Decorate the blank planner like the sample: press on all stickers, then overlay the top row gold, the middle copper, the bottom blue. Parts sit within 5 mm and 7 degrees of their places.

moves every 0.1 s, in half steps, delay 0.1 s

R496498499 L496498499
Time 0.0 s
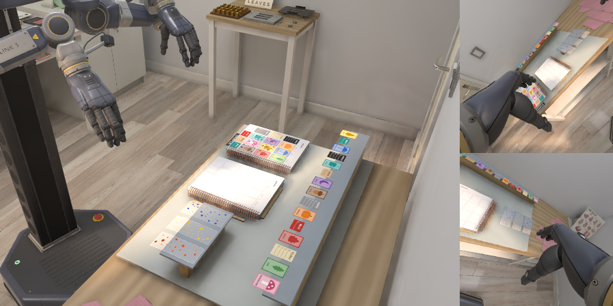C535 R430629456500600500572500431096t515488623i521606624m504606625r487607622l472604602e353594423 L462618540500600500428500569096t515512623i521394624m504394625r487393622l472396602e439612623

Lm500502500
Li498500500m500519499r500511501l500502501
R498500501 L498498501i496500500m500544485r500542494l502524507
Li495500500m501554462r502563467l506554496
Lm502539457r503549448l507560468
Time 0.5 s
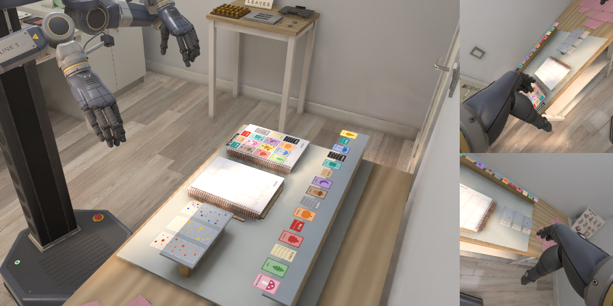C535 R430629456500600500572500431096t515488623i521606624m504606625r487607622l472604602e353594423 L462618540500600500428500569085t515512623i518395624m504430616r487425619l473413608e439611623

Li498500500m502516471r502521458l504536455
Lm501503489l501509466
Lm500501494l500499487
Lm500500495r500499495l501500495
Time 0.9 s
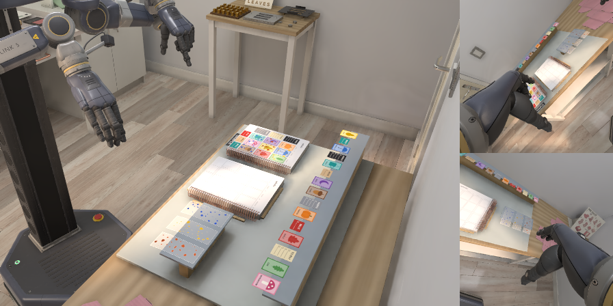C535 R430629457500600500572500431096t515488623i521606624m504606625r487607622l472604602e353594423 L462618540500600500428500569071t515512623i515395624m506456579r490461570l478462564e439611623

Rt507504501i500503499m500501500 Lr500499496l501500497
Rt537527501i501509496m500509499r500504499
Rt557557487i503525486m500522495r499513495l497504497
Rt548581466i505530479m500538483r497528485l494509493
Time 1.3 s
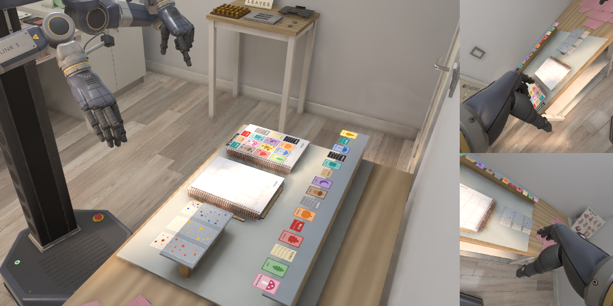C535 R430629457500600500572500431094t541503625i522611622m504613625r487609621l472605602e353594423 L462618540500600500428500569072t515512623i515394624m506456574r490460566l479461560e439611623

Rt508585454i504527478m500534480r496530480l490516486
Rt485558465m501520484r496520485l491516485
Rt480528484i501505495m501508492r498509492l495507493
Rt488508497i501502497m500501499l498502497
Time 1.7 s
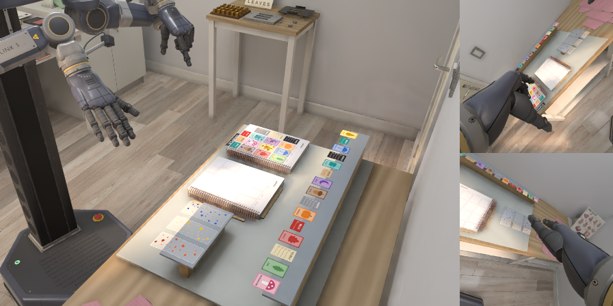C535 R430629457500600500572500431034t566597578i526640601m504651604r483642601l462620590e353594423 L462618540500600500428500569072t515512623i515394624m506456574r490460566l479461560e439611623

Rt494498506i502493507m500476517r501488510l499498501
Rt491489513i502482514m500418518r503439521l502474513
Rt484483515i502477516m501394477r506402492l511434505
Rt478481514i502485509m501424440r506416448l516424470
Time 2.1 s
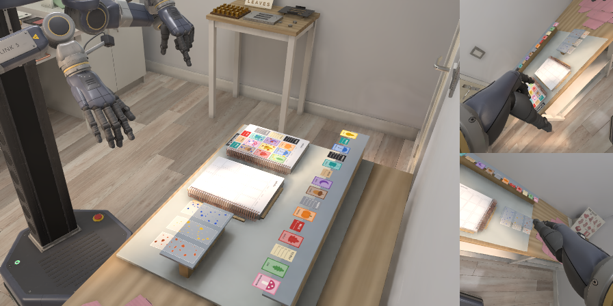C535 R430629457500600500572500431000t553594587i528627613m504591626r485599621l463600603e353594423 L462618540500600500428500569072t515512623i515394624m506456574r490460566l479461560e439611623

Rt483490505i501488506m501473447r503461440l511453450
Rt491497498i500492503r501495466l507487464
Rt498498499m500501494
Rt500497501l501501495
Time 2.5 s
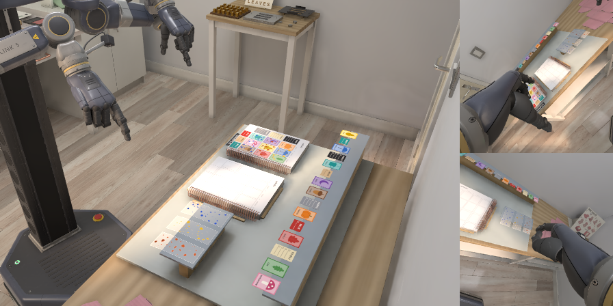C535 R430629457500600500572500431000t533581593i529610621m506540565r490537560l478536558e353594423 L462618540500600500428500569072t515512623i515394624m506456574r490460566l479461560e439611623

Rt500497501m500500499l500502497 B503500502
Rt500498500l500501497 B511499508
B522498515
B532497522
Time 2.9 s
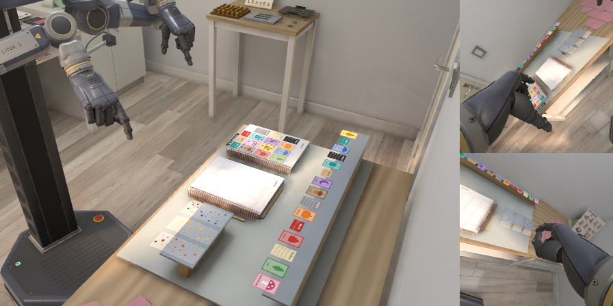C535 R432629456500600500573500432000t533578594i529609621m506540564r490537559l478537555e355594422 L463617541500600500427500568072t515512623i515394624m506456574r490460566l479461560e440611622

B541496527
L502502494 B547495532
B551495535
B553496537
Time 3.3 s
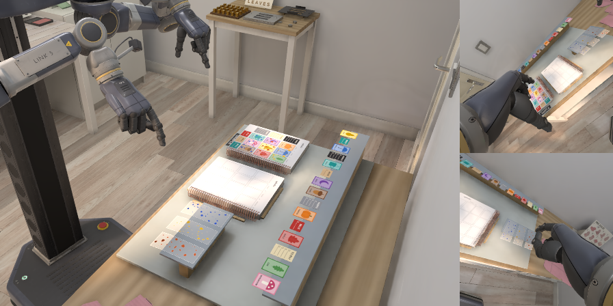C535 R453630450500600500579500439000t533578594i529609621m506540564r490537559l478537554e376594411 L476618536500600500421500561072t515512623i515394624m506456574r490460566l479461560e445611617

B553496536
B551496535
B546496532
B539497527
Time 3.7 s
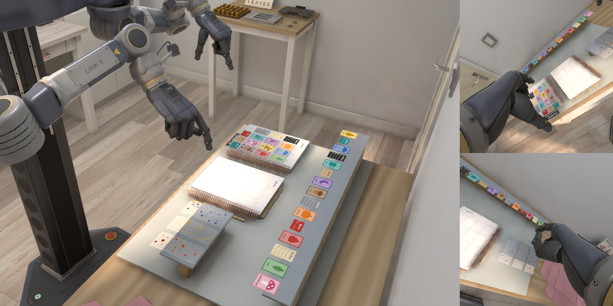C535 R479630446500600500585500448000t533578594i529609621m506540564r490537559l478537554e407594398 L492618534500600500415500552072t515512623i515394624m506456574r490460566l479461560e451612611

B531497521
B521498515
B511499508
hold
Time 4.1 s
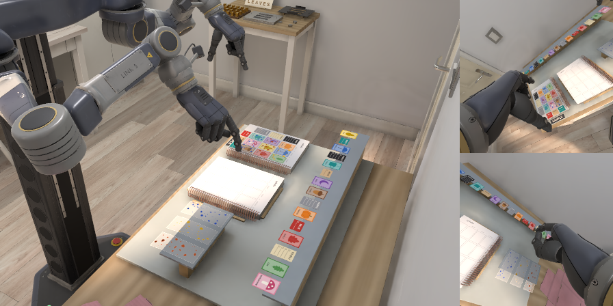C535 R493630445499600500588500453000t533578594i529609621m506540564r490537559l478537554e426594392 L501618534499600500412499547072t515512623i515394624m506456574r490460566l479461560e456612608

hold
hold
hold
hold
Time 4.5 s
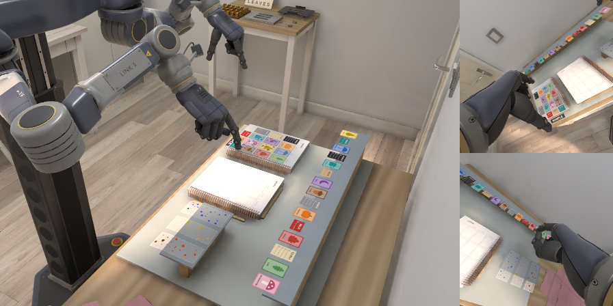C535 R492629445500600500588500453000t533578594i529609621m506540564r490537559l478537554e427594392 L500618535500600500412500547072t515512623i515394624m506456574r490460566l479461560e456612607

hold
hold
hold
hold
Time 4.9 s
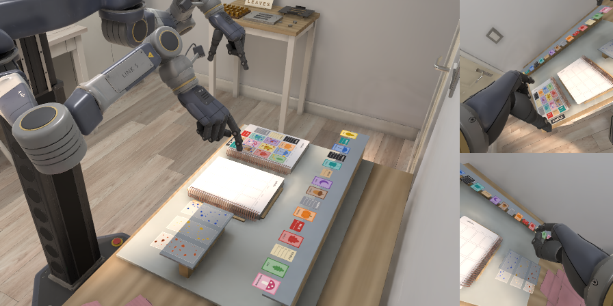C535 R492630445500600500588500453000t533578594i529609621m506540564r490537559l478537554e427594392 L500618534500600500412500547072t515512623i515394624m506456574r490460566l479461560e456612607

L501498498
L509498498499498498500
L519496499496494493500
L529496502495490490500e498504499
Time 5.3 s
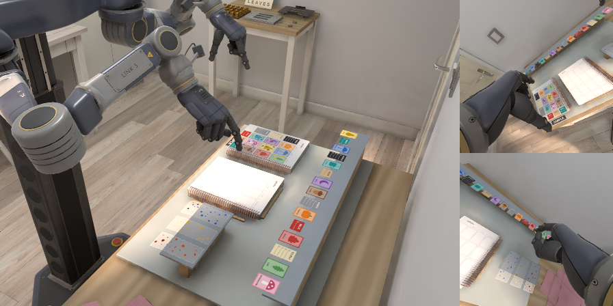C535 R492629445500600500588500453000t533578594i529609621m506540564r490537559l478537554e427594392 L502618534501600499411501546072t515512623i515394624m506456574r490460566l479461560e457612607

L536494504493488488500e496500501
L546492507494488484500e496504501
L557490510494486479500e496506499
L564488515492484477500e494508500
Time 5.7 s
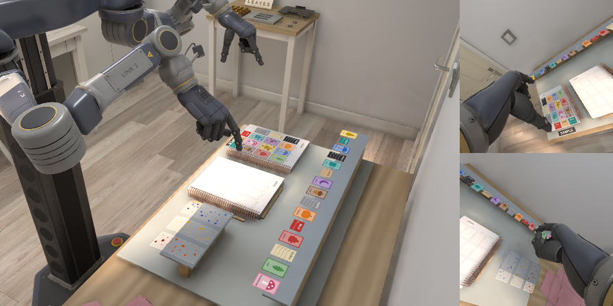C535 R492629445500600500588500453000t533578594i529609621m506540564r490537559l478537554e427594392 L512617535512599495408513537072t515512623i515394624m506456574r490460566l479461560e456613607

L570488518493482473500e494510500
L574486524496482470500e496512499
L577484529497482468500e494514500
L578484533500484465500e492514500
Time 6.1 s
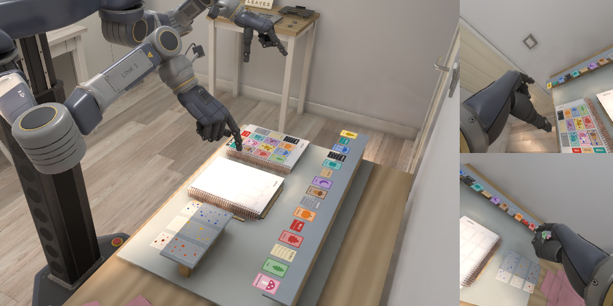C535 R492630445500600500588500453000t533578594i529609621m506540564r490537559l478537554e427594392 L530614540532594493409533524072t515512623i515394624m506456574r490460566l479461560e454615607

L575482536505486462500e492516500
L571482535508488459500e492516498
L566482532512492458500e492516498
L560482524519500458500e492518498
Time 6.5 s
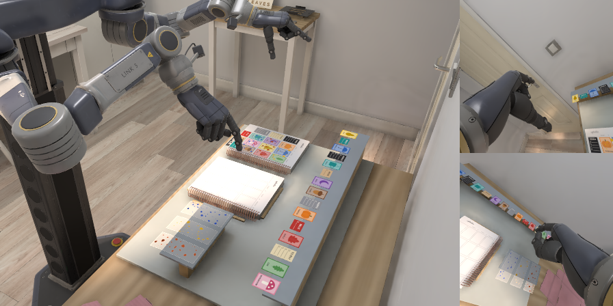C535 R492629445500600500588500453000t533578594i529609621m506540564r490537559l478537554e427594392 L548610548558581501420557517072t515512623i515394624m506456574r490460566l479461560e453617607

L552480509524508455500e495518494
L542478483528516454500e499516496
L531476457534526454500e506514493
L520476437543534454500e513512491
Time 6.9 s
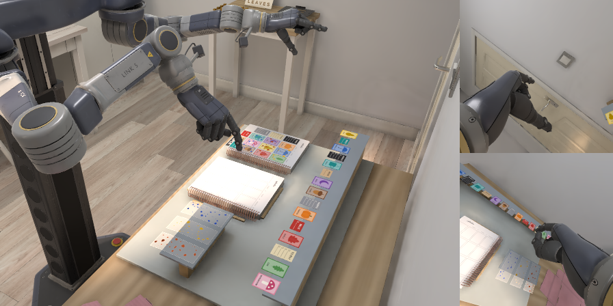C535 R492629445500600500588500453000t533578594i529609621m506540564r490537559l478537554e427594392 L561605547582556508445575536072t515512623i515394624m506456574r490460566l479461560e451620607

L511482428551538454500e515512490
L503492432562536453500e514512489
L502504449572528452500
L504516466580522453500
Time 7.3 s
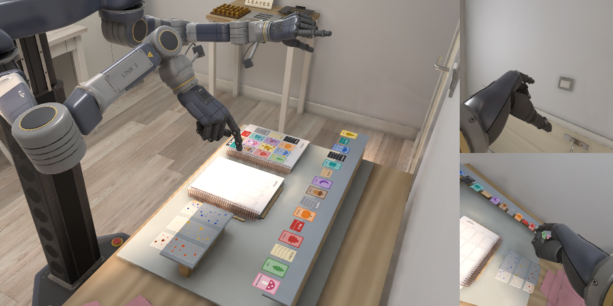C535 R492629445500600500588500453000t533578594i529609621m506540564r490537559l478537554e427594392 L564601533597522500486563577072t515512623i515394624m506456574r490460566l479461560e454622605

L506528479584516456500
L509540490583514458500e508506494
L510552495583514464500e509512492
L508566500582514470500e509508492
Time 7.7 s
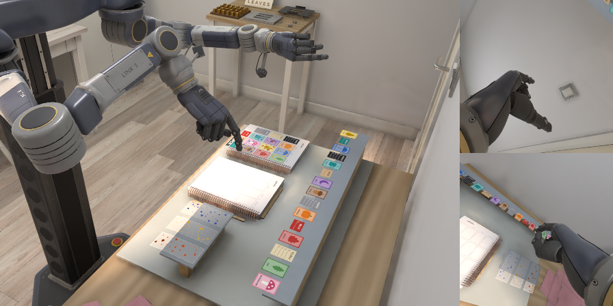C535 R492630445500600500588500453000t533578594i529609621m506540564r490537559l478537554e427594392 L566608529599490491509505599072t515512623i515394624m506456574r490460566l479461560e456624604

L507574506581514474500e508504494
L505580512577516479500e507502496
L505582518573516484500e509500496
L503582526570516487500e509498496
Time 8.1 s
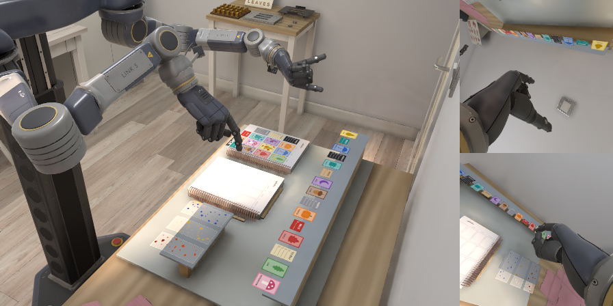C535 R492630445500600500588500453000t533578594i529609621m506540564r490537559l478537554e427594392 L568625530594482471515445582072t515512623i515394624m506456574r490460566l479461560e457626602

L501582532565516492500e507500496
L498576535559514496500e508502494
L497570539554512499500e507502496
L495562538548512501500e507500496
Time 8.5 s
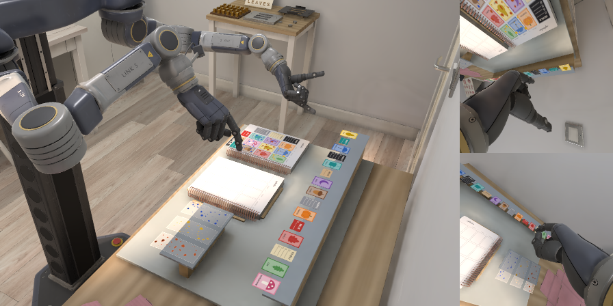C535 R492629445500600500588500453000t533578594i529609621m506540564r490537559l478537554e427594392 L569643536588495454518412545072t515512623i515394624m506456574r490460566l479461560e458627601

L494554536541512504500e507500496
L494544534534510504500e505500497
L494536529529506502500e505500497
L493526523522504502500e505500497
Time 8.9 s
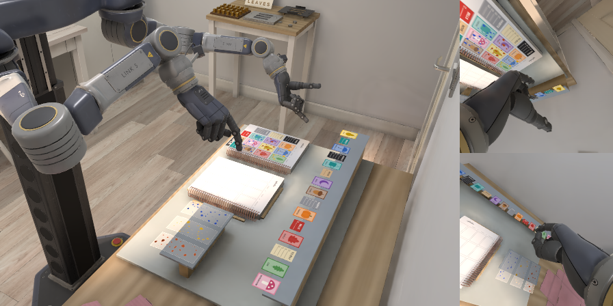C535 R492630445500600500588500453000t533578594i529609621m506540564r490537559l478537554e427594392 L568656544584511447522404515072t515512623i515394624m506456574r490460566l479461560e458627601

L494518515514504502500e505500497
L496508507508502502500e504498499
hold
hold
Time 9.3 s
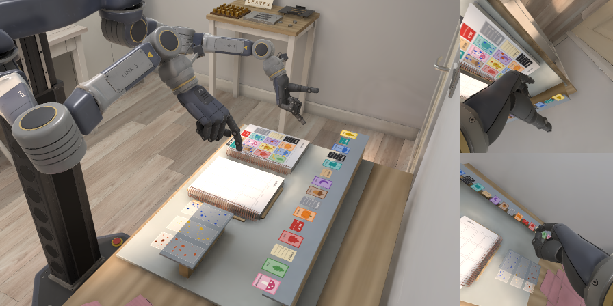C535 R492630445500600500588500453000t533578594i529609621m506540564r490537559l478537554e427594392 L567660547583517447524403505072t515512623i515394624m506456574r490460566l479461560e459627601

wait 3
L496496499
L494494498
hold
hold
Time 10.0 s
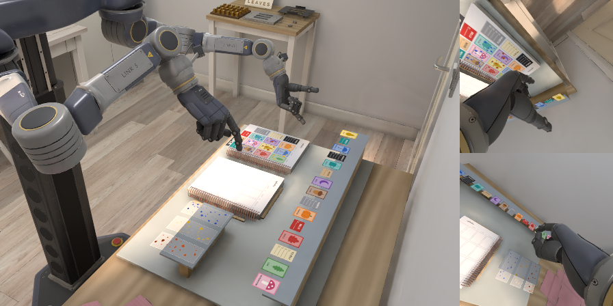C535 R492629445500600500588500453000t533578594i529609621m506540564r490537559l478537554e427594392 L567660547583517447524403506072t515512623i515394624m506456574r490460566l479461560e459627601

hold
R496514501503486503500 L503506497t500492502i500508502
R493528502504470507500 L510514493t500488502i500511502
R492542506506466508500 L514520487t500489501i500513501
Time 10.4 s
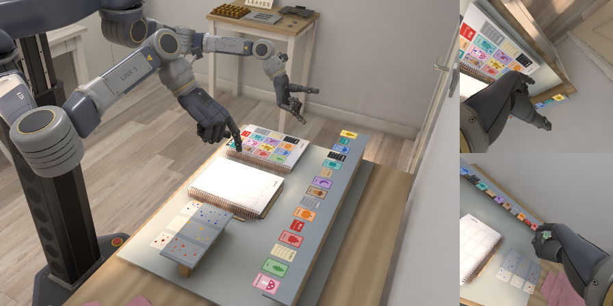C535 R492632445498600501592503460000t533578594i529609621m506540564r490537559l478537554e426595391 L568661547583517447524403506065t515508624i515400625m506456574r490460566l479461560e459627601

R493550510506466508500 L518524487t500490500i500511500
R494554515506466508500e486536492 L520524489t500491499i500510499
R497554516506466508500e486532492 L520522489t500490500i500511500
R498556514506466508500e488536497 L520522487501500498500t500489500i500512500
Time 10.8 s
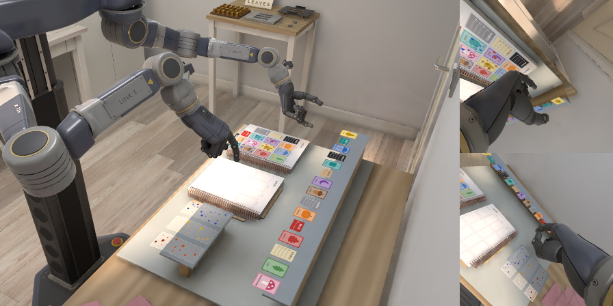C535 R491643448490599504598510486000t533578594i529609621m506540564r490537559l478537554e422603388 L572666544583517447524403505043t515494624i515415625m506456574r490460566l479461560e463629597

R501556511508466509500e490538499 L521520485t500489500i500512500
R503558511508466509500e491540502 L522518483t500491500i500512500
R505558512507466506500e494536505 L523516484t500491500i500512500
R505558510507466506500 L525514484t500491500i500510500
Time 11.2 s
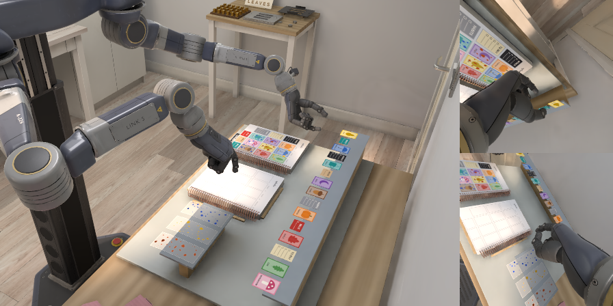C535 R492656451482598505598517513000t533578594i529609621m506540564r490537559l478537554e420611388 L578671541583517447523403505023t515481625i515430626m506456574r490460566l479461560e468630593

R508558509506466508500 L525512484t500489500i500506500
R512560510506466508500 L525510484t500497499i500505499
R515560506506466508500 L525506486t501486496i502516495m500500498r500500498l500499498
R514548502504466507500 L520500489t500498499i500502499m500500501r500499500l500500499
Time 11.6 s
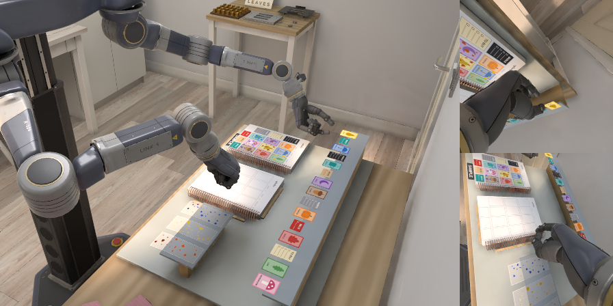C535 R494670453475597504590522539000t533578594i529609621m506540564r490537559l478537554e422619391 L584674538583517447523403505008t515472624i516440625m506456574r490460566l479461560e473631588

R513532498505470506500 L513498491t501487497i502510497m500500499r500500499l500500499
R507514496504482501500 L506498495t499503502i498491503m500500501r500500501l500500501
R501502498502494501500 Lt500498500i500501500m500500499
Re504494501 Lt499505502i498492502m500500501
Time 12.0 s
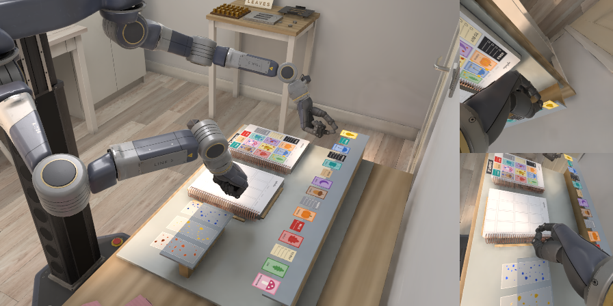C535 R497676453470595502580524554000t533578594i529609621m506540564r490537559l478537554e425623396 L587675536583517447523403505000t516464623i516444624m506456574r490460566l479461559e477630585

Li499495501
R498498499501500498500
hold
L499498498
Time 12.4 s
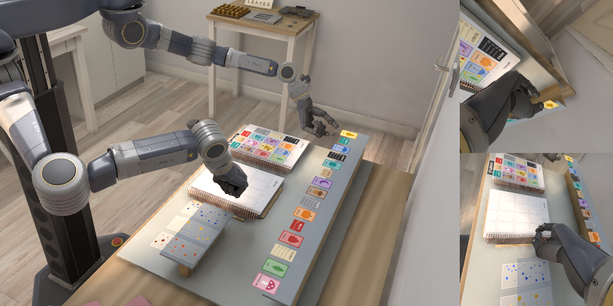C535 R497676453470596503580523555000t533578594i529609621m506540564r490537559l478537554e425622396 L587675536583517447523403505004t515468624i515440625m506456575r490460566l478461560e477630584

L509498492
L520496487t500495500i500504500
L523496486t500494500
L518498487t500494500i501505500
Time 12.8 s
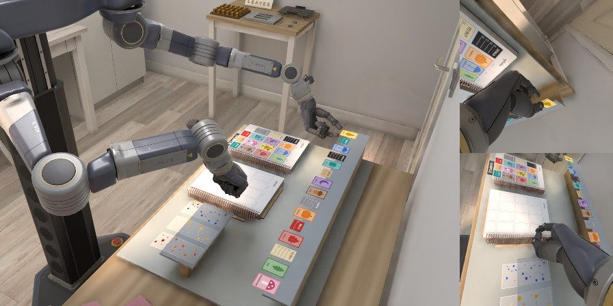C535 R497676453471596503580523555000t533578594i529609621m506540564r490537559l478537554e425622396 L590675534583517447523403505001t515465625i516441626m506456575r490460566l478461560e479629582

L511498491t500495500i501505500
R496498499 L504496495t500495500i501505500
L498496499500500500500t500499500
L498496499t500497499i500504499m500500498r500500499l500500499
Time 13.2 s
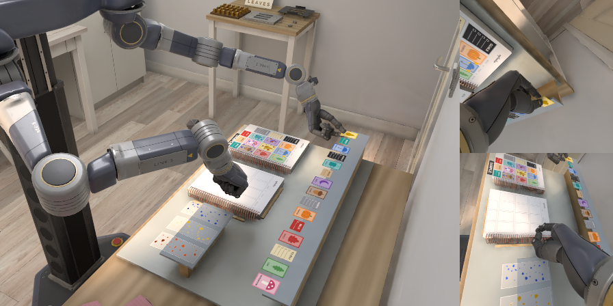C535 R497676453471596503580523555000t533578594i529609621m506540564r490537559l478537554e425622396 L593675533583517447523403505000t515460625i517446626m506456575r490460566l478461560e482628579

Lt500495499i500504499m500500497r500500498l500500498
Lm500500497r500500497
R498500499 Li501504499l501500498
L494492500m500500499
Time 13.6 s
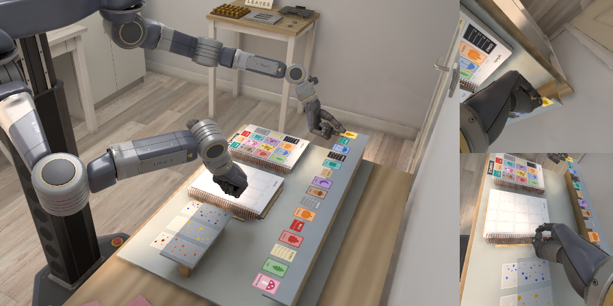C535 R497676453471596503580523555000t533578594i529609621m506540564r490537559l478537554e425622396 L593675533583517447524403505000t514459625i516446626m506456571r490460564l478461558e482628579

L487486502i501505498m500500499r500499499
L469484512t501497499
L450484521
L427490516503502505500
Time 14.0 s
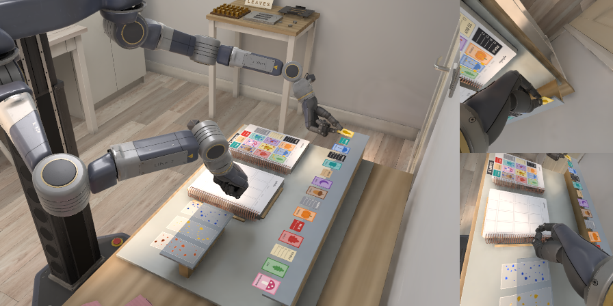C535 R497676453470596503580523555000t533578594i529609621m506540564r490537559l478537554e425622396 L589672535583517447524403505000t515459625i517447626m506456570r490459562l479461557e480628582

L410496501505502510500
L404500480507500512500
L406502464506500514500
L409504455506500514500
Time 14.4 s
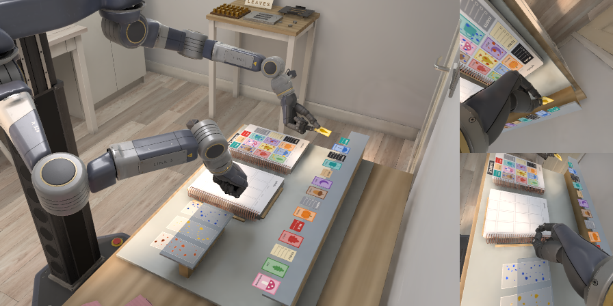C535 R497676453471596503580523555000t533578594i529609621m506540564r490537559l478537554e425622396 L570672534581525447531405501000t515459625i517447626m506456570r490459562l479461557e469628593

L413504450507500512500
L416504444507500512500
L417506442507500512500e503500497
L417508440506502514500e509504492
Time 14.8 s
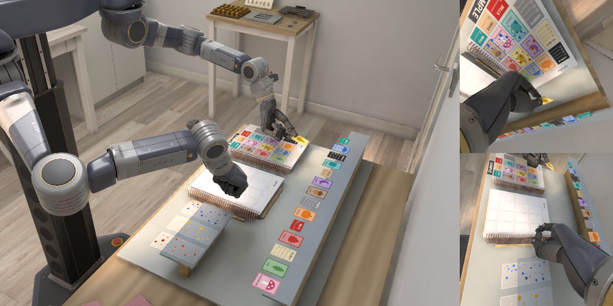C535 R497676453471596503580523555000t533578594i529609621m506540564r490537559l478537554e425622396 L553674524579535449539408497000t515459625i517447626m506456570r490459562l479461557e465626597

R498500501 L420508439506502514500e517504486
R505504512 L422508438507500512500
R512510524498500501500 L423508436507500512500
R517520534 L422510438506500514500
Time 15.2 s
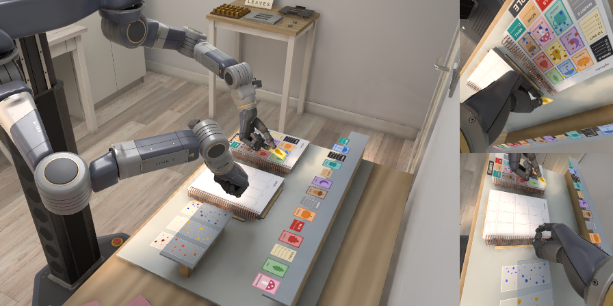C535 R498677455470595502580524555000t533578594i529609621m506540564r490537559l478537554e426622397 L533677509574546451549413492000t515459625i517447626m506456570r490459562l479461557e468627595

R520524539 L422512438506500514500
R516522532 L425514436507500512500
R509516519 L425516436507500512500
R502508509 L431518444507500512500
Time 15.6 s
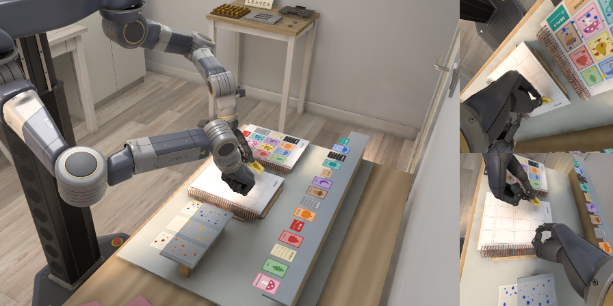C535 R502682462469595502580525555000t533578594i529609621m506540564r490537559l478537554e431624404 L516680496569556454557419487000t515459625i517447626m506456570r490459562l479461557e475629587

L441516454507500512500
L458514467507500512500
R498498499 L471512479507500512500i500503499
L484506489504500509500
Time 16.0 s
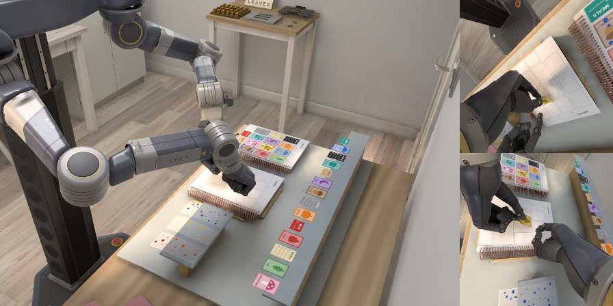C535 R502682463470595502580525555000t533578594i529609621m506540564r490537559l478537554e432624405 L504684487563565457565426483000t515459625i517447626m506456570r490459562l479461557e481632577

hold
hold
hold
hold
L498500499
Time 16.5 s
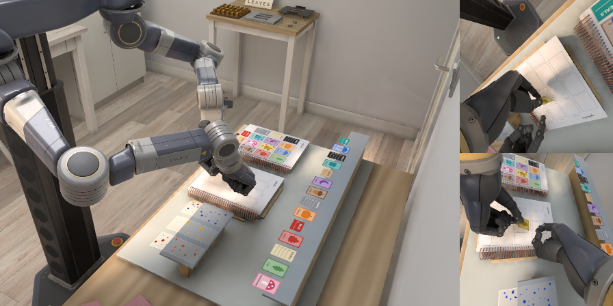C535 R502682463470595502580524555000t533578594i529609621m506540564r490537559l478537554e432624405 L503685486561567458567428482000t515459625i516447626m506456570r490459562l479461557e482632575

R496498499
hold
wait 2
R491506524e507496506 L503500497
R487512546 L506502495500502500500
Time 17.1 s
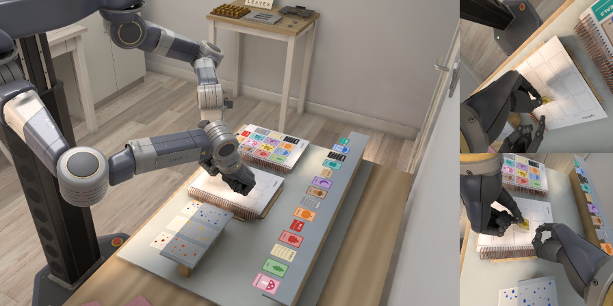C535 R502682463470595502580524554000t533578594i529609621m506540564r490537559l478537554e432624405 L503685486561567458567428482000t515459625i516447626m506456570r490459562l479461557e482632575

R488516540 L501510498
R494518521502500499500 L494518500
R496518507
R496516499 L496502501
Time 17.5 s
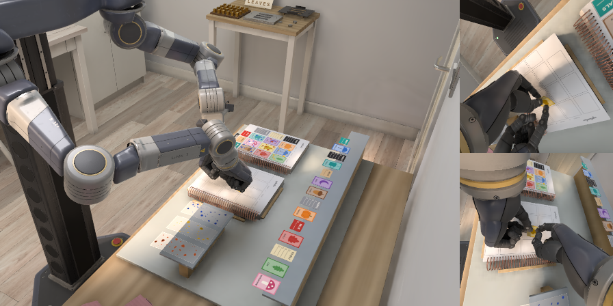C535 R501686471470595502580524555000t533578594i529609621m506540564r490537559l478537554e433625407 L504688486561567457567428482000t515459625i516447626m506456570r490459562l479461557e482633574

R497512497
R495512496 Li500503499
R495514496 Lt500499500i500501500
R493516494 L498498499t500501500i500499500
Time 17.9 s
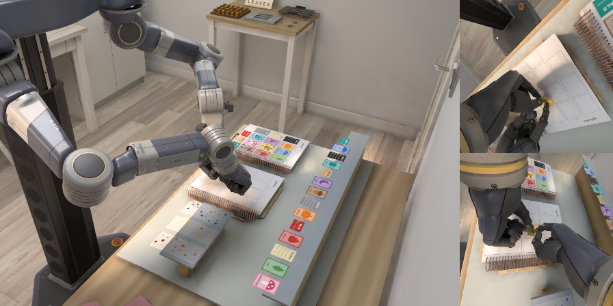C535 R500689471471596503580522555000t533578594i530610621m506540564r490537559l478537554e433627407 L504688486561567457567428482000t515459625i516446626m506456570r490459562l479461557e482633574

R493516496i498500500 L504496499t500502500i500498500
L509494498t500504500i500497500
Ri497499501 Lt500505500i499495500
Lt500507500i499492500m500500502r500500502l500500501
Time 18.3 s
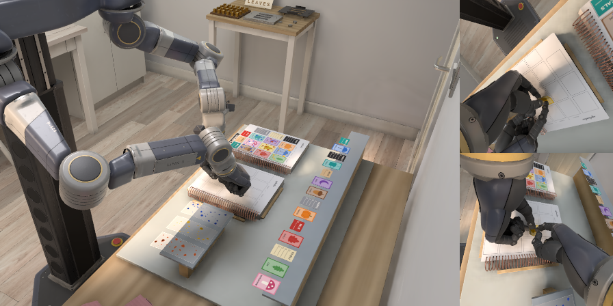C535 R500689470473596505581520555000t533578594i531611620m506540564r490537559l478537554e431628407 L505687486561567457567428482000t515462625i516444626m506456570r490459562l479461557e482633574

Ri496499501 Li499492499l500500502
Ri496499501 Lm500500502r500500502
Ri496499501 L500498500i499496499m500500502r500500502l500500502
Ri496499501 Li499498500
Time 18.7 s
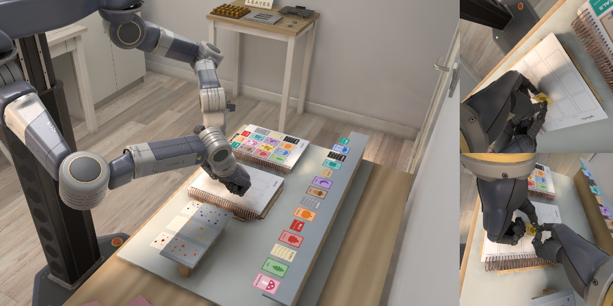C535 R500689470473596505581520555000t533578594i530610621m506540564r490537559l478537554e431628407 L505687486561567457567428482006t514468625i515436625m506456573r490459565l479461559e482633574

Li499500500
Ri496500500 L493500502i500501500
Ri496501500 L491500502
L491498504i500502500
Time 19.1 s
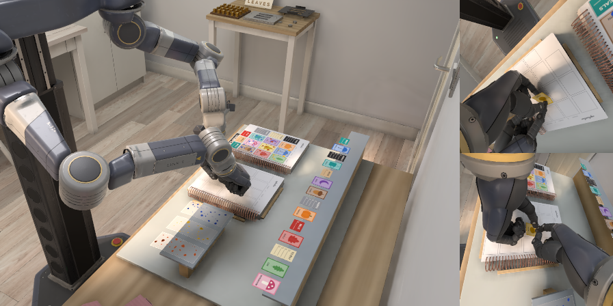C535 R500689470473596505581520556000t533578594i530610622m506540564r490537559l478537554e431628407 L505687486561567457567428482007t515468625i515436625m506456574r490459566l479461560e482633574

Ri495501500 L491498504
L491498504500500500500i500502500
R497514497i495501499 L493498504
L493500504
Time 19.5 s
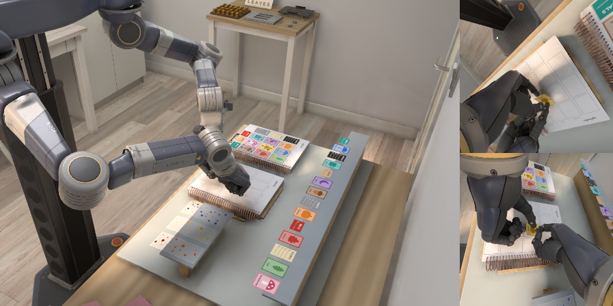C535 R500689470473596505581520556000t533578594i529611622m506540564r490537559l478537554e431628407 L503687487561567457566428482006t515468625i515437625m506456574r490459566l479461560e482633575

R497510497 L493500504i500501500
R498488499i496497501 L488498507
R499466504 L480496511
R490472514i500497501 L468488516
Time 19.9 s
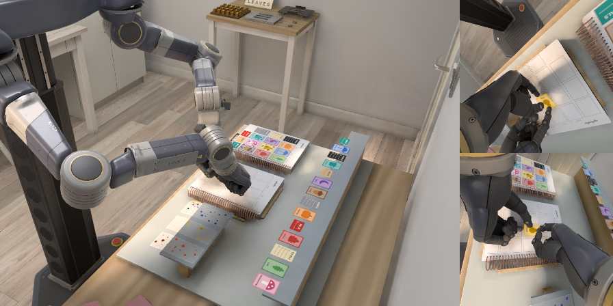C535 R501687470471596504580522555000t533578594i525611621m506540564r490537559l478537554e432628407 L501687488561567457567428482005t515468625i515438625m506456574r490459566l479461560e481633576

R477500516i503499500 L465478519
R479520508i504500500e498506501 L490470520497500495500
R488526499e498506501 L523466521495500488500
R495518496 L556468531494500486500
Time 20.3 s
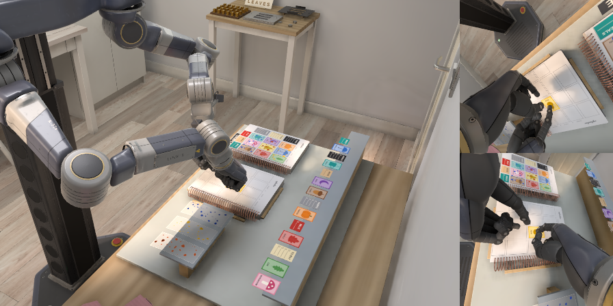C535 R497688473470595503580523555000t533578594i528609621m506540564r490537559l478537554e432627407 L498682492563564456564426483005t515468625i515439625m506456574r490459566l479461560e478632581

R494508498 L574472540493500488500
R489506503 L580478546493500488500
R482502505 L582484547493502488500e472490533
R474502509497498503500 L585486546493502488500
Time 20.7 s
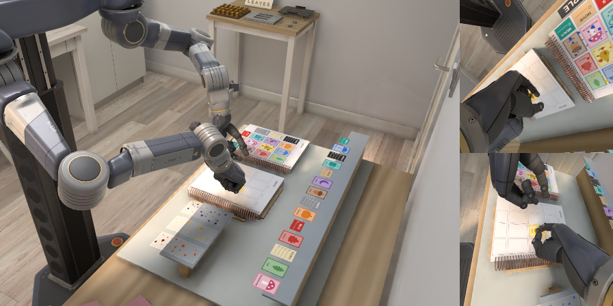C535 R496689473471596504581522555000t533578594i528611621m506540564r490537559l478537554e431628406 L515676501569556453557419487005t515468625i515439625m506456574r490459566l479461560e474627590

R472498511 L583488543492500485500
R480484503 L583490543492500485500
R492470493500500500500i500498501 L583492543493500488500
R483470478506500493500 L586492542494500486500
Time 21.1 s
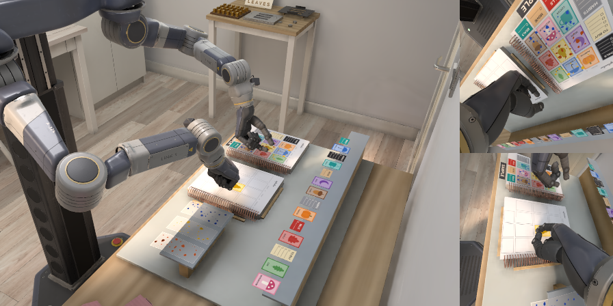C535 R492686474471596502580523555000t533578594i529610621m506540564r490537559l478537554e430628405 L534673511573546449548413492005t515468625i515439625m506456574r490459566l479461560e469626595

R462480466510502486500e444512448 L584494539494500486500
R445486459513502483500e420522439 L585496537494500486500
R436490456513502483500e404530443 L584498535493500488500
R432498455513502483500e393534452 L586500533493500488500
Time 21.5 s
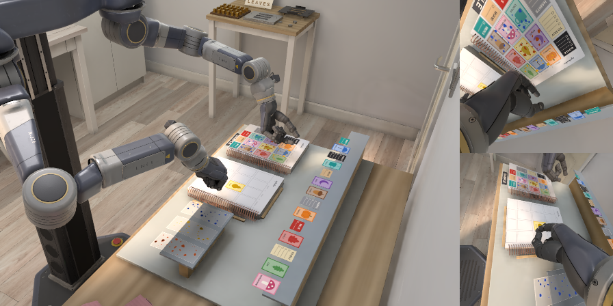C535 R484682467481598510583510555000t533578594i529609622m506540564r490537559l478537554e418630395 L554672519577535447539408496005t515468625i515439625m506456574r490459566l479461560e469626595

R435502460513502483500e389534466 L589502532494500486500
R446504470513502483500 L589504524494500486500
R462506479511500484500 L583508516493500488500
R481506488507500492500 L563510506493500488500
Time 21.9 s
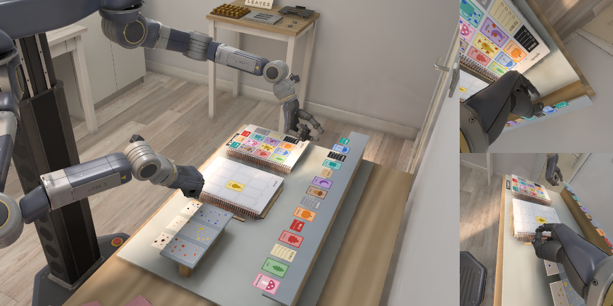C535 R472683460495598520584493554000t533578594i529609622m506540564r490537559l478537554e394638387 L575673525580525445530405501005t515468625i515439625m506456574r490459566l479461560e474627589

R493502496 L542510498493500488500
R496500499500500500500 L520506495496500491500
hold
L496496499
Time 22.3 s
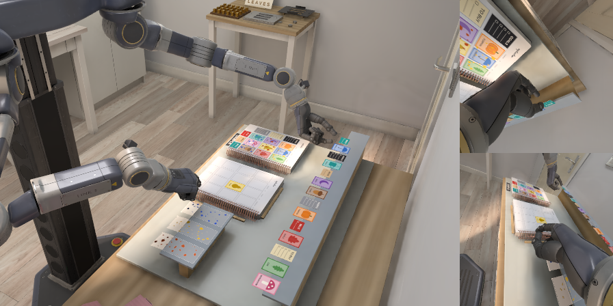C535 R471683459498598522584490554000t533578594i529609622m506540564r490537559l478537554e388640387 L583675525581517444523403505005t515468625i515439625m506456574r490459566l479461560e477631584

hold
hold
hold
L511500491
L523500484499500502500t500494499i500503500
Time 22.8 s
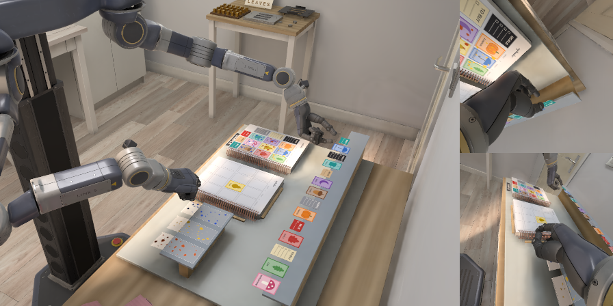C535 R471683459497598522584490554000t533578594i529609622m506540564r490537559l478537554e388640387 L583674525582517445523403505005t515468625i515439625m506456574r490459566l479461560e477631584

L523500484i500504500
L518498489t500494500i500504500
L510498493t500496500i500504500
L505498497t500496500i500505500
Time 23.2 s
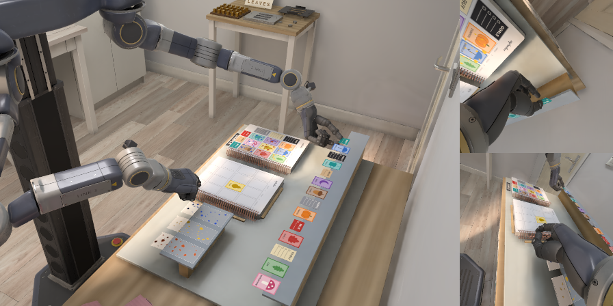C535 R471684459497598522584490554000t533578594i529609622m506540564r490537559l478537554e388640387 L588675522581517444524403505000t515462624i516442625m506456574r490459566l479461560e482629578

L501498498t500496500i500505500
Lt501501500i501505500
Lt501497499i501502499m500500499r500500499l500500499
Lm500500498r500500498l500500498
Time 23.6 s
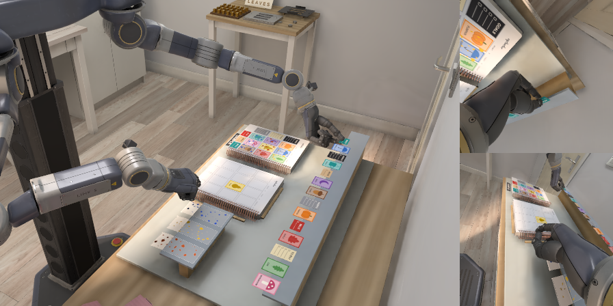C535 R471683459497598522584490554000t533578594i529609622m506540564r490537559l478537554e388640387 L589675522581517444524403505000t515460625i516447626m506456574r490459566l479461560e483629578

Lt500494499i500502499m500500497
L493492502r500500498l501500498
L488488505
L473484513i501504499
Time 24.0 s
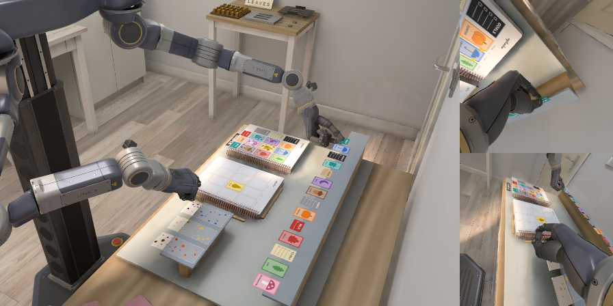C535 R471683459497598522584490554000t533578594i529609622m506540564r490537559l478537554e388640387 L589674522581517445524403505000t515458625i516446626m506456571r490459564l479461558e482629578

L453484520501500502500t501497499i501505499
L428490519503500505500m500500499
L409494511505500510500
L403498497507500512500
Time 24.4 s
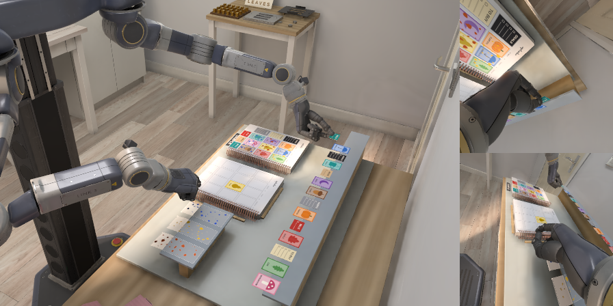C535 R471683459497598522584490554000t533578594i529609622m506540564r490537559l478537554e388640387 L579672525581520445526404504000t515459625i517447626m506456571r490459563l479461557e476629587

L403500484507500512500
L403500474507500512500
L405500468507500512500
L406502464505502512500e482502511
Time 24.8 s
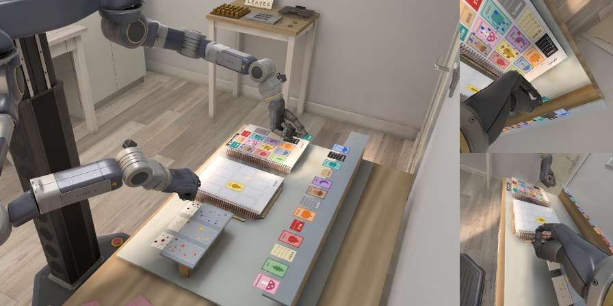C535 R471683459497598522584490554000t533578594i529609622m506540564r490537559l478537554e388640387 L558672523579530446535406499000t515459625i517447626m506456570r490459563l479461557e467627595

L407502460505502512500e486506506
L408502459506500514500
L410502457506500514500t500497499i500503499
L411504455507500512500t500499500i500501500
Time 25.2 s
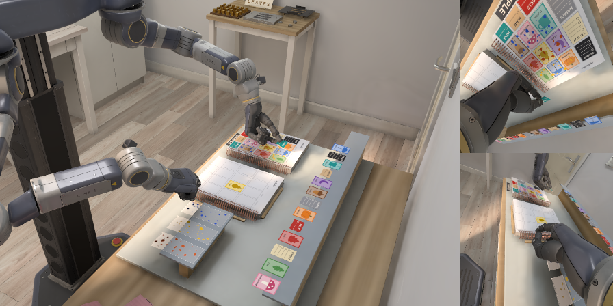C535 R471683459497598522584490554000t533578594i529609622m506540564r490537559l478537554e388640387 L537674515575540448544410495000t515459625i517447626m506456570r490459563l479461557e463627598

L411506455507500512500t500501500i500499500
L411506455507500512500t500502500i500498500
R499500504 L412508453507500512500t500503500i500496500
R497506518 L413508454507500512500t500504499i499493500
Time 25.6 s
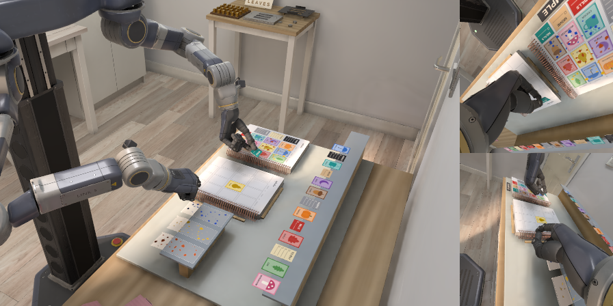C535 R471683459497598522584490554000t533578594i529609622m506540564r490537559l478537554e388640387 L517675505571549450552415490000t514461625i517448626m506456570r490459563l479461557e466629595

R497512530 L413510454507500512500t501511499i498482500m500500502r500500501l500500501
R501518532 L413512454505500512500t501514500i499484499m500500503r500500502l500500502
R505520524 L415514454505500512500i499489499
R502512513 L424516459507500512500t500505500m500500502r500500502
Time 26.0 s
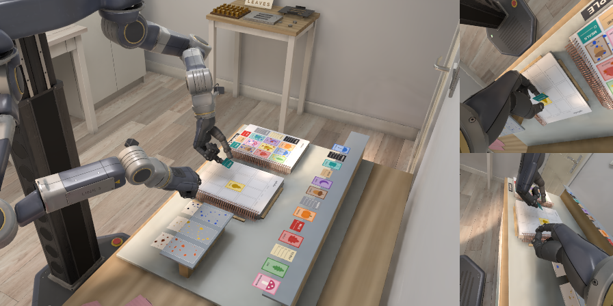C535 R471686464497598522584490554000t533578594i529609622m506540564r490537559l478537554e390642389 L498678495566558453560421486011t515471624i515434626m507456572r490459564l479461558e472633587

L435516466506500514500l500500501
L451514475506500514500
L467510484507500512500
L481506492
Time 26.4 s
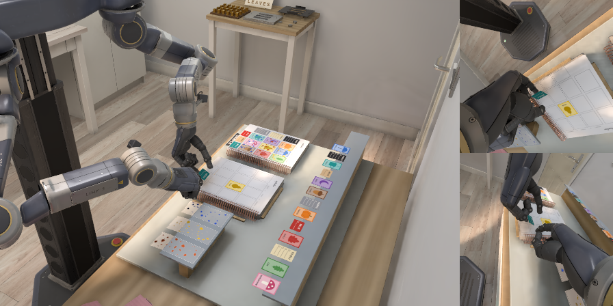C535 R472688466497597522584490554000t533578594i529609622m506540564r490537559l478537554e391643390 L484682488560567456567428483018t515476624i515430625m507456574r490459566l479461559e477638577

hold
hold
L499498502
hold
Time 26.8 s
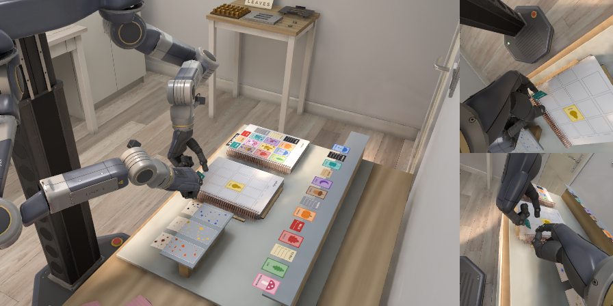C535 R472688466497598522584490554000t533578594i529609622m506540564r490537559l478537554e391643390 L481683487558569457569430482018t515476624i515430625m507456574r490459566l479461559e478639574

hold
hold
R495504524 L502512499504506509500e499506498
R493510546 L506526495505510518500
R494512542 L503522497504508516500
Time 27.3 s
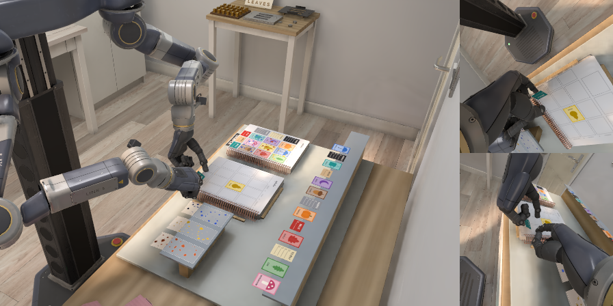C535 R471688467497598522584490554000t533578594i529609622m506540564r490537559l478537554e392644391 L482684487555571457571433479018t515476624i515430625m507456574r490459566l479461559e478639574

R497512526 L500510500
R497514512 L498502499501502502500
R497516503
R498516499 Li500499501
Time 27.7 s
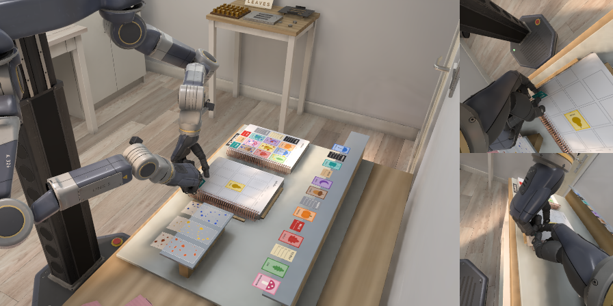C535 R471691474497598522584490554000t533578594i529609622m506540564r490537559l478537554e394647395 L482687487548576457575439475017t515476624i515431625m507456574r490459566l479461559e478639573

R498514499
R496514499
R496514499 Li499498500
L498500501i499497500
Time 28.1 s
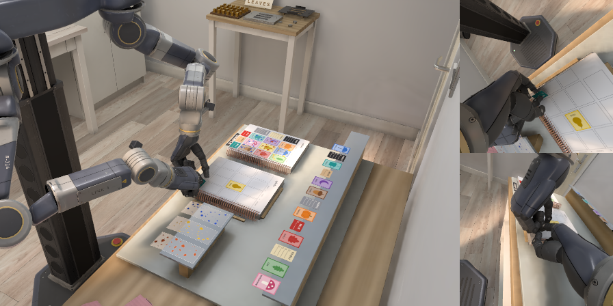C535 R471694474498597523584489553000t533578594i529612621m506540564r490537559l478537554e392648395 L482687487548576457575439475017t515476624i516432625m507456574r490459566l479461559e478639573

R496512499 L495500503
R496510499497500503500i499495502 L493500504
R496510499i499494502 L491500504i499496501
Ri499493502e511494497 L490500505
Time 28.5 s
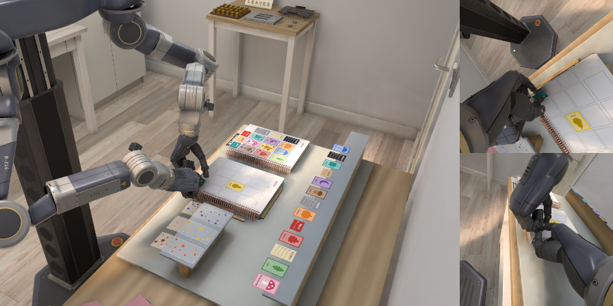C535 R471694474499597524584488553000t533578594i530614620m506540564r490537559l478537554e392649395 L481687487548576457575439475017t515476624i515432625m507456574r490459566l479461559e478639574

Ri498493503 L488500505i499495501
L488500505
Ri498493503 L488500507
L488498511i500499500
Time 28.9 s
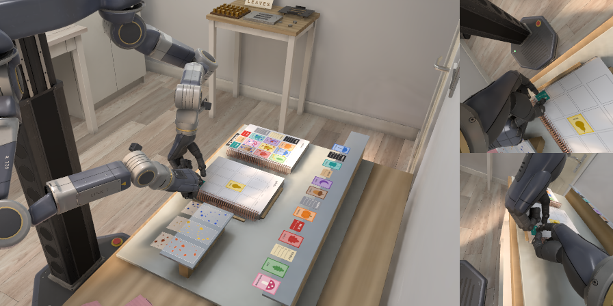C535 R471695474499597523584488553000t533578594i529612621m506540564r490537559l478537554e392648395 L479687488548576457575439475018t515476624i515429626m507456574r490459566l479461559e477640575

Ri498493502 L489498516i501502499
Ri498492502 L493500510
L497500503i500502500
Ri498492503
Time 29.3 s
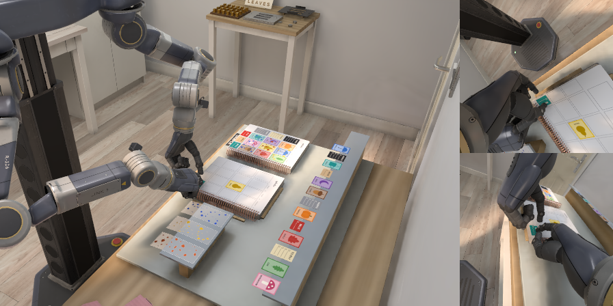C535 R471695474499597523584488553000t533578594i529611621m506540564r490537559l478537554e392648395 L477687491548576457575439475018t515476624i515429625m507456574r490459566l479461559e476639577

hold
R496502499i498492503 L498496501t500496500i500505500
R498488499 L500486508t500495500i500506500
R499474502 L506474516t500495500i500506500
R496482505i499495502 L520464518496498493500t500496500i500505500
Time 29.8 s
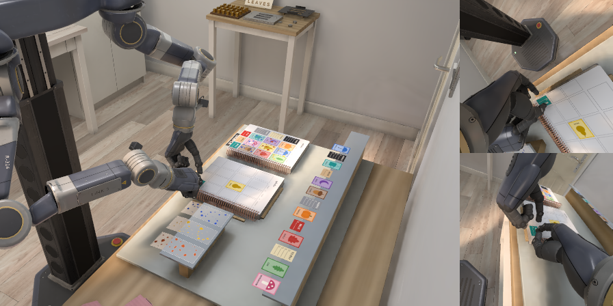C535 R471694474498597523584489553000t533578594i528607622m506540564r490537559l478537554e393648395 L477686491548576457575439475013t515473624i515434626m507456574r490459566l479461559e476639578

R493498508i501504499 L538462519492498485500t500500499i500502500
R492516506i502506498 L564468525492500483500t500498499i501504499m500500499r500500499l500500499
R494526500i501506498 L583474530492500485500t500498500i500501499m500500501r500501500l501500500
R496520499 L592480533490498485500t500499500i500503499m499500500
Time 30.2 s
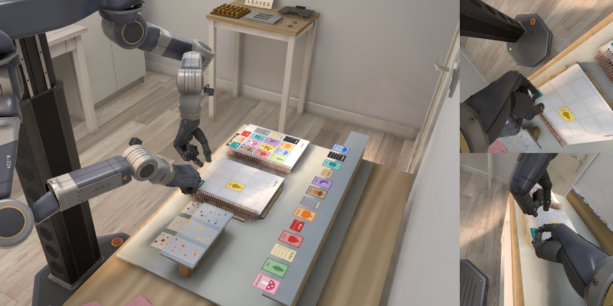C535 R470693475497597522584490553000t533578594i528607623m506540564r490537559l478537554e393648395 L487679496554570454570432478008t515470624i515438626m507456574r490459566l479461559e474634585

R498508499 L594484534490498483500m500500498r500500499l500500499
R501488496 L597488532492500483500r500499498l500500498e478492525
R501466490497500503500 L597490532492500483500m500500498r500500498
R497452476493500508500 L595492532490498483500m500500498r500500498
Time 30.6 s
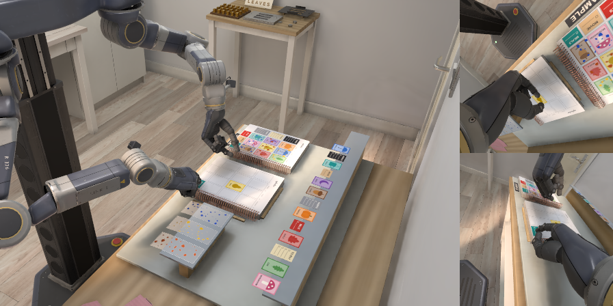C535 R470694474498597523584489553000t533578594i529610621m506540564r490537559l478537554e392648395 L508674502562560450561423484005t515469624i516441625m506456572r490460565l479461558e469630592

R488448461489498516500 L595492532490498483500l500499499
R485450446486498519500 L594494529492498483500
R486450435486498519500e517440463 L596496528492498483500
R487452432487498517500e513440464 L597498526492500483500
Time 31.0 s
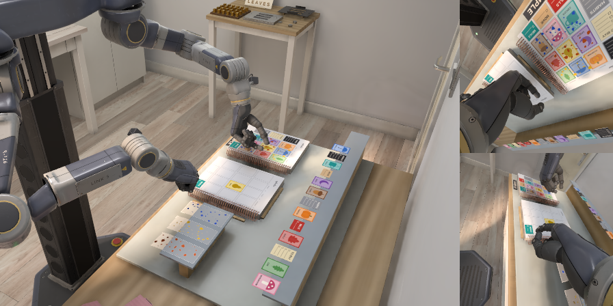C535 R468683466488598516584501554000t533578594i528610621m506540564r490537559l478537554e396640389 L531673509570548447551415490005t515469624i516442625m506456570r490460563l479460557e467629594

R488456434487498517500 L597500526492500483500
R492464448488498519500 L598500522490498483500
R496472465489498518500 L598502520490498483500
R497484482493498510500 L596508515492498483500
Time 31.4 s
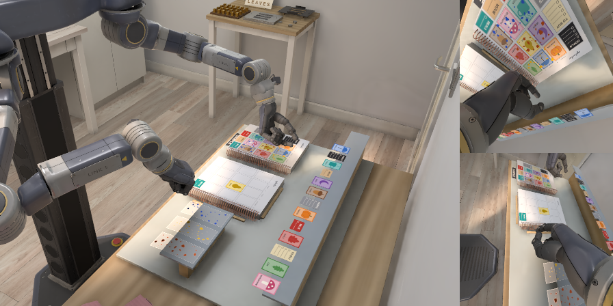C535 R465673452475597506582518554000t533578594i528610621m506540564r490537559l478537554e399628383 L553672514575535444540409496005t515469624i516442625m506456570r490460563l479460557e470630592

L589510509492498483500
L567510499490500483500
L542510491492500483500
L519506493495498490500
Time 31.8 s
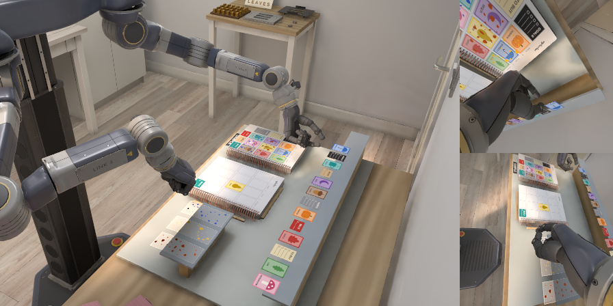C535 R465671449470595503580524554000t533578594i528610621m506540564r490537559l478537554e401625382 L573674517579522443528404503005t515469624i516442625m506456570r490460563l479460557e475633585

L503500497
hold
hold
hold
hold
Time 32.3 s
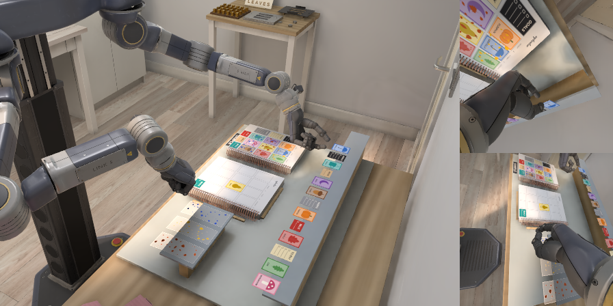C535 R465672449470595503580523554000t533578594i528610621m506540564r490537559l478537554e401625382 L576675516580517443524403505005t515469624i516442625m506456570r490460563l479460557e475634583

hold
L496498499
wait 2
L511498491
L523498484502502499500t500498501i500500501m500500504r500500503l500501503
L523498484t500497501i500502501
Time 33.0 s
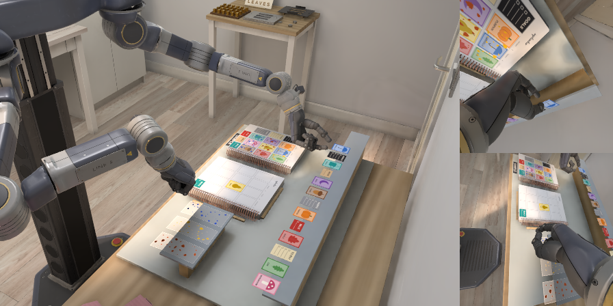C535 R465672450470595503581523554000t533578594i528610621m506540564r490537559l478537554e401625382 L578675514580517443524403505005t515469624i516442625m507456570r490460563l479460557e476634582

L518498487t499496501i500503501
L512496493t500495500i501505500
L505496497t500494500i501506500
L500498500t500494500
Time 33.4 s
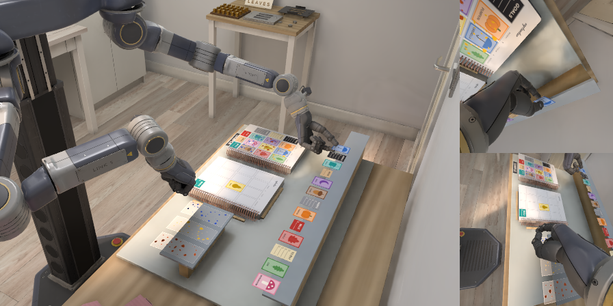C535 R465672449470595503581523554000t533578594i528610621m506540564r490537559l478537554e401625382 L582675512580517442524403504000t515464625i516445626m507456574r490460566l479461559e480632578

Lt500494500
Lt500497499i500504499
Lt500497498i500505498m500500498r500500499l500500499
Lm500500497r500500498l500500498
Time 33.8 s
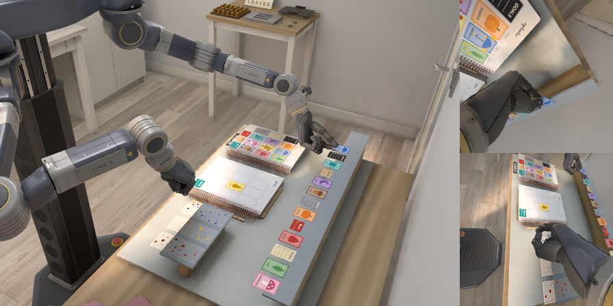C535 R465672449470595503581523554000t533578594i528610621m506540564r490537559l478537554e401625382 L582675512580517443524403504000t515460625i516448626m506456574r490460566l478461559e480632578

L494492500
L486486504r499500498l501499498
L469484514m500500499
L450482521502500501500
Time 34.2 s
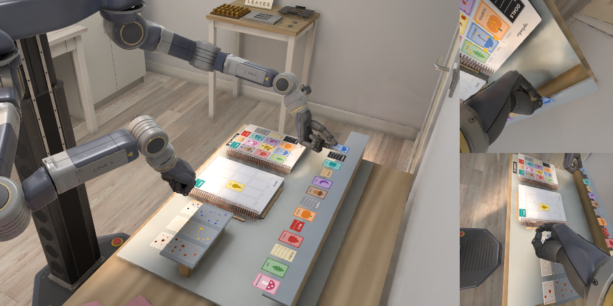C535 R465672449470595503580524554000t533578594i528610621m506540564r490537559l478537554e401625382 L581673513580517443524403504000t515461624i517449625m507456571r490460563l479460557e480632579

L430490511505500506500
L416498494507500512500
L415502477508500517500
R502500499 L417504463508500517500
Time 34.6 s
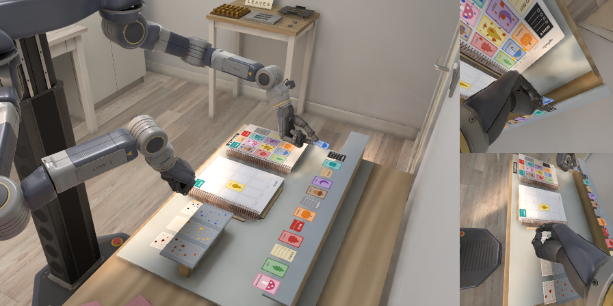C535 R465672450470595503581523554000t533578594i528610621m506540564r490537559l478537554e401625382 L565672514579525444530405500000t515461624i517449625m507456571r490460563l479460557e473632587

R520504502 L418506453508500517500
R542508506 L421508448508500517500
R568510509 L424510445508500517500
R589512509498500499500e572486533 L427512443508500515500
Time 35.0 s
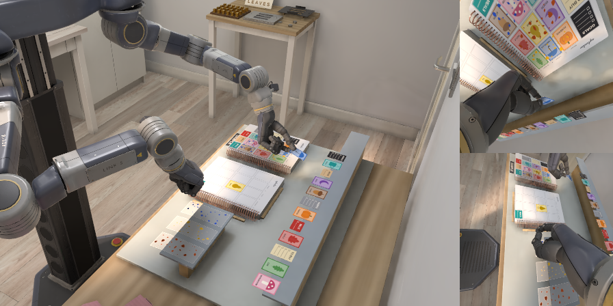C535 R470673450470595503580524554000t533578594i528610621m506540564r490537559l478537554e405626384 L549674505576536445540409496000t515461624i517449625m507456571r490460563l479460557e473631588

R595512509e576484541 L427512443508500515500
R596512507e571488548 L429514444508500517500
R594512507e568490553 L429516442508502517500e527510456
R593514508e568488559 L431518442508502517500
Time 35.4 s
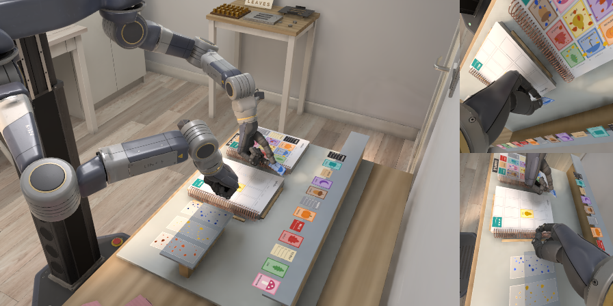C535 R494676452469595502580525554000t533578594i528610621m506540564r490537559l478537554e421623393 L531678492570550449553416489000t515461624i517449625m507456571r490460563l479460557e478631582

R586518513 L438520449508500517500
R577520516 L446520457508500517500
R553520518 L461516470508500515500
R528518517 L475512480508500515500
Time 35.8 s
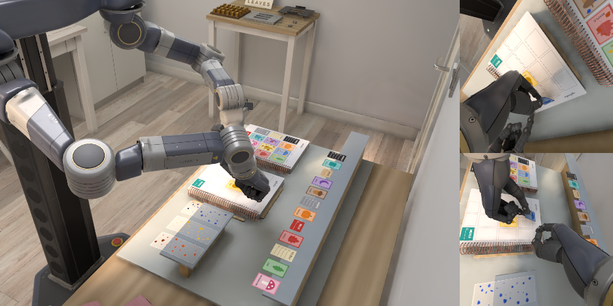C535 R512680455469595502580525554000t533578594i528610621m506540564r490537559l478537554e435621407 L518683481562562452563424484000t515461624i517449625m507456571r490460563l479460557e483633573

R510510509 L486506490505500510500
R499504502
hold
R498498499500498500500
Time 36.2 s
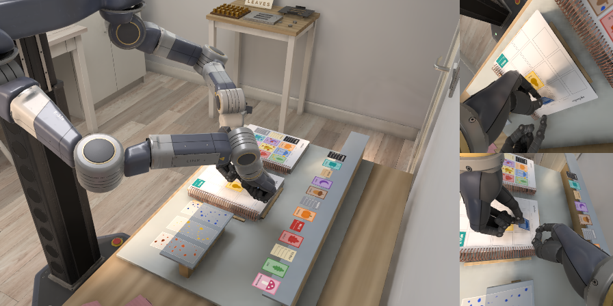C535 R515682457470595502580524554000t533578594i528610621m506540564r490537559l478537554e438621412 L516685480559567454567428482000t515461624i517449625m507456571r490460563l479460557e485633568

R498498499
hold
hold
hold
R489506524500502500500 L499502498
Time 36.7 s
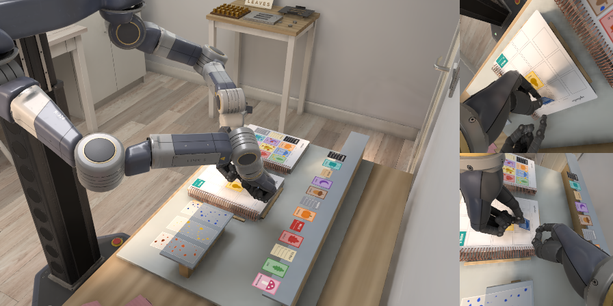C535 R515682457470595502580524555000t533578594i528610621m506540564r490537559l478537554e438621412 L516685480559566454567428482000t515461624i517449625m507456571r490460563l479460557e485633568

R485514546 L502508494500502500500
R486516540 L499514496
R492516521 L494518500500502500500
R496518507
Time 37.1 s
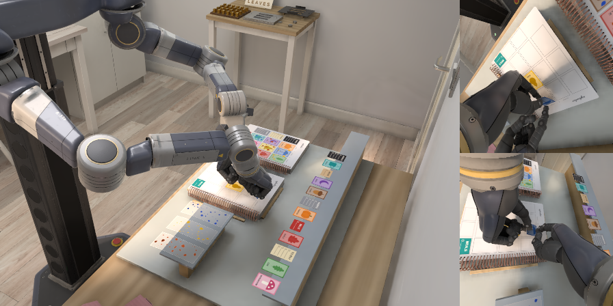C535 R513685463470595502580525554000t533578594i528610621m506540564r490537559l478537554e438623414 L516687479558567453567428481000t515461624i517449625m507456571r490460563l479460557e485634568

R496516499 Lt501497499i500503499
R497512497 L498500499
R495512496 Lt501498500i500502500
R493516494 Lt500499500i500501500
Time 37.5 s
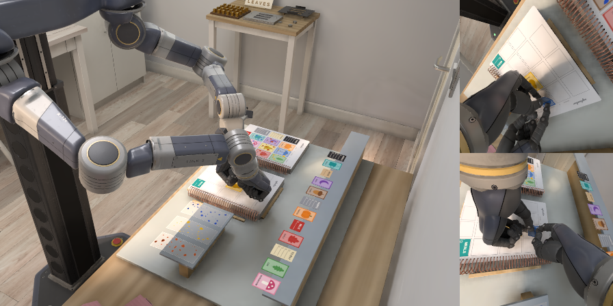C535 R513688464470595502580524554000t533578594i529610622m506540564r490537559l478537554e438625415 L516689479558567453567428481000t515461624i517449625m507456571r490460563l479460557e485634568

R493520494 L498498499t500501500i500499500
L504496499t500502500i500498500
L509494498t500504500i500496500
L506494500t500505500i499495500
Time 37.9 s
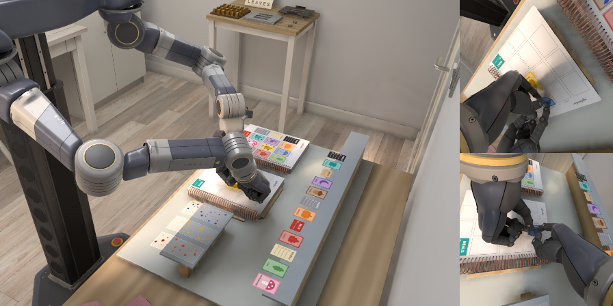C535 R513689464472596504581521555000t533578594i531610621m506540564r490537559l478537554e437626414 L516688479558567453567428481000t515462624i517448625m507456571r490460563l479460557e485634568

Ri497499500 Lt500504500i499491500m500500502r500500501l500500501
Ri496499500 Li499492499m500500503r500500502l500500502
Li499493499m500500502
Ri496499501 Lt500501500m500500501r500500502
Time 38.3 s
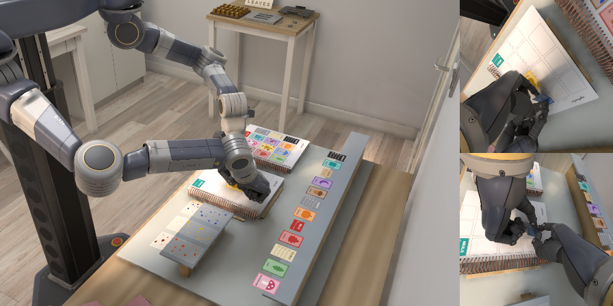C535 R513689464473596505581520555000t533578594i531610621m506540564r490537559l478537554e437626414 L517688479558566453567428481004t515467624i516439625m507456573r490460564l479460558e485634567

Ri495498501 Ll500501501
Lm500501501
Ri495499501 Li499500501
R493516496i495498501 L494498500
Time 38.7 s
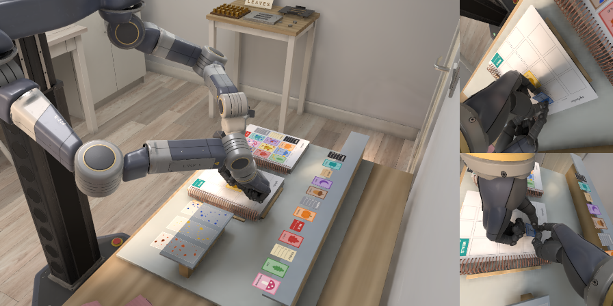C535 R513689464473596505581520555000t533578594i530610621m506540564r490537559l478537554e437626414 L517688479558566453567428481006t515467624i515436625m507456574r490460566l478461559e485634567

Ri496499501 L491498502i500501501
Ri496499501 L491500502i500501500
L495500503i500502500
L495500503i500502500
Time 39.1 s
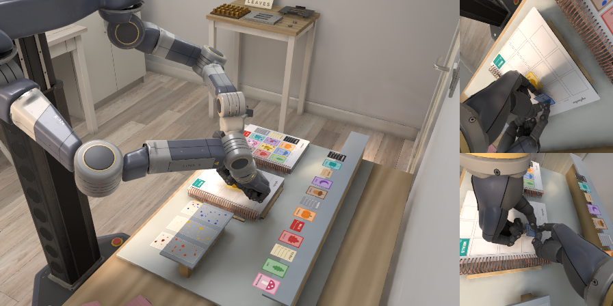C535 R513689464473596505581520555000t533578594i529610621m506540564r490537559l478537554e437626414 L516688479558566453567428481006t515468624i515436626m507457574r490460566l478461559e485634568

L495500503
L494500505
R495512496 L493500504
R496490499i495499500e511480505 L486498506
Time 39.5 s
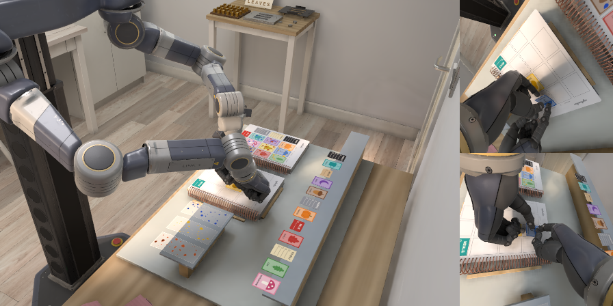C535 R513689464473596505581520555000t533578594i529610622m506540564r490537559l478537554e437626414 L515688480558567453567428481005t515468624i515438626m507457574r490460566l478461559e485634569

R497470503e514472502 L480494511
R490476512i499499500e506484500 L471488514
R477500516i503500500e497502497 L463480518499500498500
R479520508i504501500e494510500 L484468520496500493500
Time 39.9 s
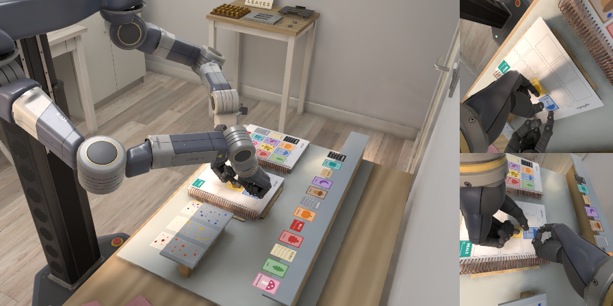C535 R512686465470595502580524555000t533578594i525609622m506540564r490537559l478537554e438623413 L511687482558567453567428481005t515468624i515438626m507457574r490460566l478461559e483635572

R488524499 L517462520493500488500
R495516496 L547464526492500485500
R494512498 L567470536492500483500
R489508503 L576476541492500483500
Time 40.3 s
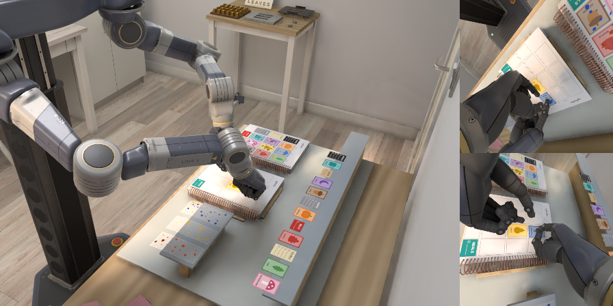C535 R510689466471596503581523554000t533578594i529610622m506540564r490537559l478537554e437625412 L514679487563559450561422484005t515468624i515438626m507457574r490460566l478461559e480632579

R479506506 L578482541490500485500
R472504511 L580484540490500485500
R470502510 L579488538492500483500
R480486505i501496501 L579492536492500483500
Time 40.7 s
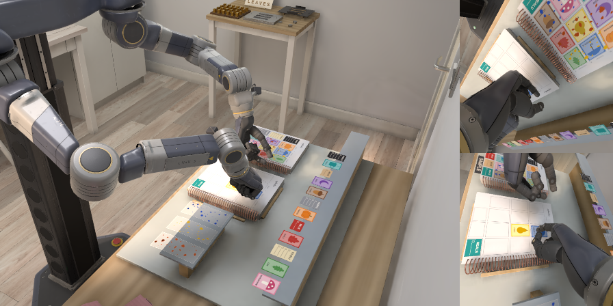C535 R507689467471596503581523554000t533578594i528613620m506540564r490537559l478537554e435626410 L532674496570548446551415490005t515468624i515438626m507457574r490460566l478461559e476630585

R494470492 L580494534490500483500
R504460472 L582496532490500483500
R507462454500500500500 L582500526492500485500
R514470439i500501500e495480480 L580504517492500485500
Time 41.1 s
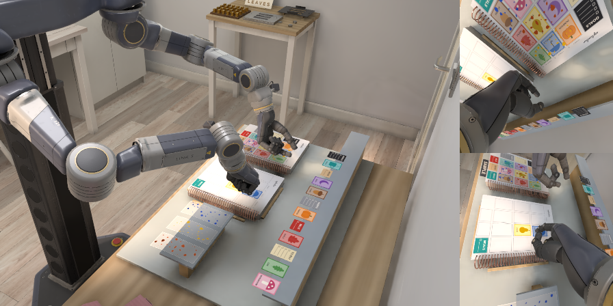C535 R506684465470595502580524554000t533578594i529609621m506540564r490537559l478537554e434624408 L551673504575535443540408496005t515468624i515438626m507457574r490460566l478461559e474631587

R518478430e498480485 L576508510490500483500
R515486440 L560512501490500483500
R512492458 L539510495492500485500
R504496478 L516506496496500491500
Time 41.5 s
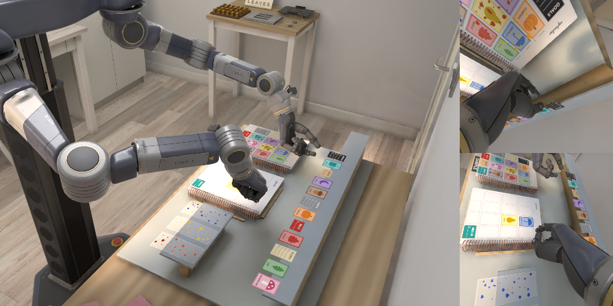C535 R509679452470595502581524554000t533578594i529610621m506540564r490537559l478537554e433621404 L568674506578521441528404503005t515468624i515438626m507457574r490460566l478461559e476633583

hold
L496498499
hold
R498500499
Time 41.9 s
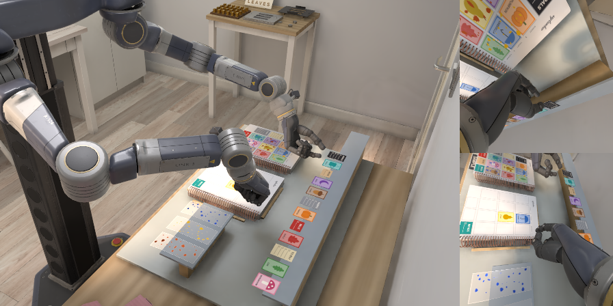C535 R510678449470595502581524554000t533578594i529610621m506540564r490537559l478537554e433620404 L571675505579517441524403504005t515468624i515438626m507457574r490460566l478461559e476635582

hold
L504498495
L517496486
L523496484t500495500i501506500
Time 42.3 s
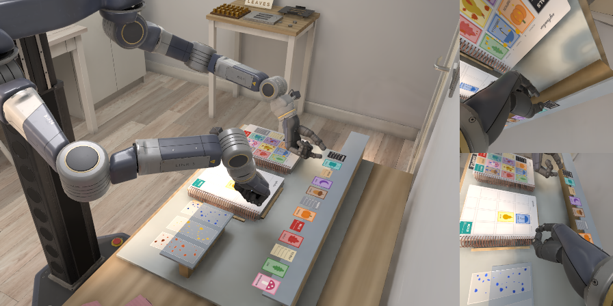C535 R510678449470595502581524554000t533578594i529610621m506540564r490537559l478537554e433620404 L572675504579517441525403504005t515468624i515438626m507457574r490460566l478461559e476634581

L521498485498498499500
L515498490t500495500i501507500
L508498494500500500500t500495500i501507499
Lt500496500
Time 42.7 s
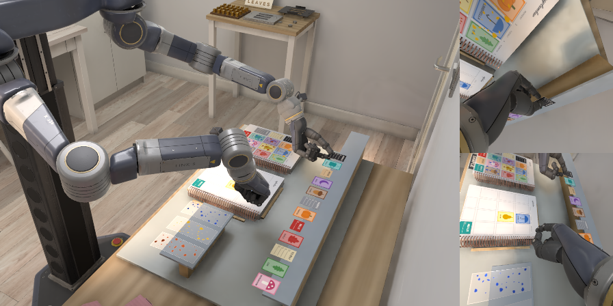C535 R510678449470595502581524554000t533578594i529610621m506540564r490537559l478537554e433620404 L577675502579517441525403505000t515462624i516445626m507457574r490460566l478461559e480633577

L498498499t500495500
Lt500497499i500503499m500500499
Lm500500498r500500498l501500499
Lm500500497l501499498
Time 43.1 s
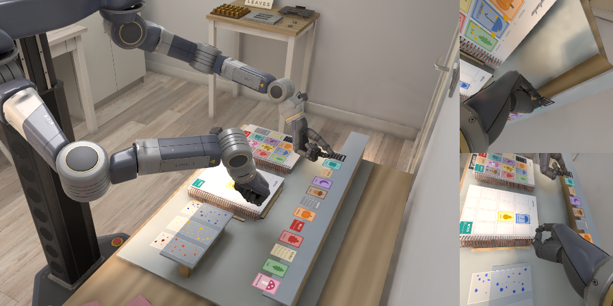C535 R510678449470595502581524554000t533578594i529610621m506540564r490537559l478537554e433620404 L577675502579517441525403505000t515460625i516447626m507457574r490460566l478461559e481633577

L496494501r500499498
L491488502m500500498r500499498
L479486506i501504499l500500499
L460484515
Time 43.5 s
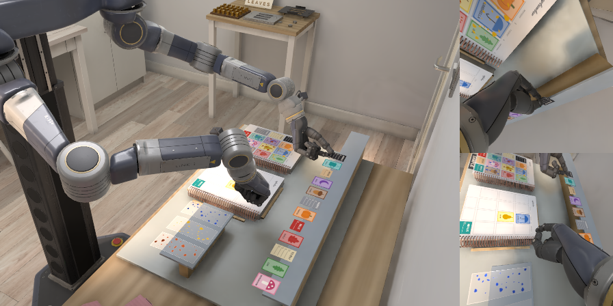C535 R510678449470595502581524554000t533578594i529610621m506540564r490537559l478537554e433620404 L576674502579517441525403505000t515460624i516448626m507457571r490459563l479460557e481633577

L442486519501500504500
L425496514506500514500
L416504503511500520500
L415508492513500520500
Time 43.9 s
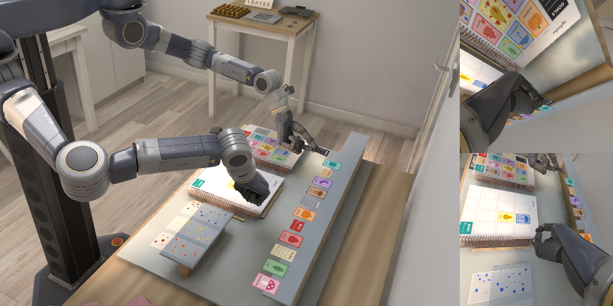C535 R510678449470595502581524554000t533578594i529610621m506540564r490537559l478537554e433620404 L562672506578524442531405502000t515461625i517448626m507457570r490459563l478460557e475633584

R504500509 L417510484510500522500
R514500531 L418512480510500522500
R526500553 L419516478512502522500
R537498573 L421522479512502522500
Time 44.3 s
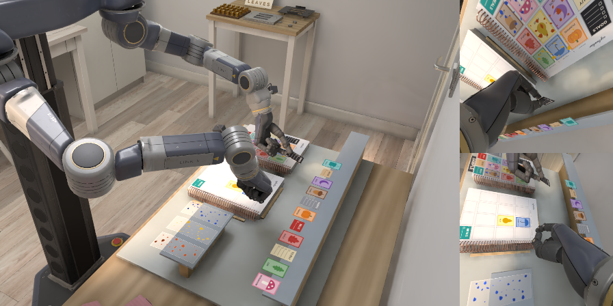C535 R513679454470595502580524554000t533578594i529610621m506540564r490537559l478537554e435620407 L544676502572541445546411494000t515461625i517448626m507457570r490459563l478460557e473631587

R541500581 L426524481510500522500e508506486
R540506578 L437526482510500522500
R532512563 L451522484510500522500
R519516543 L468518489513502520500
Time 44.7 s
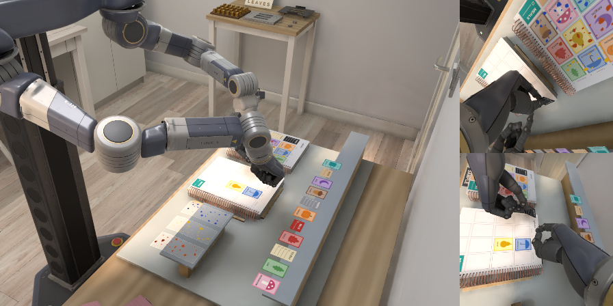C535 R522680471470595502580525554000t533578594i529610621m506540564r490537559l478537554e445618424 L529682499564557449560421487000t515461625i517448626m507457570r490459563l478460557e475631585

R510514522 L481512492510502515500
R502506507 L493504496504500507500
L496498499
hold
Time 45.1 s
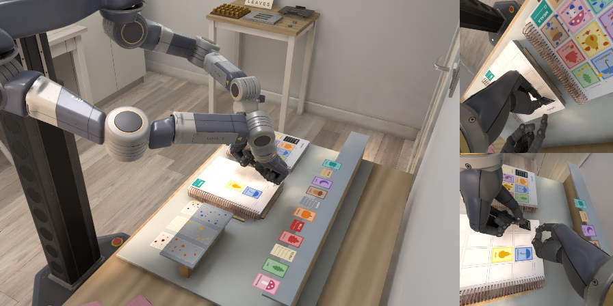C535 R525682475470595502580524554000t533578594i529610621m506540564r490537559l478537554e447618433 L526685498558566452567428482000t515461625i517448626m507457570r490459563l478460557e479630582

hold
hold
hold
L500500500
hold
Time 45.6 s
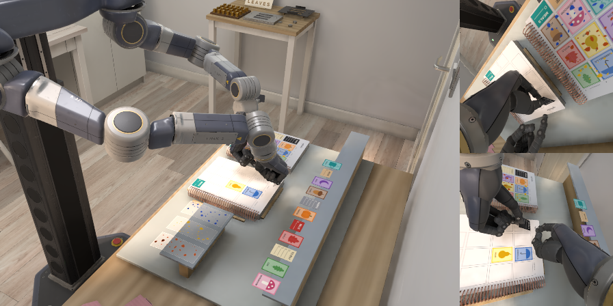C535 R525682475470595502581524554000t533578594i529610621m506540564r490537559l478537554e447618433 L526685498558566452567428482000t515461625i517448626m507457570r490459563l478460557e479630582

hold
hold
R489506524500498500500 L497502497500502500500
R482514547 L495508496500504500500
R484516539 L494514498500504500500t501497499
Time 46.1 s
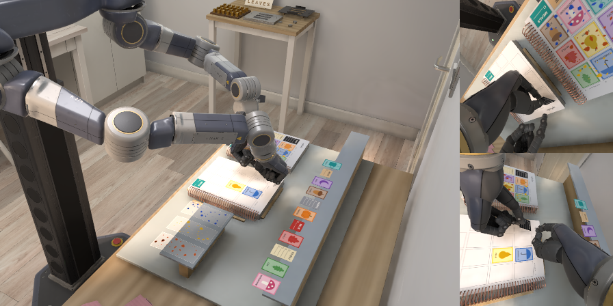C535 R524683477470595502580524555000t533578594i529610621m506540564r490537559l478537554e447618433 L526685498558566452567428482000t515461625i517448626m507457570r490459563l478460557e479630582

R490518520e500504513 L496516501
R494518507e501502511 L496510501
R496514499
R495512496
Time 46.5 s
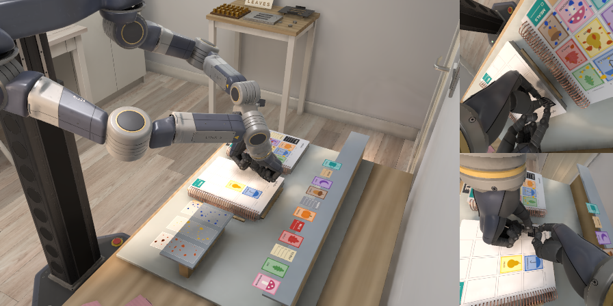C535 R522687483470595502580524555000t533578594i529610621m506540564r490537559l478537554e447620436 L525688498557566451567428481000t515461624i517448626m507457570r490459563l478460557e478632582

R493512496 Lt501498499i500502499
R493514496500500500500 Lt500499500i500501500
R493518494 L498498499t500501500i500499500
R491518495i498499500 L502496499t500502500i500498500
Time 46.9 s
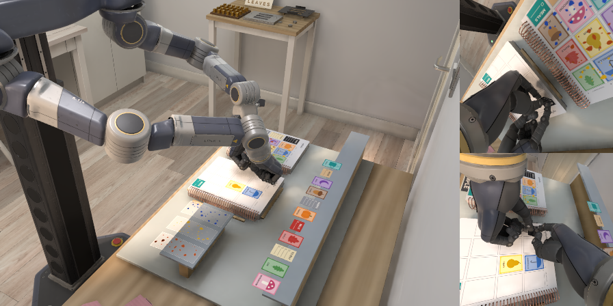C535 R522689483471596503580522555000t533578594i530610621m506540564r490537559l478537554e447621435 L525688498557566451567428481000t515461624i517448626m507457570r490459563l478460557e478632582

L509494498t500504500i500496500
Lt500504500i499490502
Ri497498501 L504498501t500506500i498484501m500500502r500500502l500500501
Lt500503500i497483499m500500503l500500502
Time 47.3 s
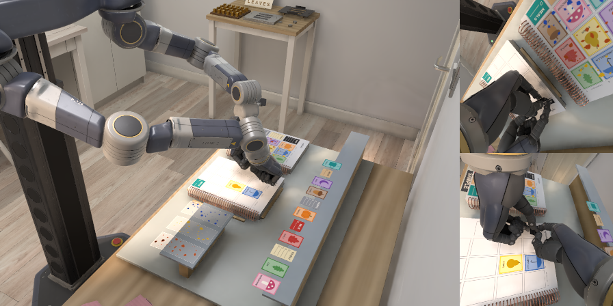C535 R522689483473596504581521555000t533578594i530611621m506540564r490537559l478537554e446622435 L526688498557566451567428481000t515465625i517448626m507457570r490459563l478460557e479631581

Ri496498501 Li498487497r500500502
Li498492497m500500502r500500502
Ri496499501 Li499496499
Li499497500r500501501l501501501
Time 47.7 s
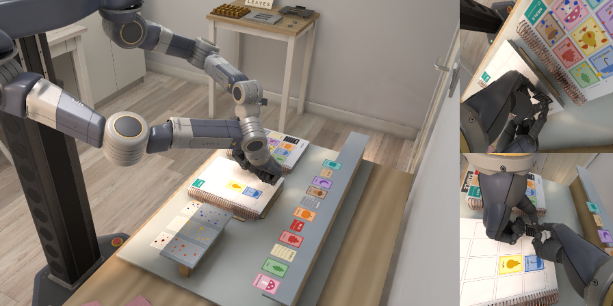C535 R523689483473596505581520556000t533578594i530610621m506540564r490537559l478537554e446622434 L527688498557566451567428481007t515468625i515434624m507457574r490459565l478460559e479631581

Ri495499501 Li499499501
L494498500i499500501
L491500502i499501502
L491500502i500502501
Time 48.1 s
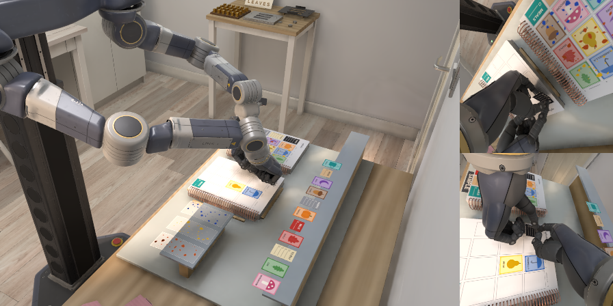C535 R522689483473596505580520556000t533578594i529610621m506540564r490537559l478537554e446622434 L527687498557566451567428481008t515468625i515433624m507457574r490460566l479461560e479631581

L493500502i500503501
L495500503i500504500
L494500505
Ri496498501 L493500504
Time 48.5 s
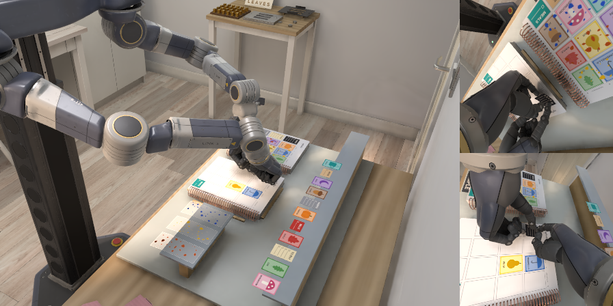C535 R522689483473596505580520556000t533578594i529610621m506540564r490537559l478537554e446622434 L525687498557566451567428481006t515468625i515436626m507457574r490460566l479461560e478631582

R493512494 L491498504i500501500
R495492496 L486496504i500501500
R498470501i496498500 L481494509
R488474511i499498500 L471488512
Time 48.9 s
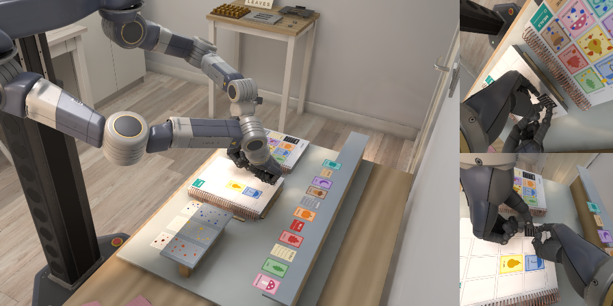C535 R522689483472596504580521556000t533578594i529611621m506540564r490537559l478537554e446621434 L523687499557566451567428481005t515468625i515438626m507457574r490460566l479461560e476632584

R477496516i503501499 L463480518
R477516508 L484470527496500491500
R486524498 L520464531490500483500
R495520496 L556462529489500480500
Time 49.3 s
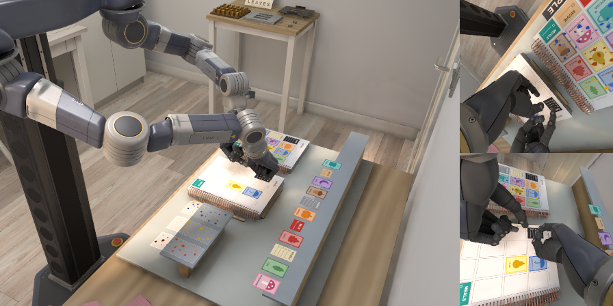C535 R519687485470595502580524555000t533578594i528609621m506540564r490537559l478537554e446621433 L518683504559564450565426482005t515468625i515439626m507457574r490460566l479461560e472631589

R497510497 L578462525489500480500
R489506501i500500501 L592470512487500480500
R480504505 L598478499488500478500
R472504509i500500501e498498485 L598486487490500478500
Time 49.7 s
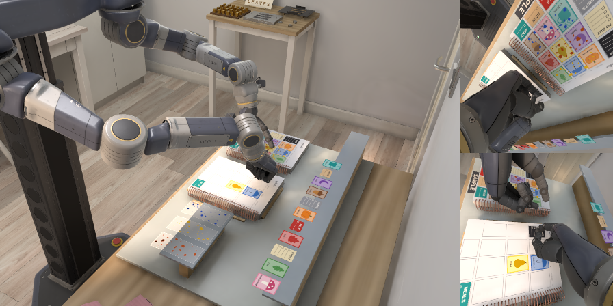C535 R519689485471596503580522555000t533578594i529610621m506540564r490537559l478537554e445623432 L535675509567549445553416489005t515468625i515439626m507457574r490460566l479461560e469629592

R470502510i500499500 L595492476488500478500
R478488504i500497501 L585500460488500478500
R489470495 L575508449488498478500
R482462482 L552512451488500478500
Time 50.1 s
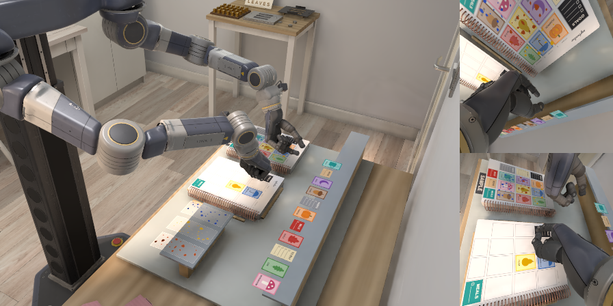C535 R514688487471596502580523555000t533578594i528611621m506540564r490537559l478537554e444622427 L557673503574532441538408497005t515468625i515439626m507457574r490460566l479461560e476631585

R465466471 L529512458490500478500
R444474463 L509508476494500486500
R433478460e464504429
R428484460e461502432
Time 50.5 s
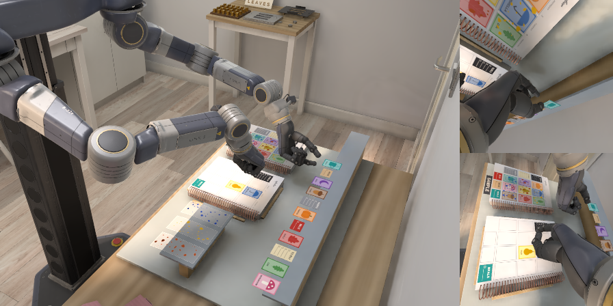C535 R510682482471596502580524555000t533578594i528610622m506540564r490537559l478537554e441621417 L565675495577518439526403504005t515468625i515439626m507457574r490460566l479461560e478635579

R431488465e459504440 L496498499
R444492471e465506454
R458496479e475504470
R476498489
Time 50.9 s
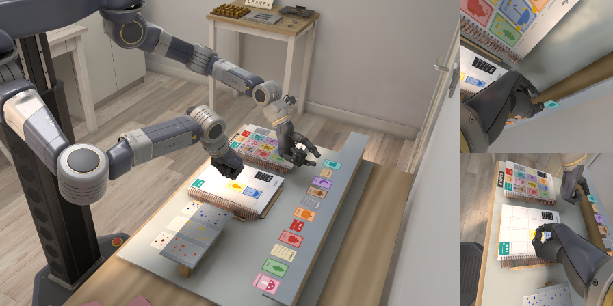C535 R494678473471596502580523555000t533578594i528610622m506540564r490537559l478537554e432622403 L565675495577517439525403504005t515468625i515439626m507457574r490460566l479461560e477636579

hold
hold
hold
L511498491
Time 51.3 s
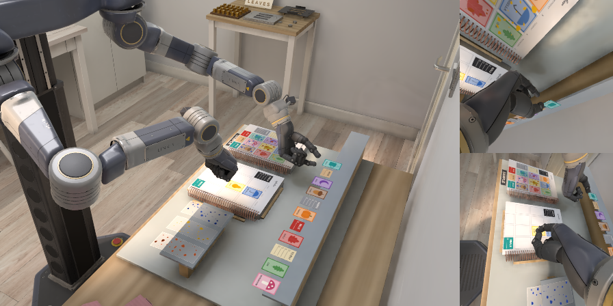C535 R491678472470595502580524555000t533578594i528610622m506540564r490537559l478537554e430622401 L565675495577517439525403504005t515468625i515439626m507457574r490460566l479461560e477636579

L523498484t500495500i501505500
L525498484i501506500
L520498487t500494500i501506500
L510498493t500495500i501506500
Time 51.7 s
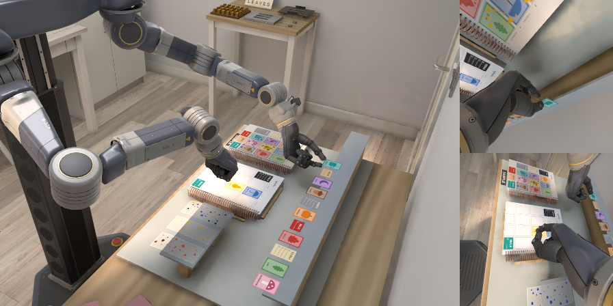C535 R491678472470595502580524555000t533578594i528610622m506540564r490537559l478537554e430622401 L569675492577517439525403504000t515465625i516442626m507457574r490460566l479461560e481634575

L503498497t500495500i501505500
Lt500498499i500503499
Lt500496499i500505499m500500499r500500498l500500499
Lm500500498l500499498
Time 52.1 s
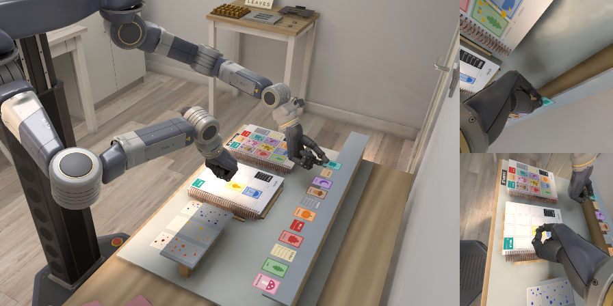C535 R491678472470595502580524555000t533578594i528610622m506540564r490537559l478537554e430622401 L571675491577517439525403504000t515460625i517447626m507457574r490460566l479461560e482634574

Lm500500497r500499498
Lr500499498l500500498
L494492500
L489486503m500500499
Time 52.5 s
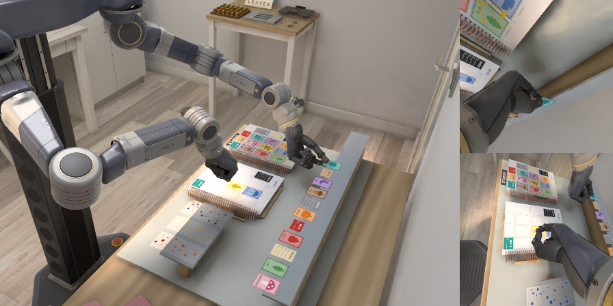C535 R491678472470595502580524555000t533578594i528610622m506540564r490537559l478537554e430622401 L571675491577517439525403504000t515460625i516447626m507457572r490459564l479460558e482634574

L471484512
L450486521499500502500
L431490524502500507500
L418496524507500512500
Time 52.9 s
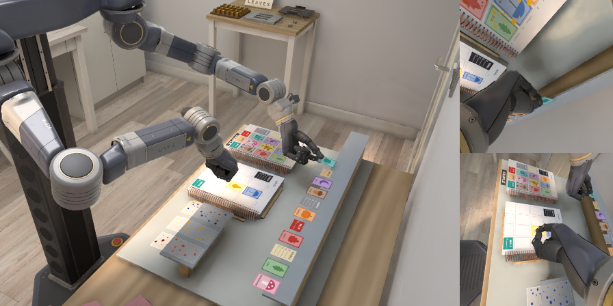C535 R491678472470595502580524555000t533578594i528610622m506540564r490537559l478537554e430622401 L566672494577518439525403504000t515460625i516448626m507457570r490459563l478461557e479634579

L413502518508500515500
L411504512508500517500
L408506509510500517500
L408506507510500515500
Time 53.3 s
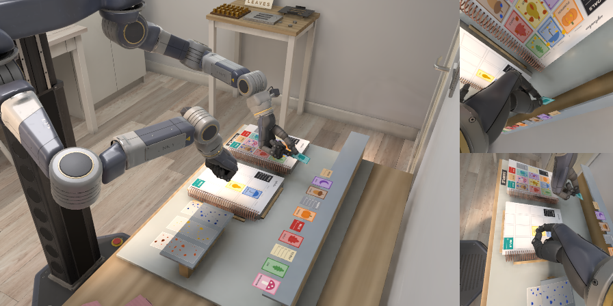C535 R491678472470595502580524555000t533578594i528610622m506540564r490537559l478537554e430622401 L547673499575529440536407499000t515460625i516448626m507457570r490459563l478461557e471635587

L407508504508500517500
L408510502508500517500
L410512501508500517500
L412514501510500517500e484510504
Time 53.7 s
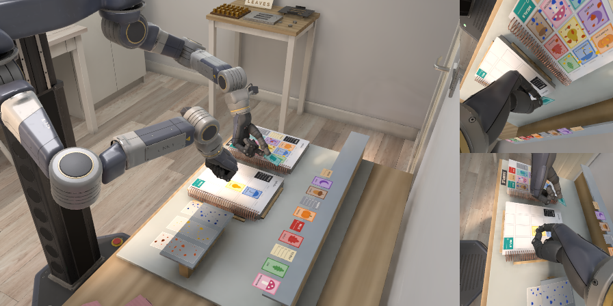C535 R491678472470595502580524555000t533578594i528610622m506540564r490537559l478537554e430622401 L527675500571542443547412493000t515460625i516448626m507457570r490459563l478461557e466635591

L412518501510500517500
R499500502 L413520500508500515500
R508506517 L423520500508502515500
R516510530 L435520500508502517500
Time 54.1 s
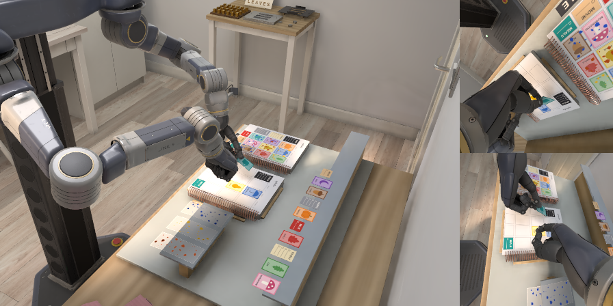C535 R491678472470595502580524555000t533578594i528610622m506540564r490537559l478537554e430622401 L508680501565554446557419488000t515460625i516448626m507457570r490459563l478461557e462637592

R516516530 L454520501510500517500
R512518524 L469514499508500515500
R505512512 L484508499505500510500
hold
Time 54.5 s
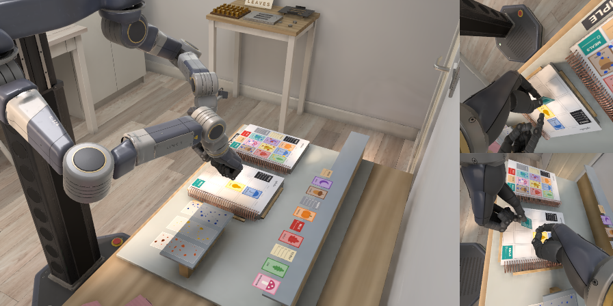C535 R495682478470595502580524555000t533578594i528610622m506540564r490537559l478537554e434624407 L497684502558564449566427483000t515460625i516448626m507457570r490459563l478461557e463638591

hold
hold
R491506524 L501502498500502500500
R485514546 L503506497500504500500
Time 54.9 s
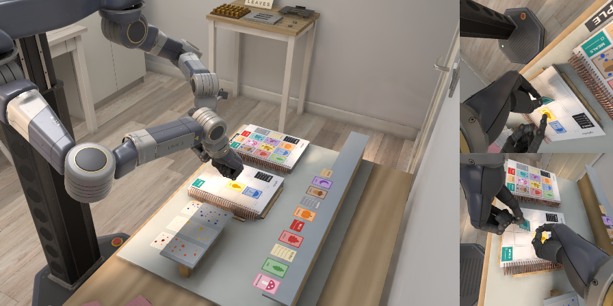C535 R495682479470595502580524555000t533578594i528610622m506540564r490537559l478537554e434624407 L496685502556566450568429482000t515460625i516448626m507457570r490459563l478461557e463638591

R486518540 L500512500498504499500
R494518521e505504512 L495518503
R496516507e501502504
R496514499e498504501 L496502499
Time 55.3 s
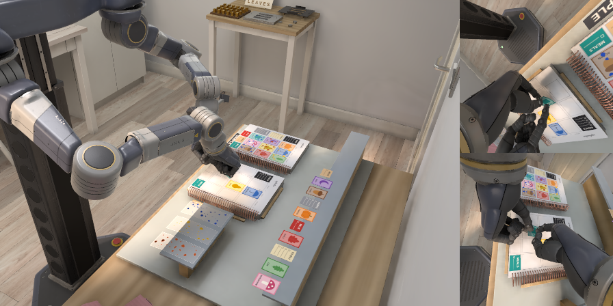C535 R493686487470595502580524555000t533578594i528610622m506540564r490537559l478537554e436626412 L497688502555565448567428481000t515460625i516448626m507457570r490459563l478461557e462638591

R497512497
R497512495500502500500 Lt500497499i501503499
R495516494500502500500i500501499 Lt500499500i500501500
R493518494 L498498499t500501500i500499500
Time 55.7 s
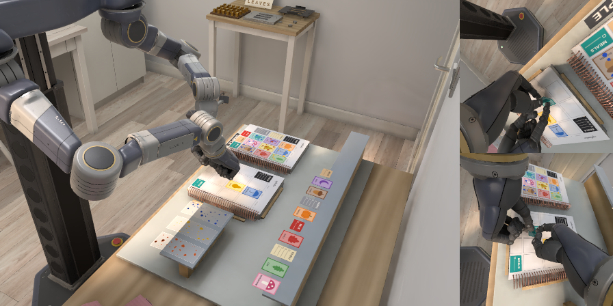C535 R493688486471596503580523555000t533578594i529609622m506540564r490537559l478537554e435626412 L496688502555565448567428481000t515460625i517448626m507457570r490459563l478461557e462638591

R493518496 L502496499t500502500i499498500
R495516496i498500500 L507494498t500504500i499497500
Ri497500501 L506494500t500505500i499495500
Ri497499501 Lt500506500i499491500m500500502r500500501l500500501
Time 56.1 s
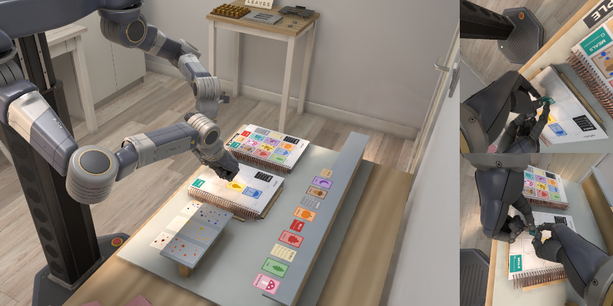C535 R493689486473596505581520555000t533578594i531611621m506540564r490537559l478537554e434628411 L497688501555565448567428481000t515462625i516446626m507457570r490459563l478461557e463638591

Ri496499501 Li499492499r500500502l500500502
Li499494499m500500502
Ri495499500 Lm499500502r500500502l501500502
hold
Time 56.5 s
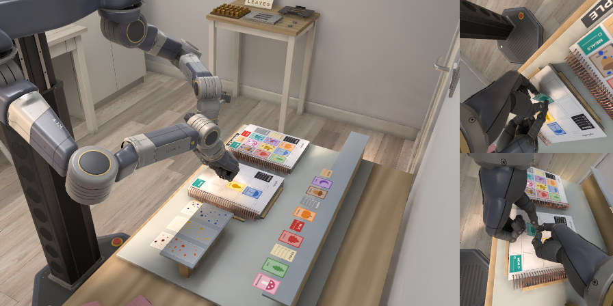C535 R493689486473596505581520555000t533578594i531610621m506540564r490537559l478537554e434628410 L498687501555565448567428481005t515468625i515437625m507457572r490459565l478461558e463638591

hold
Ri495499501 L496498501i500500499
R495514496 L493498502i500501500
Ri495499501 L491498502
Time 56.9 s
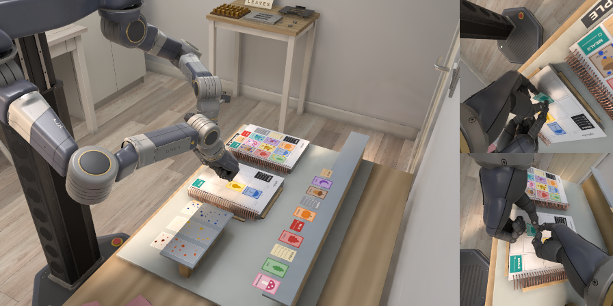C535 R493689486473596505581520555000t533578594i530610621m506540564r490537559l478537554e434628410 L498687501555565448567428481006t515468625i515436625m506457574r490459566l479461559e463638591

L491498504i500502500
L493498504i500502500
Ri495499501 L493500502
L493500502
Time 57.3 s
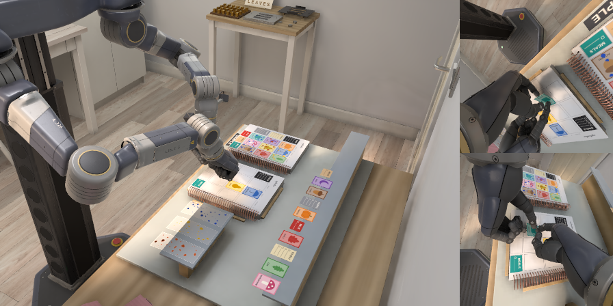C535 R493689486473596505581520555000t533578594i529610621m506540564r490537559l478537554e434628410 L496687502555565448567428481005t515468625i515438625m506457574r490459566l479461559e462638592

R497510497 L493500504
R498488499 L488498507
R499468504 L481494509
R490476512i500499500 L469488514
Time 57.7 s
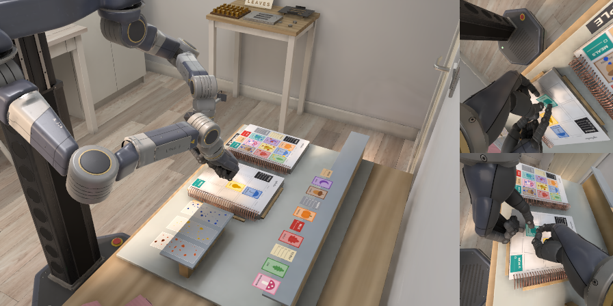C535 R493688486472596504581522555000t533578594i526610622m506540564r490537559l478537554e434627411 L494687503555565448567428481005t515468625i516438625m506457574r490459566l479461559e460637593

R479502515i503500499 L465480521e470496523
R479520506i504501499 L490476533496500493500
R487524500e496506499 L525476543493500488500
R495516496 L556474543493500488500
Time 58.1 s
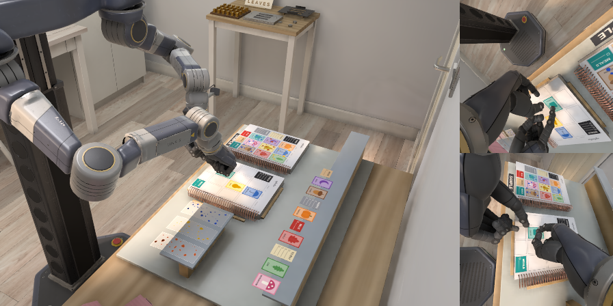C535 R490688488470595502580524554000t533578594i527609621m506540564r490537559l478537554e435627411 L490683508557563447566427482005t515468625i516438625m506457574r490459566l479461559e454636598

R495510496 L580472540494500486500
R489506501 L594474527492500485500
R482504505 L599478512492500485500
R474504509i500498501 L599480498494500486500
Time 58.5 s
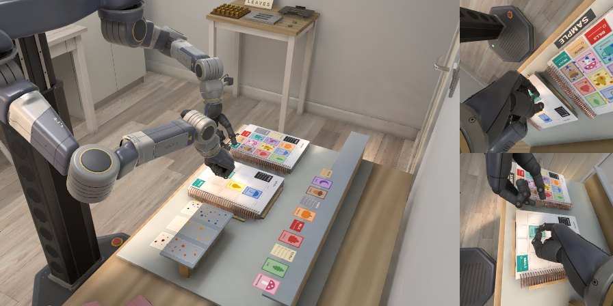C535 R489689488471596504581522554000t533578594i528611621m506540564r490537559l478537554e434627410 L507677516563554444558419487005t515468625i516438625m506457574r490459566l479461559e450630603

R472500511i501497501 L598484487492500485500
R480486503i501496502 L596488478492500485500
R490470491500498500500 L594490469492498485500
R485468466507500492500i500499500 L591492460492498485500
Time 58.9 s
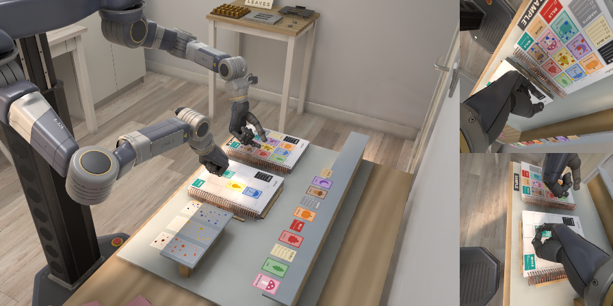C535 R485688490471596503581523554000t533578594i529610621m506540564r490537559l478537554e434628410 L530674514568544441549413491005t515468625i516438625m506457574r490459566l479461559e460630598

R471476442514502481500e434512427 L587496450494500486500
R462486422517502476500i500501499e404522416 L580500440494500484500
R458494417517502476500e383530422 L572502431492500483500
R464502431519504478500 L560506424492500485500
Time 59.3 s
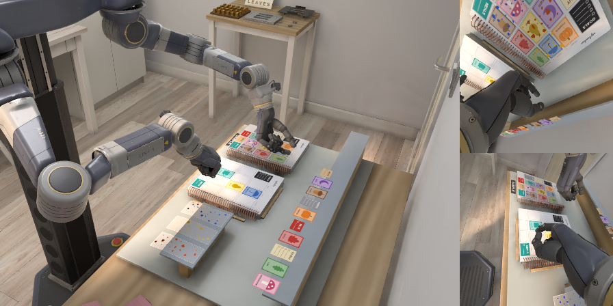C535 R481683479483598511583508555000t533578594i529609621m506540564r490537559l478537554e420630396 L550672503572533439539408497005t515468625i516438625m506457574r490459566l479461559e473631588

R474508453516504480500 L546510422492498485500
R486506475510502486500 L526512433492498485500
L508510450494500486500
L501506475
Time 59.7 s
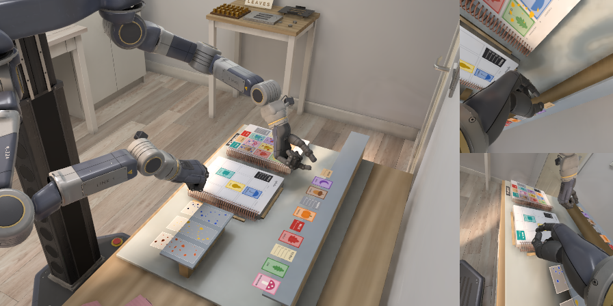C535 R476684468498597523584489553000t533578594i529610621m506540564r490537559l478537554e399637388 L561674486575521438529404503005t515468625i516438625m506457574r490459566l479461559e481634576

L498502493499500498500
hold
hold
hold
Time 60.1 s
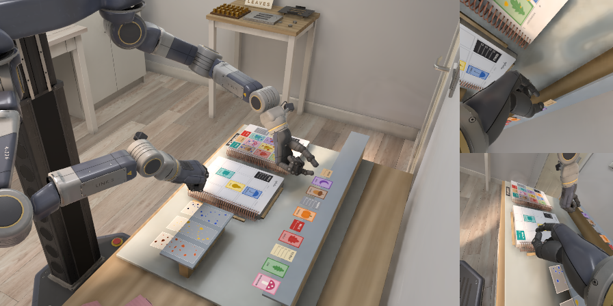C535 R476684468498597523584489553000t533578594i529610621m506540564r490537559l478537554e399637388 L562674483576517437525403504005t515468625i516438625m506457574r490459566l479461559e481635574

hold
L510500495
L522502490t500494500i500503501
L523500486
L520498489t500494499i500505500
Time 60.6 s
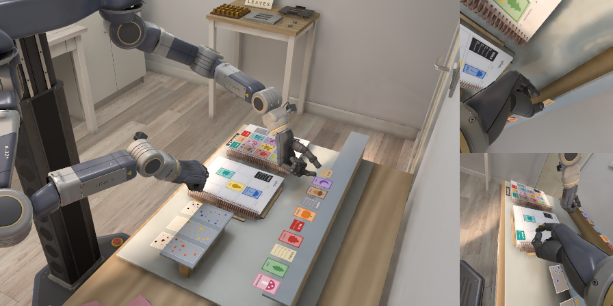C535 R476684468498597523584490553000t533578594i529610621m506540564r490537559l478537554e399637388 L564675482576517437525403504004t515467625i516439626m506457574r490459566l479461559e483634572

L512498493t500494500i501507500
L505498497t500495500i501507500
Lt500499499
Lt501498498i501503498m500500499r500500499l500500499
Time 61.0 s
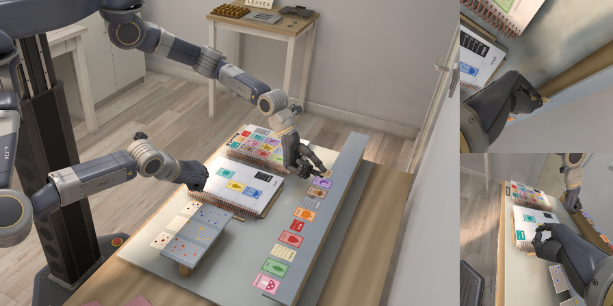C535 R476684468498597523584490553000t533578594i529610621m506540564r490537559l478537554e399637388 L567675480576517437525403504000t514460625i516445626m506457574r490459566l479461559e485633569

Li500501499m500500498r500500498l500500498
L498498499t501493499i500503499m501500497
Lt501494499r500500498
Ll500499499
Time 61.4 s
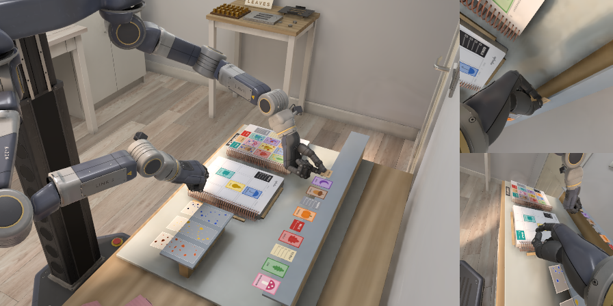C535 R476684468498597523584490553000t533578594i529610621m506540564r490537559l478537554e399637388 L567675480576517437525403504000t515461624i517449625m506457572r490459564l479461558e485633569

Lt501494499
L498496501
hold
hold
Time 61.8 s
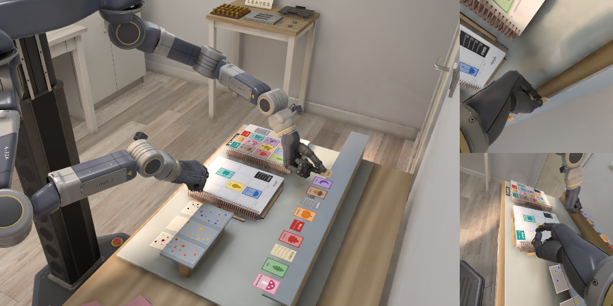C535 R476684468498597523584490553000t533578594i529610621m506540564r490537559l478537554e399637388 L567675480576517437525403504000t515460625i517449626m507457571r490459563l478460557e485633569

hold
L493492502
L488486507
L473484515
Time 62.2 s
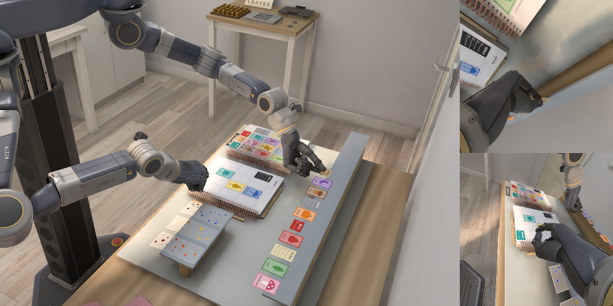C535 R476684468498597523584490553000t533578594i529610621m506540564r490537559l478537554e399637388 L567674481576517437525403504000t515460625i517449626m507457571r490459563l478460557e485633570

L452484521
L430490525502500507500
L412496529506500514500
L405500524510500517500
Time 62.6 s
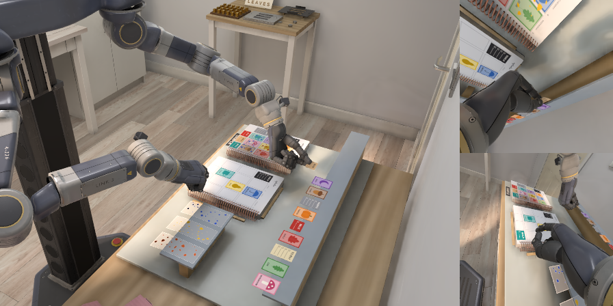C535 R476684468498597523584490553000t533578594i529610621m506540564r490537559l478537554e399637388 L555672486575521437529404503000t515460625i517449626m507457571r490459563l478460557e480634577

L403502520510500517500t500496499i500502500
L402504515510500517500t500499500i500501500
L402506513510500517500t500501500i500499500
L402508513510500517500t500503500i500499500
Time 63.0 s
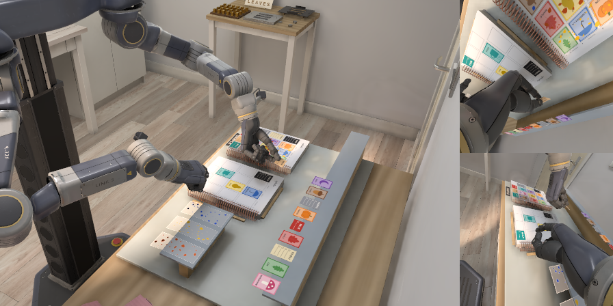C535 R476684468498597523584490553000t533578594i529610621m506540564r490537559l478537554e399637388 L534673491572534440541409496000t514460625i516447626m507457571r490459563l478460557e473635585

R497500503 L402510513510500517500t500504500i499498500
R495506517498498499500 L401510511510500517500t500505500i499496500
R495514530 L402512509509500519500t501510500i499489500m500500502r500500501l500500501
R501518532 L404516509509502519500t501513499i499485499r500500502
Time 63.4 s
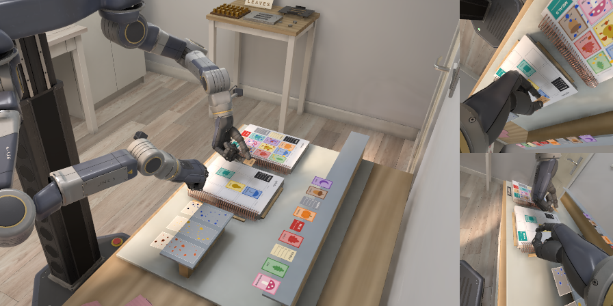C535 R475685471498597522584490554000t533578594i529610621m506540564r490537559l478537554e400637388 L512675494567548442552415490000t514465625i516444626m507457571r490459563l478460557e468636589

R505518524 L405518510510502517500m499500502l500501502
R503512511 L417520507510500517500m499500502r500500502l500500501
R499504502 L429520506510500517500t500502500l501500501
R498500499 L447518503510500517500l501500501e503510490
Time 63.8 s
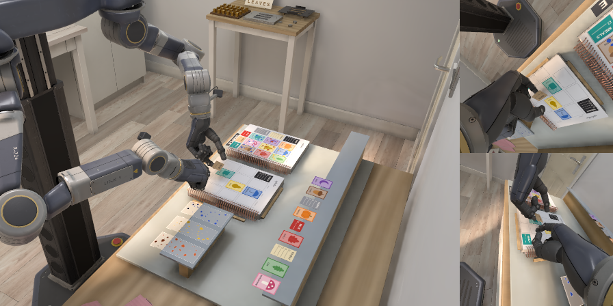C535 R476688475498597522584490554000t533578594i529610621m506540564r490537559l478537554e403640392 L493680496559560446563424484017t515476624i515431625m506457574r490459565l478460559e465637590

L466514503508500517500e506510487
L483508501505500512500
hold
hold
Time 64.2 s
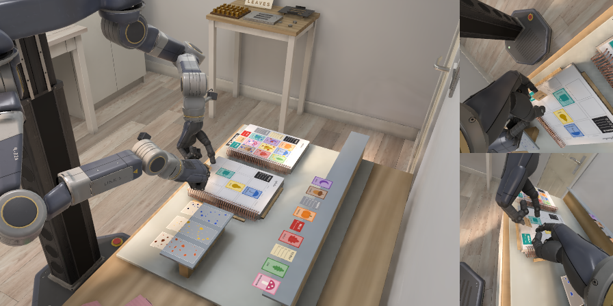C535 R476688475498597522584490554000t533578594i529610621m506540564r490537559l478537554e403640392 L486683497553568449570431481018t515477625i515430625m506457574r490459566l479461559e466639588

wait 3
L500500500
L500502500
hold
hold
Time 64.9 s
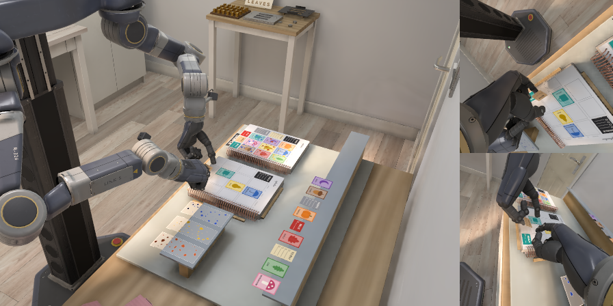C535 R476688475498597522584490554000t533578594i529610621m506540564r490537559l478537554e402640392 L487683497553568449570431481018t515477625i515430625m506457574r490459566l479461559e466639588

hold
R495504526 L501510498503510511500
R492510548 L504520495505518520500
R494512542e520512523 L506516495501514517500
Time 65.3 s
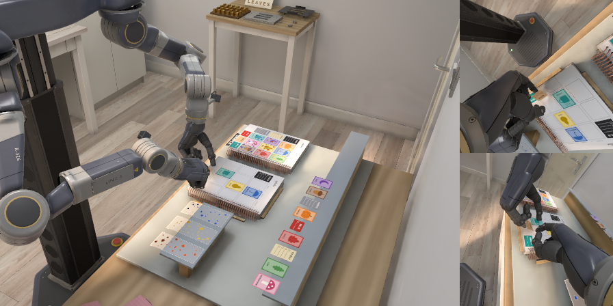C535 R476688477498597522584490554000t533578594i529610621m506540564r490537559l478537554e403641393 L486685497549570448572434478018t515477625i515430625m506457574r490459566l479461559e467638588

R495512524 L502508499500508508500
R495512509500500500500 L498502499
R497514503 L496500499502500501500
R498514499
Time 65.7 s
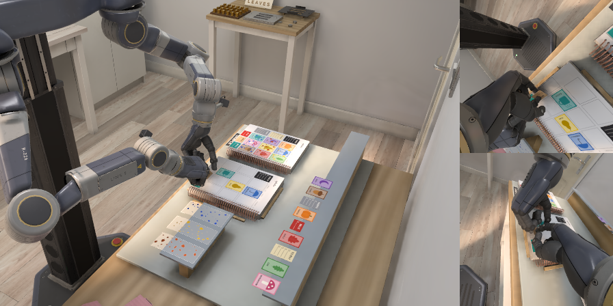C535 R475691483497598522584490554000t533578594i529610621m506540564r490537559l478537554e406644396 L487687496539574446575440472018t515477625i515431625m506457574r490459566l479461559e469637586

R499514498 L498500499500500500500
R497514497 Li499499501
R496512499i499498501
R496512499i499498501 L496500501
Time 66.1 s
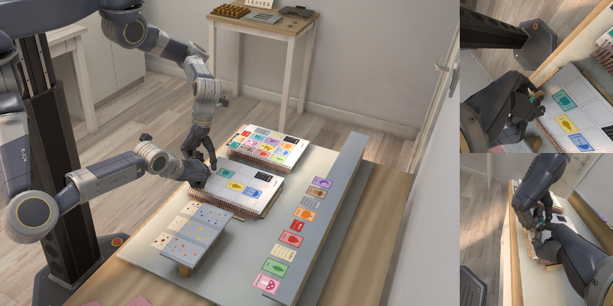C535 R476694483498597523584489553000t533578594i530612620m506540564r490537559l478537554e405645397 L487687496539575446575441472018t515477625i515431625m506457574r490459566l479461559e470637586

L495500503
R496510499i499497502 L493500502
L491500504
R496508501i499495503 L491498504i499497500
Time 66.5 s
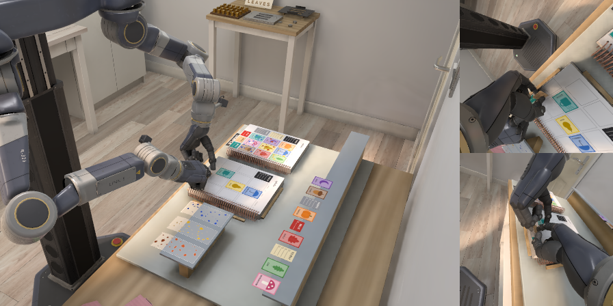C535 R476695483499597524584488553000t533578594i529615619m506540564r490537559l478537554e404645397 L486687496539575446575441472017t515477625i515432625m506457574r490459566l479461559e469637587

Ri499493503 L490498505i499496500
L488500505
L488500507i500498500
Ri499493503 L488498511i500501500
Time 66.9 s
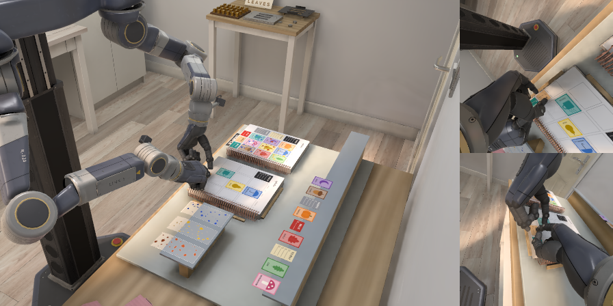C535 R476695483499597523584488553000t533578594i529613620m506540564r490537559l478537554e404645397 L484688498539575446575441472019t515477625i515429625m506457574r490459566l479461559e468637588

Ri499493503 L489498516
Ri498491503 L491500510i500501500
L495500503
Ri499491503
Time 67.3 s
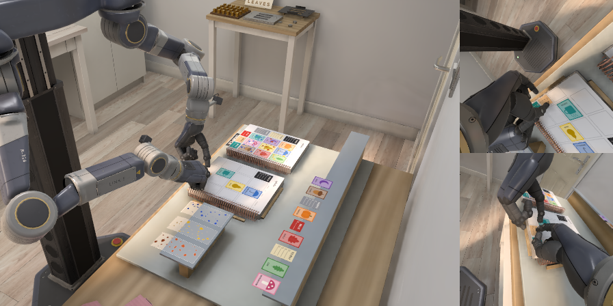C535 R476695483499597523584488553000t533578594i529612621m506540564r490537559l478537554e404645397 L482687500539575446575441472018t515477625i515430625m506457574r490459566l479461559e465637590

Ri499491503
R494504498i499491503 L499496502t500495500i500505500
R496488499i498490503 L500484508t500494500
R498474501 L504472516t500495500i500506500
R494482505 L517468520496500493500t500495500i500506500
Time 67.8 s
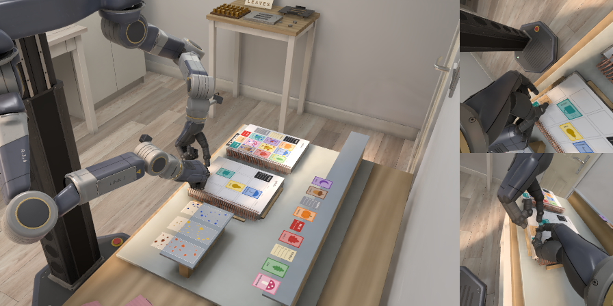C535 R476694483498597523584489553000t533578594i528607622m506540564r490537559l478537554e405645397 L482686501539575446575441472013t515473625i515433626m506457574r490459566l479461559e465636591

R492498506i501504499 L534466518492498485500t500497499i500504499m500500499e477490522
R493516504i501507498 L557468512491496481500t500497499i500504499m500500498r500500498l500500499e486492513
R494526500i501506498 L575470501491498481500m500499500r500501500l500501500e506492502
R497520497i501503499 L584476489490498483500t500499500i500502500m500500499r500500499l500500499
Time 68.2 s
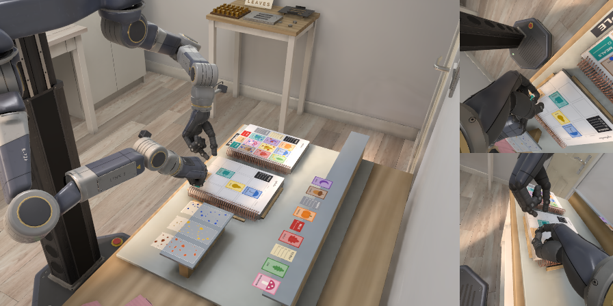C535 R475693484497597522584490554000t533578594i528607623m506540564r490537559l478537554e405645397 L491679504546568443570433476005t515468624i515439625m506457573r490459566l479461559e462633595

R497510497i500501500 L587482482490498483500t500499500m500500498r500500498l500500499
R501488496 L588488476491496481500l500499498
R505466491496500505500 L587490473489496480500t500500501i500498501m500500502r500500502l500500501
R519454472491500510500 L584490470489498480500m500500502r500500502
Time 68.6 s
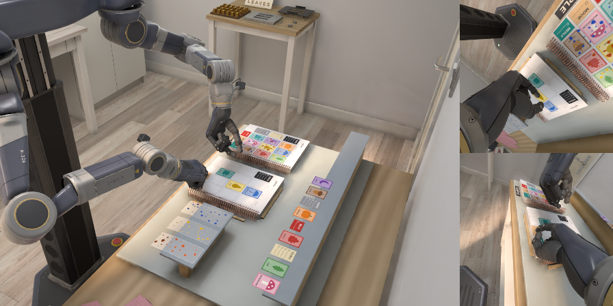C535 R475694484498597523584489554000t533578594i529611621m506540564r490537559l478537554e404645397 L510674500556557440561423482003t515467624i516441625m506456571r490460564l479461558e467632592

R535454452487498515500e552434478 L580494467491498481500m500500502r500500502
R550460435487496517500e555428483 L580496461491496481500
R563466427487498517500e550438494 L579498458489496480500m500500501
R569472426489498518500e552448507 L577502456489498480500
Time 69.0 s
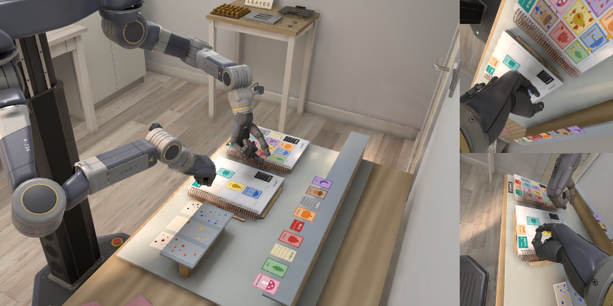C535 R482685473488598515583502555000t533578594i529610621m506540564r490537559l478537554e414633393 L530672493564544437549414490005t515467625i516439626m506457574r490460566l478461559e474633585

R566476432489498518500e552454515 L575504451491498481500
R553480447487498517500e550462523 L570508447491498481500
R538484463487498515500e547466526 L560510445491498481500
R520492481493500510500 L541512454491496481500
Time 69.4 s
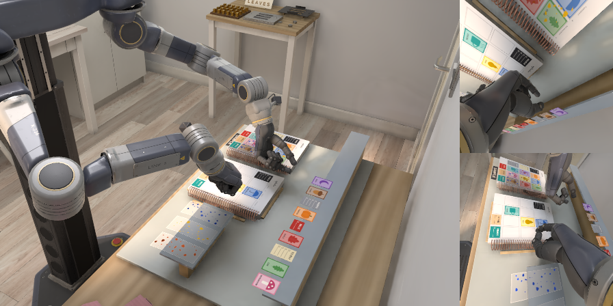C535 R496679458474596505581519555000t533578594i529610621m506540564r490537559l478537554e424623396 L548673482570530435537407497005t515468625i516439626m506457574r490460566l478461559e480635576

R504496493497500503500 L523510465490496483500
L508506481493498490500
hold
hold
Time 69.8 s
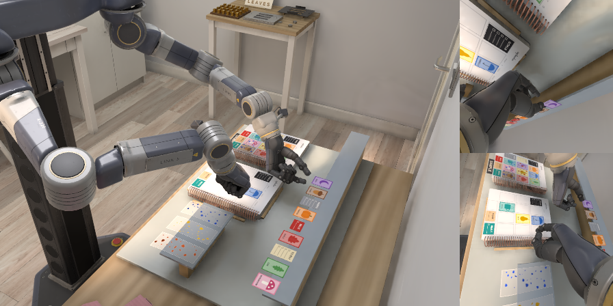C535 R498678456469595502580525555000t533578594i529610621m506540564r490537559l478537554e428620398 L555675474574517435526403504005t515467625i516439626m506457574r490460566l478461559e481638570

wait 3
L496498499
hold
L496498499
hold
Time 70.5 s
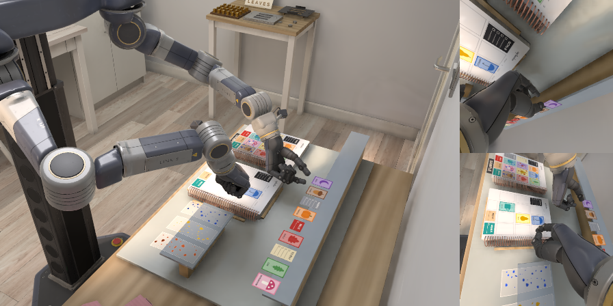C535 R498678456470595502580525555000t533578594i529610621m506540564r490537559l478537554e428620398 L554675474574517435526403504005t515467625i516439626m506457574r490460566l478461559e481638570

hold
L510498495501500498500
L522496488t500495500i500506500
L523496486t500494500
L518498489t500494500i501507500
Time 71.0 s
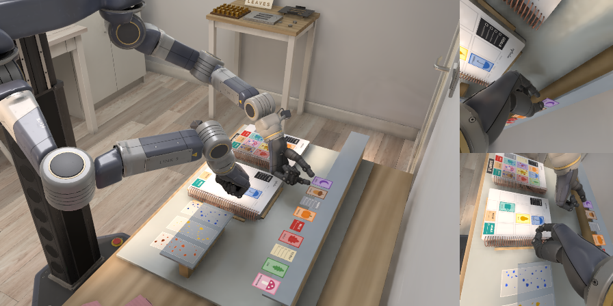C535 R498678456470595502580525555000t533578594i529610621m506540564r490537559l478537554e428620398 L558675472574517435525403504001t515465625i516441626m506457574r490460566l478461559e483638568

L512498493t500494499i501507499
L505498497t500497499i501505499
L501498498t500496499i501505499m500500499r500500499l501500499
Lm500500497r500500498
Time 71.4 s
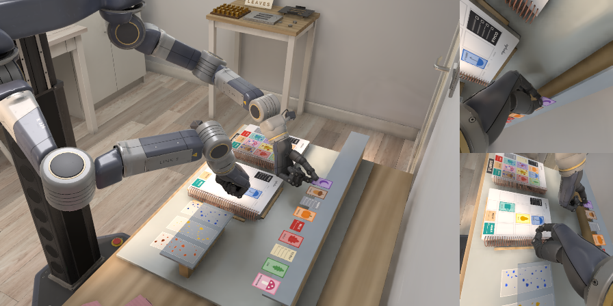C535 R498678456470595502580525555000t533578594i529610621m506540564r490537559l478537554e428620398 L560675471574517435525403504000t515460624i517447626m506457574r490460566l478461559e485636565

Lr500500497l500500498
Lm500500498
L498498499
L494492500
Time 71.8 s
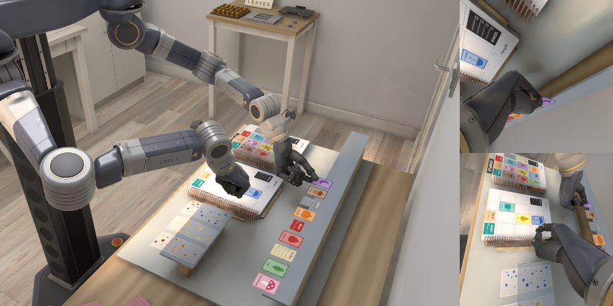C535 R498678456470595502580525555000t533578594i529610621m506540564r490537559l478537554e428620398 L560675471574517435525403504000t515459624i517447626m506457571r490460563l479461557e485636565

L488486505
L469484514
L450484523
L435492531506500508500
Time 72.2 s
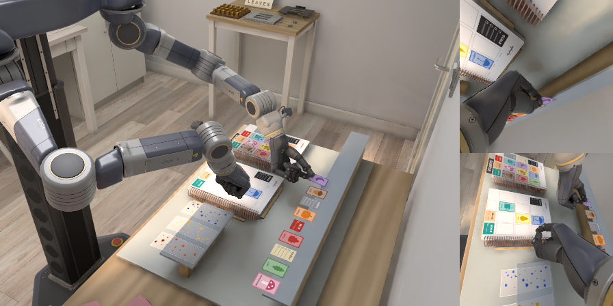C535 R498678456470595502580525555000t533578594i529610621m506540564r490537559l478537554e428620398 L556672473574517435525403504000t515459624i517447626m506457571r490460563l478461557e483637568

L420500537510500517500
L416506538510500522500
L416510538512500522500
L414512537512500522500
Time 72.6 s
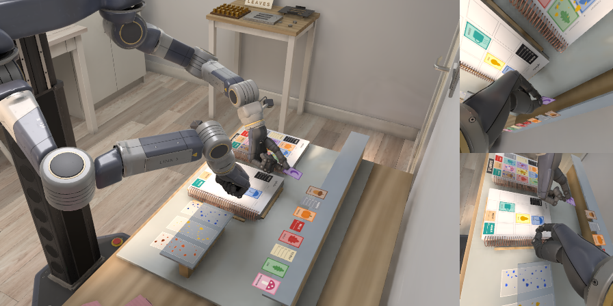C535 R498678456470595502580525555000t533578594i529610621m506540564r490537559l478537554e428620398 L539673481572530437537407497000t515459624i517447626m506457571r490460563l478461557e477638576

L415516536510500522500
L417520536510500522500
R499500504 L419524535512500524500
R508500521 L428528531512500524500
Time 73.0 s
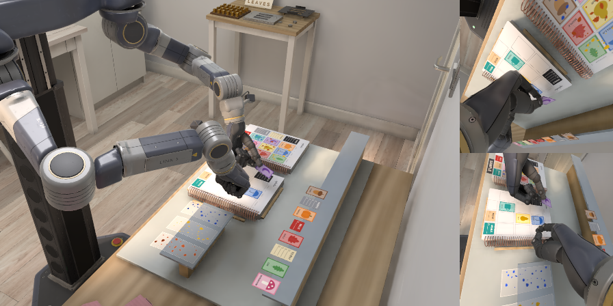C535 R498678456470595502580525555000t533578594i529610621m506540564r490537559l478537554e428620398 L521678490565547440551415490000t515459624i517447626m506457571r490460563l478461557e471638583

R519502541 L440528526512502522500
R531504559501500498500 L458524517512500522500
R535508566e542498556 L474518511511500520500
R526514553e532498547 L488508505507500512500
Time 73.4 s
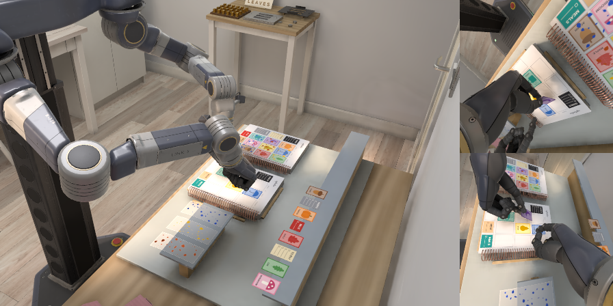C535 R504679466470595502580524555000t533578594i529610621m506540564r490537559l478537554e433620404 L509684495556562445565426483000t515459624i517447626m506457571r490460563l478461557e469638586

R516518532e518502532 L496500501
R504512514501502498500 Lt501497499m500500499l501500499
hold
hold
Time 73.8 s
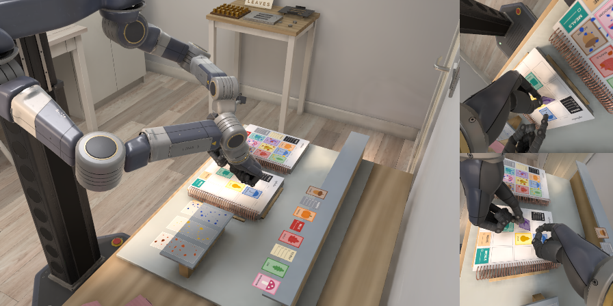C535 R507682472470595502580524554000t533578594i529610621m506540564r490537559l478537554e438620412 L509685496554565446567429481000t515460624i517447626m506457571r490460563l479461557e471637585

R498498499
hold
hold
R491506524 L499502498500502500500
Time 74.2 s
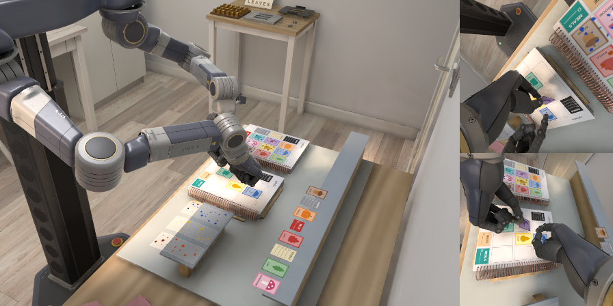C535 R507682472470595502581524554000t533578594i529610621m506540564r490537559l478537554e438620412 L509685496554565446567429481000t515460624i517448626m506457570r490460563l479461556e471637585

R483512545500498500500 L497506495
R484516539 L494512498500502500500
R492518521 L493516502
R496518505 L494512500
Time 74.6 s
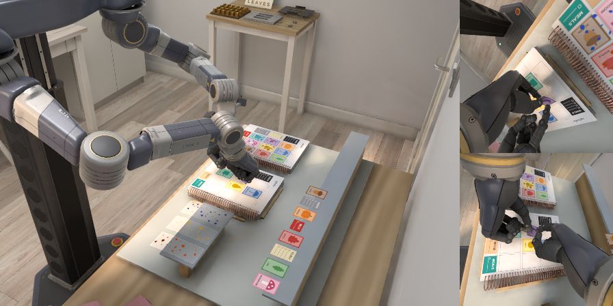C535 R505685480470595502580524555000t533578594i529610621m506540564r490537559l478537554e439622415 L508687495553565446567429480000t515460624i517448626m506457570r490460563l479461556e470638585

R496516499
R495514496
R495512496 L498498499t501498499i500503499
R495514494 Lt500499500i500501500
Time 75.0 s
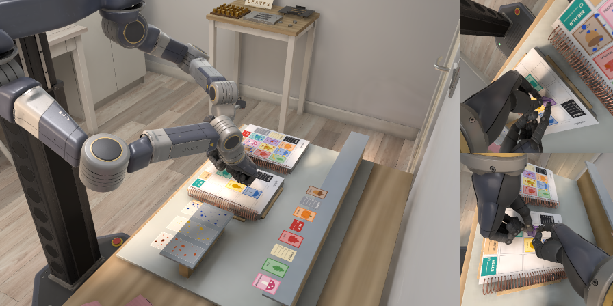C535 R505689480471596502580523555000t533578594i529610621m506540564r490537559l478537554e439624416 L508688495553565446567429480000t515460624i517448626m506457570r490460563l479461556e470638585

R495518494498500501500 Lt500501500i500499500
R493518496 L504496501t500502500i500498500
Ri498499500 L508494500t500503500i500496500
R495516496i497499500 L508496500t500504500i499491501
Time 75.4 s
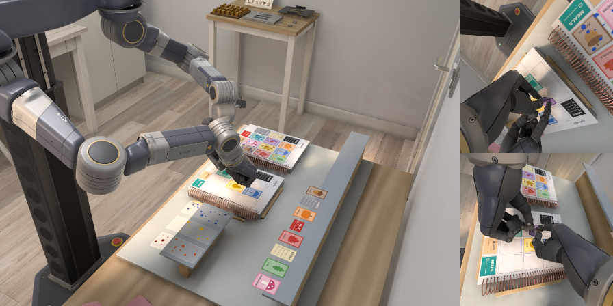C535 R505689480473596504581521555000t533578594i531611621m506540564r490537559l478537554e438625415 L508688495553565445567429480000t515462625i517449626m506457570r490460563l479461556e470638585

Ri497498501 Lt500507500i498484501m500500502r500500501l500500501
Lt500504500i498483500m500500503r500500502l500500502
Ri496498501 Li498487497m500500503
Ri496498501 L498498499i499493497r500500502l500500502
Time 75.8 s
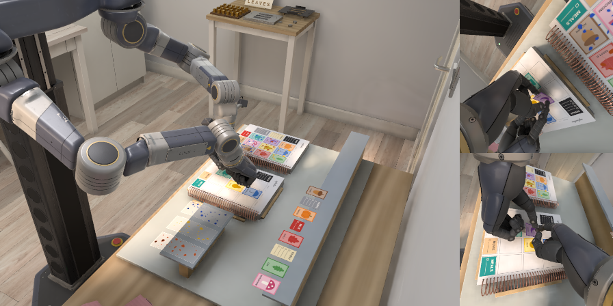C535 R505689480473596504581520556000t533578594i531610621m506540564r490537559l478537554e438625414 L510688495553565446567429480007t515468625i516435626m506457573r490460564l479461558e471638584

Li499496498m500500501
Ri495498501
Li499499501
Li499500501
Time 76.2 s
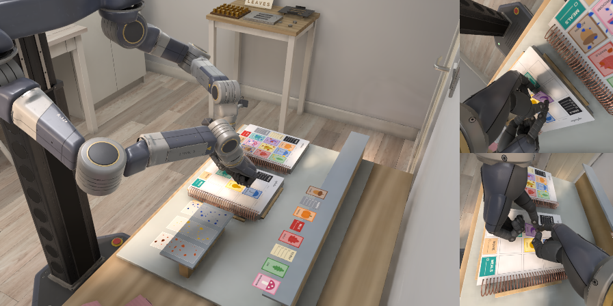C535 R505689480473596505581520556000t533578594i530610621m506540564r490537559l478537554e438625414 L510687495553565446567428480008t515468625i515433623m506457574r490460566l479461559e471638584

Ri495498501 Li499502501
Li499503501
Ri495497501 Li500503501
Li500504501
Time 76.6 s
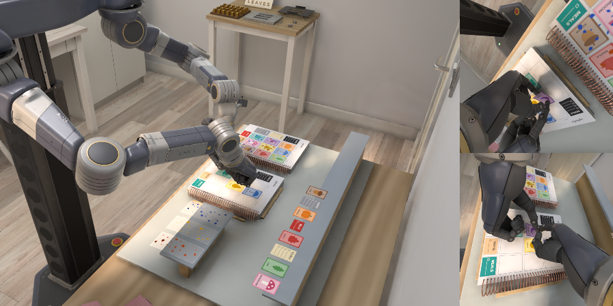C535 R505689480473596505580520556000t533578594i529610621m506540564r490537559l478537554e438625414 L509687495553565446567429480007t515468625i515435625m506457574r490460566l479461559e471638584

hold
Ri495497501 L500502500
L498502501
L495500503
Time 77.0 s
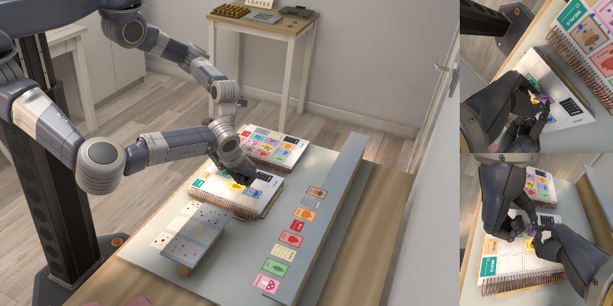C535 R505689480473596505580520556000t533578594i529610621m506540564r490537559l478537554e438625414 L509688495553565446567429480005t515468625i515438626m506457574r490460566l479461559e470638584

L493498502
L493500502
Ri495496502 L493500502
L493500502
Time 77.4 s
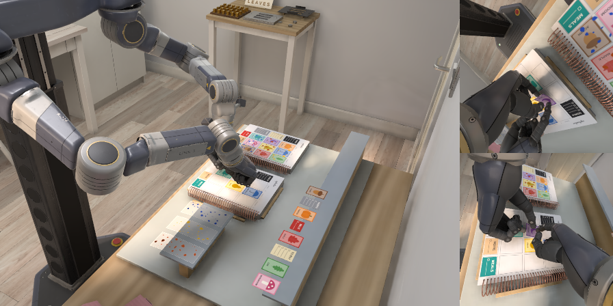C535 R505689480473596505580520556000t533578594i529610621m506540564r490537559l478537554e438625415 L508688496553565446567429480005t515468625i515438626m506457574r490460566l479461559e470638585

R495506494 L490498505
R498482499e515476506 L485496508
R497468503 L478492510
R486482513i501500500 L466486515
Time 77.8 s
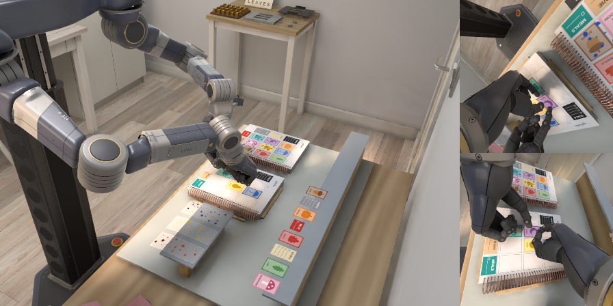C535 R505687480471596503580522555000t533578594i524607623m506540564r490537559l478537554e439624414 L506687498553565446567429480005t515468625i515438626m506457574r490460566l479461559e468638587

R478508512i504503499 L463482518499500498500
R482522505i504503499 L481488515496500493500
R490524497 L499494512495500488500
L505496510493500488500
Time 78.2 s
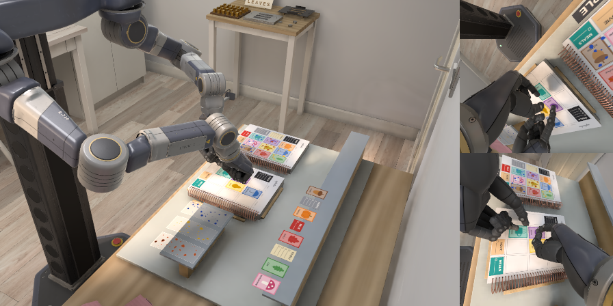C535 R502688482471596502580523555000t533578594i528609622m506540564r490537559l478537554e439624415 L501684501555562444565426482005t515468625i515438626m506457574r490460566l479461559e463638591

R492510498 L513494514493500488500
R485508502 L524484526493500488500
R477504506i500500499 L544474529493500488500
R472504511i501499500 L565468521493500488500
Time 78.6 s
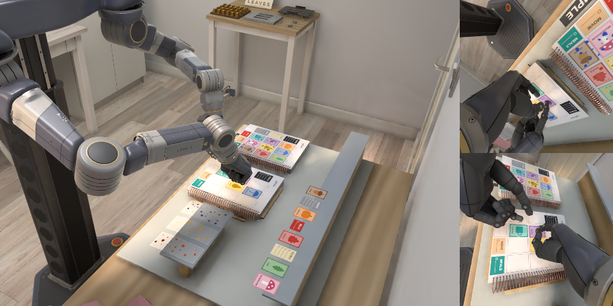C535 R501689482472596503581522555000t533578594i528612621m506540564r490537559l478537554e438625413 L506681505561553441557419486005t515468625i515438626m506457574r490460566l479461559e456637596

R474498509i501497501 L580468505493500488500
R485480502 L585474481493500488500
R492466485i500497501e502476486 L580480461493500488500
R482464463i500499500 L574484447494500486500
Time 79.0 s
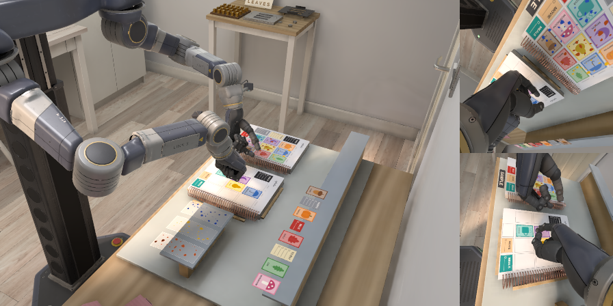C535 R497686483471596502580523555000t533578594i529610621m506540564r490537559l478537554e437624412 L524675504565544438550414490005t515468625i515438626m506457574r490460566l479461559e461634595

R467470442 L568488439494500486500
R459476428i500501500 L561492428492500485500
R455482418e446498436 L554498422492500485500
R453486418e441496439 L547502418493500488500
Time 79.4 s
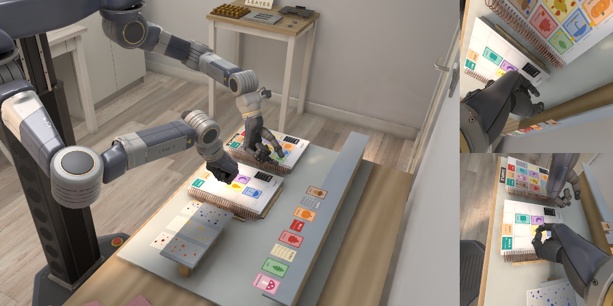C535 R492681472471596502580524555000t533578594i529609621m506540564r490537559l478537554e430622401 L538673492569535436542409495005t515468625i515438626m506457574r490460566l479461559e473635585

R455488424e442498448 L539506416493500488500
R465494442 L529510415493500488500
R478496462 L519510420493500488500
R488498484 L510508438492500485500
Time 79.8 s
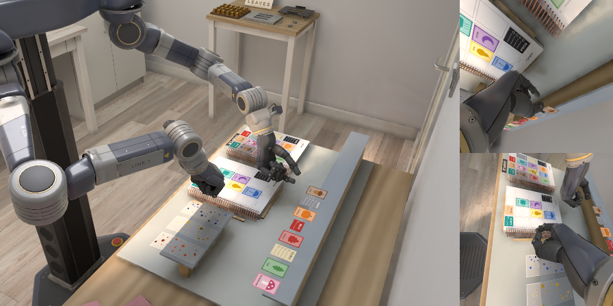C535 R482678455471596502580523555000t533578594i529610621m506540564r490537559l478537554e417621389 L548674471571524434532405500005t515468625i515438626m506457574r490460566l479461559e482636571

L503508461493500488500
L496504484
hold
hold
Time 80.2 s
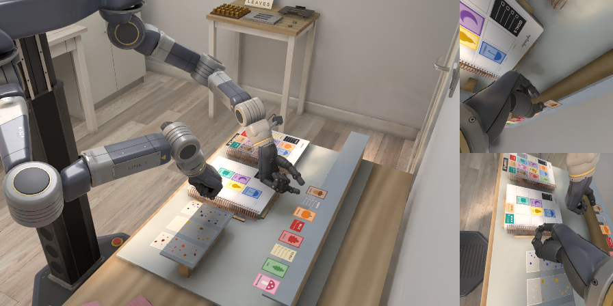C535 R481678454470595502580524555000t533578594i529610621m506540564r490537559l478537554e416622388 L549675463573517434526403504005t515468625i515438626m506457574r490460566l479461559e484639564

hold
L512500493
L524500488t500495500i501507500
L525498486
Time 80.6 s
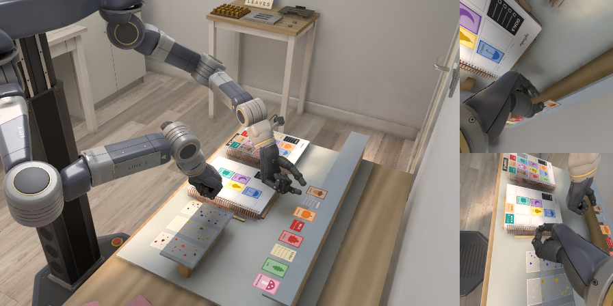C535 R481678454470595502580524555000t533578594i529610621m506540564r490537559l478537554e416622388 L551675462573517434526404503005t515468625i515438626m506457574r490460566l479461559e484638563

L520496489499500498500t500494500i501508499
L512496493t500495500i501506499
L505498497t500495500
Lt500497499i501503499
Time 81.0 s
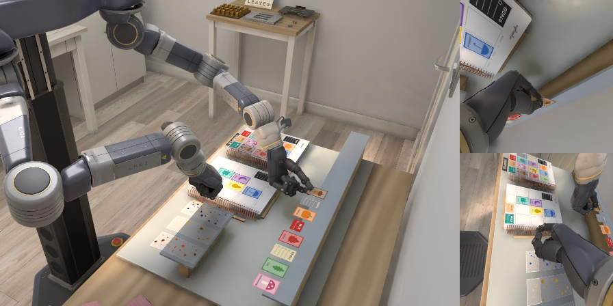C535 R481678454470595502580524555000t533578594i529610621m506540564r490537559l478537554e416622388 L555675460573516433525403504000t515461625i517447626m506457574r490460566l479461559e486637560

Li501504499m500500498r500500499l500500499
Lr500500498l500500498
Lt500497499i500503499m500500497
Lr499499498
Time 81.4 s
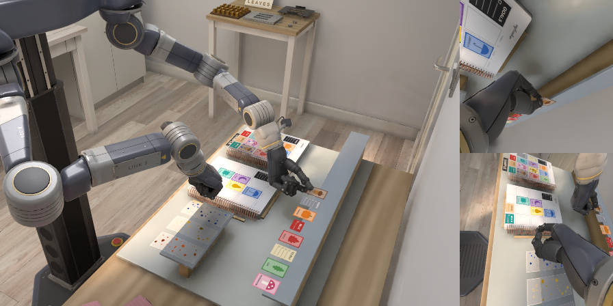C535 R481678454470595502580524555000t533578594i529610621m506540564r490537559l478537554e416622388 L555675460573516433525403504000t515461625i517448626m506457572r491460564l479461558e487637560

L495494503l500500499
L488488505
L471486514
L447486524i500504499
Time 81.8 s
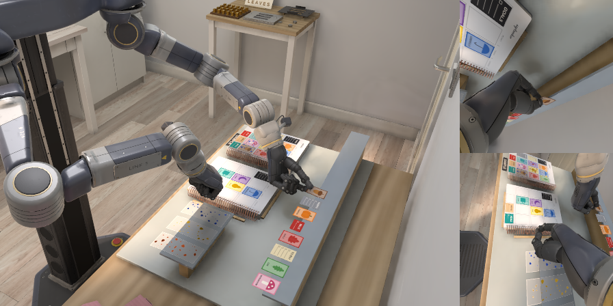C535 R482678454470595502580524555000t533578594i529610621m506540564r490537559l478537554e416622388 L554674461573516433525403504000t515460624i516447626m506457571r490459563l478461557e486637560

L428490531504500507500
L413498533508500515500i501504499
L407504533509500519500
L406506531509500519500
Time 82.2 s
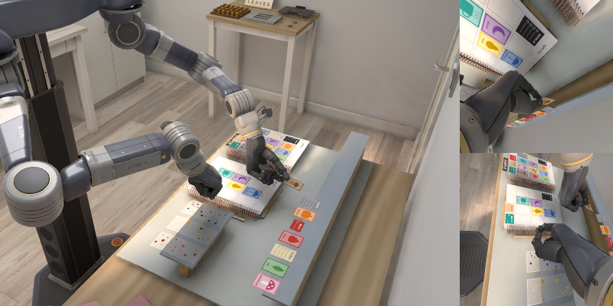C535 R481678454470595502580524555000t533578594i529610621m506540564r490537559l478537554e416622388 L538673468571524434532405500000t515460625i517448626m506457571r490459563l478461557e481639568

L406508529509500519500
L404512528511500520500
L403514526511500520500
L405514526511500518500
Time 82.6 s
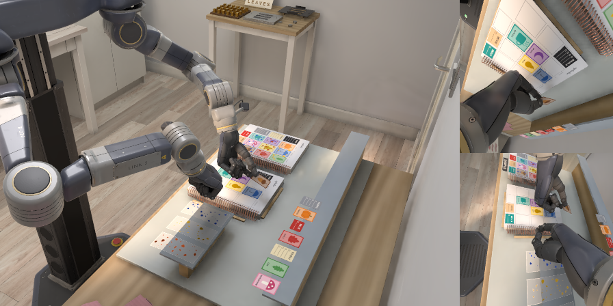C535 R481678454470595502580524555000t533578594i529610621m506540564r490537559l478537554e416622388 L517675475567539437546411494000t515461625i517448626m506457571r490459563l478461557e475642575

L407518527511500518500
L409522526509500519500
L417524522509500519500
R501500502 L430524517511500520500
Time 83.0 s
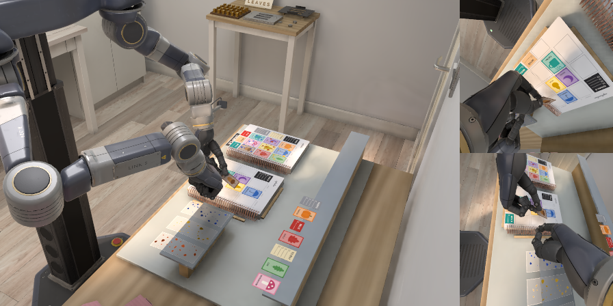C535 R481678454470595502580524555000t533578594i529610621m506540564r490537559l478537554e416622388 L497680481560552440557419487000t515461625i517448626m506457571r490459563l478461557e470644578

R510504517 L450522513511500520500
R516510530 L469518508510500517500
R516516532 L484510504505500512500
R511520526
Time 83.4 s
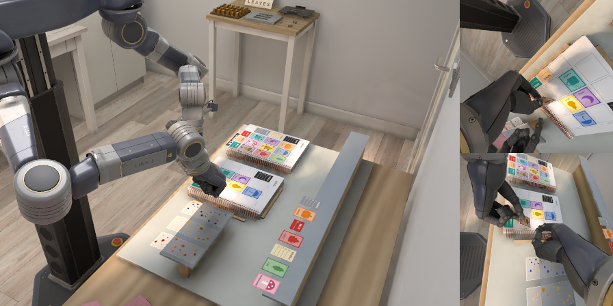C535 R484680458470595502580524555000t533578594i529610621m506540564r490537559l478537554e419622391 L487685484553564444567428482000t515461625i517448626m506457571r490459563l478461557e469645578

R504512514
hold
R498498501
hold
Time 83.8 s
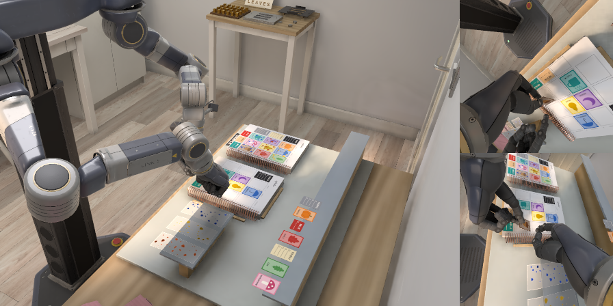C535 R485682461470595502580524555000t533578594i529610621m506540564r490537559l478537554e421624393 L487685484552565444568429482000t515461625i517448626m506457571r490459563l478461557e469645578

hold
hold
R498500499
L499500502
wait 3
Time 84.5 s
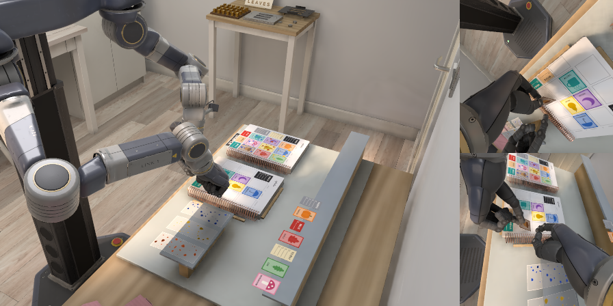C535 R486682461470595502580524555000t533578594i529610621m506540564r490537559l478537554e421624393 L487685484552564444568429482000t515461625i517448626m506457571r490459563l478461557e469645578

R491506524e508498507 L498500501500504500500
R483512545502502501500e514502515 L498502501500508500500
R486516540 L497510503
R491518522500500500500 L495516503501502498500
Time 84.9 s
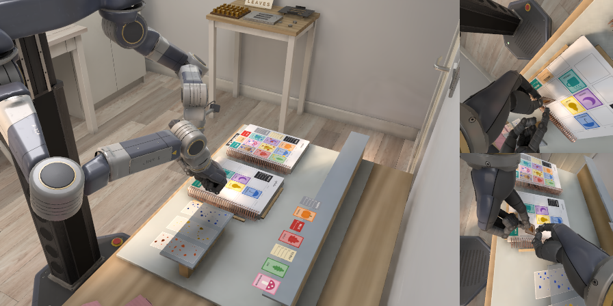C535 R484684467470595503580524555000t533578594i529610621m506540564r490537559l478537554e423624395 L487686484550565442568429479000t515461625i517448626m506457571r490459563l478461557e469645579

R495518509 L496512501
R498516499
R497514495
R495512496 Lt501498499i500502499
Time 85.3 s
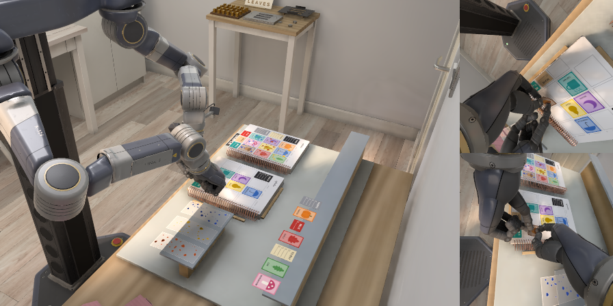C535 R483688468470595502580524555000t533578594i529610621m506540564r490537559l478537554e424626397 L486688484550564442567429479000t515461625i517448626m506457571r490459563l478461557e468645579

R495514496i499500500 Lt500499500i500501500
R493518496 Lt500501500i500499500
R493518496 L502496501t500502500i500498500
R495516496i497499501 L506494500t500504500i500497500
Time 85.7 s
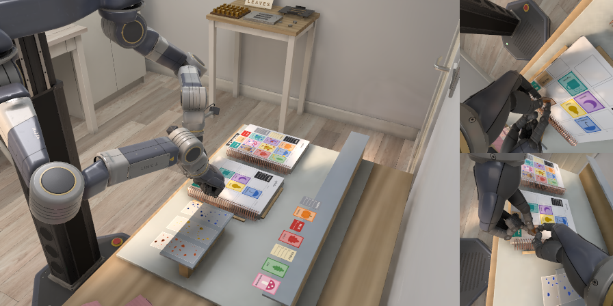C535 R483689468472596505581521555000t533578594i531611621m506540564r490537559l478537554e422627396 L487688484550564442567429479000t515461625i517447626m506457571r490459563l478461557e468645579

L506494500t500505500i500495500
Ri496498501 Lt500506500i499491500m500500502r500500501l500500501
Lt500503500i498491499m500500503r500500502l500500502
hold
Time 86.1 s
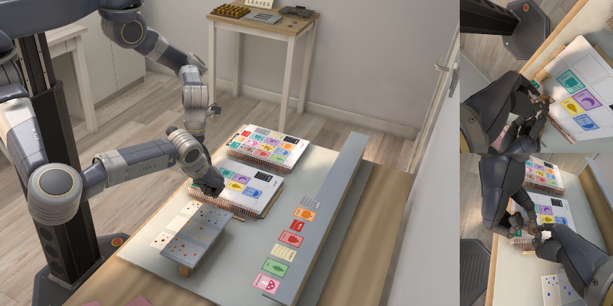C535 R483689468473596505581520555000t533578594i531611621m506540564r490537559l478537554e421628396 L488687484550564442567429479004t515467625i516440626m506457572r490459563l478461557e469644579

Ri495498501 Lr500500502
Lm500500501l501500501
Lr500501501
Ri495498501 L493498502i499500500
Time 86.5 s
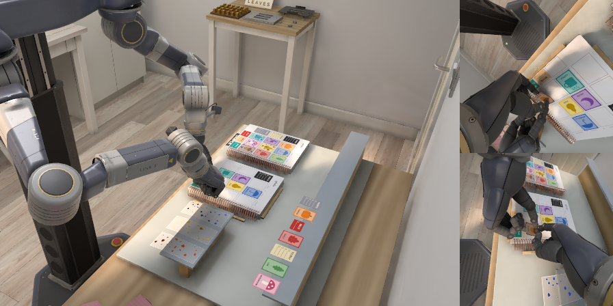C535 R483689468473596505581520556000t533578594i530610621m506540564r490537559l478537554e421628396 L488687484551564442567429479006t515468625i515436625m506456574r490459566l478461559e469644579

L491498502i499501500
Ri494498500 L491498502
L491498504i500501500
L493500504i500502500
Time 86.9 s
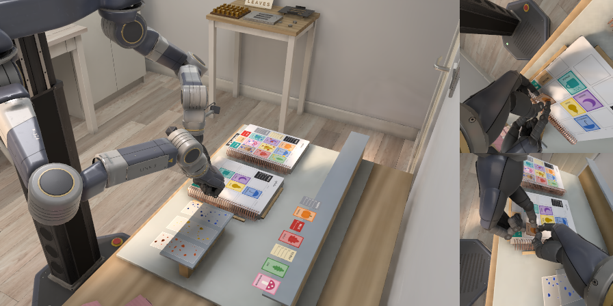C535 R483689468473596505581520556000t533578594i529611621m506540564r490537559l478537554e421628396 L487687485550564442567429479006t515468625i515436625m506457574r490460566l479461559e469645579

Ri495496501 L493500502
Ri495498501 L493500502
R497510495 L493500504
R499488498 L488498507
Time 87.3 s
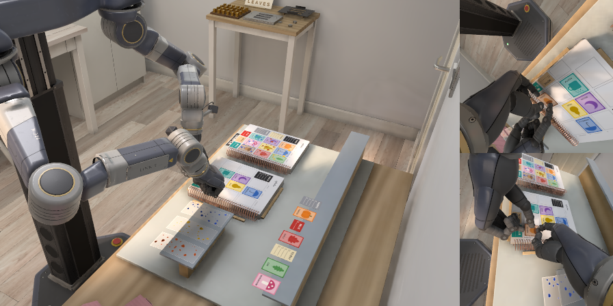C535 R483689468473596505580520556000t533578594i529611620m506540564r490537559l478537554e421628396 L485687485550564442567429479005t515468625i515438625m506457574r490460566l479461559e468645580

R499468502i495497502 L480494511
R490476514i500498501e516480503 L468488516
R478500517i504500500 L467480522501500498500
R481520509i504501500 L490476533498500493500
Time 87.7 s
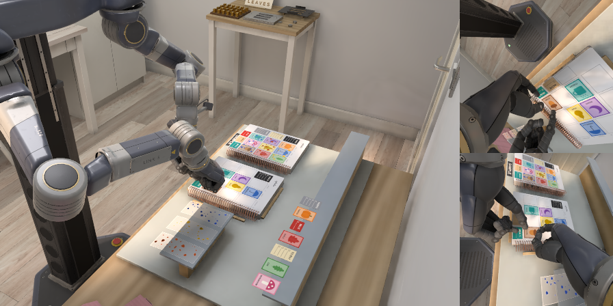C535 R482686470470595503580524555000t533578594i525608622m506540564r490537559l478537554e423625396 L480686488550564442567429479005t515468625i515438625m506457574r490460566l479461559e466644582

R490526499 L524476540495500488500
R495518496i501501500 L558472538491500487500
L583470530491500487500
R489508501 L596474513491500487500
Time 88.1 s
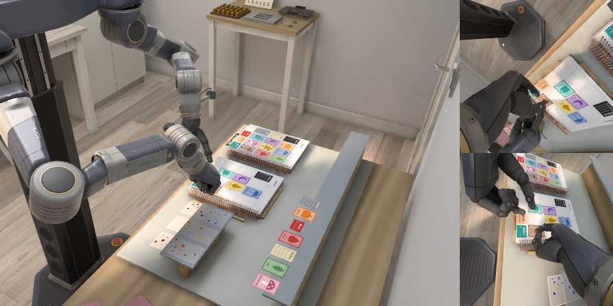C535 R480689470471596504581522555000t533578594i529610622m506540564r490537559l478537554e422627396 L489679496556557439561422483005t515468625i515438625m506457574r490460566l479461559e461639592

R482504505 L597476495492500485500e521494492
R474504511 L595480480492500485500e532500476
R472500511i501498500 L593484467492500485500
R480486505i501497501 L590490457492498485500
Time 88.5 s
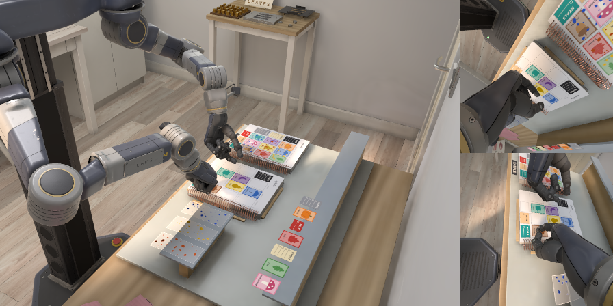C535 R477689472471596503581522555000t533578594i528613621m506540564r490537559l478537554e421628395 L511674494561547436552416487005t515468625i515438625m506457574r490460566l479461559e465636591

R493470494i501497501 L586492448492498485500
R503460474i500499500e498474485 L580496440492500485500
R507462454e488474478 L574498432492500485500
R514470437e480482475 L564502423492500485500
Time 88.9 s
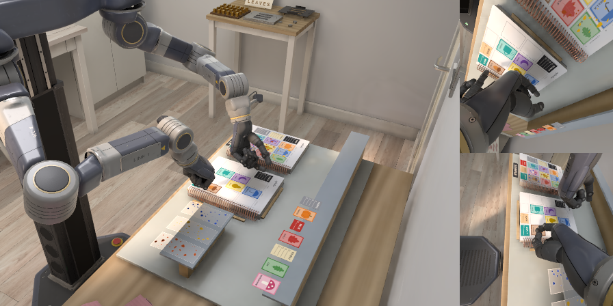C535 R476682468470595502580524555000t533578594i529609621m506540564r490537559l478537554e420625393 L530673481565536434543410493005t515468625i515438625m506457574r490460566l479461559e475636581

R518480430e478488477 L554504414492500483500
R517486440e486490485 L541508410492500485500
R512492458 L528512412494498486500
R506496479 L514512429492498485500
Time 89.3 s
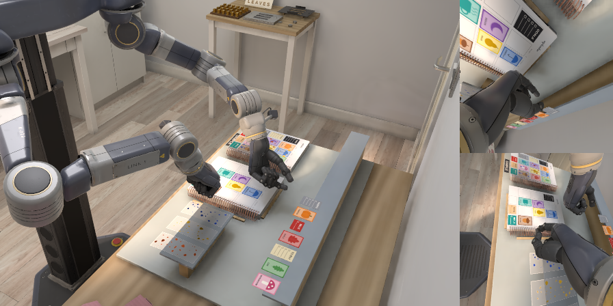C535 R480679456470595503580524555000t533578594i529609621m506540564r490537559l478537554e416621388 L541673465568527432535406498005t515468625i515438625m506457574r490460566l479461559e484636566

L502508451491500487500
L495504476
L496502493499500496500
R498500501
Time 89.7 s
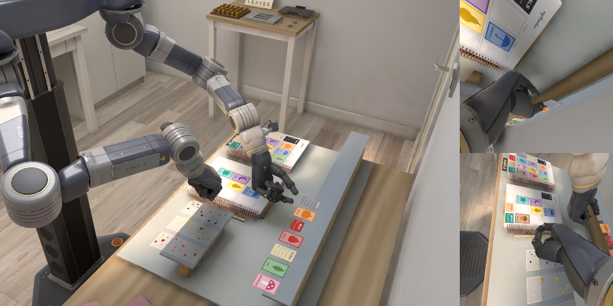C535 R481678453470595503580524555000t533578594i529609621m506540564r490537559l478537554e415621388 L543675453571517431526404503005t515468625i515438625m506457574r490460566l479461559e486639558

hold
hold
hold
L510498495
L524498490498502501500t500495500i501503501
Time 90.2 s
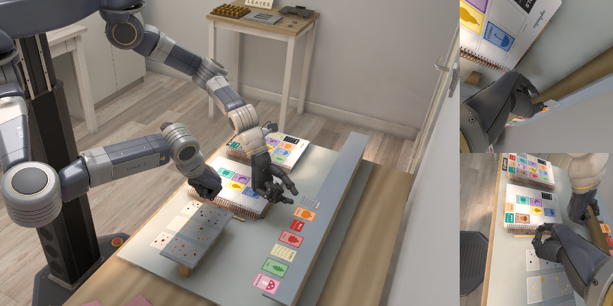C535 R481678453470595502580524555000t533578594i529609621m506540564r490537559l478537554e415621388 L543675453571517431526403503005t515468625i515438625m506457574r490460566l479461559e486639557

L526498489i501504501
L520498489500500500500t500495500i501505500
L510498493t500495500i501507500
L503498497t499495500i500507500
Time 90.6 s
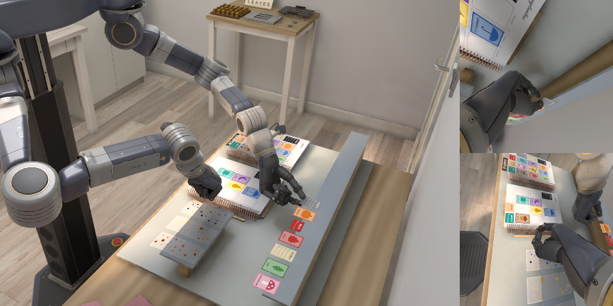C535 R481678453470595502580524555000t533578594i529609621m506540564r490537559l478537554e415621388 L549675450570517431526404503000t515463625i516442626m506457574r490460566l479461559e488637554

L502498501t500497499
Lt500496499i500505499m500500499r500500499l500500499
Lm500500497r500499498l500500498
Lr500500498
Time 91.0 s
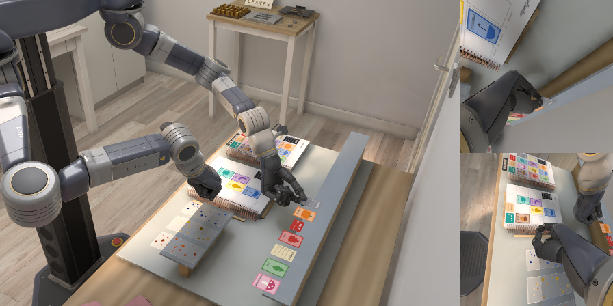C535 R481678453470595502580524555000t533578594i529609621m506540564r490537559l478537554e415621388 L550675450570517431526404503000t515460625i516447626m506457574r490460566l479461559e488637553

Lm500500498r500500498
L495494503l501500499
L488488507m500500499
L471484514
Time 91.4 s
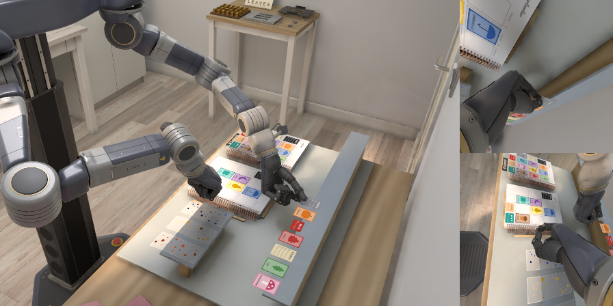C535 R481678453470595502580524555000t533578594i529609621m506540564r490537559l478537554e415621388 L549674450570516431526404503000t515460625i516448626m506456571r490460563l479461557e488637554

L451484525499502502500
L438490542502502507500
L432498555507500512500
L433504564510500515500
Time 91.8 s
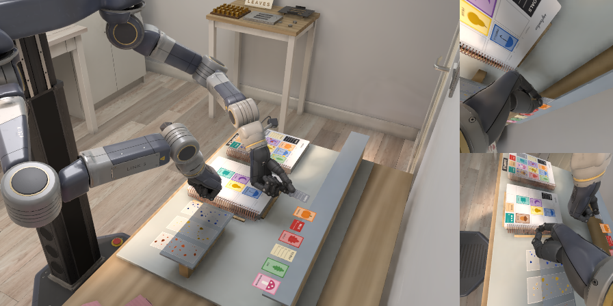C535 R481678453470595502580524555000t533578594i529609621m506540564r490537559l478537554e415621388 L540672456569519430528404503000t515460625i517448626m506456571r490460563l479461557e485639561

L438506569510500517500e474498555
L441506572508500517500e471496558
L445508576508500517500
L447510576510500517500
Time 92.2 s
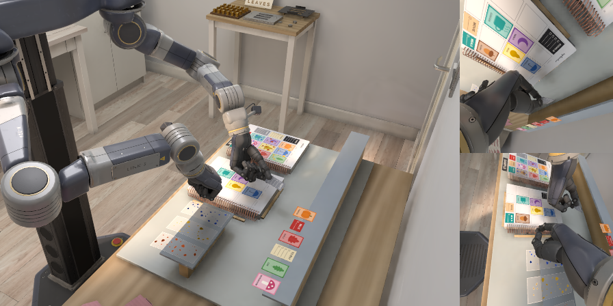C535 R481678453470595502580524555000t533578594i529609621m506540564r490537559l478537554e415621388 L527673471567531432540408497000t515460625i517448626m506456571r490460563l479461557e478639574

R499498504 L448510577510500515500
R509500519 L448512577510500515500
R520502539 L450516579510500517500
R532502563 L452518580508500517500t501495498i500502499r500499499
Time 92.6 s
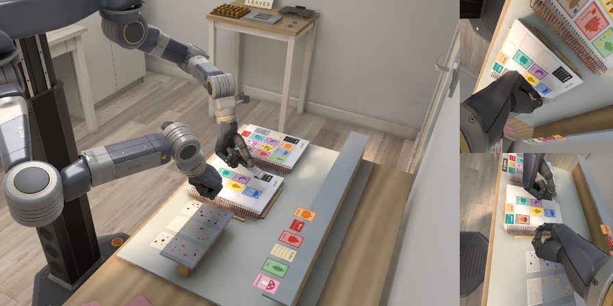C535 R482678455470595503580524555000t533578594i529609621m506540564r490537559l478537554e417621389 L515676488562544435550414490000t515460625i517448626m506456571r490460563l479461557e468638586

R541500581e565492554 L453520576508500517500
R544500586e567490563 L458522567510500517500
R542500583e561492568 L465522556510500517500
R540504578e551496567 L474518540510500517500
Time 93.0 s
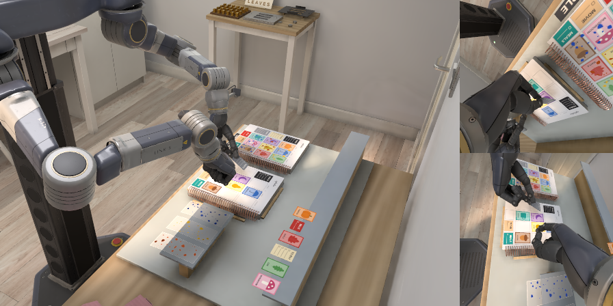C535 R491679471469595502580524555000t533578594i529609621m506540564r490537559l478537554e430620400 L505681505556555438561422485000t515461625i517449625m506456571r490459562l479461557e457635597

R534510570e544498565 L482514526508500515500
R525514551 L491508510506500508500
R516514532 L496502501
R506510514
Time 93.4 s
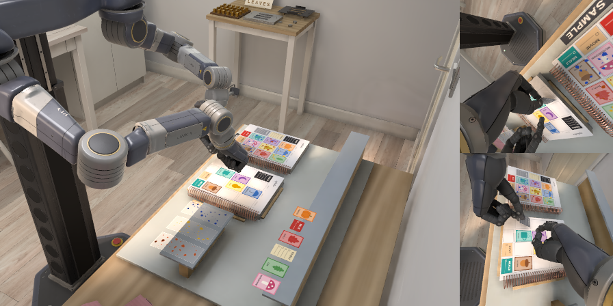C535 R499681486469595502580525555000t533578594i529609621m506540564r490537559l478537554e440620414 L501685512550564441568429481000t515461625i517450625m506456571r490459562l479461557e455633599

L496498499500500500500
hold
hold
R489506522 L499500498500498500500
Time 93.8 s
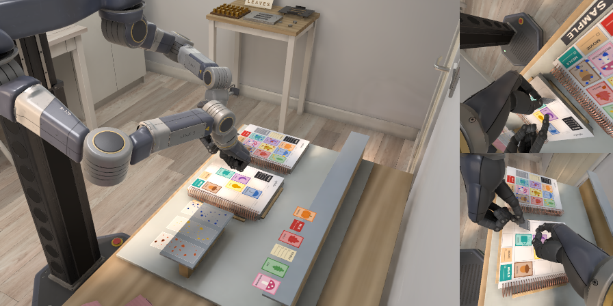C535 R500682488470595502580524555000t533578594i529609621m506540564r490537559l478537554e441621416 L501685512550564442568430481000t515461625i517450625m506456571r490459562l479461557e455633599

R481514542498500499500 L497504495
R482518539 L495512496500498500500
R492518521 L492516500
R496516507 L494510500
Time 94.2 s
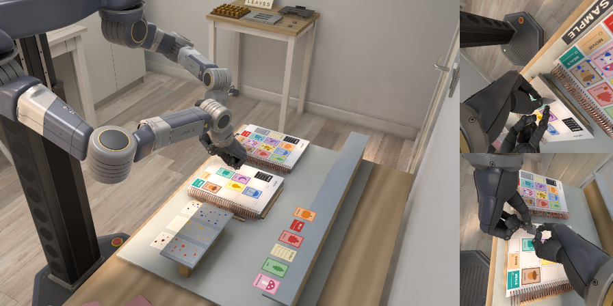C535 R498685495470595501580525555000t533578594i529609621m506540564r490537559l478537554e442622420 L501686511550564442569430482000t515461625i517450625m506456571r490459562l479461557e455634599

R496514499
R497514497 L498500499
R495514494 Lt501496499
R493516494i499499501 Lt500499500i500500501
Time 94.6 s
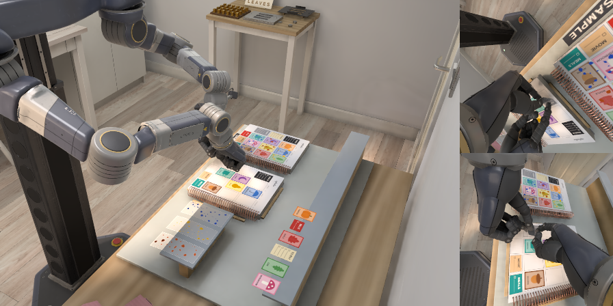C535 R498688496470595502580524555000t533578594i529609621m506540564r490537559l478537554e442624421 L501688511551564443569430482000t515461625i517449625m506456571r490459562l479461557e455634599

R493520494 Lt500501500i500499500
Ri498499501 L502496499t500502500i500498501
Ri497501500 L507492498t500504500i500497501
L506494500t500505500i499496501
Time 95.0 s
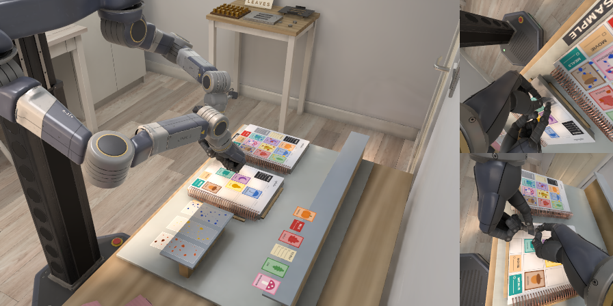C535 R498689495473596504581521555000t533578594i531609621m506540564r490537559l478537554e440625419 L501688511551564442569430482000t515462625i517448626m506456571r490459562l479461557e455634598

L504498501t500508500i498488500m500500502r500500502l500500501
Ri496500500 Lt500504500i498488499m500500503l500500502
Lt500501500i499490498r500500502
Li499495498r500500502
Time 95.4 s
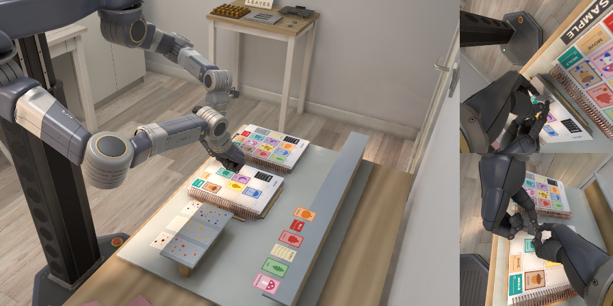C535 R498689496473596505581520555000t533578594i530609621m506540564r490537559l478537554e440625419 L502687511551564443569430482007t515469625i515438626m506456572r490459564l479461558e456634598

Ri496501500 Lm500500501l500500501
Ri495501500 Li499500499r500501501
Li500501500
L496498501i500502501
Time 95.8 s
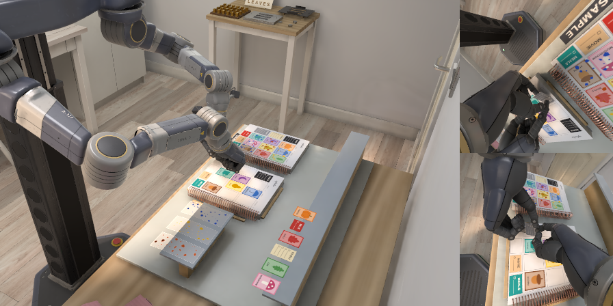C535 R497689496473596505581520555000t533578594i530609621m506540564r490537559l478537554e440625419 L502687511551564442569430482008t515468625i515434624m506456574r490459566l478461559e456634598

L493498502i500502501
L493498502i500503501
L495500503i500503500
L495500503
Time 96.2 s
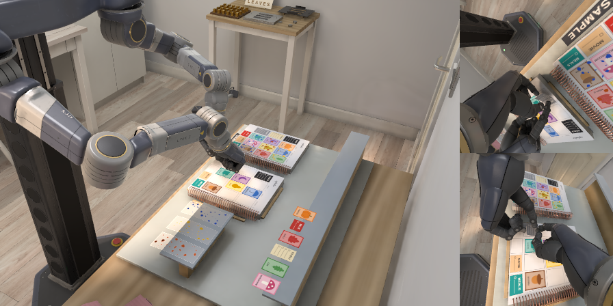C535 R497689496473596505581520556000t533578594i529610621m506540564r490537559l478537554e440625419 L501687512551564443569430482007t515468625i515436625m506456574r490460566l478461559e455634599

L495500503
Ri495501501 L493500504i500501500
L491500504
R497498497 L488498505
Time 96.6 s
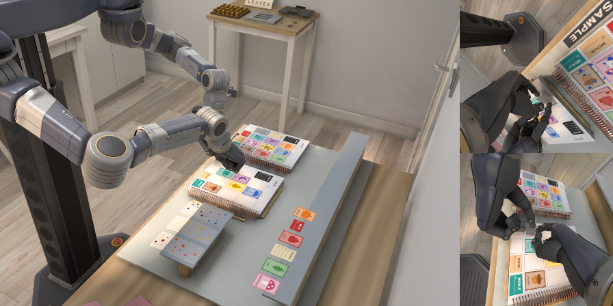C535 R497689496473596505581520556000t533578594i529610622m506540564r490537559l478537554e440625419 L500687512551564443569430482006t515468625i515438625m506456574r490460566l478461559e454634599

R499474502e514472508 L483496508
R495472509i498498501 L473490513
R481492515498500501500i503501499 L461482518
R476514510i504501499 L470482516499500498500
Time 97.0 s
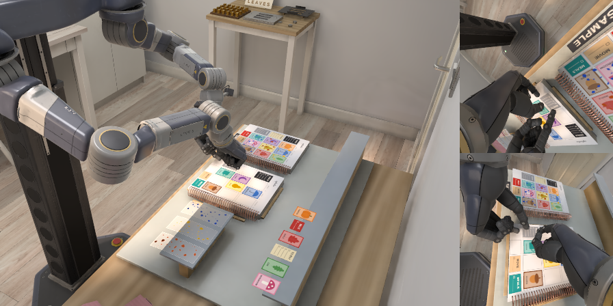C535 R498686496471596502580524555000t533578594i524611622m506540564r490537559l478537554e442622420 L497686514551564443569430482005t515468625i515439625m506456574r490460566l478461559e450633601

R485526500i504501499 L490488514498500493500
R495522496i502500500 L503494511496502493500
Ri501501499 L505496510494502492500e478490510
R489508501 L507496510495500490500e480484513
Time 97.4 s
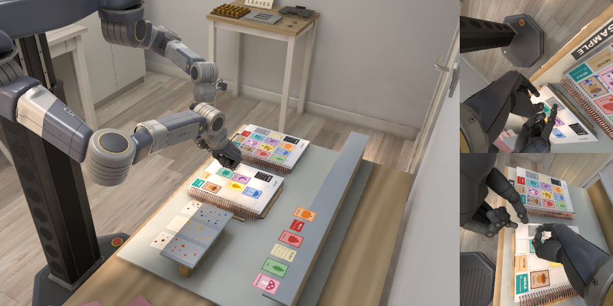C535 R495689497471596503581523555000t533578594i530612621m506540564r490537559l478537554e441624420 L493683518553561441566427483005t515468625i515439625m506456574r490460566l478461559e444631605

R480506503 L507494510495500490500e486478513
R475504507i499497501 L508494509495502490500e490478512
R472502511 L507494506496502491500e490482512
R477490506i500494502 L519488506496500491500e509468511
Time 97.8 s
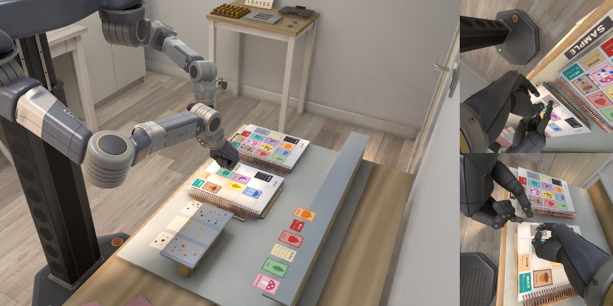C535 R492689498472596503581522555000t533578594i529615619m506540564r490537559l478537554e440624419 L496682520556555438560421486005t515468625i515439625m506456574r490460566l478461559e440627608

R488474497i500493502 L539478503495500490500e532450511
R490466476i500497501 L556474485494502492500e554464499
R477470452i500501500 L568474461494502492500e570494481
R464474429 L567478442495500490500
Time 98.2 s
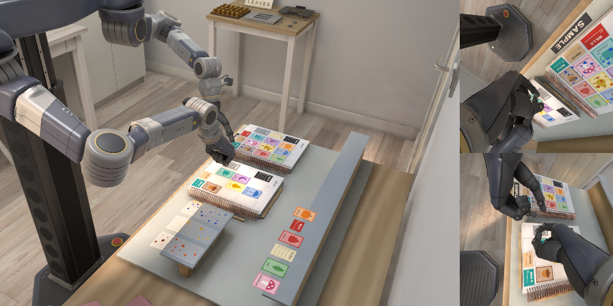C535 R489684497471596502580524555000t533578594i528608622m506540564r490537559l478537554e440622416 L504678519559548436555417488005t515468625i515439625m506456574r490460566l478461559e446619609

R457474419e457490427 L562482431496500491500
R454474416e448490427 L555486424496500491500
R454476414e442490429 L550490423495500490500
R454478416e436492433 L546492422495500488500
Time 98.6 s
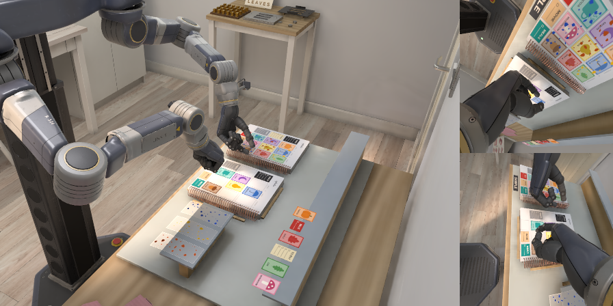C535 R481679480471596502581523554000t533578594i529610621m506540564r490537559l478537554e430620400 L519674504562542434549414491005t515468625i515439625m506456574r490460566l478461559e464622600

R454478416e432492441 L543494417495500488500
R454480414e428492446 L538496413495502490500
R456480414e427490452 L536498413495502490500
R462484429e436492463 L532500411495500490500
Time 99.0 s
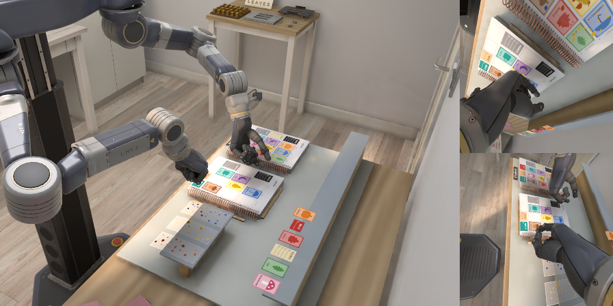C535 R471674461471596502581523555000t533578594i529610621m506540564r490537559l478537554e414619386 L529673486564535432543410494005t515468625i515439625m506456574r490460566l478461559e477625587

R471488448e451494475 L528500410495500490500
R483492472 L524502411495500490500
L520504410495500490500
R498500499 L516506411495502490500
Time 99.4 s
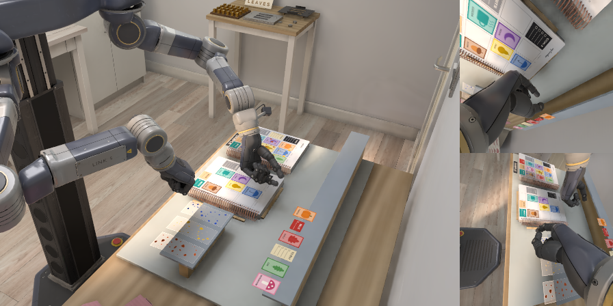C535 R465671449471596502580523555000t533578594i529610621m506540564r490537559l478537554e402617380 L536673465566527430536407498005t515468625i515439625m506456574r490460566l478461559e487628570

L509508413495502490500
L502508428495500490500
L498506449495500490500
L498502472
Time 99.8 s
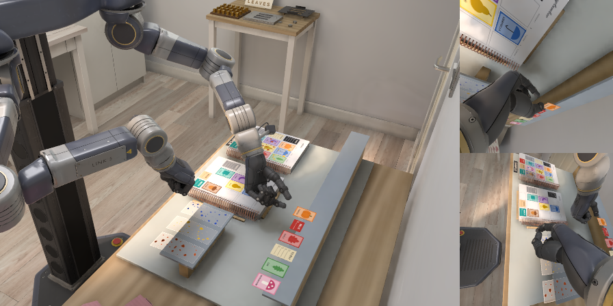C535 R465672449470596502580524555000t533578594i529610621m506540564r490537559l478537554e402617380 L538675446568520429530404501005t515468625i515439625m506456574r490460566l478461559e491631554

hold
hold
hold
hold
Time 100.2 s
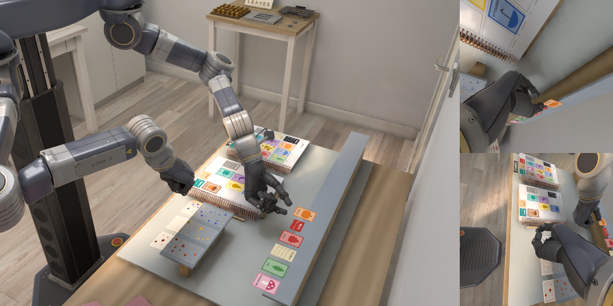C535 R465672449470596502580524555000t533578594i529610621m506540564r490537559l478537554e402617380 L538675443568517429527404503005t515468625i515439625m506456574r490460566l478461559e491632551

hold
R499500502
hold
hold
L512498495499500498500
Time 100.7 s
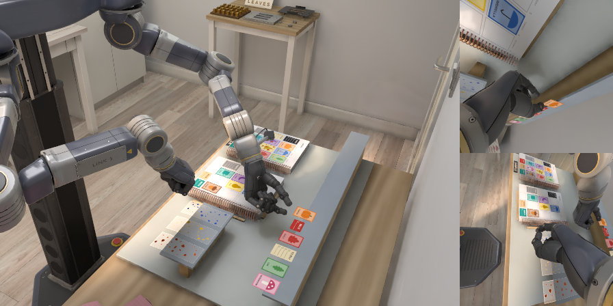C535 R465672449470596502580524555000t533578594i529610621m506540564r490537559l478537554e403617380 L538675443568517429527404503005t515468625i515439625m506456574r490460566l478461559e491632551

L524498488t500494499i500503500
L525498486i500504500
L520498489t500494500i500504500
L512498493t500496500i500505500
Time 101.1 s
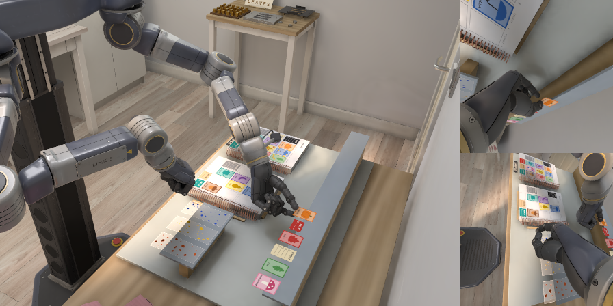C535 R465672449470596502580524555000t533578594i529610621m506540564r490537559l478537554e403617380 L543675440568516428526404503000t515463624i516442625m506456574r490460566l478461559e492631548

L504498499t500496500i500505500
Lt500496500i501505500
Lt500498499i500502499
Lt500498499i500503499m500500498r500500498l501500499
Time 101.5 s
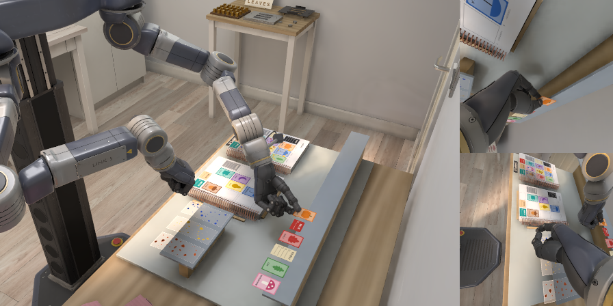C535 R465672449470596502580524555000t533578594i529610621m506540564r490537559l478537554e403617380 L544675439568516428526404503000t515460625i516446626m506456574r490460566l478461559e493631547

L500500500t501496499i501504499m500500497l501500498
Lr500499498
L498498501m500500498r500499498l500500498
hold
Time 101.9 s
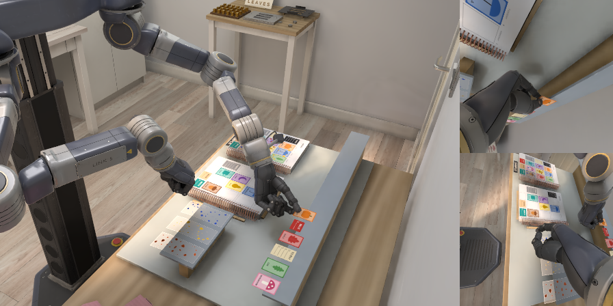C535 R465672449470596502580524555000t533578594i529610621m506540564r490537559l478537554e403617380 L544675439568516428526404503000t515459624i517447626m506456571r490460564l479461558e493631547

L495494503
L490488505
L473486515
R499498502 L452486528e494502534
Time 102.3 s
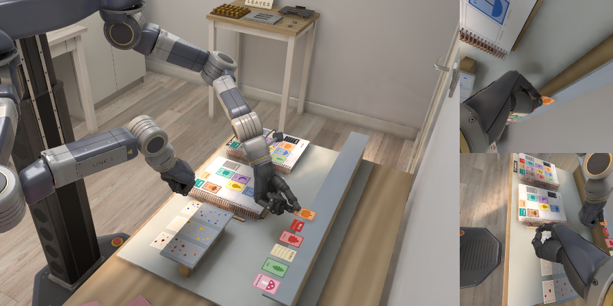C535 R465672449470595502580524555000t533578594i529610621m506540564r490537559l478537554e403617380 L543674440568516428526404503000t515459624i517447626m506456570r490459563l479461557e493630547

R518502501 L445492546504500507500
R542508500 L446500563510500517500
R566512501 L457506577510500522500
R587512502e563498533 L465510586510500522500
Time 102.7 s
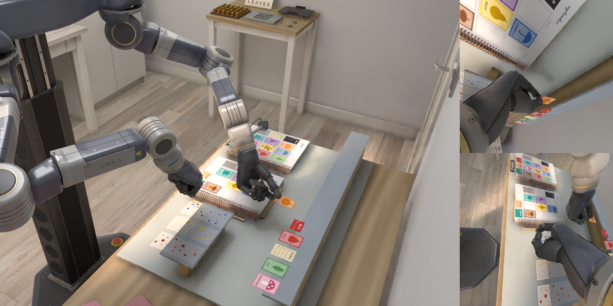C535 R471673449470595502580524555000t533578594i529610621m506540564r490537559l478537554e406618381 L532673452566525429534406499000t515459624i517447626m506456570r490459563l479461557e491630558

R592512506e569496541 L470514587512500522500
R592510512e570498547 L472516588512500522500
R588510519e569502556 L474518588510500522500
R589510524e568498561 L477522585512502522500
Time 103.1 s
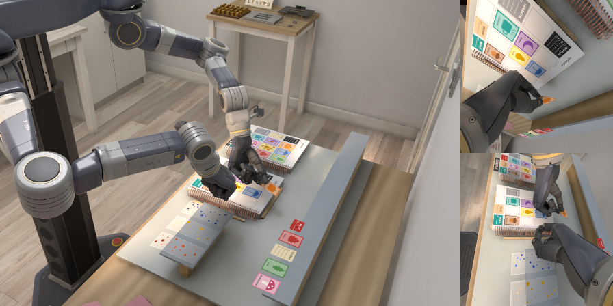C535 R492676451470595502580524555000t533578594i529610621m506540564r490537559l478537554e421617390 L525677471561541432549413491000t515459624i517447626m506456570r490459563l479461557e486628572

R585512531 L482524576512502522500
R583514537 L486526563512500522500
R571516542 L490524543512500522500
R558518544 L493516525511500520500
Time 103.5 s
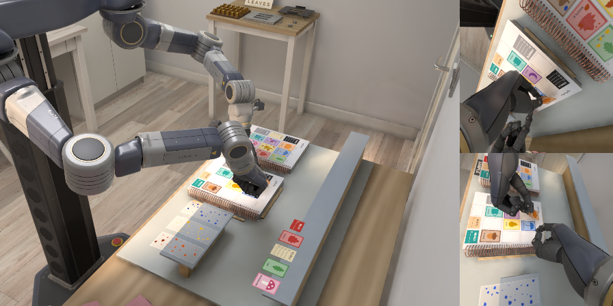C535 R511679458470595502580524555000t533578594i529610621m506540564r490537559l478537554e435617405 L522683487552557436563424484000t515459624i517447626m506456570r490459563l479461557e481626582

R539516538501500498500 L495506511507500512500
R521512529
R508504515
hold
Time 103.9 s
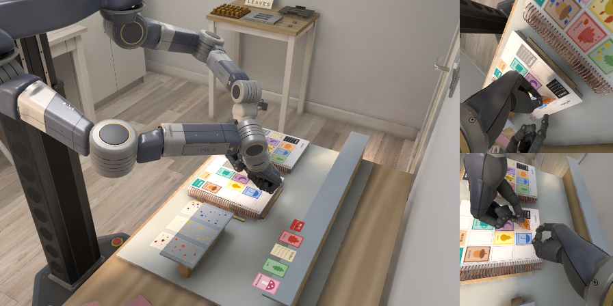C535 R519682466470595502580524555000t533578594i529610621m506540564r490537559l478537554e443618419 L521685489547563439568430481000t515459624i517447626m506456570r490459563l479461557e482625581

hold
hold
hold
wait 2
R494498498
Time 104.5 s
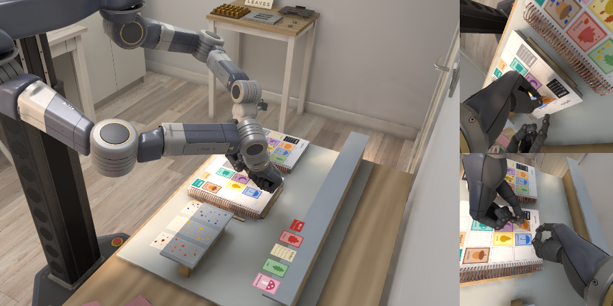C535 R520682466470595502580524555000t533578594i529610621m506540564r490537559l478537554e443618420 L521685489548563439568430481000t515459624i517447626m506456570r490459563l479461557e482625581

hold
hold
hold
R491506524 L498500499500502500500
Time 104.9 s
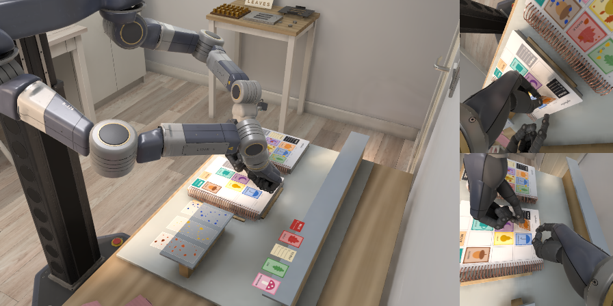C535 R519682466470595502580524555000t533578594i529610621m506540564r490537559l478537554e443618420 L521685489548563439568430481000t515459624i517447626m506456570r490459563l479461557e482625581

R485514546e506502516 L498504499500504500500
R484518539 L496512501500504500500
R492516521 L494518500
R493516508 L494512500
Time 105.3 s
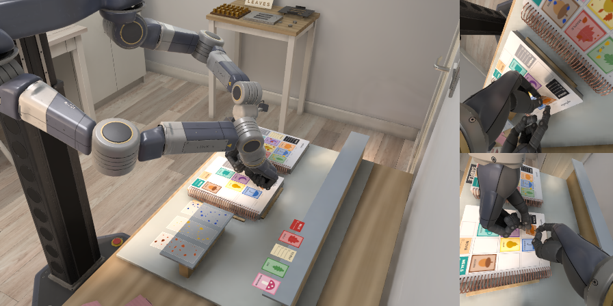C535 R518685473470595502580524555000t533578594i529610621m506540564r490537559l478537554e444618422 L521687489546563438568430479000t515459624i517447626m506456570r490459563l479461557e482625581

R496514501
R497512497 L496498499
R495512494 Lt501498499i500503499
R493514494 Lt500499500i500501500
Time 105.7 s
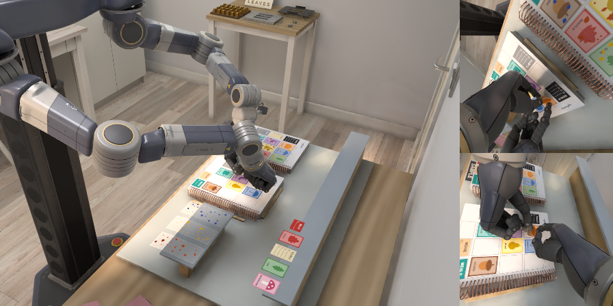C535 R517688474470595502580524555000t533578594i529610621m506540564r490537559l478537554e444620423 L520688489546563438568430479000t515459624i517447626m506456570r490459563l479461557e482626581

R493518494499500502500 L498498499t500501500i500499500
R493518496 L502496499t500502500i500498500
L509494498t500503500i500495500
Lt500504500i499492501
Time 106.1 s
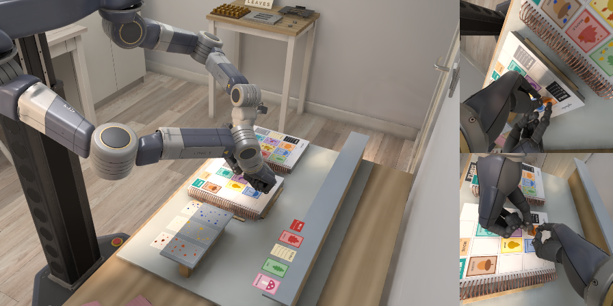C535 R517689473472596504581521555000t533578594i530611621m506540564r490537559l478537554e443622422 L520688489546563438568430479000t515461625i517448626m506456570r490459563l479461557e482626581

Ri497499501 L504498501t500507500i498487500m500500502r500500502l500500501
Lt500505500i498486498m500500503l500500502
Ri496499501 Li499494498r500500502
Ri496499501 Li500500499m500500502r500500502l500500502
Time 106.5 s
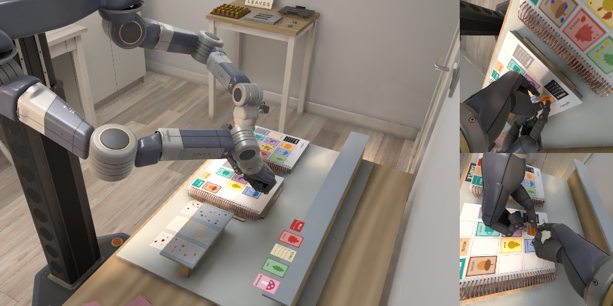C535 R517689473473596505581520555000t533578594i531610621m506540564r490537559l478537554e443622421 L522687489546563438568430479005t515467625i516438626m507456572r490459564l479461558e482626580

Li500503501
Ri496499500
Ri496500500 L496500501
L493500502
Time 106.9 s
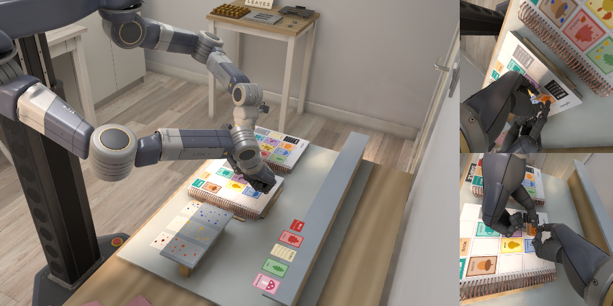C535 R517689473473596505581520556000t533578594i530610622m506540564r490537559l478537554e442622421 L522687489546563438568430479005t515468625i515438626m507456574r490459566l478461559e482626580

Ri495499500 L493500502
L494500500
Ri495498500 L493500502
L493498502
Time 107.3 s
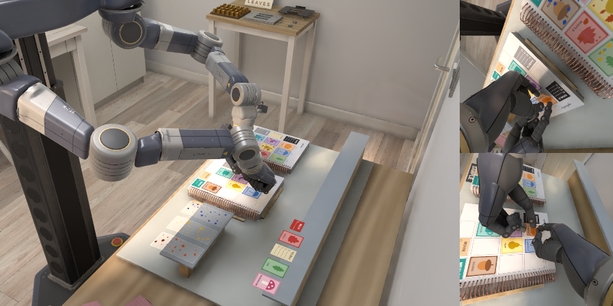C535 R517689474473596505581520556000t533578594i529611621m506540564r490537559l478537554e443622422 L520687490546563438568430479005t515468625i515438626m507456574r490459566l478461560e482626581

Ri496497501 L493498502
R495510494i496498501 L493500504
R497488497 L486498506
R497468503 L478494510
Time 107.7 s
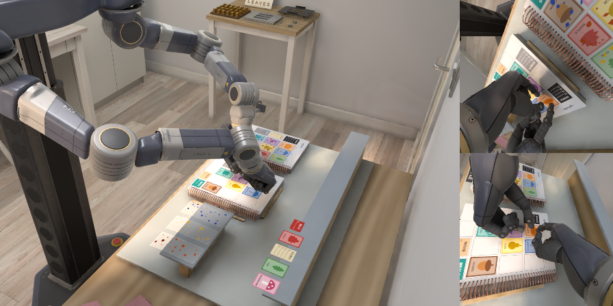C535 R517689474472596505580520556000t533578594i529611620m506540564r490537559l478537554e443622422 L519687491546563438568430479005t515468625i515438626m507456574r490459566l478461560e481626582

R490474512i500499501 L469488514
R477500514i503501500 L463482518
R479520506i503501500 L477484516497500495500
R488526499e498506501 L494490513495500490500
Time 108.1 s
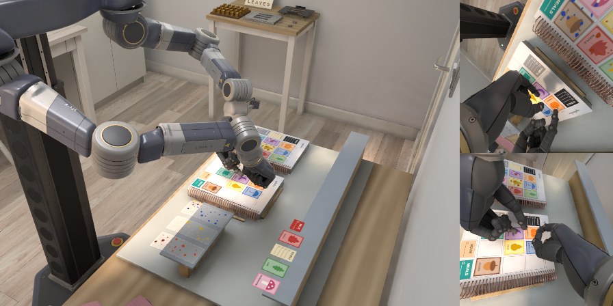C535 R515686475470595502580524555000t533578594i527609622m506540564r490537559l478537554e443620421 L513685494546563438568430479005t515468625i515438626m507456574r490459566l478461560e478625587

R495518496 L503494511495500490500
R494510498 L505494510495500490500
R487506502 L507496510495500490500
R478504504 L505496510493500490500
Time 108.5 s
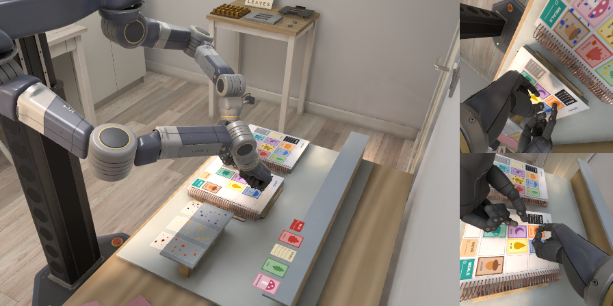C535 R514689475471596503580522555000t533578594i529610621m506540564r490537559l478537554e442621420 L513683497551557435563424482005t515468625i515438626m507456574r490459566l478461560e473625591

R472504509i501499500 L505494510493500490500
R472500511 L509490511495500488500
R480486503i501496501 L523480507495502488500
R490470493 L538470499495500490500
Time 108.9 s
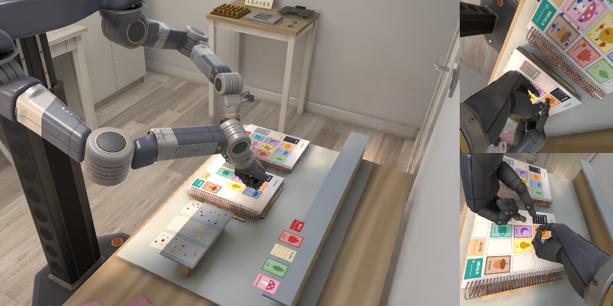C535 R510689477471596503580523555000t533578594i529612620m506540564r490537559l478537554e441621417 L516682499555549432556418486005t515468625i515438626m507456574r490459566l478461560e468626595

R478468475503500497500i500499501 L551466469495500490500
R454476459507502492500i500501500 L552470436495500490500
R434482449510502488500e435508410 L542478414495500490500
R421480448510500488500e424508411 L531484407495500488500
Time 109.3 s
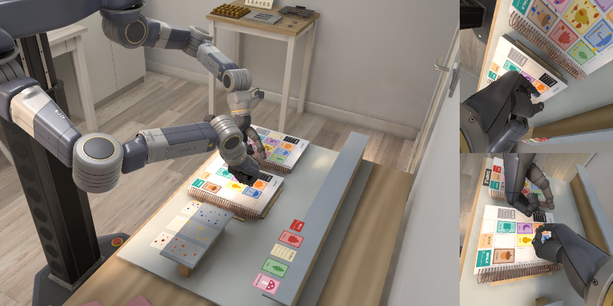C535 R505683473474596505581520555000t533578594i529609622m506540564r490537559l478537554e436621408 L527675492558542430550414490005t515468625i515438626m507456574r490459566l478461560e475625590

R416482451510500488500e415514421 L524490405493500488500
R415484454509502490500 L520494404493500490500
R417486455507502490500 L514498402493500490500
R417488455507500490500 L510502401495500488500
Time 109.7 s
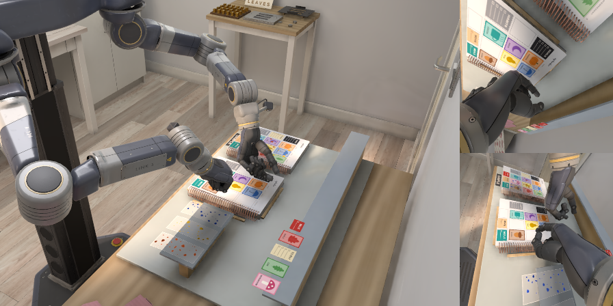C535 R488679462483598512583508555000t533578594i529610621m506540564r490537559l478537554e416624389 L533673471561534428543410494005t515468625i515438626m507456574r490459566l478461560e486627575

R415488456509500490500e389516459 L506504402495500488500
R419490458510500488500e384512468 L502504401493500490500
R435494466510500488500 L499508404493500490500
R454498478509502490500 L497510412493500488500
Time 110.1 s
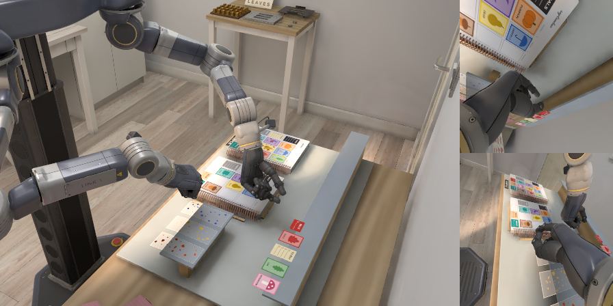C535 R470677452493598519584496554000t533578594i529610621m506540564r490537559l478537554e391628380 L535673448563526427535406498005t515468625i515438626m507456574r490459566l478461560e492629556

R476500489 L495508432495500488500
R492500498 L495506453495500490500
L498504479
hold
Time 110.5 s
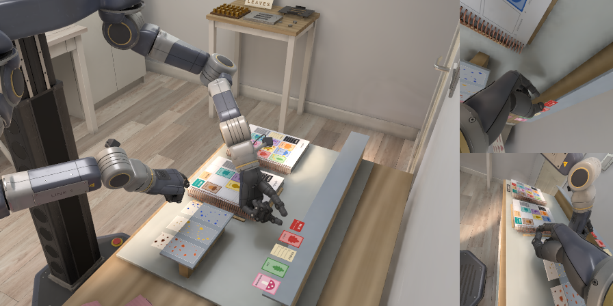C535 R464677449498597523584490553000t533578594i529610621m506540564r490537559l478537554e379630380 L534675432565517426527404502005t515468625i515438626m507456574r490459566l478461560e493631543

hold
hold
hold
hold
R499500502
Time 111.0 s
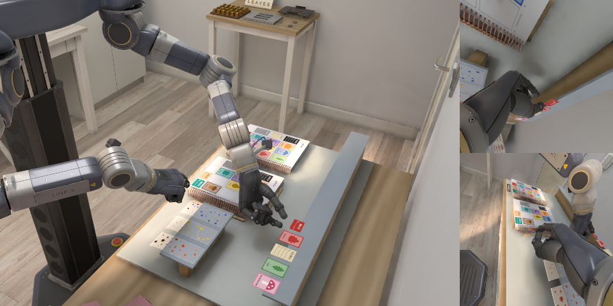C535 R464677449497597523584490553000t533578594i529610621m506540564r490537559l478537554e379630380 L534675431565516426527404502005t515468625i515438626m507456574r490459566l478461560e492632542

R501500502
hold
hold
hold
L512498495
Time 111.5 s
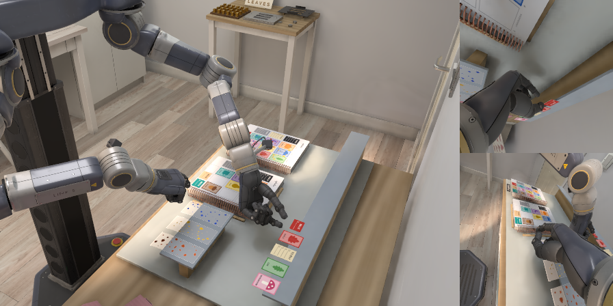C535 R464677450497597522584490553000t533578594i529610621m506540564r490537559l478537554e380630380 L534675431565517426527404502005t515468625i515438626m507456574r490459566l478461560e493632542

L524498488t500495500i501505500
L524498488498500499500t500494500i501506500
L519498491t500494500i501507500
L512498495t500494500i501507500
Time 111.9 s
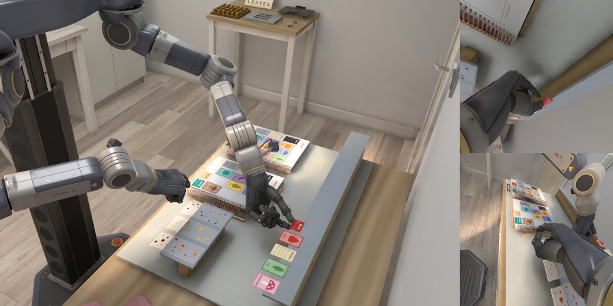C535 R464677450497597523584490553000t533578594i529610621m506540564r490537559l478537554e380630380 L539675429565516426527404503000t515463625i516443626m507456574r490459566l478461560e493630539

L505498497t500494499
Lt500496498i500505498m500500499r500500499l501500499
Li500503499m500500498r500500498l501500498
Li500502499m500500497r500500497
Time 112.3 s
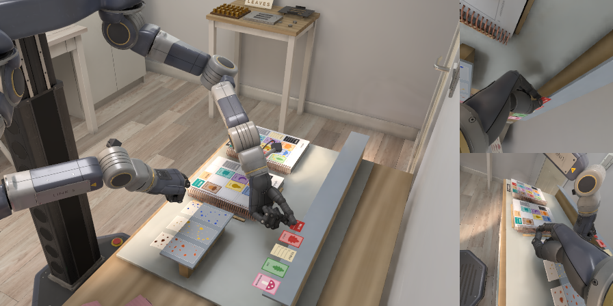C535 R464677450497597522584490553000t533578594i529610621m506540564r490537559l478537554e380630380 L540675428565516426527404503000t515461625i517449625m507456574r490459565l479461559e493630538

Lt501496499
Lm500500498l500499499
hold
hold
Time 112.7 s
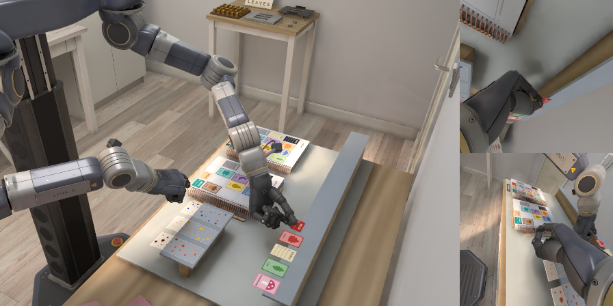C535 R464677450497597522584490553000t533578594i529610621m506540564r490537559l478537554e380630380 L540675428565516426527404503000t515462625i517450625m507456571r490459563l479460557e493630538

hold
hold
L494492505
L488486507
L473484515
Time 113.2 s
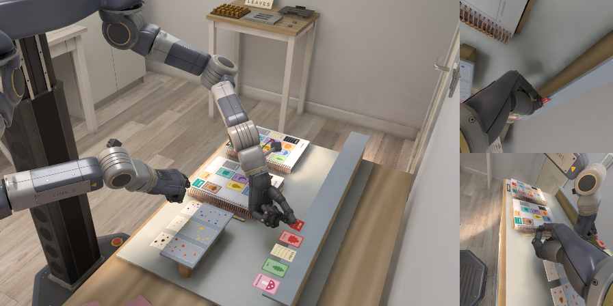C535 R464677450497597523584490553000t533578594i529610621m506540564r490537559l478537554e380630380 L540674429565516426527404503000t515462625i517450625m507456570r490459563l479460557e493630538

L455486524
L442490543503500505500
L432496561507500512500
L435500573508500515500
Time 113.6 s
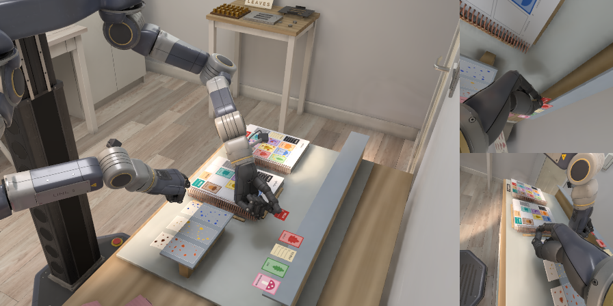C535 R464677450497597523584490553000t533578594i529610621m506540564r490537559l478537554e380630380 L529672436564519426530404501000t515462625i517450625m507456570r490459563l479460557e492631546

L442502579508500517500e485500564
L445506582508500517500e482496568
L449506583508500515500t500496499i500499500
L452506586508500515500t500499500
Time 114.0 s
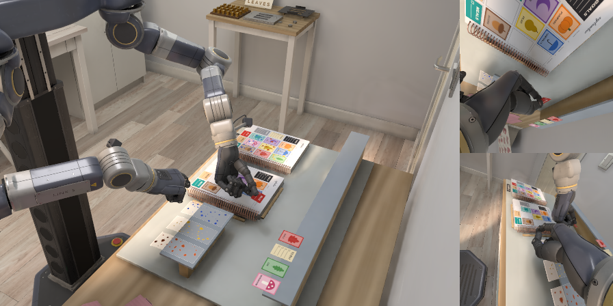C535 R464677450497597523584490553000t533578594i529610621m506540564r490537559l478537554e380630380 L517673454562531427541409496000t515462625i517450625m507456570r490459563l479460557e489632561

R499500504 L454506587508500517500t500501500
R506504521 L454508587508500517500t500502500i499498501
R517510542 L456510587510500515500t500503499i499496501
R530514563 L458512588510500515500t500504500i499494502
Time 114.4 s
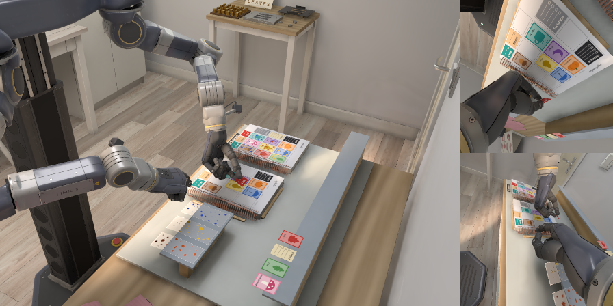C535 R466678453497597523584490553000t533578594i529610621m506540564r490537559l478537554e381630381 L507675473557542430551414491000t515464625i517449625m507456570r490459563l479460557e481632577

R538518578 L459514590508500517500t500511500i498485501m500500502r500500501l500500501
R537518586499500498500e581524536 L460516588508500517500t500514500i498480500m500500503r500500502
R536518585e579522542 L460518586508500515500t500509500i499486499l500500502
R535520579e570522545 L463518577508500515500t500502500i500494499m500500502r500500502
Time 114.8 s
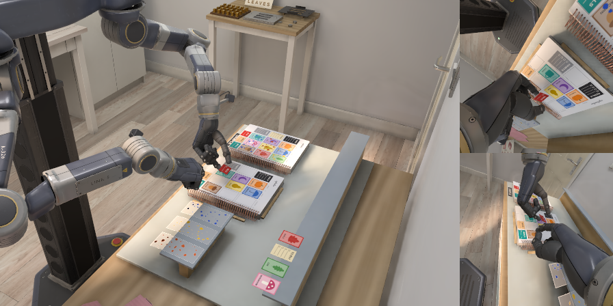C535 R474682470497598522584490554000t533578594i529610621m506540564r490537559l478537554e397636387 L498678492552553433561422486017t515476625i515432626m507456573r490459564l479460558e470628592

R530524569 L469518562510500517500l500501501
R523522548 L476518545510500517500
R514520529 L483514528508500515500
R504512514 L492506512
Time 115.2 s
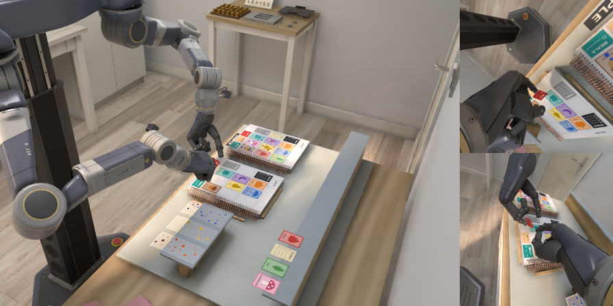C535 R481687483497598522584490554000t533578594i529610621m506540564r490537559l478537554e410640396 L492683505545563436570431481018t515476625i515430626m507456574r490459566l478461559e462624601

R499504504 L497500503
hold
hold
hold
hold
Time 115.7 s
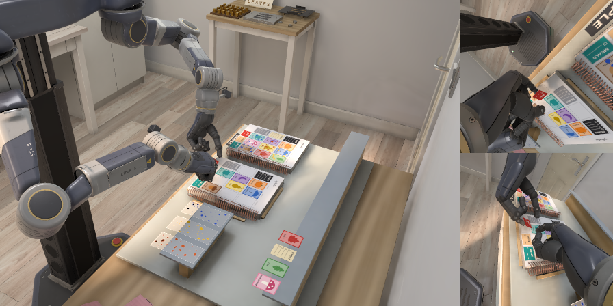C535 R481688484498598522584490554000t533578594i529610621m506540564r490537559l478537554e411641398 L491684506544564437571432480018t515476625i515430626m507456574r490459566l478461559e461623601

R497498497 L499500498
hold
L499500498
R498498499
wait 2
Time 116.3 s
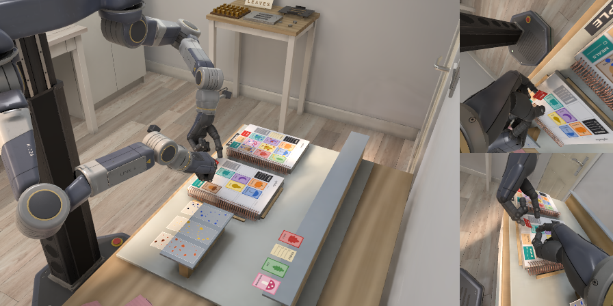C535 R481688484498598522584490554000t533578594i529610621m506540564r490537559l478537554e411641397 L491684506544564437571432480018t515476625i515430626m507456574r490459566l478461559e462623601

R495502511 L499504498506506508500
R493504523 L500508494511512514500
R494506527 L502510492511512514500
R494508527 L502510494511510514500
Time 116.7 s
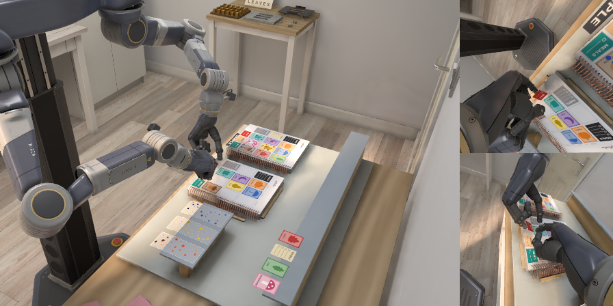C535 R481689487498598522584490554000t533578594i529610621m506540564r490537559l478537554e412642399 L491685505536570438574438473018t515476625i515430626m507456574r490459566l478461559e466622598

R495508524 L499508498509510511500
R495510517500500500500 L498506499506508508500
R495512509
R497514503
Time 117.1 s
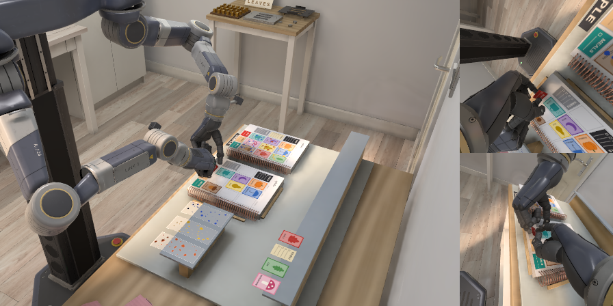C535 R480691492497598522584490554000t533578594i529610621m506540564r490537559l478537554e414644402 L491687505526576441576446464017t515476625i515431626m507456574r490459566l478461559e473621594

R498514499
R498512499 Li500499500
R497512497
R497512497i500498501
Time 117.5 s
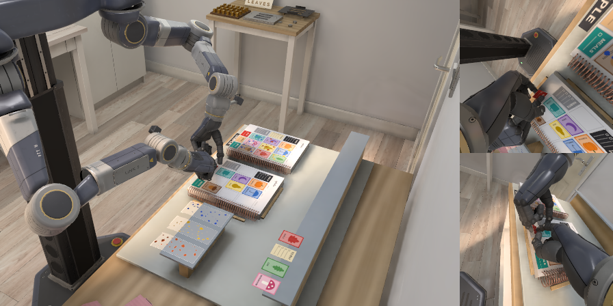C535 R480694492498597522584490553000t533578594i529612620m506540564r490537559l478537554e413646403 L491687505526576441576446465017t515476625i515431625m507456574r490459566l478461559e473621594

R496508499i500497501e505494497 L496500501
R496506501i500496502e507494498 L493500502
Re504498501 L493500502
R496506499i499495502 L493500502
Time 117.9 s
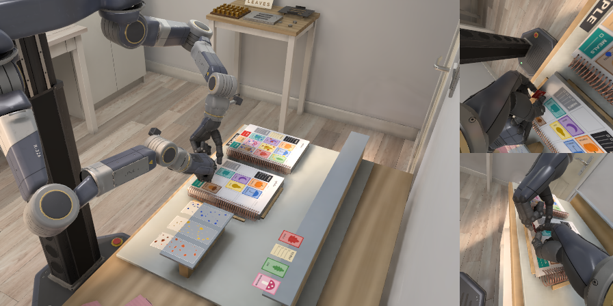C535 R480695492498597523584489553000t533578594i529613620m506540564r490537559l478537554e413645403 L491688505526576441576446465017t515476625i515431625m507456574r490459566l478461559e472621594

L491500504i499498500
Ri499495502 L488498505
Ri499494502 L488498505i499497500
Ri499493502 L488500505i500499500
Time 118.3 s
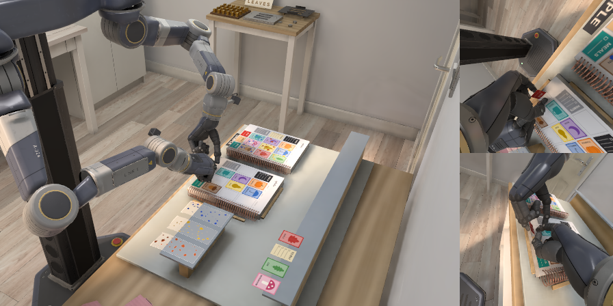C535 R480695492499597523584488553000t533578594i529612620m506540564r490537559l478537554e412646403 L489687506526576441576446465018t515476625i515430625m507456574r490459566l478461559e471621595

L486500511i500501500
Ri499493503 L487498515t500499499
Ri499493503 L491498510
Ri499492503
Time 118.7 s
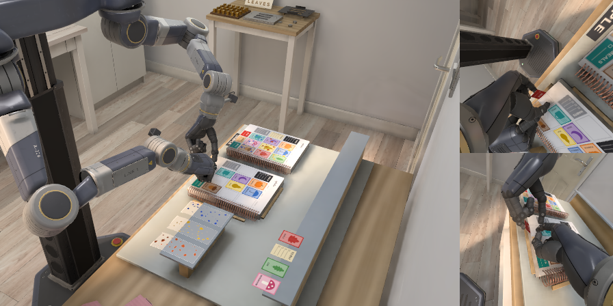C535 R480695492499597523584488553000t533578594i529612621m506540564r490537559l478537554e412646403 L487687509526576440576446465018t515476624i515430625m507456574r490459566l478461559e469621597

hold
Ri499491503
hold
R494504500i498491503 L498498499501500498500
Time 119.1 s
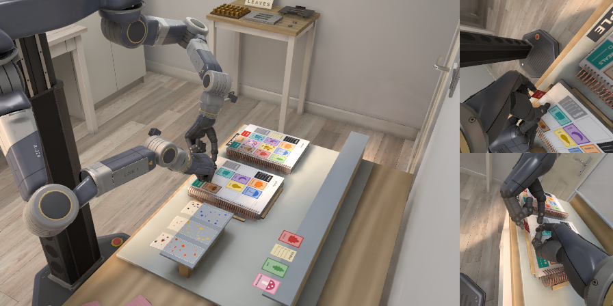C535 R480695492499597523584488553000t533578594i529611621m506540564r490537559l478537554e412646403 L487688509526576441576446465018t515476624i515430625m507456574r490459566l478461559e468621597

R494490498 L493496502498500491500
R492478498 L489496503495498482500
R487478494503502497500i499494502 L491496502491498474500
R484484491509502492500i500503499 L494496498487500473500
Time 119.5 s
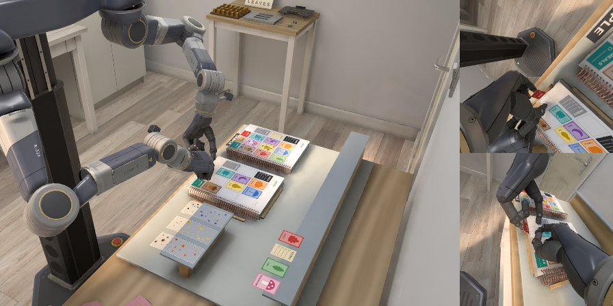C535 R480692492498597523584489553000t533578594i528603624m506540564r490537559l478537554e413645402 L486687509534571439571438467018t515476624i515430625m507456574r490459566l478461559e466620599

R480496496511504491500i501506498 L497500495485500473500
R480504505511504491500i501506498 L500506494485500473500
R486506511508502494500i501504499 L499508496490500478500
R492506514 L499508498492500485500
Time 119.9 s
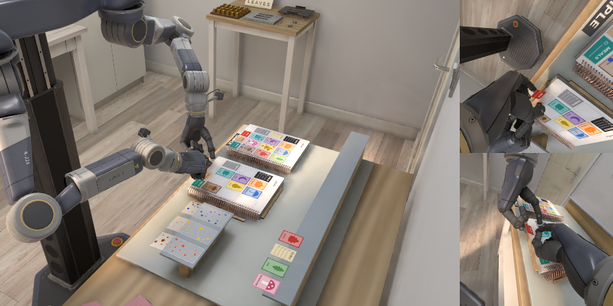C535 R476692492506595530584479550000t533578594i528609622m506540564r490537559l478537554e404650401 L487687508547556432557422475018t515476624i515430625m507456574r490459566l478461559e455623604

R495506511 L499506498496500493500
R498506508
L498500499
hold
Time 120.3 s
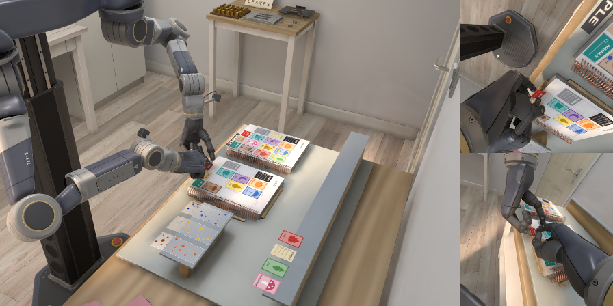C535 R476693494506595531584479550000t533578594i529610622m506540564r490537559l478537554e403652403 L487688508549552430553418477018t515476624i515430625m507456574r490459566l478461559e451624605

hold
R498502501
R498508501501500498500
R498510501
R498508499
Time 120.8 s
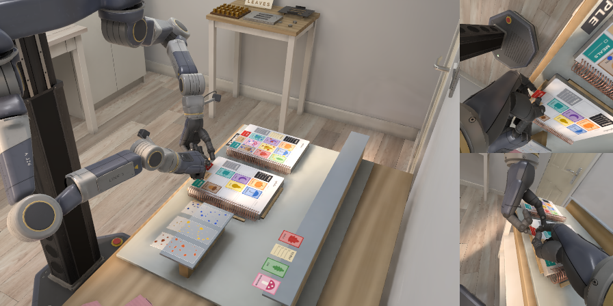C535 R476694495506595531584478550000t533578594i529610622m506540564r490537559l478537554e402652404 L487688508549552430553418477018t515476624i515430625m507456574r490459566l478461559e452624605

R498508499
R498506499
R498504499 L498498499501500502500
L496496499503500505500
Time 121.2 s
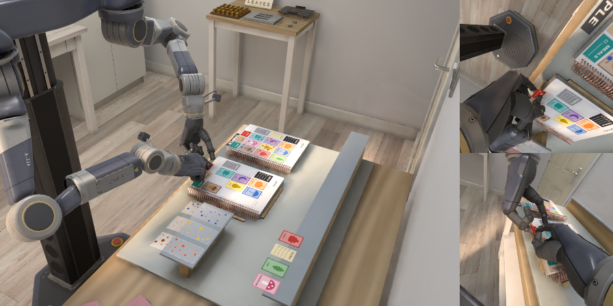C535 R476696495507595531584478549000t533578594i529611621m506540564r490537559l478537554e402653404 L487688508549552430553418476018t515476624i515430625m507456574r490459566l478461559e452624605

L496496501504500507500i501501500
L496496501504502507500
Ri499499500 L496496501504500507500
L496496501504500507500
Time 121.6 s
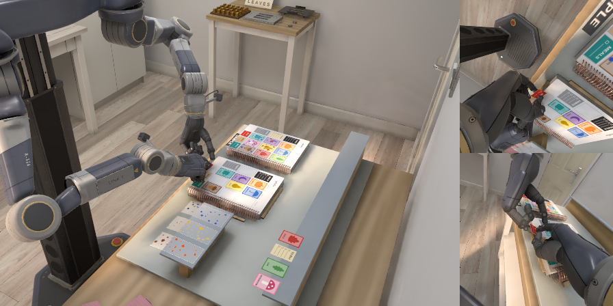C535 R476696495507595531584478549000t533578594i529611621m506540564r490537559l478537554e402653404 L486688508546556432557422474018t515476624i515429626m507456574r490459566l478461559e455623604

Ri500499500 L496498499503500505500
Ri500498500
R496494499
R496490501
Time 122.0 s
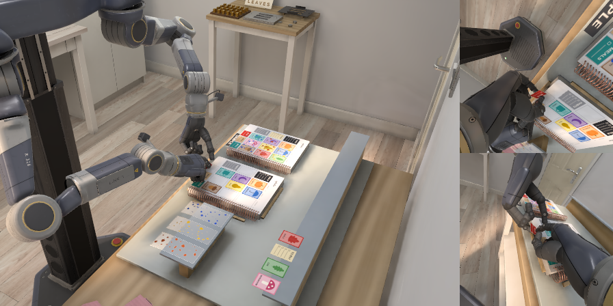C535 R476696495506595531584478549000t533578594i529610621m506540564r490537559l478537554e402653404 L486688508544560433560425473018t515476624i516430625m507456574r490459566l478461559e457623604

R498488499
R499486498i500501500
R498482491
R498482485
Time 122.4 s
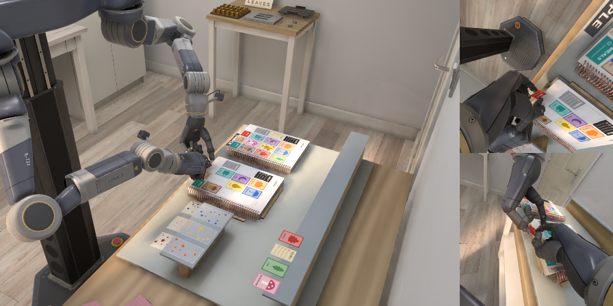C535 R476694495506595531584478550000t533578594i529609621m506540564r490537559l478537554e402652404 L486688508544559433560425473018t515476624i516430625m507456574r490459566l478461559e457623604

R500488487
hold
hold
hold
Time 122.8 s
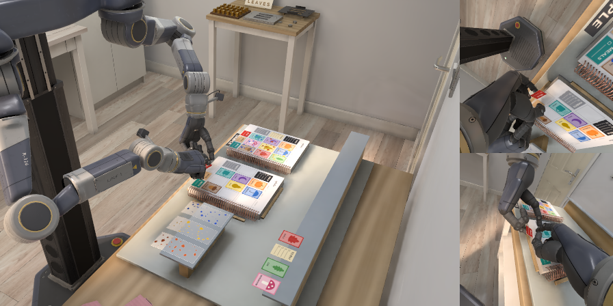C535 R476691492506595531584478549000t533578594i529610621m506540564r490537559l478537554e402651402 L486688508544559433560425473018t515476624i516430625m507456574r490459566l478461559e457623604

R499494498493498504500 L498498501499490496500e485514500
R500490494486496511500 L496496501498480491500
R501490496488496511500 L496496499497476489500
R502492501491498508500 L499498498498474487500
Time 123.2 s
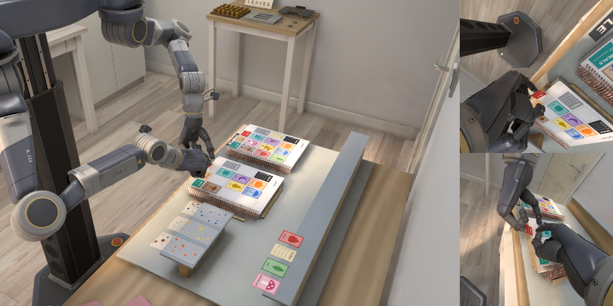C535 R476690491501597525584486552000t533578594i529610621m506540564r490537559l478537554e406648401 L486687508553557437559422479018t515476624i516430625m507456574r490459566l478461559e454625604

R499496502494498505500 L497500495499476489500
L499502496498482491500e492520493
L499504498499490496500e507498498
R498498499 L498504499e515488500
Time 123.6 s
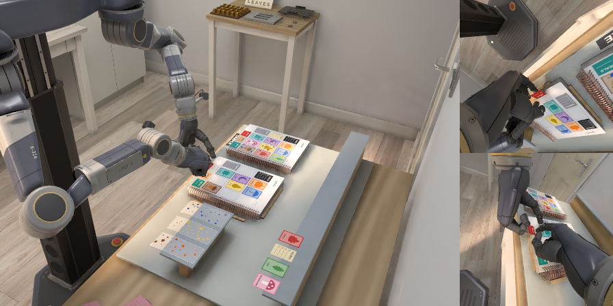C535 R476690492498598522584490554000t533578594i529610621m506540564r490537559l478537554e411646402 L487688508566551446555417490018t515476624i516430625m507456574r490459566l478461559e449631603

Le510492501
hold
hold
hold
R498504508 L496498501
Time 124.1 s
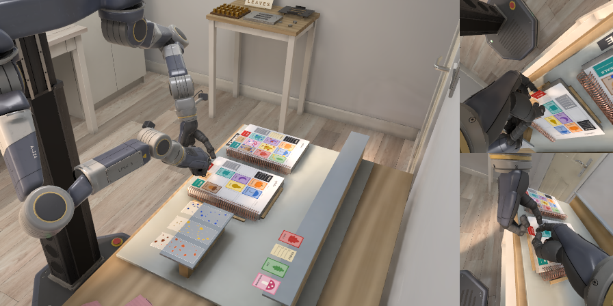C535 R476690492498598522584490554000t533578594i529610621m506540564r490537559l478537554e411646402 L487688508567552446556417490018t515476624i516430625m507456574r490459566l478461559e450630603

R498510514
R498512514 L496500501
R497510510
R496508505e505500504
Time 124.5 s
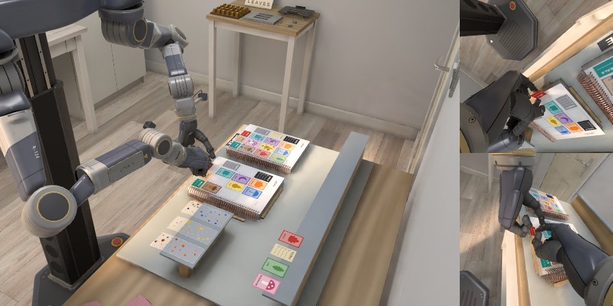C535 R476691494498598522584490554000t533578594i529610621m506540564r490537559l478537554e411647404 L486688508567552446556417490018t515476624i516430625m507456574r490459566l478461559e450630603

R498510501
R499512498
R497512497 L498498499
R496512499i500499501 Li499500500
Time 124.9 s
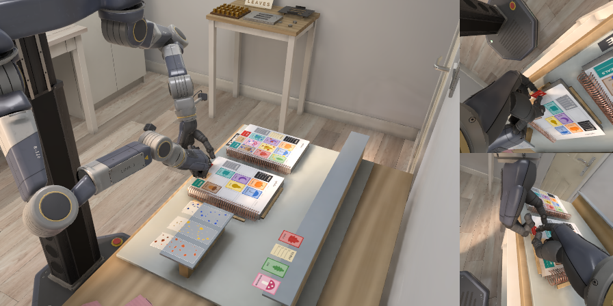C535 R476694495498598522584490554000t533578594i529610621m506540564r490537559l478537554e411647404 L486688508567552446556418490018t515476624i516430625m507456574r490459566l478461559e450630603

R496512499
R496512499 L498498499501500502500
R496512499i499497501 L496496499502500507500i500503499
L496496499504500507500
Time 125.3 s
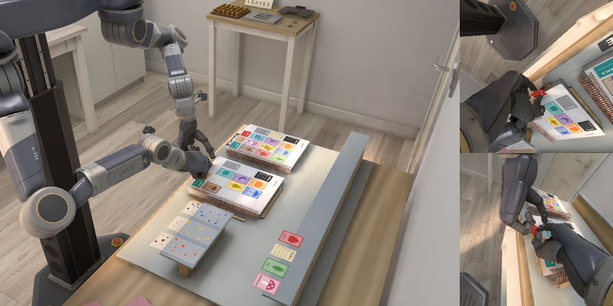C535 R476695495499597523584488553000t533578594i530612620m506540564r490537559l478537554e410648404 L486688508566552446556418489019t515476624i515428626m507456574r490459566l478461559e451630603

Ri499496502 L496496501504500507500
R498510499494500505500i498495502 L496496501504500507500i500503500
L495496503504500507500i500504500
Ri498494502
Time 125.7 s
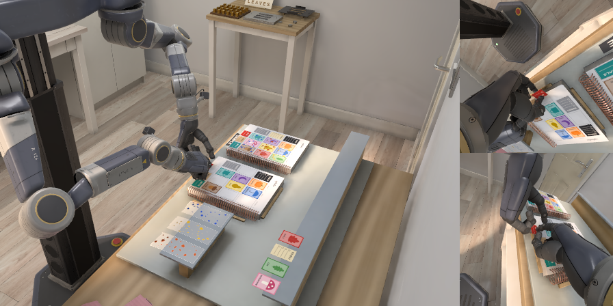C535 R476695494499597524584488553000t533578594i530612620m506540564r490537559l478537554e410648404 L486688508563558448561422487018t515476624i515429625m507456574r490459566l478461559e454629602

R496510499 L498496501501500502500
R496502499i497494503 Li500504499
R496496501
R498490501
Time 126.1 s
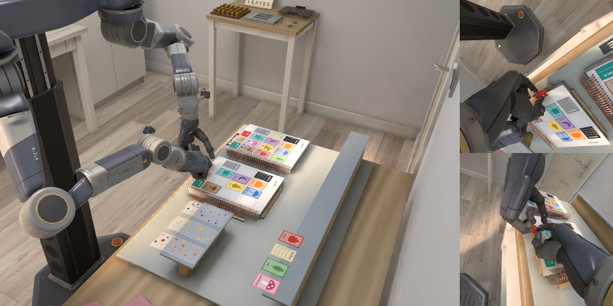C535 R476694494499597523584488553000t533578594i530611621m506540564r490537559l478537554e410648404 L486688508562560449563423486018t515476624i515430626m507456574r490459566l478461559e456629601

R498486501
R498486501
R497486497i501501499 L498500499i499500500
R498486487i502503498
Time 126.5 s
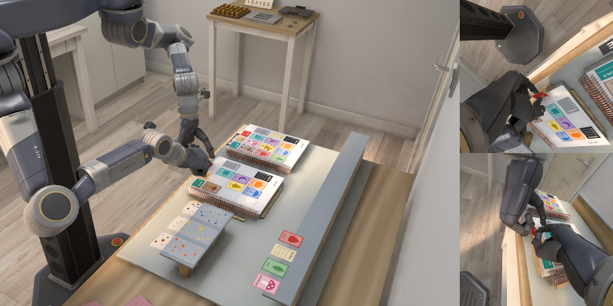C535 R476692495498598522584490553000t533578594i527606623m506540564r490537559l478537554e412647404 L486688509562560449563423486016t515476624i515433625m507456574r490459566l478461559e455629602

R496486478i502504498 Li500499500
R496490484 Li500499500
Ri500501500 Li500499500
Li500499500
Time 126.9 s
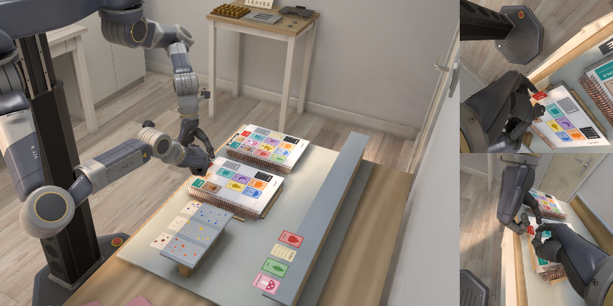C535 R476689492497598521584490553000t533578594i529610621m506540564r490537559l478537554e411646402 L486688509562560449563423486017t515476624i515432625m507456574r490459566l478461559e455629602

Li500498500
R498500499 L498498499
R499500496 L501492496501500502500
R502498492502500499500 L506488493506498508500
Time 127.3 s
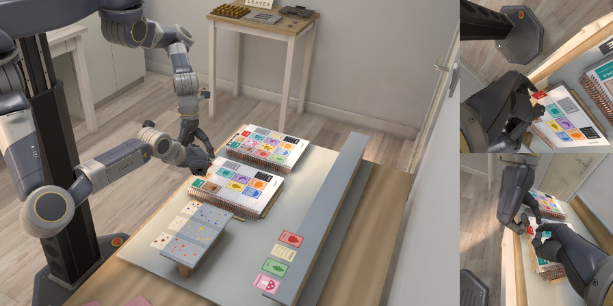C535 R476689492497598521584491554000t533578594i529610621m506540564r490537559l478537554e411646402 L486687509561560449563424486018t515476624i515430625m507456574r490459566l478461559e455629601

R509496490e502490492 L515490490511496514500
R514498489e509486492 L523492484514494517500
R513500491 L524496482517494520500
R510500495 L519502485515494519500
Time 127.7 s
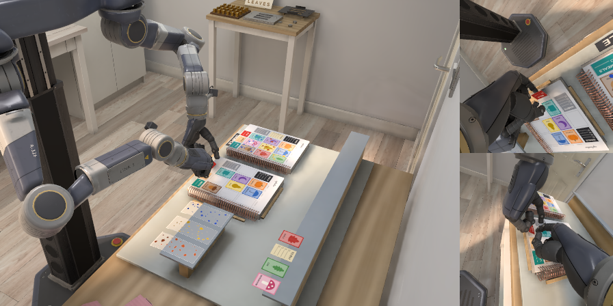C535 R479689490498597522584490553000t533578594i529610621m506540564r490537559l478537554e411644400 L490686506556571457572433481018t515476624i515430625m507456574r490459566l478461559e465629596

L509504490509496513500
R498498499 L501504496505498506500
L498502499
Li500500501
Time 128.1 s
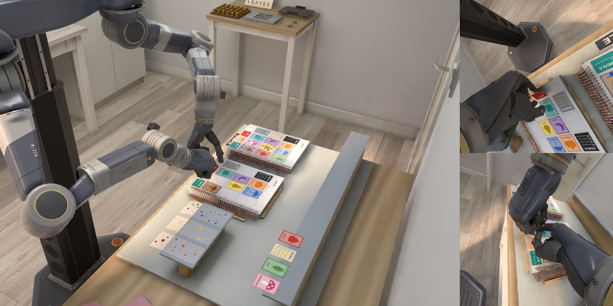C535 R480689489498597522584490553000t533578594i529610621m506540564r490537559l478537554e412643400 L492687505550578463577440479018t515476624i515430625m507456574r490459566l478461559e473629589

hold
hold
hold
Li500499500
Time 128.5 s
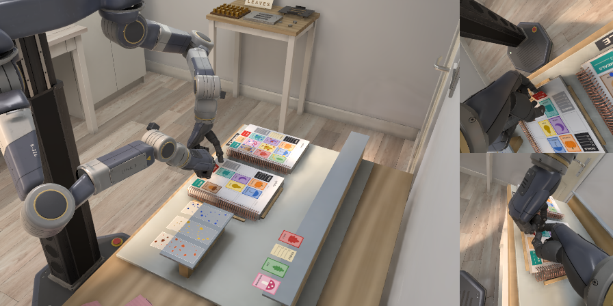C535 R480689489498597522584490553000t533578594i529610621m506540564r490537559l478537554e412643400 L492687505550578463577440479017t515476624i515431626m507456574r490459566l478461559e474629589

hold
R501502504 L498502499i500498500
R502504509
R501506511498500501500
R499508510
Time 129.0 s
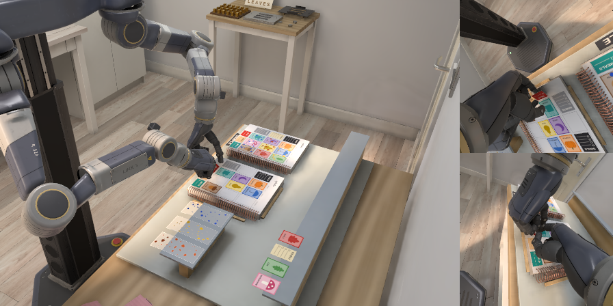C535 R480690490498597522584490553000t533578594i529610621m506540564r490537559l478537554e413644401 L492687505550578463577440479017t515476624i515432625m507456574r490459566l478461559e473629589

R498512506500500500500 Li500497500
R498514501
R498514499 Li500496500
R498514499 Li499496501
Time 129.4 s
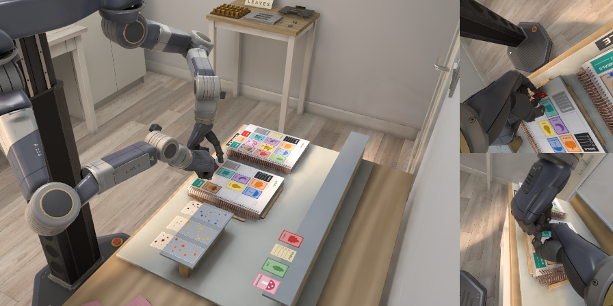C535 R480693492497598522584491553000t533578594i529610621m506540564r490537559l478537554e413645403 L492687505550578463577440479017t515476624i515431625m507456574r490459566l478461559e473629589

R496514499
R496514499
R496514499i500497501
Ri499496502 L496502501
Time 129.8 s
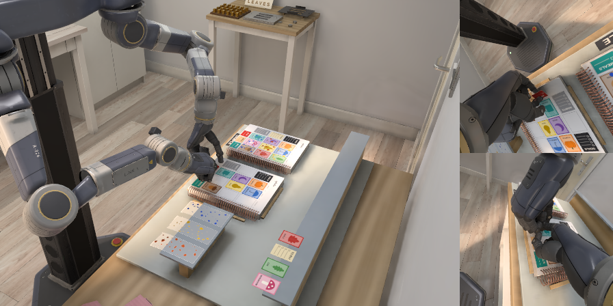C535 R481694491498597523584489553000t533578594i529613620m506540564r490537559l478537554e412646403 L492687505550578463577440479017t515476624i515431625m507456574r490459566l478461559e473629589

Ri499495502 L493502502i499495501
R496510501i499494502 L493500504
Ri499493503 L491500504
Li500493500
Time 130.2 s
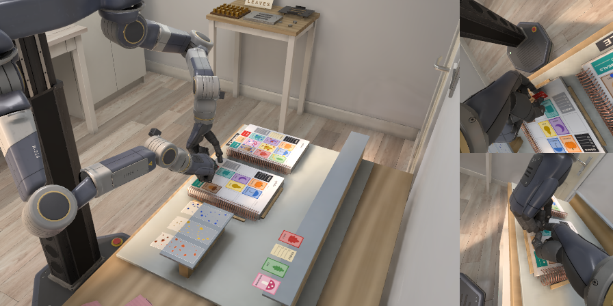C535 R481695491499597523584488553000t533578594i529613620m506540564r490537559l478537554e412646403 L491687505551578463577440479016t515476624i515432625m507456574r490459566l478461559e473629589

hold
Ri498492503 L496500501
Ri498491503 Li499493501
Ri498490503
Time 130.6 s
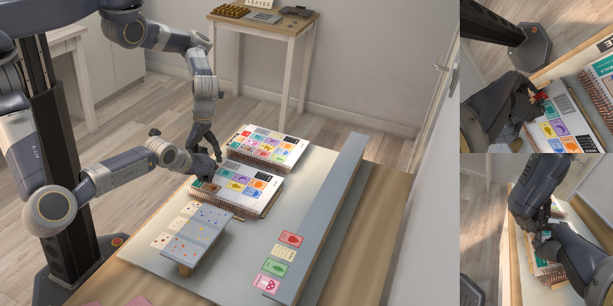C535 R481695491499597523584488553000t533578594i529613620m506540564r490537559l478537554e412646403 L490687505551578463577440479017t515476624i515431625m507456574r490459566l478461559e473629590

R494510498 L496500501i499493501
Ri498490504 L491500502
L488500505i499492501
Ri498490504 L488500505i499492502
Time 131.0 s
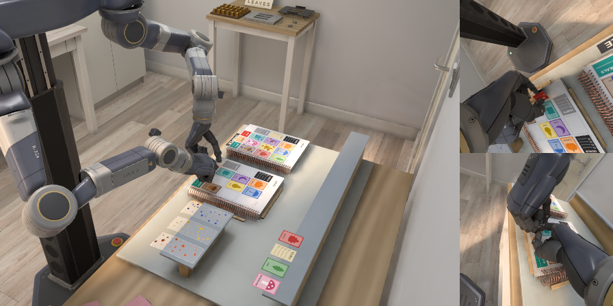C535 R481695491499597524584488553000t533578594i529612620m506540564r490537559l478537554e412646403 L490687506551578463577440479017t515476624i515431625m507456574r490459566l478461559e472629590

L488500507i499494501
L486498511i501504500
Ri498491503 L488498513i501506499
L491498508
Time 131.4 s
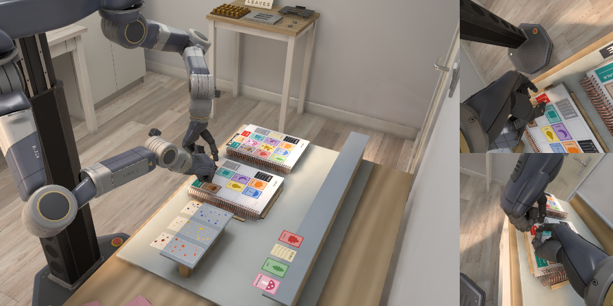C535 R481695491499597523584488553000t533578594i529611621m506540564r490537559l478537554e412646403 L487688507550578463577440479020t515476624i515425626m507456574r490459566l478461559e470629592

Ri498490503 Li500503499
L498500499
Li500501500
R494506498 L499498502t500498500i500503500
R496492499 L500486508t500494500i500507500
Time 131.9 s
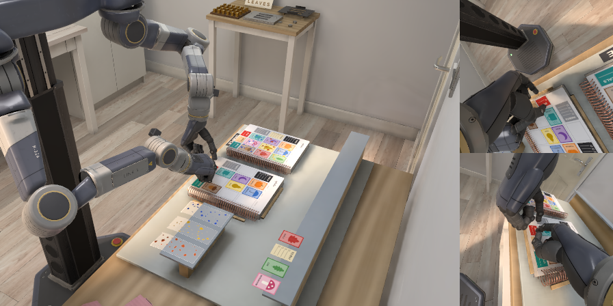C535 R481695492499597523584488553000t533578594i529610621m506540564r490537559l478537554e412646403 L487688509550578463577440479018t515476624i515430625m507456574r490459566l478461559e469628593

R496478501 L502474513t500498500i500502500m500500499r500500499
R493482508i499494501 L504478516497504495500t500499500i500501500m499500500r500501500
R490498512i501504499 L502490513492506491500t500497500i500504500
R491516508i502508498 L502494513491506489500i500504500m500500501r500500501
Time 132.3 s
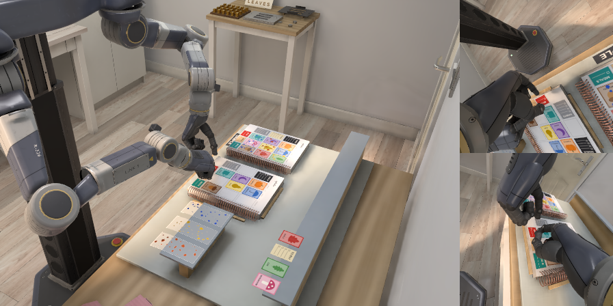C535 R480692492497598522584490553000t533578594i527601624m506540564r490537559l478537554e413645403 L488684511551577462576439479013t515473624i515434625m506456574r490460565l478461559e468626596

R493526502i501507498 L507492512491504489500i500504500
R496520499e498502501 L523484513491504487500t500501500i500501500
R497512497i500501499e502496499 L543476510491506487500t500499500i500502500m500500498r500500498l501500499
R499490496e510490495 L560472488491506489500i500501500m499500500r499500500l501500501
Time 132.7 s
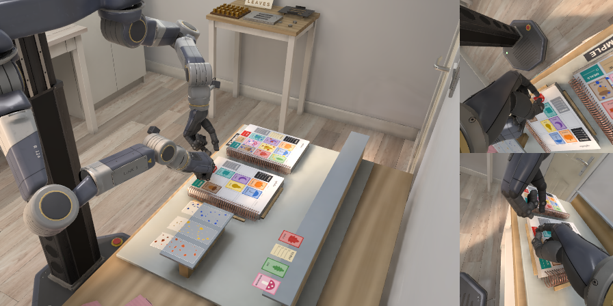C535 R479695493498597523584489553000t533578594i529611621m506540564r490537559l478537554e412647404 L491681514556569454570431481007t515470624i516438625m506456574r490460566l478461559e460624601

R501468490 L570474460491506489500i500503500m500500499r500500499l501500500
R493456467494500507500 L567478436491506489500t500498500m500500499r500500499l500500499
R478456441490498512500 L558482423491506487500t500499500i500501500m500500501r500500501l500500501
R469458422489498516500i500500501 L547486416491506487500i500498500r500500501l500500501
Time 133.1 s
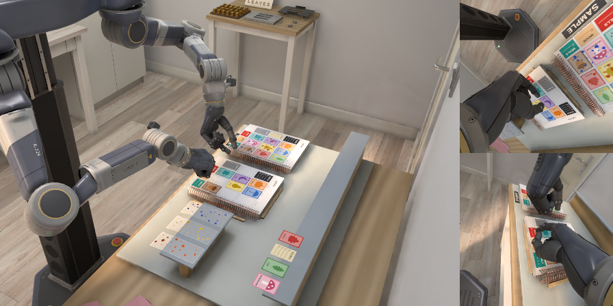C535 R479689490496598520584492553000t533578594i529610621m506540564r490537559l478537554e413643401 L505676506559561447563424483005t516469624i516441625m506456573r490460565l479461559e468623597

R467458413489498516500e480450446 L542490414489504486500m500500501e549520439
R470460410490498514500e473448448 L540494414489504486500
R470464410489498516500i500499500e470452454 L536496413491506489500
R470464410489498516500e468456459 L533496410491506489500
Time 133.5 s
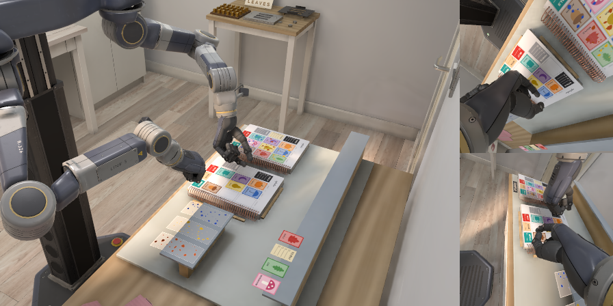C535 R472680471485598513584506555000t533578594i529610622m506540564r490537559l478537554e408633390 L516673486562551440555418486005t516468624i516439625m506456574r490460566l479461560e480627584

R471466412489498516500e469458464 L531498409489506486500
R476470431489498516500e484462475 L527500408489506486500
R487476452490498514500e500468485 L523502407491506489500
R495488476e506480495 L519504406491506489500
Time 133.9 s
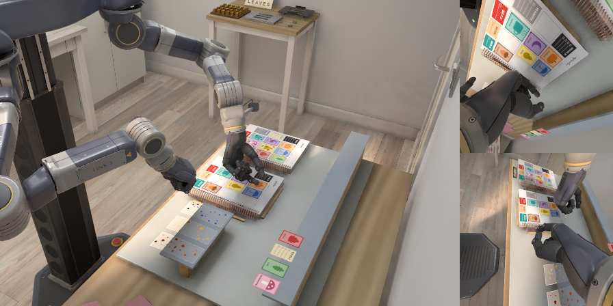C535 R466673453474596505581519555000t533578594i529610621m506540564r490537559l478537554e401624382 L523673465563541434547412490005t516468624i516439625m506456574r490460566l479461560e488629568

R498496493 L517504407491504487500
R498500501499500502500 L513504406491504487500
L507506404489506488500
L502508407489506488500
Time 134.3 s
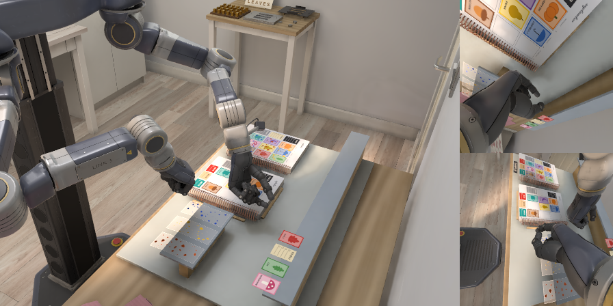C535 R465672450470595502580524555000t533578594i529610621m506540564r490537559l478537554e402622381 L527673444563531429539408494005t516468624i516439625m506456574r490460566l479461560e493630551

L498508414491506487500
L497508432491506487500
L494506455491506489500
L495502480493504494500
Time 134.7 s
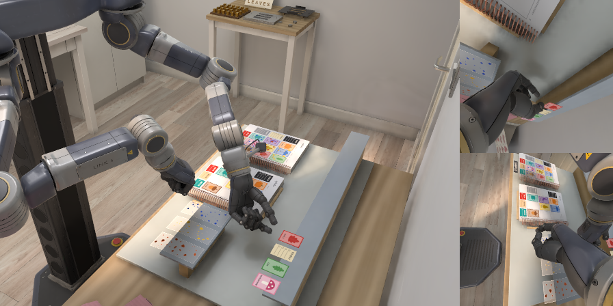C535 R465672449470595502580524555000t533578594i529610621m506540564r490537559l478537554e402622381 L527675424562520424531405499005t516468624i516439625m506456574r490460566l479461560e492632536

hold
hold
hold
hold
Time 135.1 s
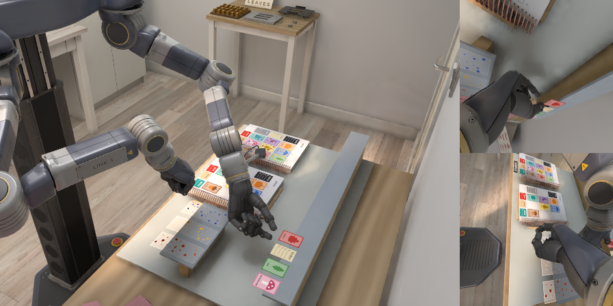C535 R465672450470595502580524555000t533578594i529610621m506540564r490537559l478537554e402622381 L527675422561517423528404502005t516468624i516439625m506456574r490460566l479461560e492633534

hold
hold
R499500502 L499498504
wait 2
R498500501
hold
L505498497501500498500
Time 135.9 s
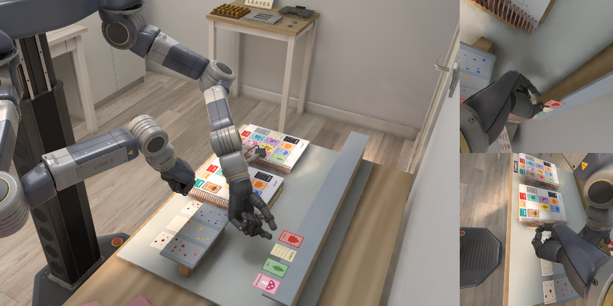C535 R465672450470595502580524555000t533578594i529610621m506540564r490537559l478537554e402622381 L527675422561517423528404502005t516468624i516439625m506456574r490460566l479461560e492633535

L519498493499498498500
L524496488t499496500i500505500
L522496488
L517496492t500496500i501505500
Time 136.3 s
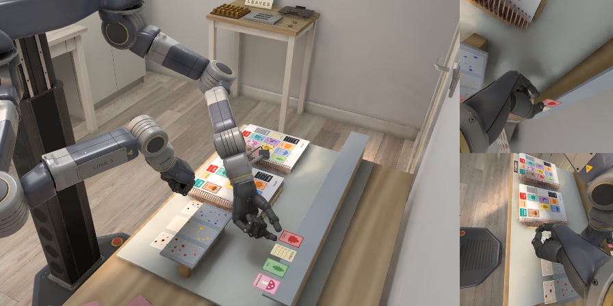C535 R465672450470595502580524555000t533578594i529610621m506540564r490537559l478537554e402622381 L531675420562516423527404502004t515467624i516440626m506456574r490460566l479461560e492632532

L509498496t500496500i501505500
Li500505500
Lt500497500i500505499
Lt500496500i500503499
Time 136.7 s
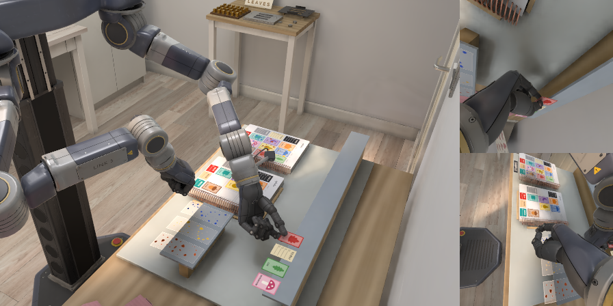C535 R465672450470595502580524555000t533578594i529610621m506540564r490537559l478537554e402622381 L533675419562516423527404502000t515462624i516446626m506456574r490460566l479461560e492631531

L499500502t500499500
Lt500498499i500503499m500500499r500500499l500500499
Lm500500498r500500498l500500498
L497496503i501504499m500500497r500500497
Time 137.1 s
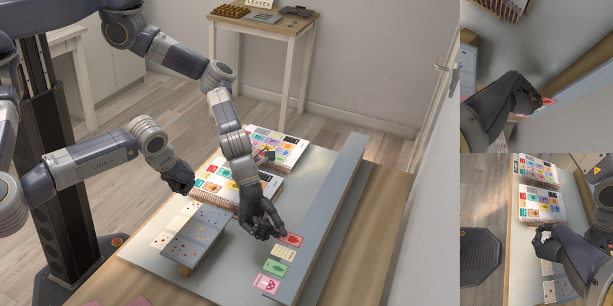C535 R465672450470595502580524555000t533578594i529610621m506540564r490537559l478537554e402622381 L533675419562516423527404502000t515461624i517448625m506456574r490460566l479461559e492631531

L493490504l500499498
L480486511m500500498r500499498
L461484520
L443484538501500502500t501498500i500503499
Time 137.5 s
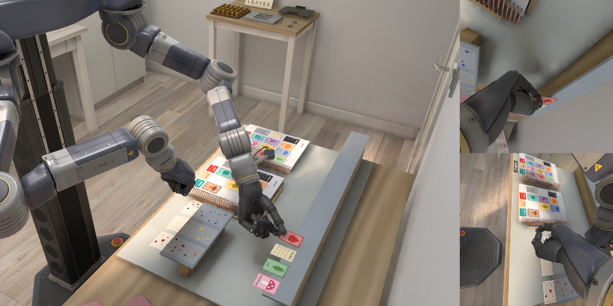C535 R465672449470595502580524555000t533578594i529610621m506540564r490537559l478537554e402622381 L532674419562516423527404502000t515461624i517449626m506456571r490460563l478460557e493631532

L438482557505500510500e502500549
L440488570508500517500e502494557
L448496579509500519500
R503498490 L453502584511500520500
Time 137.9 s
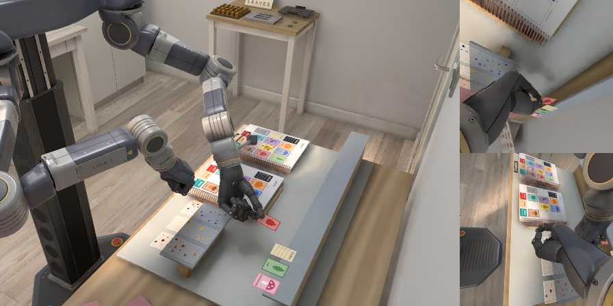C535 R465672450470595502580524555000t533578594i529610621m506540564r490537559l478537554e402622381 L519671431561523424534406499000t515461624i517449625m506456570r490459562l478460557e492632543

R507494469 L455506589511500518500
R523490448 L460512588510500517500
R543490438 L462516587509500519500
R564498452 L464522587511500520500
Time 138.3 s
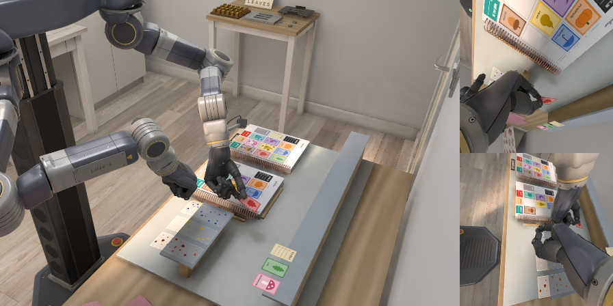C535 R467671443470595502580524555000t533578594i529610621m506540564r490537559l478537554e400621380 L510673450557536426546412492000t515461624i517449625m506456570r490459562l478460557e489632559

R580512484e558490521 L466526588511500520500
R582524518 L470530581509500519500
R574530545 L474534569509500519500
R562534560499500498500 L479532552511502520500
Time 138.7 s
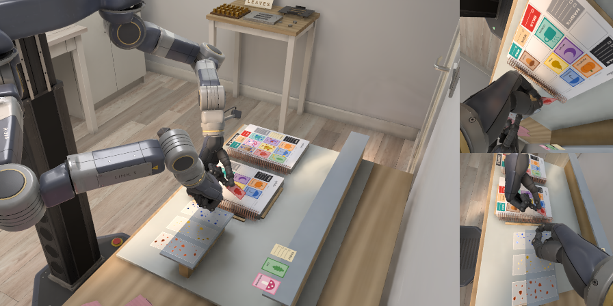C535 R484673438469595502580525555000t533578594i529610621m506540564r490537559l478537554e411620385 L502679469551550429559420486000t515461624i517449625m506456570r490459562l478460557e482633574

R550534565 L486524535511502520500
R536530556e544508542 L492516519508500515500
R524522540e531502530
R512512524
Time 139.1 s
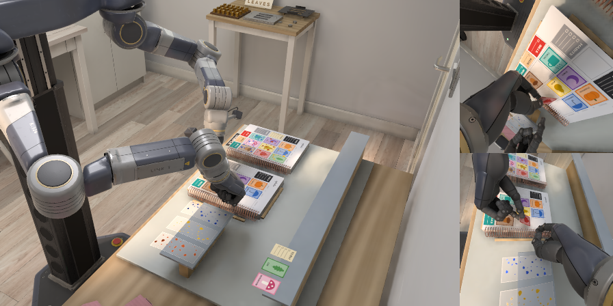C535 R496680451470595502580525555000t533578594i529610621m506540564r490537559l478537554e424622395 L499685478543561433569430480000t515461624i517449625m506456570r490459562l478460557e480633578

R501504511
L496498499
hold
hold
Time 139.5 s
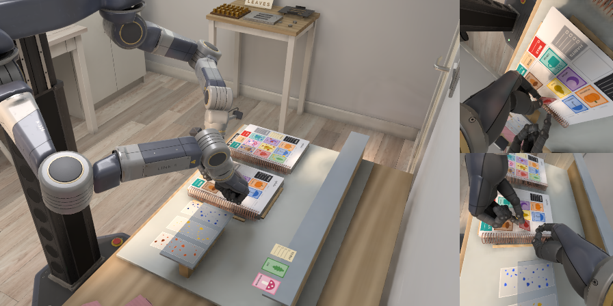C535 R498682454470595502580524555000t533578594i529610621m506540564r490537559l478537554e427622397 L499685478542561433569431480000t515461624i517449625m506456570r490459562l478460557e480633578

hold
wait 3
R489506524 L499500502500502500500
R483514545502500501500 L501504502500504500500
R484518539 L499512504500504500500
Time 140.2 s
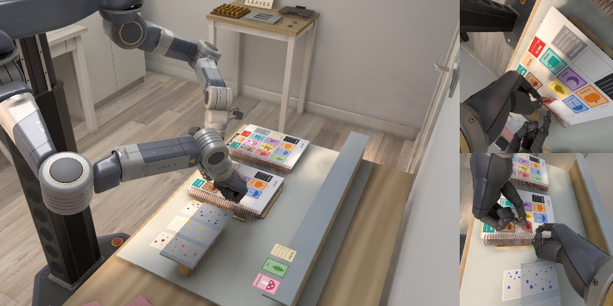C535 R496683458470595502580524555000t533578594i529610621m506540564r490537559l478537554e427623398 L499685478542561433569431479000t515461624i517449625m506456570r490459562l478460557e480633578

R492518521 L495518503
R496516507
R498514499 L496502499
R497514497
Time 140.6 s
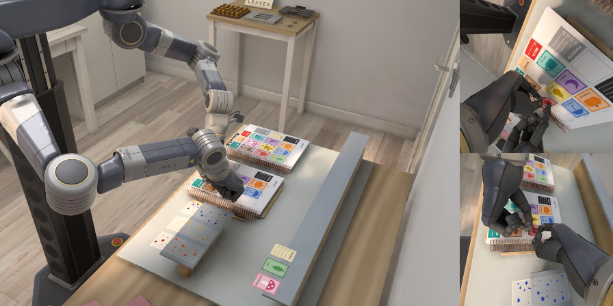C535 R495687462470595502580524555000t533578594i529610621m506540564r490537559l478537554e427625400 L499688478541561432569431478000t515461624i517449625m506456570r490459562l478460557e479634578

R495512496 Li500502499
R493514496 Lt500499500i500501500
R493518496 Lt500501500i500499500
R495518496i498500500 L502496501t500503500i500498500
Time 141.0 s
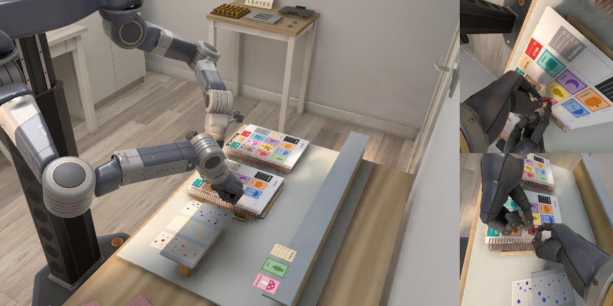C535 R495689462471596504581522555000t533578594i530610621m506540564r490537559l478537554e426627400 L499688478541561432569431478000t515461625i517448626m506456570r490459562l478460557e479634578

L509494498t500504500i500496500
Ri497499501 L508496500t500504500i499490502
Ri496499501 Lt500505500i498484501m500500502r500500502l500500501
Lt500502500i497483500m500500503l500500502
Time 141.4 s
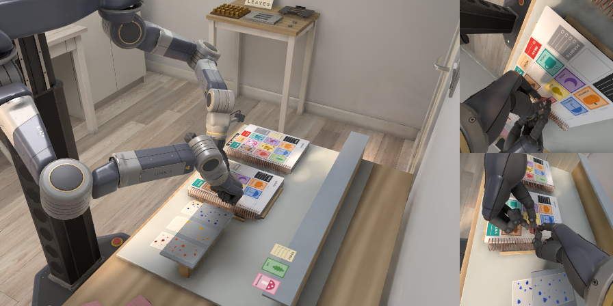C535 R495689461473596505581520555000t533578594i531611621m506540564r490537559l478537554e425628399 L500687478541561432569431478000t515466625i517446626m506456570r490459563l478460557e480633578

Ri496499501 Lt500501500i499492497m500500503r500500502l501501502
Ri496499501 Li500500499r500500502l500500501
Ri495499500 Li500504500m500500501r500501501l500500501
Lr500501501l500500501
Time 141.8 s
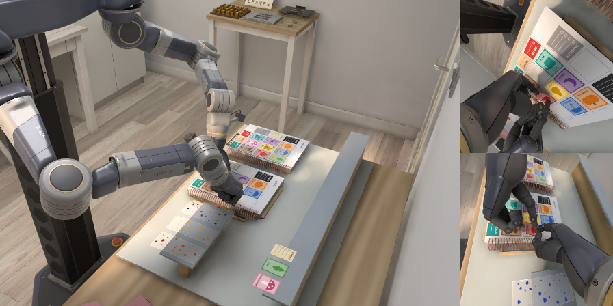C535 R495689461473596505581520555000t533578594i530610622m506540564r490537559l478537554e425628399 L500687478541561432569431478007t515468625i515436625m506456574r490459565l478460559e480633578

L501500498i500502500
Li500501500
Ri495499501
Ri495498501
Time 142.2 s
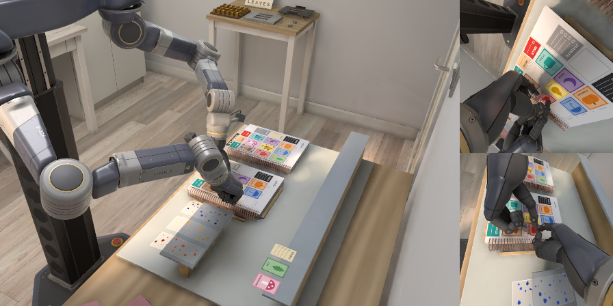C535 R495689462473596505581520556000t533578594i530610621m506540564r490537559l478537554e425628399 L500687478541561432569431478005t515468625i515438625m506456574r490460566l478461560e480633578

hold
hold
L498500501
Ri495498501 L495500503
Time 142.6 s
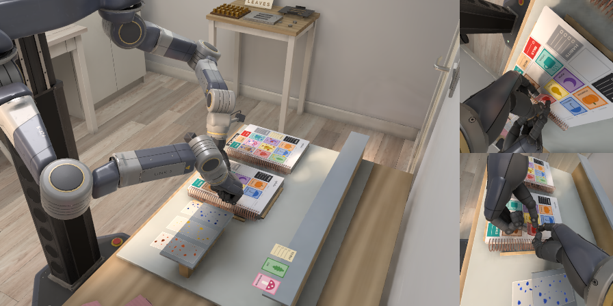C535 R495689462473596505581520556000t533578594i529610621m506540564r490537559l478537554e425628399 L500687478541561432569431478005t515468625i515438625m506456574r490460566l478461560e480633578

L493500502
L493500502
L495500503
L494500505
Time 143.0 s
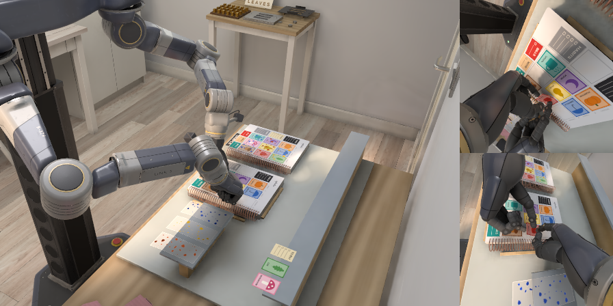C535 R495689462473596505581520556000t533578594i529610621m506540564r490537559l478537554e425628399 L499687478541561432569430478005t515468625i515438625m506456574r490460566l478461560e479633578

L493500504
R497500497 L488498505
R498476501e518472501 L483496508
R496470507i497497502 L476492512
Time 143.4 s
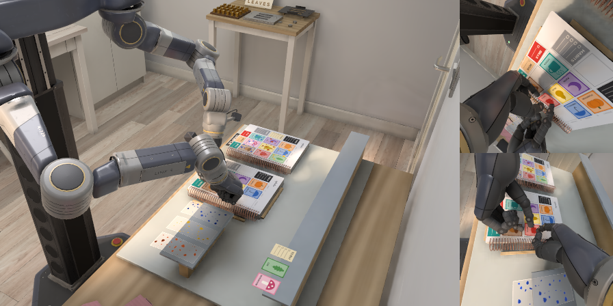C535 R495688462471596504580522555000t533578594i526610621m506540564r490537559l478537554e425628399 L497687479541561432569431478005t515468625i515438625m506456574r490460566l478461560e479633579

R483488514i502500500 L464484517
R478512512i504501499 L468482518499500496500
R484524504 L485488514498500493500
R492522498 L500494513496500493500
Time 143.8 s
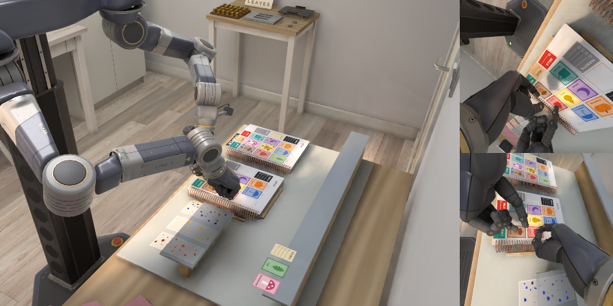C535 R492688464470595503580524555000t533578594i527609622m506540564r490537559l478537554e427625399 L491684483542560432567429479005t515468625i515438625m506456574r490460566l478461560e476633584

L507494512495500490500
R492508500 L507494510495500490500
R484506504498500501500 L507494510495500490500
R477504508 L507494510495500490500
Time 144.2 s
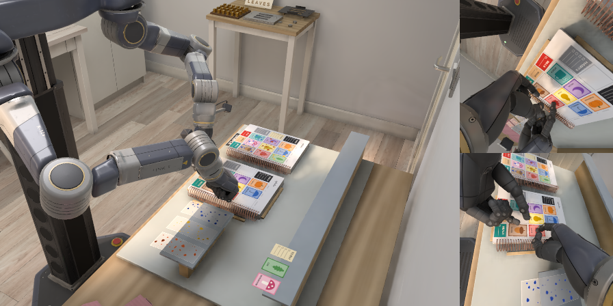C535 R492689464471596503581522555000t533578594i528611621m506540564r490537559l478537554e425627399 L493683485546554430562424482005t515468625i515438625m506456574r490460566l478461560e472632588

R472504511i501498501 L505494510495500490500
R477494508 L516488509495502490500
R487476500i501497502 L537478509495502490500
R484464489e496478484 L555472491495500490500
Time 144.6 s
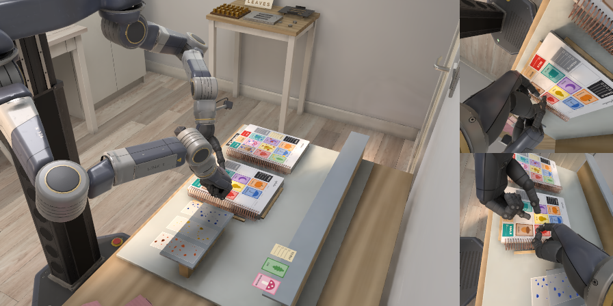C535 R487688465471596503581523555000t533578594i529610621m506540564r490537559l478537554e424628397 L497681488549548427556419485005t515468625i515438625m506456574r490460566l478461560e468632592

R461466478e474480467 L565470463495500490500
R436470469 L564474437495500490500
R418472468i500500499 L556480421495500490500
R406474473 L547486412495500490500
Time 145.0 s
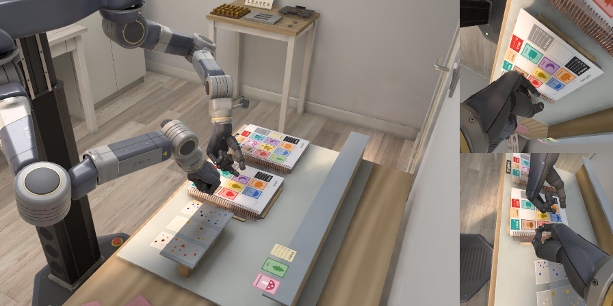C535 R478680460471596502581523554000t533578594i529609622m506540564r490537559l478537554e418624391 L511675478552541425550414488005t515468625i515438625m506456574r490460566l478461560e476630586

R405476476e429494458 L540490407495500490500
R405478476e428490462 L532494405495500490500
R404480478e422492467 L526498403495500488500
R416484482 L520500402493500488500
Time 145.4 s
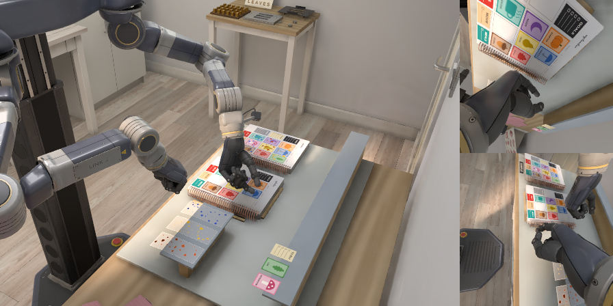C535 R457675455471596502581523554000t533578594i529610621m506540564r490537559l478537554e401623381 L520673457555534423544411492005t515468625i515438625m506456574r490460566l478461560e487631568

R437488488 L514502402493500490500
R462494493 L510504401495500490500
R484498497 L506506400495500490500
L500508400495500490500
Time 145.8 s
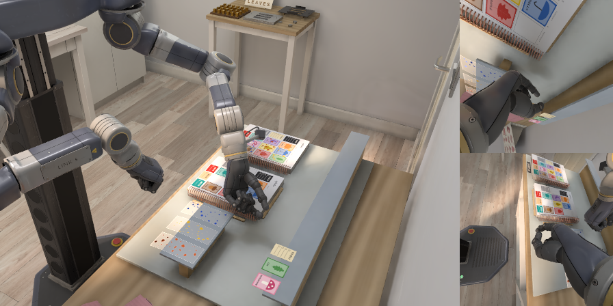C535 R445673453471596502581523554000t533578594i529610621m506540564r490537559l478537554e388623378 L523673434557526422537407495005t515468625i515438625m506456574r490460566l478461560e492631548

L494508405495500490500
L492508421493500490500
L490506441493500490500
L491506466496500493500
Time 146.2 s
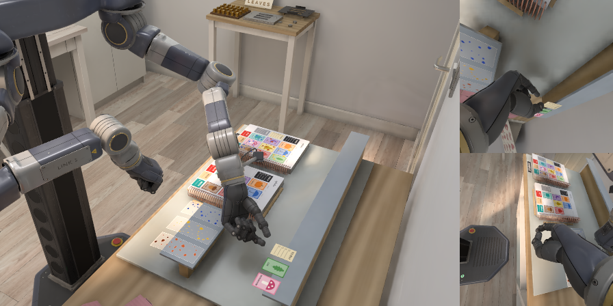C535 R445673452470595502580524555000t533578594i529610621m506540564r490537559l478537554e388622378 L523675414558518421530405500005t515468625i515438625m506456574r490460566l478461560e492631529

hold
hold
L499498504
hold
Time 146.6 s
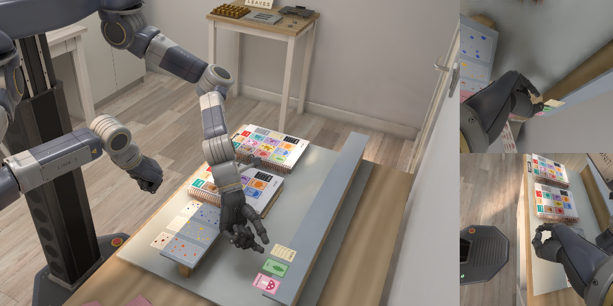C535 R445673453470595502580524555000t533578594i529610621m506540564r490537559l478537554e388622378 L522675411559516421528404501005t515468625i515438625m506456574r490460566l478461560e491632525

hold
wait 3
L511498497498500499500
L523496492t500495500i500504500
L526496491t500494500i500505500
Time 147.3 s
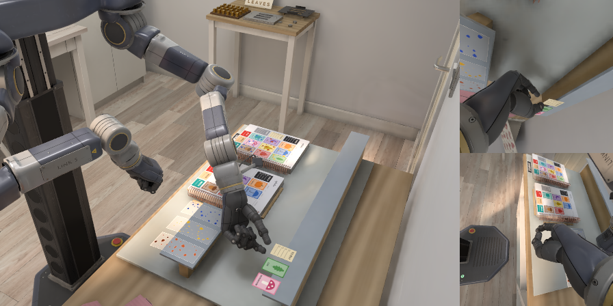C535 R445673453470595502580524555000t533578594i529610621m506540564r490537559l478537554e388622378 L524675411559516421528404502005t515468625i515439625m506456574r490460566l478461560e491632525

L521498492t500494500i501505500
L512498495t500495500i501506500
L505498497t500495500i501505500
Lt500498499
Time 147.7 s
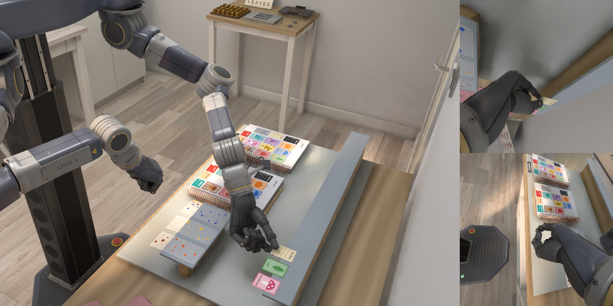C535 R445673452470595502580524555000t533578594i529610621m506540564r490537559l478537554e388622378 L528675409559516421528404502000t515461625i516445626m506456574r490460566l478461560e491630522

Lt500496499i500504499m500500499r500500499l501500499
Lm500500498r500499498l501500498
Lt500495499m500500497
Lr500499498l500500498
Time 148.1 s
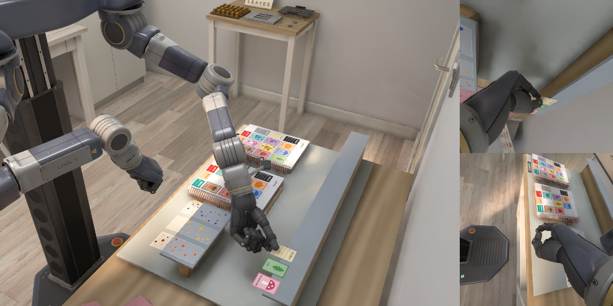C535 R445673453470595502580524555000t533578594i529610621m506540564r490537559l478537554e388622378 L528675408559516421528404502000t515460625i516447626m506456573r490460565l479461558e491630522

L494492505i501504499
L489486509m500500499
L470486516t501497499
L454484528r500500499
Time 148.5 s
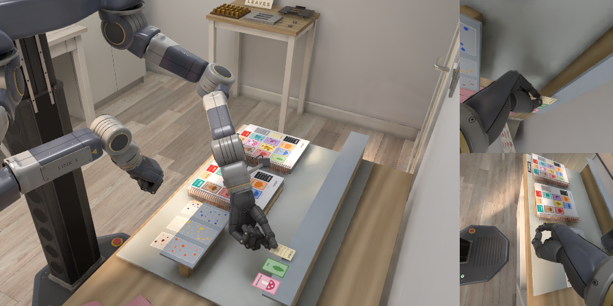C535 R445673452470595503580524555000t533578594i529610621m506540564r490537559l478537554e388622378 L527673409559516421528404502000t515459625i517447626m506456571r490459563l479461557e491630523

L448484549501500504500
L448488570504500509500e505506562
L459492584507500512500
L471496592507500512500
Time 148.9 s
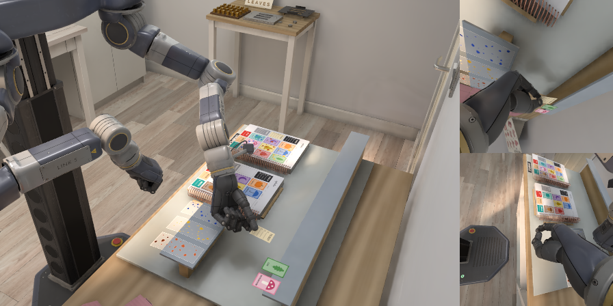C535 R445673453470595502580524555000t533578594i529610621m506540564r490537559l478537554e388622378 L515670422558520421532405500000t515459625i517447626m506456570r491459562l479461557e492632534

L480500596506500514500
R503500505 L488502599506500514500
R519502512 L492506598509500513500
R540504520 L497508597509500513500
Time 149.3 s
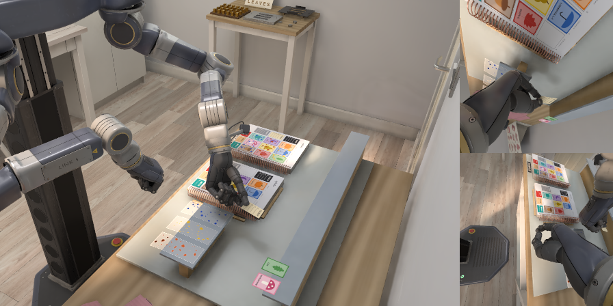C535 R446673453470595502580524555000t533578594i529610621m506540564r490537559l478537554e389622378 L512671443556529422541409495000t515459625i517447626m506456570r491459562l479461557e490633552

R565506527 L499508598506500514500
R584506535e587500530 L501510598506500514500
R589506538e591494537 L503510597507500512500
R591506539 L503512597507500512500
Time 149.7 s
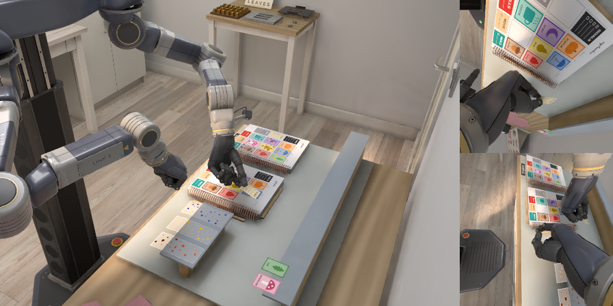C535 R462675459470595502580524555000t533578594i529610621m506540564r490537559l478537554e404623382 L512673464552539424550414490000t515459625i517447626m506456570r491459562l479461557e485633571

R589506536 L503514597507500512500
R587506536 L504518595509500513500
R589504536 L504520593509500513500
R589506536e568488561 L503524590507500512500
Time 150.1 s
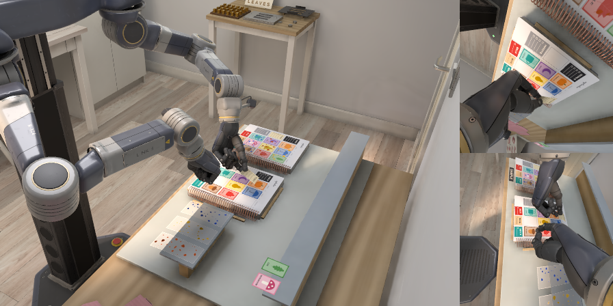C535 R482677468469595502580524555000t533578594i529610621m506540564r490537559l478537554e421623393 L513677486548548426558420486000t515459625i517447626m506456570r491459562l479461557e475630586

R587508536e563486564 L502524580507500512500
R587508536 L501524567506500514500
R579512536 L501522548506500514500
R569516535 L497516530507500512500
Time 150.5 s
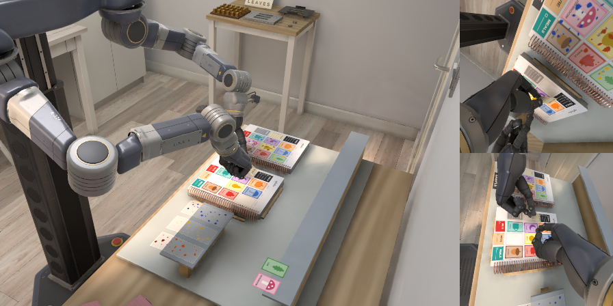C535 R502678476469595502580524555000t533578594i529610621m506540564r490537559l478537554e436620408 L514683503542556429566427482000t515459625i517447626m506456570r491459562l479461557e467628595

R548518529 L498508514
R527516520
R510510509 L497498497502500501500
hold
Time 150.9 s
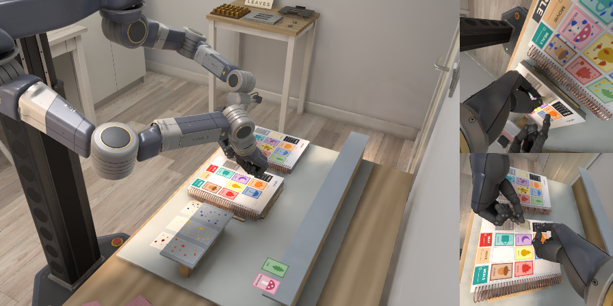C535 R512682482470595502580524555000t533578594i529610621m506540564r490537559l478537554e443621421 L514685506540560430569431480000t515459625i517447626m506456570r491459562l479461557e467628595

hold
R498498499
R498498499
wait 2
L496500499
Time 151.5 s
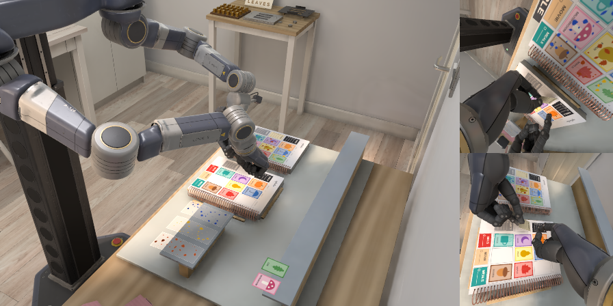C535 R512682482470595502580524555000t533578594i529610621m506540564r490537559l478537554e443621422 L514685506540560431570431480000t515459625i517447626m506456570r491459562l479461557e467627595

R497498497 L497500497
hold
hold
hold
R489506524 L498498499501502498500
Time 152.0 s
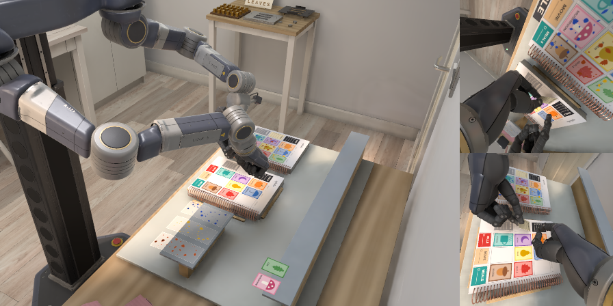C535 R512682482470595502580524555000t533578594i529610621m506540564r490537559l478537554e443621421 L514685505540560431570431480000t515459625i517447626m506456570r491459562l479461557e467627595

R483512545 L498500499501504498500
R484516539e508500521 L496508501
R492518521 L493516502500502500500
R496516507500500500500 L494512500
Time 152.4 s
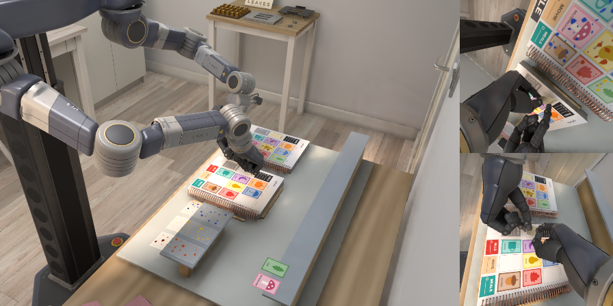C535 R510686489470595502580524555000t533578594i529610621m506540564r490537559l478537554e444621424 L513687505539560430569430479000t515459625i517447626m506456570r491459562l479461557e467628595

R496516499
R495514494
R495512496 Lt500498499i500503499
R493514496i499499501 Lt500499500i500501500
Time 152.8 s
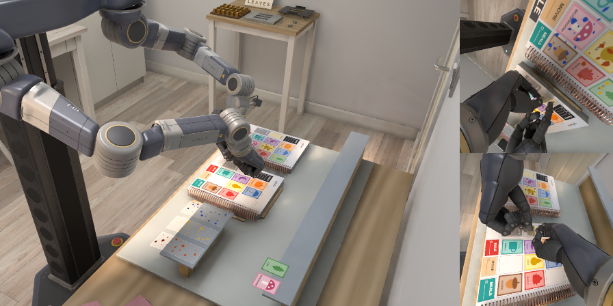C535 R510689489470595503580524555000t533578594i530610621m506540564r490537559l478537554e444623425 L513688505538560430569431478000t515459625i517447626m506456570r491459562l479461557e467628595

R493518494 L498498499t500501500i500499500
R493518494 L502494499t500502500i500497500
Ri498500500 L509492498t500503500i500496500
Ri497500500 Lt500505500i499495500
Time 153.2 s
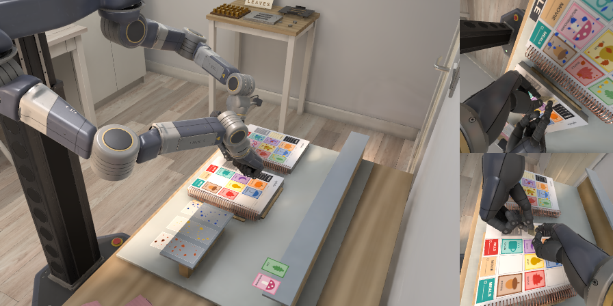C535 R510689489472596504581521555000t533578594i531610621m506540564r490537559l478537554e443624424 L514687505538560430569431478000t515461625i517445626m506456570r491459562l479461557e467628594

Lt500507500i499492499m500500502r500500502l500500501
Ri496499501 Lt500505500i499493499l500500502
Li499495499m500500502
Ri495499501 Lm500500502r499500502l500500502
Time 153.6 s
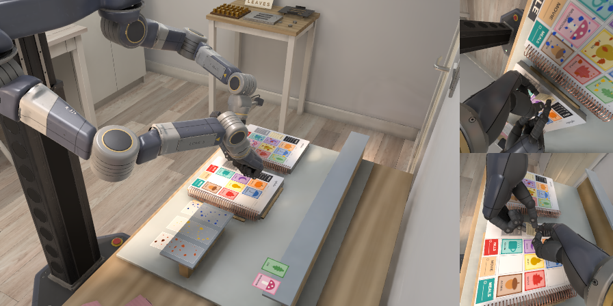C535 R510689489472596505581520555000t533578594i531610621m506540564r490537559l478537554e442624424 L514687505539560430569430478006t515467625i516437625m506456572r491459564l479461558e468628594

Li499500500
Lr500501501
Ri495500500 Li499501500
L498498501i500502500
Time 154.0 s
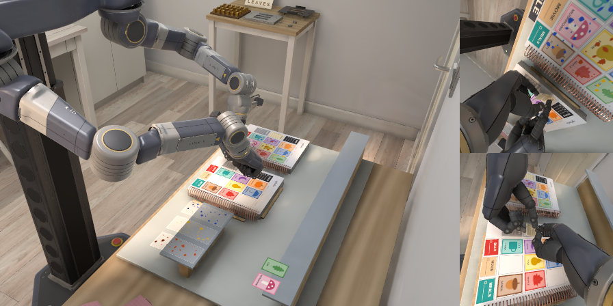C535 R510689489473596505581520556000t533578594i530610622m506540564r490537559l478537554e443624424 L514687505538560430569430478006t515468625i515436625m506456574r490460566l479461560e468628594

L496498501
L494500500i500502500
L494500500
Ri495499500 L493500502
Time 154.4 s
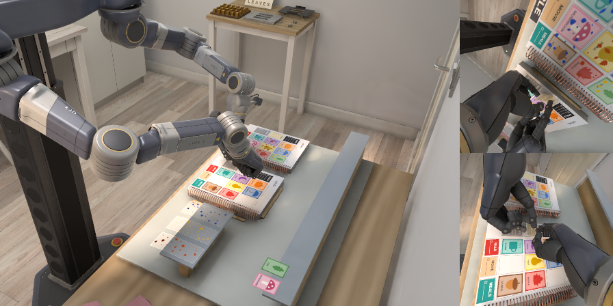C535 R510689489473596505580520556000t533578594i529610621m506540564r490537559l478537554e443624424 L513687506538560430569430478005t515468625i515438625m506456574r490460566l479461560e467628594

L493500504
L493500504
R495512494 L491498504
R499490498 L486496504
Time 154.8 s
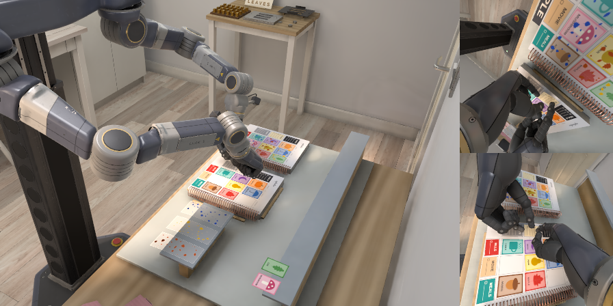C535 R510689490472596505580520556000t533578594i529610621m506540564r490537559l478537554e443624424 L512687507539560430569430478005t515468625i515439625m506456574r490460566l479461560e466628595

R498470501i496498501 L481494509
R490476512i500499501 L471488514
R479498515i503501500 L462482516
R479518506i504501500 L475484516499500496500
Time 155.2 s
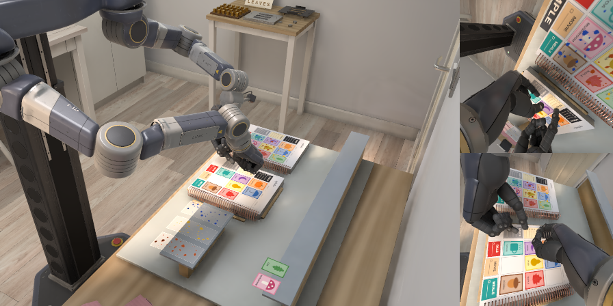C535 R509686491470595502580524555000t533578594i526609622m506540564r490537559l478537554e444622425 L507685509538560430569431478005t515468625i515439625m506456574r490460566l479461560e463627598

R488526497 L494490513496500493500
R495518496 L505494512496502493500
R494510498 L507494510496502493500
R487508502 L509494511496500493500
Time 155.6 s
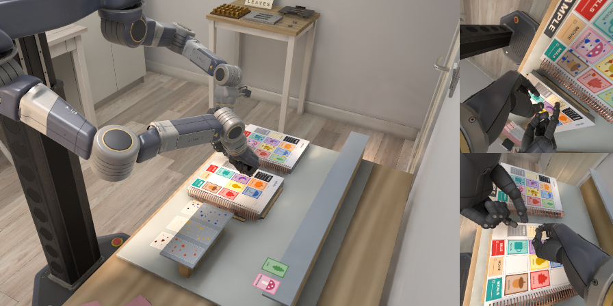C535 R507689491471596503581523555000t533578594i530610622m506540564r490537559l478537554e443624424 L506683512541556428565427480005t515468625i515439625m506456574r490460566l479461560e457626602

R478504504e503496497 L508492509496500493500
R472504509 L507490504496500493500
R472500511 L507490504496500491500
R480486505i500496501 L508490500496500491500
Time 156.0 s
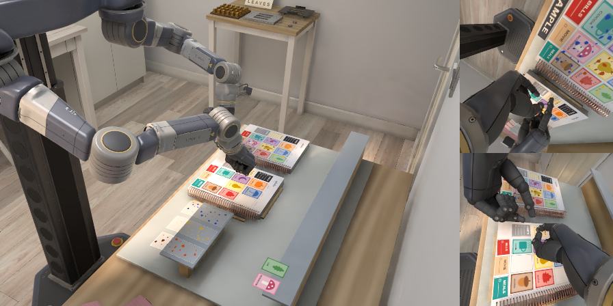C535 R504689493471596503581523555000t533578594i529613621m506540564r490537559l478537554e442624422 L508681514544551426561422482005t515468625i515439625m506456574r490460566l479461560e454627603

R490470493 L510488495494500492500
R481468474i500499500 L517484476494500492500
R457476454e477492443 L526478453496500493500
R440482441i500501500e464496429 L526478426496500493500
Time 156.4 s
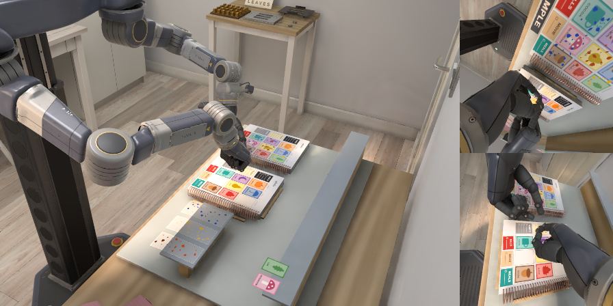C535 R499684489470595502580524555000t533578594i529609621m506540564r490537559l478537554e441623418 L512678510547546424556418485005t515468625i515439625m506456574r490460566l479461560e454627603

R433482437e453500426 L524480409496500493500
R427484437e446504428 L518484401496500493500
R426484441e442502433 L515488400496500491500
R425484443e439502438 L510490401495500490500
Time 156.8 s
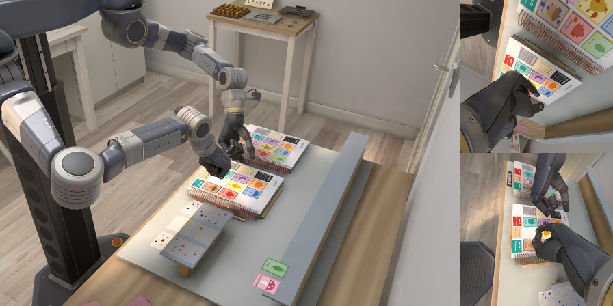C535 R484680476471596502580523555000t533578594i529610621m506540564r490537559l478537554e430622401 L518674490549541423551415488005t515468625i515439625m506456574r490460566l479461560e468629593

R423486442e434498441 L509492398494500492500
R423486444 L507494398496500493500
R423486444 L503496397496500491500
R423488444 L501498398495500490500
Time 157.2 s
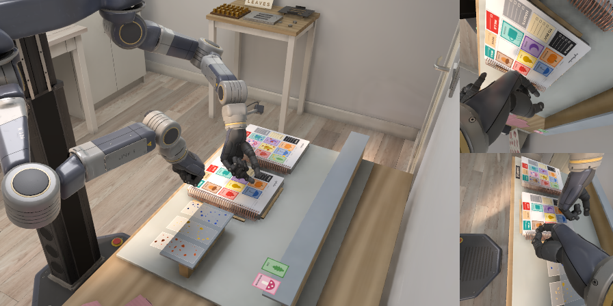C535 R468677463471596502580523555000t533578594i529610621m506540564r490537559l478537554e415622388 L520673467551535422546412490005t515468625i515439625m506456574r490460566l479461560e482631577

R423486444e414492458 L501500398494500492500
R423486444e411486464 L500500400496500493500
R422488446e404488472 L496500399496500493500
R421488448e398488479 L496500399495500490500
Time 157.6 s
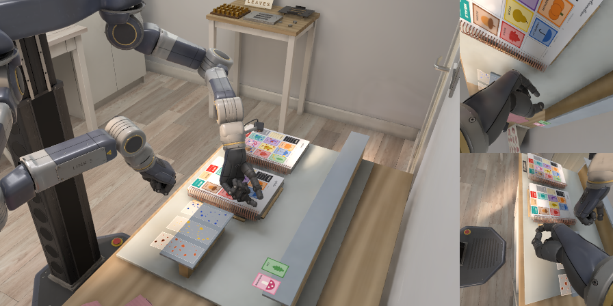C535 R451674451470596502580523555000t533578594i529610621m506540564r490537559l478537554e394621379 L520673444553529420540409493005t515468625i515439625m506456574r490460566l479461560e490632558

R425488449e398484487 L494502400495500490500
R439492459 L492504400496500493500
R458494473 L491506402496500493500
R479498488 L490508405496502493500
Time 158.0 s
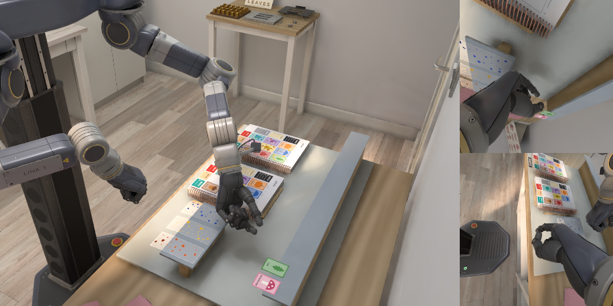C535 R436672441470595502580523555000t533578594i529610621m506540564r490537559l478537554e372619376 L518673421555523419535406497005t515468625i515439625m506456574r490460566l479461560e492632537

L490506412494502492500
L491506431495500490500
L493504454496500491500
L495500480497500495500
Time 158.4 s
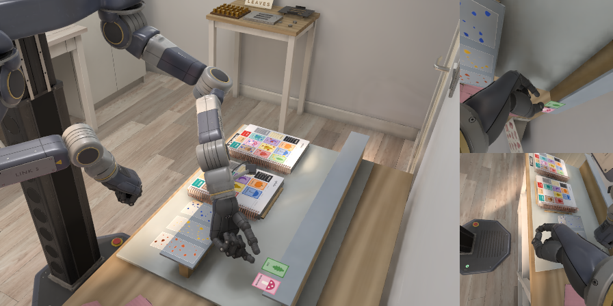C535 R434672440470595502580524555000t533578594i529610621m506540564r490537559l478537554e368618376 L516675402555517418529404500005t515468625i515439625m506456574r490460566l479461560e489631519

R499498504
hold
hold
hold
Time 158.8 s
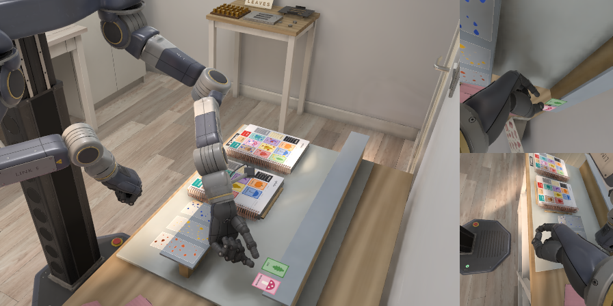C535 R434672440470595502580524555000t533578594i529610621m506540564r490537559l478537554e368618376 L516675401556515418527404501005t515468625i515439625m506456574r490460566l479461560e488631516

hold
L501500504
R501500504 L500500506
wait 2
L499498502
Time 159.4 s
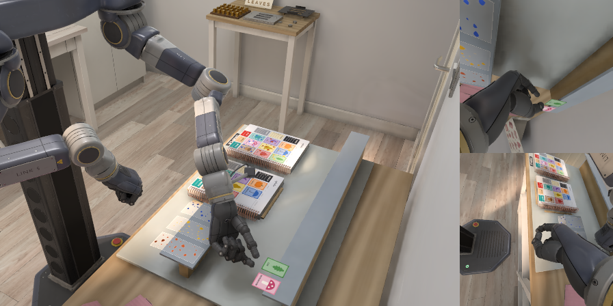C535 R435672440470595502580524555000t533578594i529610621m506540564r490537559l478537554e368618376 L516675401556515418528404501005t515468625i515439625m506456574r490460566l479461560e489631517

hold
L507496498
L521496494
L526496489t500494499i500504500
L524496488
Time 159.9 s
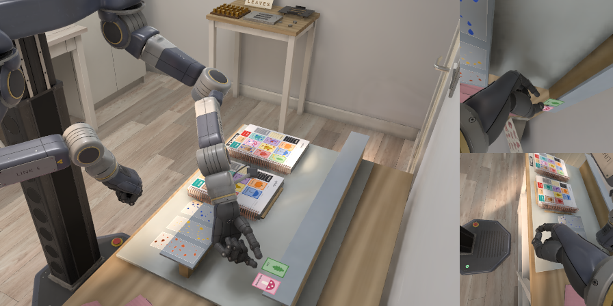C535 R435672440470595502580524555000t533578594i529610621m506540564r490537559l478537554e368618376 L518675400556515418528404501005t515468625i515439625m506456574r490460566l479461560e489630515

L517496492t500495500i501505500
L509498498t500497500i501505500
Lt500497500i501505500
L499498502t500496500i500505500
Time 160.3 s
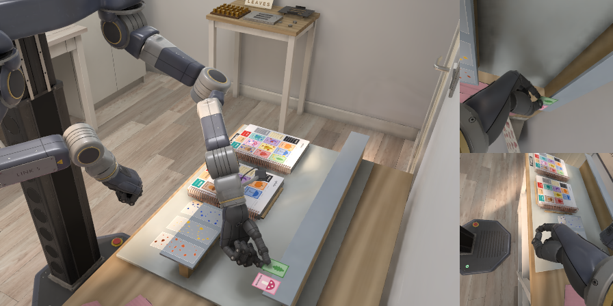C535 R435672440470595502580524555000t533578594i529610621m506540564r490537559l478537554e368618376 L523675398556515418528404501000t515462624i516444626m506456574r490460566l479461560e488629513

Lt500496500i500504500
Lt500498499i500503499
Lm500500498r500500498l500500498
hold
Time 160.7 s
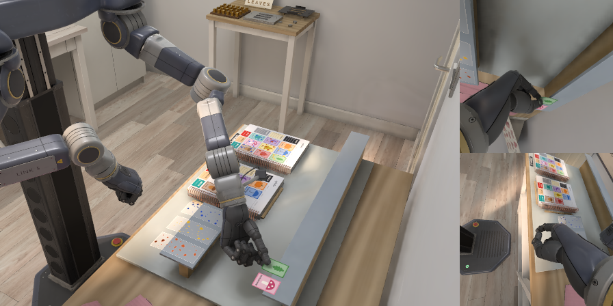C535 R435672440470595502580524555000t533578594i529610621m506540564r490537559l478537554e368618376 L523675398556515418528404501000t515460625i516447626m506456574r490460566l479461560e488629513

Li500502499m500500497r500499498
L496492505r500499498l501500499
L490486507
L472484517
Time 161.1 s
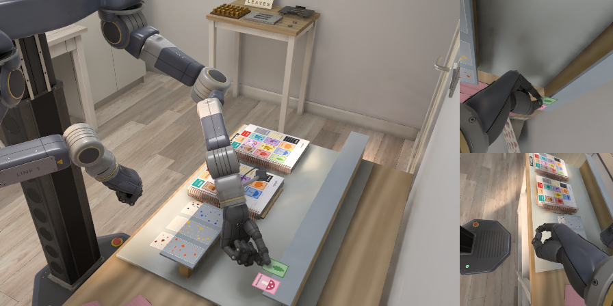C535 R435672440470595502580524555000t533578594i529610621m506540564r490537559l478537554e368618376 L523674398556515418527404501000t515460624i516447626m506456571r490459563l479461558e488629513

R502498501 L454482530l500500499
R517496490 L450478550502500507500
R538494478 L453474570506500514500
R562492466 L468480587510500517500
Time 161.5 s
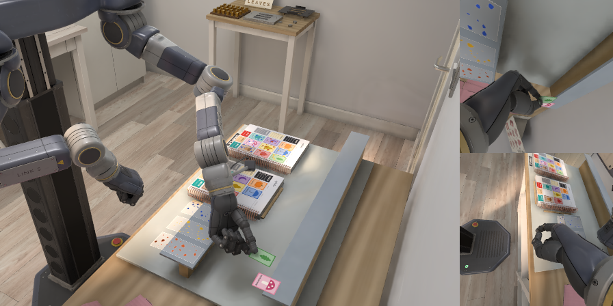C535 R436672439470595502580524555000t533578594i529610621m506540564r490537559l478537554e369618376 L514670404555517418529404500000t515460624i516447625m506456571r490459562l479461556e490630520

R582492461e563492498 L483490595510500517500
R592494469e575490499 L490498597508500517500e508502581
R596496478e582492505 L494504598508500517500
R598498485e584496512 L499508598508500515500
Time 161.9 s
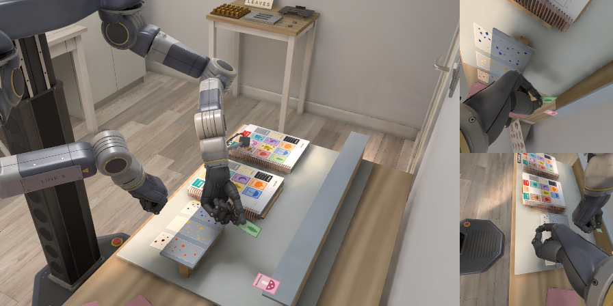C535 R453670431469595502580524555000t533578594i529610621m506540564r490537559l478537554e382617375 L509668424552529420541409494000t515460624i516447625m506456571r490459562l479461556e493631537

R598502493e586498519 L501512598510500517500
R597506503e588498526 L505518597510500517500
R597510512e590502535 L506522595508500517500
R594514519e586500540 L506528593508500517500
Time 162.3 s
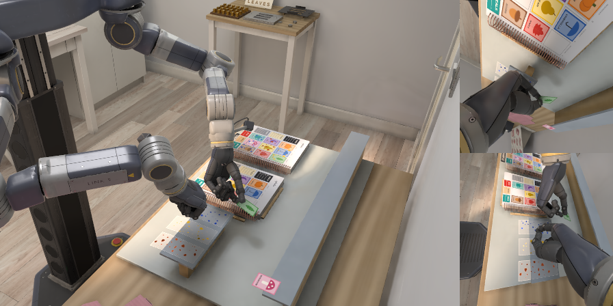C535 R475671429469595502580524555000t533578594i529610621m506540564r490537559l478537554e401616379 L510672446548541422552415488000t515460624i516447625m506456571r490459562l479461556e491632555

R590518528 L505532589510500517500
R586522540 L503536576510500517500
R579528550 L503536561508500515500
R565532554 L502532542508500515500
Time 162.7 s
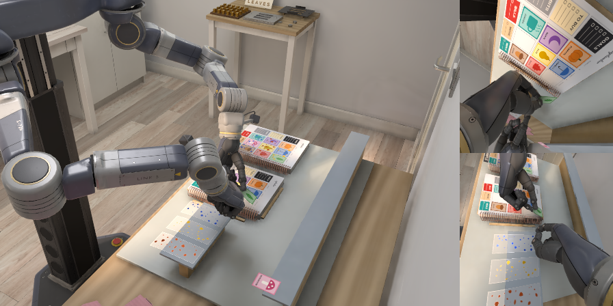C535 R496675435469595502580524555000t533578594i529610621m506540564r490537559l478537554e420616389 L511679465542551425562424483000t515460624i516447625m506456571r490459562l479461556e485634569

R551530554e556504558 L501524525508500515500
R535524546 L497512510505500510500
R520516533 L498502501
R506508516
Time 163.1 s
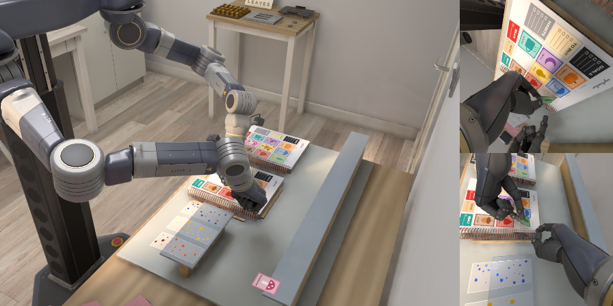C535 R509681446469595502580525555000t533578594i529610621m506540564r490537559l478537554e433617402 L512685471536559428570431479000t515460624i516447625m506456571r490459562l479461556e483634571

hold
hold
L498498499
hold
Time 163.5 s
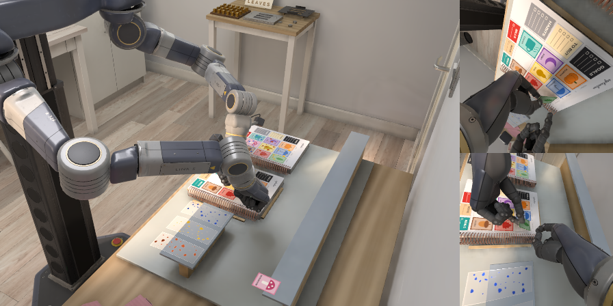C535 R510683448470595502580524555000t533578594i529610621m506540564r490537559l478537554e434618403 L512685471536559428570432479000t515460624i516447625m506456571r490459562l479461556e483634571

hold
R496498499 L497498497
hold
hold
hold
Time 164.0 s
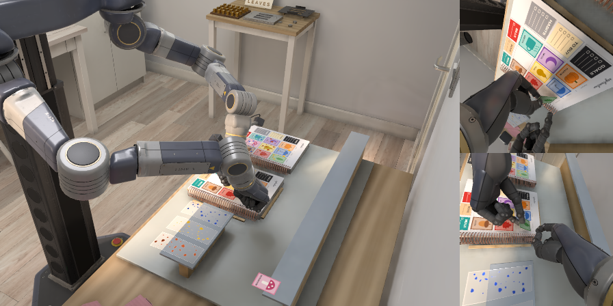C535 R510683448470595502580524555000t533578594i529610621m506540564r490537559l478537554e434618403 L511685471536559428570431479000t515460624i516447625m506456571r490459562l479461556e484634571

R489506524 L499502502500506500500
R483514545 L501506502500510500500
R487516538 L499512504500508500500
R492516521 L495518503500506500500
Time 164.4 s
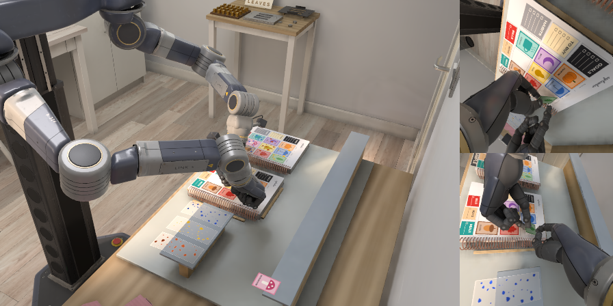C535 R508685454470595502580524555000t533578594i529610621m506540564r490537559l478537554e434619404 L512686471533559426569431476000t515460624i516447625m506456571r490459562l479461556e484634570

R495518509 L496514501
R496516501
R497514495
R495512494
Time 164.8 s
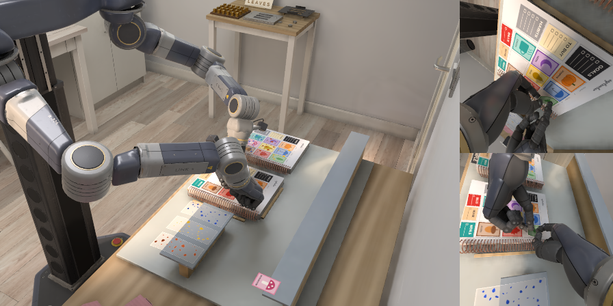C535 R508688456470595502580524555000t533578594i529610621m506540564r490537559l478537554e434621405 L511688472532559426568432475000t515460624i516447625m506456571r490459562l479461556e483635570

R493516494 Lt500499500i500501500
R493520494498500501500 Lt500501500i500499500
L502496499t500502500i500498500
Ri497499500 L507494498t500504500i500496500
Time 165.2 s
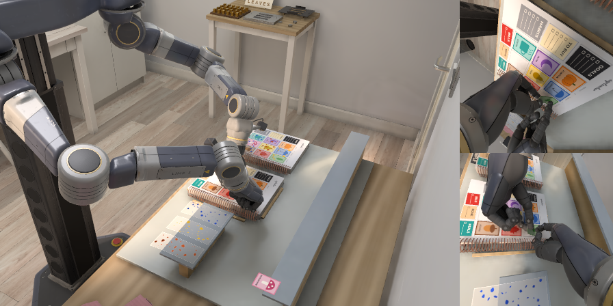C535 R508689455472596504581521555000t533578594i531611621m506540564r490537559l478537554e433623405 L511688472532559426568431475000t515461624i517447625m506456571r490459562l479461556e483635570

Ri496498501 L506494500t500505500i499495500
Lt500505500i499492500m500500502r500500502l500500501
Ri495497501 Li499493499l500500502
Lm500500502r500500502
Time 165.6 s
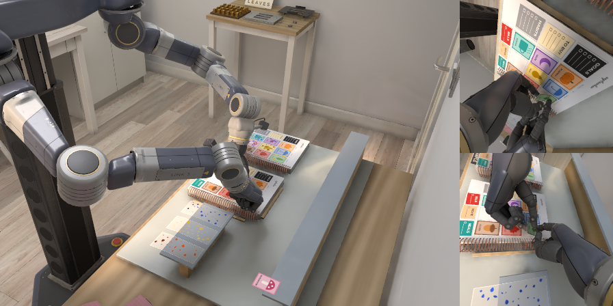C535 R508689455473596505581520555000t533578594i531611621m506540564r490537559l478537554e432623404 L513688471532559426568431475003t515466624i516440625m506456572r490459563l479461557e484634570

Ri494497501 Li499497500m500500502r500500502l500500502
hold
Ri494497502
Ri494496502
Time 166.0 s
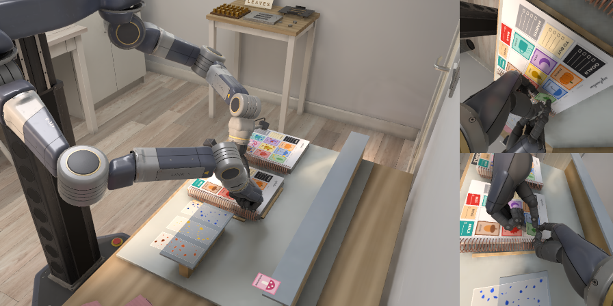C535 R508689455473596505581520556000t533578594i530611621m506540564r490537559l478537554e432623404 L513688471532559426568431475006t515467624i515436625m507456574r490459566l478461559e484635570

Ri494497502 L496498501i499501500
L493500502
L495500503i500502500
L496500501i500502500
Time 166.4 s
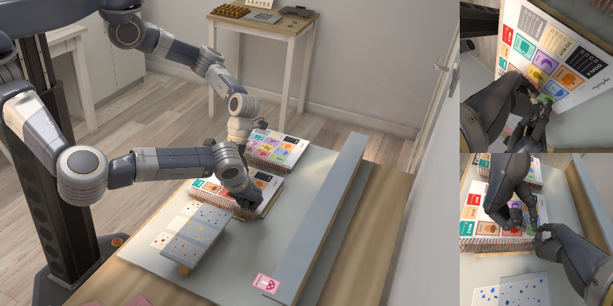C535 R508689455473596505580520556000t533578594i529611621m506540564r490537559l478537554e432623404 L512687472532559426568432475005t515467624i515437625m507456574r490459566l478461559e484635570

Ri495496501 L495500503
L495500503
Ri495497501 L493500504
R495514494i495496501 L491500504
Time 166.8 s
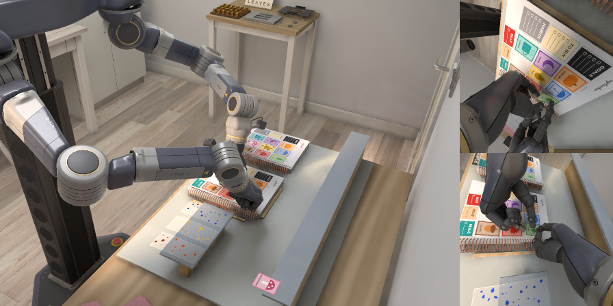C535 R508689455473596505580520556000t533578594i529610621m506540564r490537559l478537554e432624404 L511687472532559426568431475005t515467624i515438625m507456574r490459566l478461559e483635571

R497492497e513480506 L488498507
R498470501e514468502 L481494509
R490476512i499498501 L471488514
R480498517i503502500 L463482518
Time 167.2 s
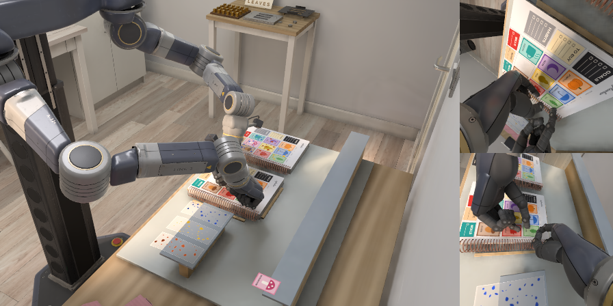C535 R508686456471596503580523555000t533578594i524607622m506540564r490537559l478537554e433620404 L508687474532559426568432475005t515467624i515438625m507456574r490459566l478461559e482635573

R481518509i504503499 L474484517499500496500
R488526499 L492490512498500493500
R495518496 L504494509496500493500
R494512498 L505496510494500492500
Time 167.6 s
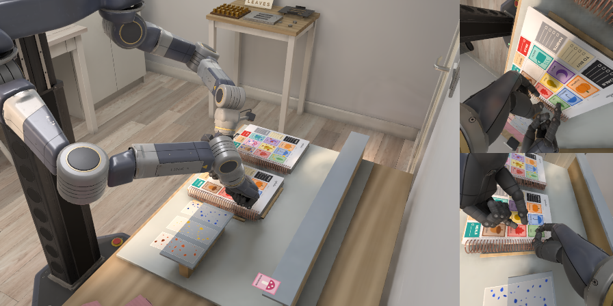C535 R505689457471596503580523555000t533578594i529609621m506540564r490537559l478537554e432622404 L504684478534557425566429476005t515467624i515438625m507456574r490459566l478461559e479635578

R487508502 L505496510494498492500
R479506506 L505494510496498493500
R474506509 L507492510496500491500
R472502511i501497501 L505492510495500490500
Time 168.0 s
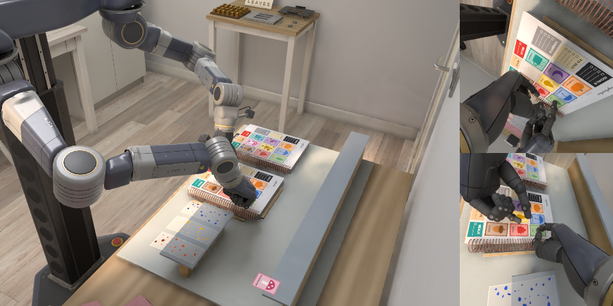C535 R503689458472596503581522555000t533578594i528613620m506540564r490537559l478537554e431622402 L506683480538552423562424479005t515467624i515438625m507456574r490459566l478461559e475635582

R480488505 L506492508494500492500
R488472497i501496502 L507490504496500493500
R474464488e488478476 L519482493496500491500
R445468482i500500501e467482457 L529472479495500490500
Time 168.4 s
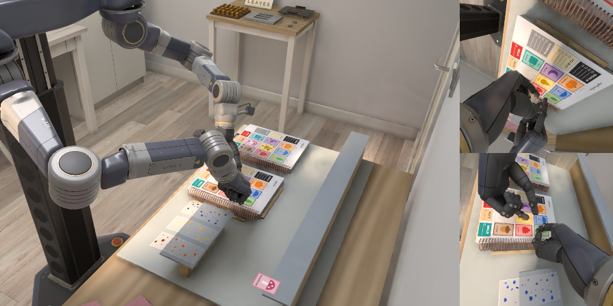C535 R499685458470595502580524555000t533578594i529609622m506540564r490537559l478537554e430621400 L508681481541546421557420482005t515467624i515438625m507456574r490459566l478461559e472636585

R422474481i500501500e449490448 L531470451494500492500
R409476484e444494450 L528474425496498493500
R404478487e437494450 L520482410496498491500
R403480488e436494456 L513488406495500490500
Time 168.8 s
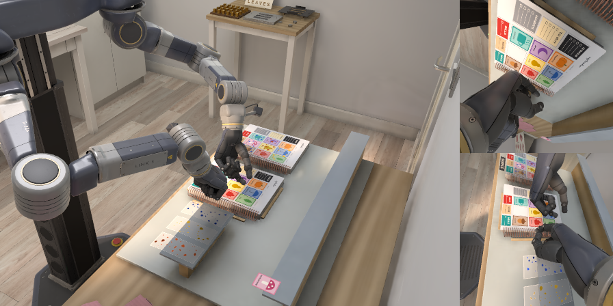C535 R482679455471596502580524555000t533578594i529610622m506540564r490537559l478537554e419618389 L515675468544541420552416485005t515467624i515438625m507456574r490459566l478461559e480634577

R402482492e433494460 L507490406494500492500
R402484494e433494466 L504494407494498492500
R401484496e432496470 L500496406495498490500
R406486495e433494474 L498498406495500490500
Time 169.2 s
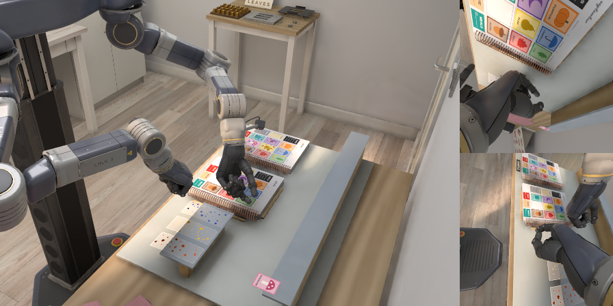C535 R460676453471596502580524555000t533578594i529610622m506540564r490537559l478537554e404617380 L517673447547535419546412489005t515467624i515438625m507456574r490459566l478461559e488634560

R422490496 L496500407495500490500
R444492498 L494502407494500492500
R470496502 L492502406494500492500
R491498502 L491504408495498490500
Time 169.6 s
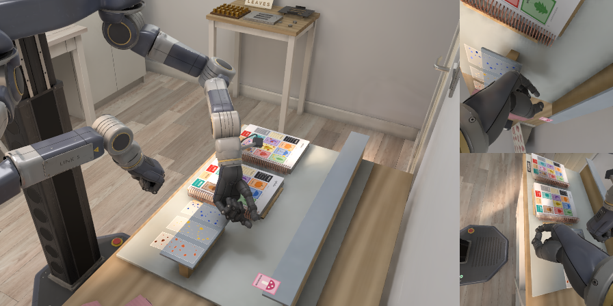C535 R445673452471596502580524555000t533578594i529610622m506540564r490537559l478537554e391616376 L516673425549528417540409493005t515467624i515438625m507456574r490459566l478461559e492633542

L489506409495498490500
L487506409496500493500
L486506411496500493500
L485506416495500490500
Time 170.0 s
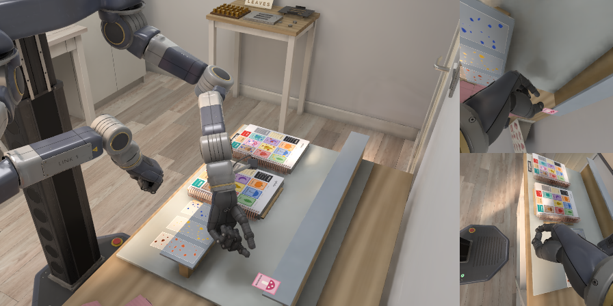C535 R445673452470595502580524555000t533578594i529610622m506540564r490537559l478537554e390616376 L514674407551523417535406496005t515467624i515438625m507456574r490459566l478461559e490631522

L486506435495500490500
L490504457494500492500
L495502480
L499500496499500498500
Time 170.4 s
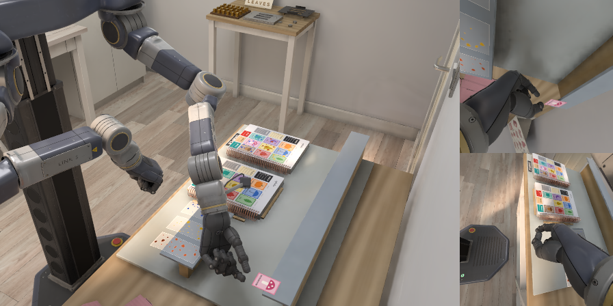C535 R445673452470595502580524555000t533578594i529610622m506540564r490537559l478537554e390616376 L511675391552516416529404500005t515467624i515438625m507456574r490459566l478461559e485630508

hold
hold
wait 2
L498498506
R501500504 L500500506
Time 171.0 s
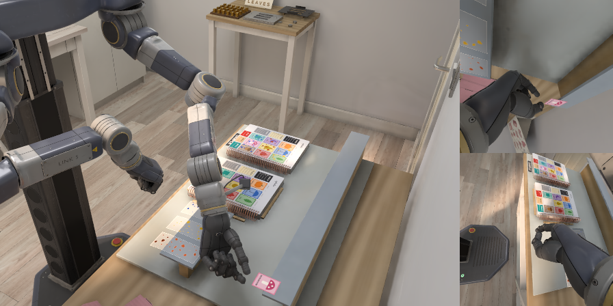C535 R445673452470595502580524555000t533578594i529610622m506540564r490537559l478537554e390616376 L511675390552515416528404500005t515467624i515438625m507456574r490459566l478461559e485630507

hold
L499498504
hold
hold
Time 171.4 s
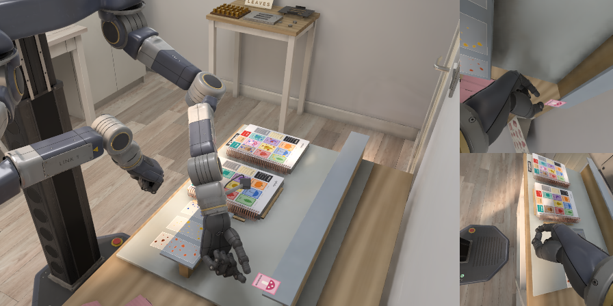C535 R445674453470595502580524555000t533578594i529610622m506540564r490537559l478537554e391616376 L511675391552515416528404500005t515467624i515438625m507456574r490459566l478461559e485630507

L510496495
L522496488t500497500i500504500
L524496488t500496500
L519498491i501505500
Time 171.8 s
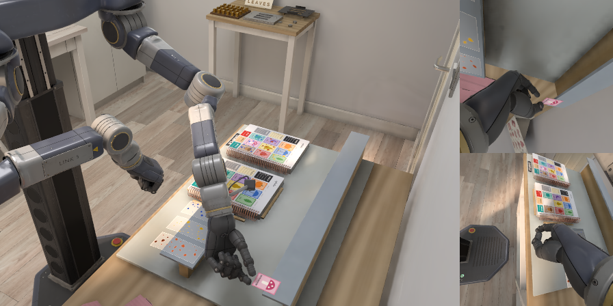C535 R445674453470595502580524555000t533578594i529610622m506540564r490537559l478537554e391616376 L514675389552515416528404500002t515466624i516440626m507456574r490459566l478461559e484629505

L514496496t500496500i501505500
L506496500i501505500
Lt500497500i500505500
Lt500496500
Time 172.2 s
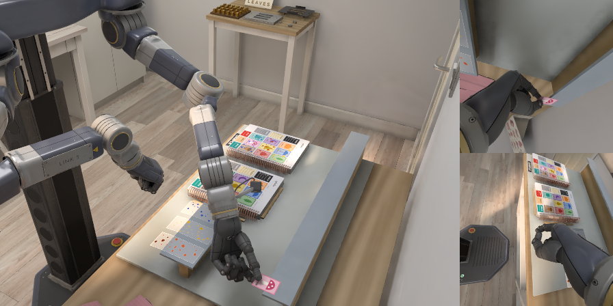C535 R445674453470595502580524555000t533578594i529610622m506540564r490537559l478537554e391616376 L517675388552515416528404500000t515461624i517446626m507456574r490459566l478461559e484628503

hold
Lt500498499i501504499
Lm500500498r500500498l501500499
L494492505m500500497l501500498
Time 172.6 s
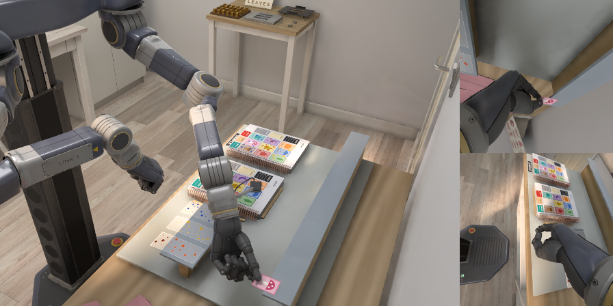C535 R445674453470595502580524555000t533578594i529610622m506540564r490537559l478537554e391616376 L517675388552515416528404500000t515461624i517448626m507456574r490459566l478461559e484628503

L490486507r500500498
L472484517t500497499l500500498
L456482529m500500499r500500499
L445480546503500505500
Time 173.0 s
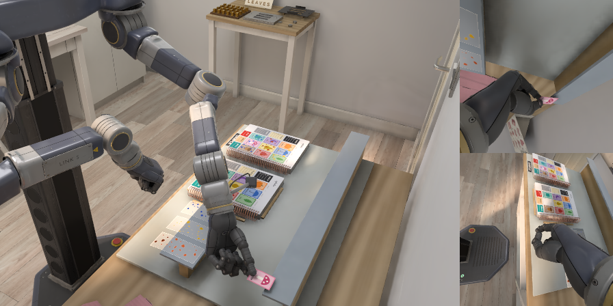C535 R445674453470595502580524555000t533578594i529610622m506540564r490537559l478537554e391616376 L513672390552515416528404500000t515461624i517448626m507456571r490459563l479461557e485628505

L442478564505500510500
L451482582505498512500t501497499
L461488591505500512500
L471492594507500512500
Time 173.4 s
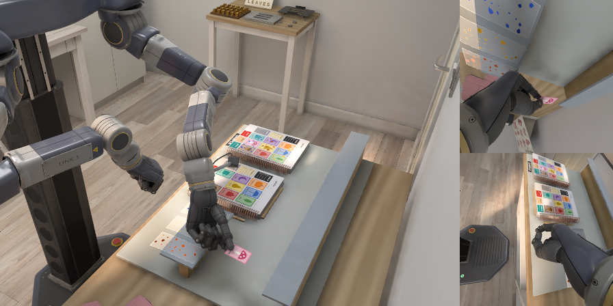C535 R445674453470595502580524555000t533578594i529610622m506540564r490537559l478537554e391616376 L502669405551522417535406497000t515461624i517448626m507456571r491459563l479461556e489631518

L476496595507500512500
L480500596505500512500
L482502599507500512500e498508585
L486504598507500512500e494504584
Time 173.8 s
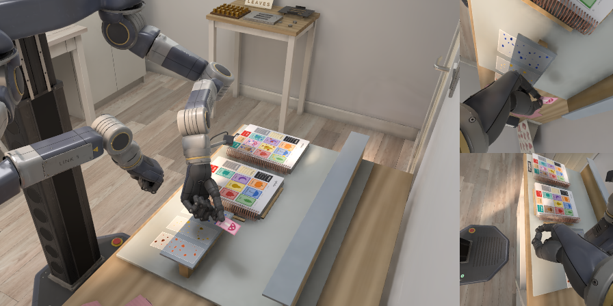C535 R445674453470595502580524555000t533578594i529610622m506540564r490537559l478537554e391616376 L497668426549530418543410493000t515461624i517449626m507456571r491459563l479461556e491635536

L488506597507500512500
L488510599507500512500
R501500502 L490512597507500512500
R518502509 L492514598507500512500
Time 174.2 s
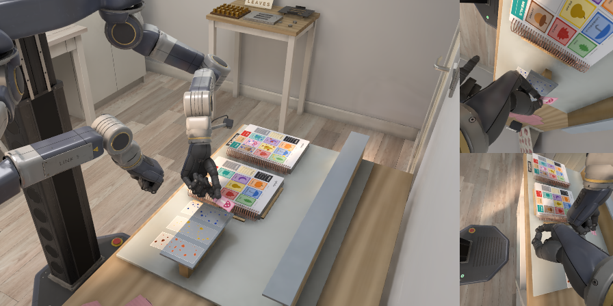C535 R445674453470595502580524555000t533578594i529610622m506540564r490537559l478537554e391616376 L494670448546538420551415489000t515461624i517449626m507456571r491459563l479461556e488636556

R539506516 L492514598507500512500
R564508523 L493518596507500512500
R581510530 L495522594507500512500
R587508532e581502536 L495526594507500512500
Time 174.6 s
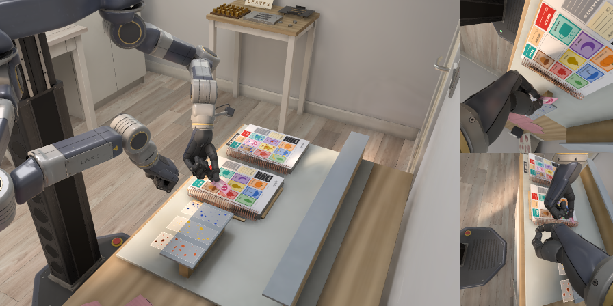C535 R456675457470595502580524555000t533578594i529610622m506540564r490537559l478537554e400617379 L493674469542546422558420485000t515461624i517449626m507456571r491459563l479461556e479637575

R585508529e576498539 L495528590505500512500
R586508527e571502544 L494530579505500512500
R585510529e566504546 L492530564507500512500
R576514531e559504548 L495526546507500510500
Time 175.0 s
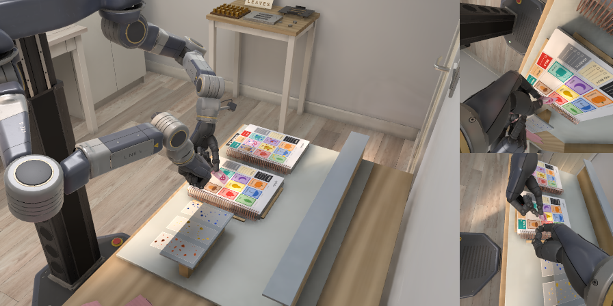C535 R476677463469595502580525555000t533578594i529610622m506540564r490537559l478537554e417618388 L492681488538552424565427482000t515461624i517449626m507456571r491459563l479461556e467635590

R566518530e551506548 L497520530507500510500
R547520526e535508537 L496512513
R525516520 L497502503501500502500
R507508510 L496498499
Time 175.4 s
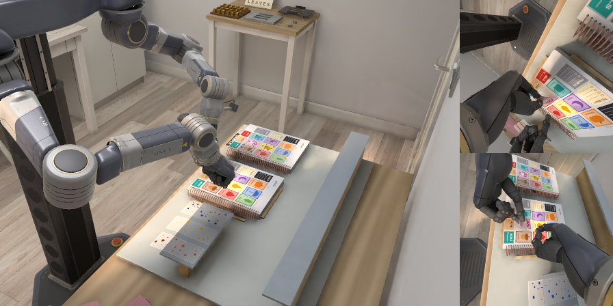C535 R489681469469595502580525555000t533578594i529610622m506540564r490537559l478537554e429619398 L491685494534557426570431479000t515461624i517449626m507456571r491459563l479461556e463634594

R499502502
hold
hold
hold
hold
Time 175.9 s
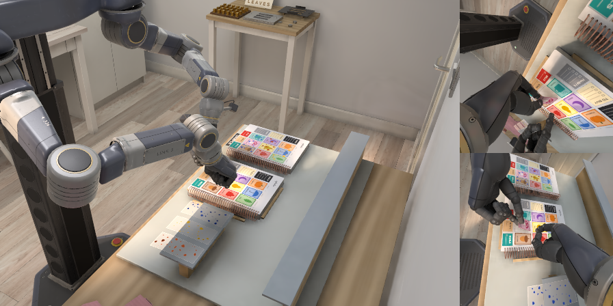C535 R490682470470595502580524555000t533578594i529610622m506540564r490537559l478537554e430620399 L491685494534558426570432479000t515461624i517449626m507456571r491459563l479461556e464634594

R496498499 L499498498
L497498495
L497500497
hold
hold
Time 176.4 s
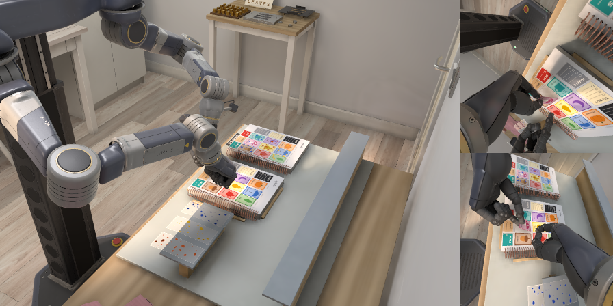C535 R490682470470595502580524555000t533578594i529610622m506540564r490537559l478537554e430620399 L491685493534558426570432479000t515461624i517449626m507456571r491459563l479461556e464634593

hold
R489506522 L499500502500504500500
R484516541 L501504502500510500500
R485520537 L499512504
R492518521 L495516503500504500500
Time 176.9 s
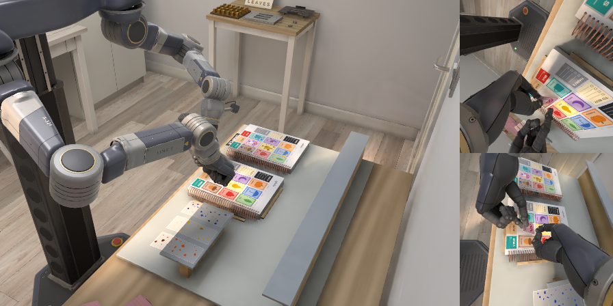C535 R489684474470595502580524555000t533578594i529610622m506540564r490537559l478537554e431621401 L492686493531558425569432477000t515461624i517449626m507456571r491459563l479461556e464633593

R496516507 L496510501
R496514501 L498502499
R497514497
R495514494 Lt501498500
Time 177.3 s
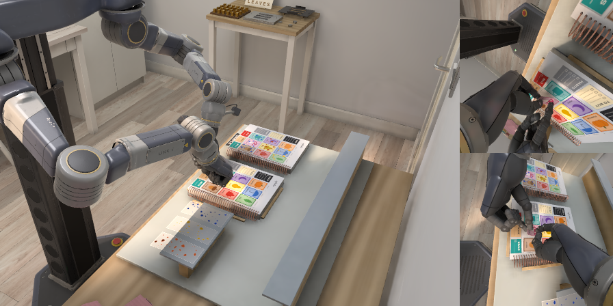C535 R488688477470595502580524555000t533578594i529610622m506540564r490537559l478537554e431623403 L491688494530558424569432475000t515461624i517448626m507456571r491459563l479461556e464634593

R493516494500500500500 Lt500499500i500501500
R493520494i498500499 Lt500501500i500499500
L502496499t500502499i500497500
Ri496499500 L507494498t500503499i500495500
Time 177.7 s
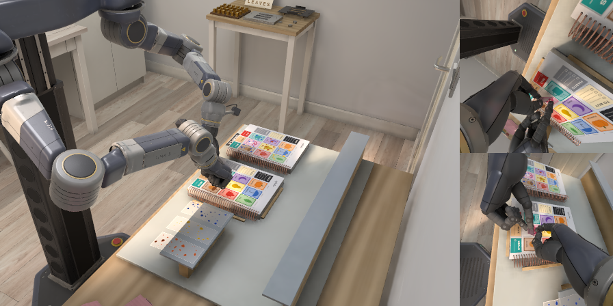C535 R488689477472596504581521555000t533578594i531611621m506540564r490537559l478537554e430625402 L491688494530558424569432475000t515462624i517449626m507456571r491459563l479461556e464634593

Ri496499501 L506494500t500504500i499491501
L504498501t500506501i498483501m500500502r500500501l500500501
Ri495498501 Lt500503501i497481500m500500503r500500502l500500502
Li498486497
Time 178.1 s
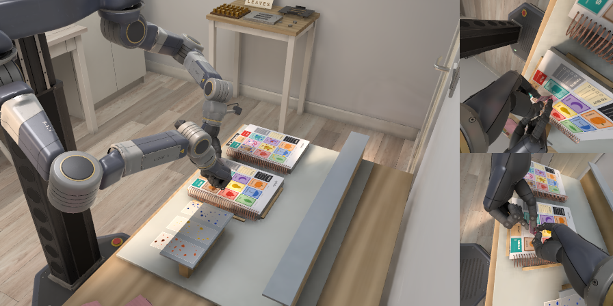C535 R488689477473596505581520556000t533578594i531611620m506540564r490537559l478537554e429625402 L492687494530558424569432475002t515467624i517443627m507456571r491459563l479461557e465634593

Ri494498501 Li498493497r500500502l500500502
Ri494498501 Li498497498m500500501
Ri494497502 Li498499500
Ri494497502 Li499500501
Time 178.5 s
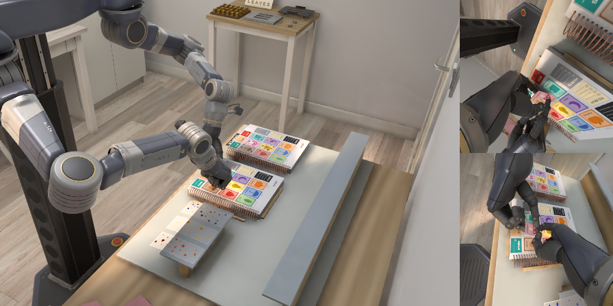C535 R488689477473596505580520556000t533578594i531611621m506540564r490537559l478537554e429625401 L493687493530558424569431476009t515468625i515432624m507456574r491459566l479461559e465634593

Ri494497502 Li499502501
Ri494497501 Li499503501
Li500504501
Ri494497501 Li501505500
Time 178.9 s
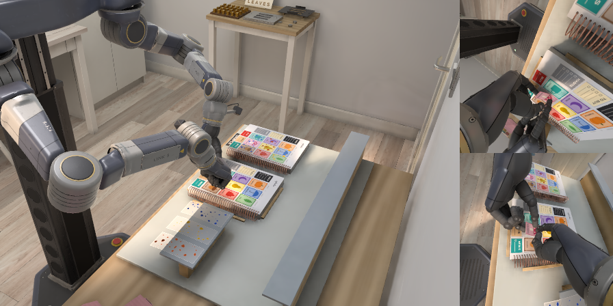C535 R488689477473596505580519556000t533578594i529611621m506540564r490537559l478537554e429625402 L492687494530558424569432475008t515468625i515433625m507456574r491459566l479461559e465634593

Ri494496501
L498500501
Ri494496502 L495498503i500501500
L493498502
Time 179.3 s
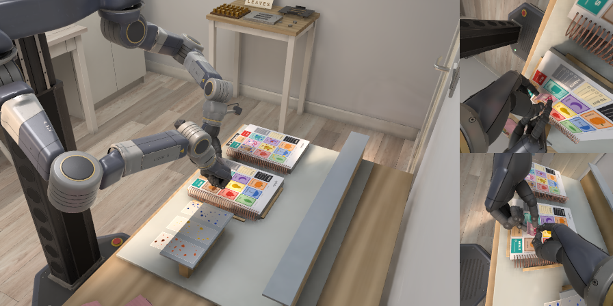C535 R488689477473596505580519556000t533578594i529611621m506540564r490537559l478537554e429625402 L492687494530558424569432475006t515468625i516438625m507456574r491459566l479461559e465634593

Ri494496502 L493498502
L495500503
L495500503
L493500502
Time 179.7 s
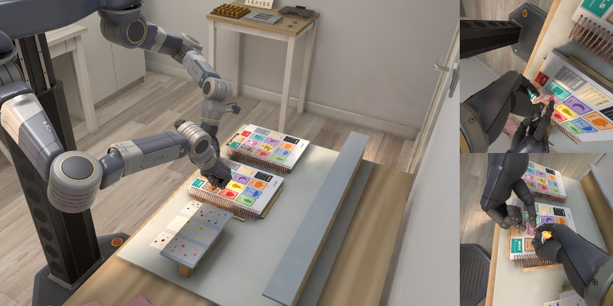C535 R488689477473596505580519556000t533578594i529611621m506540564r490537559l478537554e429625402 L491687495530558424569432475005t515468625i516438625m507456574r491459566l479461559e464633594

R497514495e512488508 L491498504
R499492498i495495501 L486498506
R500470500 L481496509
R491474510i499497501 L471488512
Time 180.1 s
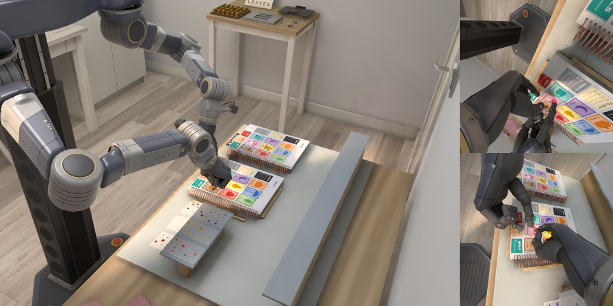C535 R488689477472596504580521556000t533578594i525609622m506540564r490537559l478537554e430624402 L489687495530558424569432475005t515468625i516438625m507456574r491459566l479461559e462633595

R479498515i504503499 L462480516t500502500i500498500
R479520508 L467482513501498498500
R487526500i503503499 L479488506501496496500
R495518496 L484492504500496494500
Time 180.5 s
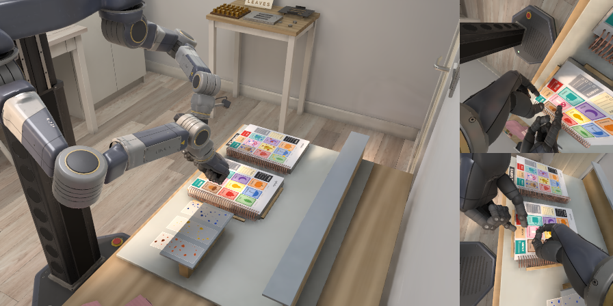C535 R485688479470595502580524555000t533578594i527608622m506540564r490537559l478537554e431623402 L483684499531558424569431476007t515469625i516437625m507456574r491459566l479461559e458631599

Ri501501500 L487492502500496494500
R489508501i500502500 L487492502501496496500
R480506505 L485494502501496496500
R474506509e502492499 L485494500500494494500
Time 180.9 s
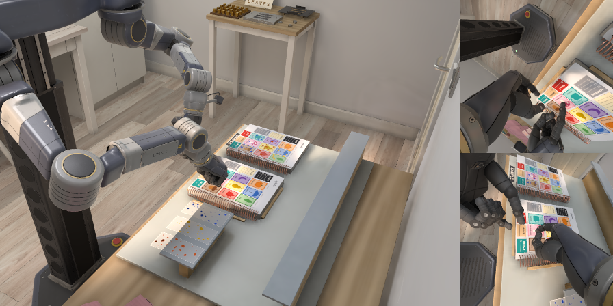C535 R485689479472596503581522555000t533578594i528610622m506540564r490537559l478537554e430624402 L480682499536556426567429478008t515470625i516437625m507456574r491459566l479461559e455630601

R472502511i501498500e504492501 L484492499500494494500
R480488505 L482490499500496494500
R489470495 L482492497500496494500
R488458476498498499500 L485494496499496496500
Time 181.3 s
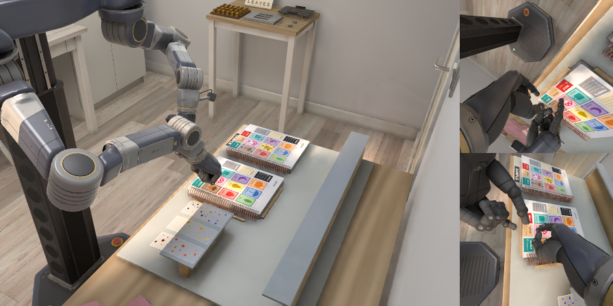C535 R480688481471596503580523555000t533578594i529611621m506540564r490537559l478537554e429623401 L477680500541555427564426480008t515470625i516437625m507456574r491459566l479461559e452631602

R474454455497498497500 L483492493499496496500
R460458438497498495500e454476445 L468488482500496494500
R448464427497498495500e437476438 L451484467502496494500
R444470421499496496500e424482438 L441486445502496494500e524566445
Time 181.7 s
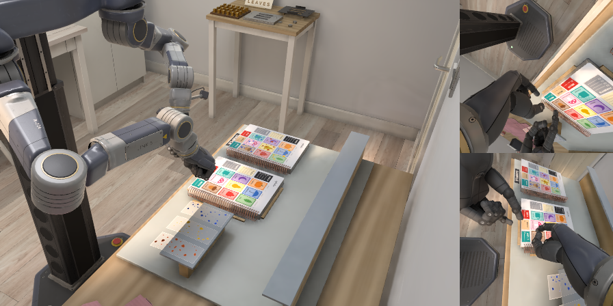C535 R475679472473596501580522555000t533578594i529610621m506540564r490537559l478537554e423618392 L473679498545552428562423483008t515470625i516437625m507456574r491459566l479461559e450633601

R442476419499496496500e414484444 L440490426500496494500e532588413
R442482421497498497500e408486450 L446496413500496494500e531598386
R441484422497498497500e406486458 L455502410499496496500e512594372
R448488435499498498500e413488468 L469506420499496496500e489574388
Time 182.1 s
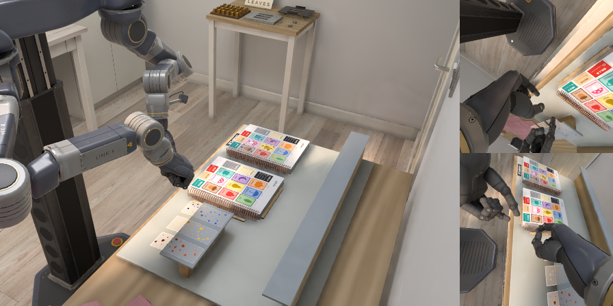C535 R463673454477597499580520557000t533578594i529610621m506540564r490537559l478537554e404615380 L461676483550550429559420484008t515470625i516437625m507456574r491459566l479461559e456650583

R457490448499498498500 L479508436499496496500
R463492456497498497500 L485508444501496496500e490534426
R461494455 L492510441501498496500e525512428
R459494448499498498500 L496514434499498496500e548498429
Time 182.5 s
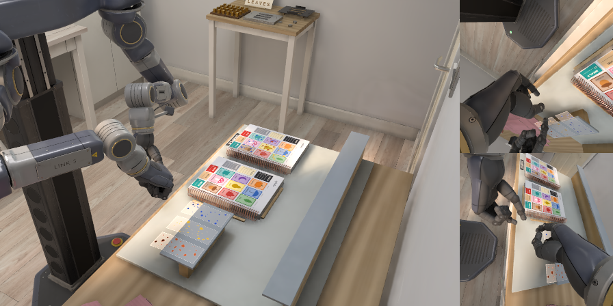C535 R453671441480598497580518558000t533578594i529610621m506540564r490537559l478537554e386613375 L456678467554549431557419486008t515470625i516437625m507456574r491459566l479461559e454663562

R454492445499498498500 L500514427497498495500e551492425
R445492438497498497500 L508516421499498496500e560478422
R437492432497498495500 L518518418499496496500e575458420
R431494430497498495500 L524512432497496495500e569452435
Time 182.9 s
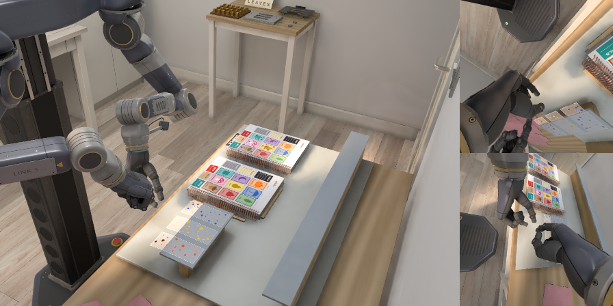C535 R443670428482598495579517558000t533578594i529610621m506540564r490537559l478537554e366610374 L457682451557548433555417487008t515470625i516437625m507456574r491459566l479461559e465661544

R428496433497498497500 L526506455497498495500e550458456
R424494438497496497500 L519502478e529474479
R423496444497496495500 L507500496499500498500
R433498460497498495500
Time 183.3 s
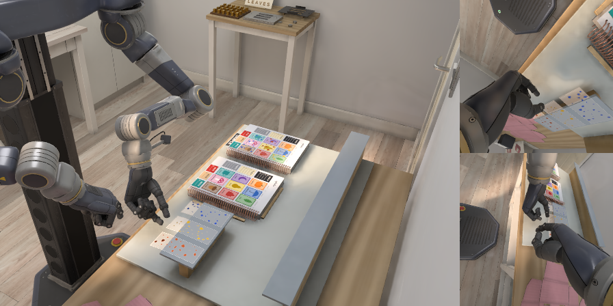C535 R427669413486599493579515560000t533578594i529610621m506540564r490537559l478537554e340608383 L462684439560545434552415489008t515470625i516437625m507456574r491459566l479461559e476653534

R447498476497498497500
R472498490
R490500499
R499500502500500500500
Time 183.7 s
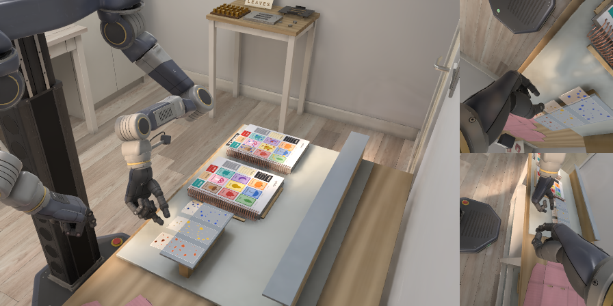C535 R415668407489599492579514560000t533578594i529610621m506540564r490537559l478537554e326608393 L462684440560545434551415490008t515470625i516437625m507456574r491459566l479461559e476653534

hold
hold
hold
hold
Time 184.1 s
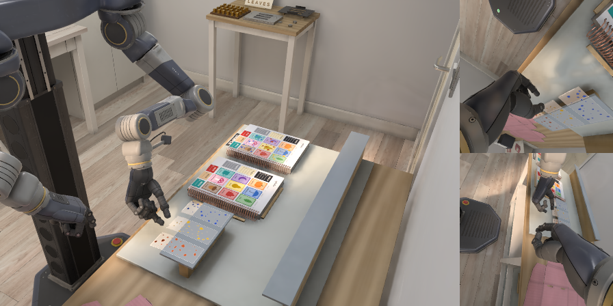C535 R415668406489599492579513560000t533578594i529610621m506540564r490537559l478537554e325608394 L462684440560545434552415490008t515470625i516437625m507456574r491459566l479461559e476653534

R501498504 L499498504
hold
L499500504
hold
hold
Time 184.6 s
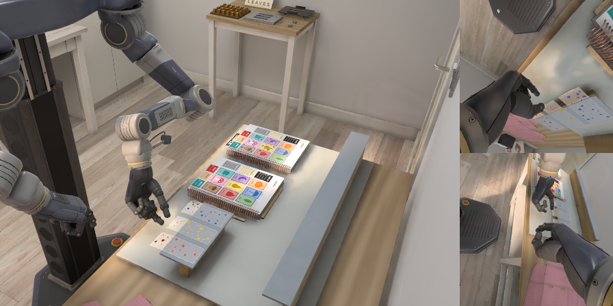C535 R415668407489599492579513560000t533578594i529610621m506540564r490537559l478537554e326608394 L462684440560545434552415490008t515470625i516437625m507456574r491459566l479461559e476653534

L511498497
L521498492499502502500t500494500i500504500
L526498491t500493500
L524498490t500494500i500505500
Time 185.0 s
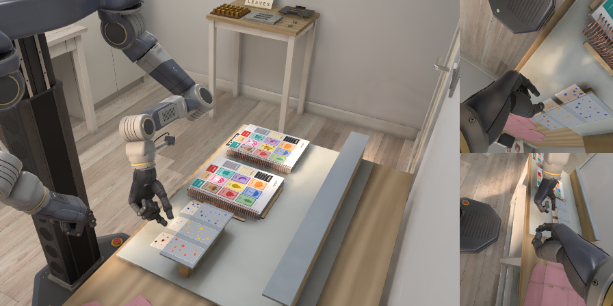C535 R415668407489599492579513560000t533578594i529610621m506540564r490537559l478537554e326608394 L465684438560545434552415489004t515467625i516439626m507456574r491459566l479461559e476652534

L516498494t500494499i501505500
L507500498t500494500i501505500
Li501505500
Lt500501500i500506500
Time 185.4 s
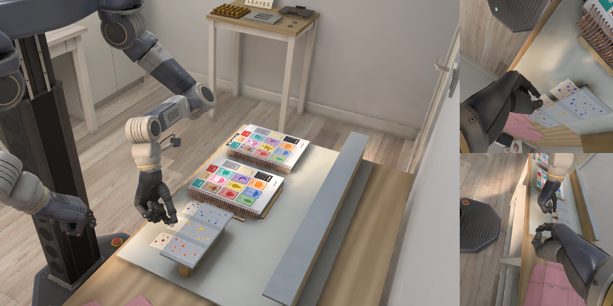C535 R415668407489599492579513560000t533578594i529610621m506540564r490537559l478537554e326608394 L468684437559545434552415489000t515460625i516443626m507456574r491459566l479461559e477651534

Lt500496499i500504499
R499500502 Lt500495498m500500498r499500499l500500499
Lt500494498m500500497r499500498l500500498
Lt500494499i500504499r500500497
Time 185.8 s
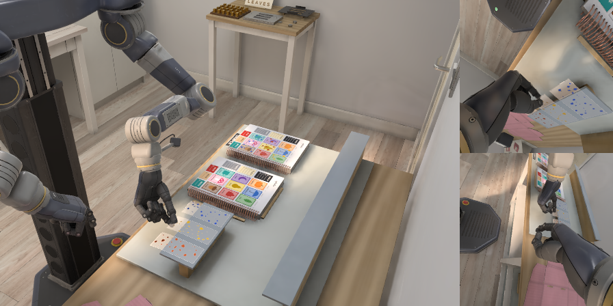C535 R415668407489599492579513560000t533578594i529610621m506540564r490537559l478537554e326608394 L468684437559545433552415489000t515460625i516445626m507456574r490459566l478461559e477651534

L499496504i501505499m500500498l501500498
L501482502
L509466498i501505498
L519450493500500500500
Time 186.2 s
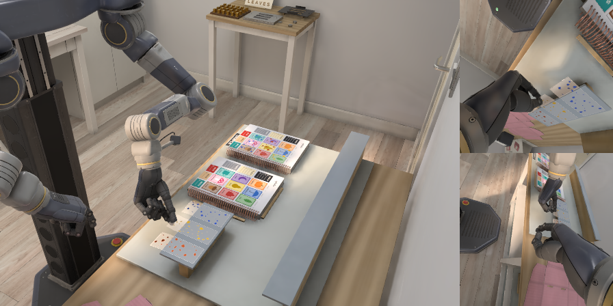C535 R415668407489599492579513560000t533578594i529610621m506540564r490537559l478537554e325608394 L468681437559545433552415489000t515458625i516445626m507456571r490460563l479461557e478651533

L524438490
L523426492
L514418494500502500500
L508424500500516500500
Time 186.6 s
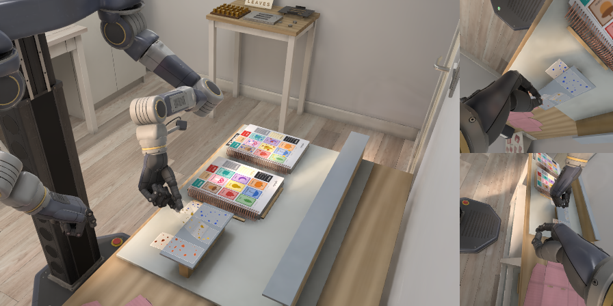C535 R415668407489599492579513560000t533578594i529610621m506540564r490537559l478537554e326608394 L473667435559546434552416489000t515457625i516445626m507456570r490460563l479461557e483645529

L506436508502528501500
L514454517502532501500
R503498505 L521472521500534500500
R519498512 L528486525501536498500
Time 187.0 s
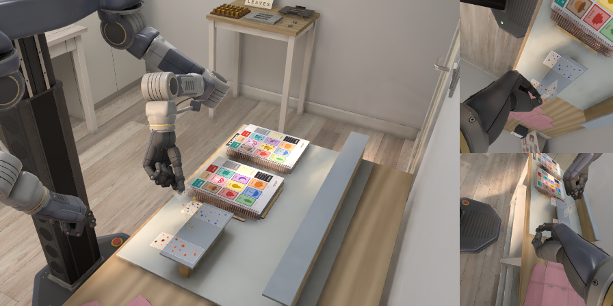C535 R415668407489599492579513560000t533578594i529610621m506540564r490537559l478537554e325608394 L475654436544547423549416477000t515457625i516445626m507456570r490460563l479461557e488638529

R542498521e547498462 L535496531502536499500
R565500527 L541500537502534501500
R582500532 L546500543502534501500
R590500533 L549498546502534499500
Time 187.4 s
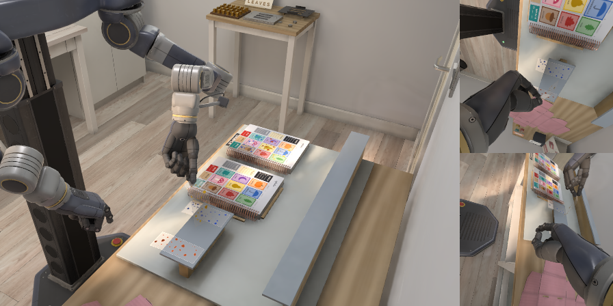C535 R426668411489599492578514560000t533578594i529610621m506540564r490537559l478537554e335608386 L482654442522548415541416464000t515457625i516445626m507456570r490460563l479461557e490636541

R590500533 L553500547502534499500
R591502531e614506467 L554500549502536501500
R591502531e614498475 L556498552502536501500
R590504533 L556498552501534498500
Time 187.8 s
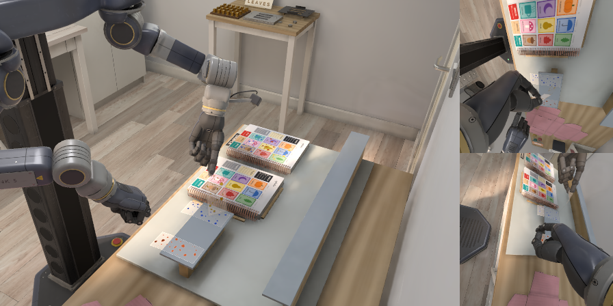C535 R447669418489599492579514560000t533578594i529610621m506540564r490537559l478537554e359610376 L493654453499549413530417453000t515457625i516445626m507456570r490460563l479461557e490634552

R589504532 L556500550501534498500
R588506534 L555504547502534499500
R587508536 L552510544502536499500
R587510538e600506521 L548512541502536499500
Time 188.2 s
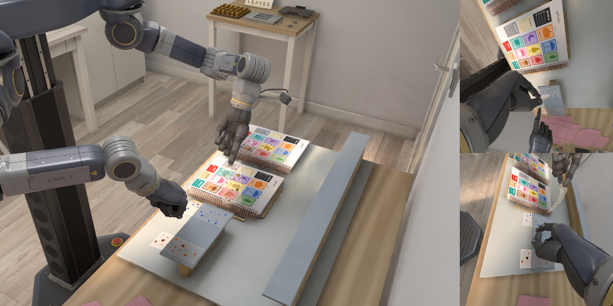C535 R468671425489599492579514560000t533578594i529610621m506540564r490537559l478537554e383611374 L505654463476550417516417446000t515457625i516445626m507456570r490460563l479461557e491630557

R584514539e595500526 L545514538502534499500
R581516544 L540520533502534499500
R576520547 L534524527502534499500
R566524551 L525526520502534501500
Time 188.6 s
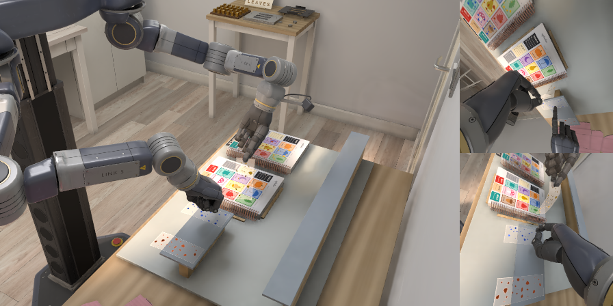C535 R487674434489599492578514560000t533578594i529610621m506540564r490537559l478537554e405612380 L515659472455551427501418442000t515457625i516445626m507456570r490460563l479461557e494625556

R554526549 L521526514502534501500
R536522540e547506532 L512522508502536499500
R518516530500500500500 L506516502503532497500
R506506516 L499512498501520498500
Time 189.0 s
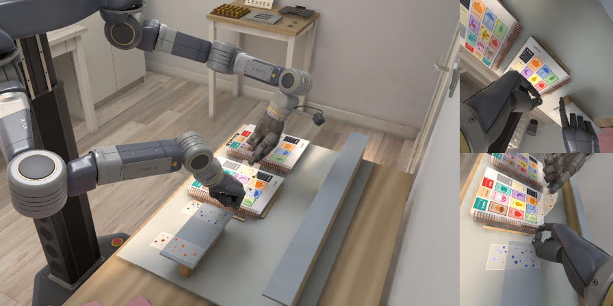C535 R498680443489599491578514560000t533578594i529610621m506540564r490537559l478537554e419615388 L519664475437552442486419443000t515457625i516445626m507456570r490460563l479461557e496621550

L497508497
R498498499
L498500501
hold
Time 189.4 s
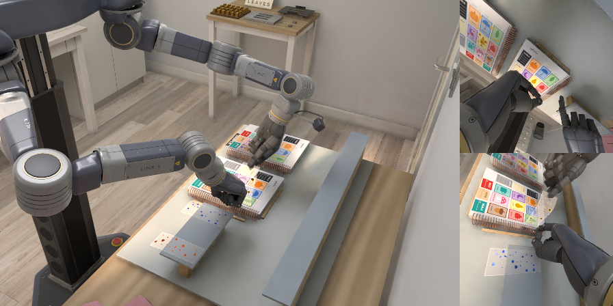C535 R499680445488599492579514560000t533578594i529610621m506540564r490537559l478537554e421615389 L519666475434552446482419444000t515457625i516445626m507456570r490460563l479461557e497621548

hold
hold
hold
R496500499 L496498499
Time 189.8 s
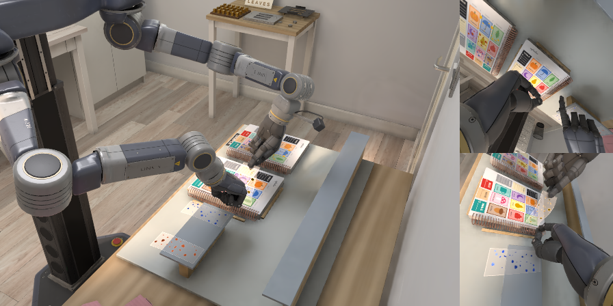C535 R499680445489599492579514560000t533578594i529610621m506540564r490537559l478537554e421615389 L519666475434552446482419444000t515457625i516445626m507456570r490460563l479461557e497621548

L497498497
R496498499
hold
R498498499
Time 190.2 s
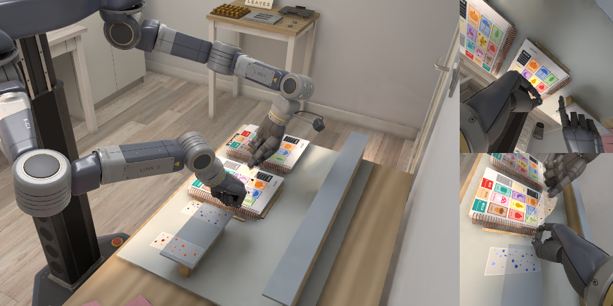C535 R498680444489599492578514560000t533578594i529610621m506540564r490537559l478537554e420616389 L519666474434552446482419444000t515457625i516445626m507456570r490460563l479461557e497621547

hold
L498502501
L495506503501500498500
L494508505
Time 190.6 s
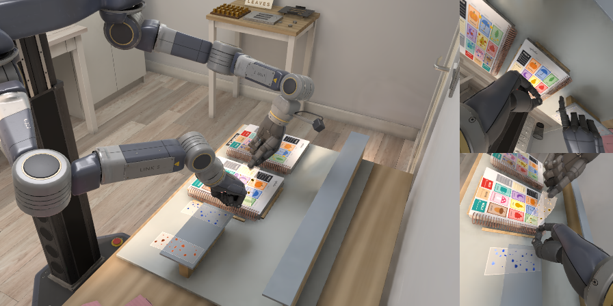C535 R498680444489599492579514560000t533578594i529610621m506540564r490537559l478537554e420615389 L519666474434552446482419444000t515457625i516445626m507456570r490460563l479461557e497621547

L496508505
L503510511
L510510524
L513512533
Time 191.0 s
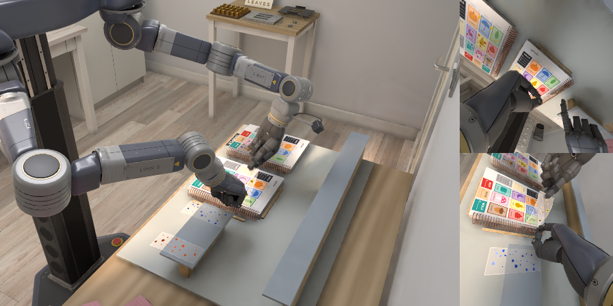C535 R498680444489599492579514560000t533578594i529610621m506540564r490537559l478537554e420615389 L519669476435553446482419444000t515457625i516445626m507456570r490460563l479461557e496622549

L517518536t501497499i500503499
R504502516 L517524536
R517504540 L513532533
R527508558498500499500 L511538528
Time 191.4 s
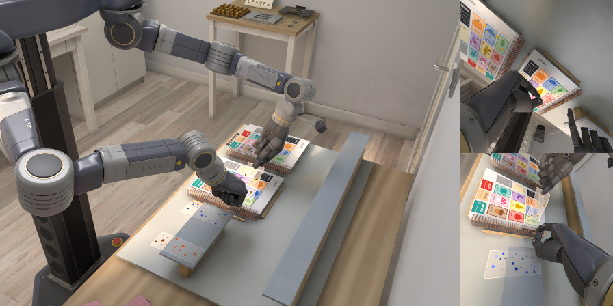C535 R500681447488599492579514560000t533578594i529610621m506540564r490537559l478537554e421616390 L523673484435553446482419444000t515457625i516445626m507456570r490460563l479461557e496623552

R530510563 L510540524
R527514558e540500543 L507538519
R521518548 L504536514
R517520536 L502534509
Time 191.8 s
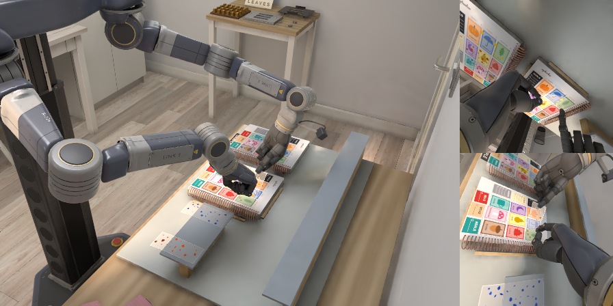C535 R506684460488599491578515560000t533578594i529610621m506540564r490537559l478537554e431616399 L526683489435553446482419444000t515457625i516445626m507456570r490460563l479461557e494625553

R511522526 L500528506
R506522516 L499518504
R500520506
R498516499 Lt500499500i500502500
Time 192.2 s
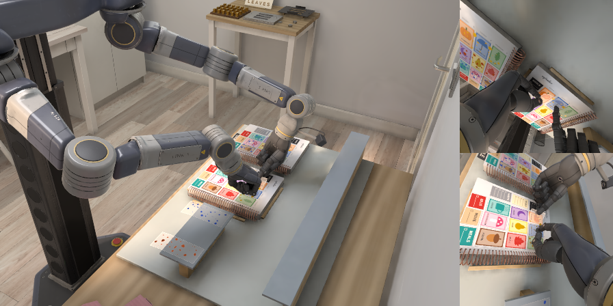C535 R509689465488599491579515560000t533578594i529610621m506540564r490537559l478537554e435619405 L526688490435553446482419444000t515457625i516445626m507456570r490460563l479461557e494627552

R497514497 Lt500501500i500501500
R497516497 L497496497t500501500i500498500
Ri499499501 L498492491t500502500i500496500
L500490492t500504500i499495500
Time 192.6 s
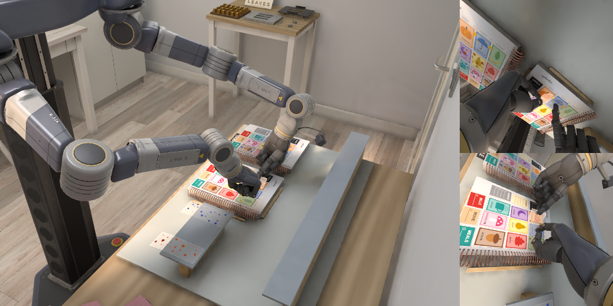C535 R509690465490599493579512560000t533578594i529610621m506540564r490537559l478537554e434621405 L526688490435553446482420444000t515459625i516444626m507456570r490460563l479461557e494627552

L501494496t500509500i499493500m500500501r500500501l500500501
Li499494499m500500502r500500502l500500502
hold
Ri499497501 Lm500500502r500500502l500500502
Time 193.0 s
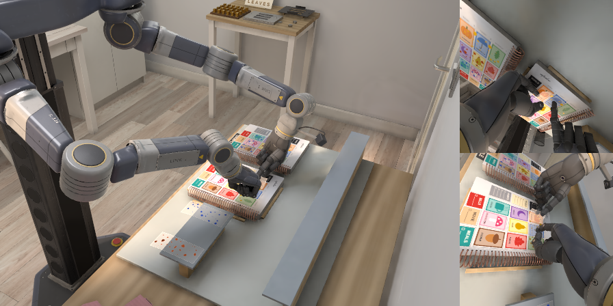C535 R510690465491599493579511560000t533578594i529611621m506540564r490537559l478537554e434621405 L526687489435553446482420443005t515467625i515436625m507456572r490460564l479461558e494627551

hold
hold
Ri499496502 L502500501m499500501
Li500501500
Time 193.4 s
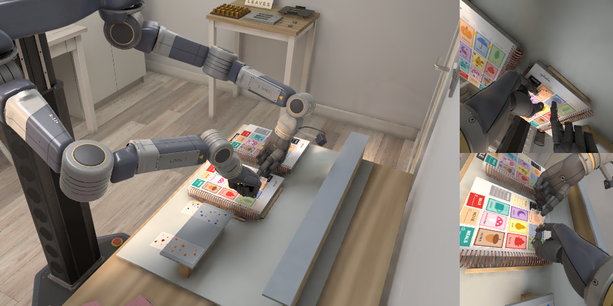C535 R510690465491599493579511560000t533578594i529611621m506540564r490537559l478537554e434621405 L526687489435553446482419444007t515468625i515435625m507456574r490460566l479461559e494627551

hold
Li500502500
Li500502500
Li500503500
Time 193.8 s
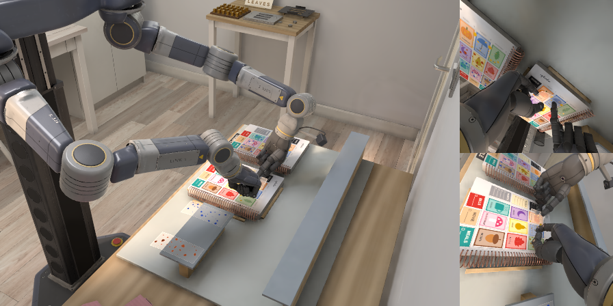C535 R510690465491599493579511560000t533578594i529611621m506540564r490537559l478537554e434621405 L527687489435553446482419444007t515468625i515435625m506456574r490460566l479461559e494626551

L501498504
L502498507
L502500509i500501500
L502500509i500501500
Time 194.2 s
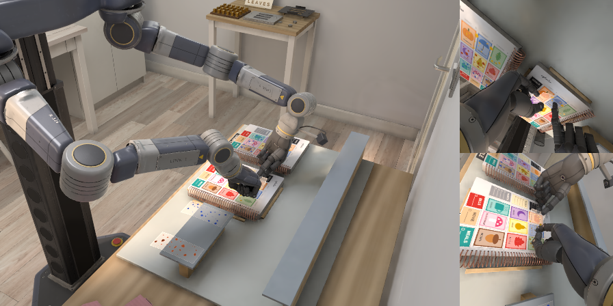C535 R510690465491599493579511561000t533578594i529611621m506540564r490537559l478537554e434621405 L527687490435553446482419444005t515468625i515438626m506456574r490460566l479461559e494626551

L503500511
L505498512
R497506503i498497501 L509496519
R502500513 L513492527
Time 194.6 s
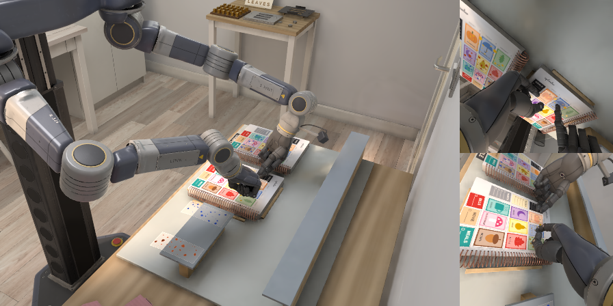C535 R510690465491599493579511560000t533578594i529611621m506540564r490537559l478537554e434621405 L528687492435553446482419444005t515468625i515439626m506456574r490460566l479461559e494626552

R512500531i499497500 L518482539
R520502545e530490546 L519474543500498500500t500502500i500498500
R520502552e534490554 L506478531500488500500
R518506551498500501500i502503499e528496554 L492484512498478499500e484518533
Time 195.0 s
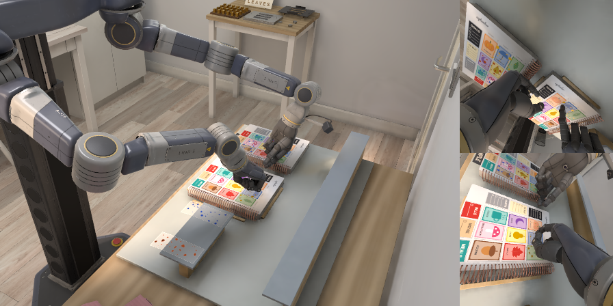C535 R513689472490599492579513560000t533578594i526604622m506540564r490537559l478537554e438620411 L533683500436553444483420443006t515469625i516438625m506456574r490460566l479461559e495623555

R511510528i502501500 L485488502498472499500e480522534
R500516508 L484490499498472499500
R492514493i502503500 L482492497498472501500
R487512486 L483492495498472501500
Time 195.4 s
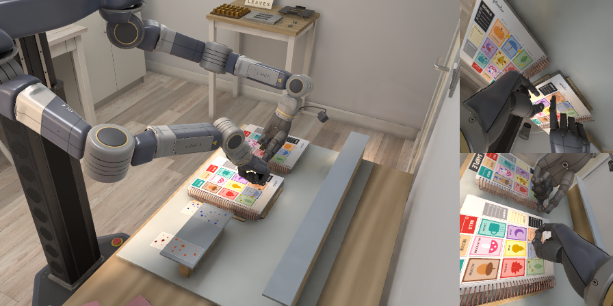C535 R516690478491599493579512560000t533578594i528606622m506540564r490537559l478537554e442619417 L530680501449552432494419442008t515470625i516437625m506456574r490460566l479461559e490627564

R478510467i501502500 L483494495498474499500
R466508444i501501500 L479494494498474499500
R459506428 L463488483498472499500
R458504423i499496502e464498444 L444484471498472501500
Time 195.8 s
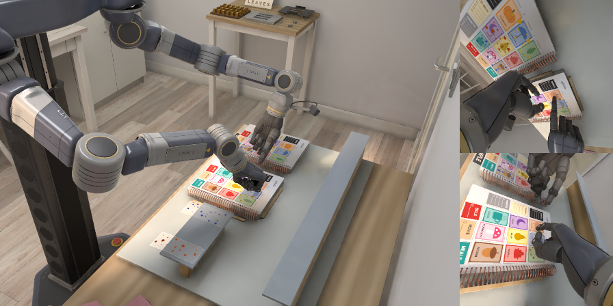C535 R512690470491599493579512560000t533578594i531616619m506540564r490537559l478537554e438620411 L527679499465551422507418443008t515470625i516437625m506456574r490460566l479461559e485632571

R457504425i498495502e461496447 L428486460498472501500
R460500430e462498453 L418488453500472500500
R472482452i497493503e476490468 L411490447500474500500
R483462474i497492503e491480481 L412494443498474501500
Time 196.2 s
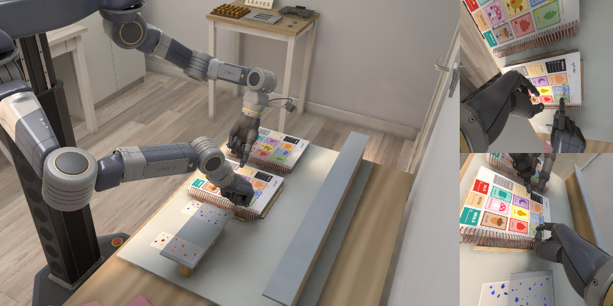C535 R504690455490599492579513560000t533578594i530614620m506540564r490537559l478537554e428621398 L511676490483550415519417447008t515470625i516437625m506456574r490460566l479461559e476640576

R478450475i499496501e484474475 L412496443498472501500
R462452460i501500500e464476460 L414498444498472501500e466542480
R440458447e444482448 L415500440498472499500e470542473
R426464439i500502500e428484446 L415502436498474499500e477538466
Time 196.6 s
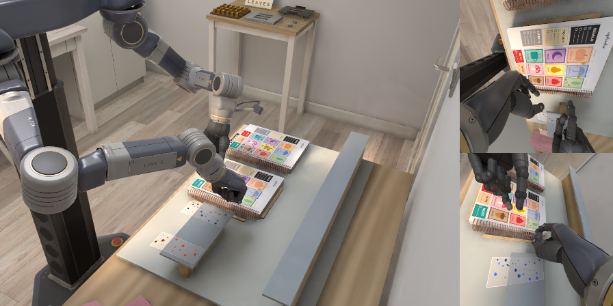C535 R497680448490599491579514560000t533578594i529609622m506540564r490537559l478537554e422616391 L493676477501549413530417454008t515470625i516437625m506456574r490460566l479461559e468649574

R420472437i500501500e418486447 L417504436498474499500
R420478439e413490454 L418506437498472501500
R417482440e409492461 L421508435498472501500
R417484442e405494468 L423508434498472499500
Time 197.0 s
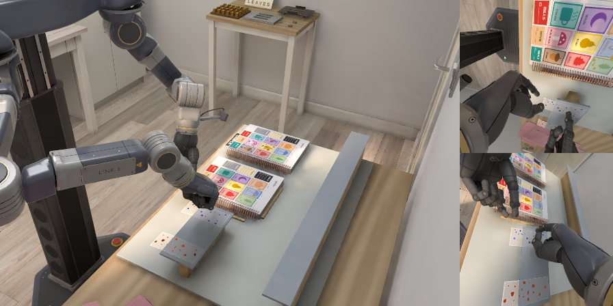C535 R480674434490599491579513560000t533578594i529610622m506540564r490537559l478537554e404613379 L475677463519547414538416462008t515470625i516437625m506456574r490460566l479461559e463657565

R417486442e403492476 L425510430498472499500
R416488444 L428512427498472501500
R414490444 L434514425498472501500
R414490446 L441516422498472499500
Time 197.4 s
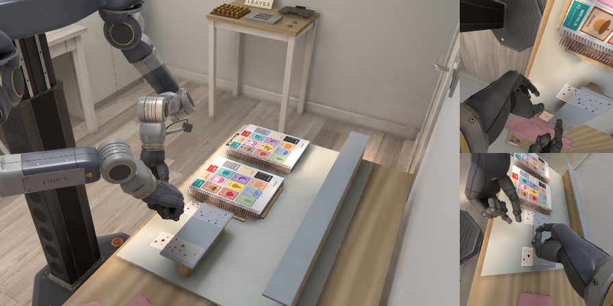C535 R461671421490599491579513560000t533578594i529610622m506540564r490537559l478537554e381611374 L460679447537546419546416472008t515470625i516437625m506456574r490460566l479461559e461663548

R413490448e395490509 L457520419498472499500e527480402
R413492448e397486518 L475520420498472499500e546460401
R415494448e398490527 L498512435496472499500e541456418
R414494452e400494535 L512506458496474501500e527466443
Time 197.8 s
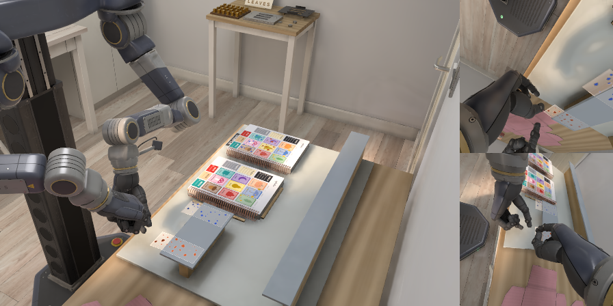C535 R442669409490599491579513560000t533578594i529610622m506540564r490537559l478537554e357610376 L452683430554545429550415483008t515470625i516437625m506456574r490460566l479461559e466659526

R410494453e404494543 L514502481498484501500e514480473
R409494455e410494551
R408496459e417496557 L501498502
R411496462e427494558
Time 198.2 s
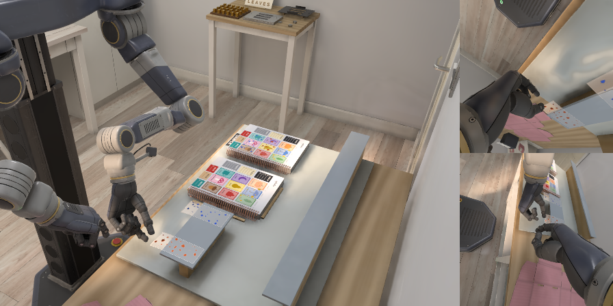C535 R422668398490599491579513560000t533578594i529610622m506540564r490537559l478537554e334608387 L454684426560545434552415489008t515470625i516437625m506456574r490460566l479461559e469654519

R427498472e447488547
R448500485e466474530
R474500495e484476512
R492498500
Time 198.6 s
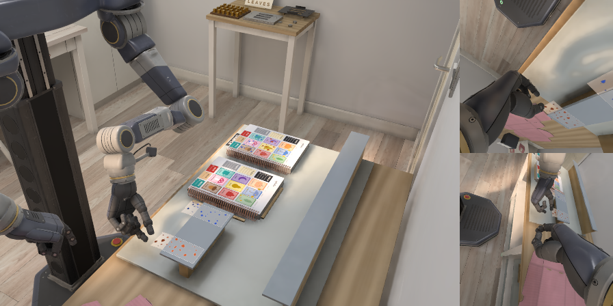C535 R407668393489599491579514560000t533578594i529610622m506540564r490537559l478537554e321605398 L454684426560545434552415489008t515470625i516437625m506456574r490460566l479461559e469654519

hold
hold
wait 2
R501498504
R503498505 L501500504
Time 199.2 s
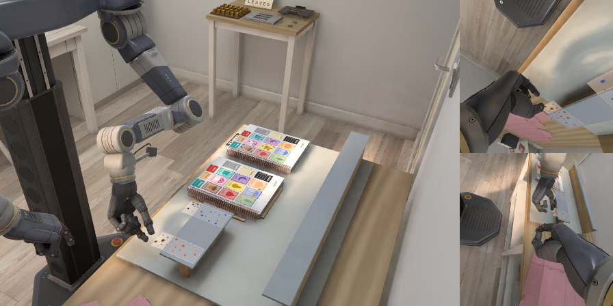C535 R407668393489599491579514560000t533578594i529610622m506540564r490537559l478537554e321604398 L454684426560545434552415489008t515470625i516437625m506456574r490460566l479461559e469654519

hold
hold
hold
L509498496e514486494
L520496489t500494499i500504500e528472489
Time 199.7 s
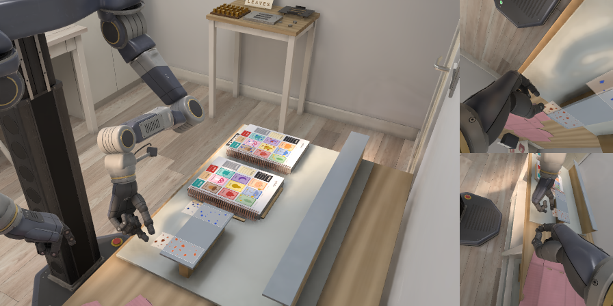C535 R408668393489599491579514560000t533578594i529610622m506540564r490537559l478537554e321604398 L454684426560545434552415489008t515470625i516437625m506456574r490460566l479461559e469654519

L525496486t500493499i500505500e528472489
L524498490t500494500i500505500e523478494
L516498494t500496500i500505500e518482497
L509498498t500496500i501505500e514486496
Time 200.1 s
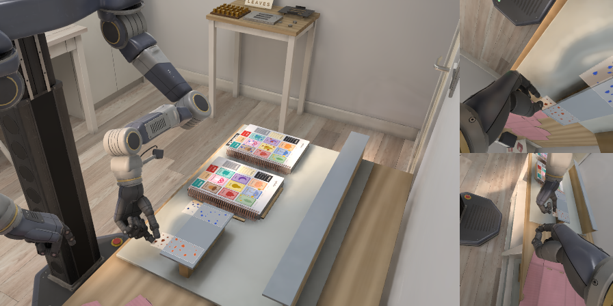C535 R408668393489599491579514560000t533578594i529610622m506540564r490537559l478537554e321604398 L459684423560545434552415489000t515464624i516442626m506456574r490460566l479461559e475649517

Lt500495500i501506500e507492498
hold
Lt501498499i501504499m500500499l500500499
Lm501500498r500500498l500500498
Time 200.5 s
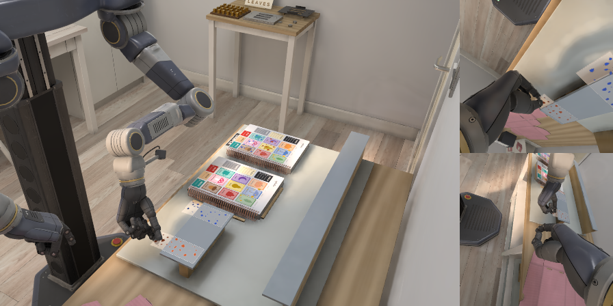C535 R408668393489599491579514560000t533578594i529610622m506540564r490537559l478537554e321604398 L460684422560545434552415489000t515461625i516446626m506456574r490460566l479461559e476647517

L500498500m501500497
L504482501i500501499r500500498
L509464498
L519450493i500502499m500500499l501500499
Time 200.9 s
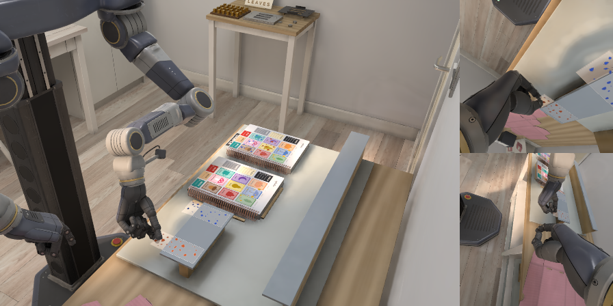C535 R408668393489599491579514560000t533578594i529610622m506540564r490537559l478537554e321604398 L460682422560545434552415489000t515461624i517447626m507456571r490460564l478461558e477647516

L524438490r500499499
L519424491
L512418495500502500500
L506424502500514500500
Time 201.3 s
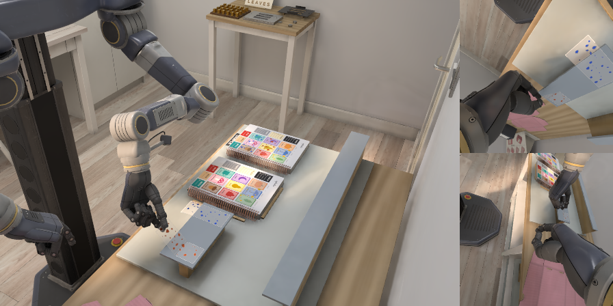C535 R408668393489599491579514560000t533578594i529610622m506540564r490537559l478537554e321604398 L465669420560545434552415489000t515460624i517447625m507456571r491459563l479461557e480640513

L505436510502528501500
L513454520502534501500
R503498505 L521472529501534498500
R521498514 L527488537502534499500
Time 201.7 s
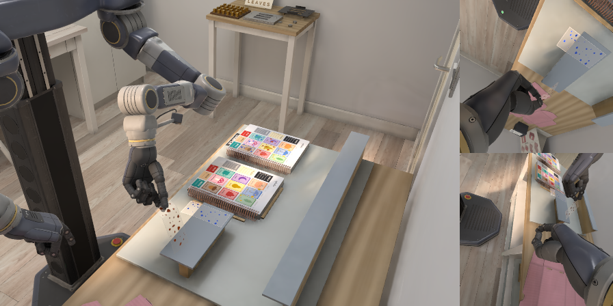C535 R407668393489599491579514560000t533578594i529610622m506540564r490537559l478537554e321604398 L466655421547546425549416479000t515460624i517447625m507456571r491459563l479461557e486634514

R540500526 L530496546502536501500
R564500539 L536500554502534501500
R582500549e576502439 L538500561502534501500
R588498555e585498437 L543500567502536501500
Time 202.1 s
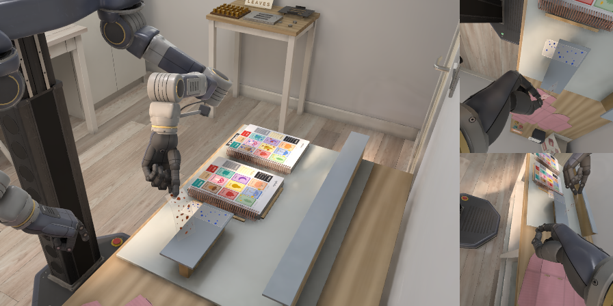C535 R416668398489599491579514560000t533578594i529610622m506540564r490537559l478537554e327605391 L473653430526547416542416466000t515460624i517447625m507456571r491459563l479461557e490635528

R586500556e595504444 L546498570502536499500
R584502556e601508452 L550498573502534499500
R584502556e607508460 L549500575502534499500
R583502558e613504468 L551500575502534499500
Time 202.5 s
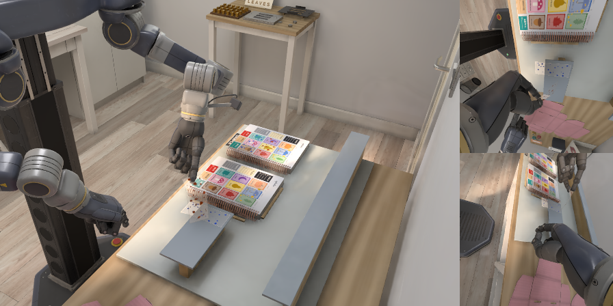C535 R436669409489599491579514560000t533578594i529610622m506540564r490537559l478537554e348605378 L482653445503548412531416455000t515460624i517447625m507456571r491459563l479461557e490635545

R583504558e614508479 L551500575502534501500
R583506558e615512490 L550504573502536501500
R582508561e613508498 L546508570502536499500
R580512563e612508508 L542512564502534499500
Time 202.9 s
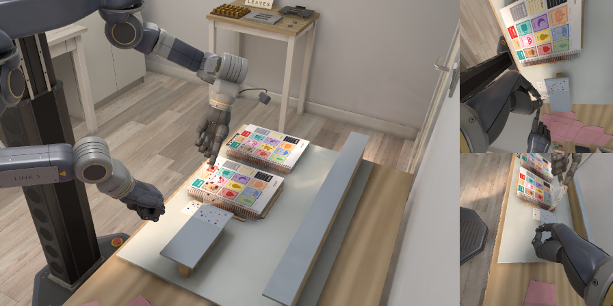C535 R455670422488599491579515560000t533578594i529610622m506540564r490537559l478537554e374607373 L493654462479549415518417447000t515460624i517447625m507456571r491459563l479461557e489634558

R576514562e607512519 L540514557502534499500e508472523
R573516565e601516525 L535520550504536499500e513462520
R570518568e596516534 L531524542502536499500e512468510
R562522566e587516538 L525526534502534501500e513472500
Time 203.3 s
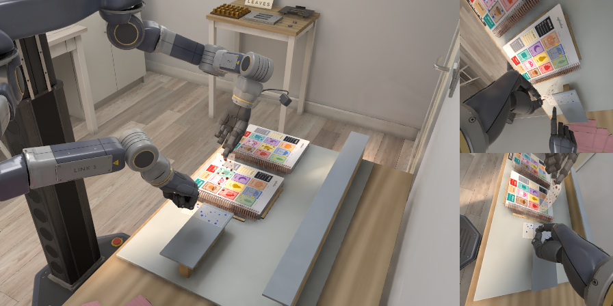C535 R473673436489599491579515560000t533578594i529610622m506540564r490537559l478537554e398609376 L502658475458551425503418443000t515460624i517447625m507456571r491459563l479461557e490628564

R551526561e572518538 L518526524502534499500e517468492
R534524547e551516532 L511522512502536499500e518472480
R520516533 L506516502502532499500
R508508515 L501512498502520499500
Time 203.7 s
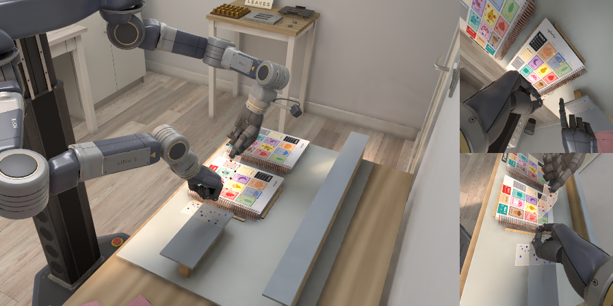C535 R485679449488599491579515560000t533578594i529610622m506540564r490537559l478537554e414612384 L506663481440552440487419443000t515460624i517447625m507456571r491459563l479461557e493622563

R499502504 L496508499
hold
L498500501i500501499
hold
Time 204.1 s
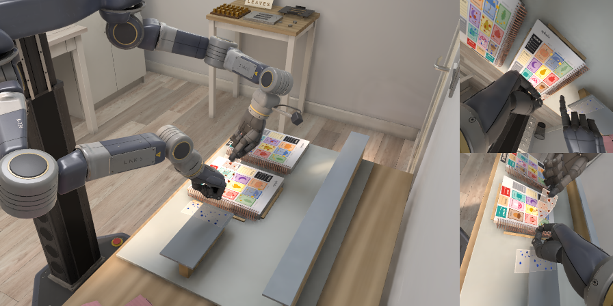C535 R486680451489599491579514560000t533578594i529610622m506540564r490537559l478537554e416613386 L506666481435553446482419443000t515460624i517447625m507456571r491459563l479461557e494622561

hold
hold
hold
R496498499 L496498499
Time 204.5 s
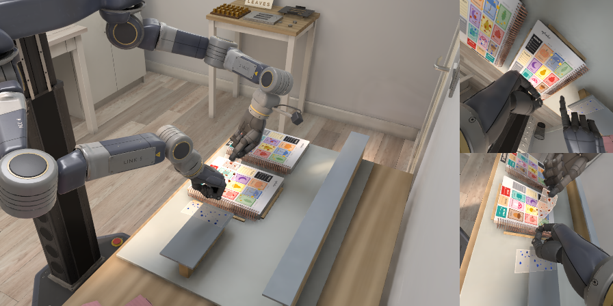C535 R486680451489599491579514560000t533578594i529610622m506540564r490537559l478537554e416613386 L506666481435553446482420443000t515460624i517447625m507456571r491459563l479461557e494622561

R497498497 L495498496
Li500501500
hold
hold
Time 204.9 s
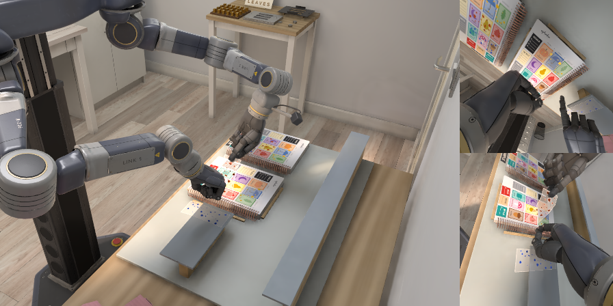C535 R486680450489599491579514560000t533578594i529610622m506540564r490537559l478537554e416613385 L506666481435553446482420443000t515460624i516447625m507456571r491459563l479461557e494622560

hold
L500504500
L502510501
L502512501
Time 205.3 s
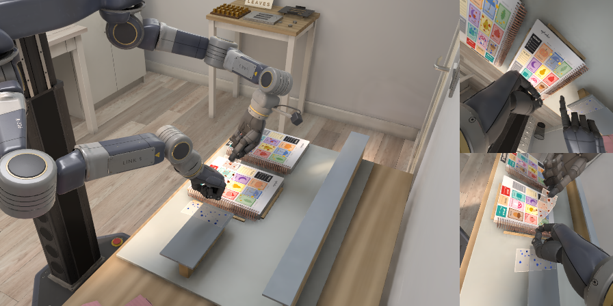C535 R486680450489599491579514560000t533578594i529610622m506540564r490537559l478537554e416613385 L506666481435553446482420443000t515460624i516447625m507456571r491459563l479461557e494622560

L503510505
L508510517
L512510529
L515514536
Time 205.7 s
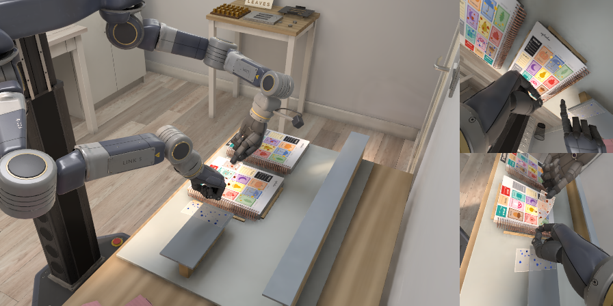C535 R486680450489599491579514560000t533578594i529610622m506540564r490537559l478537554e416613385 L507669482435553446482420443000t515460624i516447625m507456571r491459563l479461557e493623561

R500500506 L515522536
R512504529502500501500 L515530534
R527508552 L514534531
R532512561e554502543 L511538526
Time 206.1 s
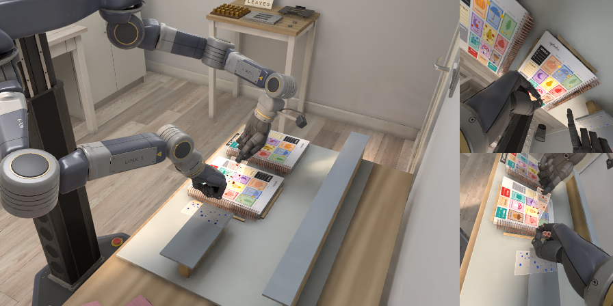C535 R487680453489599492579514560000t533578594i529610622m506540564r490537559l478537554e418614387 L511674490435553445482419444000t515460624i516447625m507456571r491459563l479461557e492624565

R530514561 L508540521
R524516553 L506540516
R518518545 L503536511
R514520531 L502530507
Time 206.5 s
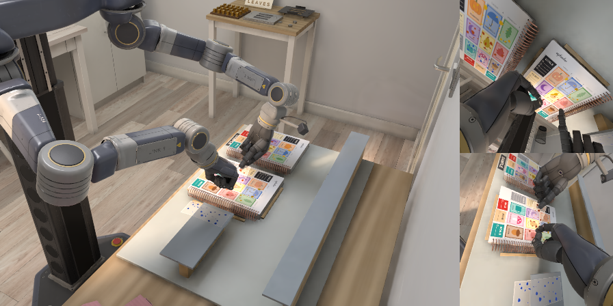C535 R494684466488599492579514560000t533578594i529610622m506540564r490537559l478537554e429615396 L514683495435552446482419444000t515460624i516447625m507456571r491459563l479461557e490627566

R508522521 L501524504
R503522511 L499512502
R499518502 L498502499t500499500
R499514498 Li500501500
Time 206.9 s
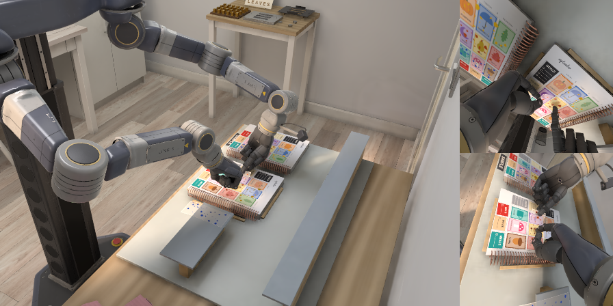C535 R497689471488599492579514560000t533578594i529610622m506540564r490537559l478537554e432618402 L514688496435553446482419443000t515460624i516447625m507456571r491459563l479461557e489629566

R497516497 L497498497t500501500i500499500
Ri500501499 L498494493t500502500i500498500
L498490491t500504500i499496500
R496512499i499499500 L500492494t500505500i499496500
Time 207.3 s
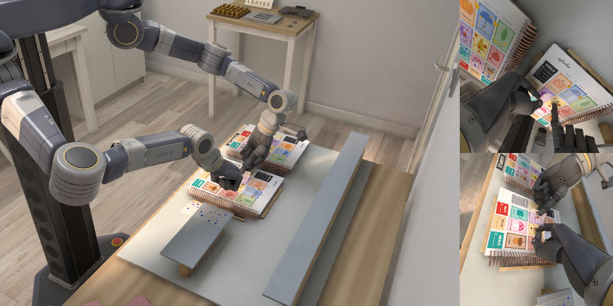C535 R497690471491599494579511560000t533578594i529611621m506540564r490537559l478537554e431620401 L514688495435553446482420443000t515461624i516445625m507456571r491459563l479461557e489628565

Lt500505500i499495500m500500502r500500502l500500501
Li499495499l500500502
Ri499499501
Lt500501500i500497500m499500502r499501502l500500502
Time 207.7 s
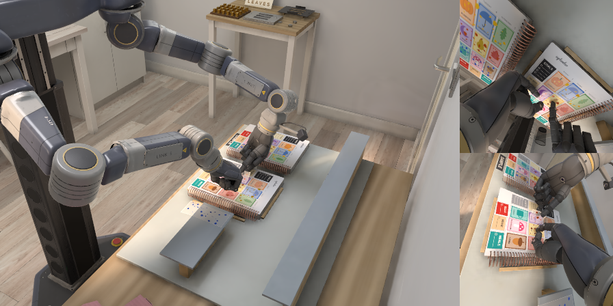C535 R497690471491599494579511560000t533578594i529611621m506540564r490537559l478537554e431620401 L514687495435553446482420443004t515466624i515439625m507456572r491459564l479461558e490628565

hold
Ri499498501 L502500501
hold
Li500501500
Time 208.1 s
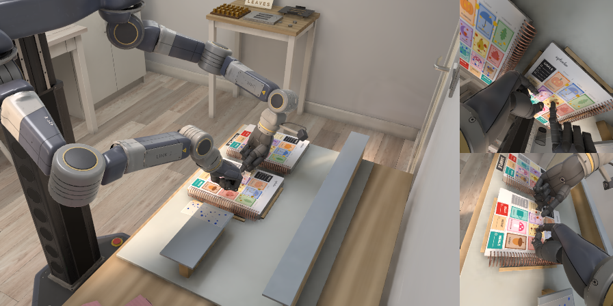C535 R497690472491599494579510560000t533578594i529610621m506540564r490537559l478537554e431620401 L514687495435553446482420443006t515467624i515436625m506456574r490460566l479461560e490628565

Li500502500
hold
Li500502500
L501500502i500502500
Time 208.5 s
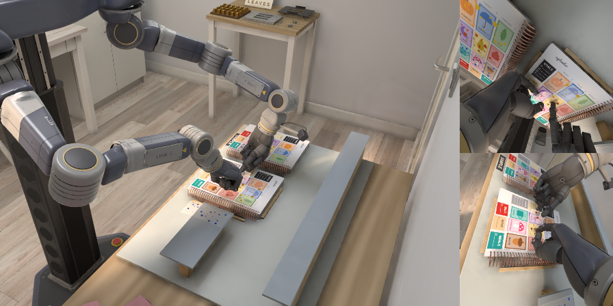C535 R498690472491599494579510560000t533578594i529610621m506540564r490537559l478537554e431620401 L514687495435553446482420443006t515467624i515437625m506456574r490460566l479461560e490628565

L503500505
L504500507i500502500
L504500509
L505498512
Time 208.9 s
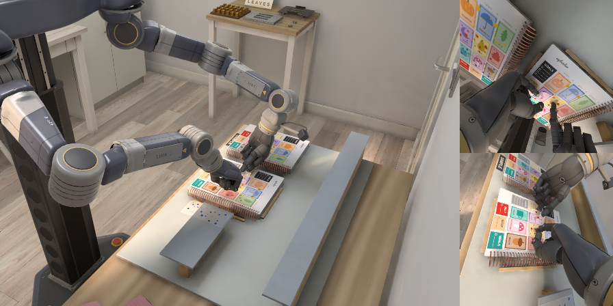C535 R497690472491599494579510560000t533578594i529610621m506540564r490537559l478537554e431620401 L515687495435553445482419444005t515467624i515438626m506456574r490460566l479461560e490628565

L506498514i499501499
R498508501 L508498517
R500502506 L510496524i500499500
R506498521e526486526 L514488531
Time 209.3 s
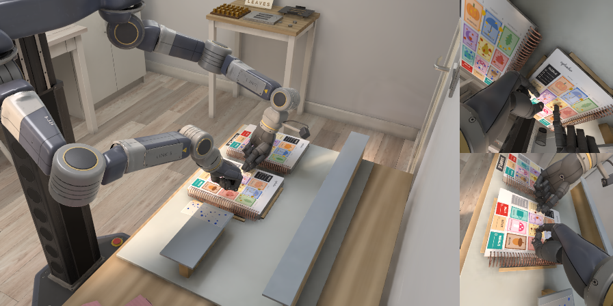C535 R498690472491599494579511560000t533578594i528609622m506540564r490537559l478537554e431620401 L516687498435553445482419443004t515467624i516440625m506456574r490460566l479461560e489627566

R518500539e536488542 L519478543
R523500550i500500499e537494550 L514474539498492499500t500503500i500497500m500501500
R520500552 L500480521498478499500
R514506537i501501499 L490486507498468499500
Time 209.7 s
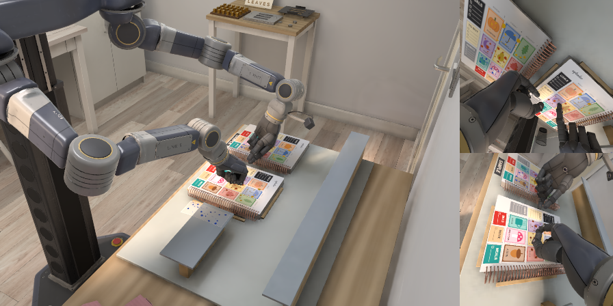C535 R502689479489599493579513560000t533578594i528608622m506540564r490537559l478537554e437619408 L520683506436553444483419443005t515468624i516439625m506456574r490460566l479461560e488625571

R504512514i501500500 L485488502498466501500
R497514497i501499500 L484490499498466501500
R492512491 L484492497498466501500e467526526
R484508477 L476490495498466499500
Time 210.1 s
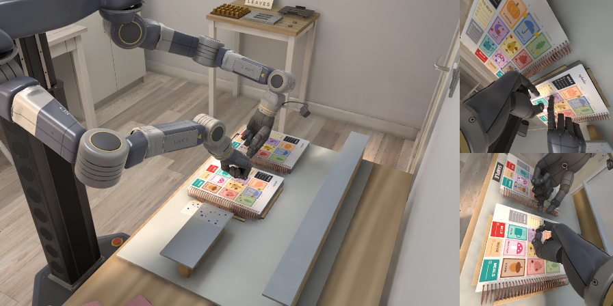C535 R504690484490599493579512560000t533578594i528609621m506540564r490537559l478537554e439619413 L518680507452551429498418442008t515470624i516437625m506457574r490460566l479461560e482628578

R472506452i501499501 L460484488498466499500
R463504433i499495503e467496449 L440480478498466499500
R457504425e462494445 L425480466498466501500
R457504425i498494503e457496446 L419486458498466501500
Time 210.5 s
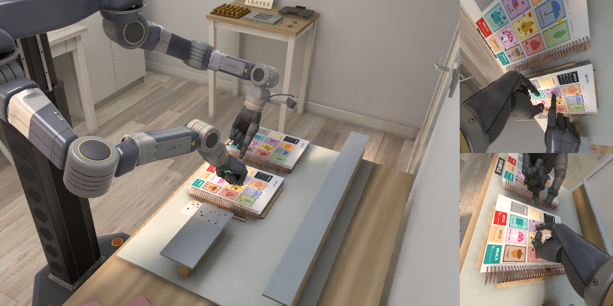C535 R500690476490599493579512560000t533578594i530614619m506540564r490537559l478537554e434620405 L511678504473550418513417445008t515470624i516437625m506457574r490460566l479461560e473634585

R459508426e452500449 L417494455498464501500
R468494439i499494503e462492460 L420500452498464501500
R479472465i498493503 L423502448498466499500
R482454476i499495502 L424504445498466499500e466542480
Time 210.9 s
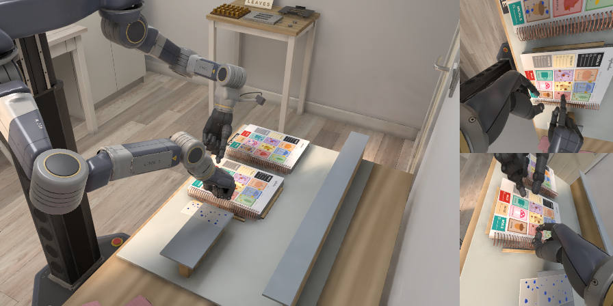C535 R492690461490599493579512560000t533578594i529611621m506540564r490537559l478537554e424619393 L494676494496549413528416452008t515470624i516437625m506457574r490460566l479461560e461643588

R472446469i500501499 L425506443498466501500e471546471
R453448455 L428508439498466501500e478544462
R435454446i500503499 L431510436498466499500e483544451
R423464442 L437512432498466499500e484546439
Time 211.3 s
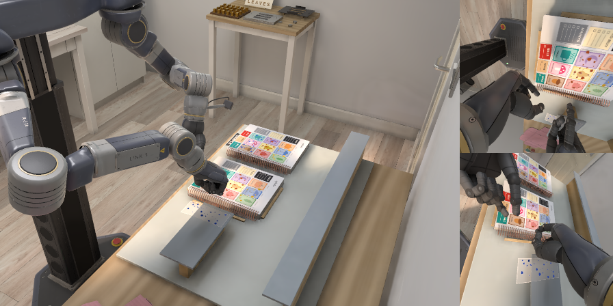C535 R486679454489599492579513560000t533578594i528608622m506540564r490537559l478537554e417613386 L479677481519547414539416463008t515470624i516437625m506457574r490460566l479461560e454652582

R416472444 L445516430498464501500e483550424
R414476446 L461520426498464501500e474550411
R413480448 L479520423498464499500e479542406
R411484449 L492518433498466499500e504522422
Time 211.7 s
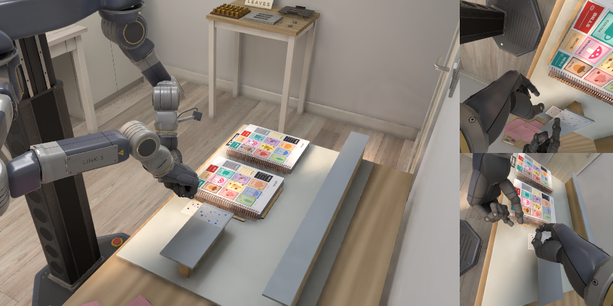C535 R468672442489599492579513560000t533578594i528610622m506540564r490537559l478537554e397609376 L468681465541546421547415476008t515470624i516437625m506457574r490460566l479461560e450663565

R410488453 L507514454498466499500e548494449
R409490455 L514506475498472499500e567478472
R408492459 L509500490e541484489
R405494462
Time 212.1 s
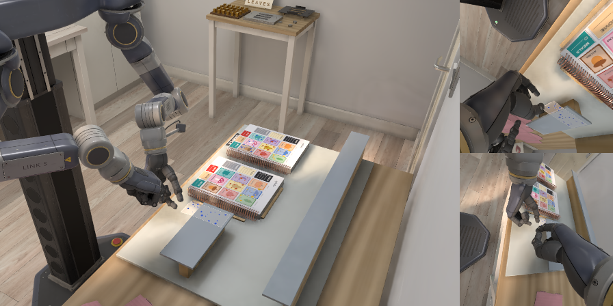C535 R448669431490599492579513560000t533578594i528610622m506540564r490537559l478537554e371605373 L469684454559545433551415489008t515470624i516437625m506457574r490460566l479461560e457664553

R404494466
R414496473e391478539
R436498483
R463500491
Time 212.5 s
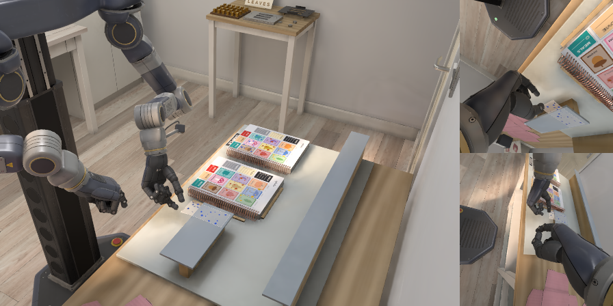C535 R427668423490599492579513560000t533578594i528610622m506540564r490537559l478537554e343601380 L469684454560544434552415490008t515470624i516437625m506457574r490460566l479461560e458663553

R486500498
hold
R499498502
hold
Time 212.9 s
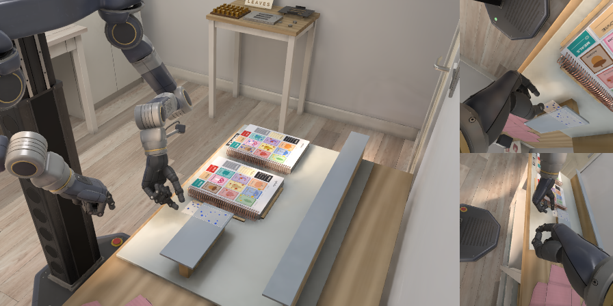C535 R422668422489599492579513560000t533578594i528610622m506540564r490537559l478537554e337600384 L469684454560545434552415490008t515470624i516437625m506457574r490460566l479461560e458663553

hold
hold
L499498504
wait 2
R499500504
hold
L499500502
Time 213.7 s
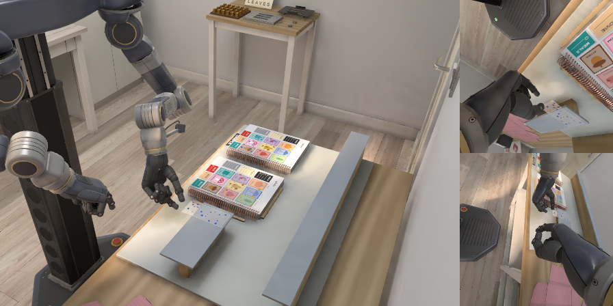C535 R422668422489599492579514560000t533578594i528610622m506540564r490537559l478537554e337600384 L469684454560545433552415490008t515470624i516437625m506457574r490460566l479461560e458663553

L509500496e513494498
L519500491t500496500i500503500e525490493
L522500488t500495500i500504500e523490492
L522500490i500504500
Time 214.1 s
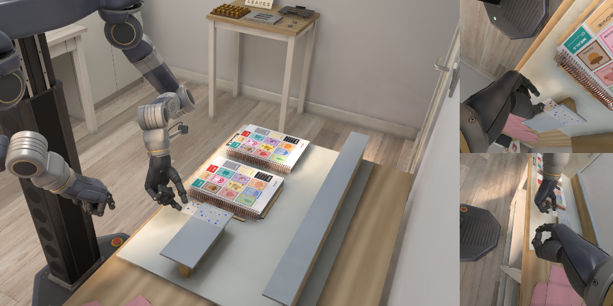C535 R422668422489599492579514560000t533578594i528610622m506540564r490537559l478537554e337600383 L472684453560545434552415490006t515468624i516438625m506457574r490460566l479461560e461662552

L514498494t500496500i500505500
L509498498t500496500i500505500
Lt500496500i501505500
R499498502 Lt500496500i501505500
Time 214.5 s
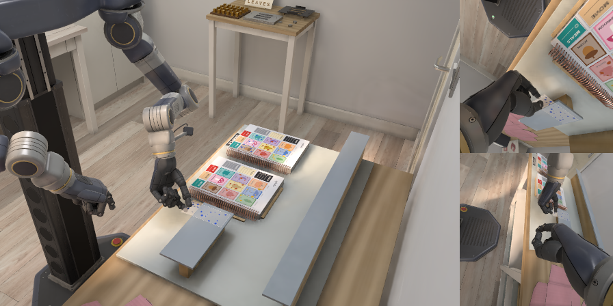C535 R422668422489599492579514560000t533578594i528610622m506540564r490537559l478537554e337600384 L475684451560545434552415490000t515463624i516444626m506457574r490460566l479461560e463661551

Lt500496500i501505500
Lt500499499i500503499
Lt500498499i500503498m500500498r500500498l500500499
Ll500500498
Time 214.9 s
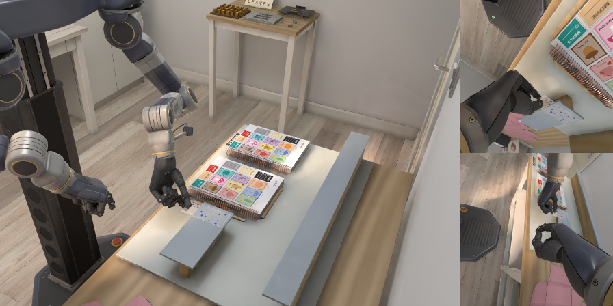C535 R422668422489599492579514560000t533578594i528610622m506540564r490537559l478537554e337600383 L475684451560545433552415490000t515463625i517448626m506457574r490460566l479461560e463661551

L501498502i500499499m500500497r500499498l500500498
L504484501r500499498l501500498
L509468498
L519452493i500498500
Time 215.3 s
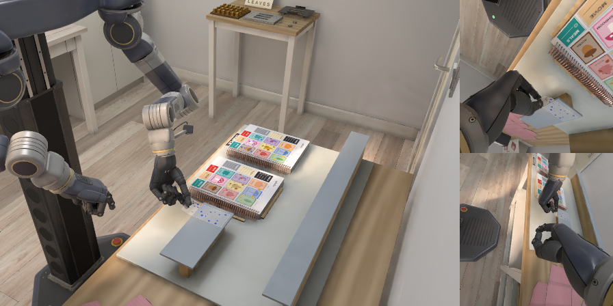C535 R422668422489599492579514560000t533578594i528610622m506540564r490537559l478537554e337600383 L475682451560545433552415490000t515462624i517450625m506457571r490459563l479461557e464661550

L524438490
L521424492
L514418496500502500500
L508424502500514500500t501497499
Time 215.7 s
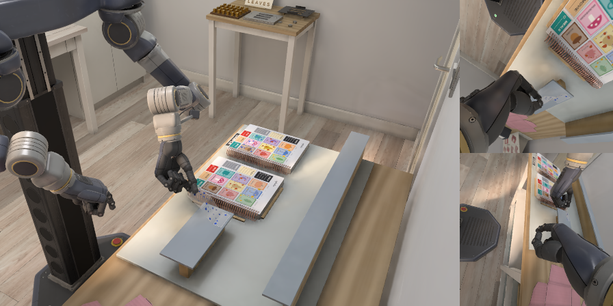C535 R423668422489599492579514560000t533578594i528610622m506540564r490537559l478537554e337600383 L480667449560545434552415489000t515462624i517449625m506457571r490459563l479461557e473655544

L504434509500528500500t500498499
L506454514501534498500
L509472519502534499500
L512486524502534501500
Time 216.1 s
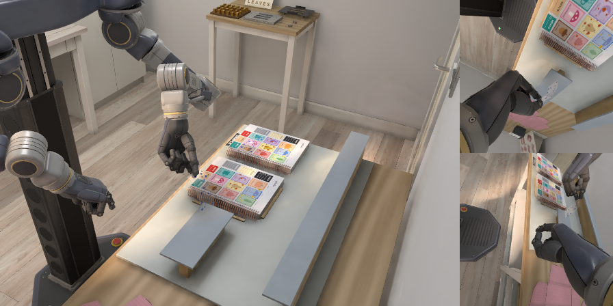C535 R422668422489599492579514560000t533578594i528610622m506540564r490537559l478537554e337600384 L481654450545545423548415478000t515462624i517450625m506457571r490459563l479461557e480648542

L512496531502534501500
L515500536502534499500
L515500540502536499500
L517500542502536501500
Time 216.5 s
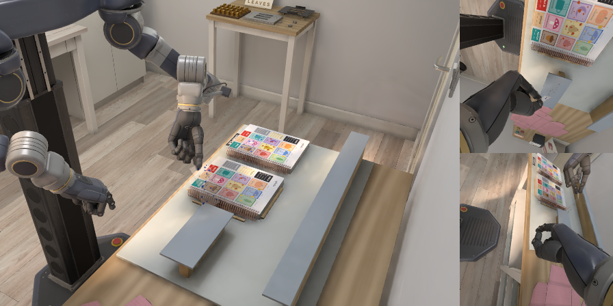C535 R423668422489599492579514560000t533578594i528610622m506540564r490537559l478537554e337600384 L483654457523547415540416465000t515462624i517450625m506457571r490459563l479461557e481646551

R503500503 L518500545502534501500
R519500512 L518500547502534499500
R541500522 L518500547502534499500
R567500534 L520500547502534501500e504478535
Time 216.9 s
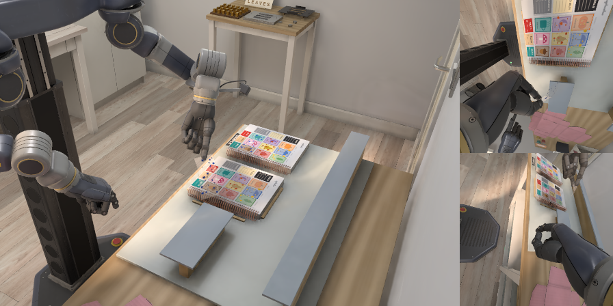C535 R426668424489599492579514560000t533578594i528610622m506540564r490537559l478537554e340601382 L486654466500548412529416454000t515462624i517450625m506457571r490459563l479461557e480645560

R584500541 L520500547502536501500e511466541
R591502545 L518504547502536499500e513460541
R590506547 L516508544502534499500e512458537
R585510550 L514512539502534501500e512458531
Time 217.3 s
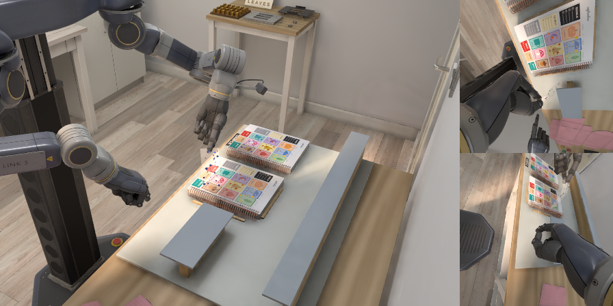C535 R445669432488599492579514560000t533578594i528610622m506540564r490537559l478537554e366605374 L490655476477550416516417446000t515462624i517450625m506457571r490459563l479461557e482638569

R582514553 L515514536502534501500e514456525
R579520556 L514518531502534499500e514458517
R574524561 L511524526502536499500e516460509
R563528562499500498500 L508528521502536499500
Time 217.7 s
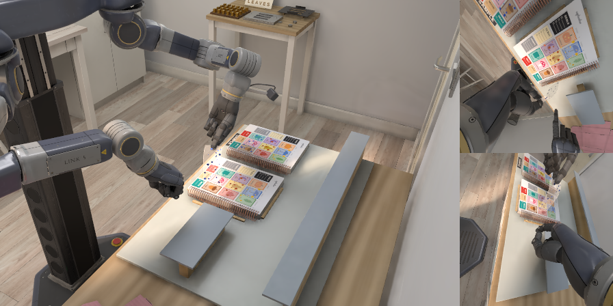C535 R463673444488599492579514560000t533578594i528610622m506540564r490537559l478537554e393609375 L493658484456551426501418443000t515462624i517450625m506457571r490459563l479461557e484629575

R549532560 L506526514502534499500
R532526547e556516531 L505522506502534499500e523478480
R518518532 L502516499502532499500e527466479
R506510516 L499512498502520501500e517478484
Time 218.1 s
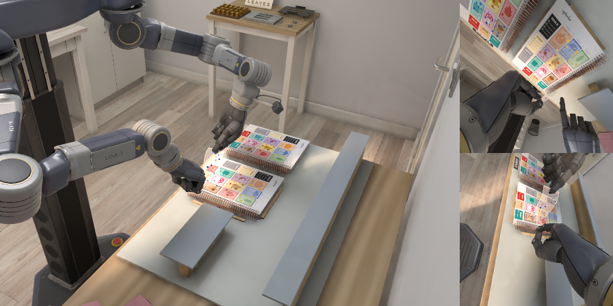C535 R474679456488599491579515560000t533578594i528610622m506540564r490537559l478537554e410614382 L494664487438552441485419443000t515462624i517450625m506457571r490459563l479461557e488624573

L498508499
L498504499
R498498501500500500500
L498500501501500498500
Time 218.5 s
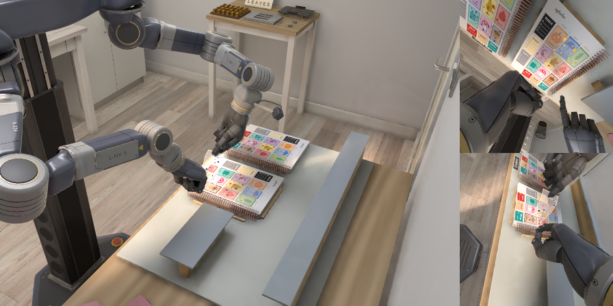C535 R474680457489599491579514560000t533578594i528610622m506540564r490537559l478537554e412614384 L494666487434552445483419444000t515462624i517450625m506457571r490459563l479461557e490621571

hold
L498498499
hold
hold
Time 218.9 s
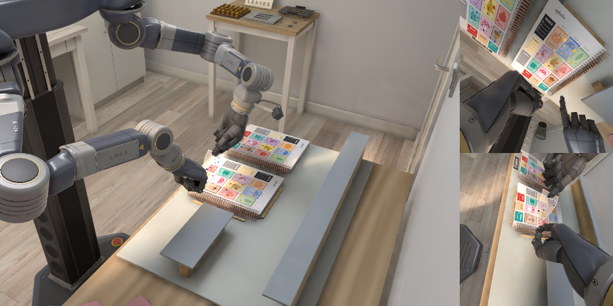C535 R474680457489599491579514560000t533578594i528610622m506540564r490537559l478537554e413614384 L494666487435553445482419444000t515462624i517450625m506457571r490459563l479461557e490621571

R496498499 L496498499
hold
hold
R498500499
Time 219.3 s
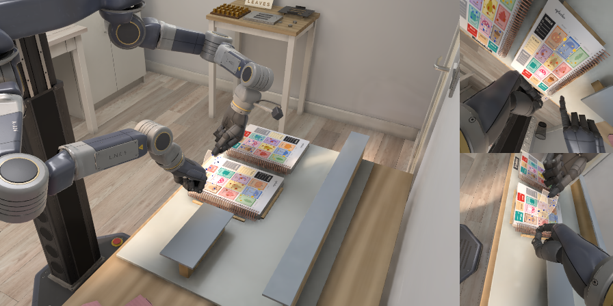C535 R474680457489599491579514560000t533578594i528610622m506540564r490537559l478537554e412614384 L494666487435553445482419444000t515462624i517450625m506457571r490459563l479461557e490621571

L498498499
hold
L498502499
L498506499
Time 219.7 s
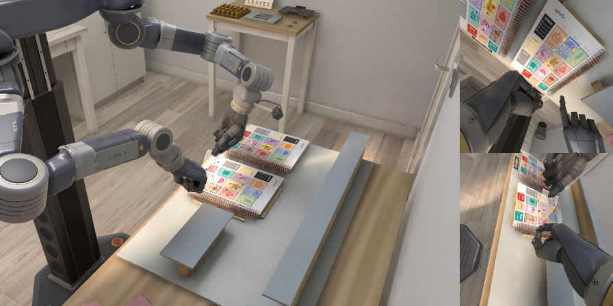C535 R474680457489599491579514560000t533578594i528610622m506540564r490537559l478537554e412614384 L494666487435553445482419444000t515462624i517450625m506457571r490459563l479461557e490621571

L498510499
L499510502
L503510511
L510508524
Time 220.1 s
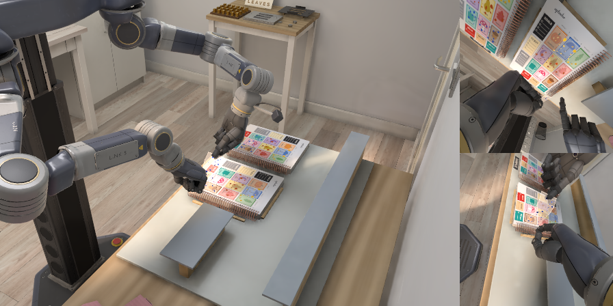C535 R474680457489599491579514560000t533578594i528610622m506540564r490537559l478537554e412614384 L494668487435553446482419444000t515462624i517450625m506457571r490459563l479461557e490622571

L514512531
L515518536
R506502514 L515526536
R519506541 L516532532
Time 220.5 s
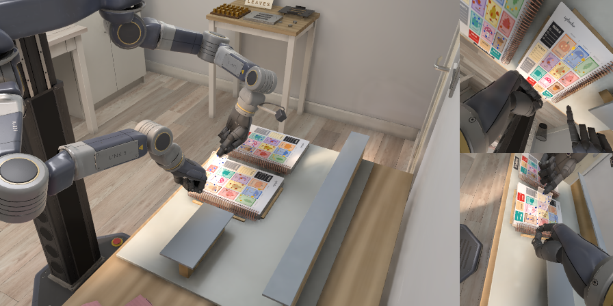C535 R474680457489599491579514560000t533578594i528610622m506540564r490537559l478537554e412614384 L498672494435552445482419444000t515462624i517450625m506457571r490459563l479461557e487623575

R526508560 L515538527t501497500
R530510563 L510540524
R527514556e548508543 L505540518
R521518548e539508538 L504538514
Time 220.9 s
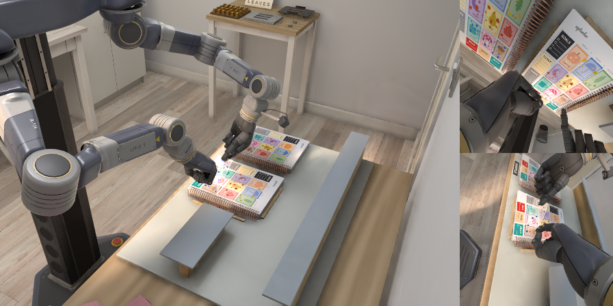C535 R481683470488599491579515560000t533578594i528610622m506540564r490537559l478537554e422617391 L501680500435552445482419444000t515462624i517449625m506457571r490459563l479461557e485625577

R517522536e526512531 L502532509
R511522526 L500528506
R506520516 L499518504
R500520506 L498506501
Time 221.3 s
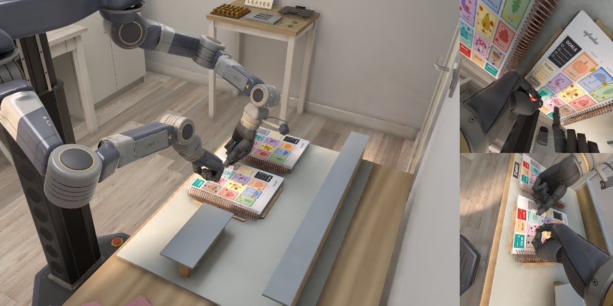C535 R485687477488599491579515560000t533578594i528610622m506540564r490537559l478537554e429619399 L502688502435552445482419444000t515462624i517449625m506457571r490459563l479461557e483628577

R498516499 Lt501499499i500499500
R497516497 Lt500499500i500499500
R497516497 L497496497t500501500i500498501
L498492491t500502500i499496501
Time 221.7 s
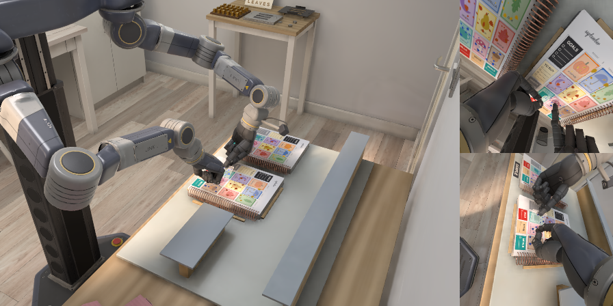C535 R485690478490599493579512560000t533578594i528610622m506540564r490537559l478537554e429622400 L502688502435553445482419444000t515463625i517451625m506457571r490459563l479461557e483628577

R497514497i501500500 L500492492t500503500i499494502
L501494496t500508500i498487501m500500501r500500501l500500501
L501498498t500506500i498483500m500500502r500500502l500500502
Lt500501500i499488498m500500502
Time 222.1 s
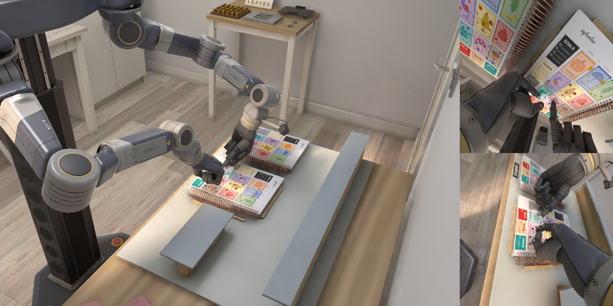C535 R485690478491599494579511560000t533578594i529611621m506540564r490537559l478537554e428622399 L502687501435553445482419444004t515468625i516442626m506457571r490459563l479461557e484628577

Ri500498500 Li499494498m500500502r500500502
Li499498498l500500501
Ri499497501 L502498507i499500499
Ri499497501 L504498509i500502500
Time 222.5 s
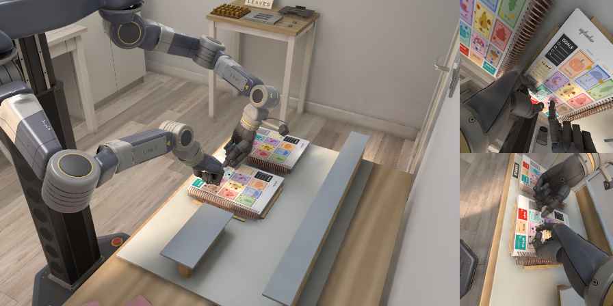C535 R485690478491599494579511560000t533578594i529612620m506540564r490537559l478537554e428623399 L502687500435552445482419444007t515468625i515433624m506457574r490459565l478461559e484628576

L505498512
L506498514i500503500
Ri499496502 L508498517i500503500
R498508501 L507498519i500503501
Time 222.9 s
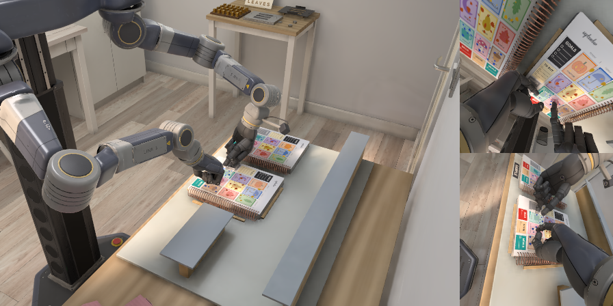C535 R485690478491599494579511560000t533578594i529612620m506540564r490537559l478537554e428623399 L503687502435553445482419444006t515468625i515435624m506457574r490459566l478461559e484628577

R500500506i499496502 L510496522
R506498521 L516488532
R516500538i501498501e536492540 L521476542i500501500
R521502550i501500500e540492549 L518468547t500509500i500492500
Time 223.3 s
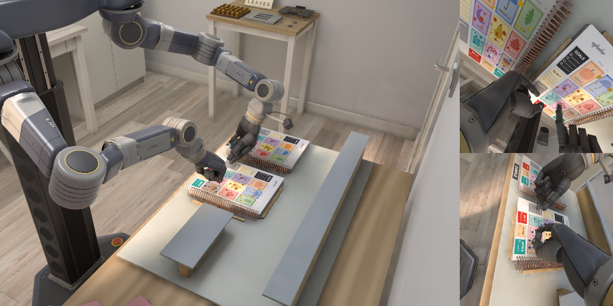C535 R487689481490599493579512560000t533578594i526604623m506540564r490537559l478537554e430622402 L506685508435553445482419444005t515468625i516438626m506457574r490459566l478461559e483626580

R521506556i503508498e537498552 L509466546t500517500i500484500
R515508540i502503499 L502462549t500517500i499483500
R506514516i502503499 L498456556
R496516499i502503499 L493454560e478462541
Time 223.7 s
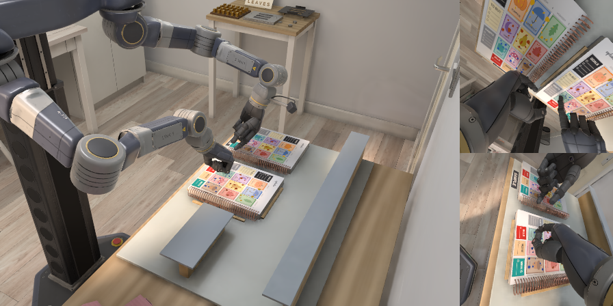C535 R492689490490599492579513560000t533578594i528608622m506540564r490537559l478537554e437621411 L509677520435553445482419444029t515484625i515422626m506457574r490459566l478461559e480622586

R491512489 L488458563i500499500e474452545
R484508475 L486466561e476448541
R474506453i500498501 L487472552e478458531
R463502433i498496502 L489476538e479476523
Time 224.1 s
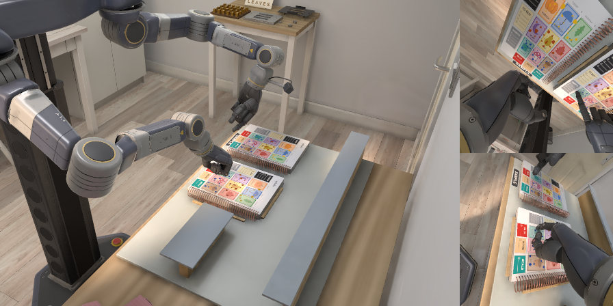C535 R490691487490599493579512560000t533578594i532617618m506540564r490537559l478537554e436622409 L507669533435553445482419444033t515487625i515420626m506457574r490459566l478461559e475612595

R458502423i497493503 L488482526e483488516
R458504423i497494503 L492490514500500500500
R459506426i497493503e451494448
R467494442i498492503e462484460 L499500502
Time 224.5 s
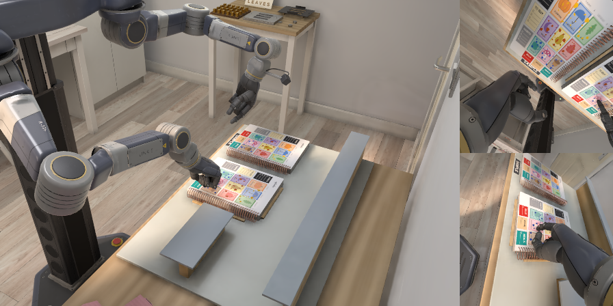C535 R482690472490599493579512560000t533578594i530616619m506540564r490537559l478537554e426622397 L505666538435553445482419444033t515487625i515420626m506457574r490459566l478461559e471608599

R480472467i498490504e482478476
R488450484i498492503e494470484
R484436489i500499500e496464484
R472432488i501503499e488462478
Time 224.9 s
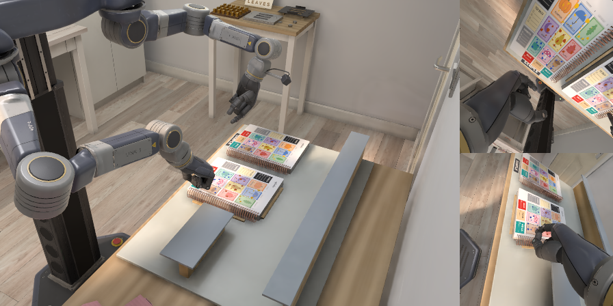C535 R478683466489599492579514560000t533578594i527606623m506540564r490537559l478537554e420618390 L505666539435552445482419444033t515487625i515420626m506457574r490459566l478461559e471608599

R459432484e477462472
R446436478e465464469
R434442477
R430452475
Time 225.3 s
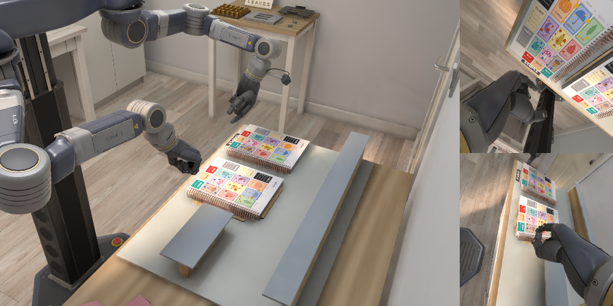C535 R469668462489599491579514560000t533578594i529609622m506540564r490537559l478537554e415609384 L505666539435552445482419444033t515487625i515420626m506457574r490459566l478461559e471608599

R428460475
R436470477
R451480484
R470490489e476488491
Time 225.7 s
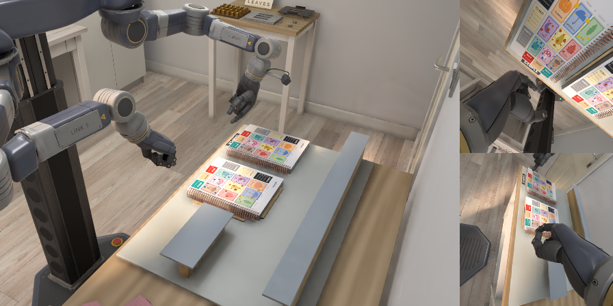C535 R454660457489599491579514560000t533578594i529609622m506540564r490537559l478537554e402605377 L505666539435552445482419444033t515487625i515420626m506457574r490459566l478461559e471608599

R487496496
hold
hold
hold
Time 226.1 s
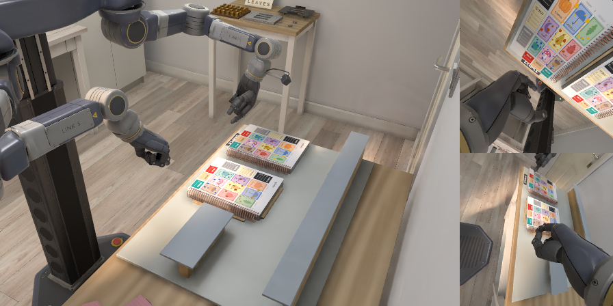C535 R452659456489599491579514560000t533578594i529609622m506540564r490537559l478537554e399604376 L505666539435552445482419444033t515487625i515420626m506457574r490459566l478461559e471608599

hold
hold
hold
hold
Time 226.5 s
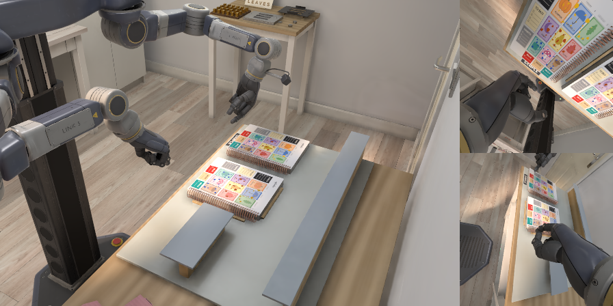C535 R452659456489599491579514560000t533578594i529609622m506540564r490537559l478537554e399604376 L505666539435552445482419444033t515487625i515420626m506457574r490459566l478461559e471608599

hold
hold
hold
hold
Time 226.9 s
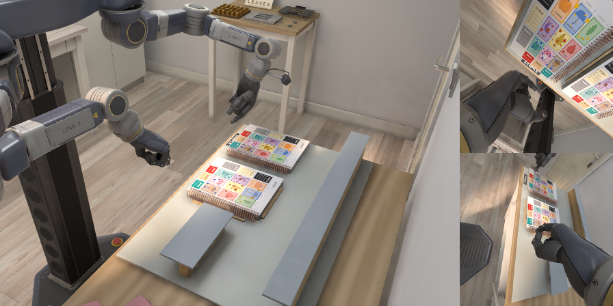C535 R452659456489599491579514560000t533578594i529609622m506540564r490537559l478537554e399604376 L505666539435552445482419444033t515487625i515420626m506457574r490459566l478461559e471608599

done
